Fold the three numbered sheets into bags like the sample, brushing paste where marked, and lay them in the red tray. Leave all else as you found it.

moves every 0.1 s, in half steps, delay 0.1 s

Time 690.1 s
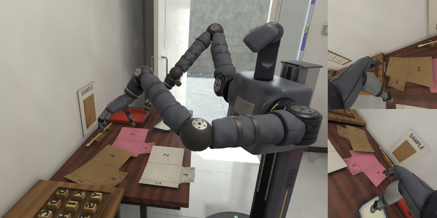C521 R492609544500600500403500477096t515488623i521606624m504606625r487607622l472604602e569509580 L455590455500600500597500523096t515512623i521394624m504394625r487393622l472396602e522569397

hold
R500496500 L500496500
R500486500e500486500 L500486500e500486500
R501472498e500474504 L500472500e500472500
R501458498e500460500 L501458498e500460500
R502448501e502444485 L503450499e500454500
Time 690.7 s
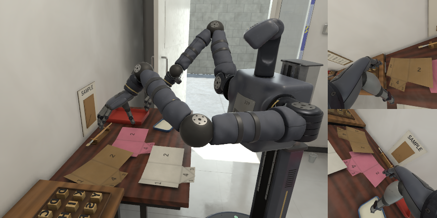C521 R492603543500600500403500477096t515488623i521606624m504606625r487607622l472604602e569504579 L455585455500600500597500523096t515512623i521394624m504394625r487393622l472396602e522564397

R500446500e502438480 L500446500e499452502
R500454500e500450491 L500452500e499454502
R500460500e499458497 L500460500e500458500
R499462502e500464504 L500464500e501462498
R500458500e500458500 L500458500e500460500
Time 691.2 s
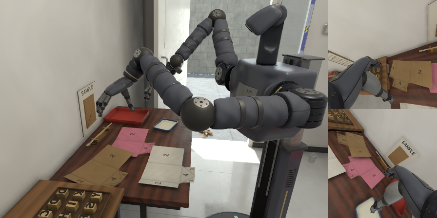C521 R492591544500600500403500477096t515488623i521606624m504606625r487607622l472604602e569490577 L455572455500600500597500523096t515512623i521394624m504394625r487393622l472396602e522552398

R501458498e500458500 L501458498e500458500
R501460498e501462503 L501460498e500460500
R500460500e499462502 L500462500e500462500
R500460500e500460500 L499460502e500460500
R500460500e500460500 L500460500e500460500
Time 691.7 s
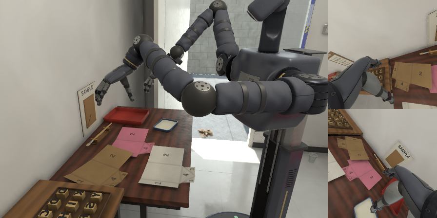C521 R492580544500600500403500477096t515488623i521606624m504606625r487607622l472604602e569479577 L455561455500600500597500523096t515512623i521394624m504394625r487393622l472396602e522541398

R500464500e500468509 L501464498e501464498
R500474500e498482524 L501474498e501470498
Re498496520 Le501484498
hold
R500500500
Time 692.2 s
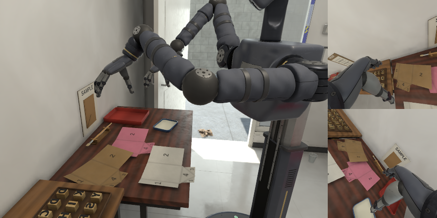C521 R492575544500600500403500477096t515488623i521606624m504606625r487607622l472604602e569475580 L455556455500600500597500523096t515512623i521394624m504394625r487393622l472396602e522535397

hold
hold
hold
B492500504
B479500511
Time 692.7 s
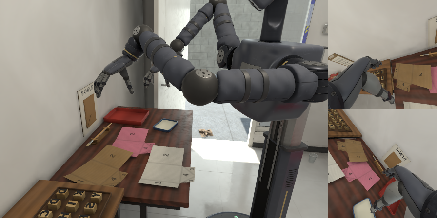C521 R492575543500600500403500476096t515488623i521606624m504606625r487607622l472604602e570475580 L456556455500600500597500524096t515512623i521394624m504394625r487393622l472396602e523535397

L506496501 B470500517
B473500516
B485500510
hold
hold
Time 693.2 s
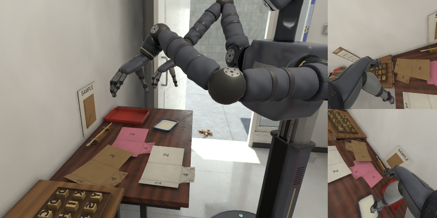C521 R502574541499600500404499472096t515488623i521606624m504606625r487607622l472604602e576475580 L469555452499600500596501528096t515512623i521394624m504394625r487393622l472396602e536535396

hold
hold
hold
hold
hold
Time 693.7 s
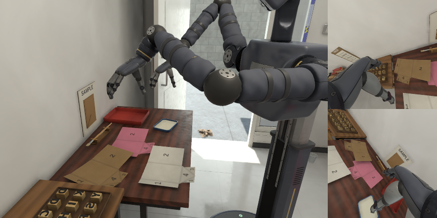C521 R501574541500600500404500472096t515488623i521606624m504606625r487607622l472604602e575475580 L468555452500600500596500527096t515512623i521394624m504394625r487393622l472396602e536535396

hold
hold
hold
Lt514491502i501494498m500497500
Lt545464498i502482491m500486497r499494498l499499499
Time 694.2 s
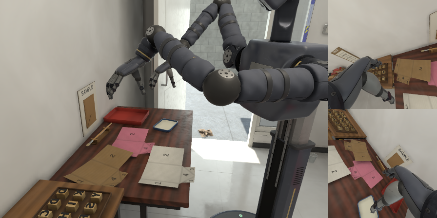C521 R500574541500600500404500473096t515488623i521606624m504606625r487607622l472604602e575475580 L467556452500600500596500527096t518511624i521393624m504393625r487393622l472396602e536535396

Lt559434481i504473484m500477494r498484493l497496498
Lt541414461i505470477m500466485r496469483l493489492
Lt502419454i503481483m500472484r497475485l490481483
Lt480447468m500479484r497481484l492487488
Lt481477487i501495495r498491491
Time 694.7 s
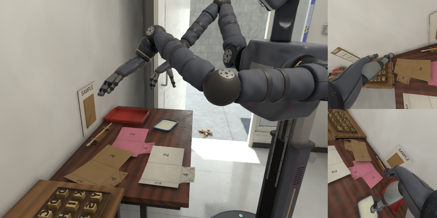C521 R500575541500600500404500473096t515488623i521606624m504606625r487607622l472604602e575475580 L467556452500600500596500528033t568405578i526362604m504352607r483361604l463381591e536535397

Lt490494499i501499499m501502502r499496495
Lt494505509i502509507m501543522r500517512l499505504
Lt489513515i502520515m501594508r504572520l505540516
Lt481519515i502525516m501601461r507601485l514575497
Lt478517509i501519511m501564442r507581449l516573462
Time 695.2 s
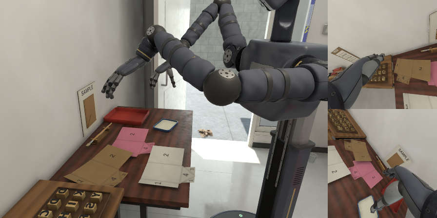C521 R500575541500600500404500472096t515488623i521606624m504606625r487607622l472604602e575475580 L467556452500600500596500527000t548411591i529379616m505442611r487428617l473423606e536535396

Lt485510506i500511506r504534442l505540450
Lt493505501l505508469
Lt499503501m500500493r500499490l504499491
Li500501500m500499495r500500497l501499496
Rt515509502i501506498m500502500 Lt500501500
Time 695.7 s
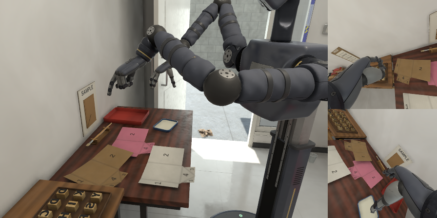C521 R500574541500600500404500473096t515488623i521606624m504606625r487607622l472604602e575475580 L467556452500600500596500527000t533422595i529390622m506460565r490462559l478463557e536535396

Rt545536498i502518491m500514497r499507498l499501499
Rt559566481i504527484m500523494r498516493l497504498
Rt541586461i504530477m500535485r496530483l493511492
Rt501581454i503519483m501528484l490519483
Rt479553468i502510489m501521484r497520484l492513488
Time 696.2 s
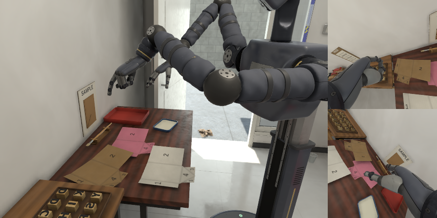C521 R500574541500600500404500473047t578578589i525637605m504642612r484635607l465614595e575475580 L467556452500600500596500527000t533422595i529390621m506460564r490462558l478463555e536535396

Rt481524486i501505495m500509492
Rt490506498i501501499m500498502r499505495
Rt495495508i502491508m500456522r501480514l499495504
Rt490486515i502479516m500406507r504425518l505460516
Rt482481516i502474517m501399460r507397481l514425497
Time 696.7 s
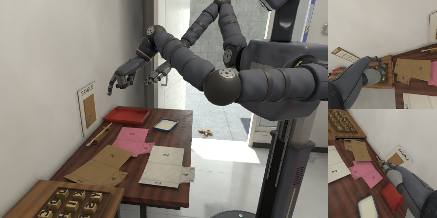C521 R500574541500600500404500473005t554596585i528630610m504602626r484615617l462608599e575475580 L467556452500600500596500527000t533422595i529390621m506460564r490462558l478463555e536535396

Rt479483510m501437439r506422445l516428461
Ri500489505m501482457r503468447l505460450
Rt493497499m500499487l506492469
Rt498498501m500501495r500500493
R501504498500498500500r500501495l501501496 L503504499
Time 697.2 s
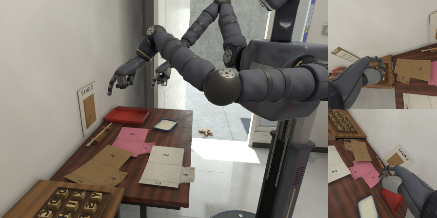C521 R500574541500600500404500473000t533580593i528610621m505539567r490537562l478536558e575475580 L467556452500600500596500527000t533422595i529390621m506460564r490462558l478463555e536535396

R498536487498488503500t500498501 L517534487503506499500
R492574473496478507500l500500498 L532570472506512501500
R492592457494474506500m500500499l500500499 L538590466509514500500
R496588447496476507500 L539594467509516500500
R503580437496478507500 L541592464507516499500e544564431
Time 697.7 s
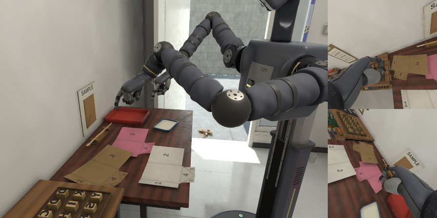C521 R499592533496600496410495456000t533578594i528610621m505540564r490538559l478537554e566502597 L474573446499600505598500518000t533422595i529390621m506460564r490462558l478463555e542549382

R507576431496480507500 L542592462507516499500e549558434
R510572430497480505500 L541590464510516499500e555560439
R508570429497482505500 L540592465510516499500e560556442
R509568427497484505500 L540592465509514500500e563550446
R511566424497484505500 L540592465507514499500
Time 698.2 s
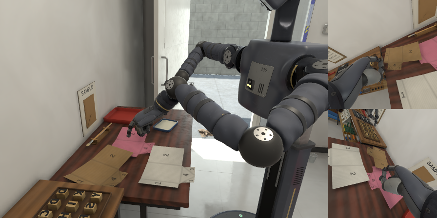C521 R501612514492599492420489442000t533578594i528610621m505540564r490538559l478537554e558543602 L486598437501599513600499503000t533422595i529390621m506460564r490462558l478463555e557564366

R513564420497482505500 L539592464507516499500
R511564419497480505500 L539592464509516500500
R510564421495480504500 L539594464509516500500
R509564423494480506500 L538592466509516500500
R509564423496480507500 L538592466509514500500e557518472
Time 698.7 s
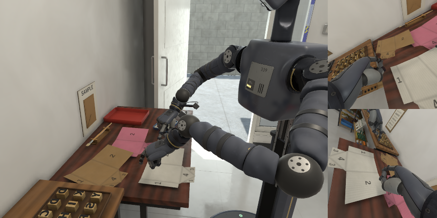C521 R504629493490599487432484429000t533578594i528610621m505540564r490538559l478537554e557576590 L496623428503598520599499488000t533422595i529390621m506460564r490462558l478463555e575574356

R511566424496480507500 L537588468509514500500
R507564435495482504500 L523558479
R506564453496488502500 L509522492
R504554477499494502500
R505540496
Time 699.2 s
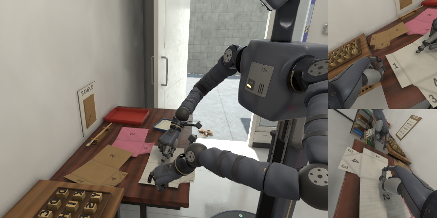C521 R506646478488598484443480421000t533578594i528610621m505540564r490538559l478537554e556590578 L501636423504597524598500482000t533422595i529390621m506460564r490462558l478463555e582576353

R502520504
R502508504500500500500
R502506501
Ri501497501
R499504502
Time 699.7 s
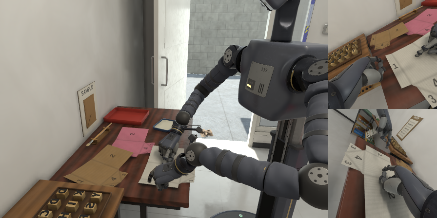C521 R506648478487598482443478421000t533578594i528612621m505540564r490538559l478537554e557591578 L501635423504597524598500482000t533422595i529390621m506460564r490462558l478463555e582576353

R486504504i501496501
R471504507 L500502500
R457506510i499496502 L500518500
R449506513 L500536500
R465504513 L500530500
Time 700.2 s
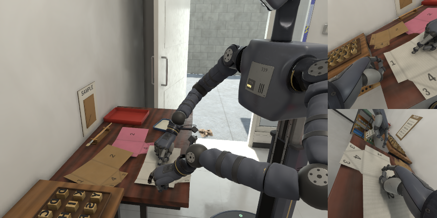C521 R498648479487598482444478420000t533578594i531612621m505540564r490538559l478537554e552589577 L502639423504597524598500482000t533422595i529390621m506460564r490462558l478463555e583578354

R489504507i497495502
hold
Ri497494502
Ri497494502
hold
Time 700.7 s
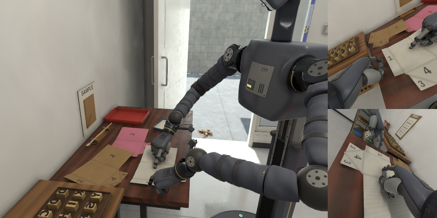C521 R497648479487598482444478420000t533578594i530611621m505540564r490538559l478537554e552588577 L502640423504597524598500482000t533422595i529390621m506460564r490462558l478463555e583579355

Ri497493503 L499502502
L504516509
R500506504 L508530518
L509526526
L506510531
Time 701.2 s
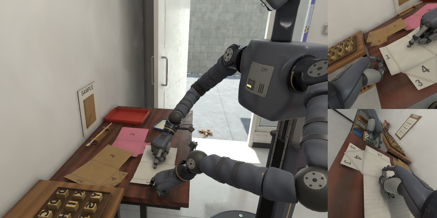C521 R497648479487597482444478420000t533578594i529611621m505540564r490538559l478537554e552588577 L503645427504597524598500482000t533422595i529390621m506460564r490462558l478463555e583582357

L504496530
Ri498493502 L506486531
L506482531i501500500
Ri498493502 L505480532498502496500
L503486536491504488500
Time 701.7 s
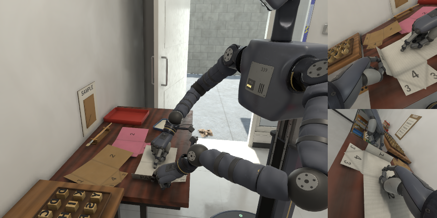C521 R497648479487597482444478420000t533578594i528611621m505540564r490538559l478537554e552588577 L505641435505597523598499482000t533422595i529390621m506460564r490462558l478463555e581584360

Ri498492503 L499492534483504481500
R499506506 L495500518481504480500e446484527
L493506501486504485500
L495516493492502491500
L503526495
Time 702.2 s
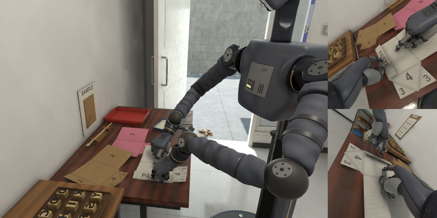C521 R497648479487597482444478420000t533578594i528610621m505540564r490538559l478537554e552588577 L504642438519598511597484480000t533422595i529390621m506460564r490462558l478463555e570581366

Ri499492502 L505526496
Li499500500
L501524498i498502501
L501524498
L504526498i498502501
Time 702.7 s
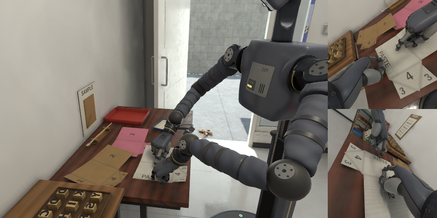C521 R497648479487597482444478421000t533578594i528609621m505540564r490538559l478537554e552588577 L504642438515598512597487480000t533422595i530390621m506460564r490462558l478463555e572582365

Ri499492503
Ri500492503 L502526497i497502501
R497504505i500492503 L501524498
R495488502 L498500499
R492466498i500493502 L494472499
R493432496e479470513 L491466500
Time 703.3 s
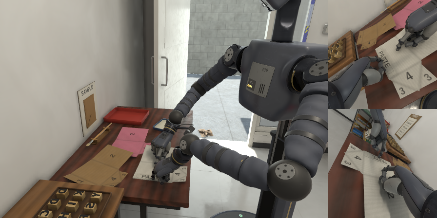C521 R497646479488598483443479421000t533578594i528604623m505540564r490538559l478537554e551588577 L504642438517598511597485480000t533422595i528390621m506460564r490462558l478463555e571581365

R499410497i500505498 Li501500500
R503434499i500507498
R502474501i500506498
Ri500503499
hold
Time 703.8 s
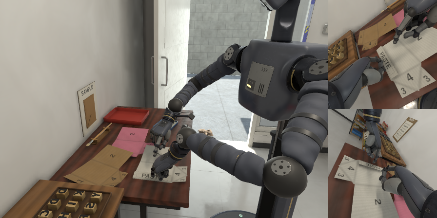C521 R496632479488598483443479420000t533578594i529609622m505540564r490538559l478537554e547582580 L504638438519598510596483480000t533422595i528391622m506460564r490462558l478463555e569580365

hold
hold
hold
hold
hold
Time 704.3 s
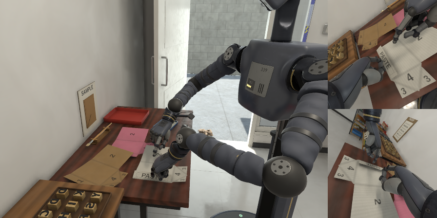C521 R496632479488598483443479420000t533578594i528609621m505540564r490538559l478537554e547582580 L504638438520598510596483480000t533422595i528391622m506460564r490462558l478463555e569580365

hold
Rt500497504m500500502
Rt498479520i498499501m500497515r500500501
Rt492451531i497497503m500516546r500501503l501500501
Rt486427526i496493504m500544557
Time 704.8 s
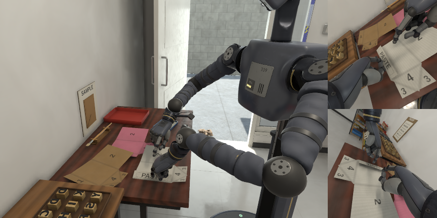C521 R496632479488598483443479420000t532567607i527609622m505537573r490538559l478537554e547582580 L504638438520598510596483480000t533422595i528391622m506460564r490462558l478463555e569580365

Rt486435511i497497502m501565542r500502505l501501504
Rt489455498m501552516r500501504
Rt494478495m501528501
hold
Rr500501501l500501501
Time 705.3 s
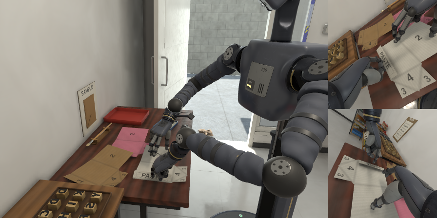C521 R496632479488598483443479420096t516490624i524606624m506605625r490539565l479538558e547582580 L504638438520598510596483480000t533422595i528391622m506460564r490462558l478463555e569580365

Rr500501501
hold
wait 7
R465498521500514500500t500508502i500497501m500496500 L525498500496516502500
R430498543500530500500t500517502i500488501m500488500 L550496501494532506500
R415496553500536500500t500516501m500487500 L561496502492538507500
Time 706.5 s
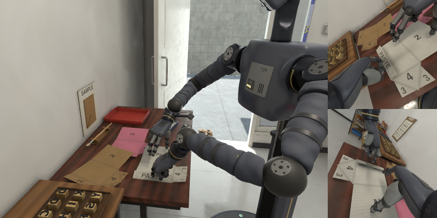C521 R491632482487598484438479425096t515492624i524604625m506604625r490540566l478539559e547582580 L507638438519598507595484473000t533422595i528391622m506460564r490462558l478463555e571579363

R416496551500536500500t500512500i500489500m500488500 L560496504492538507500
R413496552499536502500t500510499i500490499m500488500 L557496505492538507500e514482476
R415498553499536502500t500514500i500489500m500488500 L554498503493536505500
R415498553502534501500t500515500i500488500m500488500 L546508503494532503500
R416498551502534501500t500512500i500487500m500488500 L539520504495526504500
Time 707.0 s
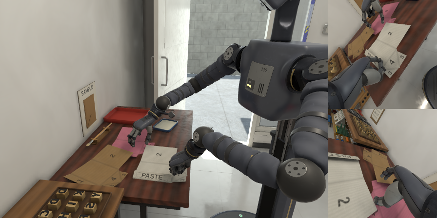C521 R468631496482598489416479449054t515514624i524584625m506583625r490540566l478539559e546584577 L522637438513599494581486443000t533422595i528391622m506460564r490462558l478463555e575576357

R414496550500536500500t500507500i500488500m500488500 L525530500496516502500
R416496551500536500500t500501500i500495500m500495500 L513532498
R416496551502536501500t500502500i500496500m500496500 L504522498
R413498552502536501500 Li501499500
R413500552500536500500 L501510498
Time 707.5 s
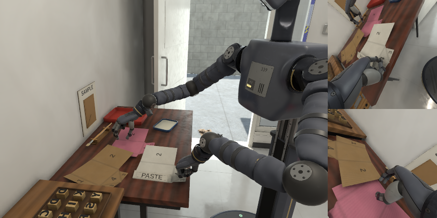C521 R445630510480598495404480479032t515523624i524571625m506571625r490540566l478539559e539587568 L526642439509599492576487436000t533422595i528390622m506460564r490462558l478463555e578578357

R413498552500536500500t500503500i500498500m500498500 Li501500500
R413498552502534501500t500501500i500499500m500499500 Li501499499
R413498552501536503500t500499500m500501500
R413498552501536503500t500499500m500501500
R418498548502534501500
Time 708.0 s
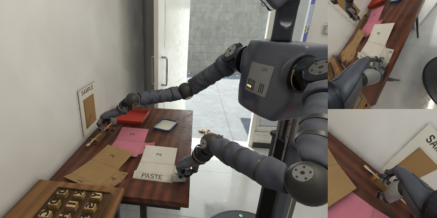C521 R422630524480598502403480511029t515525624i524569625m506569625r490540566l478539559e527585553 L526642438509599492576488436000t533422595i528390621m506460564r490462558l478463555e578578357

R447504530502520501500
R481510510 Li501500500
R499510502
hold
hold
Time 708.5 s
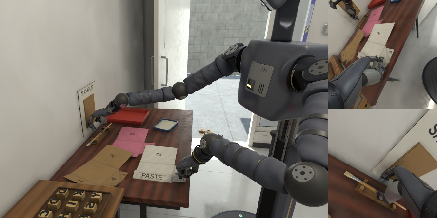C521 R413631529480598505405479523030t515524624i524569625m506570625r490540566l478539559e522582547 L526642438509599492576488436000t533422595i529390621m506460564r490462558l478463555e578578357

hold
Li501500501
R499504502t500504500i500496500m500496500
R498518499t500505500i500495500m500495500
R498532495t500505500i500495500m500495500 Li501499500
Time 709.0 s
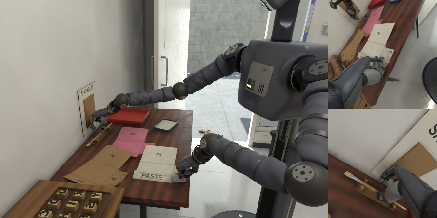C521 R413632529479598505405479523026t515526624i524567625m506568625r490540566l478539559e522583546 L526642438509599492576488436000t533422595i529390622m506460564r490462558l478463555e578578357

R500536496t500501500i500499500m500499500 Li501500500
R498530499t500505499i500498499m500498499r500500499l501500499
R499518502t500502500i500498500m500498500r500500501l501500500 Li500502500
Rt500503500i500498500m500498500r501500500 Li500502500
R500500500t501505498i499497499m500497499r500500498l500501498
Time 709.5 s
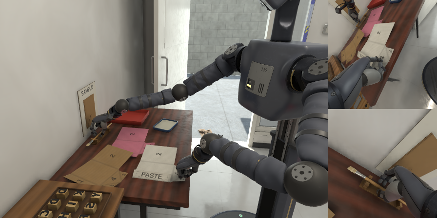C521 R413639529480598505405479523016t515532624i524563625m506563625r490540566l479539559e522584544 L526642439509599492576488436000t533422595i530388621m506460564r490462558l478463555e578578357

Rt500501500i500499500m500499500r499500500l500500501
Rt500502501i500497501m500497501r500500501l500500501 Li499504501
Rm500497501
Rt500503500i500495500m500495500 Li499504502
Rt500505500i500493500m500494500
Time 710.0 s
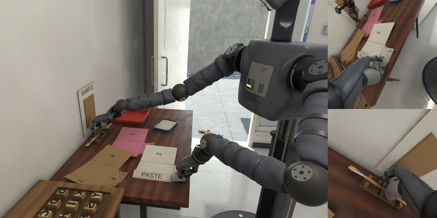C521 R413639529480598505405479523009t515535625i524559626m506559626r490540566l479539560e522584544 L526642439509599492575488436000t533422595i529388620m506460564r490462558l478463555e578578357

Rt500506500m500495500
Rt500502499i500498499m500499499 Li499505502
Rt500507497i499497498m500498498r499500498l500500499 Li499506502
Rt501510496i499496498m500497498r500500497l501500497
Li499507502
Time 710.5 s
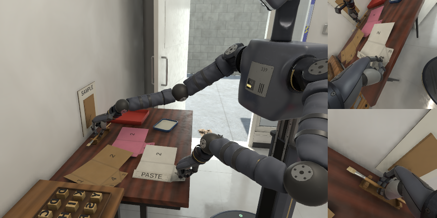C521 R413639529480598505405479523005t515536625i524556626m507557625r490540565l479539559e522584544 L526642439509599492575488436000t533422595i529388620m506460564r490462558l478463555e578578357

Rt501510497i499495498m499496498r500500497l501501497
Rr500500497 Li499507503
Rl500500498
Rr500500497l500500498 Li498507503
R500498500t502511497m500495498l500500498
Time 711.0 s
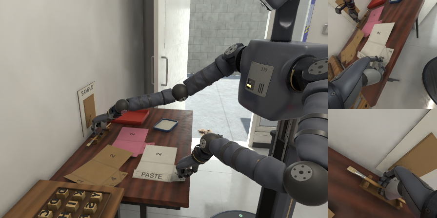C521 R413639529480598505405479523005t515536624i524556625m506556625r490540561l479540555e522584544 L526642439509599492575488436000t533422595i529389621m506460564r490462558l478463555e578578357

R500488500t502512496i499494498r500500497l500501498e499494511 Li498508503
R502472501l500501498e500492521
R511448509504498500500r499501498
R524434518508494502500l500501498 Li499507502
R547444536516488504500
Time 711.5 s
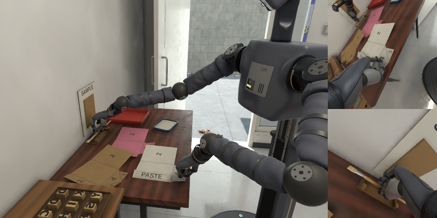C521 R414631530479598507405478521004t515537624i524556626m506556625r490541557l479541552e524583552 L526642439509599492575488435000t533422595i529389621m506460564r490462558l478463555e578578357

R565466548523484504500r500501499
R575480554527482506500 Li499508502
R578482553527480506500
R579484551528480504500i498493498r500502499
R579484551529480505500e564460587
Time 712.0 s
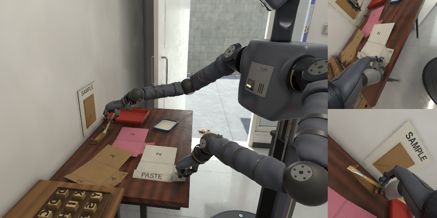C521 R432622544471593523405470501004t515537624i524556626m506556625r490542556l478542551e541581576 L526642439509599492575488435000t533422595i529390621m506460564r490462558l478463555e578578357

R580484550528480507500e563446584
R581486548527482506500e561436578
R580486545527482506500 Li498508503
R581486544527482506500
R582486542527480506500
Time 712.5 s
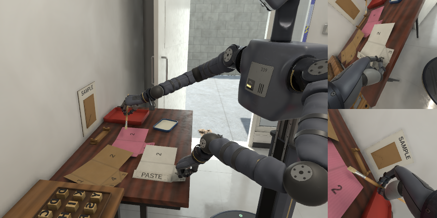C521 R453617558460582540409467476004t515536624i524556626m506556625r490543556l478542551e557563596 L526642439509599492575488435000t533422595i529390621m506460564r490462558l478463555e578578357

R582488542528480504500
R583488540529482505500
R585488537528482507500
R586490535527480506500
R585490537527482506500 Li499507503
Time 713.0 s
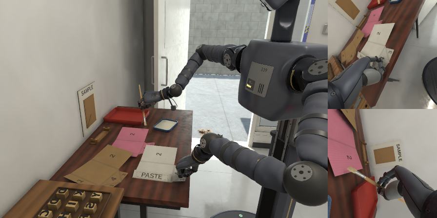C521 R475613568446567551417470452004t515536624i524556626m506556625r490543556l478542551e557528601 L526642439509599492575488435000t533422595i528390621m506460564r490462558l478463555e578578357

R587492538527482506500
R588494539528482507500
R591496538528482507500 Li499506502
R584496534527484506500 Li499508502
R553498521517490503500
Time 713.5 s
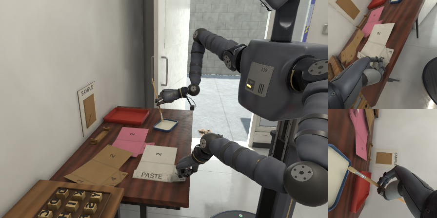C521 R499610578433551555429480432004t515536624i524556626m506556625r490543556l478542551e553514597 L526642439509599492575488435000t533422595i529390622m506460564r490462558l478463555e578578357

R518500508 Li500506502
R501500503502500501500 Li500506502
Li500505501
hold
Li499504501
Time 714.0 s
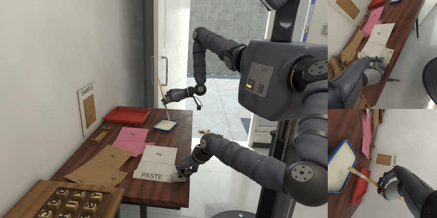C521 R503610580431547555432483429004t515536624i524556626m506556625r490543556l478542551e553514597 L526642439509599492576488436000t533422595i529392622m506460564r490462558l478463555e578578357

R498500499
R498514499
R500538500499502502500
R503548502 Li499504501
R502540501
R500522500
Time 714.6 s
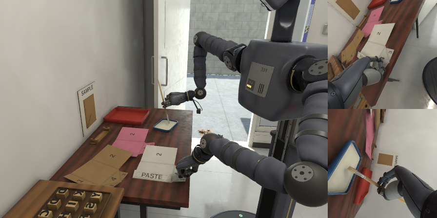C521 R503617580431547556431482430004t515536624i524556626m506556625r490543556l478542551e556524601 L526642439509599492576488436000t533422595i529392621m506460564r490462558l478463555e578578357

Li499503501
hold
Li499503502
R500494500
R498478499
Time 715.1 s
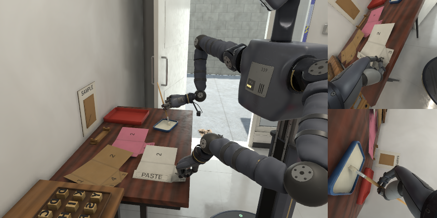C521 R503619580431547555431482430004t515536624i524556626m506556625r490543556l478542551e556525601 L526642439509599492575488435000t533422595i528391622m506460564r490462558l478463555e578578357

R494458490 Li500503501
R489440475500498500500 Li500502501
R479446451500494500500
R467468424498490499500
R461484407498488499500 Li500501500
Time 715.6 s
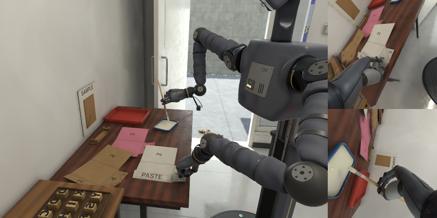C521 R500607573430547553433482428004t515536624i524556626m506556625r490543556l478542551e554515598 L526642439509599492575488435000t533422595i529391622m506460564r490462558l478463555e578578357

R461490402498488499500 Li499502500
R461492402498488499500 Li500501500
R461492402497486498500
R462492400497486498500
R467496401497484498500
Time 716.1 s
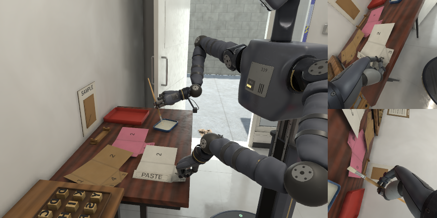C521 R490605546425549544441481421004t515536624i524556626m506556625r490543556l478542551e559534602 L526642439509599492576488436000t533422595i529391621m506460564r490462558l478463555e578578357

R471498401497484498500
R476502399498484499500
R481504395498486499500
R486508395497486498500
R491510394498486496500
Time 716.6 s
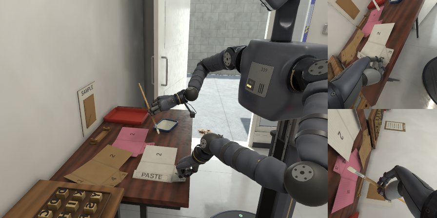C521 R484604518421551533452481415004t515536624i524556626m506556625r490543556l478542551e561569595 L526642439509599492576488436000t533422595i529391622m506460564r490462558l478463555e578578357

R497512395499486497500 Li499501500
R502514395498486499500i498492497
R506516396497486498500
R508516397497488498500
R510518398498488499500
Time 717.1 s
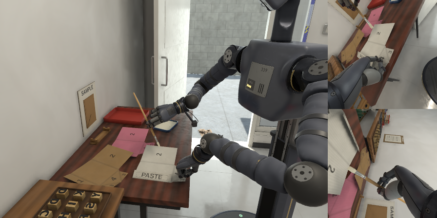C521 R485608490418553523462480410004t515536624i523556626m506556625r490543556l478542551e555592575 L526642439509599492575488435000t533422595i529390621m506460564r490462558l478463555e578578357

R514520398498488499500e480548422
R516520399498488499500
R518522400498488496500
R522524400498488496500 Li499502501
R518518423498492499500
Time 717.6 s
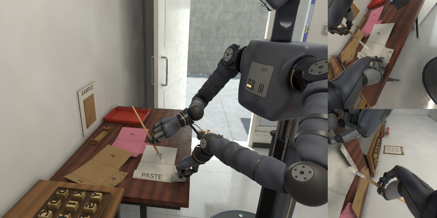C521 R489613462417555513471479407004t515536624i523556626m506556625r490543556l478542551e552604553 L526642439509599492575488435000t533422595i529390621m506460564r490462558l478463555e578578357

R507508463
R499502493 Li500501501
hold
hold
Li500501501
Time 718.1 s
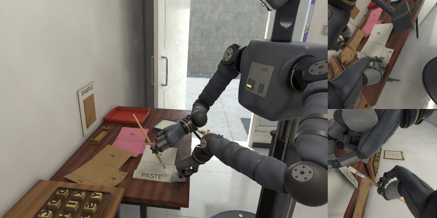C521 R491615454417555511474479406004t515536624i523556626m506556625r490543556l478542551e552606549 L526642439509599492575488435000t533422595i529390622m506460564r490462558l478463555e578578357

hold
R497502501
Li499502501
Li499503501
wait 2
R499518502499500502500 Li499502500
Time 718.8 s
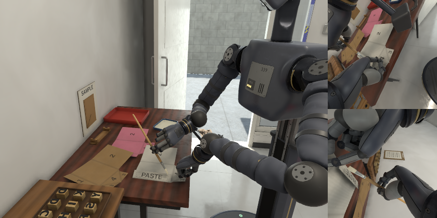C521 R491615454417555511474479406004t515536624i523556626m506556625r490543556l478542551e552606549 L526642439509599492575488435000t533422595i529391622m506460564r490462558l478463555e578578357

R498534503498502503500
R499534502500502504500 Li500501499
R496524500 Li500500499
R477514503500500500500
R458506509e474486506 Li499502501
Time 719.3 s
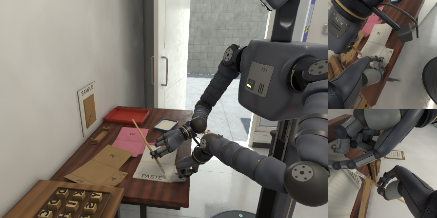C521 R489622455416553511473478406004t515536624i523555626m506556625r490543556l478542551e555607550 L526642439509599492575488436000t533422595i529390620m506460564r490462558l478463555e578578357

R447500512
R447500512
R448500510
R448500510 Li500502501
R448500510
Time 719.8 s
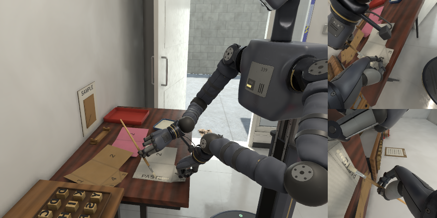C521 R475622457416553511473478406004t515536624i523555626m506556625r490543556l478542551e548603551 L526642439509599492575488435000t533422595i529390621m506460564r490462558l478463555e578578357

R448500510
R448500510
R448500510 Li500502502
R450502511
R453498510
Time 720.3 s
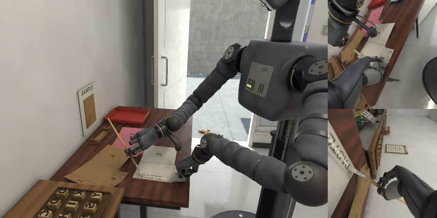C521 R462622460416553511473478406004t515536624i523555626m506556625r490543556l478542551e542599550 L526642439509599492576488436000t533422595i529391622m506460564r490462558l478463555e578578357

R469480506 Li499500500
R486460504 Li500501500
R489450512497504498500
R478450527491512495500e482478515 Li499500500
R464472547486520492500e491486516
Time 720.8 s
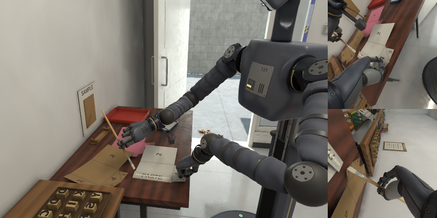C521 R456612463417555513469475408004t515536624i523555626m506556625r490543556l478542551e536595552 L526642439509599492576488436000t533422595i529390622m506460564r490462558l478463555e578578357

R455496559481526489500
R452510565479528488500
R448512567479528488500 Li500500499
R451514566481528489500 Li500499499
R454516566481528489500 Li500501500
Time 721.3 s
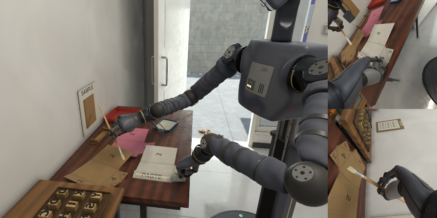C521 R443614481428566521445464425004t515536624i523555626m506556625r490543556l478542551e538595554 L526642439509599492575488435000t533422595i529390621m506460564r490462558l478463555e578578357

R456516562479528488500 Li500501500
R456516562479530488500
R458518561479530488500
R461518561479528488500 Li500502501
R462516559481528489500e490494494
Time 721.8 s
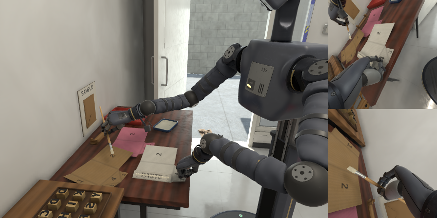C521 R433619498443578524424460450004t515536624i523555626m506556625r490543556l478542551e538596552 L526642439509599492575488436000t533422595i529390621m506460564r490462558l478463555e578578357

R463516557481528489500
R464518555479528488500
R466518552479530488500 Li499502501
R467518550481530489500
R467518550482528487500
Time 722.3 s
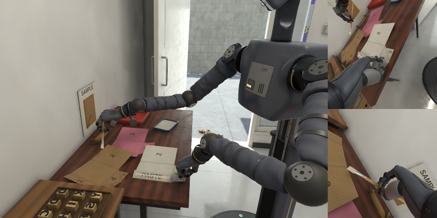C521 R424624512458588522410462480004t515536624i523555626m506556625r490543556l478542551e534594549 L526642439509599492575488436000t533422595i529390621m506460564r490462558l478463555e578578357

R468518549479528488500
R469518547479528488500
R470518545479528488500
R469516542481528489500
R471516539481528489500
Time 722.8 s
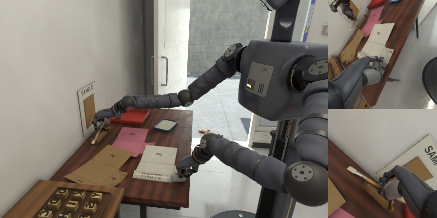C521 R416629524474596513405472511004t515536624i523555626m506556625r490543556l478542551e528591543 L526642439509599492575488435000t533422595i529390621m506460564r490462558l478463555e578578357

R473516535481526489500
R484516521488518493500 Li500502501
R493514508
R500510500
Li500501501
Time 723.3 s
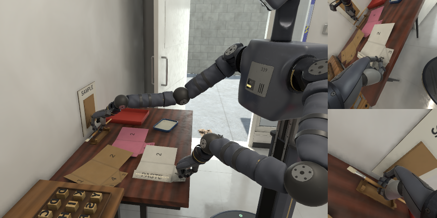C521 R413632529480598507406479526004t515536624i523555626m506556625r490543556l478542551e524587539 L526642439509599492575488435000t533422595i529390621m506460564r490462558l478463555e578578357

hold
hold
R500516500500498500500
R500530500498498499500 Li500500501
R500532500498498499500 Li500501500
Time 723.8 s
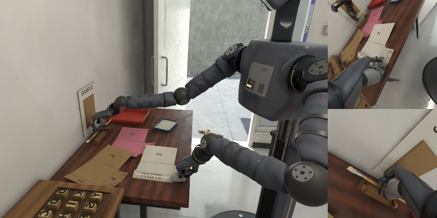C521 R413636529480598507405479525004t515536624i523555626m506556625r490543556l478542551e524588538 L526642439509599492576488436000t533422595i529390622m506460564r490462558l478463555e578578357

R497522501 Li499503501
R499514502 Li499501500
hold
R500500500
hold
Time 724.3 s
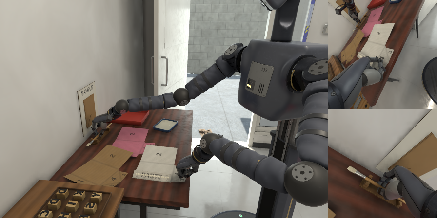C521 R413639529480598506405479524004t515536624i523555626m506556625r490543556l478542551e524588538 L526642439509599492575488435000t533422595i529390622m506460564r490462558l478463555e578578357

Rt502509498i499494498m500497499 Li500502500
Rt501503499i500498499m500499499
R498502499t500499500i500501500m500501500 Li500501499
Rt500498500i500502500m500502500 Li500501500
Rt500497500i500504500m500504500
Rt500496500i500504500m500504500 Li500502501
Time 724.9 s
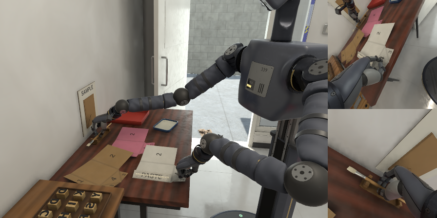C521 R413639529480598506405479524008t515534625i524557626m506558625r490543556l478542551e524588538 L526642439509599492575488436000t533422595i529389621m506460564r490462558l478463555e578578357

Ri500506500m500504500r500498504l500499504
Ri500504500l500499503
Ri500502500r500498507l501498506
Rr500500504l500499503
Rr500500504l500500503 Li499503501
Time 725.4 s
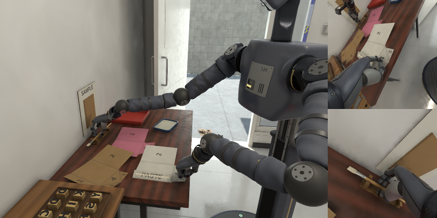C521 R413639529480598506405479524017t515530625i524563626m506562625r490541562l479540556e524588538 L526642439509599492576488436000t533422595i529390621m506460564r490462558l478463555e578578357

Rl500500502 Li499503502
Rr500500502
Rr500500502l500500502
R499498502
R499486502r500499501l501500501 Li500502501
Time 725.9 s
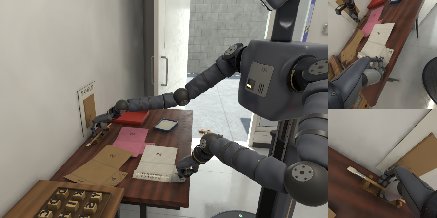C521 R413639529480598506405479524017t515530625i524563626m506562625r490541565l478540559e524588538 L526642439509599492575488435000t533422595i529390622m506460564r490462558l478463555e578578357

R500474500
R500460500 Li500501500
R503452499 Li499502500
R525452496
R551464492e535524540
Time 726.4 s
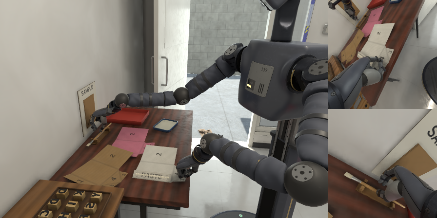C521 R415628528480598506405479524017t515530625i524563626m506563625r490540566l479540559e526589541 L526642439509599492575488435000t533422595i529390621m506460564r490462558l478463555e578578357

R541480493
R515494497
hold
Li500503501
hold
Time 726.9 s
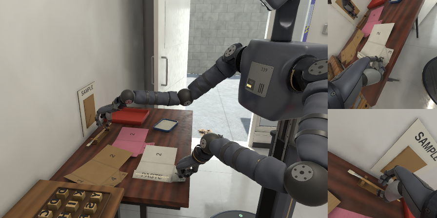C521 R420625528480598506405479524017t515530625i524563626m506563625r490540566l479540559e529591546 L526642439509599492575488435000t533422595i529390621m506460564r490462558l478463555e578578357

hold
Rt504502500i501505501m500501500
Rt527514496i502526501m500512504r500499505l500499501
Rt546532484i503555491m500544504r498509535l499500516
Rt545548469i502562480m499572490r493551554l492520540
Rt521555458i501551472m498568479r493595531l483563537 Li500503502
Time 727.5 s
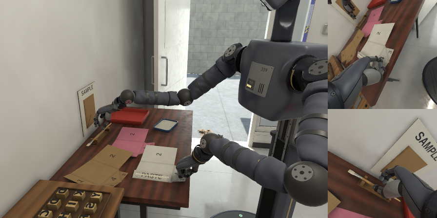C521 R420625528480598506405479524032t553550617i527603624m507592631r490541589l479538569e529591545 L526642439509599492575488435000t533422595i529390621m506460564r490462558l478463555e578578357

Rt497545463i500527480m498541478r495589500l479577512
Rt488524480i500512489m499517487l487559489
Rt491507496i500504497m499510492r500513491l496523487 Li500502501
Rt498496507i501498502m499486507r500493505l500504496 Li500503501
Rt494489513i501487511m500431505r503451517l503478512
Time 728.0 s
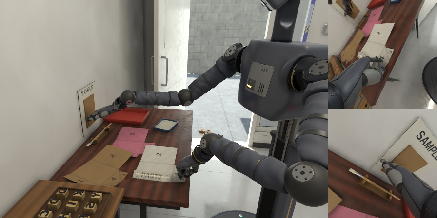C521 R421626527481598506405480524022t559601576i527639602m505638616r483637605l459617591e529591545 L526642439509599492576488436000t533422595i529390622m506460564r490462558l478463555e578578357

Rt485483516i500475517m501403470r506409492l513436506
Rt477482512i502479513m501426444r506414452l518423474
Rt481488505i502487507m501471444r505453439l513448454 Li500501500
Rt489494502i501493503m500497473l507483459
Rt497497501i500496502l503499485
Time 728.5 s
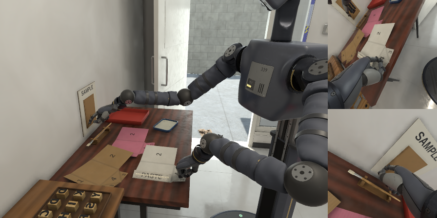C521 R420625528480598506405479524000t535580594i529613620m506540568r490537566l477537565e529591545 L526642439509599492576488436000t533422595i529390621m506460564r490462558l478463555e578578357

Rt499498500m500500498l501501495 Li499502501
R523504497497498501500r500500499l501501497
R563510490496496500500l500500498
R595514487494494499500l500500499
R605514486493492501500 Li499502500
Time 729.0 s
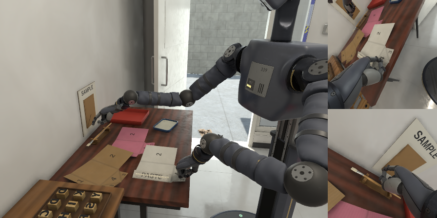C521 R429626526480598504405480523000t533578594i529610621m506540564r490537559l478537555e538597551 L526642439509599492575488435000t533422595i529390622m506460564r490462558l478463555e578578357

R605516486493492501500
R605516486494492499500
R606516484492492498500 Li500503501
R606516484492492498500e583510545 Li500504501
R606516484492490498500
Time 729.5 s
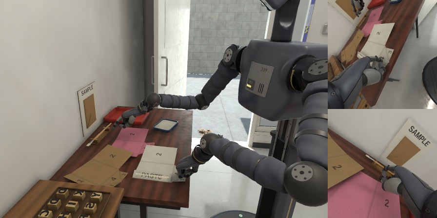C521 R458630522480598496403481517000t533578594i529610621m506540564r490537559l478538555e561603563 L526642439509599492575488435000t533422595i529390621m506460564r490462558l478463555e578578357

R604514487494488499500 Li499504502
R599514492494482499500 Li500503502
R596514497497472498500
R594514500497464498500
R591516501497462498500 Li499504501
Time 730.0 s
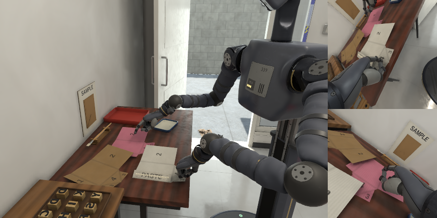C521 R485634520482598488402482500000t533578594i529610621m506540564r490537559l478538555e583597578 L526642439509599492576488436000t533422595i529390621m506460564r490462558l478463555e578578357

R589516502497462498500e547424575
R587514501498462496500
R586514498498462496500
R584514497497462498500 Li500504502
R583514499497462498500
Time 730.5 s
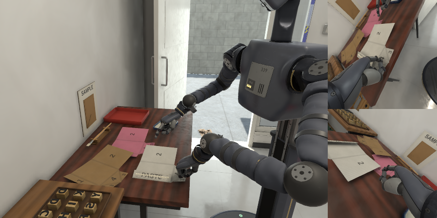C521 R509637520489597480407483467000t533578594i529610621m506540564r490537559l478538555e592576595 L526642439509599492575488436000t533422595i529390621m506460564r490462558l478463555e578578357

R583514499497462498500
R564512497497470498500
R531506499
hold
hold
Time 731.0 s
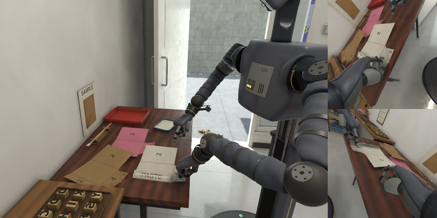C521 R525640519495597476418482446000t533578594i529610621m506540564r490537559l478538555e592563601 L526642439509599492576488436000t533422595i529390622m506460564r490462558l478463555e578578357

hold
R494526483 Li499503501
R490546460
R486532444
R488500440
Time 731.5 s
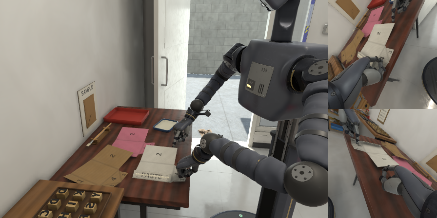C521 R523646512495597476418483446000t533578594i529610621m506540564r490537559l478538555e591574596 L526642439509599492576488436000t533422595i529390622m506460564r490462558l478463555e578578357

R490460448
R491428456502498501500 Li500503501
R486416448505494498500
R479418435509492496500
R475434422515486494500e417570439
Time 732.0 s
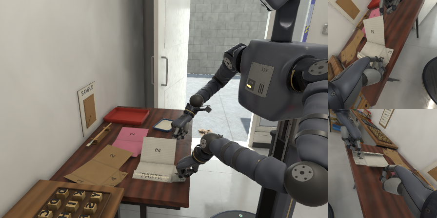C521 R520629498497598479419485443000t533578594i528610621m506540564r490537559l478538555e581582591 L526642439509599492576488436000t533422595i528390621m506460564r490462558l478463555e578578357

R472450411518482492500e405588407
R470472403518480492500
R468494402520480493500
R468520406520480493500
R470540414520480493500 Li500503501
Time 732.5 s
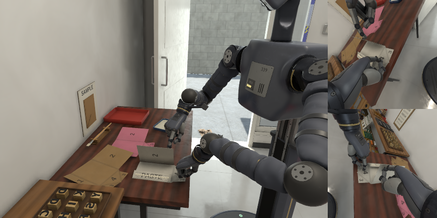C521 R513624473506600498431502428000t533578594i528610621m506540564r490537559l478538555e556601563 L526642439509599492576488436000t533422595i529390621m506460564r490462558l478463555e578578357

R473558430519482495500
R478564446516484495500
R485560466512486495500
R489550482509490496500
R491536495
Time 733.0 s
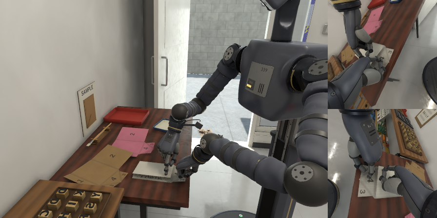C521 R509640461510599513442517420000t533578594i528610621m506540564r490537559l478538555e547604546 L526642439509599492576488436000t533422595i529390621m506460564r490462558l478463555e578578357

R491524504
R481516510
R465514513
R454512513 Li501504502
R454512513i497500500 Li501505502
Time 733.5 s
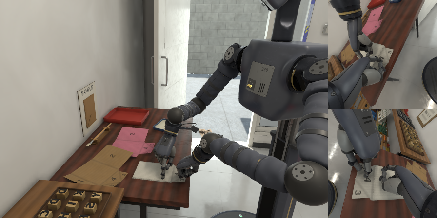C521 R503641461509599512443515419000t533578594i532611621m506540564r490537559l478538555e545603547 L526642439509599492576488436000t533422595i528390621m506460564r490462558l478463555e578578357

R455510514
R454510516i496498501
R455510514i495497502
R457510515
R457510515i494496502
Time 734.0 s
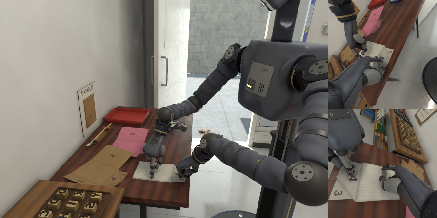C521 R492641463509599511443515419000t533578594i531612621m506540564r490537559l478538555e541600546 L526642439509599492576488436000t533422595i529390621m506460564r490462558l478463555e578578357

R454510516 Li501505501
R455510514i494496501
R459510516i494496501
R473506524506502497500i495496502
R494502531506504497500i496496502
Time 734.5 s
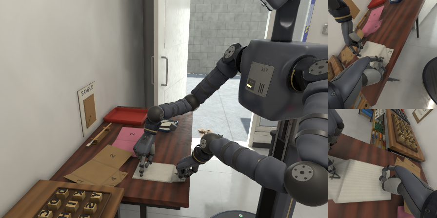C521 R483641466509599512443515419000t533578594i527612620m506540564r490537559l478538555e537598545 L526642439509599492576488436000t533422595i529390621m506460564r490462558l478463555e578578357

R516500537504512498500i497495502 Li500506502
R533500535500522496500
R543502529496532495500i499495501
R547502522496536495500 Li500506502
R546502519497538494500
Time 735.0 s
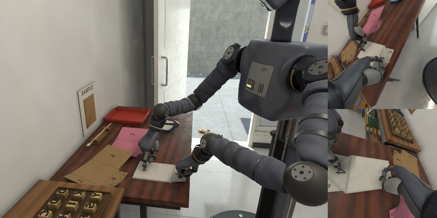C521 R491641473514599507428515432000t533578594i524607622m506540564r490537559l478538555e545601552 L526642439509599492576488436000t533422595i529391621m506460564r490462558l478463555e578578357

R543502517495538493500
R541502516494538494500i501498501
R541502516494536494500i501499501 Li499506503
R542502515494536494500i502499501
R538502514494534494500i502501500 Li499505502
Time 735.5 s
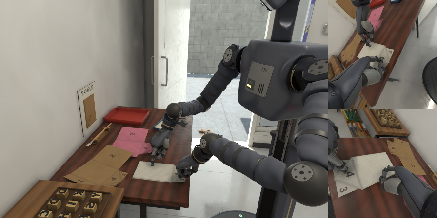C521 R502641477520598495410516459000t533578594i526608622m506540564r490537559l478538555e558605556 L526642439509599492576488436000t533422595i529391622m506460564r490462558l478463555e578578357

R526502519498522496500i503500500
R514502524i503501500 Li500504501
R505514519i502500500
R504524509
R505526503i500501499
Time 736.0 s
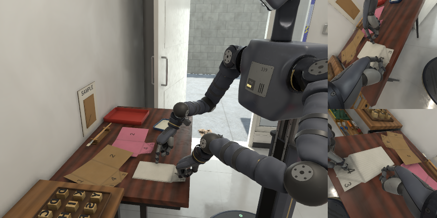C521 R506642481518598491406515468000t533578594i531610621m506540564r490537559l478538555e564605560 L526642439509599492576488436000t533422595i529390621m506460564r490462558l478463555e578578357

R503526502i499500500
R500524500504500493500i498498501
R500524500i497498501
Ri497498501
R502526501i497498501 Li501505502
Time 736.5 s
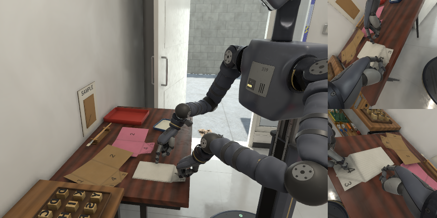C521 R507642481516598489406512468000t533578594i531611621m506540564r490537559l478538555e566606561 L527642439509599492576488436000t533422595i528390621m506460564r490462558l478463555e578578357

R499526502
R499522502i497497501
R495498502i496497501
R491472500
R490470497
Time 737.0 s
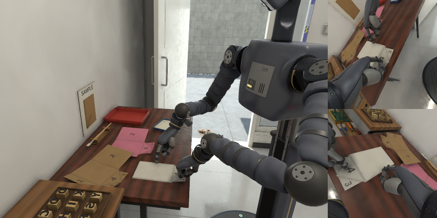C521 R506640482519598491406515468000t533578594i527609622m506540564r490537559l478538555e564606560 L526642439509599492576488436000t533422595i529391622m506460564r490462558l478463555e578578357

R497482498i501500500 Li500504501
Ri502501500
hold
R498502499500498500500i501501500 L501506498
R497504498498488508500 L497488501i500504501
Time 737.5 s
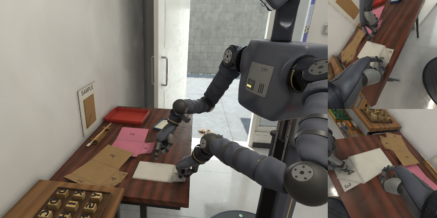C521 R506638481520598492407517468000t533578594i528609622m506540564r490537559l478538555e562605559 L526642439509599492576488436000t533422595i529391622m506460564r490462558l478463555e578578357

R494506499497478514500 L499472506497502498500
R491506500495472518500 L513474526497510510500i499499500
R491506500494470519500 L530490540495520518500i500496499
R492506498494470519500 L541502546494524522500
R490506497494472519500 L542504547495526525500i500498499
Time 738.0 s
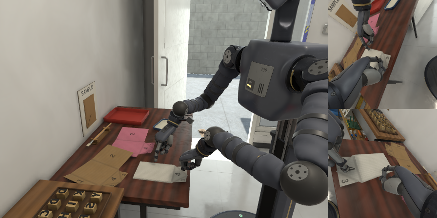C521 R503639481507599491416501445000t533578594i529610622m506540564r490537559l478538555e562601566 L531638446498599488568493427000t533422595i529391622m506460564r490462558l478463555e577580359

R488506498494472519500 L542504547495526525500e505524516
R488508498495470520500 L537502544496524523500e501522519
R485510498495470520500 L523500529497514514500
R486512497495472518500
R487518495494476515500
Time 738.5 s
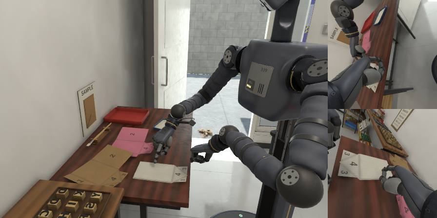C521 R499642480492599486435484425000t533578594i529610622m506540564r490537559l478538555e560596573 L537638454480597486556500417000t533422595i529390621m506460564r490462558l478463555e578584362

R490524494496482511500
R496528495499490506500
R502530501
R503520502
Ri500499500
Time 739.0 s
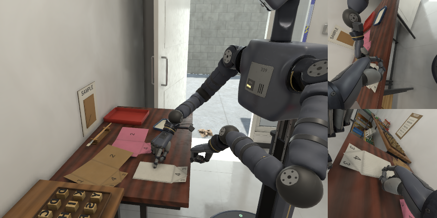C521 R497647479487598483443479420000t533578594i529612621m506540564r490537559l478538555e559595573 L537639454480597486557500418000t533422595i529390621m506460564r490462558l478463555e578584362

hold
R500506500501500498500
Ri500495502
hold
Ri500495502 L498504499
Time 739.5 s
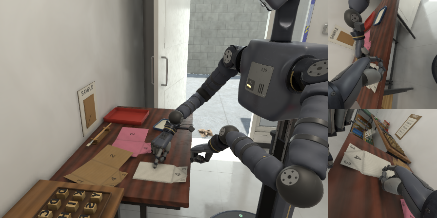C521 R497648479487598482443478421000t533578594i529612620m506540564r490537559l478538555e559595573 L537639454480597486557500418000t533422595i529390621m506460564r490462558l478463555e578584362

L490518490
Ri501494502 L481530480
L474524476
Ri500494502 L472510480
Ri500494502 L473494483
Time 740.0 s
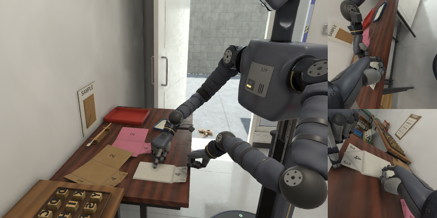C521 R497647479487597482443478421000t533578594i529611621m506540564r490537559l478538555e559595573 L532643450480597486557500418000t533422595i529390621m506460564r490462558l478463555e579583361

Ri500494502 L475486483
Ri500493503 L475482483
L471482482498500496500
L469488482493498484500
L468494487489496475500
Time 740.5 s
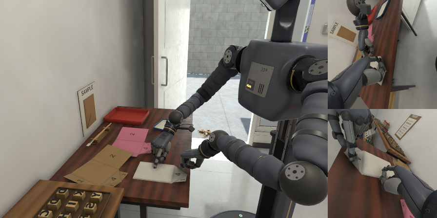C521 R497647479487597482443478421000t533578594i529610621m506540564r490537559l478538555e559595573 L525639445485598484557495418000t533422595i529390621m506460564r490462558l478463555e574577359

R502508504 L482502499490496476500e453476522
L497510510494496483500e466490524
Ri500493502 L505520507496498491500
L505526498
L505526496
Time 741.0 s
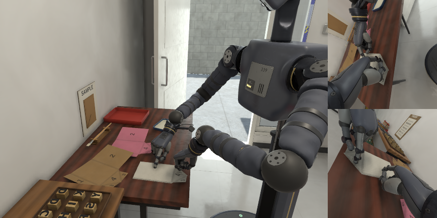C521 R497647479487597482443477421000t533578594i529610621m506540564r490537559l478538555e560595573 L524641446497598480557485419000t533422595i528390621m506460564r490462558l478463555e567574362

hold
Ri500493502 L502524497
Li502501501
Li503501501
hold
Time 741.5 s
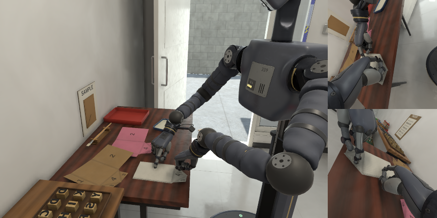C521 R497647479487597482443478421000t533578594i529610621m506540564r490537559l478538555e560595573 L524641445496598483557488419000t533422595i527390621m506460564r490462558l478463555e569575361

L502524497i503500500
Li503500500
hold
Li504500500
L503526499
Ri501493503
L504526498
hold
L504528498
Ri501494502 Li504500500
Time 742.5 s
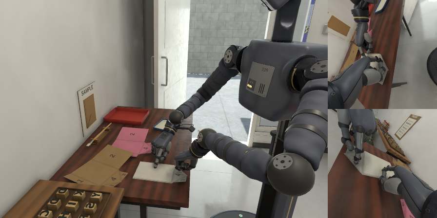C521 R497647479487597482443477421000t533578594i529610622m506540564r490537559l478538555e560595573 L524642445495599484558489419000t533422595i529390621m506460564r490462558l478463555e569575361

hold
R499506502 L503524499
R497490501 L501496503
R503472495504502498500 L496470500
R532462484512510500500i500495501 L474460474499508497500
R569462472521518500500i499503499 L456470440512516500500i498500500
R585468456522524501500i499506498 L443484426521522500500i497500500
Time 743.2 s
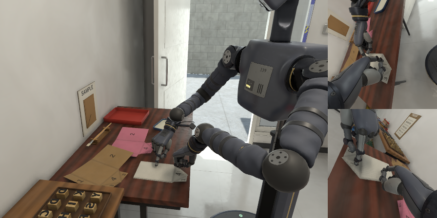C521 R502642477487598488439483422000t533578594i529603624m506540564r490537559l478538555e564600570 L520636442497598483554487417000t533422595i532390621m506460564r490462558l478463555e569569357

R581478442521524503500 L435492436525522500500i497500500
R573490436520522502500 L429502460527522501500
R569496431518520501500 L426512484526522503500
R569500426516518500500 L426522509526522503500
R568502421513516501500e531530391 L428530526524522502500
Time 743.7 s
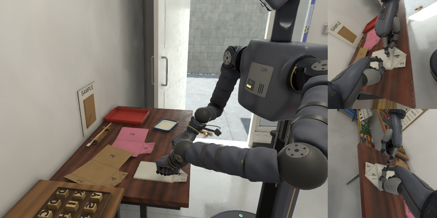C521 R522638462485599508425494434000t533578594i529609622m506540564r490537559l478538555e576614544 L502636431495600506536508407000t533422595i529390621m506460564r490462558l478463555e568568358

R564506419513516501500e528520394 L440540528520518502500
R554508425513514501500 L455546523514512503500
R534504452509508500500 L476544510
L494534499
L502518497
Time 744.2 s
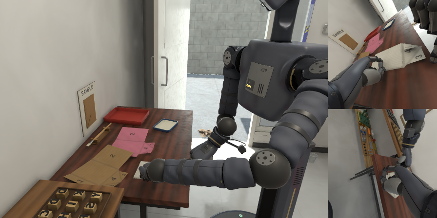C521 R536639446486597520418500443000t533578594i529610622m506540564r490537559l478538555e582617524 L490647437495598520525521406000t533422595i529390621m506460564r490462558l478463555e562579371

R499502502
hold
hold
R495518513 Li500502501
R490530529 Li500503501
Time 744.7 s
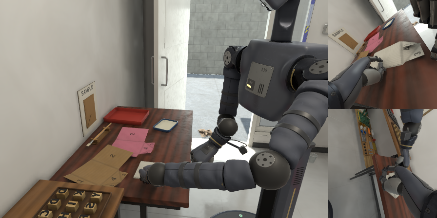C521 R536639446486597520418500442000t533578594i529610622m506540564r490537559l478538555e582617526 L490647436494598521525522406000t533422595i529388621m506460564r490462558l478463555e563579371

R486526533
R483510530
R483496525 Li500503501
R483488525 L501506498i500503501
R482482524 Li500504502
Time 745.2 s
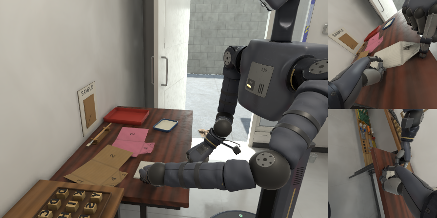C521 R532642453486597520418500442000t533578594i529610622m506540564r490537559l478538555e581616533 L490647437494598521525522406000t533422595i529389621m506460564r490462558l478463555e563579372

R478480527500502496500
R475486527500504484500e476496505
R477496524501504473500e461494501 Li500505502
R484504507501504473500e457496492
R492510493502504480500e467498486
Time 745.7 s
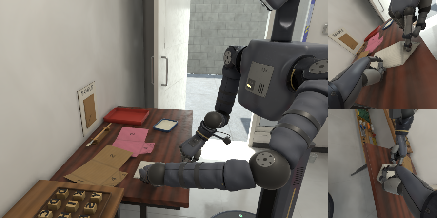C521 R527639460499598521418511444000t533578594i529610622m506540564r490537559l478538555e573615534 L490647437494598521525522406000t533422595i529389621m506460564r490462558l478463555e563579372

R500520491501502489500e488498493
R504526498 Li499505502
R505526503
R502526504i503501499
hold
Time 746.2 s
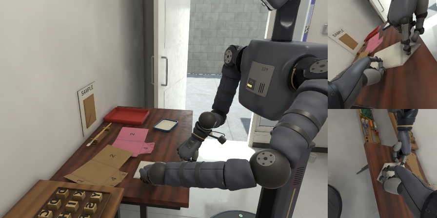C521 R527641459504598518417513445000t533578594i526610621m506540564r490537559l478538555e572615535 L490647437494598521526522406000t533422595i528390622m506460564r490462558l478463555e563579372

Ri504500500 Li501504501
Ri504499501
R501524503i505499501
Li501505501
R502524501i505500500
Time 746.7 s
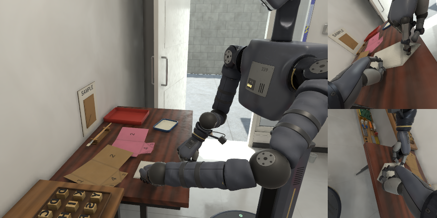C521 R527641459503598517417512445000t533578594i527610621m506540564r490537559l478538555e573615535 L490647437494598521526522406000t533422595i528390621m506460564r490462558l478463555e563579372

Ri505500500
R502526501i506500500 Li501505502
Li501506502
hold
Li501505502
Ri506500499
R503528499
Ri506499500
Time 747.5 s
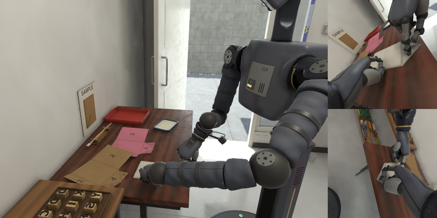C521 R527642459502599517417511446000t533578594i528610621m506540564r490537559l478538555e573615536 L490647437494598521526522406000t533422595i528391621m506460564r490462558l478463555e563579372

hold
R502522501i506498501 Li501504501
R499496497i506499500
R492466498i506498500
R468444516i502498501e446492490 Li501504502
R453442538i497501500e440486512
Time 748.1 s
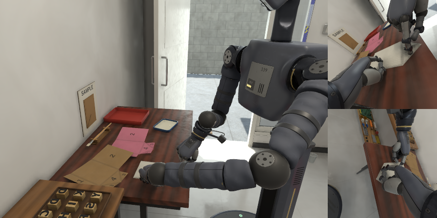C521 R526637459505598520418516446000t533578594i534609621m506540564r490537559l478538555e568615533 L490647437494597521526522406000t533422595i530390621m506460564r490462558l478463555e563579372

R465464533i495501500
R486488513
hold
Li499504501
hold
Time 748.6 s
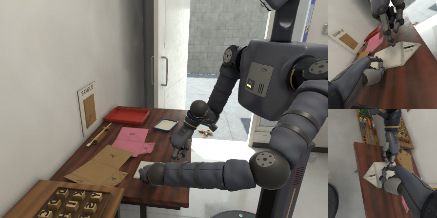C521 R520631464506598521418517446000t533578594i529610621m506540564r490537559l478538555e563613535 L490647437494597521526522406000t533422595i530390622m506460564r490462558l478463555e563579372

hold
hold
hold
hold
Rt500499501
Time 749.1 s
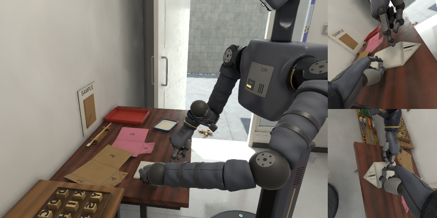C521 R520631464506598521418517446000t533578594i529610621m506540564r490537559l478538555e563613535 L490647437494598521525522406000t533422595i529390621m506460564r490462558l478463555e563579372

Rt499489512i498499501m500499508 Li499505502
Rt495464527i497498502m499504532r500501501
R500500500t490438530i495494503m500531554r500501503l501500502
Rt487431519i496495503m501564550r500502506
Rt487446504i498498501m501560528l501501504
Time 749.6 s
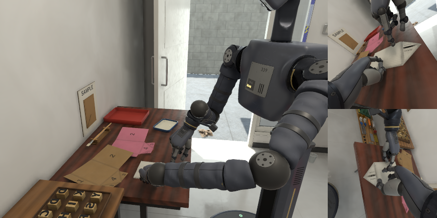C521 R520631464506598521418517446032t526533625i525606624m505554610r490538561l478538556e563613535 L490647437494598521525522406000t533422595i529390621m506460564r490462558l478463555e563579372

Rt491467496m501537506
Ri500501500m500513499
Rt498493498r500501501
hold
Rm500501500
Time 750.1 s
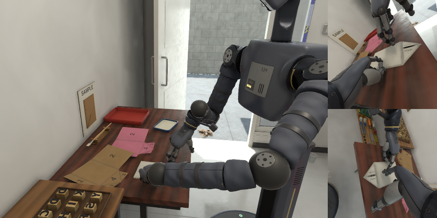C521 R520631464506598521418517446096t515488623i524606624m506606625r490540566l479539559e563613535 L490647437494598521525522406000t533422595i529390621m506460564r490462558l478463555e563579372

R486500508499502502500t500506501i500491501m500493500
R451500530497510505500t500512501i500488501m500488500
R421500550496518507500t500512501i500487501m500488500
R410500557495520509500t500512500i500488500m500488500 Li499505502
R410500557495518509500t500512500i500488500m500488500
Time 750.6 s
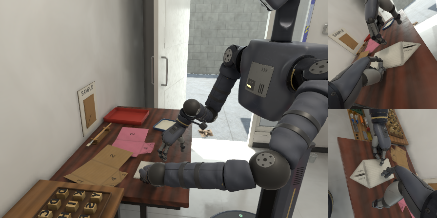C521 R506631472504598518412512454074t515502624i524590626m506592625r490540566l479539559e560612540 L490647437494598521525522406000t533422595i529390621m506460564r490462558l478463555e563579372

R410498557494518510500t500513500i500490500m500488500
R408498556494520510500t500513500i500489500m500488500
R408500556495520509500t500511500i500488500m500488500
R411500555495520509500t500510500i500489500m500489500
R411500555494520510500t500507500i500494500m500495500
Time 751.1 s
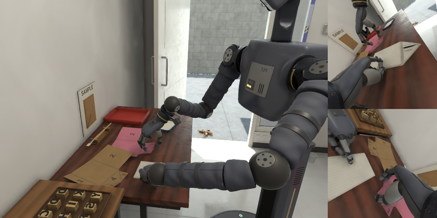C521 R481630487499599513404503470037t515520624i524572626m506573625r490540566l479539559e555608545 L490647437494597521525522406000t533422595i529390622m506460564r490462558l478463555e563579372

R411500555494518510500t500503500m500497500
R412500558495518509500t500499500i500499500
R410498557495520509500t500504499i500497499m500496499r500500499l500501500 Li499504501
R411500555497520510500t500502500i500499500m500499500r500500501
R411500555496520511500i500501500r500500501
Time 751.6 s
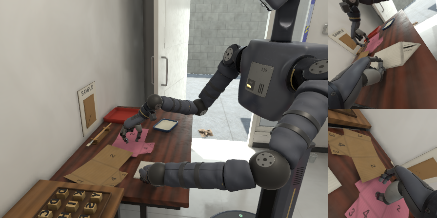C521 R457630502493599509401494488028t515525624i524568625m506568625r490540565l479539559e548605546 L490647437494598521525522406000t533422595i528390621m506460564r490462558l478463555e563579372

R411498555494520510500
R411498555495518509500i500501500
R411500555497518510500
R411500555496520511500 Li500505502
R412500554494520510500
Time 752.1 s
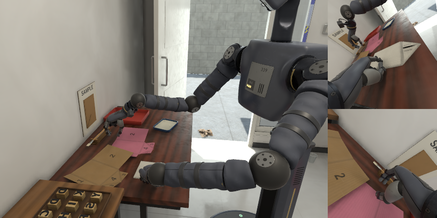C521 R432630517486599506401485506030t515525625i524570625m506569625r490540566l479540559e537599543 L490647437494598521525522406000t533422595i528390621m506460564r490462558l478463555e563579372

R412500554495520509500
R409500554497518510500
R424502545497516510500
R458508525
R490512506
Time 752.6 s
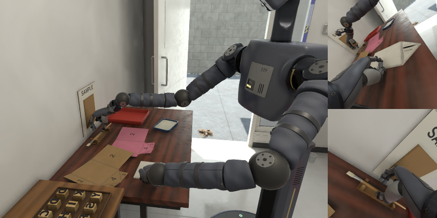C521 R413631529480598504404480521030t515525625i524570625m506569625r490540566l479540559e525589538 L490647437494597521525522406000t533422595i529390621m506460564r490462558l478463555e563579372

R501508498
hold
hold
hold
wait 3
R501516498t500505500i500495500m500495500
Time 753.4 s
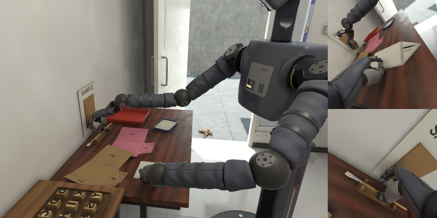C521 R413631529480598505405479521030t515525625i524570625m506569625r490540566l479540559e525589537 L490647437494598521525522406000t533422595i529390621m506460564r490462558l478463555e563579372

R501532498
R500536500t500505500i500494500m500495500
R499528502t500503499i500498499m500499499r500500499
R500518500t500507498i499496499m500497499r500500497l500500498
Rt500501500i500499500m500499500r499500500l500499500
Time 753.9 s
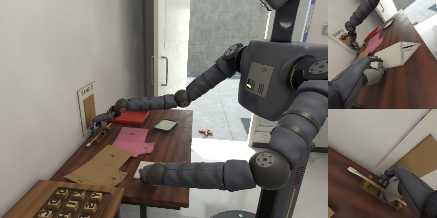C521 R413639529480598504405479521016t515532624i524563625m506564625r490540565l479540559e525590536 L490647437494598521525522406000t533422595i529390621m506460564r490462558l478463555e563579372

Rt500504500i500497500m500497500r500500499l500500499 Li499505502
Rt500505499i500497499m500497499r500500497l501500498
Rt500501500i500499500m500499500r500500501l501500501
Rt500500501i500499501m500498501
Rt500500501i500498501m500497501
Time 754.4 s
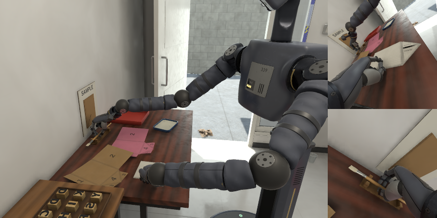C521 R413639529480598505405479521010t515535624i524560625m506561625r490540565l479539559e525590536 L490647437494597521525522406000t533422595i529390621m506460564r490462558l478463555e563579372

Rt500502500i500496500m500496500l500500501
Rt500504500i500494500m500495500
Rt500499500i500495500m500495500
Rt500503499i500499499m500499499
Rt501508497i499498498m500498498r500500497l500500498
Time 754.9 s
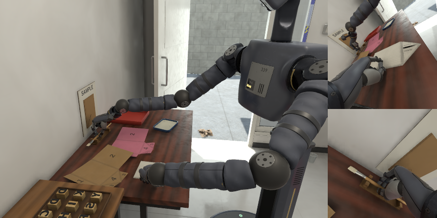C521 R413639529480598505405479521007t515534625i524556626m506556626r490540566l479539560e525590536 L490647437494597521525522406000t533422595i529390621m506460564r490462558l478463555e563579372

Rt501511497l501500497
Ri499497499m500497498r500500497
Rt500508498i499496499r500500497l501501497
Rr500500497
Rr500500497l500500498 Li500505501
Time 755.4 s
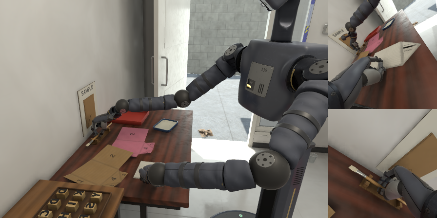C521 R413639529480598505405479521005t515537624i523557625m506557625r490540561l479540555e525590536 L490647437494597521525522406000t533422595i529390621m506460564r490462558l478463555e563579372

R498498499t501509497i499495498m500496498r500500497l500500498
R498486499t501510496m500495498l500500498
R502470501t501511496i499494498r500501497l500501498 Li500505502
R512448511503498502500l500501498e511504529 Li499506502
R525434521508494502500e522510547
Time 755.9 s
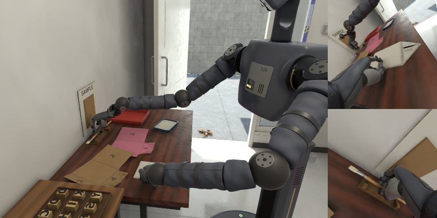C521 R414632529479598505405478521005t515537624i523557625m507557625r490541558l479541552e526590539 L490647437494598521525522406000t533422595i529390621m506460564r490462558l478463555e563579372

R547446536517488503500e541520565 Li499506502
R565468548523484504500i499495498r500501499l500501499
R575480554527482506500 Li500506502
R578482553527482506500
R579484551527480506500t501510497r499502499
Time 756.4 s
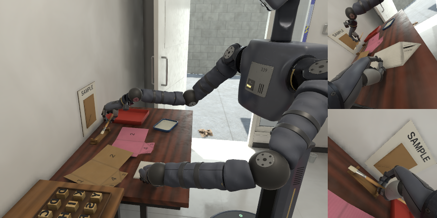C521 R430622542472594522404471502005t515537624i523557625m507557625r490541556l478542551e542595559 L490647437494597521525522406000t533422595i529391621m506460564r490462558l478463555e563579372

R579484551528480507500
R580486550528482507500
R581486548527482506500
R582486546527482506500 Li499506503
R580486545527480506500
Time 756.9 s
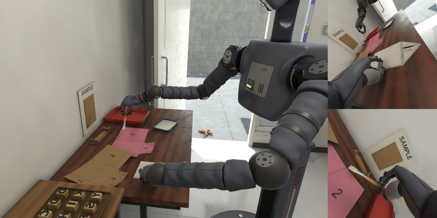C521 R451618556461584538408467478005t515537624i523557625m507557625r490543556l478542551e564591581 L490647437494597521525522406000t533422595i529391621m506460564r490462558l478463555e563579372

R581486544527480506500 Li499505502
R582488542528482507500
R584490538528482507500 Li500504501
R584490538527482506500e596452534
R585490537527482506500e601456520
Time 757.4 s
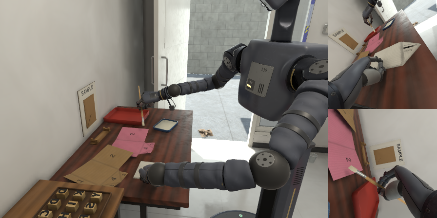C521 R473613568447569549417470454005t515537624i523557625m507557625r490543556l478542551e588578594 L490647437494597522525522406000t533422595i529391622m506460564r490462558l478463555e563579372

R587492538527482506500e608464504
R589494537528482507500e614470489
R590496535528482507500
R590496535528484507500
R585498532527484506500
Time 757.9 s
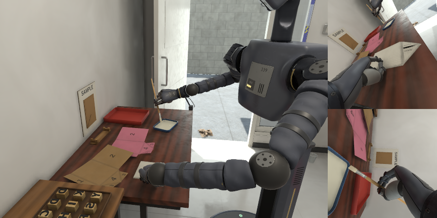C521 R497610578434552555428479434005t515537624i523557625m507557625r490543556l478542551e619570591 L490647437494597521525522406000t533422595i529391621m506460564r490462558l478463555e563579372

R554500519517490503500
R518502508
Li500504502
hold
R498500499
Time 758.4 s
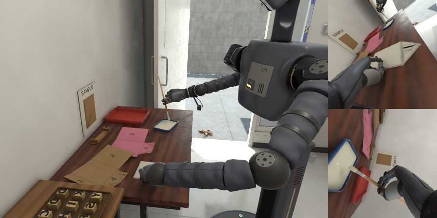C521 R504610580431547555432483429005t515537624i523557625m507557625r490543556l478542551e628568586 L490647437494597521525522406000t533422595i529390622m506460564r490462558l478463555e563579372

Li499503501
R498514499 Li499504501
R498538499
R498548499
R498538499502498501500
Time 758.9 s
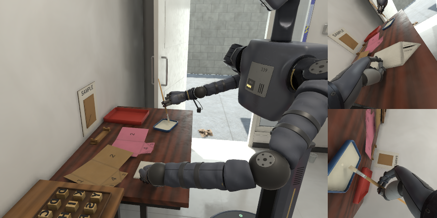C521 R503616580431547556431483429005t515537624i523557625m507557625r490543556l478542551e628574583 L490647437494597521525522406000t533422595i529390621m506460564r490462558l478463555e563579372

R500524500
R500510500500500500500
hold
hold
R501492498 Li500504501
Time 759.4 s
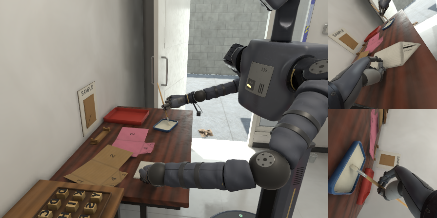C521 R503619580431546555432483429005t515537624i523557625m507557625r490543556l478542551e628576581 L490647437494598521525522406000t533422595i529390621m506460564r490462558l478463555e563579372

R501478498
R500460488499498502500
R501446470497496505500
R503454442497494510500
R504480415497492514500
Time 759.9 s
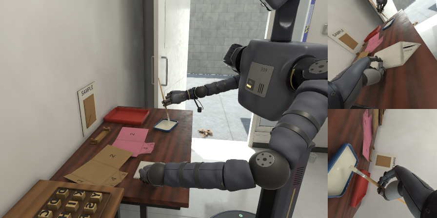C521 R504609574428545553434480427005t515537624i523557625m507557625r490543556l478542551e630572583 L490647437494598521525522406000t533422595i529390621m506460564r490462558l478463555e563579372

R506502400494490519500
R506510396493486521500 Li500505502
R510510398493484521500
R514512398492484523500
R515512396492488518500
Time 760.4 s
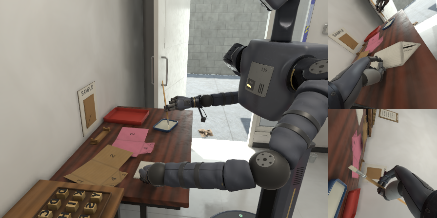C521 R506611546415533541449463422005t515537624i523557625m507557625r490543556l478542551e638591553 L490647437494598521525522406000t533422595i529390621m506460564r490462558l478463555e563579372

R510510393495494509500
R504508392498500496500
R499506392499504486500
R501504393499508481500e478518502 Li499505502
R504504392500508479500e471526486
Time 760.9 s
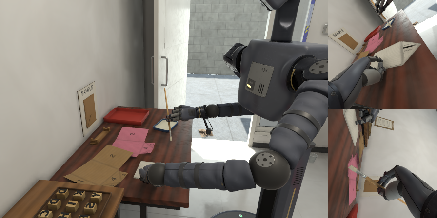C521 R508613517417537541446464424005t515537624i523557625m507557625r490543556l478542551e637597538 L490647437494598521525522406000t533422595i529390621m506460564r490462558l478463555e563579372

R506504388501508482500t502511497i500496499e464532478
R507506387501506482500e454536476
R508506392501506482500e447538472
R510508393500506484500e441538462
R511508391500508484500e436538455
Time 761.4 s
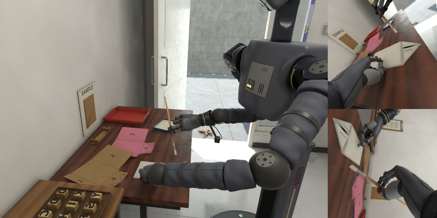C521 R511614488427549548436474428005t516537624i524557625m507557625r490543556l478542551e625607529 L490647437494598521525522406000t533422595i529390621m506460564r490462558l478463555e563579372

R511506391500508484500e428534448
R509504415501506487500e441524458
R505504459e471512479
hold
hold
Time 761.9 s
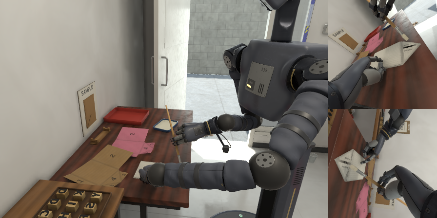C521 R513616470433554551431480431005t516537624i524557625m507557625r490543556l478542551e614612520 L490647437494597522525522406000t533422595i529390621m506460564r490462558l478463555e563579372

hold
hold
R499518502502498497500e485506519
R499534502505496496500e470510536
R499534502504496498500e471510534
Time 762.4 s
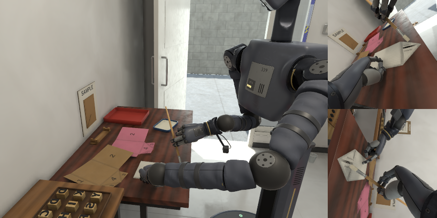C521 R514619471434555551431483429005t516537624i524557625m507557625r490543556l478542551e611613524 L490647437494597521525522406000t533422595i529390621m506460564r490462558l478463555e563579372

R496524502501498498500e476508526 Li500505502
R486514504e465508521
R475504504e450510523
R468502507e442510525
R471498507e442508522
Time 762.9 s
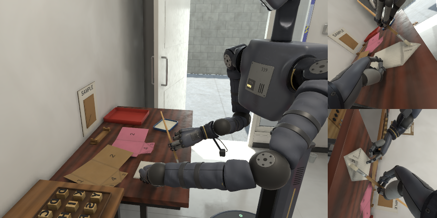C521 R509622472433555551432483429005t516537624i524557625m507557625r490543556l478542551e600615531 L490647437494597521525522406000t533422595i529390621m506460564r490462558l478463555e563579372

R487478495e444506514
R507464479e446506502
R524482465e450504495
R529510461e472504489
R517524473e492502491
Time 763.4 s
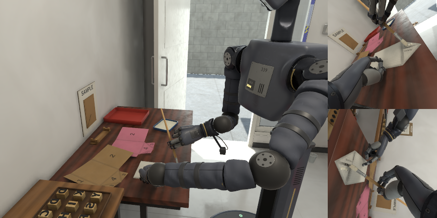C521 R511619466433555551432483429005t516537624i524557626m507557625r490543556l478542551e587617531 L490647437494597522525522406000t533422595i529390622m506460564r490462558l478463555e563579372

R503524490 Li499505501
R487516499
R475506504
R468500505
R468496505 Li500505502
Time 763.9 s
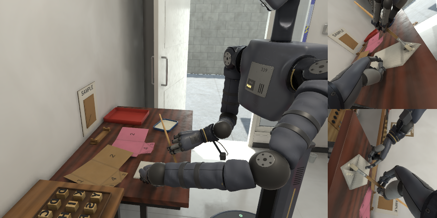C521 R508622465434555551432483429005t516537624i524557625m507557625r490543556l478542551e585617531 L490647437494598521525522406000t533422595i529390621m506460564r490462558l478463555e563579372

R480480503
R489460503e483500493
R480448514496504500500e458496501
R463450529489508499500e430492518
R439472546484512496500e427488532
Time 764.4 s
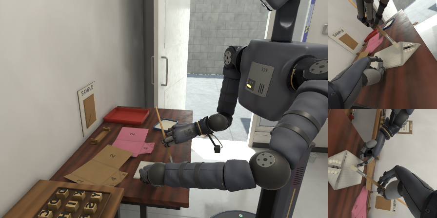C521 R502613469435557551430481431005t516537624i524557626m507557625r490543556l478542551e575616532 L490647437494598521525522406000t533422595i529390621m506460564r490462558l478463555e563579372

R422496557481516494500e453488531
R414510562476518493500e482492520
R415514565476518493500
R415514565476518493500
R413514564476520493500
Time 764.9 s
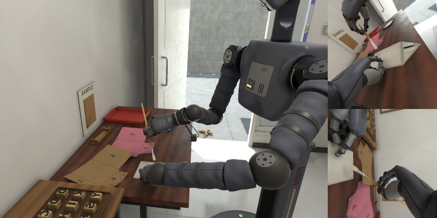C521 R480615485447571547419474448005t516537624i524557626m507557625r490543556l478542551e567614538 L490647437494598521525522406000t533422595i529390621m506460564r490462558l478463555e563579372

R414516562476520493500
R416516563477518496500
R416516563477518496500
R417518561475518495500
R416518558476518493500
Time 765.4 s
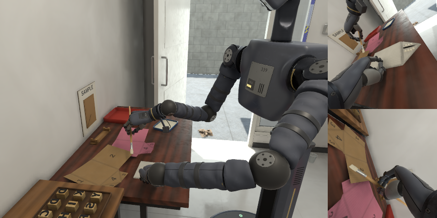C521 R457620501459583538410470470005t516537624i524557626m507557625r490543556l478542551e558611539 L490647437494598521525522406000t533422595i529390621m506460564r490462558l478463555e563579372

R417518557476518493500e453482501
R418518555475520495500e453480498
R420520556475520495500
R419520553476518493500
R420520551476518493500t500511496i499494498m499496499
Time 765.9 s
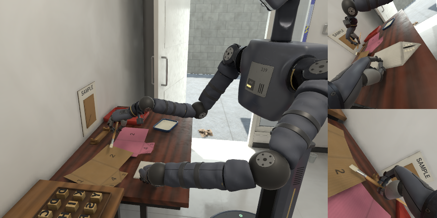C521 R436625515471593524404472494005t516537624i524557626m507557625r490543556l478542551e545605537 L490647437494598521525522406000t533422595i529390621m506460564r490462558l478463555e563579372

R421520550478518494500
R422520548477518496500
R421520547475518495500
R425520543478518494500
R454518525488512498500
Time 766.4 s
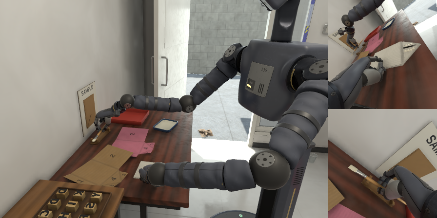C521 R415631527479598506404479516004t515538624i525557625m506558626r490543556l478542551e528593533 L490647437494598521525522406000t533422595i529390621m506460564r490462558l478463555e563579372

R484516507
R500510500500500500500
Li499504502
hold
hold
R501514498507506499500 Li499505502
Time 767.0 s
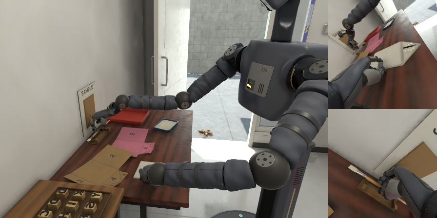C521 R413633528480598505404479518004t515538624i525557625m506558626r490543556l478542551e526591533 L490647437494597521525522406000t533422595i529390622m506460564r490462558l478463555e563579372

R502524497510512499500
R500528496508510498500 Li499504502
R498524499
R500516500
Rt502510497m500494497 Li499506502
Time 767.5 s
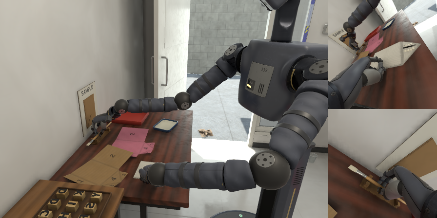C521 R413639528481598511405479523004t515538624i525557625m506558626r490543556l478542551e525591529 L490647437494597522525522406000t533422595i529390622m506460564r490462558l478463555e563579372

hold
hold
Rt501508497i499496498m500496498 L509508496i500505501
Rt500503499i500499499m500499499 L521508496
Rt500499500i500501500m500501500 L539508492i501504501
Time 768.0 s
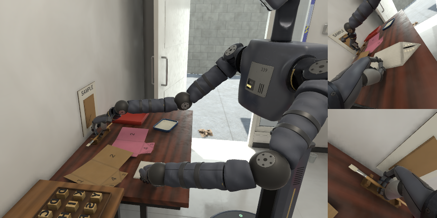C521 R414639528481598511405479523005t516537624i525557625m507557625r490543556l478542551e525591529 L491647437494597521526522406000t533422595i528390622m506460564r490462558l478463555e564579370

Rt500498500i500502500m500503500 L547506490i501504501
R500500500t500497500i500504500m500504500 L532506493e515492478
R500498500t500496500i500505500m500504500 L510508499
R497486501m500503500r500499502l500499501
R499474502r500498504l500498504 L501506498i501505502
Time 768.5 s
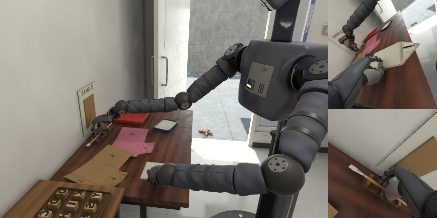C521 R414638528481598511405479523014t516533624i525562625m507562625r490543556l478542551e525591529 L497647436494598521526522406000t533422595i529390621m506460564r490462558l478463555e568579366

R500458500i499500500r500499503l501497504
R505450498t499499500r500499506l501499505
R526452494
R546464492r500500504l501500503
R538480494r500500502l500500502
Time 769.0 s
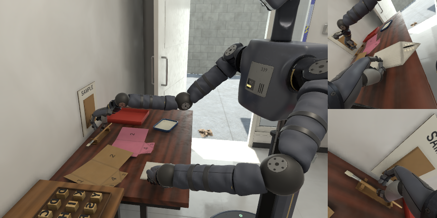C521 R417627527481598511405479523016t515531624i524563625m507563625r490541563l478539557e530595532 L497647436494598521526522406000t533422595i529390621m506460564r490462558l478463555e568579366

Rr500500502l500500502 L503506499i500506502
hold
hold
Rr500499501
Li499505502
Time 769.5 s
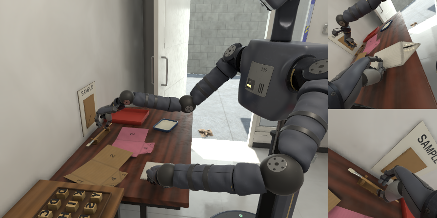C521 R421625527481598511405479523017t515531624i524563625m507563625r490540566l478539559e531596532 L497647436494597521526522406000t533422595i529390621m506460564r490462558l478463555e568579366

Rt504501500i501505501m500501500
Rt527512497i502522502m500512504r500499505l501500501
Rt546531485i503552493m500544504r499509534l500500516
Rt545548469i502564480m499571490r494551554l492521540
Rt521555458i501555471m498567479r493595531l481562537
Rt495546463i500530478m498545475r494589501l480580508
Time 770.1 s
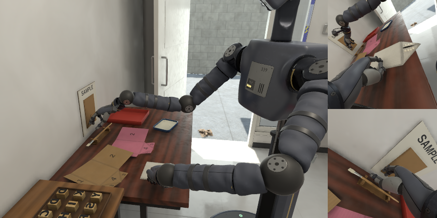C521 R421625527481598511405479523039t569577596i527630609m506631620r485588622l472561600e531596532 L497647436494597521525522406000t533422595i529390621m506460564r490462558l478463555e568579366

Rt490526478l486558488
Rt493508494i500502498m499511491r500513491l496523487
Rt497496506i501495505m499488506r501494504l499503498
Rt493488514i501483515m499432505r503447516l502483511
Rt484483517i501476518m500403470r506407489l513438509
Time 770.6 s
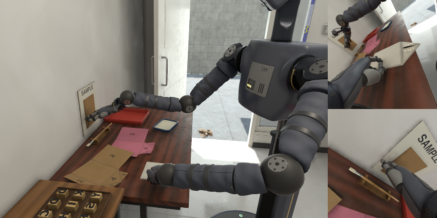C521 R421625527481598511405479523013t557597582i528635606m505616625r484621615l458614593e531596532 L497647436494598521525522406000t533422595i529390621m506460564r490462558l478463555e568579366

Rt478483512i502480513m501424440r506415450l520422476
Rt480489505r504455443l515442456
Rt489493504i501492504r501491467l509480461
Rt497497500m500500493l503500481
Rt500498500r500501494
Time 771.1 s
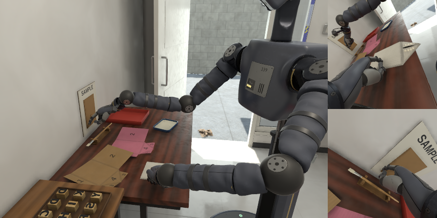C521 R421625527481598511405479523000t533580595i529612621m505540565r490536564l478536558e531596532 L497647436494597521525522406000t533422595i529390621m506460564r490462558l478463555e568579366

R519504490502496501500t500498499m500500499l500501496
R559510473503486502500
R587516460505480503500
R596516456507478504500
R595516455508478502500e580540529
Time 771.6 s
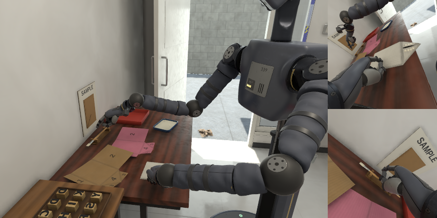C521 R436628520477597513403476510000t533578594i529610621m505540564r490537559l478537554e545605536 L497647436494597521525522406000t533422595i529390621m506460564r490462558l478463555e568579366

R593518454506478501500
R592518455506478501500
R592516455508478502500
R591516457508478502500
R591516457506478501500
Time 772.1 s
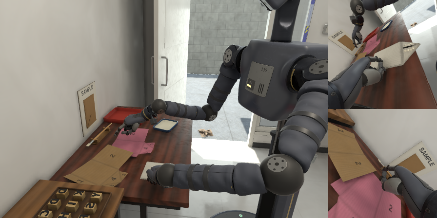C521 R461632509472595514404473489000t533578594i529610621m505540564r490537559l478537554e566612543 L497647436494597521525522406000t533422595i529390621m506460564r490462558l478463555e568579366

R589516456506476501500
R589514456506478501500
R589514456508478502500
R588514453508478502500
R587516455506478501500 Li500505501
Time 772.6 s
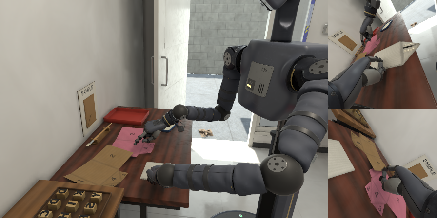C521 R485635497466593514410473467000t533578594i529610621m505540564r490537559l478537554e584613548 L497647436494597521525522406000t533422595i529390621m506460564r490462558l478463555e568579366

R587516455505478503500
R586514454507478504500e555490517
R586514454508478502500 Li499506502
R586514454508478502500 Li499507502
R587514452506478501500 Li500505502
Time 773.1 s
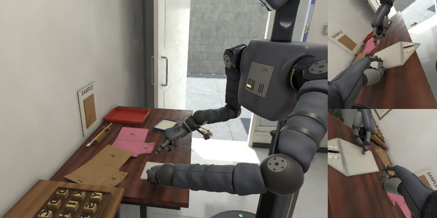C521 R509639485461591513419473448000t533578594i529610621m505540564r490537559l478537554e600611551 L497647436494598521525522406000t533422595i529390621m506460564r490462558l478463555e568579366

R587514452506478501500 Li499507502
R584512453505478503500
R584512453507478504500 Li499507503
R584512453508478502500 Li500505503
R585512451506478501500
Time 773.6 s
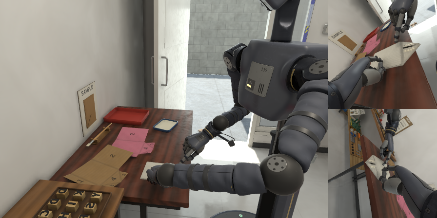C521 R532642472456589510432475431000t533578594i529610621m505540564r490537559l478537554e613607552 L497647436494597521525522406000t533422595i529391622m506460564r490462558l478463555e568579366

R583514450506478501500
R563510462505482503500 Li500505502
R530504483e506498501
R506502497e495502504
Re496500502 Li500506501
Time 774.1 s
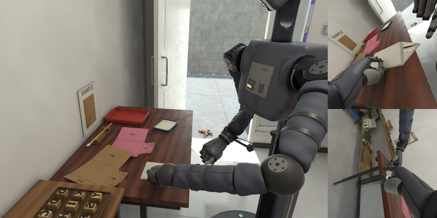C521 R545644465453588508442476422000t533578594i529610621m505540564r490537559l478537554e619605551 L497647436494597522526522406000t533422595i529390622m506460564r490462558l478463555e568579366

hold
R490516501 Li500504501
R476542505 Li499504501
R471550507
R479538504
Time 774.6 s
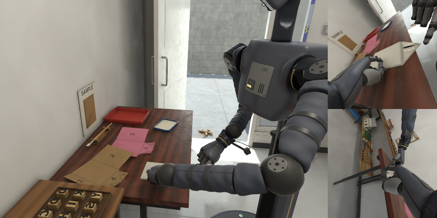C521 R541650466453588508442476422000t533578594i529610621m505540564r490537559l478537554e616606551 L497647436494598521525522406000t533422595i529390621m506460564r490462558l478463555e568579366

R488510500 Li500505502
R495478502 Li499506502
R495458502
R490456501
R476458505502498497500 Li500506502
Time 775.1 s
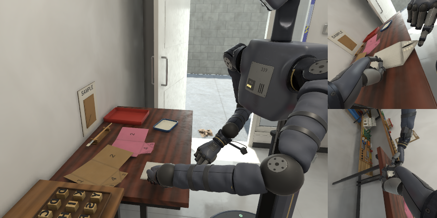C521 R539645466453588508442476422000t533578594i529610621m505540564r490537559l478537554e614607552 L497647436494598521525522406000t533422595i528391621m506460564r490462558l478463555e568579366

R463458509504496493500
R448460510505494487500 Li500506503
R444466510510488478500
R441476510513484473500 Li500505502
R439486511514482471500
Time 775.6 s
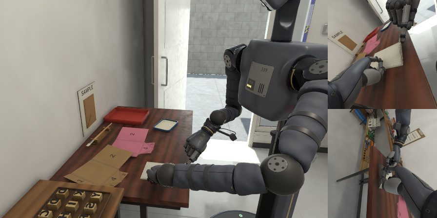C521 R527636468466593511446490416000t533578594i529610621m505540564r490537559l478537554e592612552 L497647436494597521525522406000t533422595i529391622m506460564r490462558l478463555e568579366

R440496509513482468500i499500500
R444506505513482468500
R455514495512482470500
R465522485511484472500
R480522479509490480500 Li499504502
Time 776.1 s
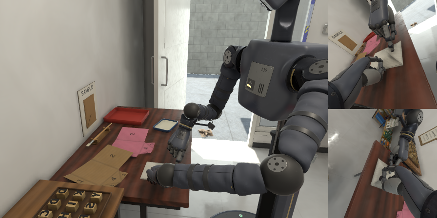C521 R514638469489598519461514409000t533578594i528610621m505540564r490537559l478537554e566612546 L497647436494597521525522406000t533422595i529391622m506460564r490462558l478463555e568579366

R495520481503496490500
R505516491
R508518507i502502499 Li500503501
R505516519i503502499 Li500503501
R505514524i503500500
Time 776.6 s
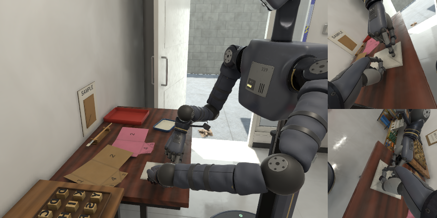C521 R514640468492598519464515408000t533578594i528614620m505540564r490537559l478537554e565611545 L497647436494597521525522406000t533422595i529390622m506460564r490462558l478463555e568579366

R506512526i503496501 Li500503501
R507508529i503495502
R508508530i502494502
R507508529i501493503 Li500504501
R509506521i500491504
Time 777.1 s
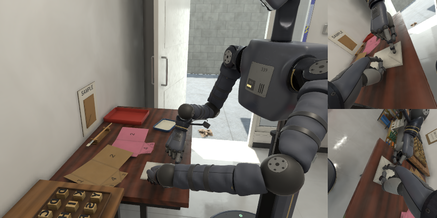C521 R515641474493598519464515408000t533578594i531618617m505540564r490537559l478537554e567610551 L497647436494597521525522406000t533422595i529390621m506460564r490462558l478463555e568579366

R512500507505500498500i499489505 Li500505501
R518498492i498489505
R522496481i499489504
R521506484i499490503
R512520495i500493502 Li498506502
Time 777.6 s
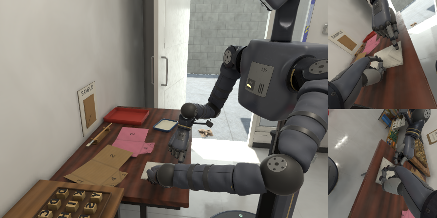C521 R519640472493598520464516408000t533578594i528606622m505540564r490537559l478537554e568611550 L497647436494598521525522406000t533422595i530390621m506460564r490462558l478463555e568579366

R507528504i501495502
R505528507i502498501
R504528505i503498501 Li498507502
R502528504i504498501 Li499505502
R502530504
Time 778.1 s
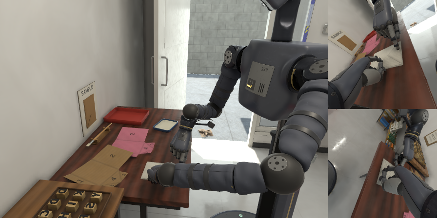C521 R520640471491598516463512408000t533578594i526606623m505540564r490537559l478537554e570611551 L498647436494598521525522406000t533422595i528391621m506460564r490462558l478463555e567579366

Ri505499500
Ri505500500 Li499506502
R504532505 Li499505502
R503516502i505500500
R501488498
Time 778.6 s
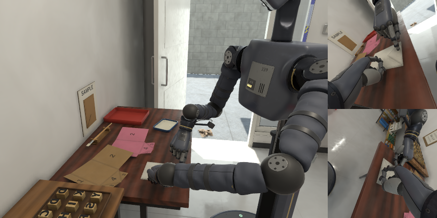C521 R520640472491598516463512408000t533578594i528609622m505540564r490537559l478537554e570611552 L498647436494598521525522406000t533422595i528392622m506460564r490462558l478463555e568579366

R516462488i505499500 Li500503502
R547444483i501500500
R555454488i497502500 Li499504502
R532476495
hold
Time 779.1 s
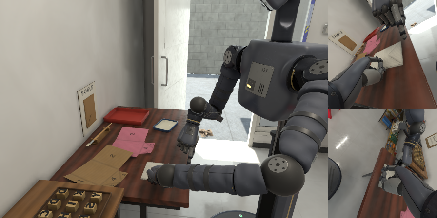C521 R529631469493598521464517408000t533578594i530610622m505540564r490537559l478537554e569612547 L498647436494597522525522406000t533422595i529390622m506460564r490462558l478463555e568579366

Li499505501
hold
Li498503501
hold
Rt500494508i499499500m500499504
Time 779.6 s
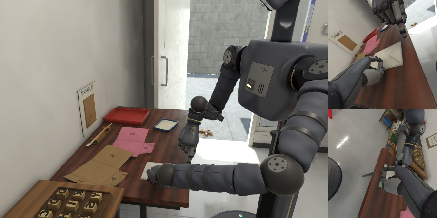C521 R528631469493598521464517408000t533578594i529610622m505540564r490537559l478537554e569612547 L498647436494597521525522406000t533422595i529390621m506460564r490462558l478463555e568579366

Rt497473523i497498501m500501524r500501501
Rt490436532i496497502m500526553r500501503l501500501
Rt487426522i496497502m500559554r500502506l501501503
Rt487443507m501557534 Li499504501
Rt490465496m501538509l501500502
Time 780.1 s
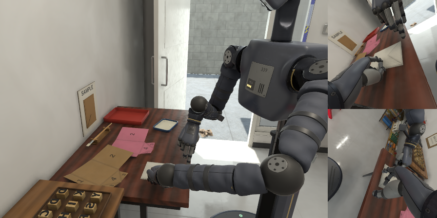C521 R528631469493598521464517408078t521504627i524606624m506588625r490539564l479538557e569612547 L498647436494597521525522406000t533422595i529390621m506460564r490462558l478463555e568579366

Rm501519500l500500501
Rr500501501l500500501
Rr500501501
Rl501501501
Rr500500501
Rl500501501
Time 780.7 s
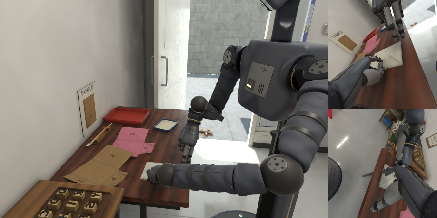C521 R528631469493598521464517408096t515488623i524606624m506606625r490540566l479539559e569612547 L497647436494598521525522406000t533422595i528390621m506460564r490462558l478463555e568579366

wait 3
Li500505502
hold
hold
R493492501498510512500t500511501i500490501m500494500 L519506504
R486484501496520523500t500517501i500484501m500488500 L539506508
R486482501494524527500t500515501i500486501m500488500 L563506515i500505502
R488482500493524528500t500513500i500488500m500488500 L577506518
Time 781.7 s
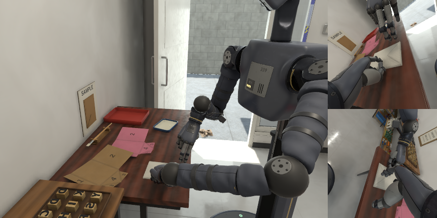C521 R525628470483597520452509413075t515503624i524591625m506596625r490540566l478539559e573613547 L504647438494598521526522406000t533422595i527390621m506460564r490462558l478463555e571578362

R491482500495524529500t500514500i500488500m500488500 L582508521i501506502e529488468
R489484499496524528500t500514500i500489500m500488500 L578508521e523486472
R489486499494524527500t500511500i500488500m500488500 L549506511i502506502
R491488500493524528500t500503500i500495500m500488500 L517508503i503505502
R491488500495524529500t500502500i500495500m500495500
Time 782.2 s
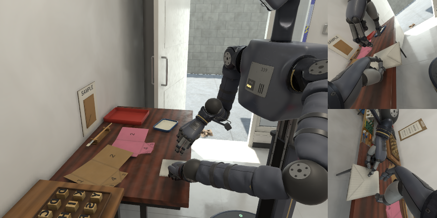C521 R522624469463591520433490426041t515520624i524575626m506577625r490540566l478539559e582614546 L517647442493598521526522406000t533422595i528390621m506460564r490462558l478463555e577577357

R491490500495526529500t500502500m500495500
R494492499496526528500i500496499m500499499r500500499 L504508498497502498500
R497492498496524528500i500499500m500498500r499500500
R497492498495524529500t500504500i500498500m500498500r500500499
R498494496495524529500t501500500i500501500m500499500r500500501
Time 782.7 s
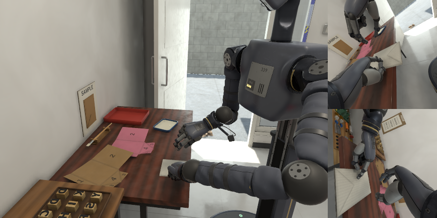C521 R520621469446580527424467444035t515522624i524572625m506573625r490540566l478539559e592615541 L517647442494597522526522406000t533422595i529390622m506460564r490462558l478463555e576577357

R498496496496524528500t500499500
R499496497496524528500i500501500
R500496496493524528500 Li501505501
R505498496491524527500r500500499
R517504491483518525500
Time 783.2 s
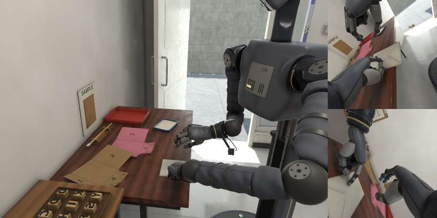C521 R520619468434567536425445464036t515521624i524572625m506572625r490540567l478539559e598615535 L517647442494597521526522406000t533422595i529390621m506460564r490462558l478463555e576577357

R534510485476510523500 Li501506502
R556526481472506521500
R575540478472504521500e521496503
R584550474473504519500e522496494
R585556475476506518500
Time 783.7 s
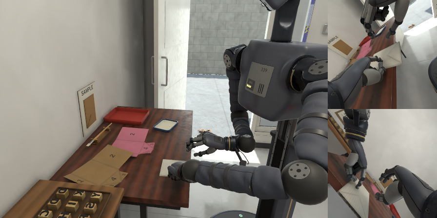C521 R536627463424560525436425485036t515521624i524572625m506572625r490540566l478539559e603614535 L517647442494598521526522406000t533422595i529390621m506460564r490462558l478463555e576577357

R583560476474506517500
R573562477473504519500
R530566487474504517500
R487566499478506515500
R476544505486504508500 L503506499i500506503
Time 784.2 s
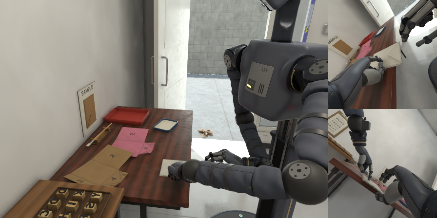C521 R548643458415550516450414506036t515521624i524572625m506572625r490540566l478539559e605615526 L517647442494598521526522406000t533422595i529390621m506460564r490462558l478463555e576577357

hold
R499502502498500499500
Li500505502
Li500506502
R496500500t500504500i500496500m500497500
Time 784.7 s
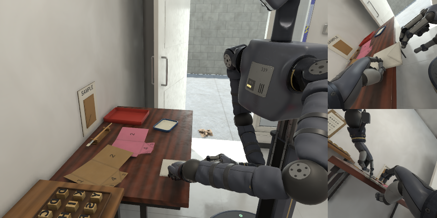C521 R546645459415550515451413509036t515521624i524572625m506572625r490540566l478539559e604615525 L517647442494597521525522406000t533422595i529390622m506460564r490462558l478463555e576577357

R482500504t500505500i500495500m500496500
R468500507500498500500t500505500i500495500m500496500 Li500505501
R460500510500496500500t500505500i500495500m500496500
R460500510500494500500t500504500i500495500m500496500 Li500504501
R460500510t500504500i500495500m500496500 Li500505501
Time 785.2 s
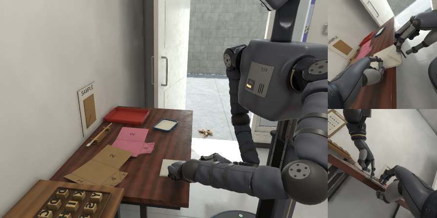C521 R539645460414550513451413507022t515528624i524565625m506566625r490540566l478539559e600616528 L517647442494597521525522406000t533422595i529390621m506460564r490462558l478463555e576577357

R463500509500496500500t500504500i500495500m500496500
R476500505t500504500i500495500m500496500
Rt500504500i500495500m500496500 Li500506502
Rt500504500i500499500m500496500 Li500505502
Rt500505500i500501500m500496500
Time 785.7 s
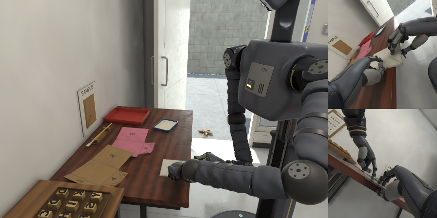C521 R534645461414550511451413507010t515534624i524559626m506560625r490540566l478539559e597616530 L517647442494598521525522406000t533422595i529390621m506460564r490462558l478463555e576577357

Rt500505500m500496500
Rt500503500m500501500 Li500506503
Rt500504498i499496499m500498499
Rt501510496i499493498m500495497r500500497l501500498
Rt501513495i498491498m499492497
Ri499493498r500500497l501501497 Li500505502
Rr500500497 Li500504501
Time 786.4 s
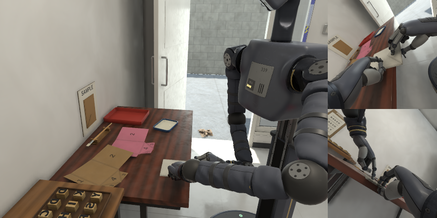C521 R534645461414550511451413507006t515538624i524558626m506559625r490540563l479539558e597616530 L517647442494597522525522406000t533422595i529391622m506460564r490462558l478463555e576577357

Rm500493497r500500497l501500498
Rr500500497l500500498 L503504499
L502488501
R500496500r500501497l500500498 L502472497
R500476500 L511462465i500501500
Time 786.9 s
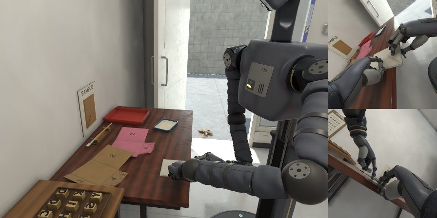C521 R534645461414549511451413507005t515538624i524558625m506559625r490540560l479540554e597616530 L518645442495598521525521406000t533422595i529394623m506460564r490462558l478463555e576575356

R500452500r500501498l500501498 L521462427i500497499
R501426498 L526464405i500496499
R497412505i498493497m500494497r499501499l500501498 L526468409i500497499e559464453
R477428537499502497500 L515478444
R453452570498504495500
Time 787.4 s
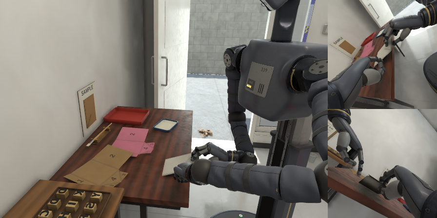C521 R533629462414550511450414507001t515541623i523557625m507557625r490541557l478541552e598615537 L523636422494598520525521406000t533422595i529391622m506460564r490462558l478463555e589567345

R442466587497504494500t501508498m499493497r500501499l500501499
R441468588497504494500
R443468585498504495500e473480572
R446468584499504493500e471476571
R443470585499504493500e472472569
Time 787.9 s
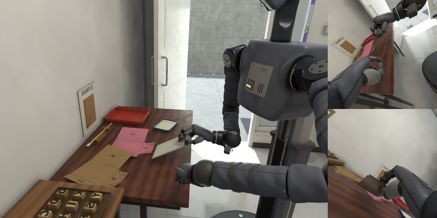C521 R518620485418556513445417510001t515540623i523557625m506556624r490542556l478542551e592610556 L523636422495598520525521405000t533422595i529390621m506460564r490462558l478463555e589567345

R442472587498504495500e473468568
R442472587497504494500e474464566
R445472586498504492500e473460565
R445472586498506492500e470454566
R443474585498506492500
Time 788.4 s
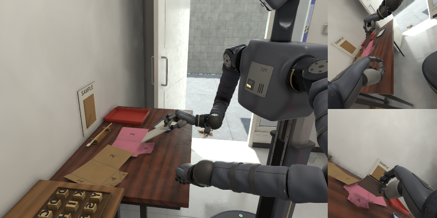C521 R502612508423562514439422513001t515540623i523557625m506556624r490542556l478542551e584600575 L523636422495598520525521405000t533422595i529390621m506460564r490462558l478463555e589567345

R442476587498506492500t500509496r500501500
R444476588498504492500
R444476588498504492500e467428562
R442480587499506490500e466424556
R441482588499506490500e470422550
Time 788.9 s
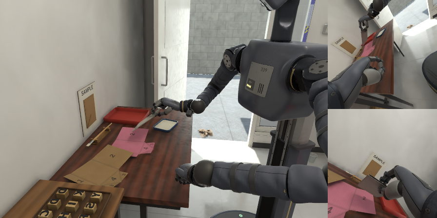C521 R486606531429569516434427518001t515540623i523557625m506556624r490543556l478542550e576582591 L523636422495598520525521405000t533422595i529390621m506460564r490462558l478463555e589567345

R441484588499506490500e474418545
R441486588497506489500e474418538
R441488588497506489500e475418532
R443490589497506489500e476422523
R441492588497508489500e476428518
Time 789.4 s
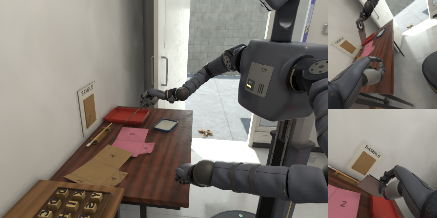C521 R470603555437576517428435523001t515540623i523557625m506556624r490543556l478542550e569559601 L523636422495598520525521405000t533422595i529390621m506460564r490462558l478463555e589567345

R441498588497508489500e475438511
R440500590499506490500
R442500591499504490500
R443502589499504490500
R441500588498506492500
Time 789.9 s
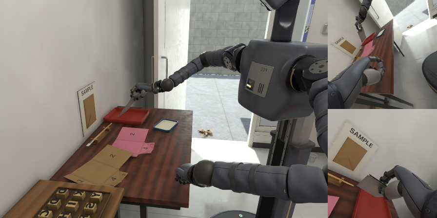C521 R454603579446582519423443528001t515540623i523557625m506556624r490543556l478542550e563548602 L523636422495598520525521405000t533422595i529390621m506460564r490462558l478463555e589567345

R441502588498506492500
R441504588498504492500
R444504583498504492500
R465502549
R488500516
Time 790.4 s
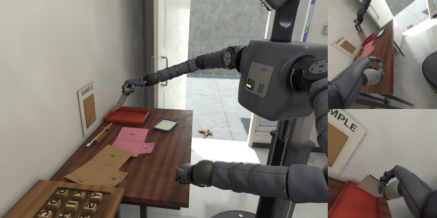C521 R439603602453587518420450533001t515540623i523557625m506556624r490543556l478542550e558554599 L523636422495598520525521405000t533422595i529390621m506460564r490462558l478463555e589567345

R501502498503500499500
Rt500508498i500494499m500493497
hold
R497504501 L500500500
R492528502t500510497m499493496
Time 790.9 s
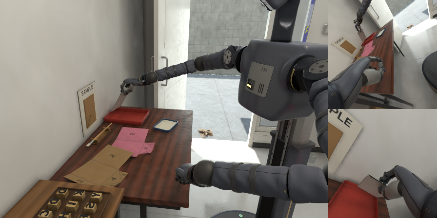C521 R439604602454587519420450533001t515540623i524556625m507556625r490543556l478542550e558555599 L523636422495598520525521405000t533422595i529390621m506460564r490462558l478463555e589567345

R490552501
R503566495
R520564488
R539562483500500500500e526524499
R550558480499500497500e530516503
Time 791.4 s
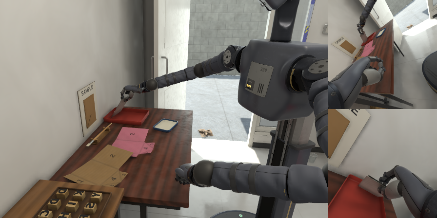C521 R440618601454587519420450533001t515539624i524556625m506556624r490543556l478542550e560566596 L523636422495598520525521405000t533422595i529390621m506460564r490462558l478463555e589567345

R548558481497500494500
R537556484496500491500
R521540491t501515495m500493498
R508522498
hold
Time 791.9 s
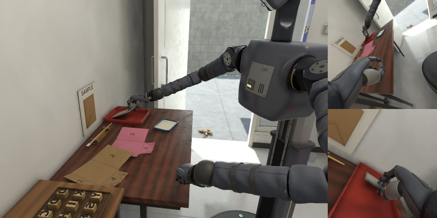C521 R450629597456588518418453533010t514532625i524557626m506559625r490543556l478542550e565570595 L523636422495598520525521405000t533422595i529390621m506460564r490462558l478463555e589567345

hold
R506524497t501514496i499496499m499492497
R512540495499500497500t500505499i500499500m500497499
R512544495497500494500t500499500i500500499m500500499
R508532498494500490500t500498500i500502500m500502500
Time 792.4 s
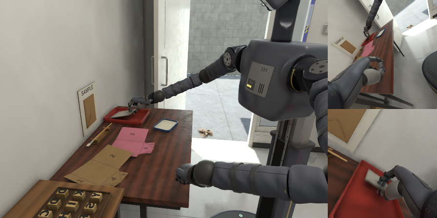C521 R451635597457588518418453534007t514535625i524557626m506558625r490543556l478542550e566574594 L523636422495598520525521405000t533422595i529390621m506460564r490462558l478463555e589567345

R508516498495500488500t500490500i500510500m500510501r500498503l500498503
R512504495497500489500t501486499i499515500m500516500r500497504l500499503
R513498493498500492500t501489499i500513500m500511500r500498506l501498506
R512494495498500495500i500508500m500506500r500500504l501499503
R509474496t500498500r500500503
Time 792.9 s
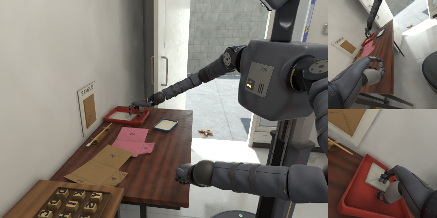C521 R454638595465592515415462535036t515521624i524572626m506573625r490540561l478540555e565570596 L523636422495598520525521405000t533422595i529390621m506460564r490462558l478463555e589567345

R509450496498500499500r500500502l500500502e500442525
R517436494r500500502l500500503
R526438491t500501500r500500502l500500502
R529454489r500500502l500500502e494410522
R529466493e463376513
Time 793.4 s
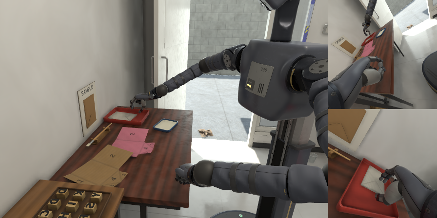C521 R459625594465593514414462535038t515520624i524573626m506573625r490540565l478540558e565550602 L523636422495598520525521405000t533422595i529390621m506460564r490462558l478463555e589567345

R525476484l501500501e425352490
R523478479e419368473
R524478486e450410474
R519482495
hold
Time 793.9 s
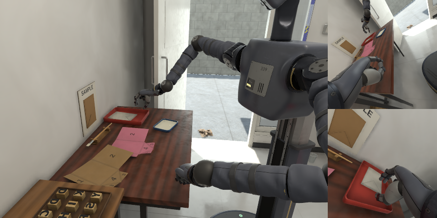C521 R466619590465593514414462535038t515520624i524573626m506573625r490541566l479540560e551523598 L523636422495598520525521405000t533422595i529390621m506460564r490462558l478463555e589567345

hold
hold
hold
R500498500t509505500i500508500m500503501r500500501
Rt537522495i501528498m500516503r500499512l500500502
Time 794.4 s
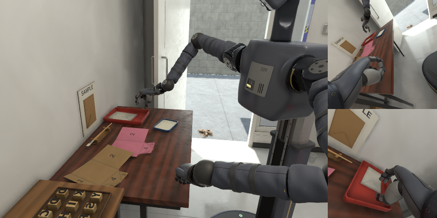C521 R466618590465593514414463535038t515520624i524574626m506573625r490541566l479540560e551522598 L523636422495598520525521405000t533422595i529390621m506460564r490462558l478463555e589567345

Rt551543480i503554485m499550497r497516541l498503524
Rt541559464i502553478m498567483r493563551l489530543
Rt506563455i501540474m498555477r493597523l483575528
Rt487545466m499525485r495587490l483578501
Rt491519485i500506495m500510491r500537485l490544489
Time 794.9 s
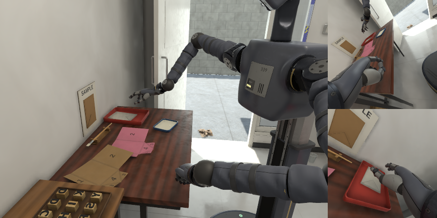C521 R466618590465593514414463535036t567590584i526639602m505644610r483617617l466590604e551522598 L523636422495598520525521405000t533422595i529390621m506460564r490462558l478463555e589567345

Rt495504498i500497503m500501500r500507494l499511493
Rt495495508i502491509m500467517r501482511l500496503
Rt489487515i502480516m500411509r504432512l503470513
Rt482481516i502476516m501397465r507404477l512430498
Rt479483510i501482511m501431442r506424445l516428466
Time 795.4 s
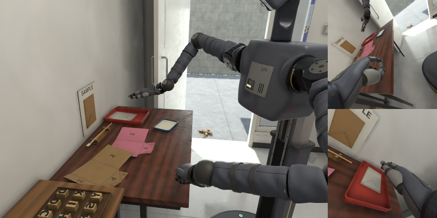C521 R466618590465593514414463535000t551593588i528628612m504583625r485591621l464597602e551522598 L523636422495598520525521405000t533422595i529390621m506460564r490462558l478463555e589567345

Ri501490505m501479451r503469444l507456453
Rt493498498i500494503
Rt499497501m500501493l503501487
Rr500500497l502501495
Rt500497502l501500497e507506504
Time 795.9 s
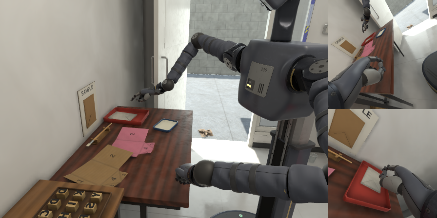C521 R466618590465593514414463535000t533580593i529611621m506540565r490537560l478537557e551522598 L523636422495598520525521405000t533422595i529390621m506460564r490462558l478463555e589567345

Re514514508
Re517518510
R501504489500496500500 L497500498499496497500
R503514458499488497500 L482500492497486489500
R504524429500480496500 L467498486495478481500
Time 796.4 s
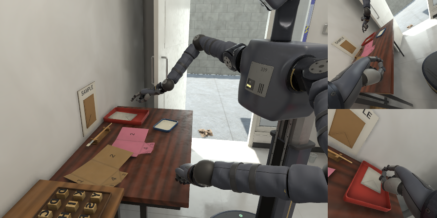C521 R467619589465593513413463533000t533578595i529610621m506540564r490537559l478537555e555527600 L523636422496598519528520406000t533422595i529390621m506460564r490462558l478463555e588566345

R503530417499478493500 L459496484493474475500
R502530419499478493500e547610510 L460496486493472475500
R502528419498476495500 L460494489492472477500
R502528416500474496500 L463496488493472480500
R502528416501476494500 L471498490496470486500
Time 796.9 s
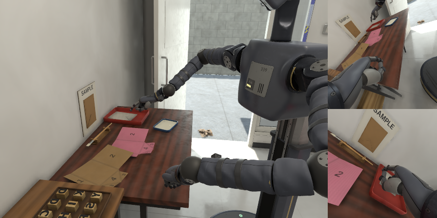C521 R468626567469595506406468515000t533578595i529610621m506540564r490537559l478537555e564552602 L513635418513598515553506415000t533422595i529390621m506460564r490462558l478463555e579563348

R500528415499476493500 L482502495499466493500
R499528417498476495500 L488502498499464497500e502484492
R501528418498476495500 L491500500501464498500
R500528419498476495500 L490500501501464498500
R498530418498476495500 L489502503501464498500
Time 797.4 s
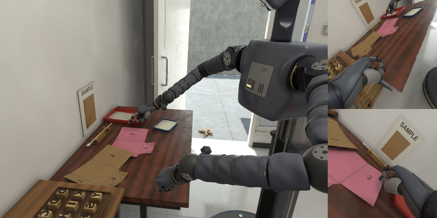C521 R468634544474597500404474493000t533578595i529610621m506540564r490537559l478537555e561568595 L508635417514597519577502436000t533422595i529390621m506460564r490462558l478463555e579560347

R499530417499478493500 L486500504500464500500
R499530421499478493500 L486502504501462498500
R497538436500482496500 L485502506501462498500
R500544456499488497500 L483500509501464498500
R503540479498494499500 L483500509498464499500
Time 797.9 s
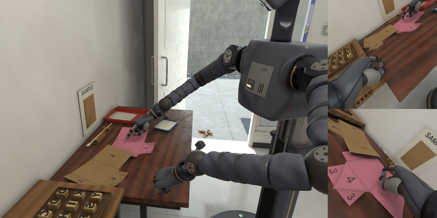C521 R468644524480598495405479475000t533578595i529610621m506540564r490537559l478537555e555579587 L504635418508597523594501465000t533422595i529390621m506460564r490462558l478463555e580564348

R504530498 L484500507498466499500
R503516502 L491500504500480500500e496512507
R503508502i500498501
L498500499
hold
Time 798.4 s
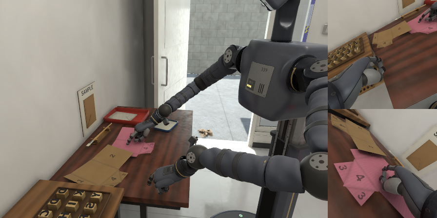C521 R469648522479598494406478474000t533578595i529613620m506540564r490537559l478537555e556581585 L502635419504597524599500483000t533422595i529390621m506460564r490462558l478463555e580567349

R507506499i500496502
R525504493502496497500i500495502
R544504483502494497500i500495502
R564504476501492498500i500493502e522492515
R577504470501490498500
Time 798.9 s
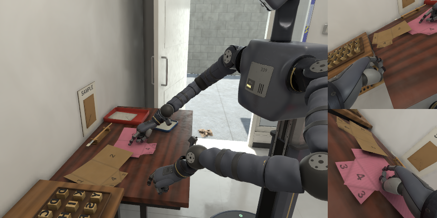C521 R474648520479598493407478471000t533578595i528613620m506540564r490537559l478537555e560581587 L501635419504597524599500483000t533422595i529390621m506460564r490462558l478463555e579567349

R580504467501488498500i501493502
R579506469501490498500i501493502
R579506469502490497500
R580506467500488496500i501493503
R580506465500488496500
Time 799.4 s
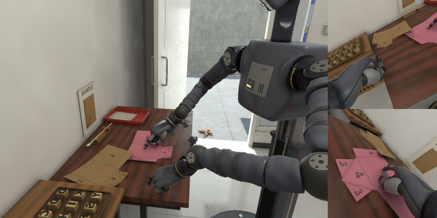C521 R495648511479597492410478462000t533578595i529611620m506540564r490537559l478537555e568581590 L502635419504597524599500483000t533422595i529390621m506460564r490462558l478463555e579567349

R570506457502488497500
R542506441502488497500i501492503
R514506427502488497500i501492503
R493506418502488497500e463544452
R485508416502488497500i501493502
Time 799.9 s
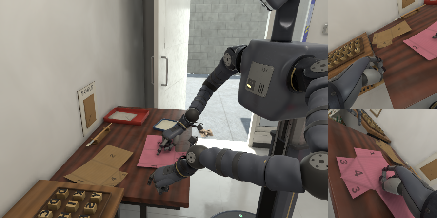C521 R506648497480597489414477453000t533578595i528609622m506540564r490537559l478537555e568589583 L502635419504597523599500483000t533422595i529390621m506460564r490462558l478463555e579567349

R484508415502488497500
R485508416502488497500i502495501 L500508500
R483508417503488495500i502497501 L500524500
R486508428503490495500 L498534499
R492510461 L498524499
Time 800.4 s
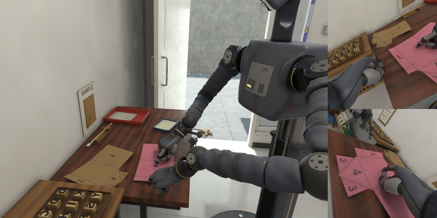C521 R501648474481597487420477445000t533578595i529607622m506540564r490537559l478537555e559599568 L502639419504597523599500483000t533422595i529390621m506460564r490462558l478463555e580569350

R499508493504496498500i502498501
R503508506504498498500
R502508505i501497501
hold
Ri500496501
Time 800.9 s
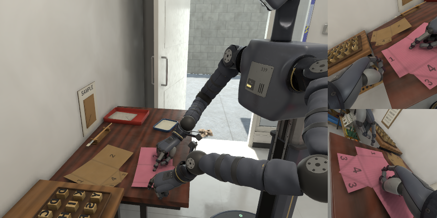C521 R501648472482597487421478443000t533578595i530610621m506540564r490537559l478537555e559600567 L502640419504597524599500483000t533422595i529390621m506460564r490462558l478463555e580569351

Ri499496501 L505504503500496500500
L523510513500486500500
L533516523500480500500
L523520529500484500500
Ri499496502 L508520534
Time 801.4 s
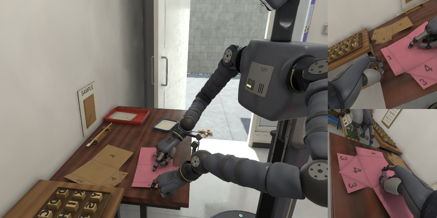C521 R501648471482597487421478443000t533578595i529610621m506540564r490537559l478537555e558600567 L506643423502597524600500493000t533422595i529390621m506460564r490462558l478463555e583576353

L501510535
L503498536
L503484536
L502478538498502496500
L497480537491504488500e452488524
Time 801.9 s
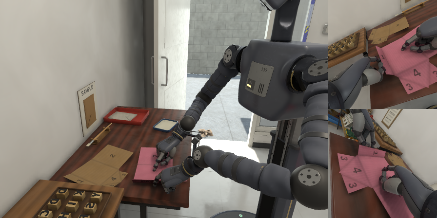C521 R501648471482597487421478443000t533578595i529610621m506540564r490537559l478537555e558600567 L507643432501597524600500495000t533422595i529390621m506460564r490462558l478463555e579579357

L495488534487504479500
L493500517485504478500
L495510502488504481500
L498522495
Ri499495501 L502526497
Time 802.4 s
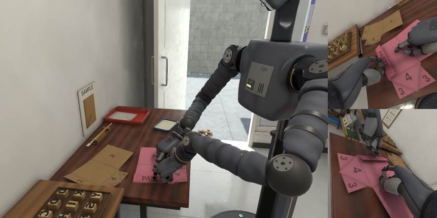C521 R501648471482597487421478443000t533578595i529610621m506540564r490537559l478537555e558600567 L506642437517598513598483492000t533422595i529390621m506460564r490462558l478463555e569576363

L505526496
L504526498498500495500
hold
Ri500494502 L501526498
Li498500501
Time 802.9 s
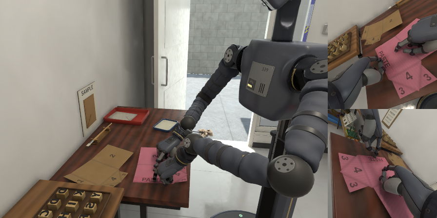C521 R501648471482598487421478443000t533578595i528610621m506540564r490537559l478537555e558600567 L507642437514598514599488492000t533422595i530390621m506460564r490462558l478463555e570577363

L502528497
Ri500494503
R496502502i500493503 L499520497
R493482501i500494503 L495492497
R487464502i500495502 L492470498
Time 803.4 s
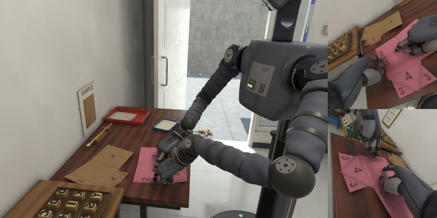C521 R501647471482598487421478443000t533578595i529608622m506540564r490537559l478537555e558599567 L507642437514598514599488492000t533422595i529390622m506460564r490462558l478463555e570577362

R477450512i500500499 L491470500
R475446525i500504498e469466526 L499486502i501500499
R474444529i500505498
R476454526
R485474514
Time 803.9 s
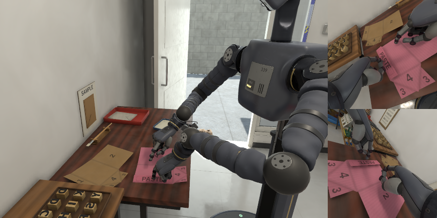C521 R495634476483598488421479443000t533578595i529609622m506540564r490537559l478537555e551592572 L506638436518598513598483492000t533422595i529390621m506460564r490462558l478463555e568575363

hold
hold
hold
hold
L500500500
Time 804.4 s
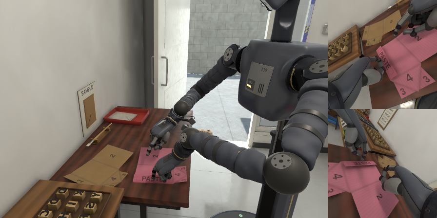C521 R494632477483598488420479443000t533578595i529609622m506540564r490537559l478537555e550591573 L506638436518598513598483492000t533422595i529390621m506460564r490462558l478463555e568575363

hold
hold
hold
Rt500497504m500500501
Rt498479520i498499501m500499516r500501501
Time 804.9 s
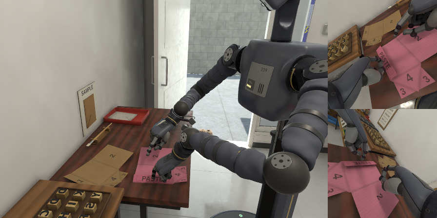C521 R494632477483598488420479443000t533578595i529609622m506540564r490537559l478537555e550591573 L506638436518598513598483492000t533422595i529390621m506460564r490462558l478463555e568575363

Rt492451530i497497502m499516546l500500501
Rt487427525i496496503m500544557r500502504l501500502
Rt487438512i497497502m501564542r500501504l501501504
Rt489456499m501551516
Rt493478495m501528501r500500502
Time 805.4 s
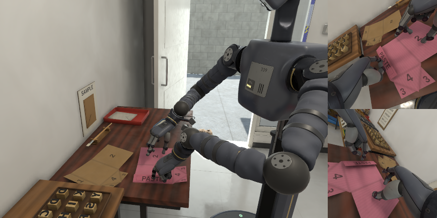C521 R494632477483598488420479443079t520504627i524606624m506590626r490539563l479538558e550591573 L506638436518598513598483492000t533422595i529390621m506460564r490462558l478463555e568575362

hold
R499500502t499500500i500498501m500500499r500501503l500501501
R471500518500508500500t500512501i500490501m500489500 L515498502497510501500e499490493
R435498541500520500500t500516501i500489501m500488500 L535498504494522503500
R413498556500528500500i500488500m500488500r500501500 L547498506493530505500
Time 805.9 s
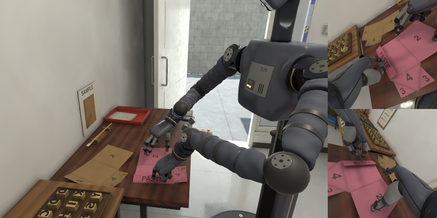C521 R489632480483598489418479446086t515497625i524598626m506599625r490540566l478539559e550590573 L508638437518598511598483487000t533422595i529390621m506460564r490462558l478463555e568574361

R407496560500530500500t500510500i500489500m500488500 L549496507493532505500
R407496560500528500500t500513500i500489500m500488500 L546496508493532505500
R407496558500528500500t500514500i500489500m500488500 L547496506494532503500
R407496558499530502500t500511500i500489500m500488500 L546498508494532503500
R407496560501530503500t500509500i500488500m500488500e472494484 L543498508493532505500
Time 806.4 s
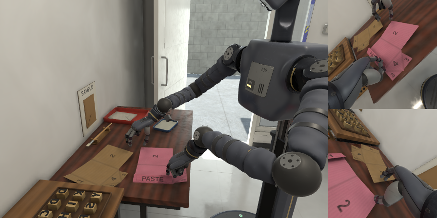C521 R464631496481598493407480470048t515517625i524581626m506580625r490540566l478539559e544589571 L520637438515599499591486460000t533422595i529390621m506460564r490462558l478463555e572572357

R408498561502528501500t500499500i500499500m500499500 L537508507494526503500
R407496558500528500500t500505499i500497499m500497499r500500499l501500499 L527522506496518502500
R407496558500528500500t500503500i500496500m500497500r500500501l501500500 L515532502497510501500e503506502
R409496559502530501500t500503500i500496500m500497500r499500500 L510532499e503506502
R409496559502530501500t500499500i500499500r500500501 L504520498
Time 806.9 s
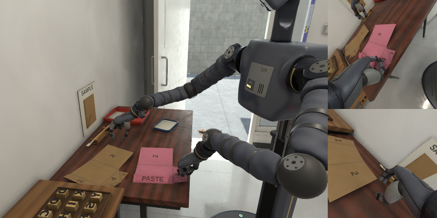C521 R439631512480598499402480496032t515524624i524572625m506571625r490540566l479539559e535587563 L528642439511599492583486445000t533422595i529390621m506460564r490462558l478463555e573572357

R407498558501528503500t500501500i500499500m500499500 Li500501501
R405498559501528503500t500506499i500496499m500497499r500500499l500500499
R405500559500528500500t500501500i500499500m501500500r500500499l500500501
R432502542500520500500i500499500m500499500r499500500l500500501
R472510517502510501500r500500501
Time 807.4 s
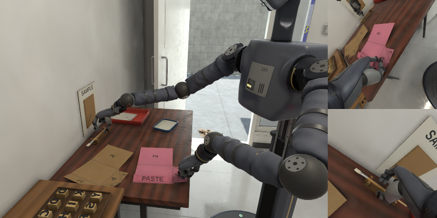C521 R415630527480598504404480521028t515526624i524569625m506570625r490540566l479539560e522581549 L528642439510599493583488445000t533422595i528390621m506460564r490462558l478463555e574573356

R496512502
Rl500500499
hold
hold
R498516499t500505500i500495500m500496500 Li501502500
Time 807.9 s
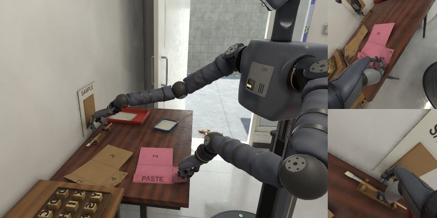C521 R413632528480598505405479523029t515525624i524569625m506569625r490540566l478539559e522582548 L528642439510599494583488445000t533422595i528390621m506460564r490462558l478463555e574573356

R500532500
R500536500i500495500m500496500
R500530500t500501500i500499500m500499500
R500518500t500505498i499498499m500498499r500500498l501500499 Li501503502
Rt500501500i500499500m501500500r500500499l501500500 Li500504502
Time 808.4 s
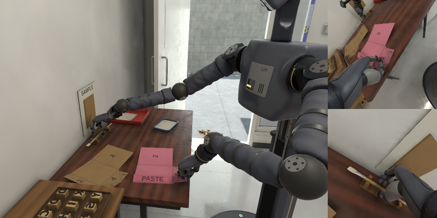C521 R413639528480598505405479523019t515530624i524563625m506564625r490540566l479539559e522583545 L528642439510599493583488445000t533422595i529390621m506460564r490462558l478463555e574573356

Rt500504499i500497499m500498499r500500499l500500499 Li501503501
Rt500505499i500497499m500497499r500500497l500500497
Rt500501501i500498501m500498501r500500501l500500501
Rt500501501i500498501m500497501 Li500503501
Rt500501501i500498501m500497501 Li500503502
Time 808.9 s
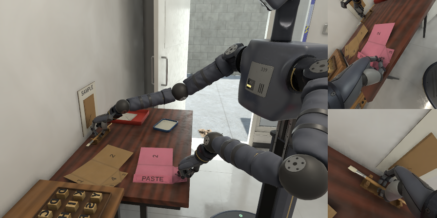C521 R413639528480598505405479523012t515534624i524560625m506562625r490540566l479539559e522583545 L528642439510599493583488445000t533422595i529390621m506460564r490462558l478463555e574573356

Rt500504500i500495500m500495500
Rt500504500i500495500m500495500
Rt500504500i500494500m500495500
Rt500502499i500498499m500499499 Li501502501
Rt500507497i499497498m500498498r500500498l500500499 Li501501500
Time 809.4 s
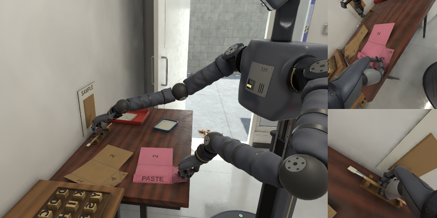C521 R413638528480598505405479523006t515535625i524556626m506557626r490540566l479539560e522583545 L528642439510599494583488445000t533422595i529390622m506460564r490462558l478463555e574573356

Rt501510497i499496498m500498498r500500497l501500497
hold
Rm500497499r500500497l501501497 Li500503501
Rr500500497
Rt501508497m499496498r500500497l500500498
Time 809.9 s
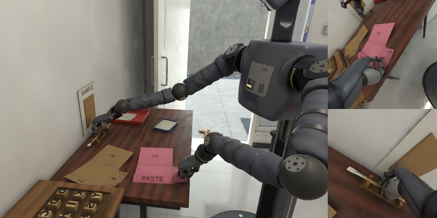C521 R413639528480598505405479523005t515537624i524557626m507558625r490540562l479540556e522583545 L528642439510599493583488445000t533422595i529390621m506460564r490462558l478463555e574573356

R497498501t501509497i499494498m499495498r500500497l500500498
R497488501t501510497l500500498
R499472502r500501497l500501498
R509450508502498501500t502511496i498494498l500501498
R522438517506496501500r500501498l500501498e516492557
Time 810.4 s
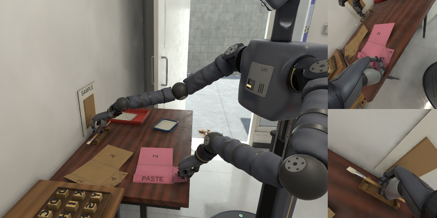C521 R414633529479598505405479523005t515537624i524556626m506557625r490541558l479541553e523583548 L528642439510599494583488445000t533422595i529390621m506460564r490462558l478463555e574573356

R542448531514490503500
R558466544520484505500
R568480550525482505500r499501499l500501499
R570484551525482505500
R571486549525482505500
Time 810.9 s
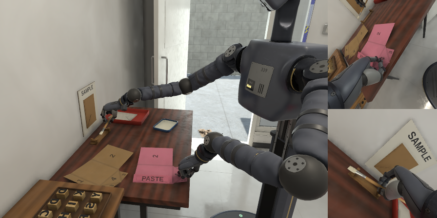C521 R429623541473594520404471505005t515537624i524556626m506557625r490542556l478542551e535581571 L528642439510599494583488445000t533422595i529390621m506460564r490462558l478463555e574573356

R572486548525482505500r500502499
R571486545525482505500
R571486545525482505500e554444572
R571486545525482505500 Li501503500
R574488544525484505500
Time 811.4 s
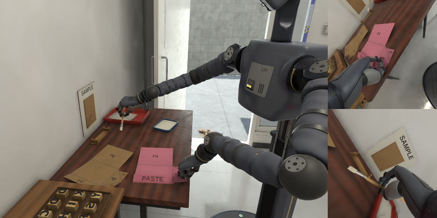C521 R448618554463586536407467482005t515537624i524556626m506557625r490543556l478542551e551569591 L528642439510599493583488445000t533422595i529390621m506460564r490462558l478463555e574573356

R576488541525484505500
R575488538525482505500 Li501505501
R575488538525482505500
R576490536525484505500
R577490534525484505500 Li500505502
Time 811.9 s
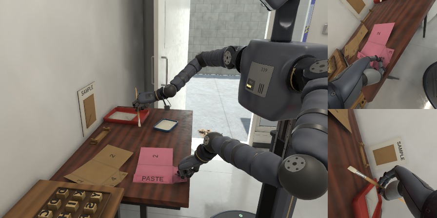C521 R468614565451573548414469460005t515537624i524556626m506557625r490543556l478542551e559543602 L528642439510599493583488445000t533422595i529390620m506460564r490462558l478463555e574573356

R577490534525484505500 Li500505503
R579492535525484505500
R580494534524484507500
R580494534524482507500 Li500504502
R580494534527482506500
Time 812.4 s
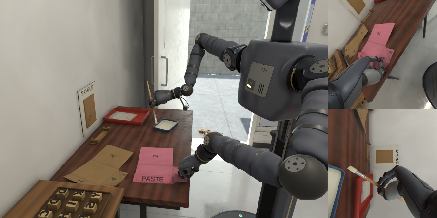C521 R489612574439558553424475440005t515537624i524556626m506557625r490543556l478542551e557519600 L528642439510599494583488445000t533422595i529390621m506460564r490462558l478463555e574573356

R583494533527484506500
R578496528523486504500
R547498518514490503500
R515502506 Li500503501
hold
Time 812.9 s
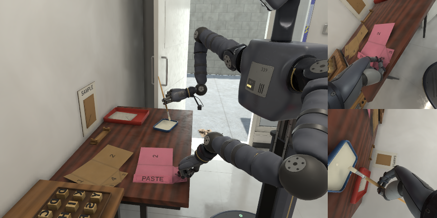C521 R504610580431547554432482429005t515537624i524556626m506557625r490543556l478542551e555515598 L528642439510599493583488445000t533422595i529390622m506460564r490462558l478463555e574573356

hold
hold
hold
R500526500502502501500
R502548501501502503500t501510497
R502546501
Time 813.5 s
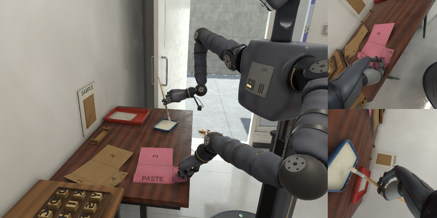C521 R504614580431546556431482429005t515537624i524556626m506557625r490543556l478542551e557521600 L528642439510599494583488445000t533422595i529390621m506460564r490462558l478463555e574573356

R499530502
R500516500
Li501503501
hold
R499498502
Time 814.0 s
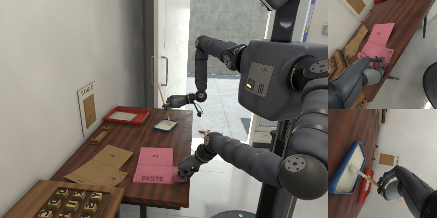C521 R505619580431546556431482430005t515537624i523556626m506557625r490543556l478542551e558526601 L528642439510599494583488445000t533422595i529390621m506460564r490462558l478463555e574573356

R497484501
R498468496
R492448482500498500500
R485440462498496499500
R473454434498492499500
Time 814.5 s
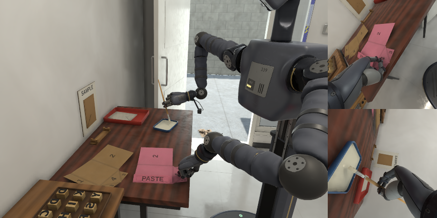C521 R504611578430546555432482429005t515537624i523556626m506557625r490543556l478542551e556516599 L528642439510599493583488445000t533422595i529390621m506460564r490462558l478463555e574573356

R464476413498490499500
R461490402498488499500 Li500504501
R459492401498488499500
R460492399498486499500
R462490400498486499500
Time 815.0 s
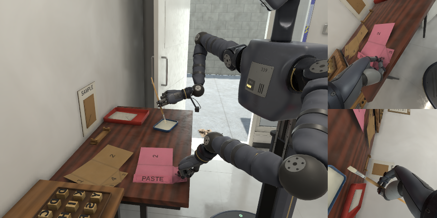C521 R494605554426548547439481423005t515537624i523556626m506557625r490543556l478542551e558527602 L528642439510599493583488445000t533422595i529390621m506460564r490462558l478463555e574573356

R465492400498486496500
R469496397498484496500
R474500396497484498500
R480504397497486498500
R486506395498486499500
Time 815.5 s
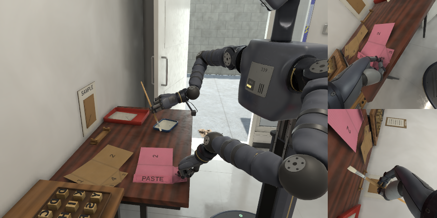C521 R486604526422551537449481416005t515537624i523556626m506557625r490543556l478542551e561559599 L528642439510599493583488445000t533422595i529390621m506460564r490462558l478463555e574573356

R489508393498484499500
R495510391498486499500
R498512393498486499500
R504514395497486498500
R506516396497488498500
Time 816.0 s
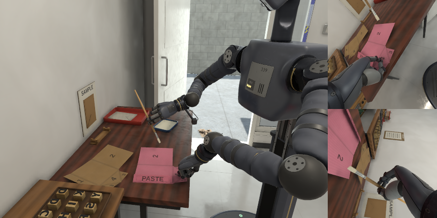C521 R485607497418552526459481411005t515537624i523556626m506557625r490543556l478542551e555586581 L528642439510599493583488445000t533422595i529390621m506460564r490462558l478463555e574573356

R511518396498488499500e474560421
R512518397498488499500
R515520396498488499500
R517522397499488497500 Li500504502
R521522397498490496500
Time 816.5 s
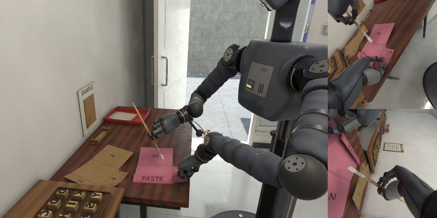C521 R488612468417553516469480407005t515537624i523556626m506557625r490543556l478542551e551601558 L528642439510599493583488445000t533422595i529390621m506460564r490462558l478463555e574573356

R519520405497490498500
R513514441
hold
hold
hold
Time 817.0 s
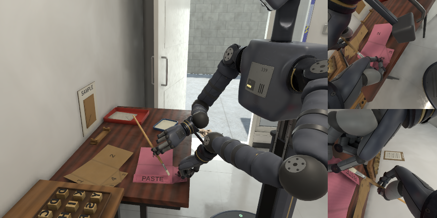C521 R492615452417554511473479406005t515537624i523556626m506557625r490543556l478542551e551606547 L528642439510599494583488445000t533422595i529390622m506460564r490462558l478463555e574573356

hold
hold
R500518500501500503500e502500504
R499534502500502504500e511504504 Li500504501
R499536502500502504500
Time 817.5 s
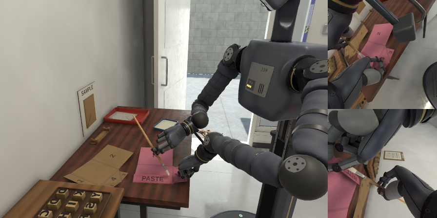C521 R492618452416553511474479406005t515537624i523556626m506557625r490543556l478542551e552606548 L528642439510599494583488445000t533422595i529390622m506460564r490462558l478463555e574573356

R497526501
R478514502
R457504503
R447500504
R447500504
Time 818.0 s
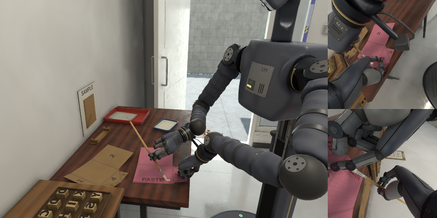C521 R486622453415552512473478406005t515537624i523556626m506557625r490543556l478542551e550605548 L528642439510599493583488445000t533422595i529390621m506460564r490462558l478463555e574573356

R448500503
R450500504
R450500504
R447500504
R448500503e470482497
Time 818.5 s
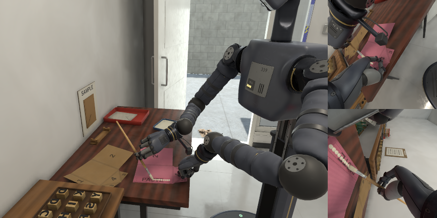C521 R472622454415552512473478406005t515537624i523556626m506557625r490543556l478542551e544602547 L528642439510599493583488445000t533422595i529390621m506460564r490462558l478463555e574573356

R448500503e471482495
R448500503
R452496503
R471478502
R489460503
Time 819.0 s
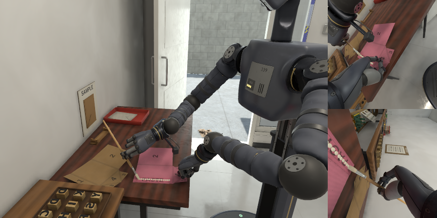C521 R459621454416552512473478406005t515537624i523556626m506557625r490543556l478542551e537598545 L528642439510599493583488445000t533422595i529390621m506460564r490462558l478463555e574573356

R488450514497504498500
R479452529491510495500
R464472548486518492500
R455496564483526490500
R451510571481530489500 Li499504502
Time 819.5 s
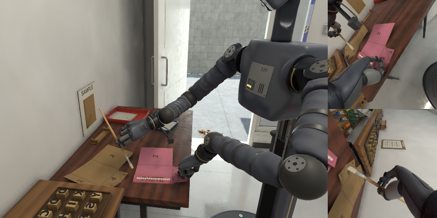C521 R453611462419557516463472411005t515537624i523556626m506557625r490543556l478542551e535595549 L528642439510599494583488445000t533422595i529390621m506460564r490462558l478463555e574573356

R450512573479530488500e506500515
R451514571479528488500
R453516570479528488500
R456516569479528488500
R457516568481530489500 Li500503501
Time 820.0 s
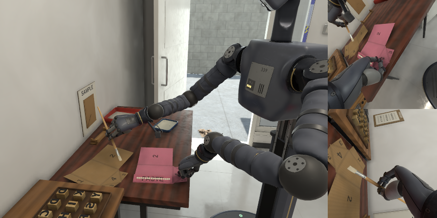C521 R441615481432569523438463431005t515537624i523556626m506557625r490543556l478542551e537595551 L528642439510599494583488445000t533422595i528390622m506460564r490462558l478463555e574573356

R458516566481530489500
R460518562479528488500
R462516563479528488500 Li501503501
R463516562481528489500
R464518560481528489500e488492493
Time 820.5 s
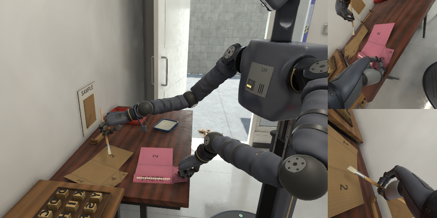C521 R431620499447581525419460458005t515537624i523556626m506557625r490543556l478542551e536596550 L528642439510599494583488445000t533422595i529390622m506460564r490462558l478463555e574573356

R465518558479528488500
R465518558479530488500
R467518555479530488500
R469518551481528489500
R470518550481528489500 Li500504500
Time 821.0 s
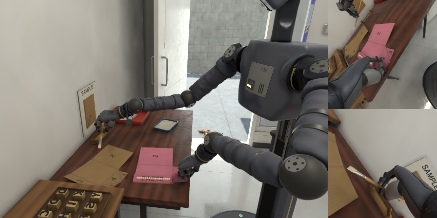C521 R422626514463591521407465489005t515537624i523556626m506557625r490543556l478542551e532593546 L528642439510599493583488445000t533422595i529390622m506460564r490462558l478463555e574573356

R470516550481528489500
R471516548479528488500
R472516546479528488500 Li500503501
R474514543481526489500 Li500502501
R484516523488518493500
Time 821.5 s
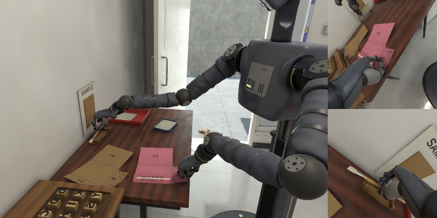C521 R414630527478597510405476519005t515537624i523556626m506557625r490543556l478542551e525588541 L528642439510599493583488445000t533422595i529390620m506460564r490462558l478463555e574573356

R493514508
R499510502 Li500503502
hold
Li500504502
R498500499 Li500505502
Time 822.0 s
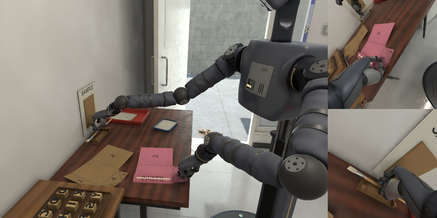C521 R413633529480598508406479525005t515537624i523556626m506557625r490543556l478542551e524587539 L528642439510599493583488445000t533422595i529390621m506460564r490462558l478463555e574573356

R498502499
R499514497
R499528497
R500530500
R500522500
R500512500
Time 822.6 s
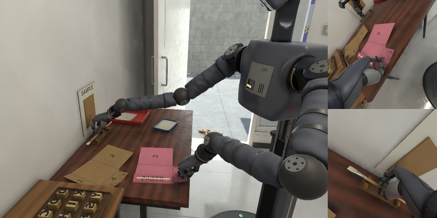C521 R413638528480598508406479525005t515537624i523556626m506557625r490543556l478542551e524588538 L528642439510599494583488445000t533422595i529390621m506460564r490462558l478463555e574573356

Li499504502
hold
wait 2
Li500503501
R497502501
Li500502501
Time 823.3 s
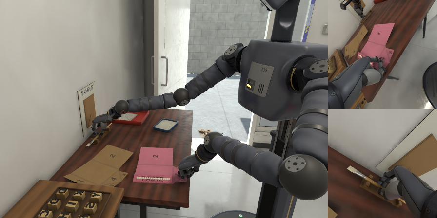C521 R413639528480598508406479525005t515537624i523556626m506557625r490543556l478542551e524588538 L528642439510599494583488445000t533422595i528390622m506460564r490462558l478463555e574573356

hold
Li501502500
Li500504501
Rt502508497i499495498m500497499 Li500503500
Rt501503499i500498499m500499499
Rt500499500i500501500m500501500
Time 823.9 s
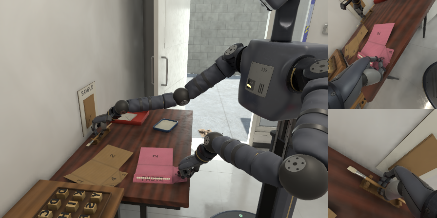C521 R413639528480598508406479525005t515536624i523556625m506557625r490543556l478542551e524588537 L528642439510599493583488445000t533422595i529390621m506460564r490462558l478463555e574573356

Rt500498500i500502500m500502500 Li500504501
Rt500497500i500504500m500503500 Li500505502
Rt500496500i500504500m500504500
Rt500497500i500505500r500499501l500499501
Rr500499502l501497503
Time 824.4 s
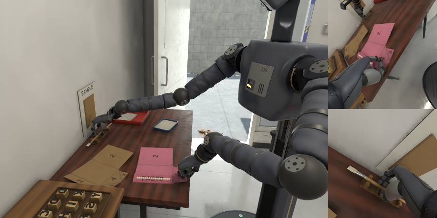C521 R413639528480598508406479525015t515532624i524561626m506562625r490543556l478542551e524588537 L528642439510599493583488445000t533422595i529390621m506460564r490462558l478463555e574573356

Rm500501500r500498506l501498505
Rr500499504l500499503
Rr500499507l500501504
Rr500499505l501499504 Li500505502
R499498502l501499504
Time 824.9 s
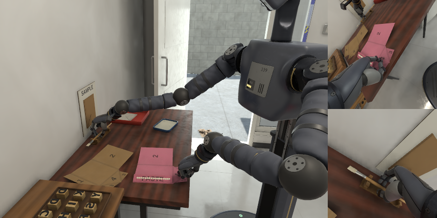C521 R413639528480598508406479525016t515531624i524563625m506562625r490541564l478540557e524588537 L528642439510599493583488445000t533422595i529390621m506460564r490462558l478463555e574573356

R499486502
R500472500r500500501
R500458500
R504452500 Li500504502
R528454495e518510533
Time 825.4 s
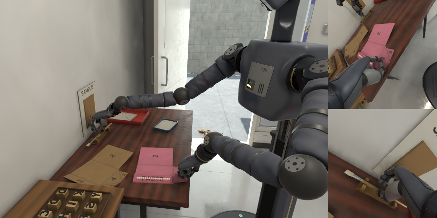C521 R413630529480598508406479525016t515531624i524563625m506562625r490540566l479539559e524587540 L528642439510599494583488445000t533422595i529390621m506460564r490462558l478463555e574573356

R549462491
R538480494
R514494499
Li500503501
hold
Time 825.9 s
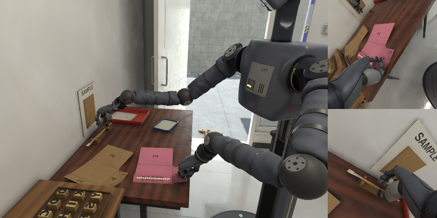C521 R421625528480598508406479525016t515531624i524563625m506562625r490540566l479539559e529591546 L528642439510599494583488445000t533422595i529390622m506460564r490462558l478463555e574573356

hold
Li500503501
Rt504501501i501504501m500501501
Rt527512497i503526501m500513504r500499505l500500501
Rt546531485i503555491m500538505r498509534l500500514
Rt545547469i502562480m499574488r494551553l492521540
Rt521555458i500547477m498570478r493595531l482564537
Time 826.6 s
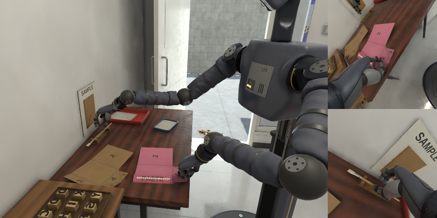C521 R421625528480598508406479525031t552550617i527603623m506589631r490541588l479538568e529590546 L528642439510599494583488445000t533422595i529390622m506460564r490462558l478463555e574573356

Rt497545462i500528479r495589501l478580510
Rt491525478m499516487l487561486
Rt494508494i500504495m499510492l497524485 Li500504501
Rt498496506i501495504m499485507r500493505l501504496
Rt492488514i502488510m500431505r503446517l504477514
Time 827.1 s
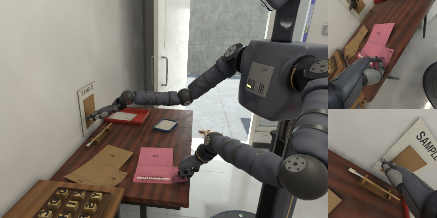C521 R421626527481598508405479525022t561601576i527639601m505638616r483638604l459620588e529591546 L528642439510599493583488445000t533422595i529390621m506460564r490462558l478463555e574573356

Rt482483517i500477517m501403470r506406490l513435509
Rt475482512i502481513m501426444r506414450l517421476
Rt482489505m501471445r504455443l512445453
Rt490495501i501492504l507482460
Rt497498500l503500485
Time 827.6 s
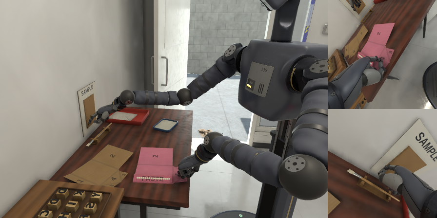C521 R421625528480598508406479525000t535580594i529615619m506540569r490536567l476536564e529590546 L528642439510599494583488445000t533422595i529390621m506460564r490462558l478463555e574573356

Rt499498500m500500497r500501494l502501495
R523504497499494497500l501501497
R564510493497486498500i500499500
R596514492495480497500
R606514491493478496500
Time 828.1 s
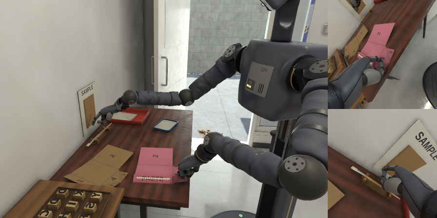C521 R429627526481598506404480519000t533578594i529610621m506540564r490537559l478538555e538595554 L528642439510599494583488445000t533422595i529390621m506460564r490462558l478463555e574573356

R604514490491478495500
R604514487491476495500
R604514487491476495500e576496568
R604516490491478495500
R603516489491478495500
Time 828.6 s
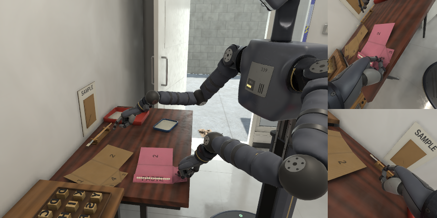C521 R458630524484599495401484500000t533578594i529610621m506540564r490537559l478538554e559597571 L528642439510599494583488445000t533422595i529390621m506460564r490462558l478463555e574573356

R603516489493478496500
R601516488493478496500 Li500504502
R601516488491476495500
R599516487491476495500
R598516489493478496500
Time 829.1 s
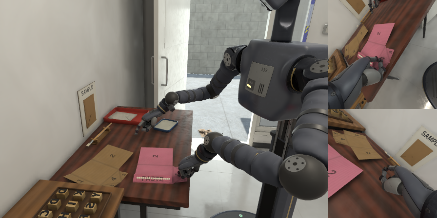C521 R486634521489598486403486480000t533578594i529610621m506540564r490537559l478538554e578590585 L528642439510599494583488445000t533422595i529390622m506460564r490462558l478463555e574573356

R598516489493478496500 Li500504501
R597516486494478494500
R597516486494478494500
R596518488491478495500
R574514491493482496500
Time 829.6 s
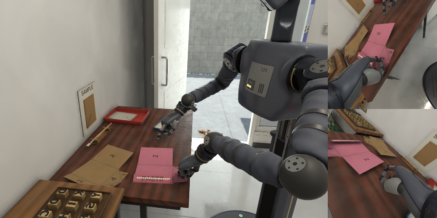C521 R513638517496598478408488462000t533578594i529610621m506540564r490537559l478538554e593577594 L528642439510599494583488445000t533422595i529390621m506460564r490462558l478463555e574573356

R535506495
hold
hold
hold
R499526481
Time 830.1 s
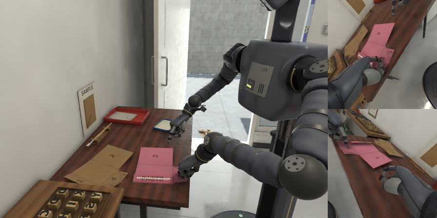C521 R520639516499597476411488457000t533578594i529610621m506540564r490537559l478538554e595575595 L528642439510599494583488445000t533422595i529390621m506460564r490462558l478463555e574573356

R497546461
R495532444
R493500439
R495458444
R496426454500498500500
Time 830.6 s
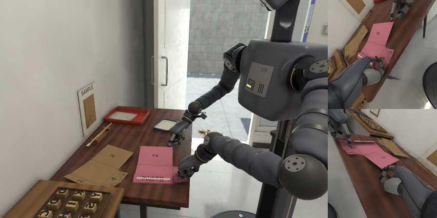C521 R519644504499597476411488457000t533578594i528609621m506540564r490537559l478538554e594589585 L528642439510599494583488445000t533422595i529390621m506460564r490462558l478463555e574573356

R493418452504492500500
R487424442510482499500
R481438432514474496500
R480454426515468497500
R478474421515466497500
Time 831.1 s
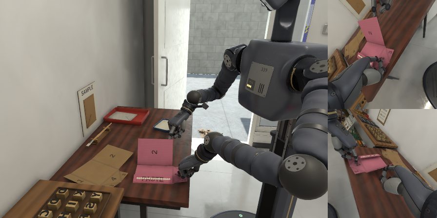C521 R516625489503599484418493443000t533578594i529609621m506540564r490537559l478538554e572596577 L528642439510599493583488445000t533422595i529390621m506460564r490462558l478463555e574573356

R476490417518466496500
R476506417518466496500
R476524420517466498500
R476542429515466497500
R477554439515468497500 Li499504502
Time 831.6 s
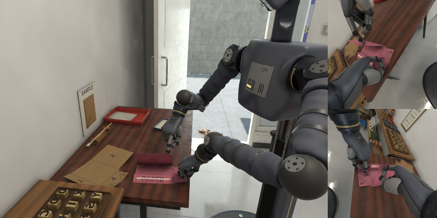C521 R511626468507600502440506420000t533578594i529609621m506540564r490537559l478538554e549602555 L528642439510599494583488445000t533422595i529390621m506460564r490462558l478463555e574573356

R480560454514472499500
R484558468512474500500
R489550482508482498500
R491538492504490500500 Li500503501
R485524503502496501500
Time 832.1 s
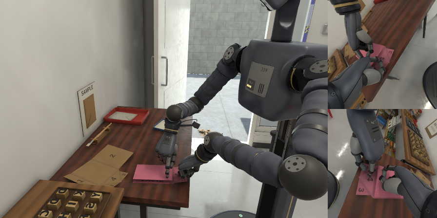C521 R507640459507599516460517410000t533578594i529609621m506540564r490537559l478538554e543602546 L528642439510599494583488445000t533422595i529390622m506460564r490462558l478463555e574573356

R474514506
R462514506 Li500503501
R455514507
R455512507
R454512508505502498500i496499501 Li500504501
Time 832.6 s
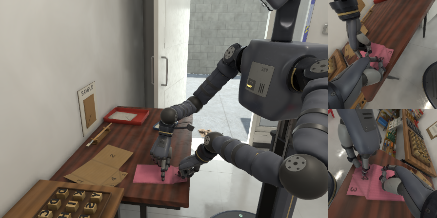C521 R499641459506599513462515409000t533578594i532611620m506540564r490537559l478538554e540600545 L528642439510599493583488445000t533422595i529389621m506460564r490462558l478463555e574573356

R454510508
R454510508i495498502 Li500505501
R455510507i494496502
R456510509i493495503
R456510509i493496502
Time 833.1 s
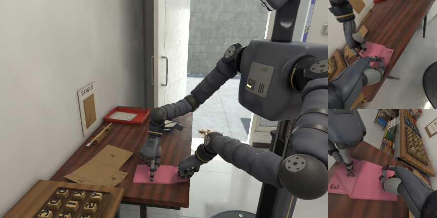C521 R489641460506599513462515409000t533578594i531613620m506540564r490537559l478538554e535598542 L528642439510599493583488445000t533422595i529389621m506460564r490462558l478463555e574573356

R456510509i493495502 Li500506502
R457510510i494496502
R464508514i495496502
R490504529505506498500i496495502 Li500507503
R518500542504512498500
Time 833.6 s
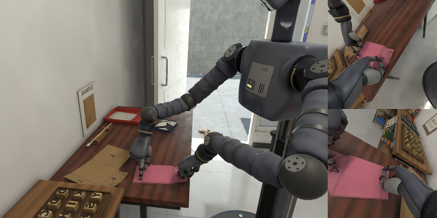C521 R479641462506599514462515409000t533578594i527613621m506540564r490537559l478538554e532596541 L528642439510599493583488445000t533422595i529390621m506460564r490462558l478463555e574573356

R535500540502524497500
R540500532498534495500i499496501
R541502525497538494500i499496501 L504510498
R540502523497538494500i500496500
R539502520497538494500i502497500 Li500505502
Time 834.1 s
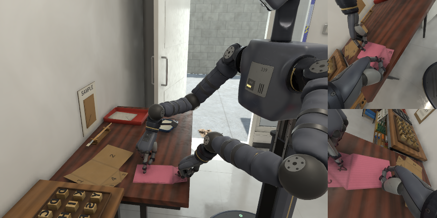C521 R489641470513599509441515421000t533578594i524608622m506540564r490537559l478538554e542600551 L528642439510599494583488445000t533422595i529391622m506460564r490462558l478463555e574573356

R538502519497538494500i503498500
R536502518497538494500i502500500
R537502516496538495500i502500500
R536502513496536495500i502500500
R532502516497534494500i502501500 Li500504501
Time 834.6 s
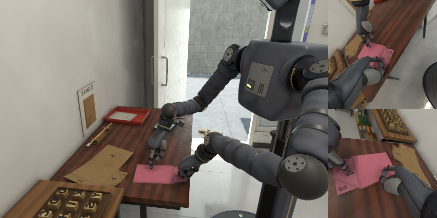C521 R499641475519598499417516446000t533578594i527607622m506540564r490537559l478538554e554604555 L528642439510599494583489445000t533422595i529391622m506460564r490462558l478463555e574573356

R520500521498522496500
R509502526499508497500i501501500
R504514518i500501500
R504526509
R504526505
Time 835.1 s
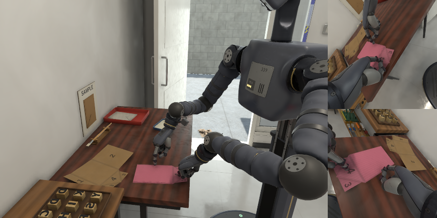C521 R503641479520598494411516457000t533578594i530609621m506540564r490537559l478538554e560605559 L528642439510599493583488445000t533422595i529390621m506460564r490462558l478463555e574573356

R503526502i498500500
Ri497499501
R499526502i497499501
hold
R501528503 Li501506502
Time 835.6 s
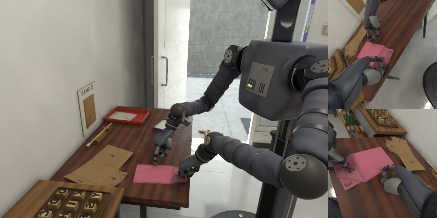C521 R503642479517598491411512456000t533578594i530610621m506540564r490537559l478538554e561605560 L528642439510599493583488445000t533422595i528389621m506460564r490462558l478463555e574573356

Ri497499500
R499524502
R496498500i496499501
R492472498i496498501
R490470497 Li501506502
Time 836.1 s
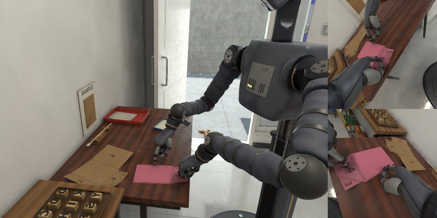C521 R503641479519598493411514457000t533578594i528611621m506540564r490537559l478538554e559605559 L528642439510599494583488445000t533422595i529390621m506460564r490462558l478463555e574573356

Ri501500500
Ri502501500
Ri502501500
R498500499499498502500 L503506499
R497502498498488508500 L500488500i500504501
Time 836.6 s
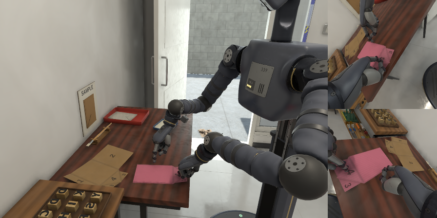C521 R502638479521598495412517457000t533578594i528610622m506540564r490537559l478538554e557604558 L528642439510599494583488445000t533422595i529391621m506460564r490462558l478463555e574573356

R494506499494478515500 L499472506497502498500
R492506498492472518500 L509474526495510509500i499500500
R492506498492470518500 L526490543493520517500i499496499
R490506497492470518500 L538502551493524521500
R489506496492470518500 L537504553492524523500i500497499
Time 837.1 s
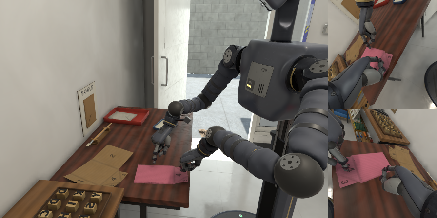C521 R500639478509599492422502437000t533578594i528610622m506540564r490537559l478538554e558601565 L531638445501599489578492438000t533422595i529392622m506460564r490462558l478463555e571575359

R489508496492470518500 L535504552491524525500e488528533
R488508498492472518500 L532502548492524523500
R486508497492472518500 L522500531495516513500
R487512495493472517500
R488518493494476515500
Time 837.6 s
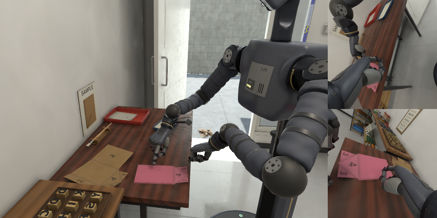C521 R496641477495599486443485419000t533578594i528610622m506540564r490537559l478538554e556596570 L537639456482597483566500425000t533422595i529390621m506460564r490462558l478463555e569580366

R492524491494482510500 L498502499
R496530495497490505500
R501530503
R503518502
R503510502500500500500i500499500
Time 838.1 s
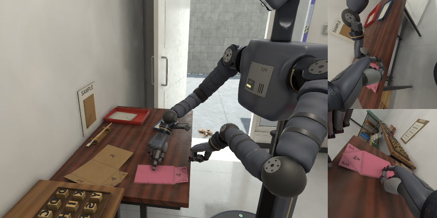C521 R494647476490598481453479414000t533578594i529612621m506540564r490537559l478538554e555595570 L537639456482597484566500425000t533422595i529390621m506460564r490462558l478463555e569580366

hold
Ri501497501
Ri501496501 L499502497
Ri501495502 L493516489
L487530479
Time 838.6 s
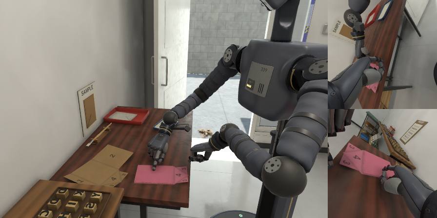C521 R494648476489597480454478414000t533578594i529613620m506540564r490537559l478538554e555595570 L537639456482597484566500425000t533422595i529390621m506460564r490462558l478463555e570580365

L480524475
Ri500494502 L479510477
Ri500494502 L477496480
Ri500494502 L477486480
Ri500493503 L475480479
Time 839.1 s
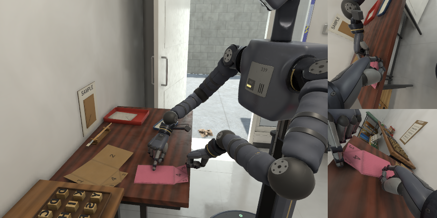C521 R494648475489597480454478414000t533578594i529612620m506540564r490537559l478538554e555595570 L532642450482597484566500425000t533422595i529390621m506460564r490462558l478463555e571577361

L475480479498498495500
L472488480495496484500e469460498
Ri500493502 L471498482491496474500
L481504496492496477500
L494510510494496483500
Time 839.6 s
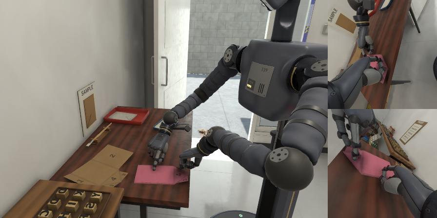C521 R494647475489597480454477414000t533578594i529611621m506540564r490537559l478538554e555596570 L525639444495598480567488427000t533422595i529390621m506460564r490462558l478463555e564569362

Ri500493502 L502518508497498489500
L504526500
Ri500493503 L506526494
hold
L502524497i502500500
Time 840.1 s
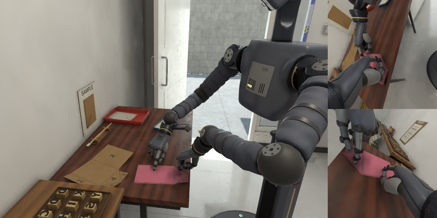C521 R495647475489597480454478414000t533578594i529610621m506540564r490537559l478538554e555595570 L526641446499598481567486427000t533422595i527389621m506460564r490462558l478463555e564570362

Li503501501
hold
L502524497
Li504500500
hold
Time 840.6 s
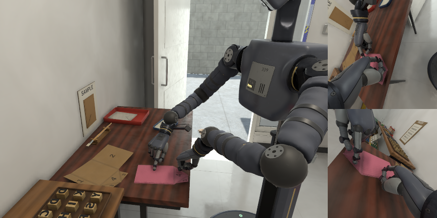C521 R495647475489597480454477414000t533578594i529610622m506540564r490537559l478538554e555596570 L526641446498598482568488427000t533422595i528391622m506460564r490462558l478463555e565570362

Ri501494501
hold
L503526499i504499500
hold
Ri500493502 L504528498i504499499
Li505498499
Li505498499
Ri501493503 Li504499499
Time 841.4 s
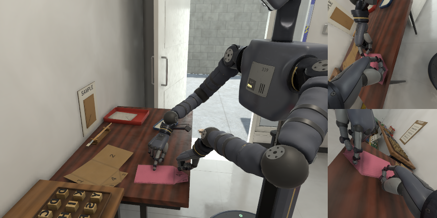C521 R495647475489597480453478414000t533578594i528609621m506540564r490537559l478538554e555596570 L526642446498599483568489427000t533422595i528390622m506460564r490462558l478463555e565570362

L503528499i504499499
R500504504 L502524501
R497490501i501495502 L501496503
R497476498 L496470500491502492500i504500500
R497478498i500497501 L475460472499508497500i501501500
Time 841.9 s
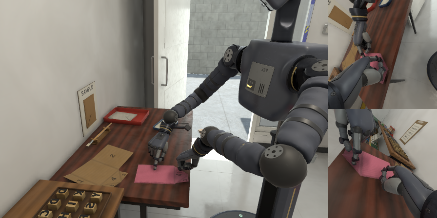C521 R494645475490598481453479414000t533578594i529605623m506540564r490537559l478538554e554595571 L525639446500598481567486427000t533422595i532389621m506460564r490462558l478463555e563569362

R506488494503502499500i500504499 L459470435511516501500i497501501
R538492473509508500500i499505498 L449484420520520502500e532438443
R567492455514514503500 L443494426523522504500e522440457
R574492450514516503500i500502499 L442500449525520505500i499500500e506460481
R571492455514518503500 L443506470522518506500e502494497
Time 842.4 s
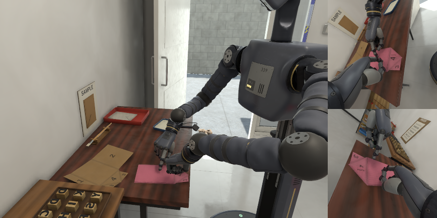C521 R505642468487599490447485417000t533578594i529609622m506540564r490537559l478538554e562603564 L512635430495600498554500416000t533422595i529390622m506460564r490462558l478463555e569555351

R571492455514518503500 L439514493522518506500e497530514
R573492452517518503500 L434526511522520506500e491562532
R576494447519518504500 L436536519520520505500e488576546
R577494445519518504500 L447546521517516503500e486576554
R579492446517518503500 L466546515511510504500e492558543
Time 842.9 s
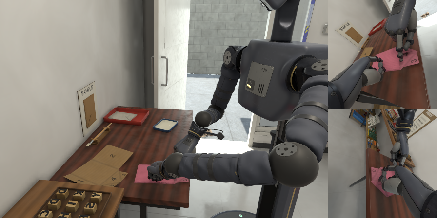C521 R525640456485599507433495426000t533578594i529609622m506540564r490537559l478538554e576614543 L495642432493598517539519410000t533422595i529390621m506460564r490462558l478463555e566569360

R579492446516518504500 L488540505
R561494457514514503500 L499526497
R531496478
R506500497502502501500
Li500504501
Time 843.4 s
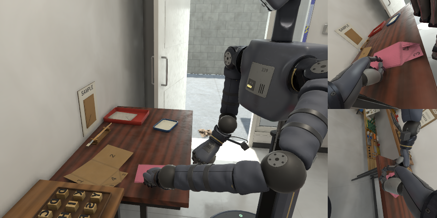C521 R538639448484597518426500433000t533578594i529609622m506540564r490537559l478538554e585617529 L494648433491598520537522410000t533422595i529387620m506460564r490462558l478463555e566575364

hold
R494510506 Li499505502
R488524516 Li499504502
R482528524
R478518527 Li499506502
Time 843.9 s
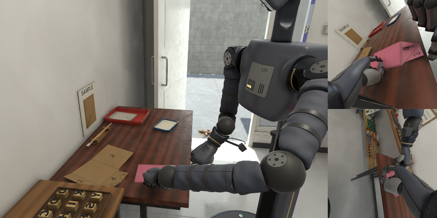C521 R536643451483597518426500433000t533578594i529609622m506540564r490537559l478538554e584617533 L494648433491598520537522410000t533422595i529388620m506460564r490462558l478463555e566575364

R479502525
R480490523 Li499506502
R479484520501500498500i499500500
R477480524 L502506497497500498500i500506503
R475484525503502490500 Li500507503
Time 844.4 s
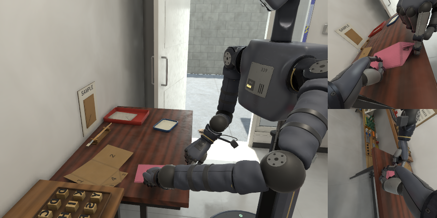C521 R530640457484597518426500432000t533578594i529610622m506540564r490537559l478538554e581616538 L494648433491598520537522410000t533422595i529388621m506460564r490462558l478463555e566575364

R473492524504504477500
R479500513504504472500
R489506496504504477500e466498479
R497516489503502486500e465496492
R503526495e481494510 Li499507502
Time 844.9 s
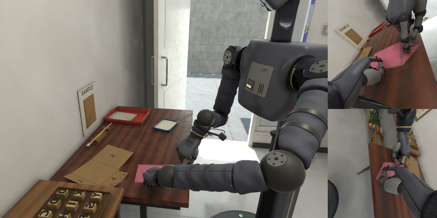C521 R527641459503598521426516435000t533578594i528610622m506540564r490537559l478538554e573615534 L493647433492597521537522410000t533422595i529389621m506460564r490462558l478463555e566575364

R505526503e497498514
Ri502501500
R500524504 Li500507502
R499522502i503499500 Li501506502
Ri503499500
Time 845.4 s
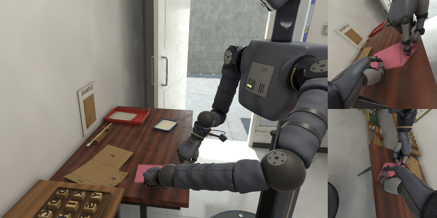C521 R527641459500598518426512434000t533578594i527610621m506540564r490537559l478538554e573615537 L494647433491598520538522410000t533422595i528390621m506460564r490462558l478463555e566575364

R501524503i504499500
Li501506502
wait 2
R502524501i504499501
Li501506502
R501526503
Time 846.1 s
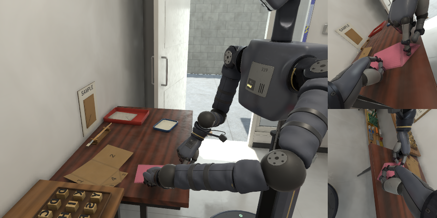C521 R527642459500599517425511435000t533578594i528610622m506540564r490537559l478538554e573615538 L494647433491598520538522410000t533422595i528390621m506460564r490462558l478463555e566575364

Ri505499500 Li502506502
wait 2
R502526501512500491500
R502528501
hold
R500512500i504499500
R498482496
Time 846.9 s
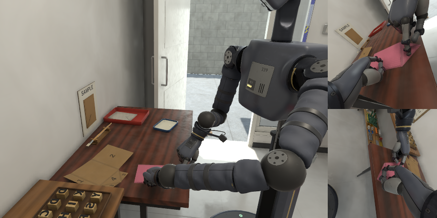C521 R527642459500598518425512435000t533578594i529611621m506540564r490537559l478538554e573615538 L494647433491598520538522410000t533422595i529390621m506460564r490462558l478463555e566575364

R481454505i504497501
R456438528i499499500
R457452535i497500500
R477476521 Li499506502
Ri498501500
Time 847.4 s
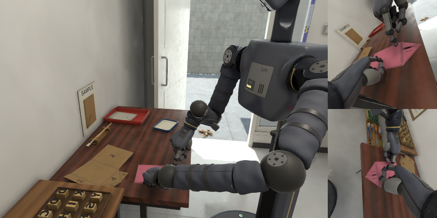C521 R520631464503598522426517435000t533578594i530609621m506540564r490537559l478538554e565614535 L493647433491598520538522410000t533422595i530391621m506460564r490462558l478463555e566575364

Li499505502
hold
hold
R499502502 Li499506502
hold
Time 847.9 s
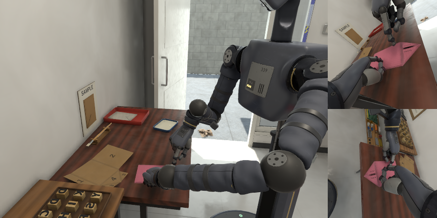C521 R520631464503598522426517435000t533578594i529610621m506540564r490537559l478538554e565614535 L493647433492597521538522410000t533422595i529391622m506460564r490462558l478463555e566575364

Li499505502
Li499505502
Rt499497505m500500502
Rt498479520i498499501m500497514r500501500
Rt492453530i496497502m499516546r500501503l500500501 L501508498
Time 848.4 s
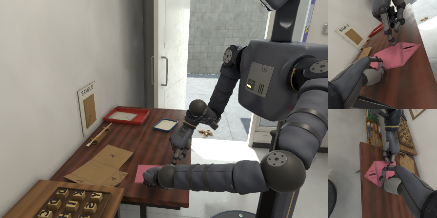C521 R520631464503597522426517435000t532573601i529610621m506539568r490537559l478538554e565614535 L494647433492597521537522410000t533422595i529390622m506460564r490462558l478463555e566575364

Rt487430526i495494504m500544557l501501503
Rt486434512i497496503m501565543r500502506
Rt489453499i498499501m501552516l501500502
Rt494476495m501528501l500500502
Rt497490497 Li499505501
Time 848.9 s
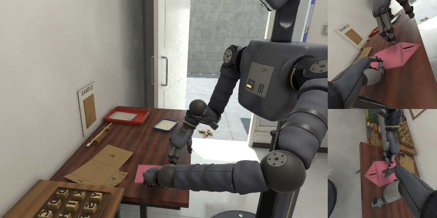C521 R520631464503597522426517435096t516491624i523606624m506603625r490540565l479538558e565614535 L493647433492597521537522410000t533422595i529390622m506460564r490462558l478463555e566575364

hold
Rl500501501 Li499504501
Rm500501500
R500500500 Li499505502
hold
hold
Li499505502
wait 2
R461500524498510503500t500509501i500496501m500495500
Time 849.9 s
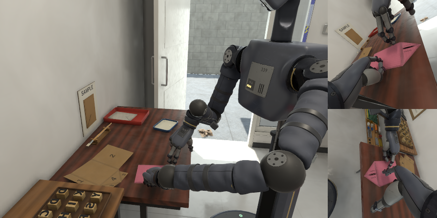C521 R520631464503597522426517435096t515488623i523606624m506606625r490540566l478539559e565614535 L494647433492597521537522410000t533422595i529390621m506460564r490462558l478463555e566575364

R425500547494518506500t500517501i500488501m500487500 Li499504502
R407500558493522508500i500488501m500487500
R407500558495524509500t500513500i500488500m500488500 Li499505502
R408498556494524510500t500514500i501489500m500488500
R409498554494522510500t500515500i500489500m500488500
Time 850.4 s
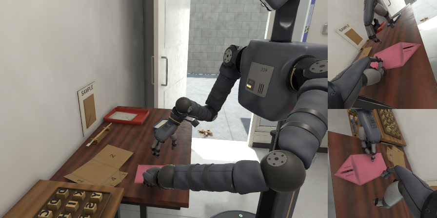C521 R497631478500599517414509450064t515509624i523588626m506589625r490540566l478539559e561611542 L494647433492597521537522410000t533422595i529390622m506460564r490462558l478463555e566575364

R411500555495522509500t500514500i500489500m500488500
R410500557495522509500t500510500i500489500m500488500
R410500557494524510500t500501500i500488500m500489500
R411498555494524510500t500501500i500495500m500495500
R411500555495522509500t500498500i500498500
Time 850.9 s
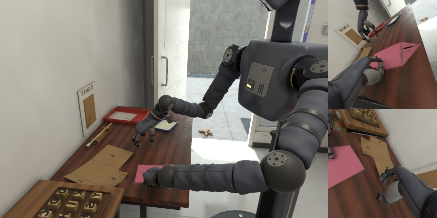C521 R473630493496599512405499470035t515522624i524572626m506571625r490540566l478539559e555609545 L494647433492597521537522410000t533422595i529390622m506460564r490462558l478463555e566575364

R409500554495522509500t500504499i500498499m500499499
R411500555494522510500t500502500i500497500m500498500
R411498555494522510500i500498500m500499500
R411498555494524510500t501505500i500497500m500497500r500501498l501500498 Li500504501
R411500555495524509500t500501500i500499500m500499500r500500501l501500500
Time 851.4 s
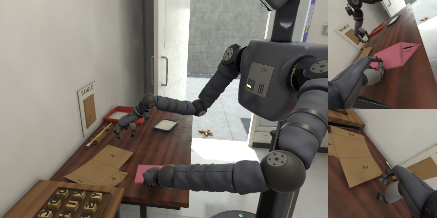C521 R449630507490599508401490491029t515525624i524569625m506570625r490540565l479539559e546605543 L494647433491597521537522410000t533422595i529390622m506460564r490462558l478463555e566575364

R411502555495522509500t500505499i500497499m500497499r500500499l500500499
R409500554494522510500t500498500i500501500m500501500r500500501l500500501
R409498554494522510500
R412500554495522509500m500501501
R412500554497524510500
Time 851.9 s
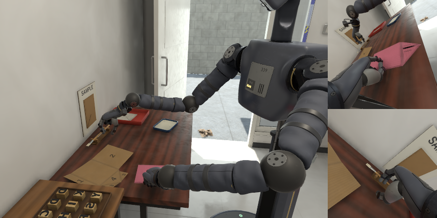C521 R424630522484599505402483512029t515525624i524569625m506569625r490540566l479539559e533597539 L493647433492597521537522410000t533422595i529390621m506460564r490462558l478463555e566575364

R417500550497522510500
R447506530496514507500
R481512510 Li499504502
hold
hold
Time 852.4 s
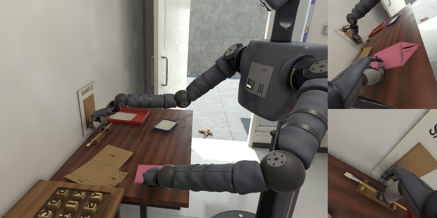C521 R413631529480598504405479523029t515525624i524569625m506569625r490540566l479539559e525590535 L493647433492597521537522410000t533422595i529390621m506460564r490462558l478463555e566575364

hold
Li499504501
R500506500t500503500i500496500m500496500
R500518500t500504500m500495500
R500532500i500495500m500495500
R498536499t500503500i500496500m500496500
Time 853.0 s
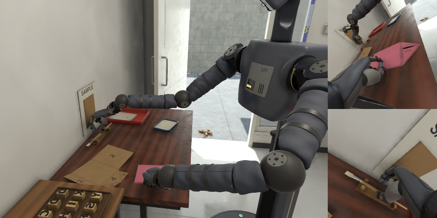C521 R413634529480598504405479523023t515528624i524566625m506565625r490540566l479539559e525590534 L494647433492597521537522410000t533422595i529390621m506460564r490462558l478463555e566575364

R498532499t500503500
R500518500t500502500
Rt500506499i500497499m500496499r500500498l500500498 Li499505502
Rt499500500i500499500m500499500r500500501l500500501
Rt500504499i500497499m500498499r500500499l500500499
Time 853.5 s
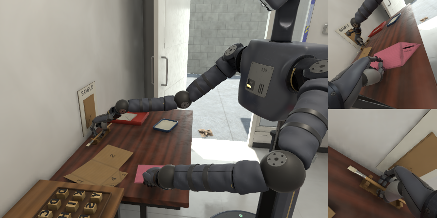C521 R413639529480598504405479523013t515533624i524561625m506560625r490540565l479539558e525590534 L494647433492597521537522410000t533422595i529390621m506460564r490462558l478463555e566575364

Rt500501501i500498501m500497501r500500501l500500501
Rt500502501i500496501m500496501
Rt500502501m500496501 Li500505502
Rt500504500i500494499m500494499
Rt500505500i500493499m500498499
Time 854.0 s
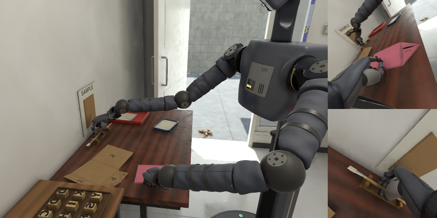C521 R413639529480598504405479523007t515534625i524557626m506556626r490540566l478539559e525590534 L493647433492597521537522410000t533422595i529390621m506460564r490462558l478463555e566575364

Rt500502499i500496499m500498499
Rt500507498i499498499m500497499r500500499l501500499
Rt501511496i499497498m500495498r500500497l501500497
hold
Ri499496499r500500497l501500497
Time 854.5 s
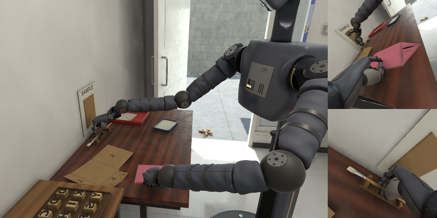C521 R413639529480598504405479523005t515536624i524556625m506555626r490540563l479539557e525590534 L493647433492597521537522410000t533422595i529390621m506460564r490462558l478463555e566575364

Rm499494497r500500497l500500498
Ri499495498l500500498
Rr500500497l500500498 Li499505501
R497498501t501511497i499494498l500501498
R497486501t501513496r500501497l500501498
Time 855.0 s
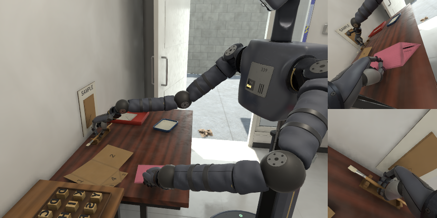C521 R413639529480598504405479523005t515535624i524555625m506555625r491540559l479540554e525590534 L493647433492597521537522410000t533422595i529390621m506460564r490462558l478463555e566575364

R502472501l500501498 Li499505502
R510452506504498500500m500494497l500501498 Li499506502
R521438516506494501500r499501499e520510539
R540446532514490503500 Li499505502
R559466545522486506500 Li499506502
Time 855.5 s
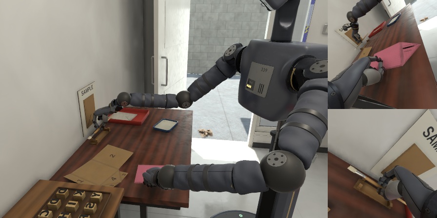C521 R417626533478597509404476518004t515536624i524555626m506555625r490541557l478541551e530593541 L493647433492597521537522410000t533422595i529390621m506460564r490462558l478463555e566575364

R569480548525482505500i498494498r500501499l500501499
R571484549525482505500
R571486549525482505500
R572486548525482505500 Li499506503
R573486546525482505500
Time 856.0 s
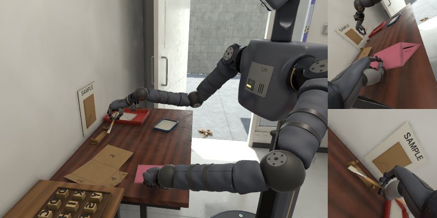C521 R436621547469591527405469496004t515536624i523555626m506555625r490542556l478542551e549598562 L493647433492597521537522410000t533422595i529391621m506460564r490462558l478463555e566575364

R572486543525484505500 Li499505502
R572486543524484507500
R572488543524482507500
R573488541525482505500
R575488538525484505500e579456563
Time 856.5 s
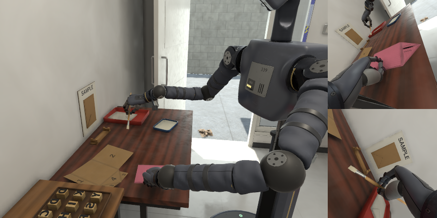C521 R456617559458581541410467473004t515536624i523555626m506555625r490542556l478542551e570592581 L493647433492597521537522410000t533422595i528391622m506460564r490462558l478463555e566575364

R576488536525484505500e583454556
R576490536525484505500
R577490534525482505500 Li500504502
R579490535527482506500
R580492534527484506500
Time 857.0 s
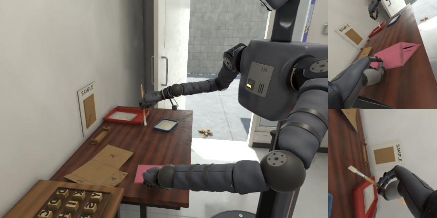C521 R476613569446567550418470451004t515536624i523555626m506555625r490542556l478542551e594581592 L493647433492597521537522410000t533422595i529390622m506460564r490462558l478463555e566575364

R582496535525484505500 Li500504501
R580496534525484505500
R581496532525484505500 Li499504501
R583496531525484505500
R580498529524484507500
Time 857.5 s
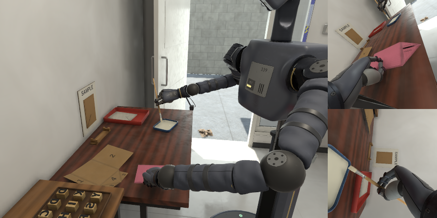C521 R498610578434552555428480433004t515536624i523555626m506555625r490542556l478542551e621571589 L493647433492597521538522410000t533422595i529390621m506460564r490462558l478463555e566575364

R549500519516490504500
hold
R497502501m500495498r500501500 Li500505502
hold
hold
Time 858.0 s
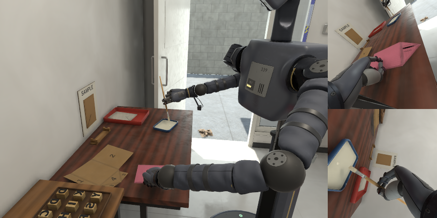C521 R504610581431547555432483429004t515536624i523555626m506555626r490543556l478542550e629570585 L493647433492597521537522410000t533422595i529390621m506460564r490462558l478463555e566575364

Re495490509
hold
Re491482516
R497504501e489480519
R494522499499498497500
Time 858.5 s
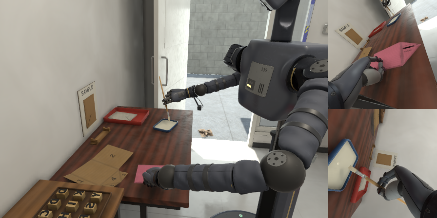C521 R504610581431547555432483429004t515536624i523555626m507555626r490543556l478542550e627566588 L493647433492597521537522410000t533422595i529390621m506460564r490462558l478463555e566575364

R491544500499496493500
R493544501499498493500
R497530501
R498516499
Li499505501
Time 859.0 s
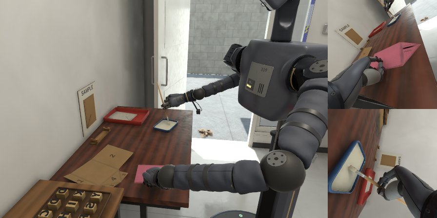C521 R503619581432549554432485428004t515536624i523555626m507555626r490543556l478542550e624570588 L493647433492597521537522410000t533422595i529390621m506460564r490462558l478463555e566575364

hold
R500498500
R500486500 Li500506502
R499472497
R501460482497500501500 Li499507502
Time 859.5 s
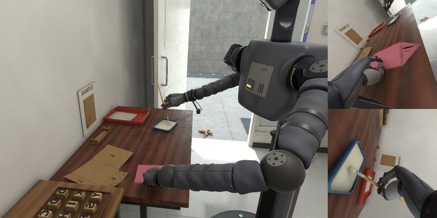C521 R503616580432550554432485428004t515536624i523555626m507555626r490543556l478542550e624567589 L493647433492597521537522410000t533422595i529390621m506460564r490462558l478463555e566575364

R504456465495502504500
R508484440492506507500
R512518422489508507500 Li500505502
R511534412488508509500e519588430
R509538411486508508500e520590415 Li500505503
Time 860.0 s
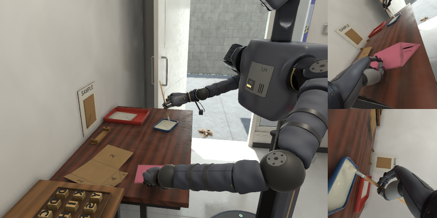C521 R505615564432550554429476433004t515536624i523555626m507555626r490543556l478542550e628577581 L493647433492598521538522410000t533422595i529390621m506460564r490462558l478463555e566575364

R512540410485508510500e528586394 Li499507503
R513540411485510510500 Li499506503
R516534410483510509500e531558373 Li499506502
R517528409483508509500e524538392
R516520406487506507500e510522434 Li500505501
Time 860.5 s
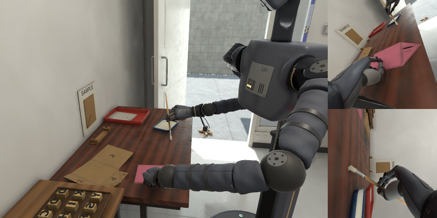C521 R510624540432552552427460445004t515536624i523555626m507555626r490543556l478542550e636595550 L493647433491597521538522410000t533422595i529391622m506460564r490462558l478463555e566575364

R512512401491502504500e490516481
R504500399499498497500e464520519
R498494398507492492500e440530533
R496490397510490487500e426538529
R499486396510488487500e429540504
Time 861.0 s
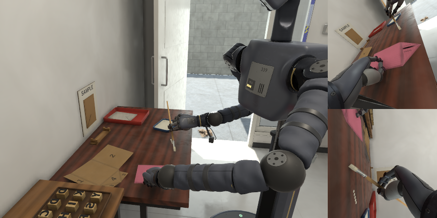C521 R511624512433554551427463443004t515536624i523555626m507555626r490543556l478542550e625602551 L493647433492597521538522410000t533422595i529391621m506460564r490462558l478463555e566575364

R500482394510488487500e435540477
R500480394509490489500e426542468
R502478395509490489500e411542466
R503476398509490489500e403540461
R503476398507490488500e401534448 Li499505502
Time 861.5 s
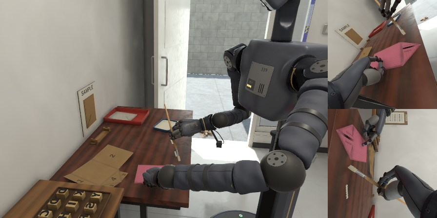C521 R512619484434556550430476433004t515536624i523555626m507555626r490543556l478542550e603613543 L493647433492597521538522410000t533422595i529390621m506460564r490462558l478463555e566575364

R504476403506492490500e403526440
R503482437504494493500e437514457
R499492477502498497500e475504483
Li499505502
hold
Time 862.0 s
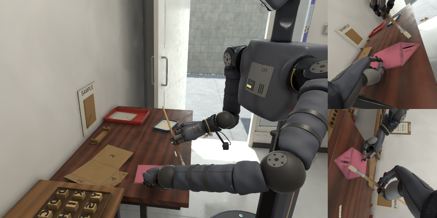C521 R513615470435558549431482430004t515536624i523555626m507555626r490543556l478542550e590616534 L493647433492597521537522410000t533422595i529390621m506460564r490462558l478463555e566575364

hold
hold
R500518500503502506500
R500536500507504511500
R500536500507504508500
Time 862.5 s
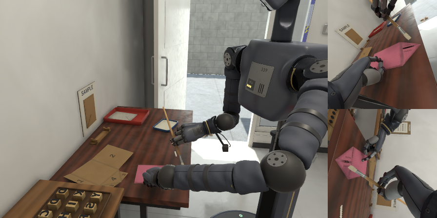C521 R513619471433554551431481430004t515536624i523555626m507555626r490543556l478542550e590616535 L493647433492597521537522410000t533422595i529390621m506460564r490462558l478463555e566575364

R495526502 Li500505502
R485514503
R473506503
R466500504
R469496501
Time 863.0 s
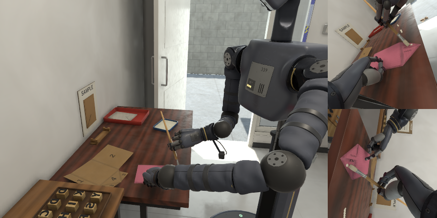C521 R508622471433552553431481431004t515536624i523555626m507555626r490543556l478542550e588616535 L493647433491597521538522410000t533422595i529390622m506460564r490462558l478463555e566575364

R491478492
R513464482
R529482468
R534510464 Li499504501
R523526476
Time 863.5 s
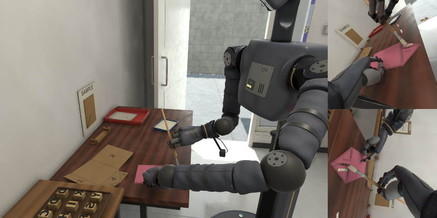C521 R512619465433552553431481430004t515536624i523555626m507555626r490543556l478542550e590617529 L493647433491597521538522410000t533422595i529390622m506460564r490462558l478463555e566575364

R504526493
R485516498t502513496m499494497e485500506
R472506500
R466500499
R469496498
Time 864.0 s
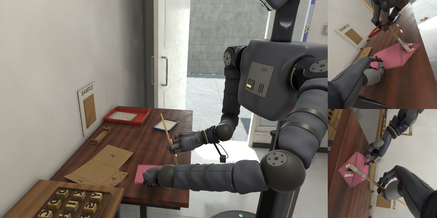C521 R508622464433552553431481430004t515536624i523555626m506555626r490543556l478542550e587617529 L493647433492597521537522410000t533422595i529390621m506460564r490462558l478463555e566575364

R479478500
R491460504498500499500
R480448514494504499500e461500503
R460450530489508499500e426496518
R437472547484512496500e412488538 Li500505502
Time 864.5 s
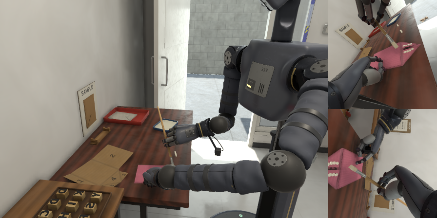C521 R502612467435555552429478433004t515536624i523555626m506555626r490543556l478542550e577617529 L494647433491597521538522410000t533422595i528390621m506460564r490462558l478463555e566575364

R420498560481516494500e432484542
R414510566478518494500e460488535
R415514565476518493500e474490526
R415514565476518493500e476490523
R415514565476518493500e473490519
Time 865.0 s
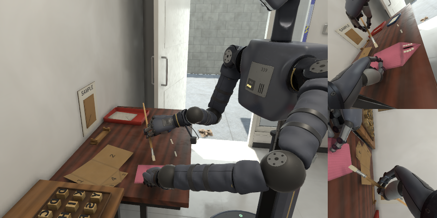C521 R480615484447569549418471451004t515536624i523555626m506555626r490543556l478542550e565613537 L493647433491597521538522410000t533422595i529390621m506460564r490462558l478463555e566575364

R415516565476518493500e471490516
R415516565475518495500
R413516564475520495500
R416518563476520493500
R415518560476518493500
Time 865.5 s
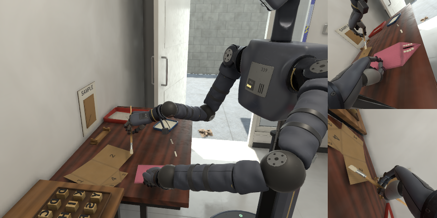C521 R457620500460582540409468473004t515536624i523555626m506555626r490543556l478542550e556610539 L493647433492597521538522410000t533422595i529390621m506460564r490462558l478463555e566575364

R416518558478518494500
R419520558478518494500
R419520558475518495500
R418520555475518495500
R419520553476520493500
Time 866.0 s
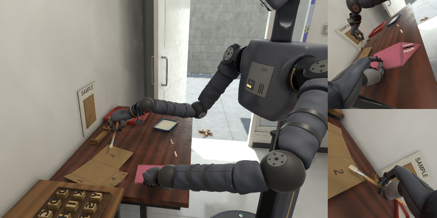C521 R436625515471592526405470497004t515536624i523555626m506555626r490543556l478542550e544605537 L493647433491597521538522410000t533422595i529390621m506460564r490462558l478463555e566575364

R420522551476520493500 Li499506502
R420520549476518493500
R421520547478518494500
R427520544480518495500
R455520527488510498500
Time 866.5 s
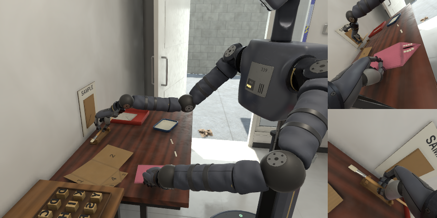C521 R415631528480598510404479519004t515536624i523555626m506555626r490543556l478542550e527592533 L493647433491597521537522410000t533422595i529390621m506460564r490462558l478463555e566575364

R483516509496504500500
Li499505502
Rm500495498
hold
hold
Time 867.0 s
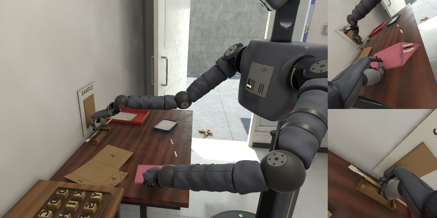C521 R413633529481598508405479522004t515536624i523555626m506555626r490543556l478542550e525590532 L493647433492597521537522410000t533422595i529390621m506460564r490462558l478463555e566575364

R500518500500496500500
R500532500497494501500
R500534500
R497522501 Li500505502
R498512499
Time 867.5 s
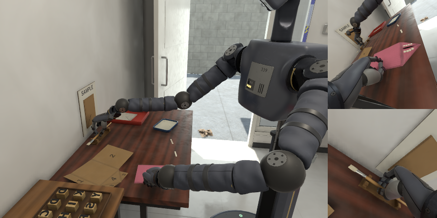C521 R413639529480598506404479519004t515536624i523555626m506555626r490543556l478542550e525591532 L493647433492597521537522410000t533422595i529390622m506460564r490462558l478463555e566575364

hold
Li500505501
hold
Rt501509497i499495498m499496498
Rt500503499i500498499m500499499 L511506497
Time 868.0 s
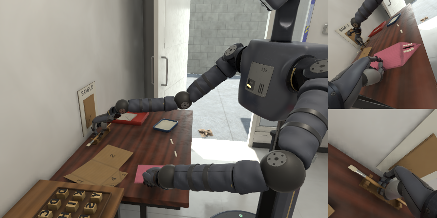C521 R413639529480598506404479519004t515536624i523556626m506555626r490543556l478542550e525591532 L493647433492597521538522410000t533422595i529390621m506460564r490462558l478463555e566575364

Rt500499500i500501500m500501500 L521506496
R500504500t500498500i500502500m500502500 L534506492
Rt500497500i500503500m500503500 L543506492i500506502
R500500500t500496500i500504500m500504500 L531506494
R500494500i500506500m500506500r500498503l500498504 L511508497
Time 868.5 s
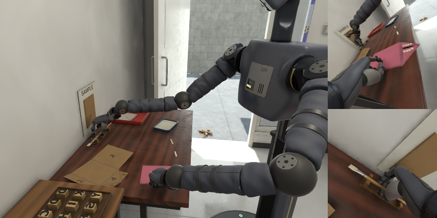C521 R413640529480598506404479519011t515532624i524559626m506559626r490543556l478542550e525591532 L500647432491598520538522410000t533422595i528390621m506460564r490462558l478463555e571574359

R499484502i500504500r500497504l500499503 L501508498
R497472501m500502500r500498506l501498505
R500460500l500499502 Li499506503
R504450498l500500502
R528452495r500500502l500500502e522518522 Li499505502
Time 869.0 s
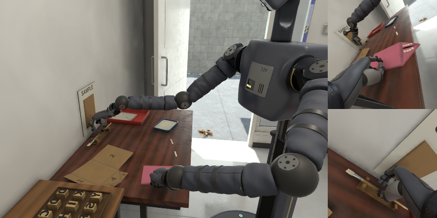C521 R413631529480598506404479519017t515530624i524563626m506563626r490540562l478540555e526591533 L500647432491597521537522410000t533422595i529391622m506460564r490462558l478463555e571574359

R549462491r500500502
R540482495r500500502
R514494499r500500502l500500502
Rr500500502 L501508498
hold
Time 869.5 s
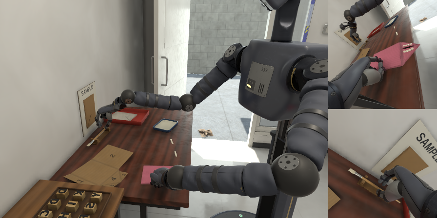C521 R421626528480598506404479519017t515530624i524563626m506563626r490540565l478540559e531596537 L500647432491597521537522410000t533422595i529391622m506460564r490462558l478463555e571574360

Rl501499501
hold
Rt504502500i501504500m500501500 Li499504502
Rt527514497i502525501m500515504r500499505l500500501
Rt545532485i503556491m500547503r498509534l500500514
Rt545548469i502562481m499573488r494551553l492522540 Li499503501
Rt521554458i500547477m498565478r492596530l482564537 Li499504501
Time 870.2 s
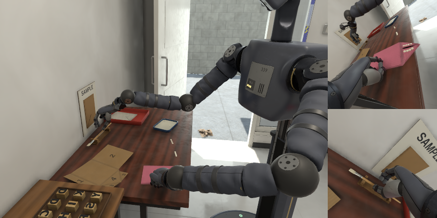C521 R420626528480598506404479519034t552550618i527603624m506595631r490541589l479538569e531596537 L500647432491597521537522410000t533422595i529390622m506460564r490462558l478463555e571574359

Rt496544463i499524483r495589501l478580510
Rt489525479i500511491l486559488
Rt493508495i500503497m499511492r500514490l496522486
Rt497496506i501493506m499489504r500493505l500503497 Li500504501
Rt492489514i502484513m499434505r503446517l504477513
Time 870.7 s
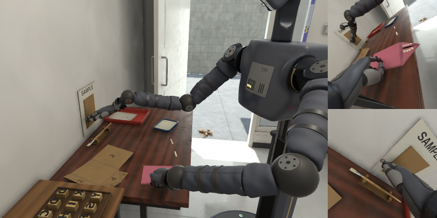C521 R421626528481598506404480519021t560601577i526638603m505636617r483638604l458618590e532596537 L500647432491598520537522410000t533422595i528390621m506460564r490462558l478463555e571574360

Rt483483515i503478515m500405470r506406490l514436507
Rt474483511m501425441r507414450l519422474
Rt479491505m501470445r503455443l513447452
Rt486494500i500497502l508483462
Rt494494496i499494503m500501493
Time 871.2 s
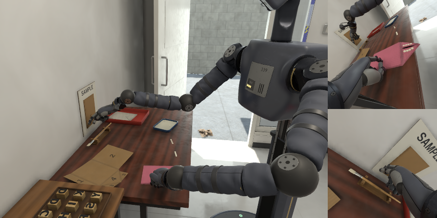C521 R420626528480598506404479519000t533588599i529615619m505540568r490536567l477536564e531596537 L500647432492598520537522410000t533422595i529390621m506460564r490462558l478463555e571574360

Rt502492498r500501494l501501495
R520504488502494501500t501496500m500500499
R557510472505486503500t500497500i500499500r500500498l500500498 Li499505502
R586516461507478504500r500501499l500500499
R594516459507476504500
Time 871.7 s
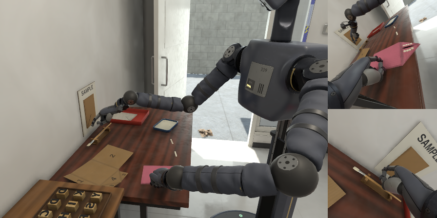C521 R428627524478597507403477512000t533579594i528610621m505540564r490537560l478537555e541602540 L500647432492598521537522410000t533422595i529390621m506460564r490462558l478463555e571574360

R594516459508476502500
R593516458508476502500
R591516457508476502500
R591516457507476504500
R590516459507474504500
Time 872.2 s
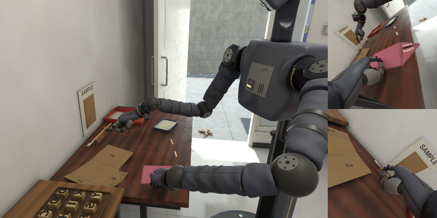C521 R453631513473596509404474489000t533578594i529610621m505540564r490538559l478538555e562610548 L500647432492598520537522410000t533422595i529390621m506460564r490462558l478463555e571574360

R588516458507474504500
R587516455508476502500
R586514457508476502500
R586514457508476502500
R586516457507476504500e557494525 Li500505502
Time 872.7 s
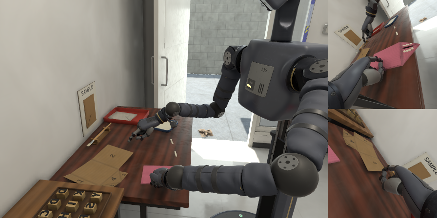C521 R477635502467594509411472465000t533578594i529610621m505540564r490538559l478538555e580611554 L500647432492598520537522410000t533422595i529390621m506460564r490462558l478463555e571574360

R586514457507476504500
R586514457507476504500
R585514456507476504500
R585514456508476502500 Li499505502
R583512455508476502500
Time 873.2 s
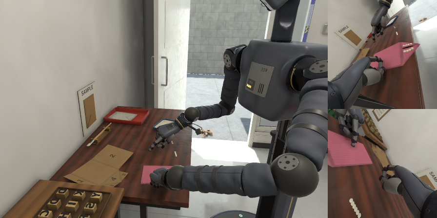C521 R501638491461592507422471445000t533578594i529610621m505540564r490538559l478538555e594609559 L500647432492598521537522410000t533422595i529390621m506460564r490462558l478463555e571574360

R583512455507476504500
R583514455507476504500
R584514453507476504500
R582512452507476504500
R582512452508476502500
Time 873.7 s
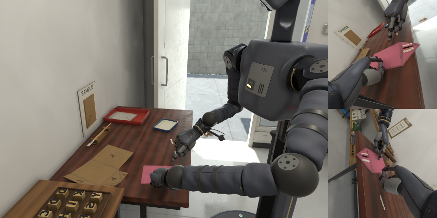C521 R523641478456590504437473427000t533578594i529610621m505540564r490538559l478538555e606606560 L500647432492598521537522410000t533422595i529390621m506460564r490462558l478463555e571574360

R582512452508476502500
R582512452507476504500
R562508464505482503500e517494498
R529504482
hold
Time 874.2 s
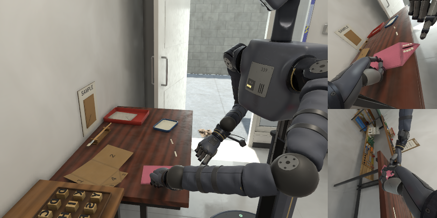C521 R543643467452588501453476415000t533578594i529610621m505540564r490538559l478538555e613604558 L500647432491598520537522410000t533422595i528390621m506460564r490462558l478463555e571574360

Li500505502
hold
R490514501
R476542502
R471552502 Li500504501
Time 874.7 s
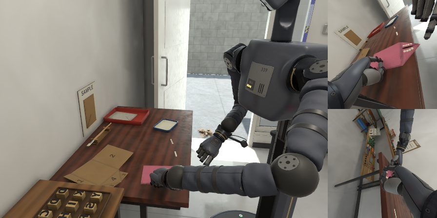C521 R541646467453588501453476415000t533578594i529610621m505540564r490538559l478538555e611605558 L500647432491598520537522410000t533422595i529390622m506460564r490462558l478463555e571574360

R477540501
R488510500500498500500
R496476500 Li499505502
R496458500 Li499505502
R488456500
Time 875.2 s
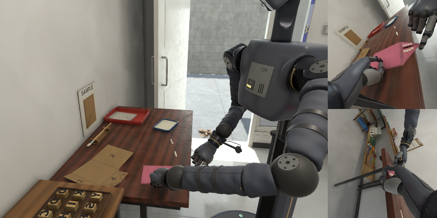C521 R537649467453588501454476414000t533578594i529610621m505540564r490538559l478538555e608606558 L500647432491598520537522410000t533422595i529390621m506460564r490462558l478463555e571574360

R477458501501500498500
R462458502503498495500
R450460504508492486500
R441466503514486480500
R439476502517484475500
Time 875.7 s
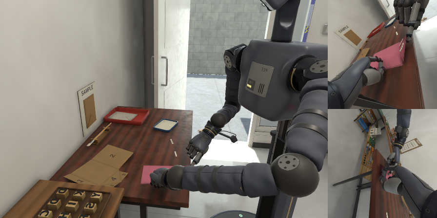C521 R529638468459591503456483412000t533578594i529610621m505540564r490538559l478538555e589609559 L500647432491598520538522410000t533422595i529390621m506460564r490462558l478463555e570574360

R439486502518482471500 Li499506502
R440496501518482471500
R445506496518482471500
R456514489516484472500
R468520480515484474500
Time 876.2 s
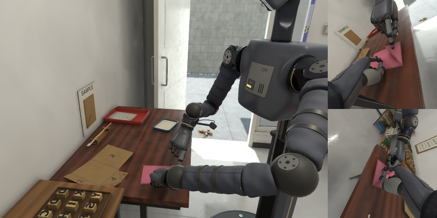C521 R514637468480597514470508405000t533578594i529610621m505540564r490538559l478538555e560608552 L500647432491598520537522410000t533422595i528390621m506460564r490462558l478463555e571574360

R482522476511488481500
R496522479 Li500505501
R505516491
R506516510i501501500
R504514521 Li500505502
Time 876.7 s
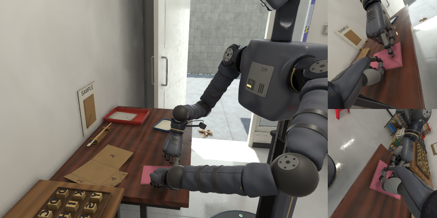C521 R511640464490598518478515404000t533578594i527610621m505540564r490538559l478538555e555607547 L500647432491598520537522410000t533422595i528392621m506460564r490462558l478463555e571574360

R503512527i502499501 Li500506502
R502512529i502496502 Li500505502
R501510531i502495502
R501508531i501491504
R502508529i500490504 Li500504502
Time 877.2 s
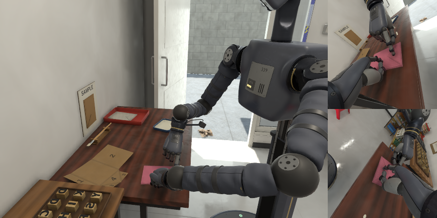C521 R512641470490598517478515404000t533578594i530618618m505540564r490538559l478538555e557606553 L500647432491597521538522410000t533422595i529391621m506460564r490462558l478463555e571574360

R506506522i500489504
R511502509i499488504 Li500503502
R518498496i500490504
R524498486i500491504 Li499503501
R521506487i500492503
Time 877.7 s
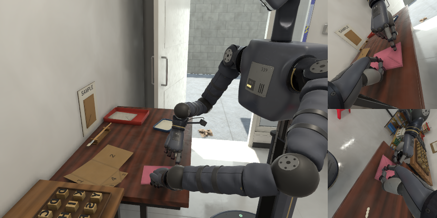C521 R514640471490598518478516404000t533578594i529609621m505540564r490538559l478538555e558606554 L500647432491597521537522410000t533422595i529391622m506460564r490462558l478463555e571574359

R514520496
R509528505
R504530509i502498501
Ri503499500 Li500502500
R502528505i503499500
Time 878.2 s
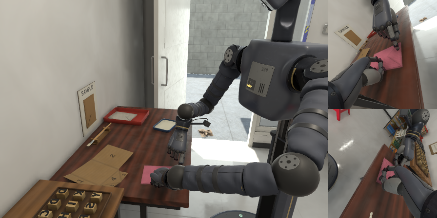C521 R516640470489598515478512403000t533578594i527607623m505540564r490538559l478538555e560606555 L500647432491598520537522410000t533422595i528391622m506460564r490462558l478463555e571574360

Ri503499500
R503528506
R503530506 Li501503501
hold
R503516502i503498501
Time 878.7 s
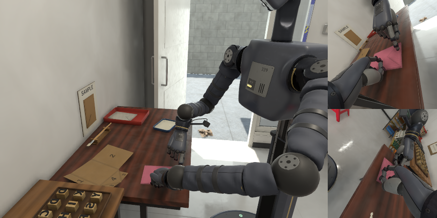C521 R516641470489598513478511403000t533578594i528608621m505540564r490538559l478538555e560606556 L500647432491598520538522410000t533422595i528391621m506460564r490462558l478463555e571574360

R502488497
R518462492i503498501
R548442488i501501500
R555452492i499503499
R531478497i498502499 Li499503502
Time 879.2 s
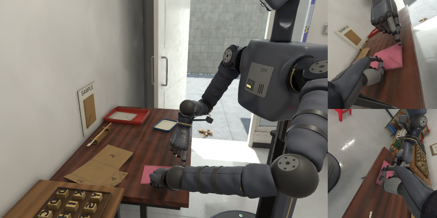C521 R523632469490598518478516404000t533578594i531608622m505540564r490538559l478538555e559607552 L500647432492597521537522410000t533422595i530391621m506460564r490462558l478463555e571574359

R507496499
Ri499501500 Li500502502
hold
Rt500498502 Li499502501
Rt498485516i498499501m500498512 Li499504501
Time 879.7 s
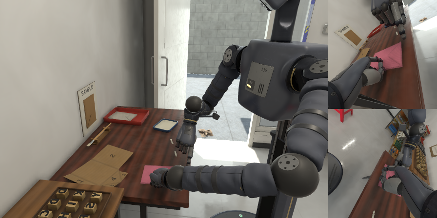C521 R525631468490598519478517404000t533578594i529610621m505540564r490538559l478538555e559607552 L500647432491597521537522410000t533422595i529390622m506460564r490462558l478463555e571574359

Rt493456531i497497502m500510540r500500502l500500501
Rt488429529i496495503m500541557r500501505l501501503 Li499503501
Rt487433515i497497502m501564546 Li499502501
Rt488452499i498498501m501556520l501500502 Li499503501
Rt493474495r500501502l500500502 Li500503501
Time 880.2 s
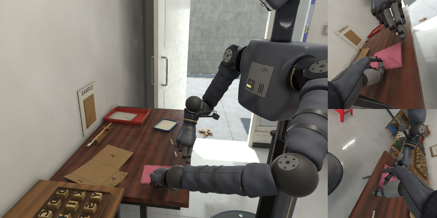C521 R525631468490598519478517404076t521506627i524606624m506587626r490539563l479538557e559607552 L500647432492598520537522410000t533422595i529389621m506460564r490462558l478463555e571574360

Rm500511499
Li500504501
R500500496499508502500t499510501i500492501m500490500r500501502l501501501 L511506497i499505501
R500498488496522502500i500488501m500488500 L525506496i499505502
R502496485493532505500t499514501i500487501m500488500 L546506492i500505502
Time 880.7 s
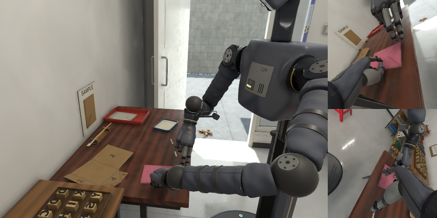C521 R525631468490598519474516405091t515494624i524601625m506600625r490540566l479539559e560609550 L501647432492598520538522410000t533422595i528389620m506460564r490462558l478463555e572574358

R503496483493536505500t500511500i500489500m500488500 L566506489e533484466
R504498484493536505500t500510500i500489500m500488500 L577506486i501507502e538480462
R503498483493536505500t500511500i500490500m500488500 L579506487e541480464
R502498485493534508500t500511500i500489500m500488500 L560506491e531486474
R503498486493534508500t500509500i500489500m500489500 L528506495i501506503
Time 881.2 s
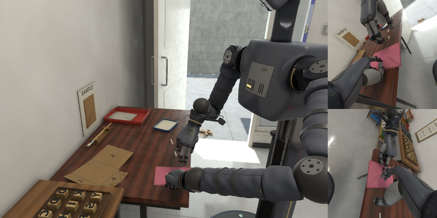C521 R526630463492598515443508418055t515512625i524582626m506581625r490540566l479539560e569613544 L517647429491598520538522410000t533422595i528390621m506460564r490462558l478463555e582570350

R505500487493536505500t500508500i500495500m500495500 L505506498i501507503
R505500487493536505500t500503500i500495500m500497500 Li501507503
R505500487493534505500t500503500
R505500487493534505500t500503499i500496499m500497499r500500499e517504478
R507500488493536505500t500501500i500499500m500499500e511502481
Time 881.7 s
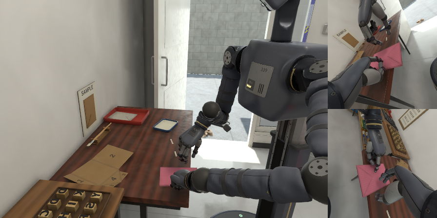C521 R527630460491599511420499440037t515520625i524572626m506573625r490540566l479539560e578616536 L519647429491597520538522410000t533422595i530390622m506460564r490462558l478463555e582570350

R506500490494536506500e519504474
R510504487492532509500i500501500
R514504483491526516500 Li499505501
R522506481492520523500
R528508479492516530500
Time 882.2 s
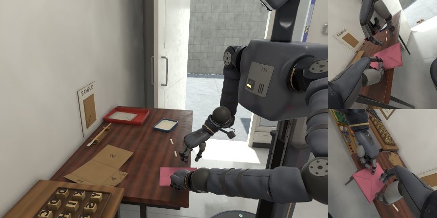C521 R530630456484598507407487466036t515521625i524572625m506572625r490540566l479539560e587617531 L519647429491597521538522410000t533422595i529391621m506460564r490462558l478463555e582570350

R534512480493512533500 Li499505502
R540514481492510535500
R543516485492512535500
R542518487492512535500e525498505
R542518487492512535500
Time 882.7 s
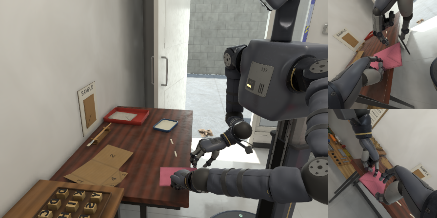C521 R539633451455589503412457479036t515521625i524572625m506572625r490540566l479539560e597616534 L519647429491598520537522410000t533422595i529390621m506460564r490462558l478463555e582570350

R544520488493512533500
R539520488493512533500
R530522492492512535500
R517526494490512534500
R502532497491512532500
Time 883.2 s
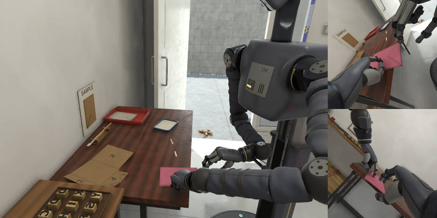C521 R549638448430571503429430492036t515521625i524572625m506572625r490540566l479539560e600616529 L519647429491598520538522410000t533422595i529390621m506460564r490462558l478463555e582570350

R488534498493512533500
R478536499493512533500e485502457
R479530500492508526500e490500465
hold
R496504502
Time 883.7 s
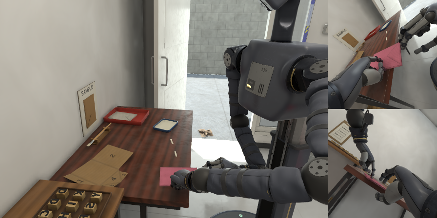C521 R545645448413550506450413504036t515521625i524572625m506572625r490540566l479539560e597616520 L519647429491598520537522410000t533422595i529390621m506460564r490462558l478463555e582570350

hold
hold
R475500504500498500500t500507500i500496500m500495500
R451500509500496500500
R440500512500494500500t500507500i500496500m500495500
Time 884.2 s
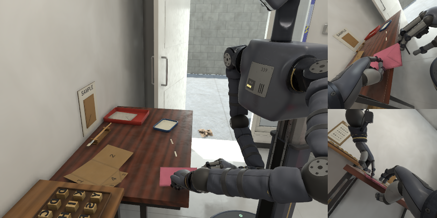C521 R541645448413550505450413504030t515524625i524570625m506569625r490540566l479539560e595617522 L519647429491598520537522410000t533422595i529390621m506460564r490462558l478463555e582570350

R446500511500494500500t500506500i500496500m500495500
R467500506500496500500t500505500i500496500m500495500
R490500501t500505500i500496500m500495500
Rt500506500i500496500m500495500
R500500500t500506500i500496500m500495500
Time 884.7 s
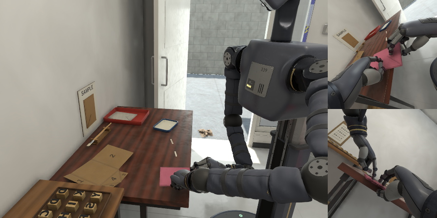C521 R532645450413550502450413502015t515533625i524564625m506562625r490540566l479539560e590617525 L519647429491597521537522410000t533422595i529390621m506460564r490462558l478463555e582570350

Rt500506500i500495500m500495500
Rt500501499i500495500m500499499
Ri500495500m500500499
Rt500504499i500499500m500497499
Rt501510498i499498499m500495499l500500499 Li499504502
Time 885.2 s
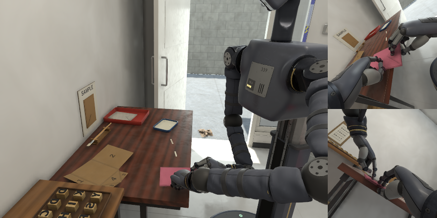C521 R532645450413550502450413502008t515536625i524558626m506559625r490540566l479539560e590617525 L519647429491598520537522410000t533422595i529390621m506460564r490462558l478463555e582570350

Rt501515496i499496498m500493498r500500497l500500497
Rt501517494i498493497m500491496
Rr500500497l501500497
Ri499494498r500500497l501501498 Li500504501
Rt501515495l501501498
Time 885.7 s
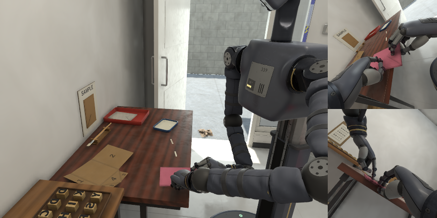C521 R532645450413549502451413502005t515538624i523558625m507559626r490540562l479539556e590617525 L519647429491597521537522410000t533422595i529390622m506460564r490462558l478463555e582570350

Rr500500497l500500498 L503504499
Rl500500498 L501488503
R498496499r500501497l500500498 L501472498i500504501
R498478499 L509462464i500502500
R500454500m499490496r500501498l500501498 L522462425i500498499
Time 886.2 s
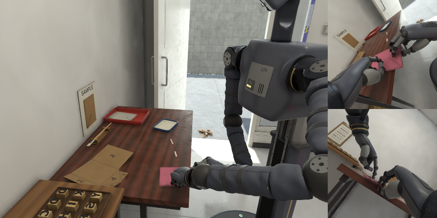C521 R532643450413549502451413502004t515540624i524558625m507559626r490541558l479540553e590617525 L520642426492598519537521410000t533422595i528394622m506460564r490462558l478463555e583566347

R502426501 L526464405i500496499
R499412506t501511496i499493498r499501499 L525468411e563470466
R479428537499502497500 L514478446e534476480
R456454569498504495500 L505492482
R444468588499504493500i498493497r500501499l500501499 L499500502
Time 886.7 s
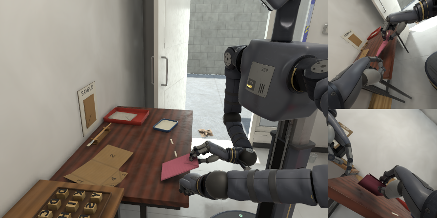C521 R528625457415552503448415503001t516541624i524558625m507557626r490542557l478541551e590616536 L525636409492598519537521410000t533422595i529390621m506460564r490462558l478463555e596560340

R445468589498504495500
R449468586498506495500
R449470586498506495500e476478571
R449472586498506495500e470474573
R446472587498506495500
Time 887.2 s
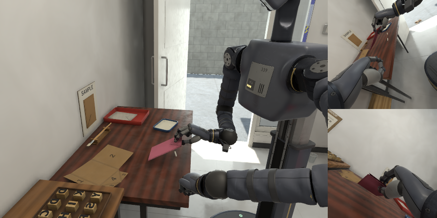C521 R513618480418557506443418506001t515541624i523558625m507557625r490543556l478542551e584611556 L525636409492598519537521410000t533422595i529390621m506460564r490462558l478463555e596560340

R446472587499506493500
R448472588499506493500
R448474588499506493500
R446476587498506492500e471448568
R446476587498506492500e469442567
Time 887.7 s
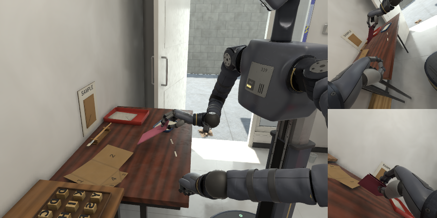C521 R499611504423563509437423510001t515541624i523558625m507557625r490543556l478542551e577599575 L525636409492598519537521410000t533422595i529390621m506460564r490462558l478463555e596560340

R446476587498506492500e473438565
R448478588499506493500t500509497r500501500e476434562
R448478588499506493500e475426560
R447480590498508492500e476420555
R445482589498508492500
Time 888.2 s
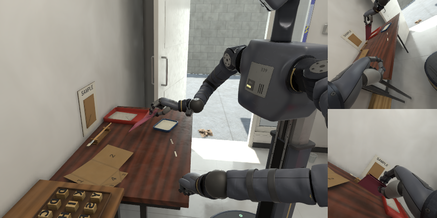C521 R484605528429569512432428515001t515541624i523558625m506557625r490543556l478542550e570580591 L525636409492598519537521410000t533422595i529390621m506460564r490462558l478463555e596560340

R445484589499508490500
R445486589499508490500
R445488589499508490500
R447490590497508489500e476406526
R446492591498508487500e473404519
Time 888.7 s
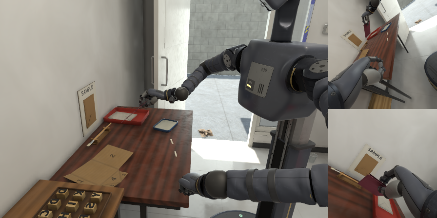C521 R470602552437576515427435521001t515541624i523558625m506557625r490543556l478542550e565556601 L525636409492598519537521410000t533422595i529390621m506460564r490462558l478463555e596560340

R444494590498508487500e476422510
R445498589499508490500e483438506
R445500589498508492500
R446502591498506492500
R446502591499506490500
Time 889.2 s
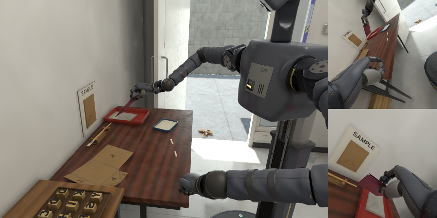C521 R454602576445582517423443527001t515541624i523558625m506557625r490543556l478542550e560541602 L525636409492598519537521410000t533422595i529390621m506460564r490462558l478463555e596560340

R444500590500506491500
R445500589499506493500
R447502590498506492500
R448502583499506493500
R467502550500504496500
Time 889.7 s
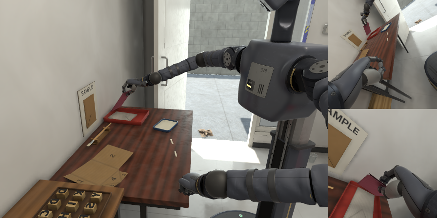C521 R440602600453586518420449532001t515541624i523558625m506557625r490543556l478542550e558552600 L525636409492598519537521410000t533422595i529390621m506460564r490462558l478463555e596560340

hold
hold
hold
R500500500
hold
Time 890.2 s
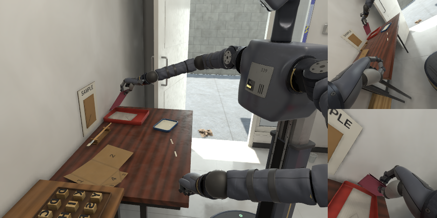C521 R439602602454587519420450533001t515541624i523558625m506557625r490543556l478542550e558553600 L525636409492598519537521410000t533422595i529390621m506460564r490462558l478463555e596560340

R495516502
R490540501e490536485
R496560500
R510564494
R530564487
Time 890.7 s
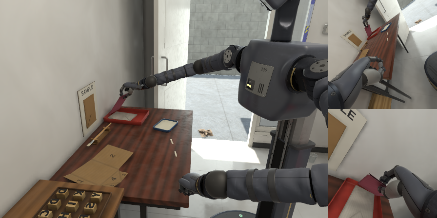C521 R438614602454587519420450533001t515541624i523558625m506557625r490543556l478542550e557562597 L525636409492598519538521410000t533422595i529390621m506460564r490462558l478463555e596560340

R545558482
R549558479498502496500
R543560481496500491500
R528550486496500491500t500512496i500495498m499492496
R515530494
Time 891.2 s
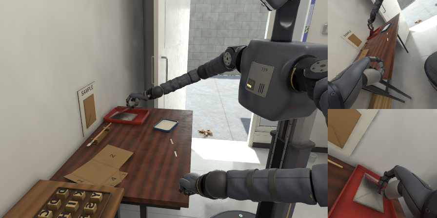C521 R449628597456588518419453534009t515534626i523557624m506559625r490543556l478542550e563568596 L525636409492598519537521410000t533422595i529390621m506460564r490462558l478463555e596560340

R504514500t500518494i500497499
hold
hold
R505526498499500497500t500509498i500498500m500495499e499504497
R512542495t500499500i500499500m500499500e502518492
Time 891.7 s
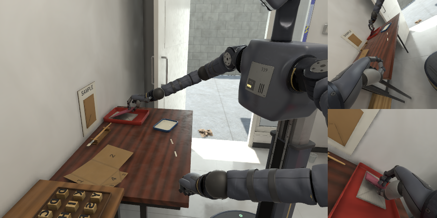C521 R450629597455588518419452534011t515532626i524557624m506559625r490543556l478542550e564569596 L525636409492598519537521410000t533422595i529390621m506460564r490462558l478463555e596560340

R514546496496500491500t500499500i500502500m500502500
R508534498494500485500t500499499i500502499m500501499
R507516495495500488500t500499499i500504499m500503499
R510504494496500491500t501494499i500508501m500507500r500499502l500499501
R514498496498500492500t501488499i500514501m500513500r500500504l501498505
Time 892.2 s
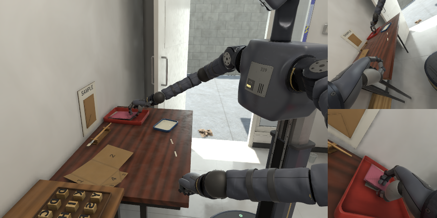C521 R453637596463591515416460535021t514527625i524563624m506565625r490543556l478542551e563569595 L525636409492598519537521410000t533422595i529390621m506460564r490462558l478463555e596560340

R512492495497500494500t501492499i500510501m500509500r500499504l500499504
R510474494r500497504l501498504
R509450496r500497504l500499504
R517438494t500501500i500501500r500499504l501499504
R528436491r500501503e494400527
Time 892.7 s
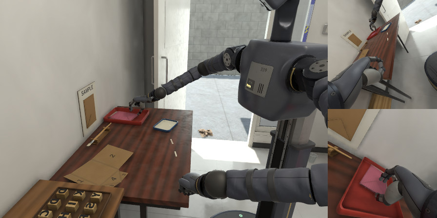C521 R456628594465593514415462536038t515520624i524573625m506574625r490540563l478539558e564558600 L525636409492598519537521410000t533422595i529390621m506460564r490462558l478463555e596560340

R536444486r500500502e473364519
R541454477r500500502l500500501e445338496
R542464478e444360482
R528476491e474416485
hold
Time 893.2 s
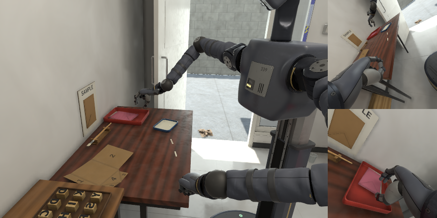C521 R466617590465593514415462535038t515520624i524573625m506574625r490540566l478539559e554525600 L525636409492598519538521410000t533422595i529390621m506460564r490462558l478463555e596560340

hold
hold
R500500500
Rt515506500i501511501m500504502r500500501
Rt540526492i502532497m500521503r499500517l501498505
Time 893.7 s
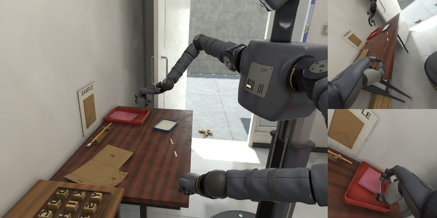C521 R466617590465593514414462536039t519521625i524576626m506575626r490540566l478539559e554524600 L525636409492598519537521410000t533422595i529390621m506460564r490462558l478463555e596560340

Rt551547477i502555484m499555495r496526548l497507528
Rt536561461i501552477m498569479r492578546l486542544
Rt501561456i500531481m498553475r493598515l479577523 L500500500
Rt488540470i500513489r496577484l484575496
Rt493516486i500506494m500504496r500525487l495540486
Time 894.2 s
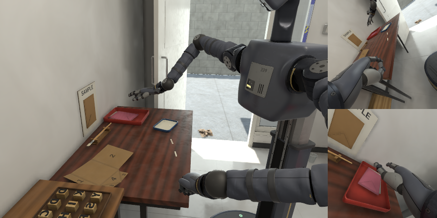C521 R466617590465593514414462536030t563598578i526637604m504650606r482634608l460608597e554524600 L525636409492598519537521410000t533422595i529390621m506460564r490462558l478463555e596560340

Rt498501500i501501499m500490508r501503497l500510493
Rt496491511i502491508m500446523r502471515l501492506
Rt487485517i502477517m500402498r505423507l508456514
Rt478481516i502480514m501407456r507404467l516424491
Rt476486509i501480511m502446442r505433442l516433462
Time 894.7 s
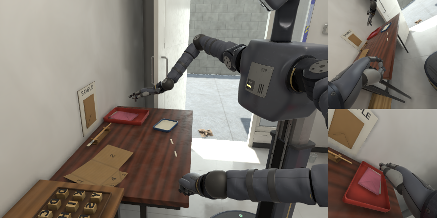C521 R466617590465593514414462536000t548587592i528621616m504552606r488560611l464570603e554524600 L525636409492598519537521410000t533422595i529390621m506460564r490462558l478463555e596560340

Rt486492504i501491505l514467454
Rt493498499i500494503l506495473
Rt499498501m500500493r500501494
R499502493500498500500t500498500m500501495r500501496l500501495 L496500500501498498500
R493510459501492498500i500499500r500500498l500500498 L474498501499488490500
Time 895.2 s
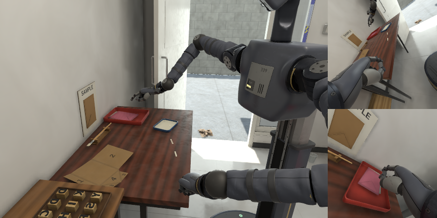C521 R466617590465593514414462535000t533579595i529610621m505540565r490537560l478537557e555525600 L524636409492598519538521410000t533422595i529390621m506460564r490462558l478463555e596561340

R486516423500488496500r500500499l500500498 L451498502496480479500
R483520412500486496500l500500499e552646513 L439496502494474474500
R483520412499486497500 L438496504494474474500
R481518404499484497500t499500499 L440494505496472475500
R482518402500482496500 L444496505497472477500
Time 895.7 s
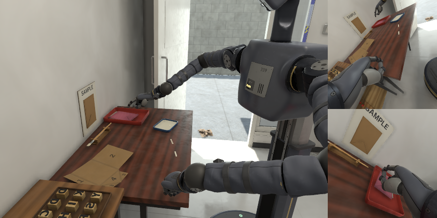C521 R462622567467594510409466525000t533578595i529610621m505540564r490537559l478538555e563557600 L510635410510598516560506420000t533422595i529390621m506460564r490462558l478463555e581558345

R480518401500482496500 L456498505499468486500e461484517
R481520404499484497500 L468502507500464496500e478480506
R481520407499484497500 L475500511500462500500
R483518408499484497500 L479500513501462498500
R481518407500484496500 L476500514501462498500
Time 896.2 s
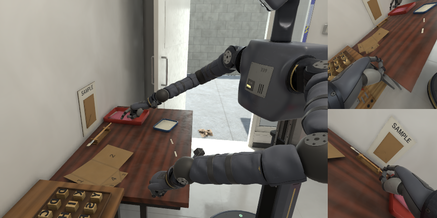C521 R457627541470595505405469510000t532578594i529610621m505540564r490537559l478538555e556576589 L501635412512597520583501444000t533422595i529390621m506460564r490462558l478463555e573554348

R480520406500484496500 L474502513501462498500
R480520406499484497500e462538446 L473502515501462498500
R480520406499484497500 L472502517501462498500
R480518406499484497500 L470502517501462498500
R482520405500484496500 L469500515500464500500
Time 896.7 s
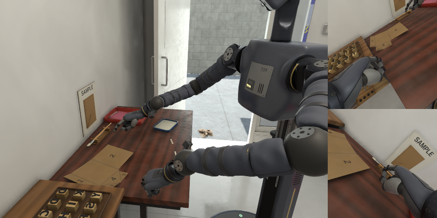C521 R452633515473596501404473496000t532578594i529610621m505540564r490537559l478538555e546588574 L493636417506597524597500475000t533422595i529390621m506460564r490462558l478463555e569555351

R480518406500484496500 L479500509500476500500
R479518408498486496500
R480518406498486496500
R480520406499484497500
R478518405499484497500e460504432
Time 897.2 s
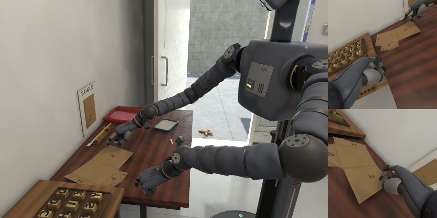C521 R447638489477597497404477482000t532578594i529610621m505540564r490537559l478538555e537593555 L491636418503597524599500485000t533422595i529390621m506460564r490462558l478463555e569558353

R479520408500484496500
R481528420499486497500
R485538437499490497500
R495540465
R503534490500498500500
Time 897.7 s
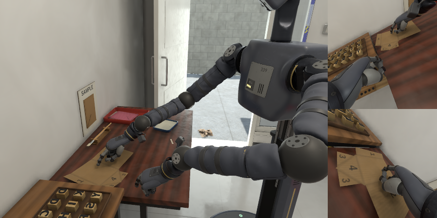C521 R443646470481598494406480472000t532578594i529610621m505540564r490537559l478538555e530594539 L491636418503597524599500485000t533422595i529390621m506460564r490462558l478463555e569559353

R503520502
R502508504
hold
hold
R523506499i499497502
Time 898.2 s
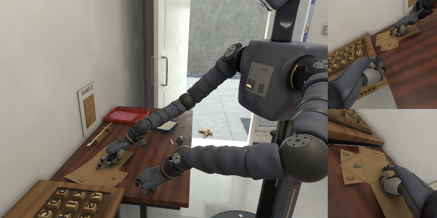C521 R443648470479598494407478472000t532578594i529612620m505540564r490537559l478538555e531595539 L491636418503597524599500485000t533422595i529390621m506460564r490462558l478463555e569559353

R552506497
R575504494i500495502
R589504493i500495502e541522533
R596504492i501495502e544522532
R596506492i500494502e547522527
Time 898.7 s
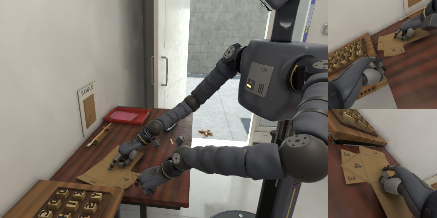C521 R462648469479598494407478472000t532578594i529613620m505540564r490537559l478538555e541601545 L491636418503597524599500485000t533422595i529390621m506460564r490462558l478463555e569559353

R596506492e547520522
R596504492i500493503e548520520
R597504491i500492503e547520518
R597506491i500491503e547518515
R598506493i500493502e548516513
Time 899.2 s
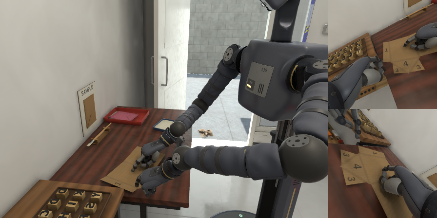C521 R487648466479598494407478472000t532578594i529611621m505540564r490537559l478538555e553606550 L491636418504597524599500485000t533422595i529390621m506460564r490462558l478463555e569559353

R591506494i500492502e547514510
R555506497
R517500498 L500500500
R497472501i500493503
R499444502i500493503
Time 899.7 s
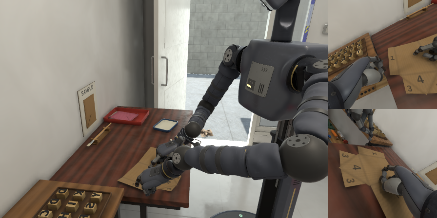C521 R498646465480598494406479472000t532578594i529605623m505540564r490537559l478538555e559608552 L491636418503597524599500485000t533422595i529390621m506460564r490462558l478463555e569558353

R529448514501500494500i500501500
R565472527502500488500i500505498e516494529
R584488534503500486500i500506498e528494536
R586492535505500487500e533494535
R586492535505500487500e535494531
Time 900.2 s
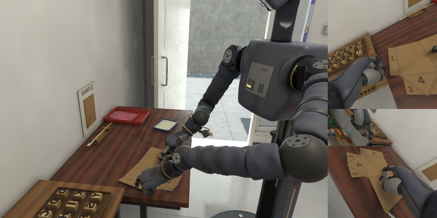C521 R514638472488599496405488471000t532578594i529609622m505540564r490537559l478538555e563606559 L491635418503597524599500485000t533422595i529390621m506460564r490462558l478463555e569558353

R584490534504500484500
R584490534504500484500
R579492531505500487500
R551494520
hold
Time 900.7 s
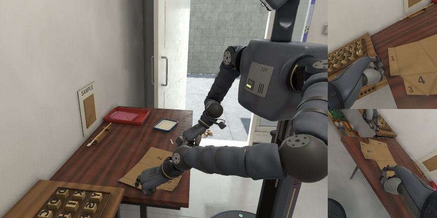C521 R534636480499600500404499471000t532578594i529609622m505540564r490537559l478538555e572604566 L491635418503597524599500485000t533422595i529390621m506460564r490462558l478463555e569558353

R500500500501500498500
hold
hold
R500526509
R496548519
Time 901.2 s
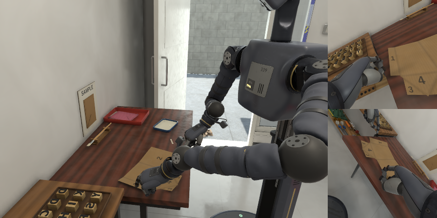C521 R534638481500600500404500471000t532578594i529609622m505540564r490537559l478538555e573604567 L491635418503597524599500485000t533422595i529390621m506460564r490462558l478463555e569558353

R487538527e498476536
R474514534e486472538
R457504544e478464543
R444502551 L502504501
R442498545 L506518501
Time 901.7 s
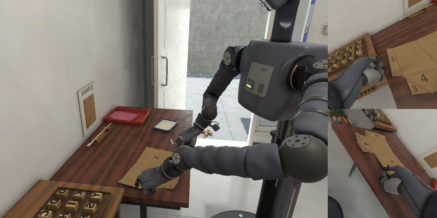C521 R525643491500600500404500471000t532578594i529609622m505540564r490537559l478538555e569596577 L491636418503597524599500485000t533422595i529390621m506460564r490462558l478463555e569559353

R454494533 L509534500
R481470512 L507526499
R503450495499498502500 L504510500
R490464481497486505500
R462494474496474507500
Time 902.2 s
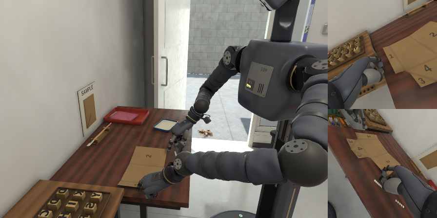C521 R519636493498600499405498467000t532578594i529609622m505540564r490537559l478538555e565591580 L492641418503597524599500485000t533422595i529390621m506460564r490462558l478463555e570562353

R443510470494468506500
R440514468493466508500
R442512469492466509500
R442510469492466509500
R441510467493466508500
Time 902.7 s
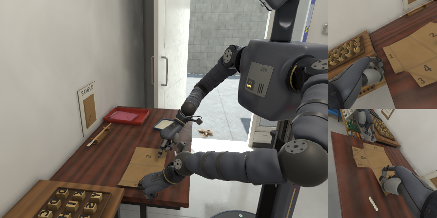C521 R504639484493599492420489441000t532578594i529609622m505540564r490537559l478538555e555588579 L492641418503597524599500485000t533422595i529390621m506460564r490462558l478463555e570562353

R439512466493466508500
R437512465492466509500e444480482
R439514466492466509500e441478478
R449522473494472506500
R463532479495482504500
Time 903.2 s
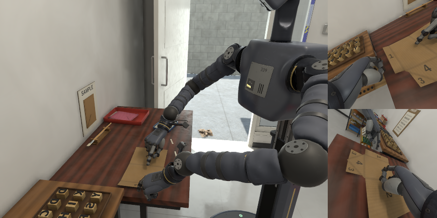C521 R488643475489598484443481420000t532578594i529609622m505540564r490537559l478538555e541584573 L492641418504597524599500485000t533422595i529390621m506460564r490462558l478463555e570562353

R483534490498490503500
R497530501
R502518504
hold
hold
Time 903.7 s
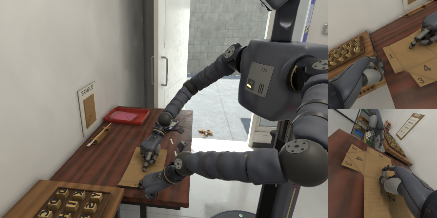C521 R486648474488598482447478418000t532578594i529612621m505540564r490537559l478538555e539585571 L492640418503597524599500485000t533422595i529390621m506460564r490462558l478463555e570562353

hold
Ri500497501
Ri500496501 L499502502
L497516514
L495528529
Ri500496502 L496524535498500499500
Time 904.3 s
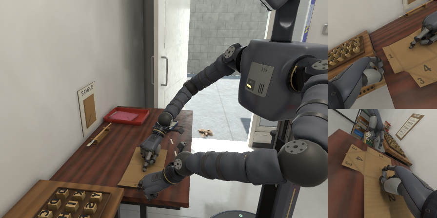C521 R485648474488598482447478418000t532578594i529612620m505540564r490537559l478538555e539585571 L492643420504597524599500485000t533422595i529390621m506460564r490462558l478463555e568565356

Ri500495502 L501510535
R502506501 L503496531500500500500e491506511
L506488531i501500500e491498508
Ri499495502 L506482531
L505482532498500496500
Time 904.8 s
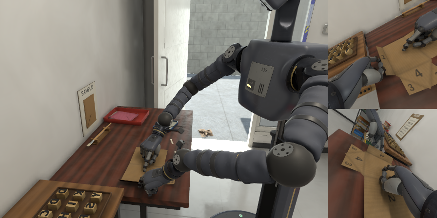C521 R485648473488597481447478418000t532578594i529611621m505540564r490537559l478538555e539585570 L493643429504597524599500485000t533422595i528390621m506460564r490462558l478463555e566566359

L503484536491502488500
Ri500495502 L499490534483504481500
L496500516481506480500
Ri500494502 L493508501486504485500
L497518494493502492500
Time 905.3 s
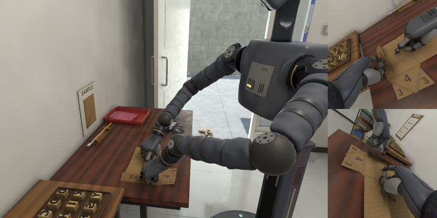C521 R485648474488597481447478418000t532578594i529611621m505540564r490537559l478538555e539585570 L493641435517598513598485484000t533422595i529390621m506460564r490462558l478463555e557562366

L503526495
L506526497i499500500
L505526496
Li498502501
L501526498
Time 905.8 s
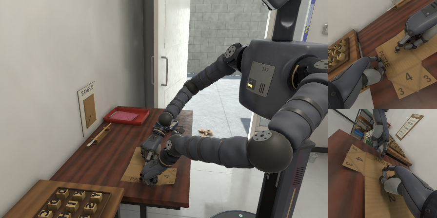C521 R486648473488598482447478418000t532578594i528610621m505540564r490537559l478538555e539585570 L493642435515598512598487483000t533422595i530389621m506460564r490462558l478463555e557564366

Li498502501
Ri501494502 L504528498i498502501
hold
R497504501 L504524498i497502501
R497488498 L499498497e484482507
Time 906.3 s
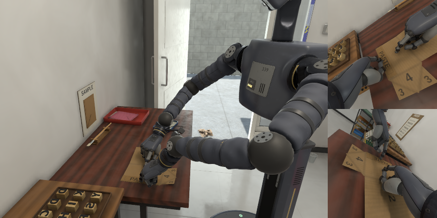C521 R486648474488598482446478418000t532578594i528610621m505540564r490537559l478538555e539585570 L493643435514598513598488483000t533422595i530390621m506460564r490462558l478463555e558564366

R494464494 L495470497e483468502
R494430494 L493468501e485472503
R501410498i500503499 L499482502i501500500
R504436500i500505498 Li502499499
hold
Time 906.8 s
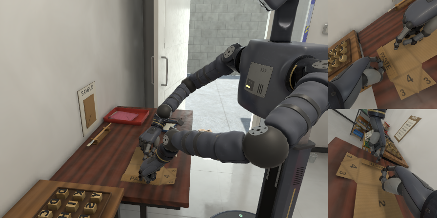C521 R485633473488598483446479418000t532578594i529606623m505540564r490537559l478538555e537580573 L492638435519598511597483483000t533422595i527391622m506460564r490462558l478463555e555559366

R498500499 L498500499
hold
hold
hold
R503500499
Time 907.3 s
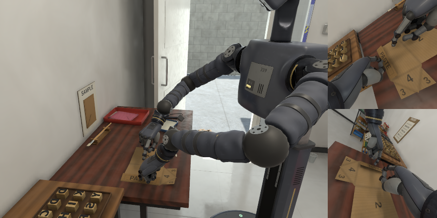C521 R485632473489598483446479418000t532578594i529609621m505540564r490537559l478538555e536579573 L492638434519598511597483483000t533422595i529391621m506460564r490462558l478463555e555559366

R503500499
L500500500
hold
hold
hold
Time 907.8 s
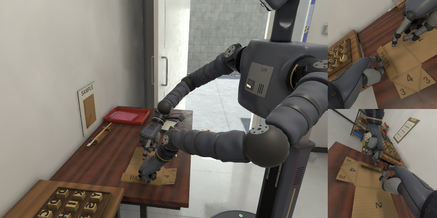C521 R485632473489598483446479418000t532578594i529609621m505540564r490537559l478538555e537579573 L492638434519598511597483483000t533422595i529391621m506460564r490462558l478463555e555559366

Rt500496506i499500501m500499502
Rt498479521i498499502m500500520r500501500
Rt491443532i496497502m500519548r500501501l501500501
Rt488428525i496496503m501549556r500502505l501500502
Rt486434508m501560539r500501504l501501504
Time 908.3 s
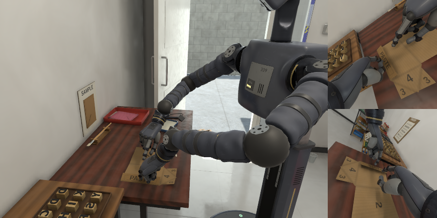C521 R485632473489598483446479418019t528543622i526608623m505546600r490538560l478538555e537579573 L492638434519598511597483483000t533422595i529391621m506460564r490462558l478463555e555559366

Rt490459497i498499501m501544513
Rm501525500r500500502
Rt497492498
Rt499497499m500506500r500501501l500501501
R499500502500502500500t500502500i500497501m500497500r500501502 L502500501
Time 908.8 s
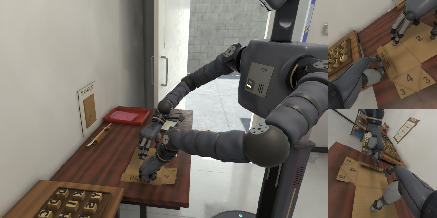C521 R485632473489598483446479418096t515488623i524606624m507605625r490539564l479539559e537579573 L492638434519598511597483483000t533422595i529391621m506460564r490462558l478463555e555559366

R475498520500512500500t500511501i500489501m500488500 L518498501497510501500
R446498543500526500500t500511501i500489501m500488500 L537498500495524504500
R429498556500534500500t500514500i500488500m500488500 L548496500494532506500
R428498558500536500500t500513500i500489500m500488500 L550498501493534505500
R428498558500536500500t500513500i500488500m500488500 L548496500493532505500
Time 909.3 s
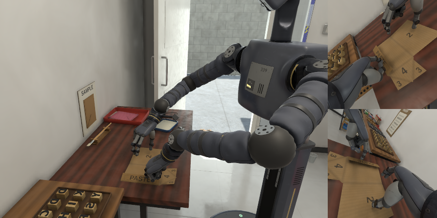C521 R473632482486598485432479430073t515503624i523592625m506591625r490540566l478539560e538580574 L500637434517598504593485467000t533422595i529391621m506460564r490462558l478463555e558558362

R428498558500536500500t500514500i500489500m500488500 L547498502493532505500
R426496557502536501500t500513500i500488500m500488500 L545496502493534505500
R426496557501536503500t500510500i500488500m500488500 L544498504493534505500e504480489
R426496557501536503500t500499500i500499500m500499500 L536510502495526504500
R426498557500536500500t500504499i500497499m500497499r500501498l501500499 L527524501496518502500
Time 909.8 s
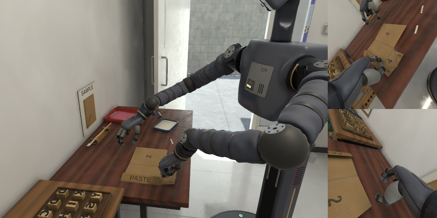C521 R453631497481598490412479457036t515521624i523573626m506572625r490540566l478539560e537581572 L512637435512599493580486441000t533422595i529391621m506460564r490462558l478463555e561554358

R426496557500536500500t500503500i500496500m500498500r500501500l501500500 L518530501497510501500
R426496557502536501500t500503500i500495500m500496500 L510530499500504500500
R426498557502536501500t500499500i500501500m500500501r500500501 L504520498
R426498557502536501500t500505499i500498499m500497499r500500499l500500499e470498467 Li500501501
R426498557502536501500t499500500i500499500m500499500r500499500l500499500
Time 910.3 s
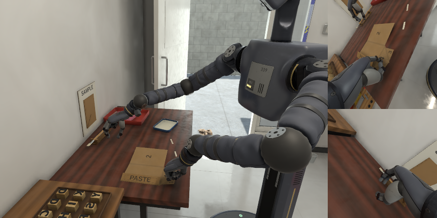C521 R434630513480598497403480488033t515523624i523571625m506570625r490540566l479539560e531582564 L515642435509599492576488436000t533422595i529390621m506460564r490462558l478463555e562557358

R425498556500536500500t500504500i500496500m500497499r500500499l500500499 L500508500i500501501
R425498556500536500500t500507499i500495500m500496499r500500497l500500498
R427498555502534501500t500500501i500501500m500501500r500500501l500500501
R451504539502524501500t500497501l500500501
R479510516i500503500m500503501r500500502
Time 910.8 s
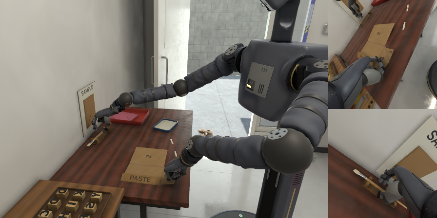C521 R414630528480598504404480519025t515527624i523568625m506567624r490540565l479539559e522580551 L515642435509599493576488436000t533422595i529391622m506460564r490462558l478463555e562558358

R496510502t500498500
hold
hold
R498502499
R498504499t500503500i500499500m500498500
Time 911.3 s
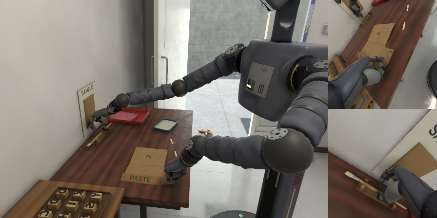C521 R413631529480598505404479521030t515524624i523569625m506569625r490540566l479539559e521580550 L515642435509599493576488436000t533422595i529390622m506460564r490462558l478463555e562558358

R498514499t500505500i500496500m500495500 Li500499500
R500530500t500505500m500495500
R500536500t500505500i500496500m500495500
R498534499t500503500i500496500 Li500499499
R498522499t500502499i500499500
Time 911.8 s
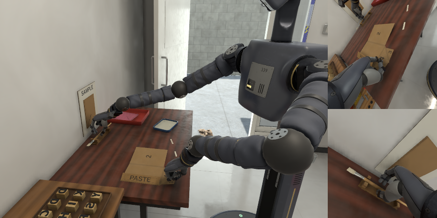C521 R413638529480598505404480521018t515531624i523564625m506563625r490540566l479539559e522581547 L515642435509599493576488436000t533422595i529390622m506460564r490462558l478463555e562558358

Rt500501500
Rt500502499i500499500m500499499
Rt500506499i500497500m500497499r500501498l500500498
Rt500508498i500496499m500496499r500500497l501500497
Rt500498501i500499500m500501501r500500501l500500501
R497502501r500500502l500500502
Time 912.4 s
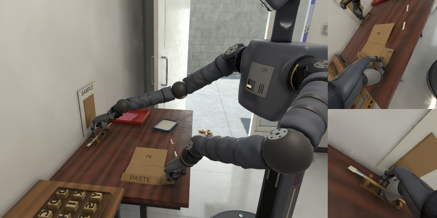C521 R413639529480598505404479521008t515537623i523561625m506560624r490540564l479539557e522582547 L515642435509599492576488436000t533422595i529390621m506460564r490462558l478463555e562558358

R495502502t500494502
Rt500497500
Rt500499500 Li500500501
hold
hold
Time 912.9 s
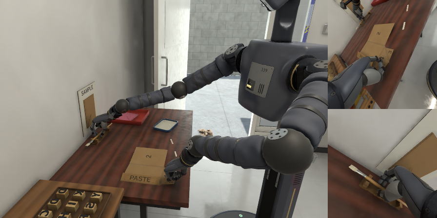C521 R413639529480598505404479521016t515531624i524562625m506562625r490540566l478539560e521581547 L515642435509599493576488436000t533422595i529390622m506460564r490462558l478463555e562558358

Rt500505500i500496500m500495500 Li501499500
Li501498499
Rt500505500i500496500m500494500
Rt500505500i500496500m500494500 Li500499499
Rt499500500i500495500m500494500 Li500501500
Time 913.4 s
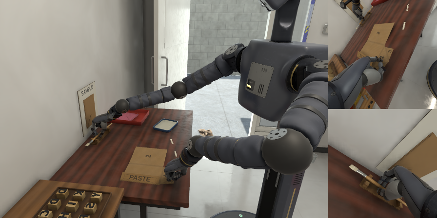C521 R413639529480598505404479521007t515535625i524558625m506557626r490540566l478539560e521581547 L515643435509599492576488436000t533422595i530387620m506460564r490462558l478463555e562558358

Rt500504499i500499500m500498499 L501506498i499503501
Rt501509497i499498499m499497497r500500498l500500498 Li499505502
Rt501512496r500500497l501500497 Li499506502
Ri499496499m500495498 Li499507502
Ri499495498r500500497l501501497 Li499507503
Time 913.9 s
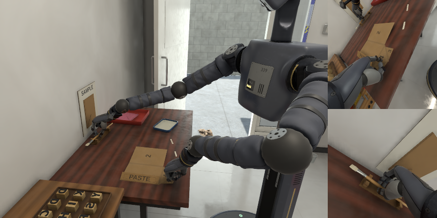C521 R413639529480598505404480521005t515537624i523558626m506556625r490540564l479539557e521581547 L515643435509599492576488436000t533422595i529387620m506460564r490462558l478463555e562558358

Rm500494498r500500497
Rl500500498
Rr500500497l500500498 Li499508503
hold
Rr500500497l500501498 Li498509503
hold
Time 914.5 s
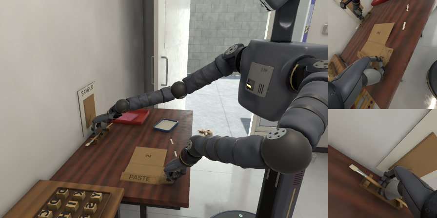C521 R413639529480598505404480521005t515536624i523557625m507556626r491540558l479541553e521581547 L515642435509599492576488436000t533422595i529388621m506460564r490462558l478463555e562558358

R501500498 Li498509503
Rr499501498l500501498 Li498509503
Li498510503
hold
Rr500502499 Li499510503
hold
R500498500t501511497m499494497
R500488500t501512496i499495498
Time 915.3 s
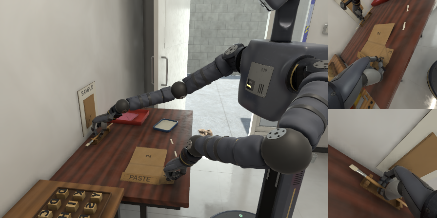C521 R413639529480598505404480521005t515536624i523557625m506556626r490543556l478542551e521581547 L515642435509599493576488436000t533422595i529390621m506460564r490462558l478463555e562558358

R502472501m499493497
R509450508503498502500i499494498
R522434517508494502500e519486559
R546442533516488504500
R566464546522484506500
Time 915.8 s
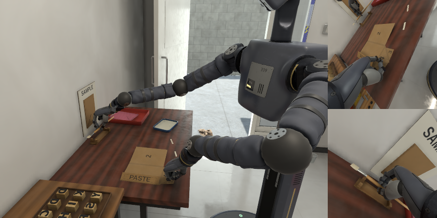C521 R418626533477597510404476515004t515537624i523557625m506555626r490543556l478542551e526579559 L515642435509599493576488436000t533422595i529390621m506460564r490462558l478463555e562558358

R576480552527482506500
R578482553527482506500
R581484552527482506500
R580482550527480506500
R581484548528480507500e560442577 Li499508503
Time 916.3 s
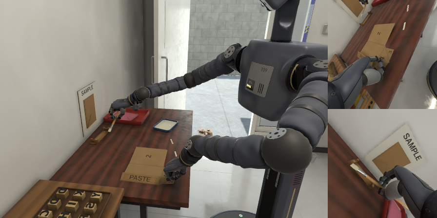C521 R438621548468590528405469492004t515536624i523557625m506555626r490543556l478542551e543574583 L515642435509599493576488436000t533422595i529390621m506460564r490462558l478463555e562558358

R581484548528482507500
R583486545527482506500
R582486542527482506500
R582486542527482506500
R583488540527482506500
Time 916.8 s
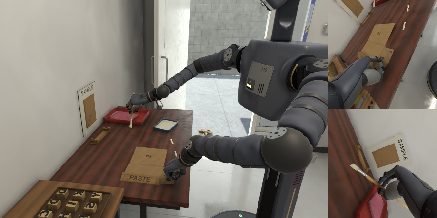C521 R460616561456579543411467468004t515536624i523557625m506555626r490543556l478542551e557553599 L515642435509599493576488436000t533422595i529391622m506460564r490462558l478463555e562558358

R586488539528482504500
R587488538529482505500
R585488537528482507500t500512496
R588492536527482506500
R588492536527482506500 Li499507502
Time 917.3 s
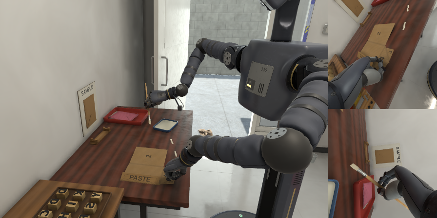C521 R483612571443563552421473446004t515536624i523557625m506555626r490543556l478542551e559525602 L515642435509599493576489436000t533422595i529391622m506460564r490462558l478463555e562558358

R589494534528482507500
R590494535528482507500
R587496533526484508500
R557498521516490504500
R521500507
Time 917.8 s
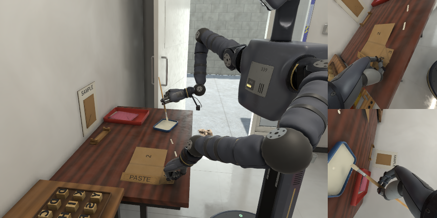C521 R504610579431548555432482429004t515536624i523557625m506555626r490543556l478542551e558516600 L515642435509599493576488436000t533422595i529390621m506460564r490462558l478463555e562558358

R501500503503500499500
hold
R498500499
hold
Re510504503
Re521506507 Li499506502
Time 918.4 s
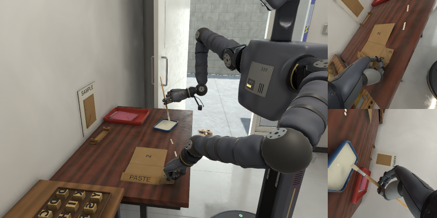C521 R505610580431547555432483429004t515536624i523557625m506555626r490543556l478542551e558515600 L515642435509599493576488436000t533422595i529391621m506460564r490462558l478463555e562558358

R498500499e523506508
Re521506507
Re521506507
Re523504508
Re521504507
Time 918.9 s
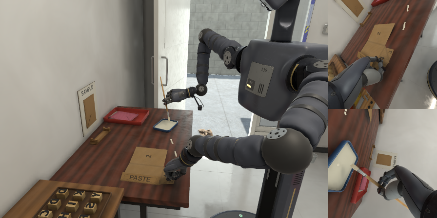C521 R504610580431547555432483429004t515536624i523557625m506555626r490543556l478542551e564517602 L515642435509599493576488436000t533422595i529390621m506460564r490462558l478463555e562558358

Re524508507
hold
R499506497503500499500e515512506
R495530493507496495500e503530506
R491546488510494494500
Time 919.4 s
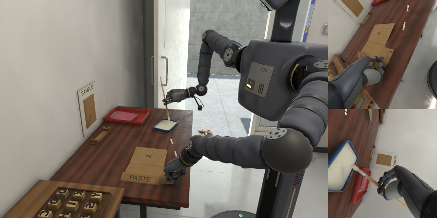C521 R504611579431547556432484429004t515536624i523557625m506555626r490543556l478542551e568521604 L515642435509599493576488436000t533422595i529390621m506460564r490462558l478463555e562558358

R493544492509496496500
R496528495
R501514498
hold
hold
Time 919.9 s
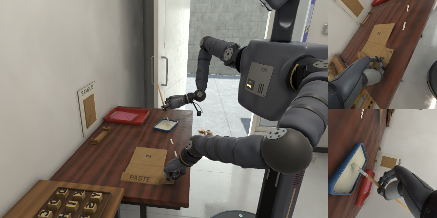C521 R503619578431545556433489426004t515537624i523557625m506555626r490543556l478542551e566527604 L515642435509599493576488436000t533422595i529391621m506460564r490462558l478463555e562558358

R498496499 Li500505502
R498482499
R497460498
R495432493
R488420480500498496500
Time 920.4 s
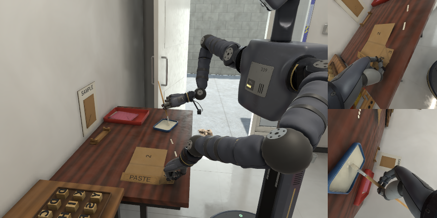C521 R503614578431546556433489426004t515537624i523557625m506555626r490543556l478542551e568520604 L515642435509599493576488436000t533422595i529390622m506460564r490462558l478463555e562558358

R467432456501490487500t499512496m500493496
R445450435501484478500
R436466422500482472500
R438478419500482472500
R442490419500482472500 Li499505501
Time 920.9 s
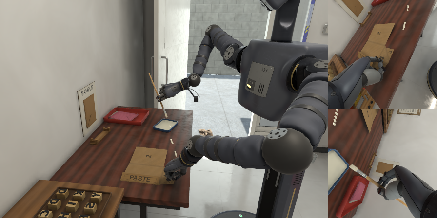C521 R492599562434557549441501419004t514537624i523556625m506555625r490543556l478542551e570512602 L515642435509599493576488436000t533422595i529390622m506460564r490462558l478463555e562558358

R446496421500482472500
R454496414498482478500
R463496403496484486500
R476498397495486497500 Li499506502
R486500395494490506500
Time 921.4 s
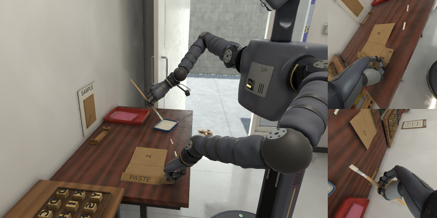C521 R480599538439569539455510411004t514536624i523556625m506555625r490543556l478542551e559532602 L515642435509599493576488436000t533422595i529390621m506460564r490462558l478463555e562558358

R493502395494492510500
R496504394496492511500
R497510392497492510500t501512497
R498512391495492509500
R499514392495492509500
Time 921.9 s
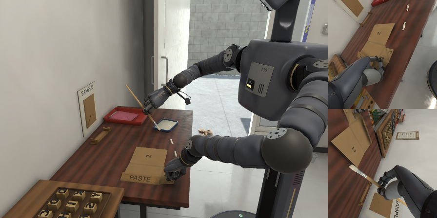C521 R479600510431566531461503408004t515536625i523556625m506555625r490543556l478542551e551573588 L515642435509599492576488436000t533422595i529390621m506460564r490462558l478463555e562558358

R503514394495492509500
R504516395493492508500e473572418
R502516395492492509500 Li499506503
R502516395494492510500
R503520396494490510500
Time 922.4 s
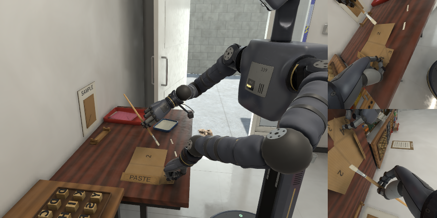C521 R479604481424561522468495405004t515536625i523556625m506555625r490543556l478542551e544593565 L515642435509599493576488436000t533422595i529390622m506460564r490462558l478463555e562558358

R503526398495490509500 Li499505502
R498534402495492509500
R496544406492492509500
R496550417492492509500 Li499506501
R498534451497494505500
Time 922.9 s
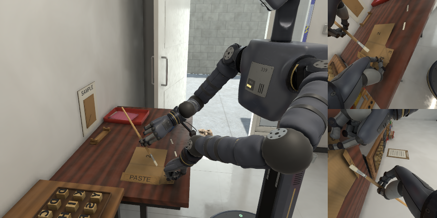C521 R479613454418555513476487404004t515536625i523556625m506555625r490543556l478542551e546604545 L515642435509599493576489436000t533422595i529390622m506460564r490462558l478463555e562558358

R498514483499496502500 Li500504501
Li499505502
hold
hold
hold
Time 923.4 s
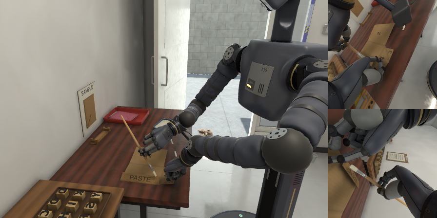C521 R479615450417554511478486403004t515536625i523556625m506555625r490543556l478542551e546604544 L515642435509599493576488436000t533422595i529390621m506460564r490462558l478463555e562558358

hold
R498500503
Rt501513496m499494498
hold
Li500505501
hold
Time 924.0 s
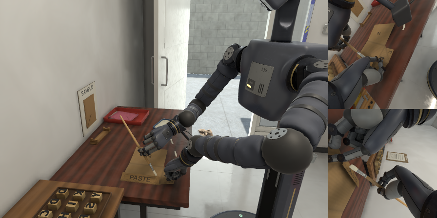C521 R479615451417554511478486403004t515536625i523556625m506555626r490543556l478542551e546604544 L515642435509599493576488436000t533422595i529390621m506460564r490462558l478463555e562558358

R498510499499502502500
R497528501495504504500
R496536502495504504500 Li499506502
R497530501496502502500
R487518502
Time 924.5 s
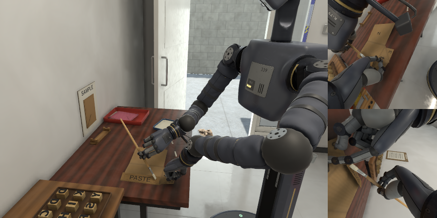C521 R478621451416552511476483404004t515536625i523556625m506555626r490543556l478542551e550607544 L515642435509599493576488436000t533422595i529390621m506460564r490462558l478463555e562558358

R469510506e483490502 Li499507503
R454502508
R448500510 Li499506503
R447500509
R448500510
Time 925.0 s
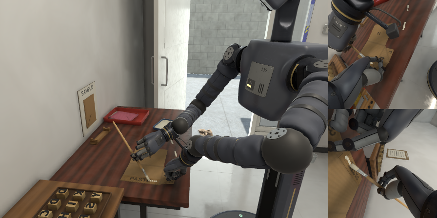C521 R469622453415552511476482404004t515536625i523556625m506555626r490543556l478542551e545603544 L515642435509599493576488436000t533422595i529391622m506460564r490462558l478463555e562558358

R448500510 Li499504501
R448500510 Li499505501
R448502510 Li500504501
R448500510 Li500505501
R448500510
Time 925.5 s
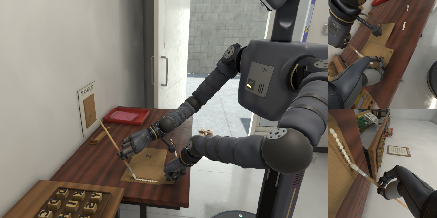C521 R455622455416552511476482404004t515536625i523556625m506555626r490543556l478542551e538599543 L515642435509599493576488436000t533422595i529390621m506460564r490462558l478463555e562558358

R451500509
R461488508 Li499505502
R482470504 Li499506502
R492454507498504499500
R486448520495508497500 Li499505502
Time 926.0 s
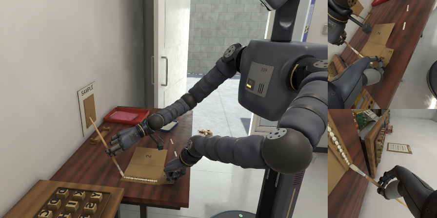C521 R446618457416552511476482405004t515536625i523556625m506555626r490543556l478542551e532595543 L515642435509599493576488436000t533422595i529390621m506460564r490462558l478463555e562558358

R476460539490514494500
R467484555484522491500
R461504565482528487500e507502513
R461512570479528488500i500496499m500493497e507502511 Li499505502
R461512570479528488500
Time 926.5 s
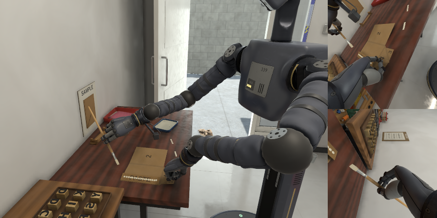C521 R438613470423561519458473413004t515536625i523556625m506555626r490543556l478542551e532593547 L515642435509599493576488436000t533422595i529390621m506460564r490462558l478463555e562558358

R464516567479530488500
R465516565481530489500
R466516564481528489500
R468516565479528488500
R470516566479528488500
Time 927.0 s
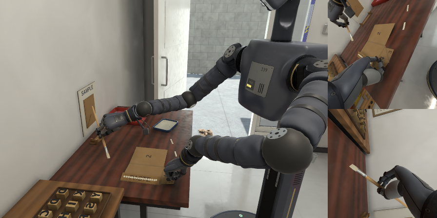C521 R429617488436573525434464434004t515536625i524557625m506555626r490543556l478542551e534595547 L515642435509599493576488436000t533422595i529390622m506460564r490462558l478463555e562558358

R472516562481528489500
R471518559481528489500
R472518558479528488500
R475516557479528488500
R476518555480530486500
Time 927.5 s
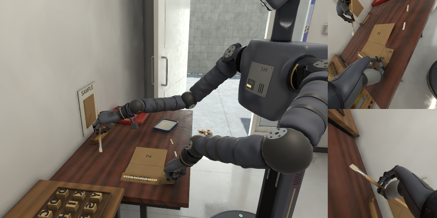C521 R422622505452584524416463461004t515536625i524557625m506555626r490543556l478542551e533595545 L515642435509599493576488436000t533422595i529390622m506460564r490462558l478463555e562558358

R477520553482530487500
R478518552481528489500
R479516550481528489500 Li500504501
R480516548479528488500e481484494
R481516546479528488500
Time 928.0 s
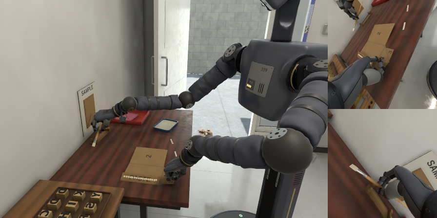C521 R417627519468593518405469492004t515536625i524557625m506555626r490543556l478542551e529592542 L515642435509599493576488436000t533422595i529390621m506460564r490462558l478463555e562558358

R481516546481528489500t501513495i499495498
R482516540481528489500
R485516531484522491500
R494516515
R499512502498504499500
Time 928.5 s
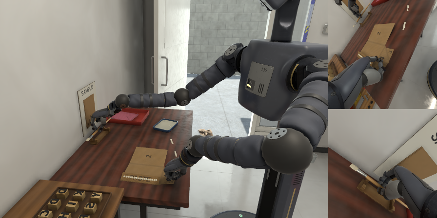C521 R413632529480598508404479518004t515537624i524556625m506555626r490543556l478542551e524588539 L515642435509599493576488436000t533422595i529390621m506460564r490462558l478463555e562558358

Li499504502
R500502500
hold
hold
hold
R498516499501498498500
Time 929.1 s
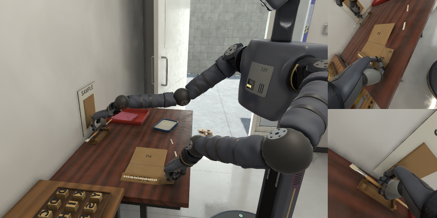C521 R413633529480598508404479519004t515536624i524556625m506555626r490543556l478542551e524588538 L515642435509599493576488436000t533422595i529390622m506460564r490462558l478463555e562558358

R499530502
R500530500503498499500
R500524500 Li500504501
hold
R498504499
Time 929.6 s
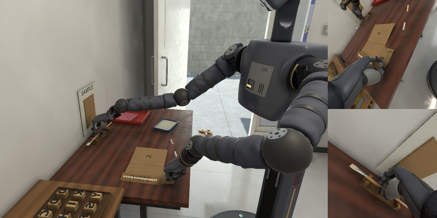C521 R413639529481598509404479517004t515537624i524557625m506555626r490543556l478542551e524588537 L515642435509599493576488436000t533422595i529390621m506460564r490462558l478463555e562558358

hold
hold
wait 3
R499502497 Li499504501
hold
hold
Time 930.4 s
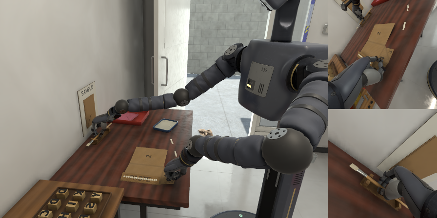C521 R413639529481598509404479517004t515537624i524557625m506555626r490543556l478542551e524588537 L515642435509599492576488436000t533422595i529390621m506460564r490462558l478463555e562558358

R500502500
Li499505502
Rt501506498i499497499m500496498
Rt500499500i500499500m500499500
Rt500499500i500502500m500502500
Rt500498500i500503500m500503500
Rt500497500i500504500m500504500
Rt500495500i500505500m500506500r500499502l500499501
Rt500497500i500503500m500505499r500497503l500498505
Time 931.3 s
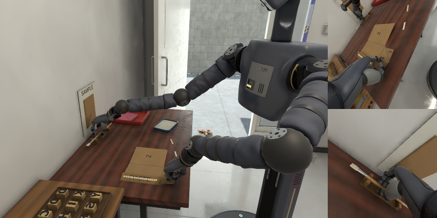C521 R413639529481598509404479517012t515533625i524560625m506559626r490543556l478542551e524588537 L515642435509599493576488436000t533422595i529390621m506460564r490462558l478463555e562558358

Rm500503499r500498506l500499504
Rr500499504l501498504
Rl501499504 Li500505502
Rr500500502l501499504
R498502499r500500502
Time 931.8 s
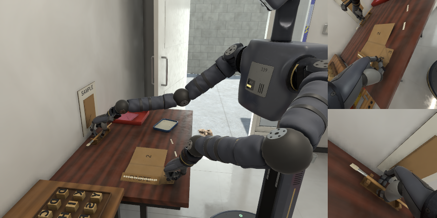C521 R413639529481598509404479517017t515531624i524563625m506563625r490540562l479539557e524588537 L515642435509599493576488436000t533422595i529390621m506460564r490462558l478463555e562558358

Rr500500502
R500500500r500500502
R500492500r500500502l500500501
R500480500r500500502 Li499504502
R500466500
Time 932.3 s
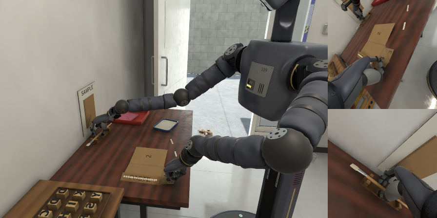C521 R413638529481598509404479518017t515531624i524563625m506563625r490540565l479539560e524588537 L515642435509599493576488436000t533422595i529390621m506460564r490462558l478463555e562558358

R500454500
R514450499 Li500503501
R541456493
R548472493
R527488497
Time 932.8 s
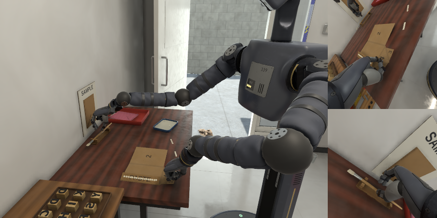C521 R419627528480598509404479517017t515531624i524563625m506563625r490540566l479539560e529592543 L515642435509599493576489436000t533422595i529390622m506460564r490462558l478463555e562558358

hold
R498502499498500499500
hold
Li499503501
Rt504502500i500505501
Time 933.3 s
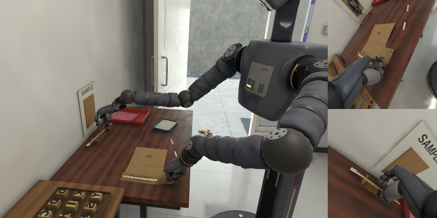C521 R421626528481598508404479518017t515531624i524563625m506563625r490540566l479539560e530593543 L515642435509599493576488436000t533422595i529390622m506460564r490462558l478463555e562558358

Rt527514497i502526501m500513504r500499505l500500501
Rt546531484i503552493m500546504r498509535l500500514
Rt545547468i502563480m499573489r493551554l492523540
Rt521554458i501553472m498566479r493595531l483565536
Rt497545462m498539479r495589501l480579510
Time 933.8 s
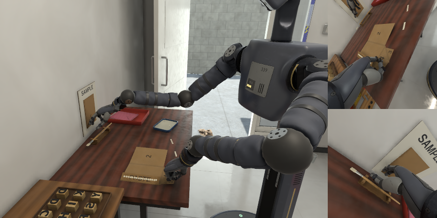C521 R421626528481598508404479518040t569577595i527630609m506633620r484588622l472562601e530592543 L515642435509599493576488436000t533422595i529390622m506460564r490462558l478463555e562558358

Rt488527478r499551482l485557488 Li500503500
Rt494509492i500502498m499510492
Rt497496507i501497503m499486506r500493504l498503497
Rt493488515i501485513m499431503r503446517l504477513 Li499505502
Rt484482518i501477518m500404468r506406490l514435507 Li500503501
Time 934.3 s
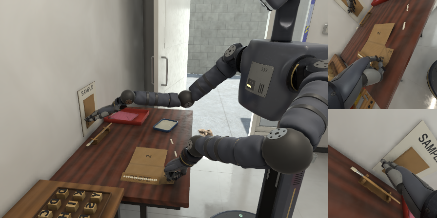C521 R421626528481598508404479518012t557597582i528636605m504613626r484621615l458613594e530593543 L515642435509599492576488436000t533422595i529390620m506460564r490462558l478463555e562558358

Rt477482513i502479514m501427443r506415451l520423473 Li499503502
Rt482488506m501473445r504455443l514447453 Li499505502
Rt489493503i501491504l508483462
Rt496497500i500494503l503500486
Rr500501494l501501495
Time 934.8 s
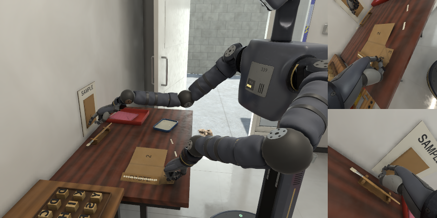C521 R421626528481598508404479518000t533579595i529612621m506541565r490536563l478536558e530592543 L515642435509599493576488436000t533422595i529390621m506460564r490462558l478463555e562558358

R518506496498494499500l500501496
R555512492495486497500t500499500l500500498
R581516491490482497500l500500499
R590516491490480497500e571526561 Li499504502
R589518488491478495500
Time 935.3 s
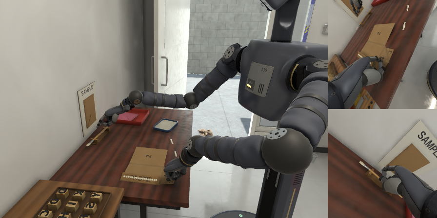C521 R435629526482598501402482507000t533578594i529610622m506540564r490537559l478537555e542598553 L515642435509599493576488436000t533422595i529390621m506460564r490462558l478463555e562558358

R588518486490478494500
R587518485489478496500
R588518487489478496500
R587520489490478494500
R585520488490480494500
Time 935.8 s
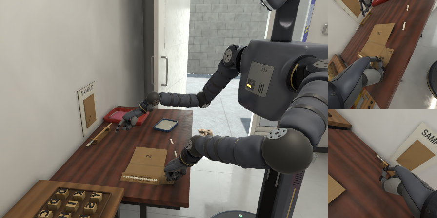C521 R459633522487598489402485488000t533578595i529610622m506540564r490537559l478537555e560600567 L515642435509599493576488436000t533422595i529390622m506460564r490462558l478463555e562558358

R585520488490480494500
R585520488490478494500 Li500504501
R584520485490478494500
R582520484490480497500
R563516490492484498500
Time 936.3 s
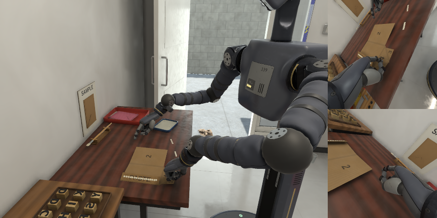C521 R483638518494597478405487471000t533578595i529610622m506540564r490537559l478537555e577596579 L515642435509599493576488436000t533422595i529390621m506460564r490462558l478463555e562558358

R531508494
R505502498499498497500
hold
hold
R495526481
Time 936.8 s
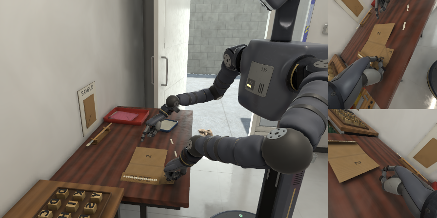C521 R487639518496597476406488468000t533578595i529610622m506540564r490537559l478537555e579594581 L515642435509599493576488436000t533422595i529390621m506460564r490462558l478463555e562558358

R492546461
R489534446
R488502440 Li500504502
R488460447
R491428456500498500500
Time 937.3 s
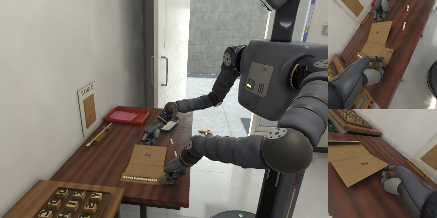C521 R484642505496597476406488468000t533578595i529610622m506540564r490537559l478537555e575602570 L515642435509599493576488436000t533422595i529390622m506460564r490462558l478463555e562558358

R487418454504492500500
R481424444508484498500
R475436435512474495500
R470452430516468495500
R467470424516466495500
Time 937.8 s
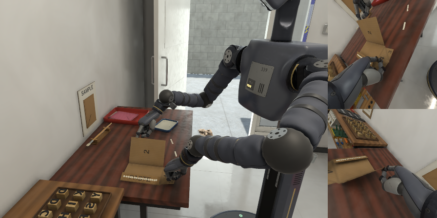C521 R480624489501599485413493451000t533578595i529610622m506540564r490537559l478537555e555600563 L515642435509599493576488436000t533422595i529390622m506460564r490462558l478463555e562558358

R467488420516466495500
R467508420516466495500 Li499503501
R467524424516466495500
R468542431516466495500
R470556439516468495500
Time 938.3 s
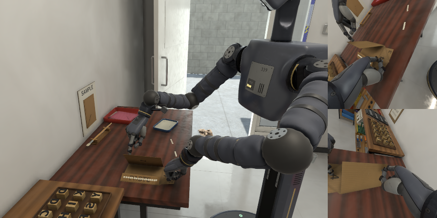C521 R472627470508600503433507426000t533578595i529610622m506540564r490537559l478537555e535596544 L515642435509599493576488436000t533422595i529390622m506460564r490462558l478463555e562558358

R474562456514470496500 Li499504501
R480558470513474498500
R487550483510482499500
R495538493505490498500
R511526497
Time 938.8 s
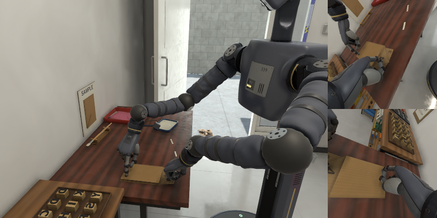C521 R467641462509599515450517415000t533578595i529609622m506540564r490537559l478537555e529594533 L515642435509599493576488436000t533422595i529390621m506460564r490462558l478463555e562558358

R524516498500498500500i500501499
R537516496
R542514494
R547512494i503496501
R547510494i503496502
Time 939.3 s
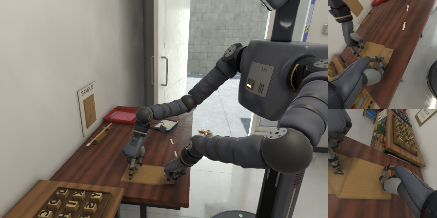C521 R475642461507599513450515415000t533578595i527615619m506540564r490537559l478537555e533597536 L515642435509599493576488436000t533422595i529390621m506460564r490462558l478463555e562558358

R546510496i504495502
R544510495
R545510493i503493503
R545510493i503492503 Li500504502
R547510494
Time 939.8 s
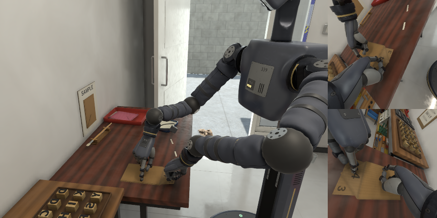C521 R486642459507599513450515415000t533578595i529615619m506540564r490537559l478537555e538600538 L515642435509599493576488436000t533422595i529390621m506460564r490462558l478463555e562558358

R546510496i503490503
R543510497i502490503 Li500504501
R536508505i502490503
R518504524505502496500i502491503
R501500542503508495500i501491503
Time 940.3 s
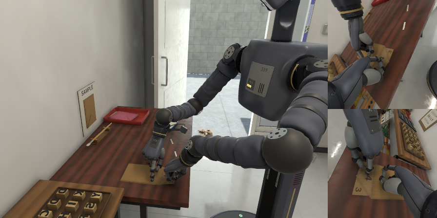C521 R494641459508599513449515415000t533578595i532610620m506540564r490537559l478537555e542602541 L515642435509599493576488436000t533422595i529390621m506460564r490462558l478463555e562558358

R493500544501520494500i499491503
R498502536499532493500i499493503
R501504531498538495500i499495502
R501504526497538494500i499497501
R500504525497538494500i498498501
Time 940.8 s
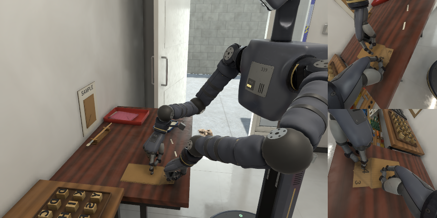C521 R494641468515599507430515430000t533578595i532604623m506540564r490537559l478537555e547604547 L515642435509599493576488436000t533422595i529390621m506460564r490462558l478463555e562558358

R500504525497540494500i498500501
R500504525496540495500i497501500
R498504524496540495500i497499501 Li499505502
R496504523497540494500i496499500
R497502521497538494500i496500500
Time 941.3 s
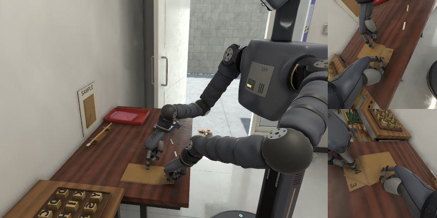C521 R494641473520598495411516458000t533578595i531605623m506540564r490537559l478537555e554607548 L515642435509599492576488436000t533422595i529390621m506460564r490462558l478463555e562558358

R500502525498524496500i495501500
R502504529i496502499
R505516524501504498500
R507526513i498501499
R505528507i498501499
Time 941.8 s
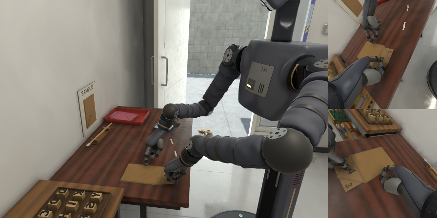C521 R494642477518598491407514467000t533578595i529610621m506540564r490537559l478537555e559608550 L515642435509599492576488436000t533422595i529390621m506460564r490462558l478463555e562558358

hold
R499526506
hold
R499526506i497500501
R500526504
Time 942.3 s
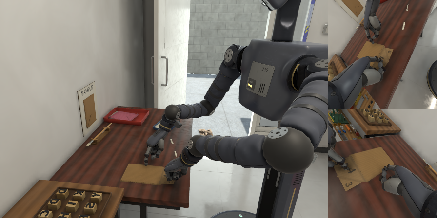C521 R495642477516598489406512466000t533578595i529611620m506540564r490537559l478537555e560608551 L515642435509599492576488436000t533422595i528390621m506460564r490462558l478463555e562558358

R500528504i497500501 Li500506502
R500524504i497499501
R495498504
R490474501i497498501 Li501506502
R488470500
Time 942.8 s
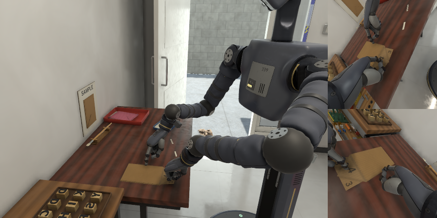C521 R494640477519598491407515467000t533578595i527610622m506540564r490537559l478537555e558608550 L515642435509599493576488436000t533422595i529391622m506460564r490462558l478463555e562558358

Ri501499500
Ri502500500
Ri502501499
Li499504501
hold
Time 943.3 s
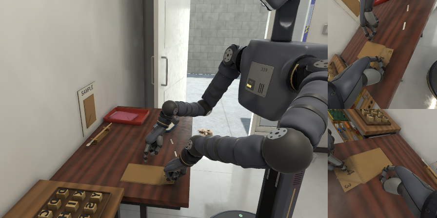C521 R494638477521598492407517468000t533578595i528610621m506540564r490537559l478537555e556607549 L515642435509599493576488436000t533422595i529391622m506460564r490462558l478463555e562558358

R498502499500494504500i501500500 L501498498
R496504500498482512500 L497478501
R494506499495474518500 L503470515496506502500
R491506500494470519500 L521480535495516513500i500497499
R489504499494470519500 L538498547494522522500i500496499
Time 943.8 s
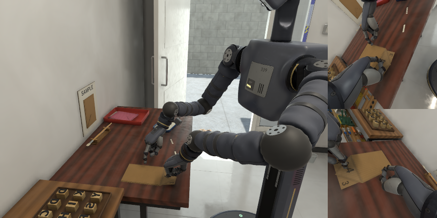C521 R492639477511599492412506452000t533578595i529610621m506540564r490537559l478537555e557606554 L516638438505599490573489433000t533422595i528394622m506460564r490462558l478463555e561556358

R489506499495470518500 L542504547495524525500
R490506497495472518500 L541504546495526525500
R489508496494472519500 L540502548493526524500i500499500e497530517
R488510498494470519500 L529502537495520518500e496522516
R487510499494470519500 L514500520499510511500e498510508
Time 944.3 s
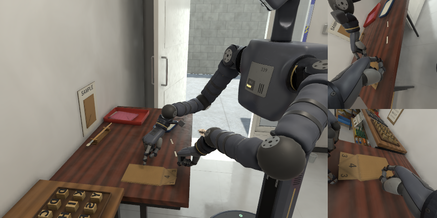C521 R488641476496599488429489430000t533578595i529610621m506540564r490537559l478537555e556602562 L525639450481597486558499418000t533422595i529390622m506460564r490462558l478463555e562565362

R486514497495474518500 L502502504501502503500e502504501
R488520493495480513500
R492526493497486510500
R498530499
R502526504
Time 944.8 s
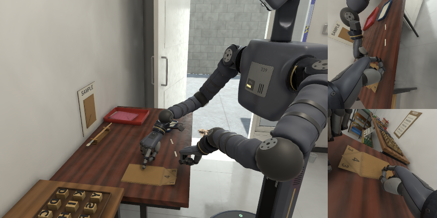C521 R485647475488598483444479420000t533578595i529610621m506540564r490537559l478537555e554600564 L526639450480597486557500418000t533422595i529390622m506460564r490462558l478463555e562565362

R503514502
hold
hold
Ri500497502 L500500500
Ri500496502 L496508495
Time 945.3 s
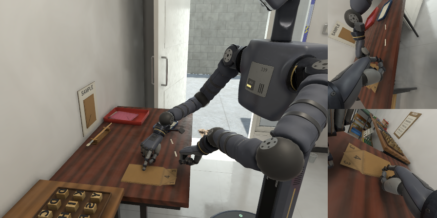C521 R485648475487597482444478421000t533578595i529613620m506540564r490537559l478537555e555600564 L526639451480597486557500418000t533422595i529390622m506460564r490462558l478463555e562565362

L487524486
L479530477498500499500
L474518476
Ri500494502 L474502481
L475490483
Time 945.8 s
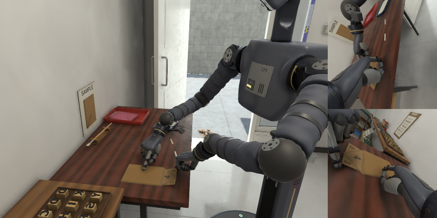C521 R485648475487597482444477421000t533578595i529612621m506540564r490537559l478537555e555600564 L521643446480597486557499418000t533422595i529390622m506460564r490462558l478463555e563564361

Ri499494502 L475484483
Ri499493502 L473480483
Ri499493503 L471484482496498491500e475454504
L469492482491496479500
Ri500493503 L473500491489496475500
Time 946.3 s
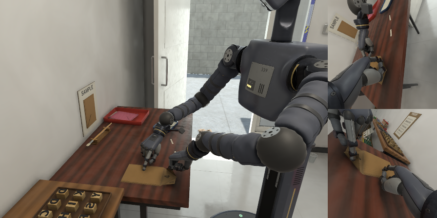C521 R486647475487597482444477421000t533578595i528611621m506540564r490537559l478537555e555600564 L514639441488598483558493419000t533422595i529390622m506460564r490462558l478463555e557554361

L487506507491496479500
L500514512493496487500
L505524503497498494500
L505524496
Ri500493502 L504526493
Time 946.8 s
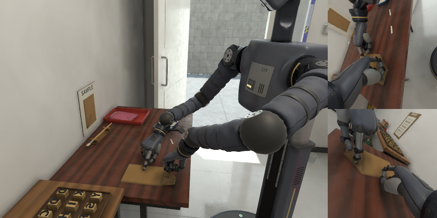C521 R486647475487597482444477421000t533578595i528611621m506540564r490537559l478537555e555600564 L513641442497598480558485420000t533422595i527389621m506460564r490462558l478463555e553552366

L502524497i503501500
R498508503i501492502
hold
hold
L504524498i503502500
Ri500492503
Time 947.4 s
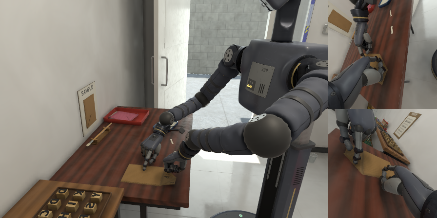C521 R486647475487597482444477421000t533578595i529610621m506540564r490537559l478537555e555600564 L513641442496598482559488420000t533422595i528389621m506460564r490462558l478463555e554553365

Li504502501
Li504501501
L504524498
Li504503501
hold
L504526498
hold
Li503503502
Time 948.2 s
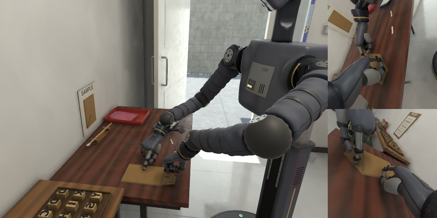C521 R486647475487597482443477421000t533578595i529610621m506540564r490537559l478537555e555600564 L513642442496598483559489420000t533422595i529390621m506460564r490462558l478463555e554553365

L505528498
hold
R499498502i501492502 L503512499
R497480498 L501482503i504501500
R515468490508504498500 L486464488494506494500i503503501
R553460479516514500500i500501500 L466462455505514498500i500501500e505438480
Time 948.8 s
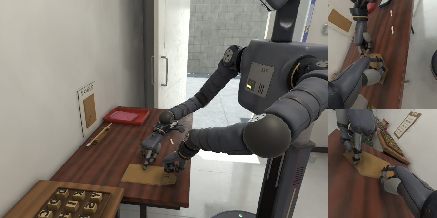C521 R485645475487598483443479421000t533578595i529603623m506540564r490537559l478537555e555600564 L512639442498598481558485420000t533422595i532392622m506460564r490462558l478463555e553549365

R575466469520520502500i499506499 L457476434514516499500i497499499e508436477
R569476463517520503500i499507498 L453488441518516501500i497498499e511466481
R558486462513518501500 L449496455517514503500e522514478
R554492457514516499500 L446502469520516502500e531558478
R558496446516516500500 L445508480522520501500e531586490
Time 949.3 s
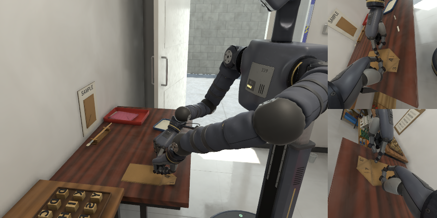C521 R502638467485599499431489428000t533578595i529609621m506540564r490537559l478537555e565610551 L500634429495600494547497412000t533422595i529390621m506460564r490462558l478463555e558547358

R565498433515516502500 L440514492524522502500
R567500426515514502500e521524411 L432524510523522504500
R564504424513514501500e502514416 L430534527521520503500
R559508423513514501500e502508411 L442544529517514503500
R551508435511512501500e511506419 L461548520512510502500
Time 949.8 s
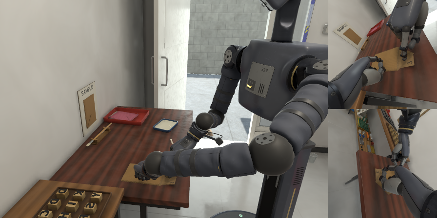C521 R519638449485598515422498438000t533578595i529610621m506540564r490537559l478537555e570615528 L483640431495598517530517406000t533422595i529390621m506460564r490462558l478463555e555569372

R531504462506506501500e510502453 L484542505
L498528496
R500500500 L500514496
hold
Li500502501
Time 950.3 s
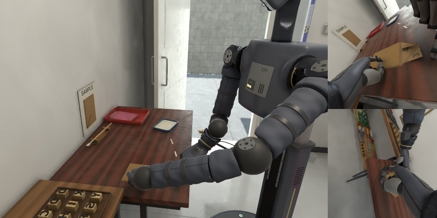C521 R525639442485597519419500441000t533578595i529610621m506540564r490537559l478537555e571616522 L480648432494598521526522406000t533422595i529388621m506460564r490462558l478463555e554574379

Li500503501
R495506504
R488522516501500498500
R482530524 Li499504502
R481522526
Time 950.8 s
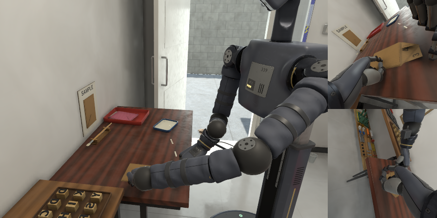C521 R523642444486597520419500441000t533578595i529610621m506540564r490537559l478537555e571616525 L480648432494597521527522406000t533422595i529388621m506460564r490462558l478463555e554574379

R483506527 Li499504502
R483492525 Li499505502
R482486524
R481480526501502498500
R480482528500502491500e478494515
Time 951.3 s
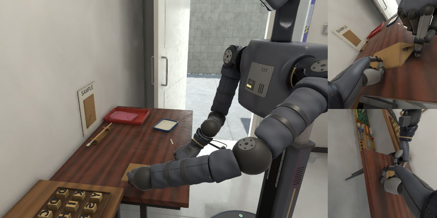C521 R519641451486597520419501441000t533578595i529610621m506540564r490537559l478537555e569615530 L480647433494597522526522406000t533422595i529389621m506460564r490462558l478463555e554574379

R476490526502504480500e458488513
R476500518501504473500e449486505
R485506503502504476500e457488494 Li500505502
R495512493502504485500e470492492 Li500506502
R504522493499502493500e482494504
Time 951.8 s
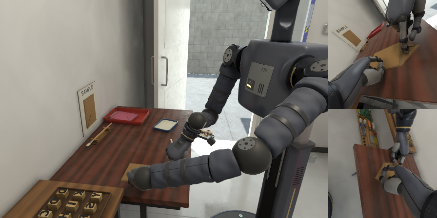C521 R514640455504598521419516444000t533578595i529610621m506540564r490537559l478537555e559612530 L479647433494597522526522406000t533422595i529389621m506460564r490462558l478463555e554574379

R504526500
R504526505i502500500 Li500506501
Ri503500500
R500524500
Ri504499501 Li500506502
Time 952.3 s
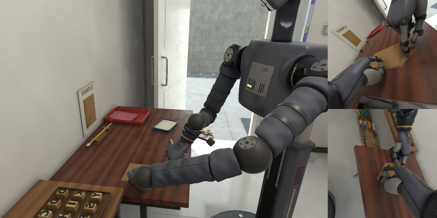C521 R515641454503598518418512444000t533578595i527610621m506540564r490537559l478537555e558612533 L480647433494598521527522406000t533422595i528390621m506460564r490462558l478463555e554574379

R501524503i504499501 Li500507502
Ri505499501
Ri505499500 Li501507502
R502526501
Ri505500500 Li501507503
Ri505500500
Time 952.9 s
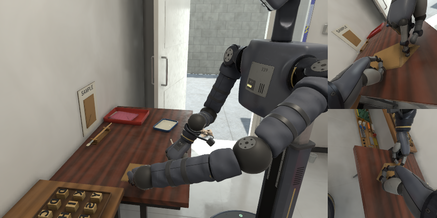C521 R515642454502599517418511444000t533578595i528610621m506540564r490537559l478537555e559612533 L480647433494598521527522406000t533422595i528392621m506460564r490462558l478463555e554574379

Li501506503
R502526501i505499500 Li501504502
Li501503501
R502528501i506499500
Ri506498500 Li501503501
hold
Li501503501
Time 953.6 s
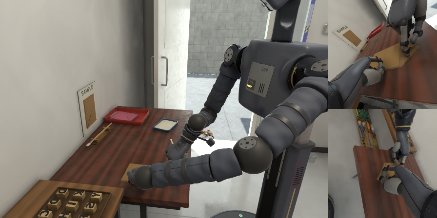C521 R515642454502599516418510444000t533578595i529610621m506540564r490537559l478537555e559612534 L480647433494598521527522406000t533422595i529391622m506460564r490462558l478463555e554574379

R503516499i505497501
R499488497 Li501503501
R486460504
R465440526i500499501 Li501503501
R459446541i496502500
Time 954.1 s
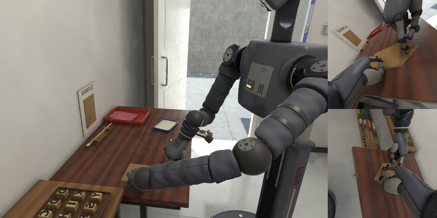C521 R511635456505598520418516444000t533578595i533608622m506540564r490537559l478537555e554611532 L479647432494597522527523406000t533422595i530389621m506460564r490462558l478463555e554574378

R474472529 Li500504501
R491492508
Ri499500500 Li499504501
hold
hold
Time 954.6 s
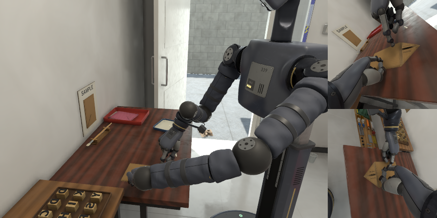C521 R508631460506598521419517444000t533578595i529610622m506540564r490537559l478537555e552609533 L479647432494597522527522406000t533422595i529390621m506460564r490462558l478463555e554574379

hold
hold
hold
Li499505502
Rt500492509i499500500m500499505
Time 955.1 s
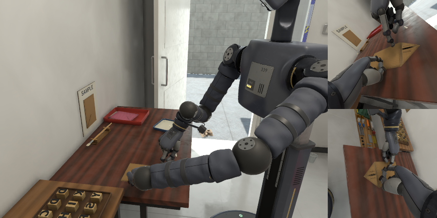C521 R508631460506598521419517444000t533578595i529610622m506540564r490537559l478537555e552609533 L479647433494597522527522406000t533422595i529390621m506460564r490462558l478463555e554574379

Rt496467527i497498502m499500525r500501501
Rt490439531i496496503m500529554r500501503l501500501
Rt485429520i496496502m501553553r500502506l501501503
Rt486444504m501563532
Rt491466496l500502504
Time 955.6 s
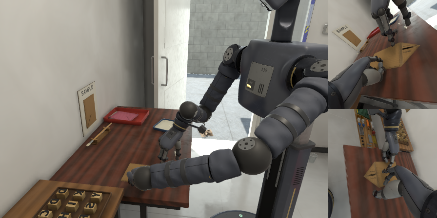C521 R508631460506598521419517444076t519505627i524605624m506586625r490539564l479538557e552609533 L479647433494597522526522406000t533422595i529390621m506460564r490462558l478463555e554574379

Rt496483496m500520500
Rr500501501l500500501
Rl500500501
Li499505502
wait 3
Li499505502
hold
R492500507500502500500t500510502i500491502m500495500
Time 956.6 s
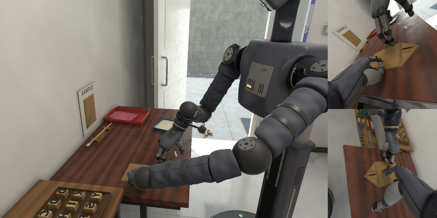C521 R508631460506598521419517444096t515488623i524606624m506606625r490540566l478539560e552609533 L480647433494597522526523406000t533422595i529390621m506460564r490462558l478463555e554574379

R460500530498510503500t500517502i500484502m500488500
R427500555496518507500t500516501i500485501m500488500
R412500567494522510500t500511500i500490500m500488500
R410500566494522510500t500510500i500491500m500488500
R412500565494522510500t500514500i500490500m500488500
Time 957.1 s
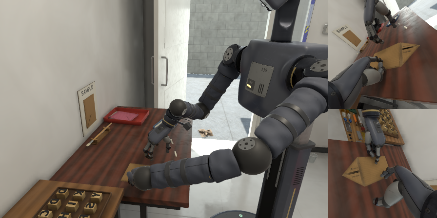C521 R490631473503599517410510457065t515508625i524586626m506589625r490540566l478539560e550607541 L480647433494597522526522406000t533422595i529390622m506460564r490462558l478463555e554574379

R413498564494522510500t500513500i500490500m500488500
R412498565494522510500t500510500i500489500m500488500e484482528
R411500564494522510500t500507500i500494500m500488500
R412500567494522510500t500502500i500493500m500495500
R412500565496522511500t500503500m500496500
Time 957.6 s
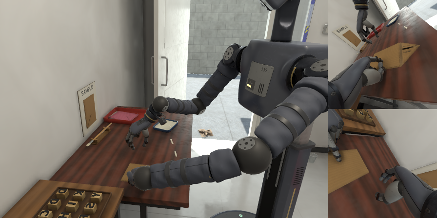C521 R466630490497599511403499476034t515523625i524573626m506571625r490540566l478539560e546603547 L479647433494597522526522406000t533422595i529390622m506460564r490462558l478463555e554574379

R413500564496522511500t500503499i500495499m500498499l501500499
R413500564494522510500t500500499i500499500m500499500l501500500
R412498565494522510500t500501500m500499500
R412500565494522510500i500501500
R412500565496522511500 Li500504502
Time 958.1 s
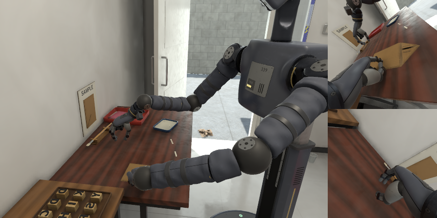C521 R443630507490599507401490497030t515524624i524569626m506570625r490540566l479539560e539599547 L480647433494597522526523406000t533422595i529390622m506460564r490462558l478463555e554574379

R413500564496522511500
R413498564494522510500
R413498564494522510500 Li500503501
R412500563496522511500
R422502557497520510500
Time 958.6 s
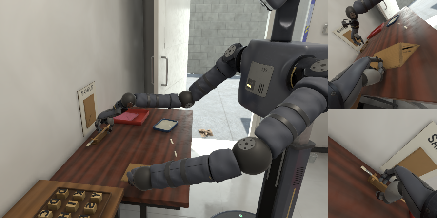C521 R419630525482598505403481518029t515525625i524569625m506569625r490540566l479539560e528591542 L479647433494597522527523406000t533422595i529390622m506460564r490462558l478463555e554574379

R454508533
R483512509 Li499504501
hold
Li499505501
hold
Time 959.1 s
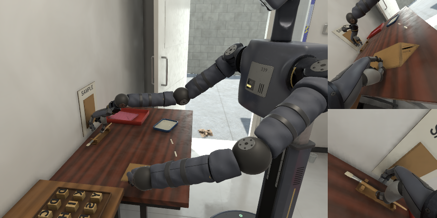C521 R413631529480598505405479522029t515525625i524569625m506569625r490540566l479539560e524588539 L479647433494597522527522406000t533422595i529390621m506460564r490462558l478463555e554574379

Li499505502
R500504500t500505500i500495500m500495500 Li499506502
R500518500
R500532500t499505500i500495500m500495500
R500536500i500499500m500499500
R498530499t500507498i499497499m500497499r500500498l500500498
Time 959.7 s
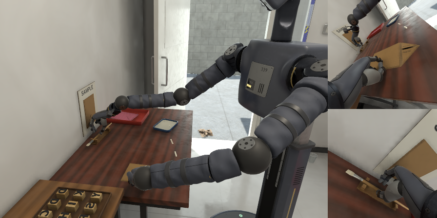C521 R413636529480598505405479522019t515530625i524564625m506564625r490540566l479539560e524588538 L479647433494597522526522406000t533422595i528390621m506460564r490462558l478463555e554574379

Rt500502500i500498500m500499500r499500500l500500499
R500504500t501505498i499496499m500497499r500500499l500500499
R500500500t500499500i500501500m501500500r500500501l500500501 Li500506502
Rt500498500i500501500r500500501
Rt500496501i501501501
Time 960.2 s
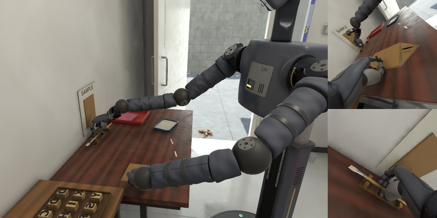C521 R413639529480598505405479522014t515533624i523563625m507562625r490540566l479539559e524588537 L479647433494597522527522406000t533422595i529391621m506460564r490462558l478463555e554574379

Rt500501501i500497501m500496501
Rt500503501i500496500
Rt500504500i500494499m500495500 Li500506503
Rt500505500i500494500m500494500
Rt500505500m500494500 Li500505502
Rt500501500i499500500m500499500
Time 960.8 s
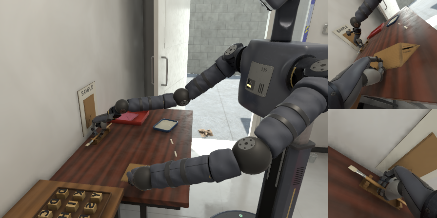C521 R413639529480598505405479522006t515535625i524557626m507557626r490540566l479539560e524588537 L479647433494597522527523406000t533422595i529391622m506460564r490462558l478463555e554574379

Rt500505498i499498499m499498498r500500499l500500499 Li499504501
Rt501510496i499497498m499497497r500500497l501500497
hold
Ri500495498m500495498r500500497
Rr500500497l501500497
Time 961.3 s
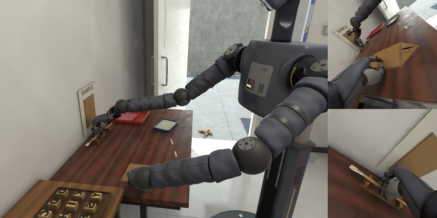C521 R413639529480598505405479522005t515537624i523557625m506556625r490540563l479539557e524588537 L479647433494597522527523406000t533422595i529390621m506460564r490462558l478463555e554574379

hold
Rr500500497
R500496500t501511497i498494499m499494498r500501497l500500498
R500482500t501512496i498494498l500500498
R503464502r500501498l500501498
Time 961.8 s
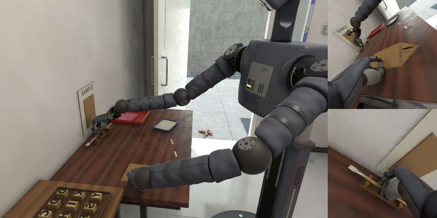C521 R413638529480598505405479522005t515536624i524556626m506556625r490540559l479539554e524588538 L479647433494597522527523406000t533422595i529390621m506460564r490462558l478463555e554574379

R513444510503500499500r500501498e512504532
R530438519507498499500l500501499e524510548
R554452535516496500500e542520560
R571470545523494499500r499501499l500501499e556524568
R579480547526494499500e559520570
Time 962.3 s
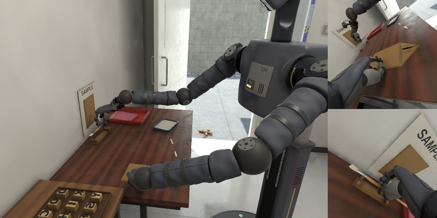C521 R421625535479597513404477519004t515536624i523556625m506556626r490541557l479540552e533592551 L479647433494597522526523406000t533422595i529390621m506460564r490462558l478463555e554574379

R579484547526494499500 Li500505502
R579486547526494499500
R580486545524494498500
R580486545524494498500
R580486545526494499500
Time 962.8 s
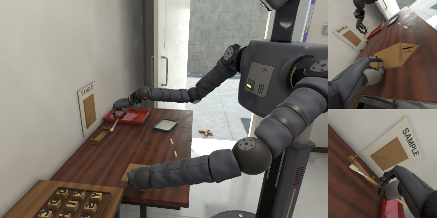C521 R443620548478591534404474507004t515536624i523556625m506556626r490542556l478541551e549593569 L479647433494597522527523406000t533422595i529390622m506460564r490462558l478463555e554574379

R581488544526494499500
R580488541526494499500e560470564
R580488541526494499500e559462563
R580490541524494498500t500512496m500494497r500501499l500501500e559458559
R580490541524496498500e559454554
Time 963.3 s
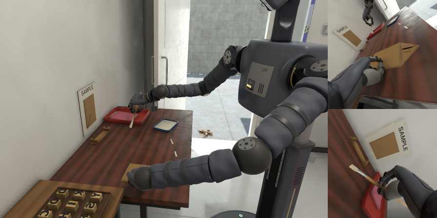C521 R464616560475581553404474495004t515536624i523556625m506556626r490542556l478541551e566585586 L479647433494597522527523406000t533422595i529390622m506460564r490462558l478463555e554574379

R580490538526496499500e557448550
R581490536526494499500
R581492536526494499500
R581494536526494499500
R582494535526496499500 Li499504501
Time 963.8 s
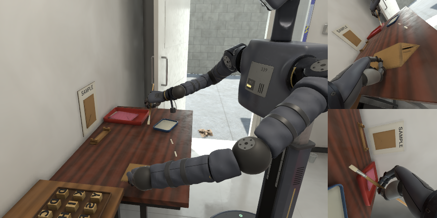C521 R486613571472567569404477484004t515536624i523556625m506555626r490543556l478542551e582570598 L479647433494597522527523406000t533422595i529390622m506460564r490462558l478463555e554574379

R583494533526496499500
R583496533526496499500
R583498533526494499500e597480495
R571498529522496498500e602498482
R540498515512498500500e563504483
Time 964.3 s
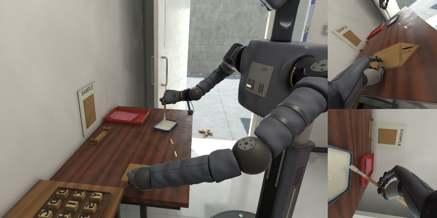C521 R508611580468550581405482474004t515536624i523556625m506555626r490543556l478542551e605563599 L479647433494597522526523406000t533422595i529390621m506460564r490462558l478463555e554574379

hold
hold
Li500505502
Li500505502
hold
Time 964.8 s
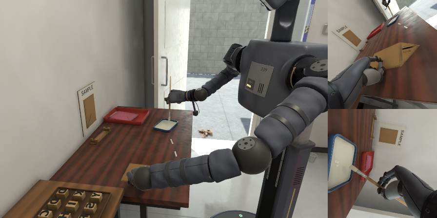C521 R511610581468547582405483473004t515536624i523556625m506555626r490543556l478542551e607564598 L479647433494597522526522406000t533422595i529390621m506460564r490462558l478463555e554574379

R502500501
hold
hold
hold
R497524498504498498500e509530484
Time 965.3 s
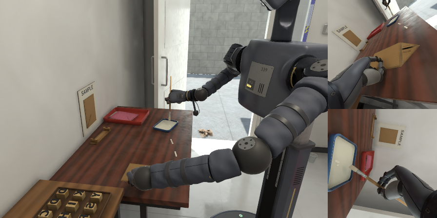C521 R511610582468547582405483473004t515536624i523556625m506555626r490543556l478542551e607563598 L479647433494597522527522406000t533422595i529390621m506460564r490462558l478463555e554574379

R493546496506498494500e508548477
R496546495e500536484
R498532496501498498500e498516492
R498516499
Li499505502
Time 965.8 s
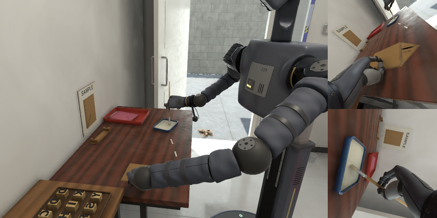C521 R510619581468546583405486471004t515536624i523556625m506555626r490543556l478542551e608571595 L479647433494597522527522406000t533422595i529390621m506460564r490462558l478463555e554574379

hold
R500498500
R500486500
R498468499
R491444492
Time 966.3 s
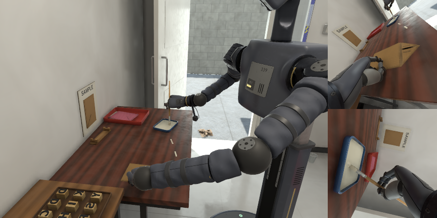C521 R510616581468546583405486471004t515536624i523556625m506555626r490543556l478542551e608569595 L479647433494597522526523406000t533422595i529390621m506460564r490462558l478463555e554574379

R479432484497498501500e497502501
R460472468490494501500e481526494
R442524456486490501500
R431554452483488502500
R432562450483488502500
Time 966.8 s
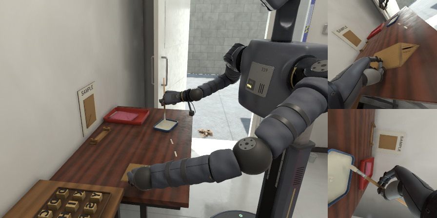C521 R498614572463553576407482467004t515536624i523556625m506555626r490543556l478542551e600576594 L479647433494597522527522406000t533422595i529390621m506460564r490462558l478463555e554574379

R437560444481488501500
R443556438478486502500t500511497
R455544426481486501500e464544470
R469530413486486501500e466542467 Li500505501
R483512403495486502500
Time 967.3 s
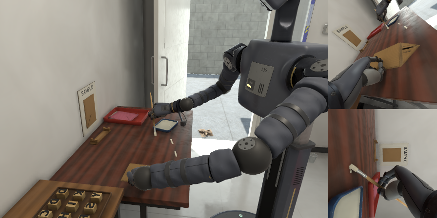C521 R485627553454564562412476460004t514536625i523555625m506555626r490543556l478542551e589590585 L479647433494597522526522406000t533422595i529390621m506460564r490462558l478463555e554574379

R496498397502486501500
R508486397504486500500
R516478399504488500500
R522472400504490500500e481538452
R526468402504490500500 Li499506502
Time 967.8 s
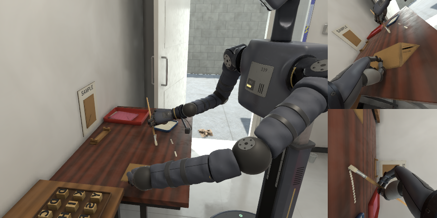C521 R487623525447561558417477449004t514536625i523555625m506555625r490543556l478542551e583601572 L479647433494597522527522406000t533422595i529390621m506460564r490462558l478463555e554574379

R529466404504490500500
R533466406506490501500
R533464406506488501500
R530464407504488500500 Li500506503
R530466407504490500500t502512496i500496499e482528426
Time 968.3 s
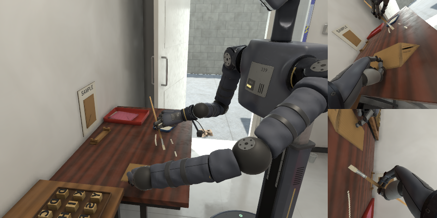C521 R496613500441558556423479440004t514536625i523555625m506555625r490543556l478542551e581611555 L479647433494597522527522406000t533422595i529390621m506460564r490462558l478463555e554574379

R531470405504490500500e482524423
R524486401504488500500
R516504399506488501500e479514428 Li499505502
R508526401506488501500e474508440 Li499504501
R499540412504490500500e481504448
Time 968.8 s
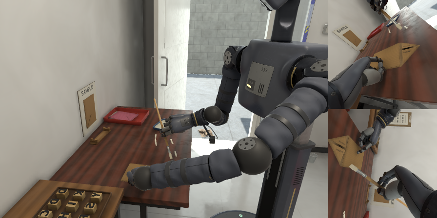C521 R501611473434554553430482431004t515536624i524556626m506555625r490543556l478542551e575616535 L479647433494597522527523406000t533422595i529390622m506460564r490462558l478463555e554574379

R498530446503494499500 Li500504501
R499510481
R500502500498498499500
Li499505502
hold
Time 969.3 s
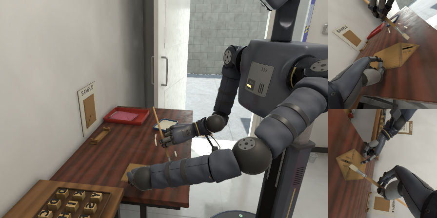C521 R501615466433554551432482429004t515536624i524556626m506555625r490543556l478542551e574616531 L479647433494597522527522406000t533422595i529390621m506460564r490462558l478463555e554574379

hold
Ri498494498
hold
R496502502
hold
hold
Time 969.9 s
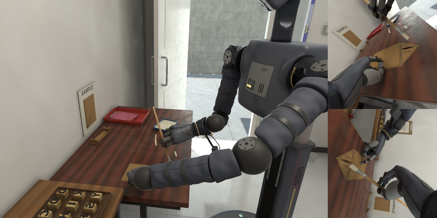C521 R501615466433554551432482429004t515536624i523556625m506555625r490543556l478542551e574616531 L479647433494597522527523406000t533422595i529390621m506460564r490462558l478463555e554574379

R500500500 Li500505501
hold
R500510500502500501500
R498526499505502503500 Li500505502
R498536499507502504500 Li500506502
R498532499
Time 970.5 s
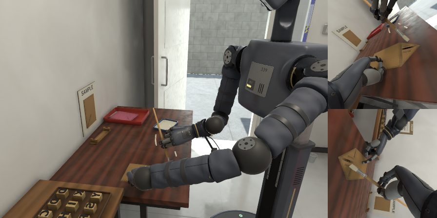C521 R501619466433552553431483429004t515536624i523556625m506555625r490543556l478542551e575616532 L479647433494597522527522406000t533422595i529390621m506460564r490462558l478463555e554574379

R492520502 Li500505502
R481508505 Li499505502
R471502507
R467500509t500511497
R478488502
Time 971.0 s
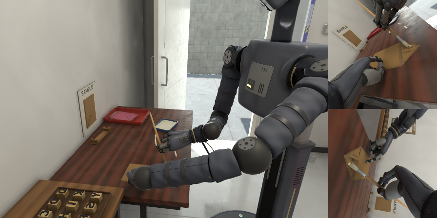C521 R497622468433551553431483429004t515536624i523556625m506555625r490543556l478542551e573615533 L479647433494597522527523406000t533422595i529391621m506460564r490462558l478463555e554574379

R498468487
R517468470
R528496458e504504468 Li500504502
R525520464
R512526484
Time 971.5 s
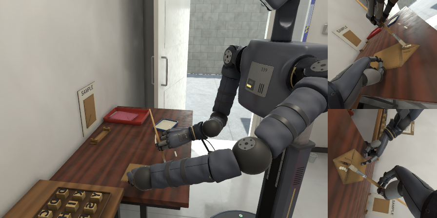C521 R499619461433551553431484429004t515536625i523556625m506555625r490543556l478542551e573616526 L480647433494597522527523406000t533422595i529390622m506460564r490462558l478463555e554574379

R495522497
R479512504 Li499504501
R469504506
R466500504
R473488503
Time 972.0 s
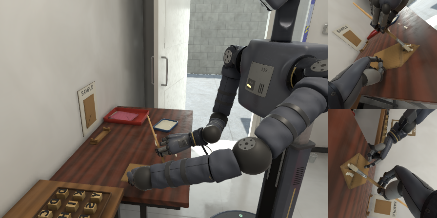C521 R495623461433551553431483429004t515536625i523555625m506555625r490543556l478542551e571616526 L479647433494597522527523406000t533422595i529390621m506460564r490462558l478463555e554574379

R487468502
R488452509496502500500
R474444522491506500500e473494503
R452460544486510497500e444484526
R431488562481516494500e439480543
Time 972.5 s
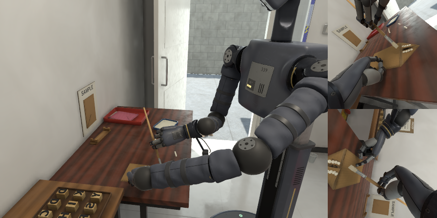C521 R489612464434554553429481432004t515536625i523555625m506555625r490543556l478542551e563614528 L480647433494597522526522406000t533422595i528390621m506460564r490462558l478463555e554574379

R419508574476520493500e458484543 Li500505502
R419514574474520492500e476488535
R420514572474520492500
R419514574475520495500
R417518573475520495500
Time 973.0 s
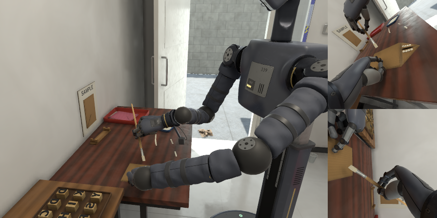C521 R469615483448569550417473451004t515536625i523555625m506555625r490543556l478542551e555610536 L479647433494597522527523406000t533422595i529390621m506460564r490462558l478463555e554574379

R417520573473520494500
R419520574472520493500
R420518572473522494500
R419520569473522494500t501512496i500496498
R420522568473520494500e459478504
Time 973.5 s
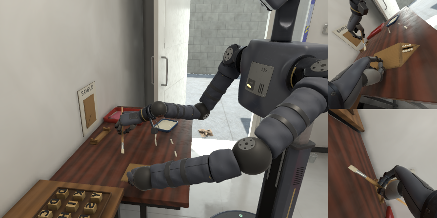C521 R447621502462583540408469476004t515536625i523555625m506555625r490543556l478542551e548607538 L479647433494597522527523406000t533422595i529390621m506460564r490462558l478463555e554574379

R421522566474520492500
R422520564473522491500
R423522562472522493500
R424522561473520494500
R425522559473520494500
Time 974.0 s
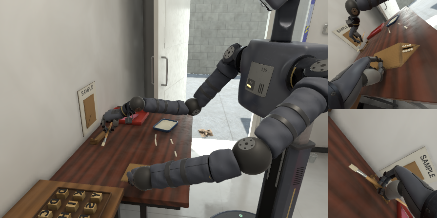C521 R426627519475594523404473502004t515536625i524556625m506555625r490543556l478542551e535599536 L479647433494597522527523406000t533422595i529390621m506460564r490462558l478463555e554574379

R424522558473522494500
R441522543480518495500 Li500504501
R471518518
R494514503
hold
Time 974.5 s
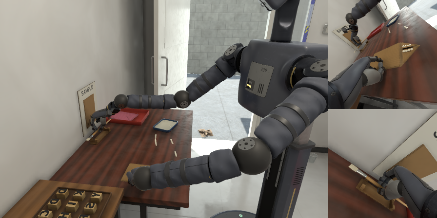C521 R413633529481598510404480520004t515536625i524556625m506555625r490543556l478542551e524589533 L479647433494597522527523406000t533422595i529390621m506460564r490462558l478463555e554574379

hold
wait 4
R501500498
Li499505502
hold
hold
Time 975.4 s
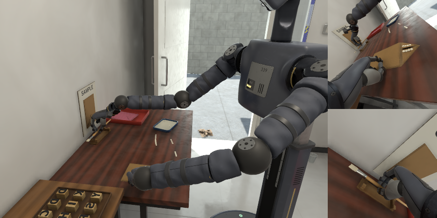C521 R413633529481598510404479519004t515536625i524556625m506555625r490543556l478542551e525590533 L479647433494597522527522406000t533422595i529390621m506460564r490462558l478463555e554574379

R500514500503504499500
R499528497505506498500
R499530497
R498524499
R499514502
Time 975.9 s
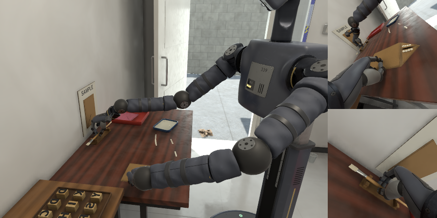C521 R413638528482597513404479521004t515536625i524556625m506555625r490543556l478542551e524589531 L479647433494597522526523406000t533422595i529390621m506460564r490462558l478463555e554574379

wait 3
Li500505502
hold
R499502502
hold
hold
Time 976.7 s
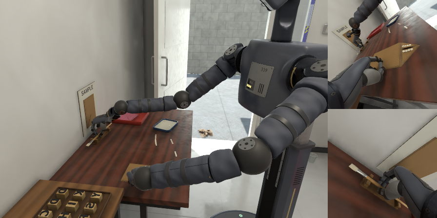C521 R413639529482597513405479521004t515536625i524556625m506555625r490543556l478542551e524589531 L479647433494597522527523406000t533422595i529390621m506460564r490462558l478463555e554574379

Rt501509497i499496499m500495498 L517506503
Rt500503499i500499499m500498499 L536506509
Rt500499500i500501500m500501500 L558508515
Rt500498500i500502500m500502500 L574508519
Rt500497500i500504500m500504500 L582506521e532486447
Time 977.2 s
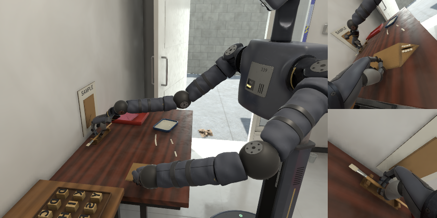C521 R413639529482597513404479521007t515535625i524557625m507557626r490543556l478542551e524589531 L488647435494597521527522406000t533422595i528390622m506460564r490462558l478463555e560574370

R500498500t500496500i500504500m500504500 L576506520i502504501
R500486500i500504500m500505500r500498504l501498503 L546508512
R500472500r500499504l500499503 L514508503
R498458499r500498507l500499504
R503450499l500499502 L501506498
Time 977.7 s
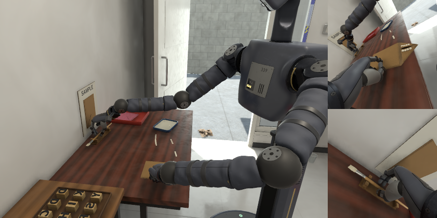C521 R413635529482597513405479521016t515531625i524562625m507562626r490542559l478541554e524590532 L499647439494597521527522406000t533422595i529390621m506460564r490462558l478463555e564572364

R528452495r500500504l501498504
R552462493r500500502
R542480494r500500502l501499503
R515494497r500500502
hold
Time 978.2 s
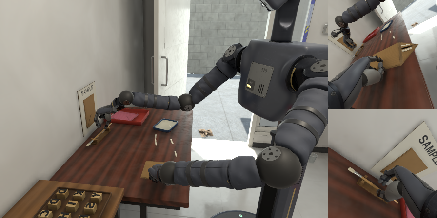C521 R421625528481597513405479521017t515530625i524562625m507563626r490541565l479539558e530595535 L499647439494597521527522406000t533422595i529390621m506460564r490462558l478463555e564572364

R498502499r500500501l500500501 Li500505502
Ri500501501
Rt515507499i501514502m500505502r500499501
R500500500t539523491i502537499m500528505r500498514l500500505
Rt548540476i502559487m499558499r497523546l496508530
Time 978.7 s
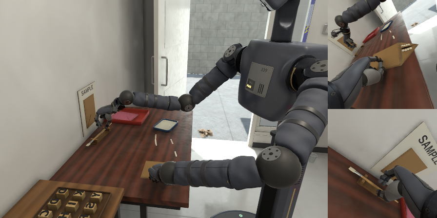C521 R421625528482597513404479521019t524534625i525570627m507566627r490540567l479538560e530595535 L499647439494597522527522406000t533422595i529390621m506460564r490462558l478463555e564572364

Rt535552462i501563473m498571484r493575548l487543544
Rt504554456i500544473m498558474r493604513l479576523
Rt488537470m498533477l485574496
Rt490516487i500502498m499510493r500527487l495534490
Rt494502501i501497503m499502498r500502498l500509493
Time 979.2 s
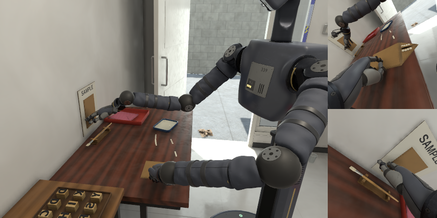C521 R421626527483598513404480521022t559602575i526641600m505638616r483640603l460615593e531595535 L499647439494597522527522406000t533422595i529390621m506460564r490462558l478463555e564572364

Rt497492511i501487511m499461512r501477514l501493505
Rt490485516i503482514m500415491r504425509l507458511
Rt482480516i502477515m501409450r507403471l516425489
Rt479485510m501445441r506429444l516433459
Rt485491505r503474450l515468454
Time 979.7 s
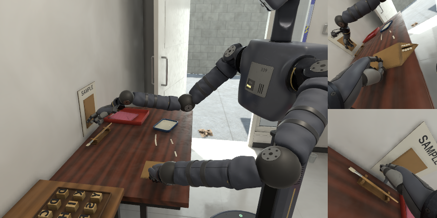C521 R420626527482597513404479521000t543586593i529618617m505542590r489546598l468551595e530595535 L499647439494597522527522406000t533422595i529390621m506460564r490462558l478463555e564572364

Rt494497500i500494503
Rt499497500m500501494r500500494l501500493
R506502497t500498499r500501495l500501496
R539508483502492501500t500497500r500500498l500500498
R573512468505482503500r500500498l500500498e566544530 Li499504502
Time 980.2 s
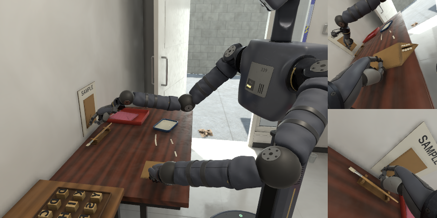C521 R422626527481597513404479521000t533579594i529610622m505540565r490538560l478537556e533597536 L499647439494597522527522406000t533422595i529390621m506460564r490462558l478463555e564572364

R593516461507478504500r500500499l500500499
R594514459505476503500 Li499505502
R594516459506476501500 Li499504501
R592516460506476501500
R593518458506478501500
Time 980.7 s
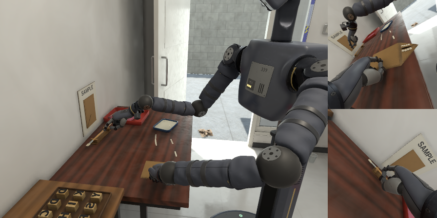C521 R446629517475596514403475499000t533578594i529610622m505540564r490538559l478537555e554608545 L499647439494597522527522406000t533422595i529390621m506460564r490462558l478463555e564572365

R593516458507478504500 Li500505502
R590514459507476504500
R590514459506476501500
R588516458506478501500e562502528
R588516458506478501500
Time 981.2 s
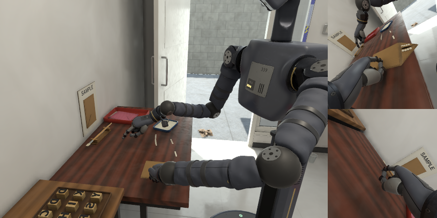C521 R471633506469594514406473477000t533578594i529610622m505540564r490538559l478537555e573611552 L499647439494597522527522406000t533422595i529390621m506460564r490462558l478463555e564572365

R587516460506478501500
R587514460506478501500
R588514458505478503500
R586514457507476504500
R586514457508476502500
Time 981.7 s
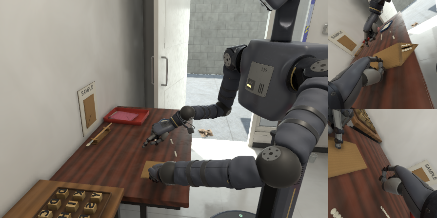C521 R495637495464592513414472457000t533578594i529610622m505540564r490538559l478537555e590610557 L499647439494597522527522406000t533422595i529390621m506460564r490462558l478463555e564572365

R585514459506478501500
R584514458505478503500 Li500505501
R585512456505478503500
R585512456506478501500e541488509
R585512456508476502500
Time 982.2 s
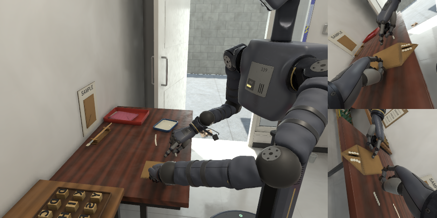C521 R518640484459590511426473438000t533578594i529610622m505540564r490538559l478537555e603607559 L499647439494597522527522406000t533422595i529390621m506460564r490462558l478463555e564572365

R585514456507476504500 Li499505502
R583514455505478503500
R583512455506478501500
R577510456506478501500
R547508474503486502500
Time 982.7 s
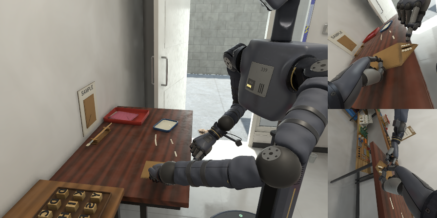C521 R540643472454589507442476422000t533578594i529610622m505540564r490538559l478537555e614604559 L499647439494597522526522406000t533422595i528390621m506460564r490462558l478463555e564572365

R517504491 Li500505502
hold
hold
R483528502
R470552504
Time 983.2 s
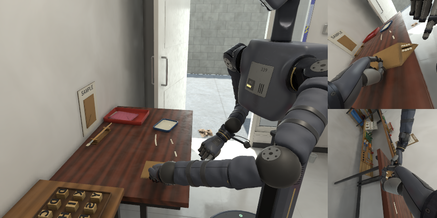C521 R544644469453588506445476420000t533578594i529610622m505540564r490538559l478537555e614604558 L499647439494597522526522406000t533422595i529390621m506460564r490462558l478463555e564572365

R472548505
R483526502
R492494502
R497466501
R493454501e482502511
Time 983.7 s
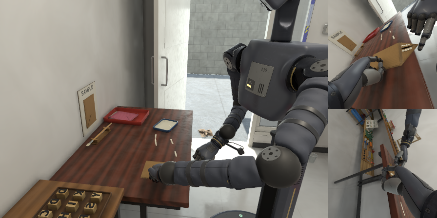C521 R539650470453588506445476420000t533578594i529609622m505540564r490538559l478537555e611605558 L499647439494597522526522406000t533422595i529390621m506460564r490462558l478463555e564572365

R483456502501500498500
R468458505502498497500
R457458508505494491500
R447464509510490483500
R442472509512486475500 Li500504502
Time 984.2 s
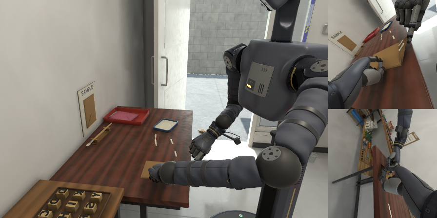C521 R532639471457590507446481418000t533578594i529609622m505540564r490538559l478537555e595608561 L499647439494597522527522406000t533422595i529390621m506460564r490462558l478463555e564572365

R438480508514482471500
R439488507515482469500
R442502504515482469500 Li500504501
R450512499514482471500i500501499 Li499505501
R459518491513484473500
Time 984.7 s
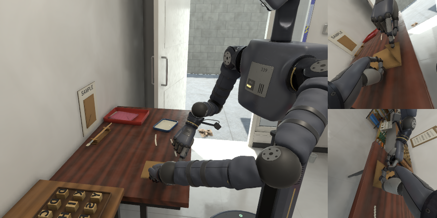C521 R517636473480597515459506409000t533578594i529609622m505540564r490538559l478537555e566607557 L499647439494597522527522406000t533422595i529390621m506460564r490462558l478463555e564572364

R471522482512486475500
R489522478506492485500
R501518482
R508516498501500498500i500500501
R508516514
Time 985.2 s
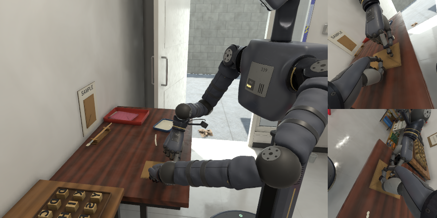C521 R513640470491598519468515407000t533578594i527607622m505540564r490538559l478537555e558607552 L499647439494597521526522406000t533422595i528390621m506460564r490462558l478463555e564572365

R508516523i503502500 Li501504501
R506514526i503500500
R507512529i503498501 Li500504502
R507510529 Li500505502
R507508529i502493503
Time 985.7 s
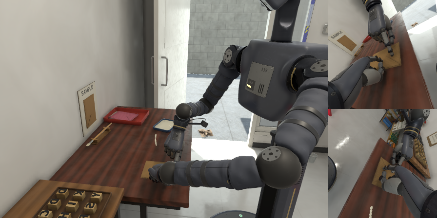C521 R514641475492598519468515407000t533578594i529619618m505540564r490538559l478537555e560606557 L499647439494597522527522406000t533422595i529389621m506460564r490462558l478463555e564572365

R506506526i501490504
R511504513i500489504
R516500500 Li499505502
R521498487i499489504
R523500483i500490503 Li498506502
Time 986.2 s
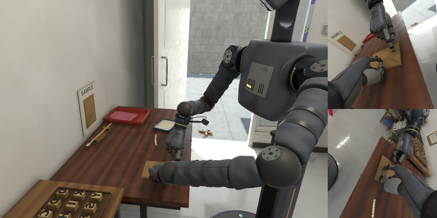C521 R516640477492598519468516407000t533578594i529612620m505540564r490538559l478537555e562605559 L499647439494597522526522406000t533422595i530390621m506460564r490462558l478463555e564572365

R518512489i500491503
R512526500i500493502
R506528506i501493502 Li498505502
R505528507i502494502
R503528506
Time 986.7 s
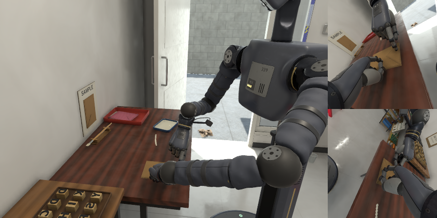C521 R519640475491598517467513406000t533578594i527607622m505540564r490538559l478537555e564606559 L499647439494598521526522406000t533422595i528391622m506460564r490462558l478463555e564572365

R503528506i503494502
R503530506i503495502 Li500504502
Li500503502
R505530507i504496502
R503528506i504497501
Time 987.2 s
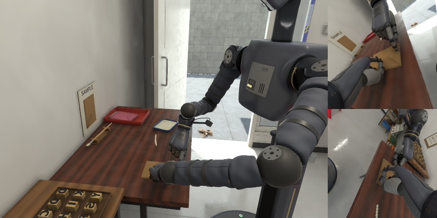C521 R518640475490598515468511406000t533578594i527607622m505540564r490538559l478537555e564606560 L499647439494597522526522406000t533422595i528391622m506460564r490462558l478463555e564572364

R503504502i504498501 Li499505501
R506476497i505499501
R532452488i504499501 Li499504501
R556444486i499502499 Li499502501
R546464492i497503498 Li499502501
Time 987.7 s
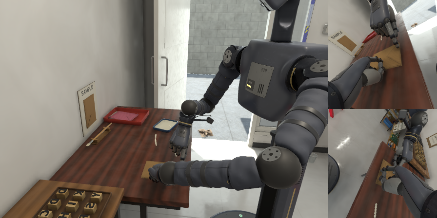C521 R523634474492598520468516407000t533578594i532607623m505540564r490538559l478537555e562607556 L499647439494597522526523406000t533422595i529391622m506460564r490462558l478463555e564573364

R518488496
Li500502500
hold
Li499503501
R502500501
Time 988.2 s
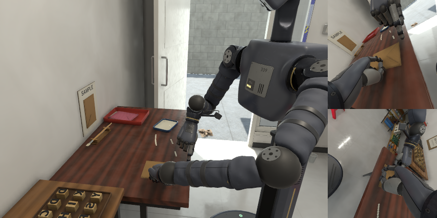C521 R527631473492597521468517407000t533578594i529609621m505540564r490538559l478537555e562607555 L499648439494597522526522406000t533422595i529389621m506460564r490462558l478463555e564572364

Rt499499502 Li499504502
Rt498485515i498499501m500498512
Rt493456531i496498503m500510540r500500501l500500501 Li500505501
Rt489429529i495494504m500541557r500502505l500501502
Rt487433515i496497502m502565546r500501505l501501503
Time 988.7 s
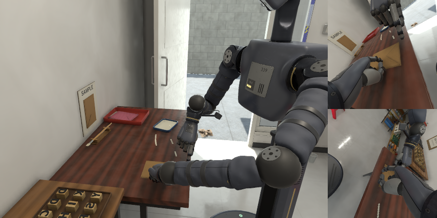C521 R527631473492597521468517407008t530552618i526609623m504541592r490538560l478537555e563607555 L499647439494597522526522406000t533422595i529390621m506460564r490462558l478463555e564572365

Rt488451499i498498501m501556521l501500502 Li499505502
Rt492474495m500530502r500500502l501500502 Li499506502
Rm500510499r500501501
Rr500501501
Rm500502500r500501501l500501501 Li500506502
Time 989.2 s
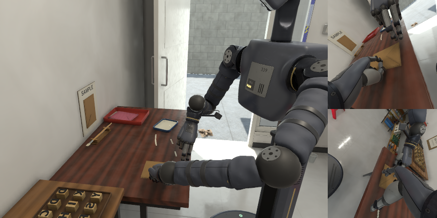C521 R527631473492597521468517407096t515488623i524606624m506606626r490539565l479538559e563607555 L499647439494597522526522406000t533422595i528391621m506460564r490462558l478463555e564572365

hold
R500500496497508501500t500508501i500492501m500492500r500501501 L511506497i500506503
R500498488495524504500t500512502i500488501m500488500 L527506492
R500496484494534506500t500512501i500487501m500489500 L549506491i500504502
R501496482492536507500t500512500i500489500m500489500 L567508487
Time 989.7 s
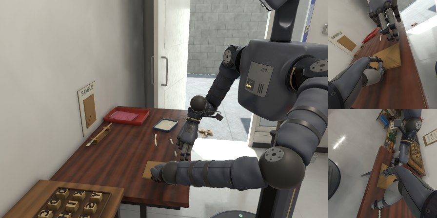C521 R527630471493598519454514412081t515499625i523594626m506595625r490540566l479539559e566610552 L504647438494597521527522406000t533422595i528391622m506460564r490462558l478463555e567572361

R503498483492538507500t500510500i500489500m500488500 L580508485e535480458
R503498483493538508500t500511500i500490500m500488500 L581506486
R503498483493538508500t500512500i500489500m500488500 L563506490i501505502
R504498484493536508500t500510500i500489500m500488500 Li502505502
R503498486492536507500t500509500i500495500m500495500 L506506497
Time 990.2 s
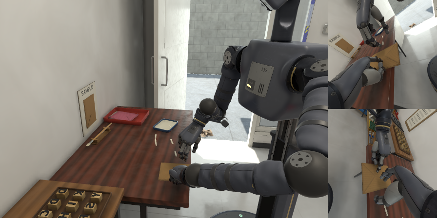C521 R528630467492599514426504433046t515516625i523577626m506577626r490540566l479539559e576614544 L519647436494597521527522406000t533422595i528389621m506460564r490462558l478463555e575568353

R503500486492538507500t500502500i500496500m500495500 L500506500
R505502487494538506500t500503500e528508467
R507500488494536506500t500501499i500497499m500497499e508506477
R507500488493536508500t500507499i500495499m500496499r500500498l500500499e513504477
R510502487491534511500t500501500i501500500m500501500r499500500l501500500e527504472
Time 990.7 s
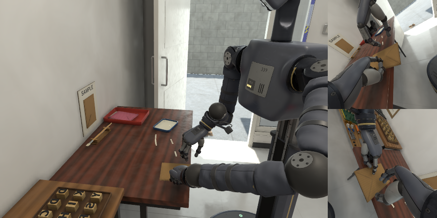C521 R530630463491599510408495462035t515521624i523571625m506571625r490540566l479539559e583616536 L519647436494597522527522406000t533422595i530390622m506460564r490462558l478463555e575569353

R516504484493528517500i500501500m500501500e537502479 Li499505501
R526506478494520527500r500500501l500500501e538500494
R532510477495514534500i500501500
R537514479494512536500
R541516484494512536500
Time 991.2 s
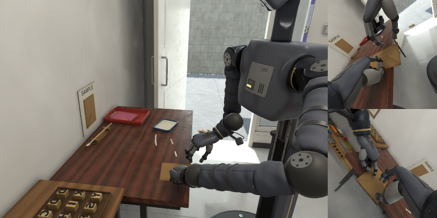C521 R536632458468595507406470481036t515521624i524572625m506572625r490540566l478539560e593616535 L519647436494597522527522406000t533422595i529390621m506460564r490462558l478463555e575569353

R546518484493512537500
R546518484494512538500
R545520486495512536500
R541522489494512536500 Li499504502
R533524491494510536500e504502481
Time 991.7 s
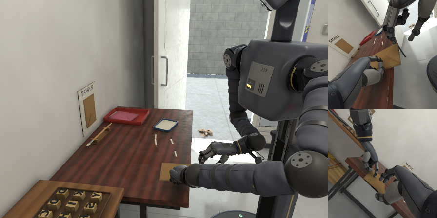C521 R547636454439579507421439493036t515521624i524572625m506572625r490540566l478539560e601615534 L519647436494597521526522406000t533422595i529390621m506460564r490462558l478463555e575569353

R520526493494510536500e503502474
R505530496494512536500e503502467
R491536500494512536500
R478538502494512536500
R477530503496510528500 Li499505501
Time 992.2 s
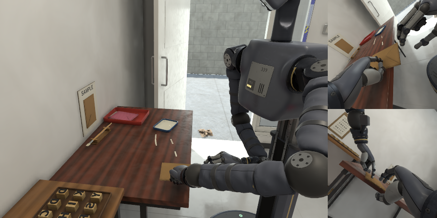C521 R547644453417555511446416505036t515521624i524572625m506572625r490540566l478539560e600616525 L519647436494597521526522406000t533422595i529390621m506460564r490462558l478463555e575569353

R487514502
R497504501499502502500 Li499506502
hold
hold
R476502505500498500500t500506500i500496500m500496500 Li500505502
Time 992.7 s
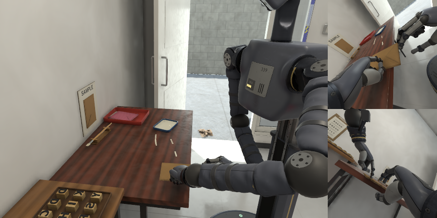C521 R545645454414550512451413507036t515521624i524572625m506572625r490540566l478539560e598616522 L519647436494597521526522406000t533422595i528390621m506460564r490462558l478463555e575569353

R450502511500494500500
R439500514500494500500i500495500m500496500
R444500514500494500500t500505500i500495500m500496500 L501506498
R466500508t500504500i500495500m500496500
Rt500504500i500495500m500496500
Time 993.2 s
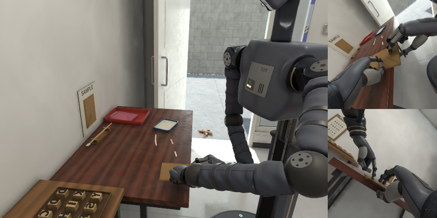C521 R533646456414550508451413505021t515529624i524565625m506566625r490540566l478539560e591617527 L519647436494597522526522406000t533422595i529390621m506460564r490462558l478463555e575569353

Rt500504500i500495500m500496500
Rt500504500i500495500m500496500
Rt500504500i500495500m500496500
Rt500505500i500495500m500496500
Rt500505500i499500500m500496500
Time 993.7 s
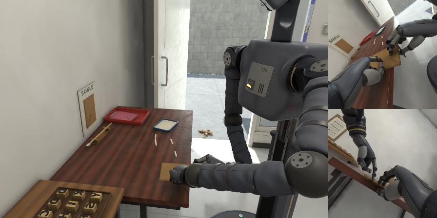C521 R533645456414550508451413505009t515535625i524559626m506560625r490540566l478539560e591617527 L519647436494597522526522406000t533422595i529390621m506460564r490462558l478463555e575569353

Rt500505500m500495500
Rt500503499i499496499m500499500
Rt501508497i499492498m500496498r500500498l500500498
Rt501514494i499490497m499494496r500500497l501500497
Rm499493496
R500502500501500498500r500500497l501501497
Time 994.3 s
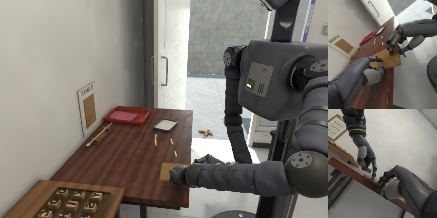C521 R533645456413549508451413505005t515538624i524558626m506559625r490540563l479539557e591617527 L519647436494597522526522406000t533422595i529390621m506460564r490462558l478463555e575569353

Rt501512496r500500497
Rl501500498 L501504498
Rr500500497l500500498 L502488501i500504501
R500498500 L502470497
R500478500r500501497l500500498 L509462464i500501500
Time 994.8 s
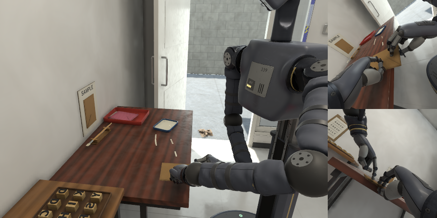C521 R533645456413549508451413505005t515538624i524558626m506559625r490540559l479540554e591617527 L519644436494598521526522406000t533422595i529394622m506460564r490462558l478463555e574566352

R500452500 L521462427i500497499e548466456
R500424500l500501498 L525462406i500496499
R497410505t500511496m500496498r499501498 L525466411
R477426537499502497500 L517480445
R454452573498504495500 L505494482
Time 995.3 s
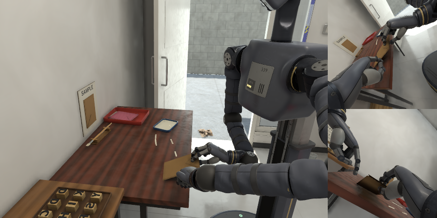C521 R531627459414551509449414505001t515541623i524557625m506558624r490542556l478541551e591616534 L525636416494598521527521406000t533422595i529390621m506460564r490462558l478463555e589559342

R443464589497504494500t501508497m500495498r500502499l500501499
R442466591497504494500e472482578
R444466588498504495500
R445468586498504495500
R444470588499506493500 L501500498
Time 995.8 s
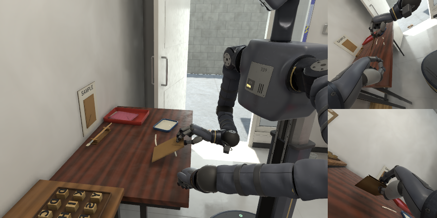C521 R516618482418557510444418509001t515541623i524556625m506558624r490543556l478542551e585611555 L525636416494598520527521406000t533422595i529390621m506460564r490462558l478463555e589559342

R443470589498506492500
R443470589497504494500e470458573
R444470590498504495500e468452574
R443472589499506493500e470446570
R443474589499506490500e471442568
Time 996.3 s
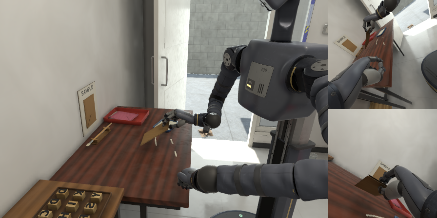C521 R500611507423563513439422512001t515541623i524556625m506558624r490543556l478542551e577599575 L525636416494598520527521406000t533422595i529390621m506460564r490462558l478463555e589559342

R443474589498506492500e472434567
R444476590498506492500e473428565
R444478590498506492500e474420561
R443478589499506490500e475416557
R442480591499506490500e476410551
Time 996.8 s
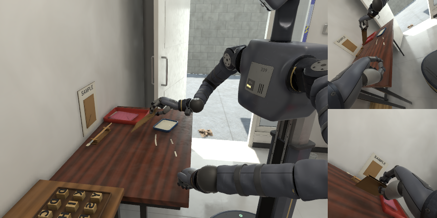C521 R484605531429569515433428517001t515541623i524556625m506558624r490543556l478542551e570578592 L525636416494598520527521406000t533422595i529390621m506460564r490462558l478463555e589559342

R442482591499506490500t501507498m500494497e477406545
R442484591497508489500e477402537
R442486591497508489500e474402529
R442490591497508489500
R441494593498508487500
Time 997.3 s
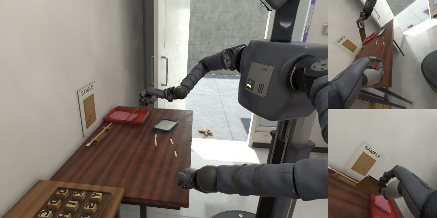C521 R469601555438576517427435523001t515540623i524556625m507557624r490543556l478542551e563552602 L525636416494598520527521406000t533422595i529390621m506460564r490462558l478463555e589560342

R441496593498506487500
R442498591497506489500
R442500591498506492500
R442500594498506492500
R442500594499506490500
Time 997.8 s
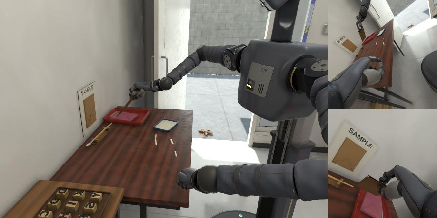C521 R452601580447583518423444529001t515540623i524556625m507557624r490543556l478542551e559540602 L525636416494598520527521406000t533422595i529390621m506460564r490462558l478463555e589559342

R442500591499506490500
R442502591498506492500
R445504586499504493500
R466502552500502496500
R488500516
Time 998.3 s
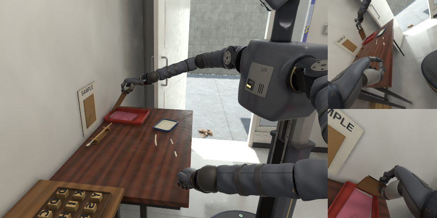C521 R439602602454587518420450533001t515540623i524556625m507557624r490543556l478542551e558552600 L524636416494598520527521406000t533422595i529390621m506460564r490462558l478463555e589559342

hold
hold
hold
hold
R499502497 L497500501
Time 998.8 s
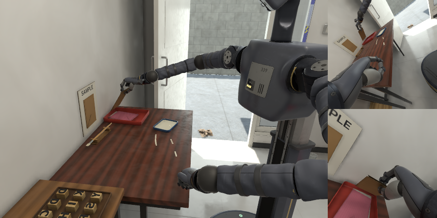C521 R439602602454587519420450533001t515540623i524556625m507557624r490543556l478542551e558552600 L525636416494598520527521406000t533422595i529390621m506460564r490462558l478463555e589559342

hold
hold
hold
R494526503
R490554506
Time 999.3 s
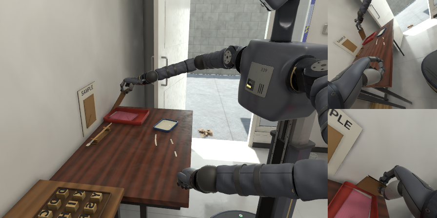C521 R438604602454587519420450533001t515540623i524556625m507557624r490543556l478542551e557555599 L524636416494598520527521406000t533422595i529390621m506460564r490462558l478463555e589560342

R501568498 L500502500
R518566492e509534492
R538560482
R550556477499500497500
R548558481497500494500
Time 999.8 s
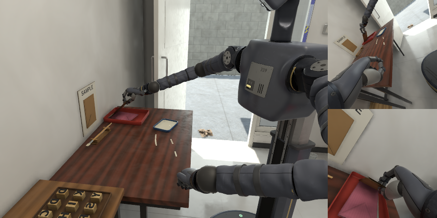C521 R444621599454587519420451533003t515538624i524556625m506556624r490543556l478542551e561564597 L524636416494598520527521406000t533422595i529390621m506460564r490462558l478463555e589560342

R536558486496500491500t501511497
R521540491
R509520496t501516495i499495499m499495500
hold
hold
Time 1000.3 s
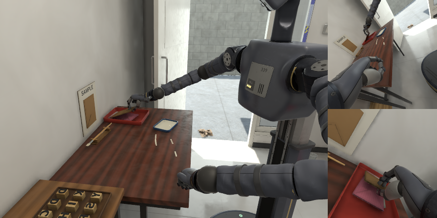C521 R449628597456588518419453533010t515532625i524557626m506559625r490543556l478542551e564567597 L524636416494598520527521406000t533422595i529390621m506460564r490462558l478463555e589560342

R506522497499500497500t501514496i499496498m500495498
R511538497t500504499i500498499m500497498
R512542495498500492500t500499500i500500499m500499498
R509532496493500487500t500498500i500501500m500500499
R508514498493502487500t500496500i500503500m500503500
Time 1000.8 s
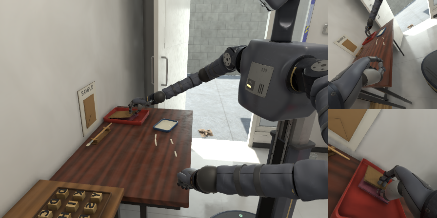C521 R452636596460590516417457534012t515532625i524558625m506559624r490543556l478542551e564571595 L524636416494598520527521406000t533422595i529390621m506460564r490462558l478463555e589560342

R512504495496500491500t500491500i500511500m500510501r500498504l500499503
R512496495498500495500t500489499i500514500m500514501
R512494495498500495500m500510501r500498507l501498506
R509474496t500496499r500500504l501499503
R509454496r500500504e497442521
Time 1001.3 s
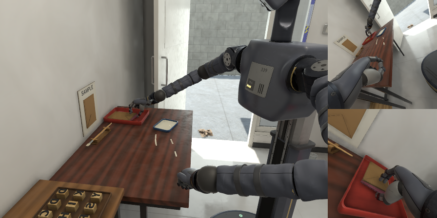C521 R455634595465593515414462535038t515520624i524573626m506573625r490541562l478540556e564565598 L524636416494598520527521406000t533422595i529390621m506460564r490462558l478463555e589560342

R516442493r500500502l500500502
R526440490r500500502
R539450483r500500502e472366517
R549460475l500500502
R557462472r500499501e445346480
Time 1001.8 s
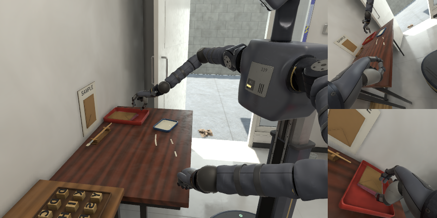C521 R463620591465592515415462535038t515520624i524573626m506573625r490541565l478540558e558534602 L524636416494598520527521406000t533422595i529390621m506460564r490462558l478463555e589560342

R568460469r500499501e465370473
R573452472l501500501
R578452473 L502498501
R563460478
R532480488
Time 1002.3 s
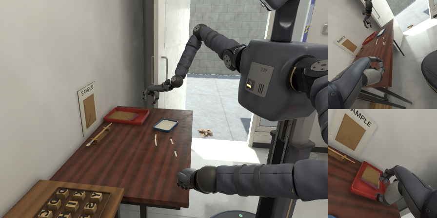C521 R482609584465592515415462535038t515520624i524573626m506573625r490540566l479539560e554507595 L524636416494598520527521406000t533422595i529390621m506460564r490462558l478463555e589560342

hold
hold
hold
hold
hold
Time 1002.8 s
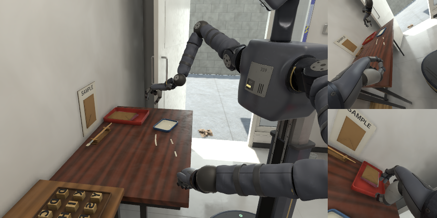C521 R482608583465593515414462535038t515520624i524573626m506573625r490540566l479539560e554506595 L524636416494598520527521406000t533422595i529390621m506460564r490462558l478463555e589560342

R501498498
hold
hold
L494496543
L488492585e442496525
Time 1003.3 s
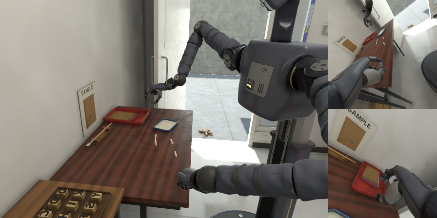C521 R483608583465593515414462535038t515520624i524573626m506573625r490540566l479539560e554506595 L524636419494598520527521406000t533422595i529390621m506460564r490462558l478463555e587560343

L486492607e423490535
L486496607e421492543
L486502607500498500500
L487506605
L489514602
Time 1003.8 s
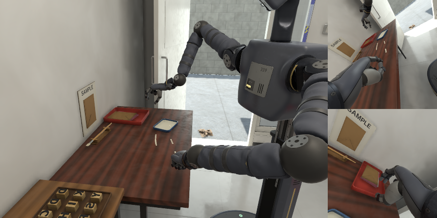C521 R483608583465593515414462535038t515520624i524573626m506573625r490540566l479539560e554506595 L520636447495598520527521406000t533422595i529390621m506460564r490462558l478463555e565558355

L488524599e422494578
L488534594500498500500e433506582
L488540583e453524575
L494544552e478532552
L497542521e501540526
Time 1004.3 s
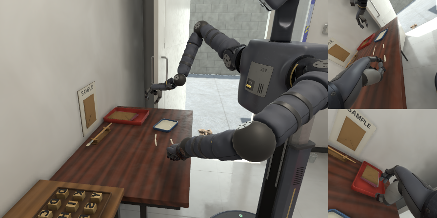C521 R482608584465593514414462535038t515520624i524573626m506573625r490540566l479539560e554506595 L516645470495598520528520406000t533422595i529390621m506460564r490462558l478463555e550562374

L498526515e510540515
R501498498 L499510527e504530518
L496504535
L497502537
L497502537
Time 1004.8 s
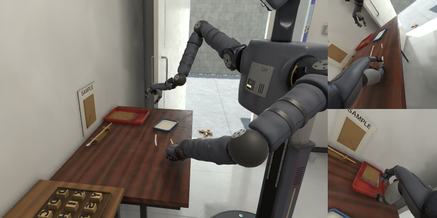C521 R483608583465593515414462535038t515520624i524573626m506573625r490540566l479539560e554506595 L516648477494598520528521406000t533422595i529389621m506460564r490462558l478463555e550569380

L496502535
L496502535i500502501
L498498531
L498472520
L499446502499500502500
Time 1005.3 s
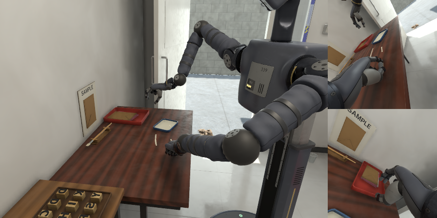C521 R482608583465593515414462535038t515520624i524573626m506573625r490540566l479539560e554506595 L515646486495598520528521406000t533422595i529391622m506460564r490462558l478463555e549571385

L501430466
L505434438i500499499
L504458452
L502484480
hold
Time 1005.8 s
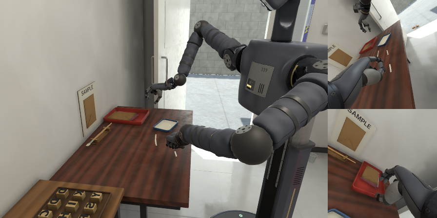C521 R483608583465593515414462535038t515520624i524573626m506573625r490540566l479539560e554506595 L516633476494598520528521406000t533422595i529390621m506460564r490462558l478463555e551563374

hold
hold
hold
L501500498
hold
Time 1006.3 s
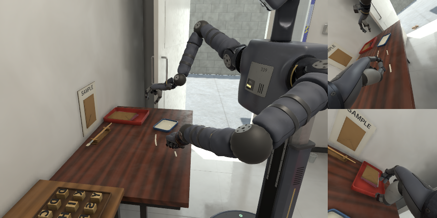C521 R483608583465593515414462535038t515520624i524573626m506573625r490540566l479539560e554506595 L516633476494598520528521406000t533422595i529390621m506460564r490462558l478463555e551563374

hold
hold
L501500498
hold
hold
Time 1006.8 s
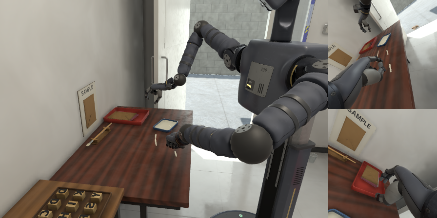C521 R483608583465593515414462535038t515520624i524573626m506573625r490540566l479539560e554506595 L516633476494598520528521406000t533422595i529390621m506460564r490462558l478463555e551563374

hold
hold
hold
hold
hold
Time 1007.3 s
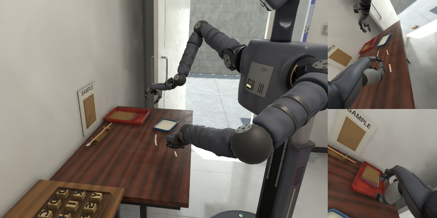C521 R483608583465593515414462535038t515520624i524573626m506573625r490540566l479539560e554506595 L516633476494598520528521406000t533422595i529390621m506460564r490462558l478463555e551563374

hold
hold
hold
hold
hold
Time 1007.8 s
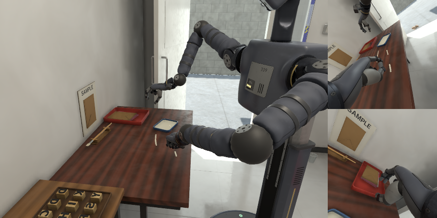C521 R483608583465593515414462535038t515520624i524573626m506573625r490540566l479539560e554506595 L516633476494598520528521406000t533422595i529390621m506460564r490462558l478463555e551563374

done
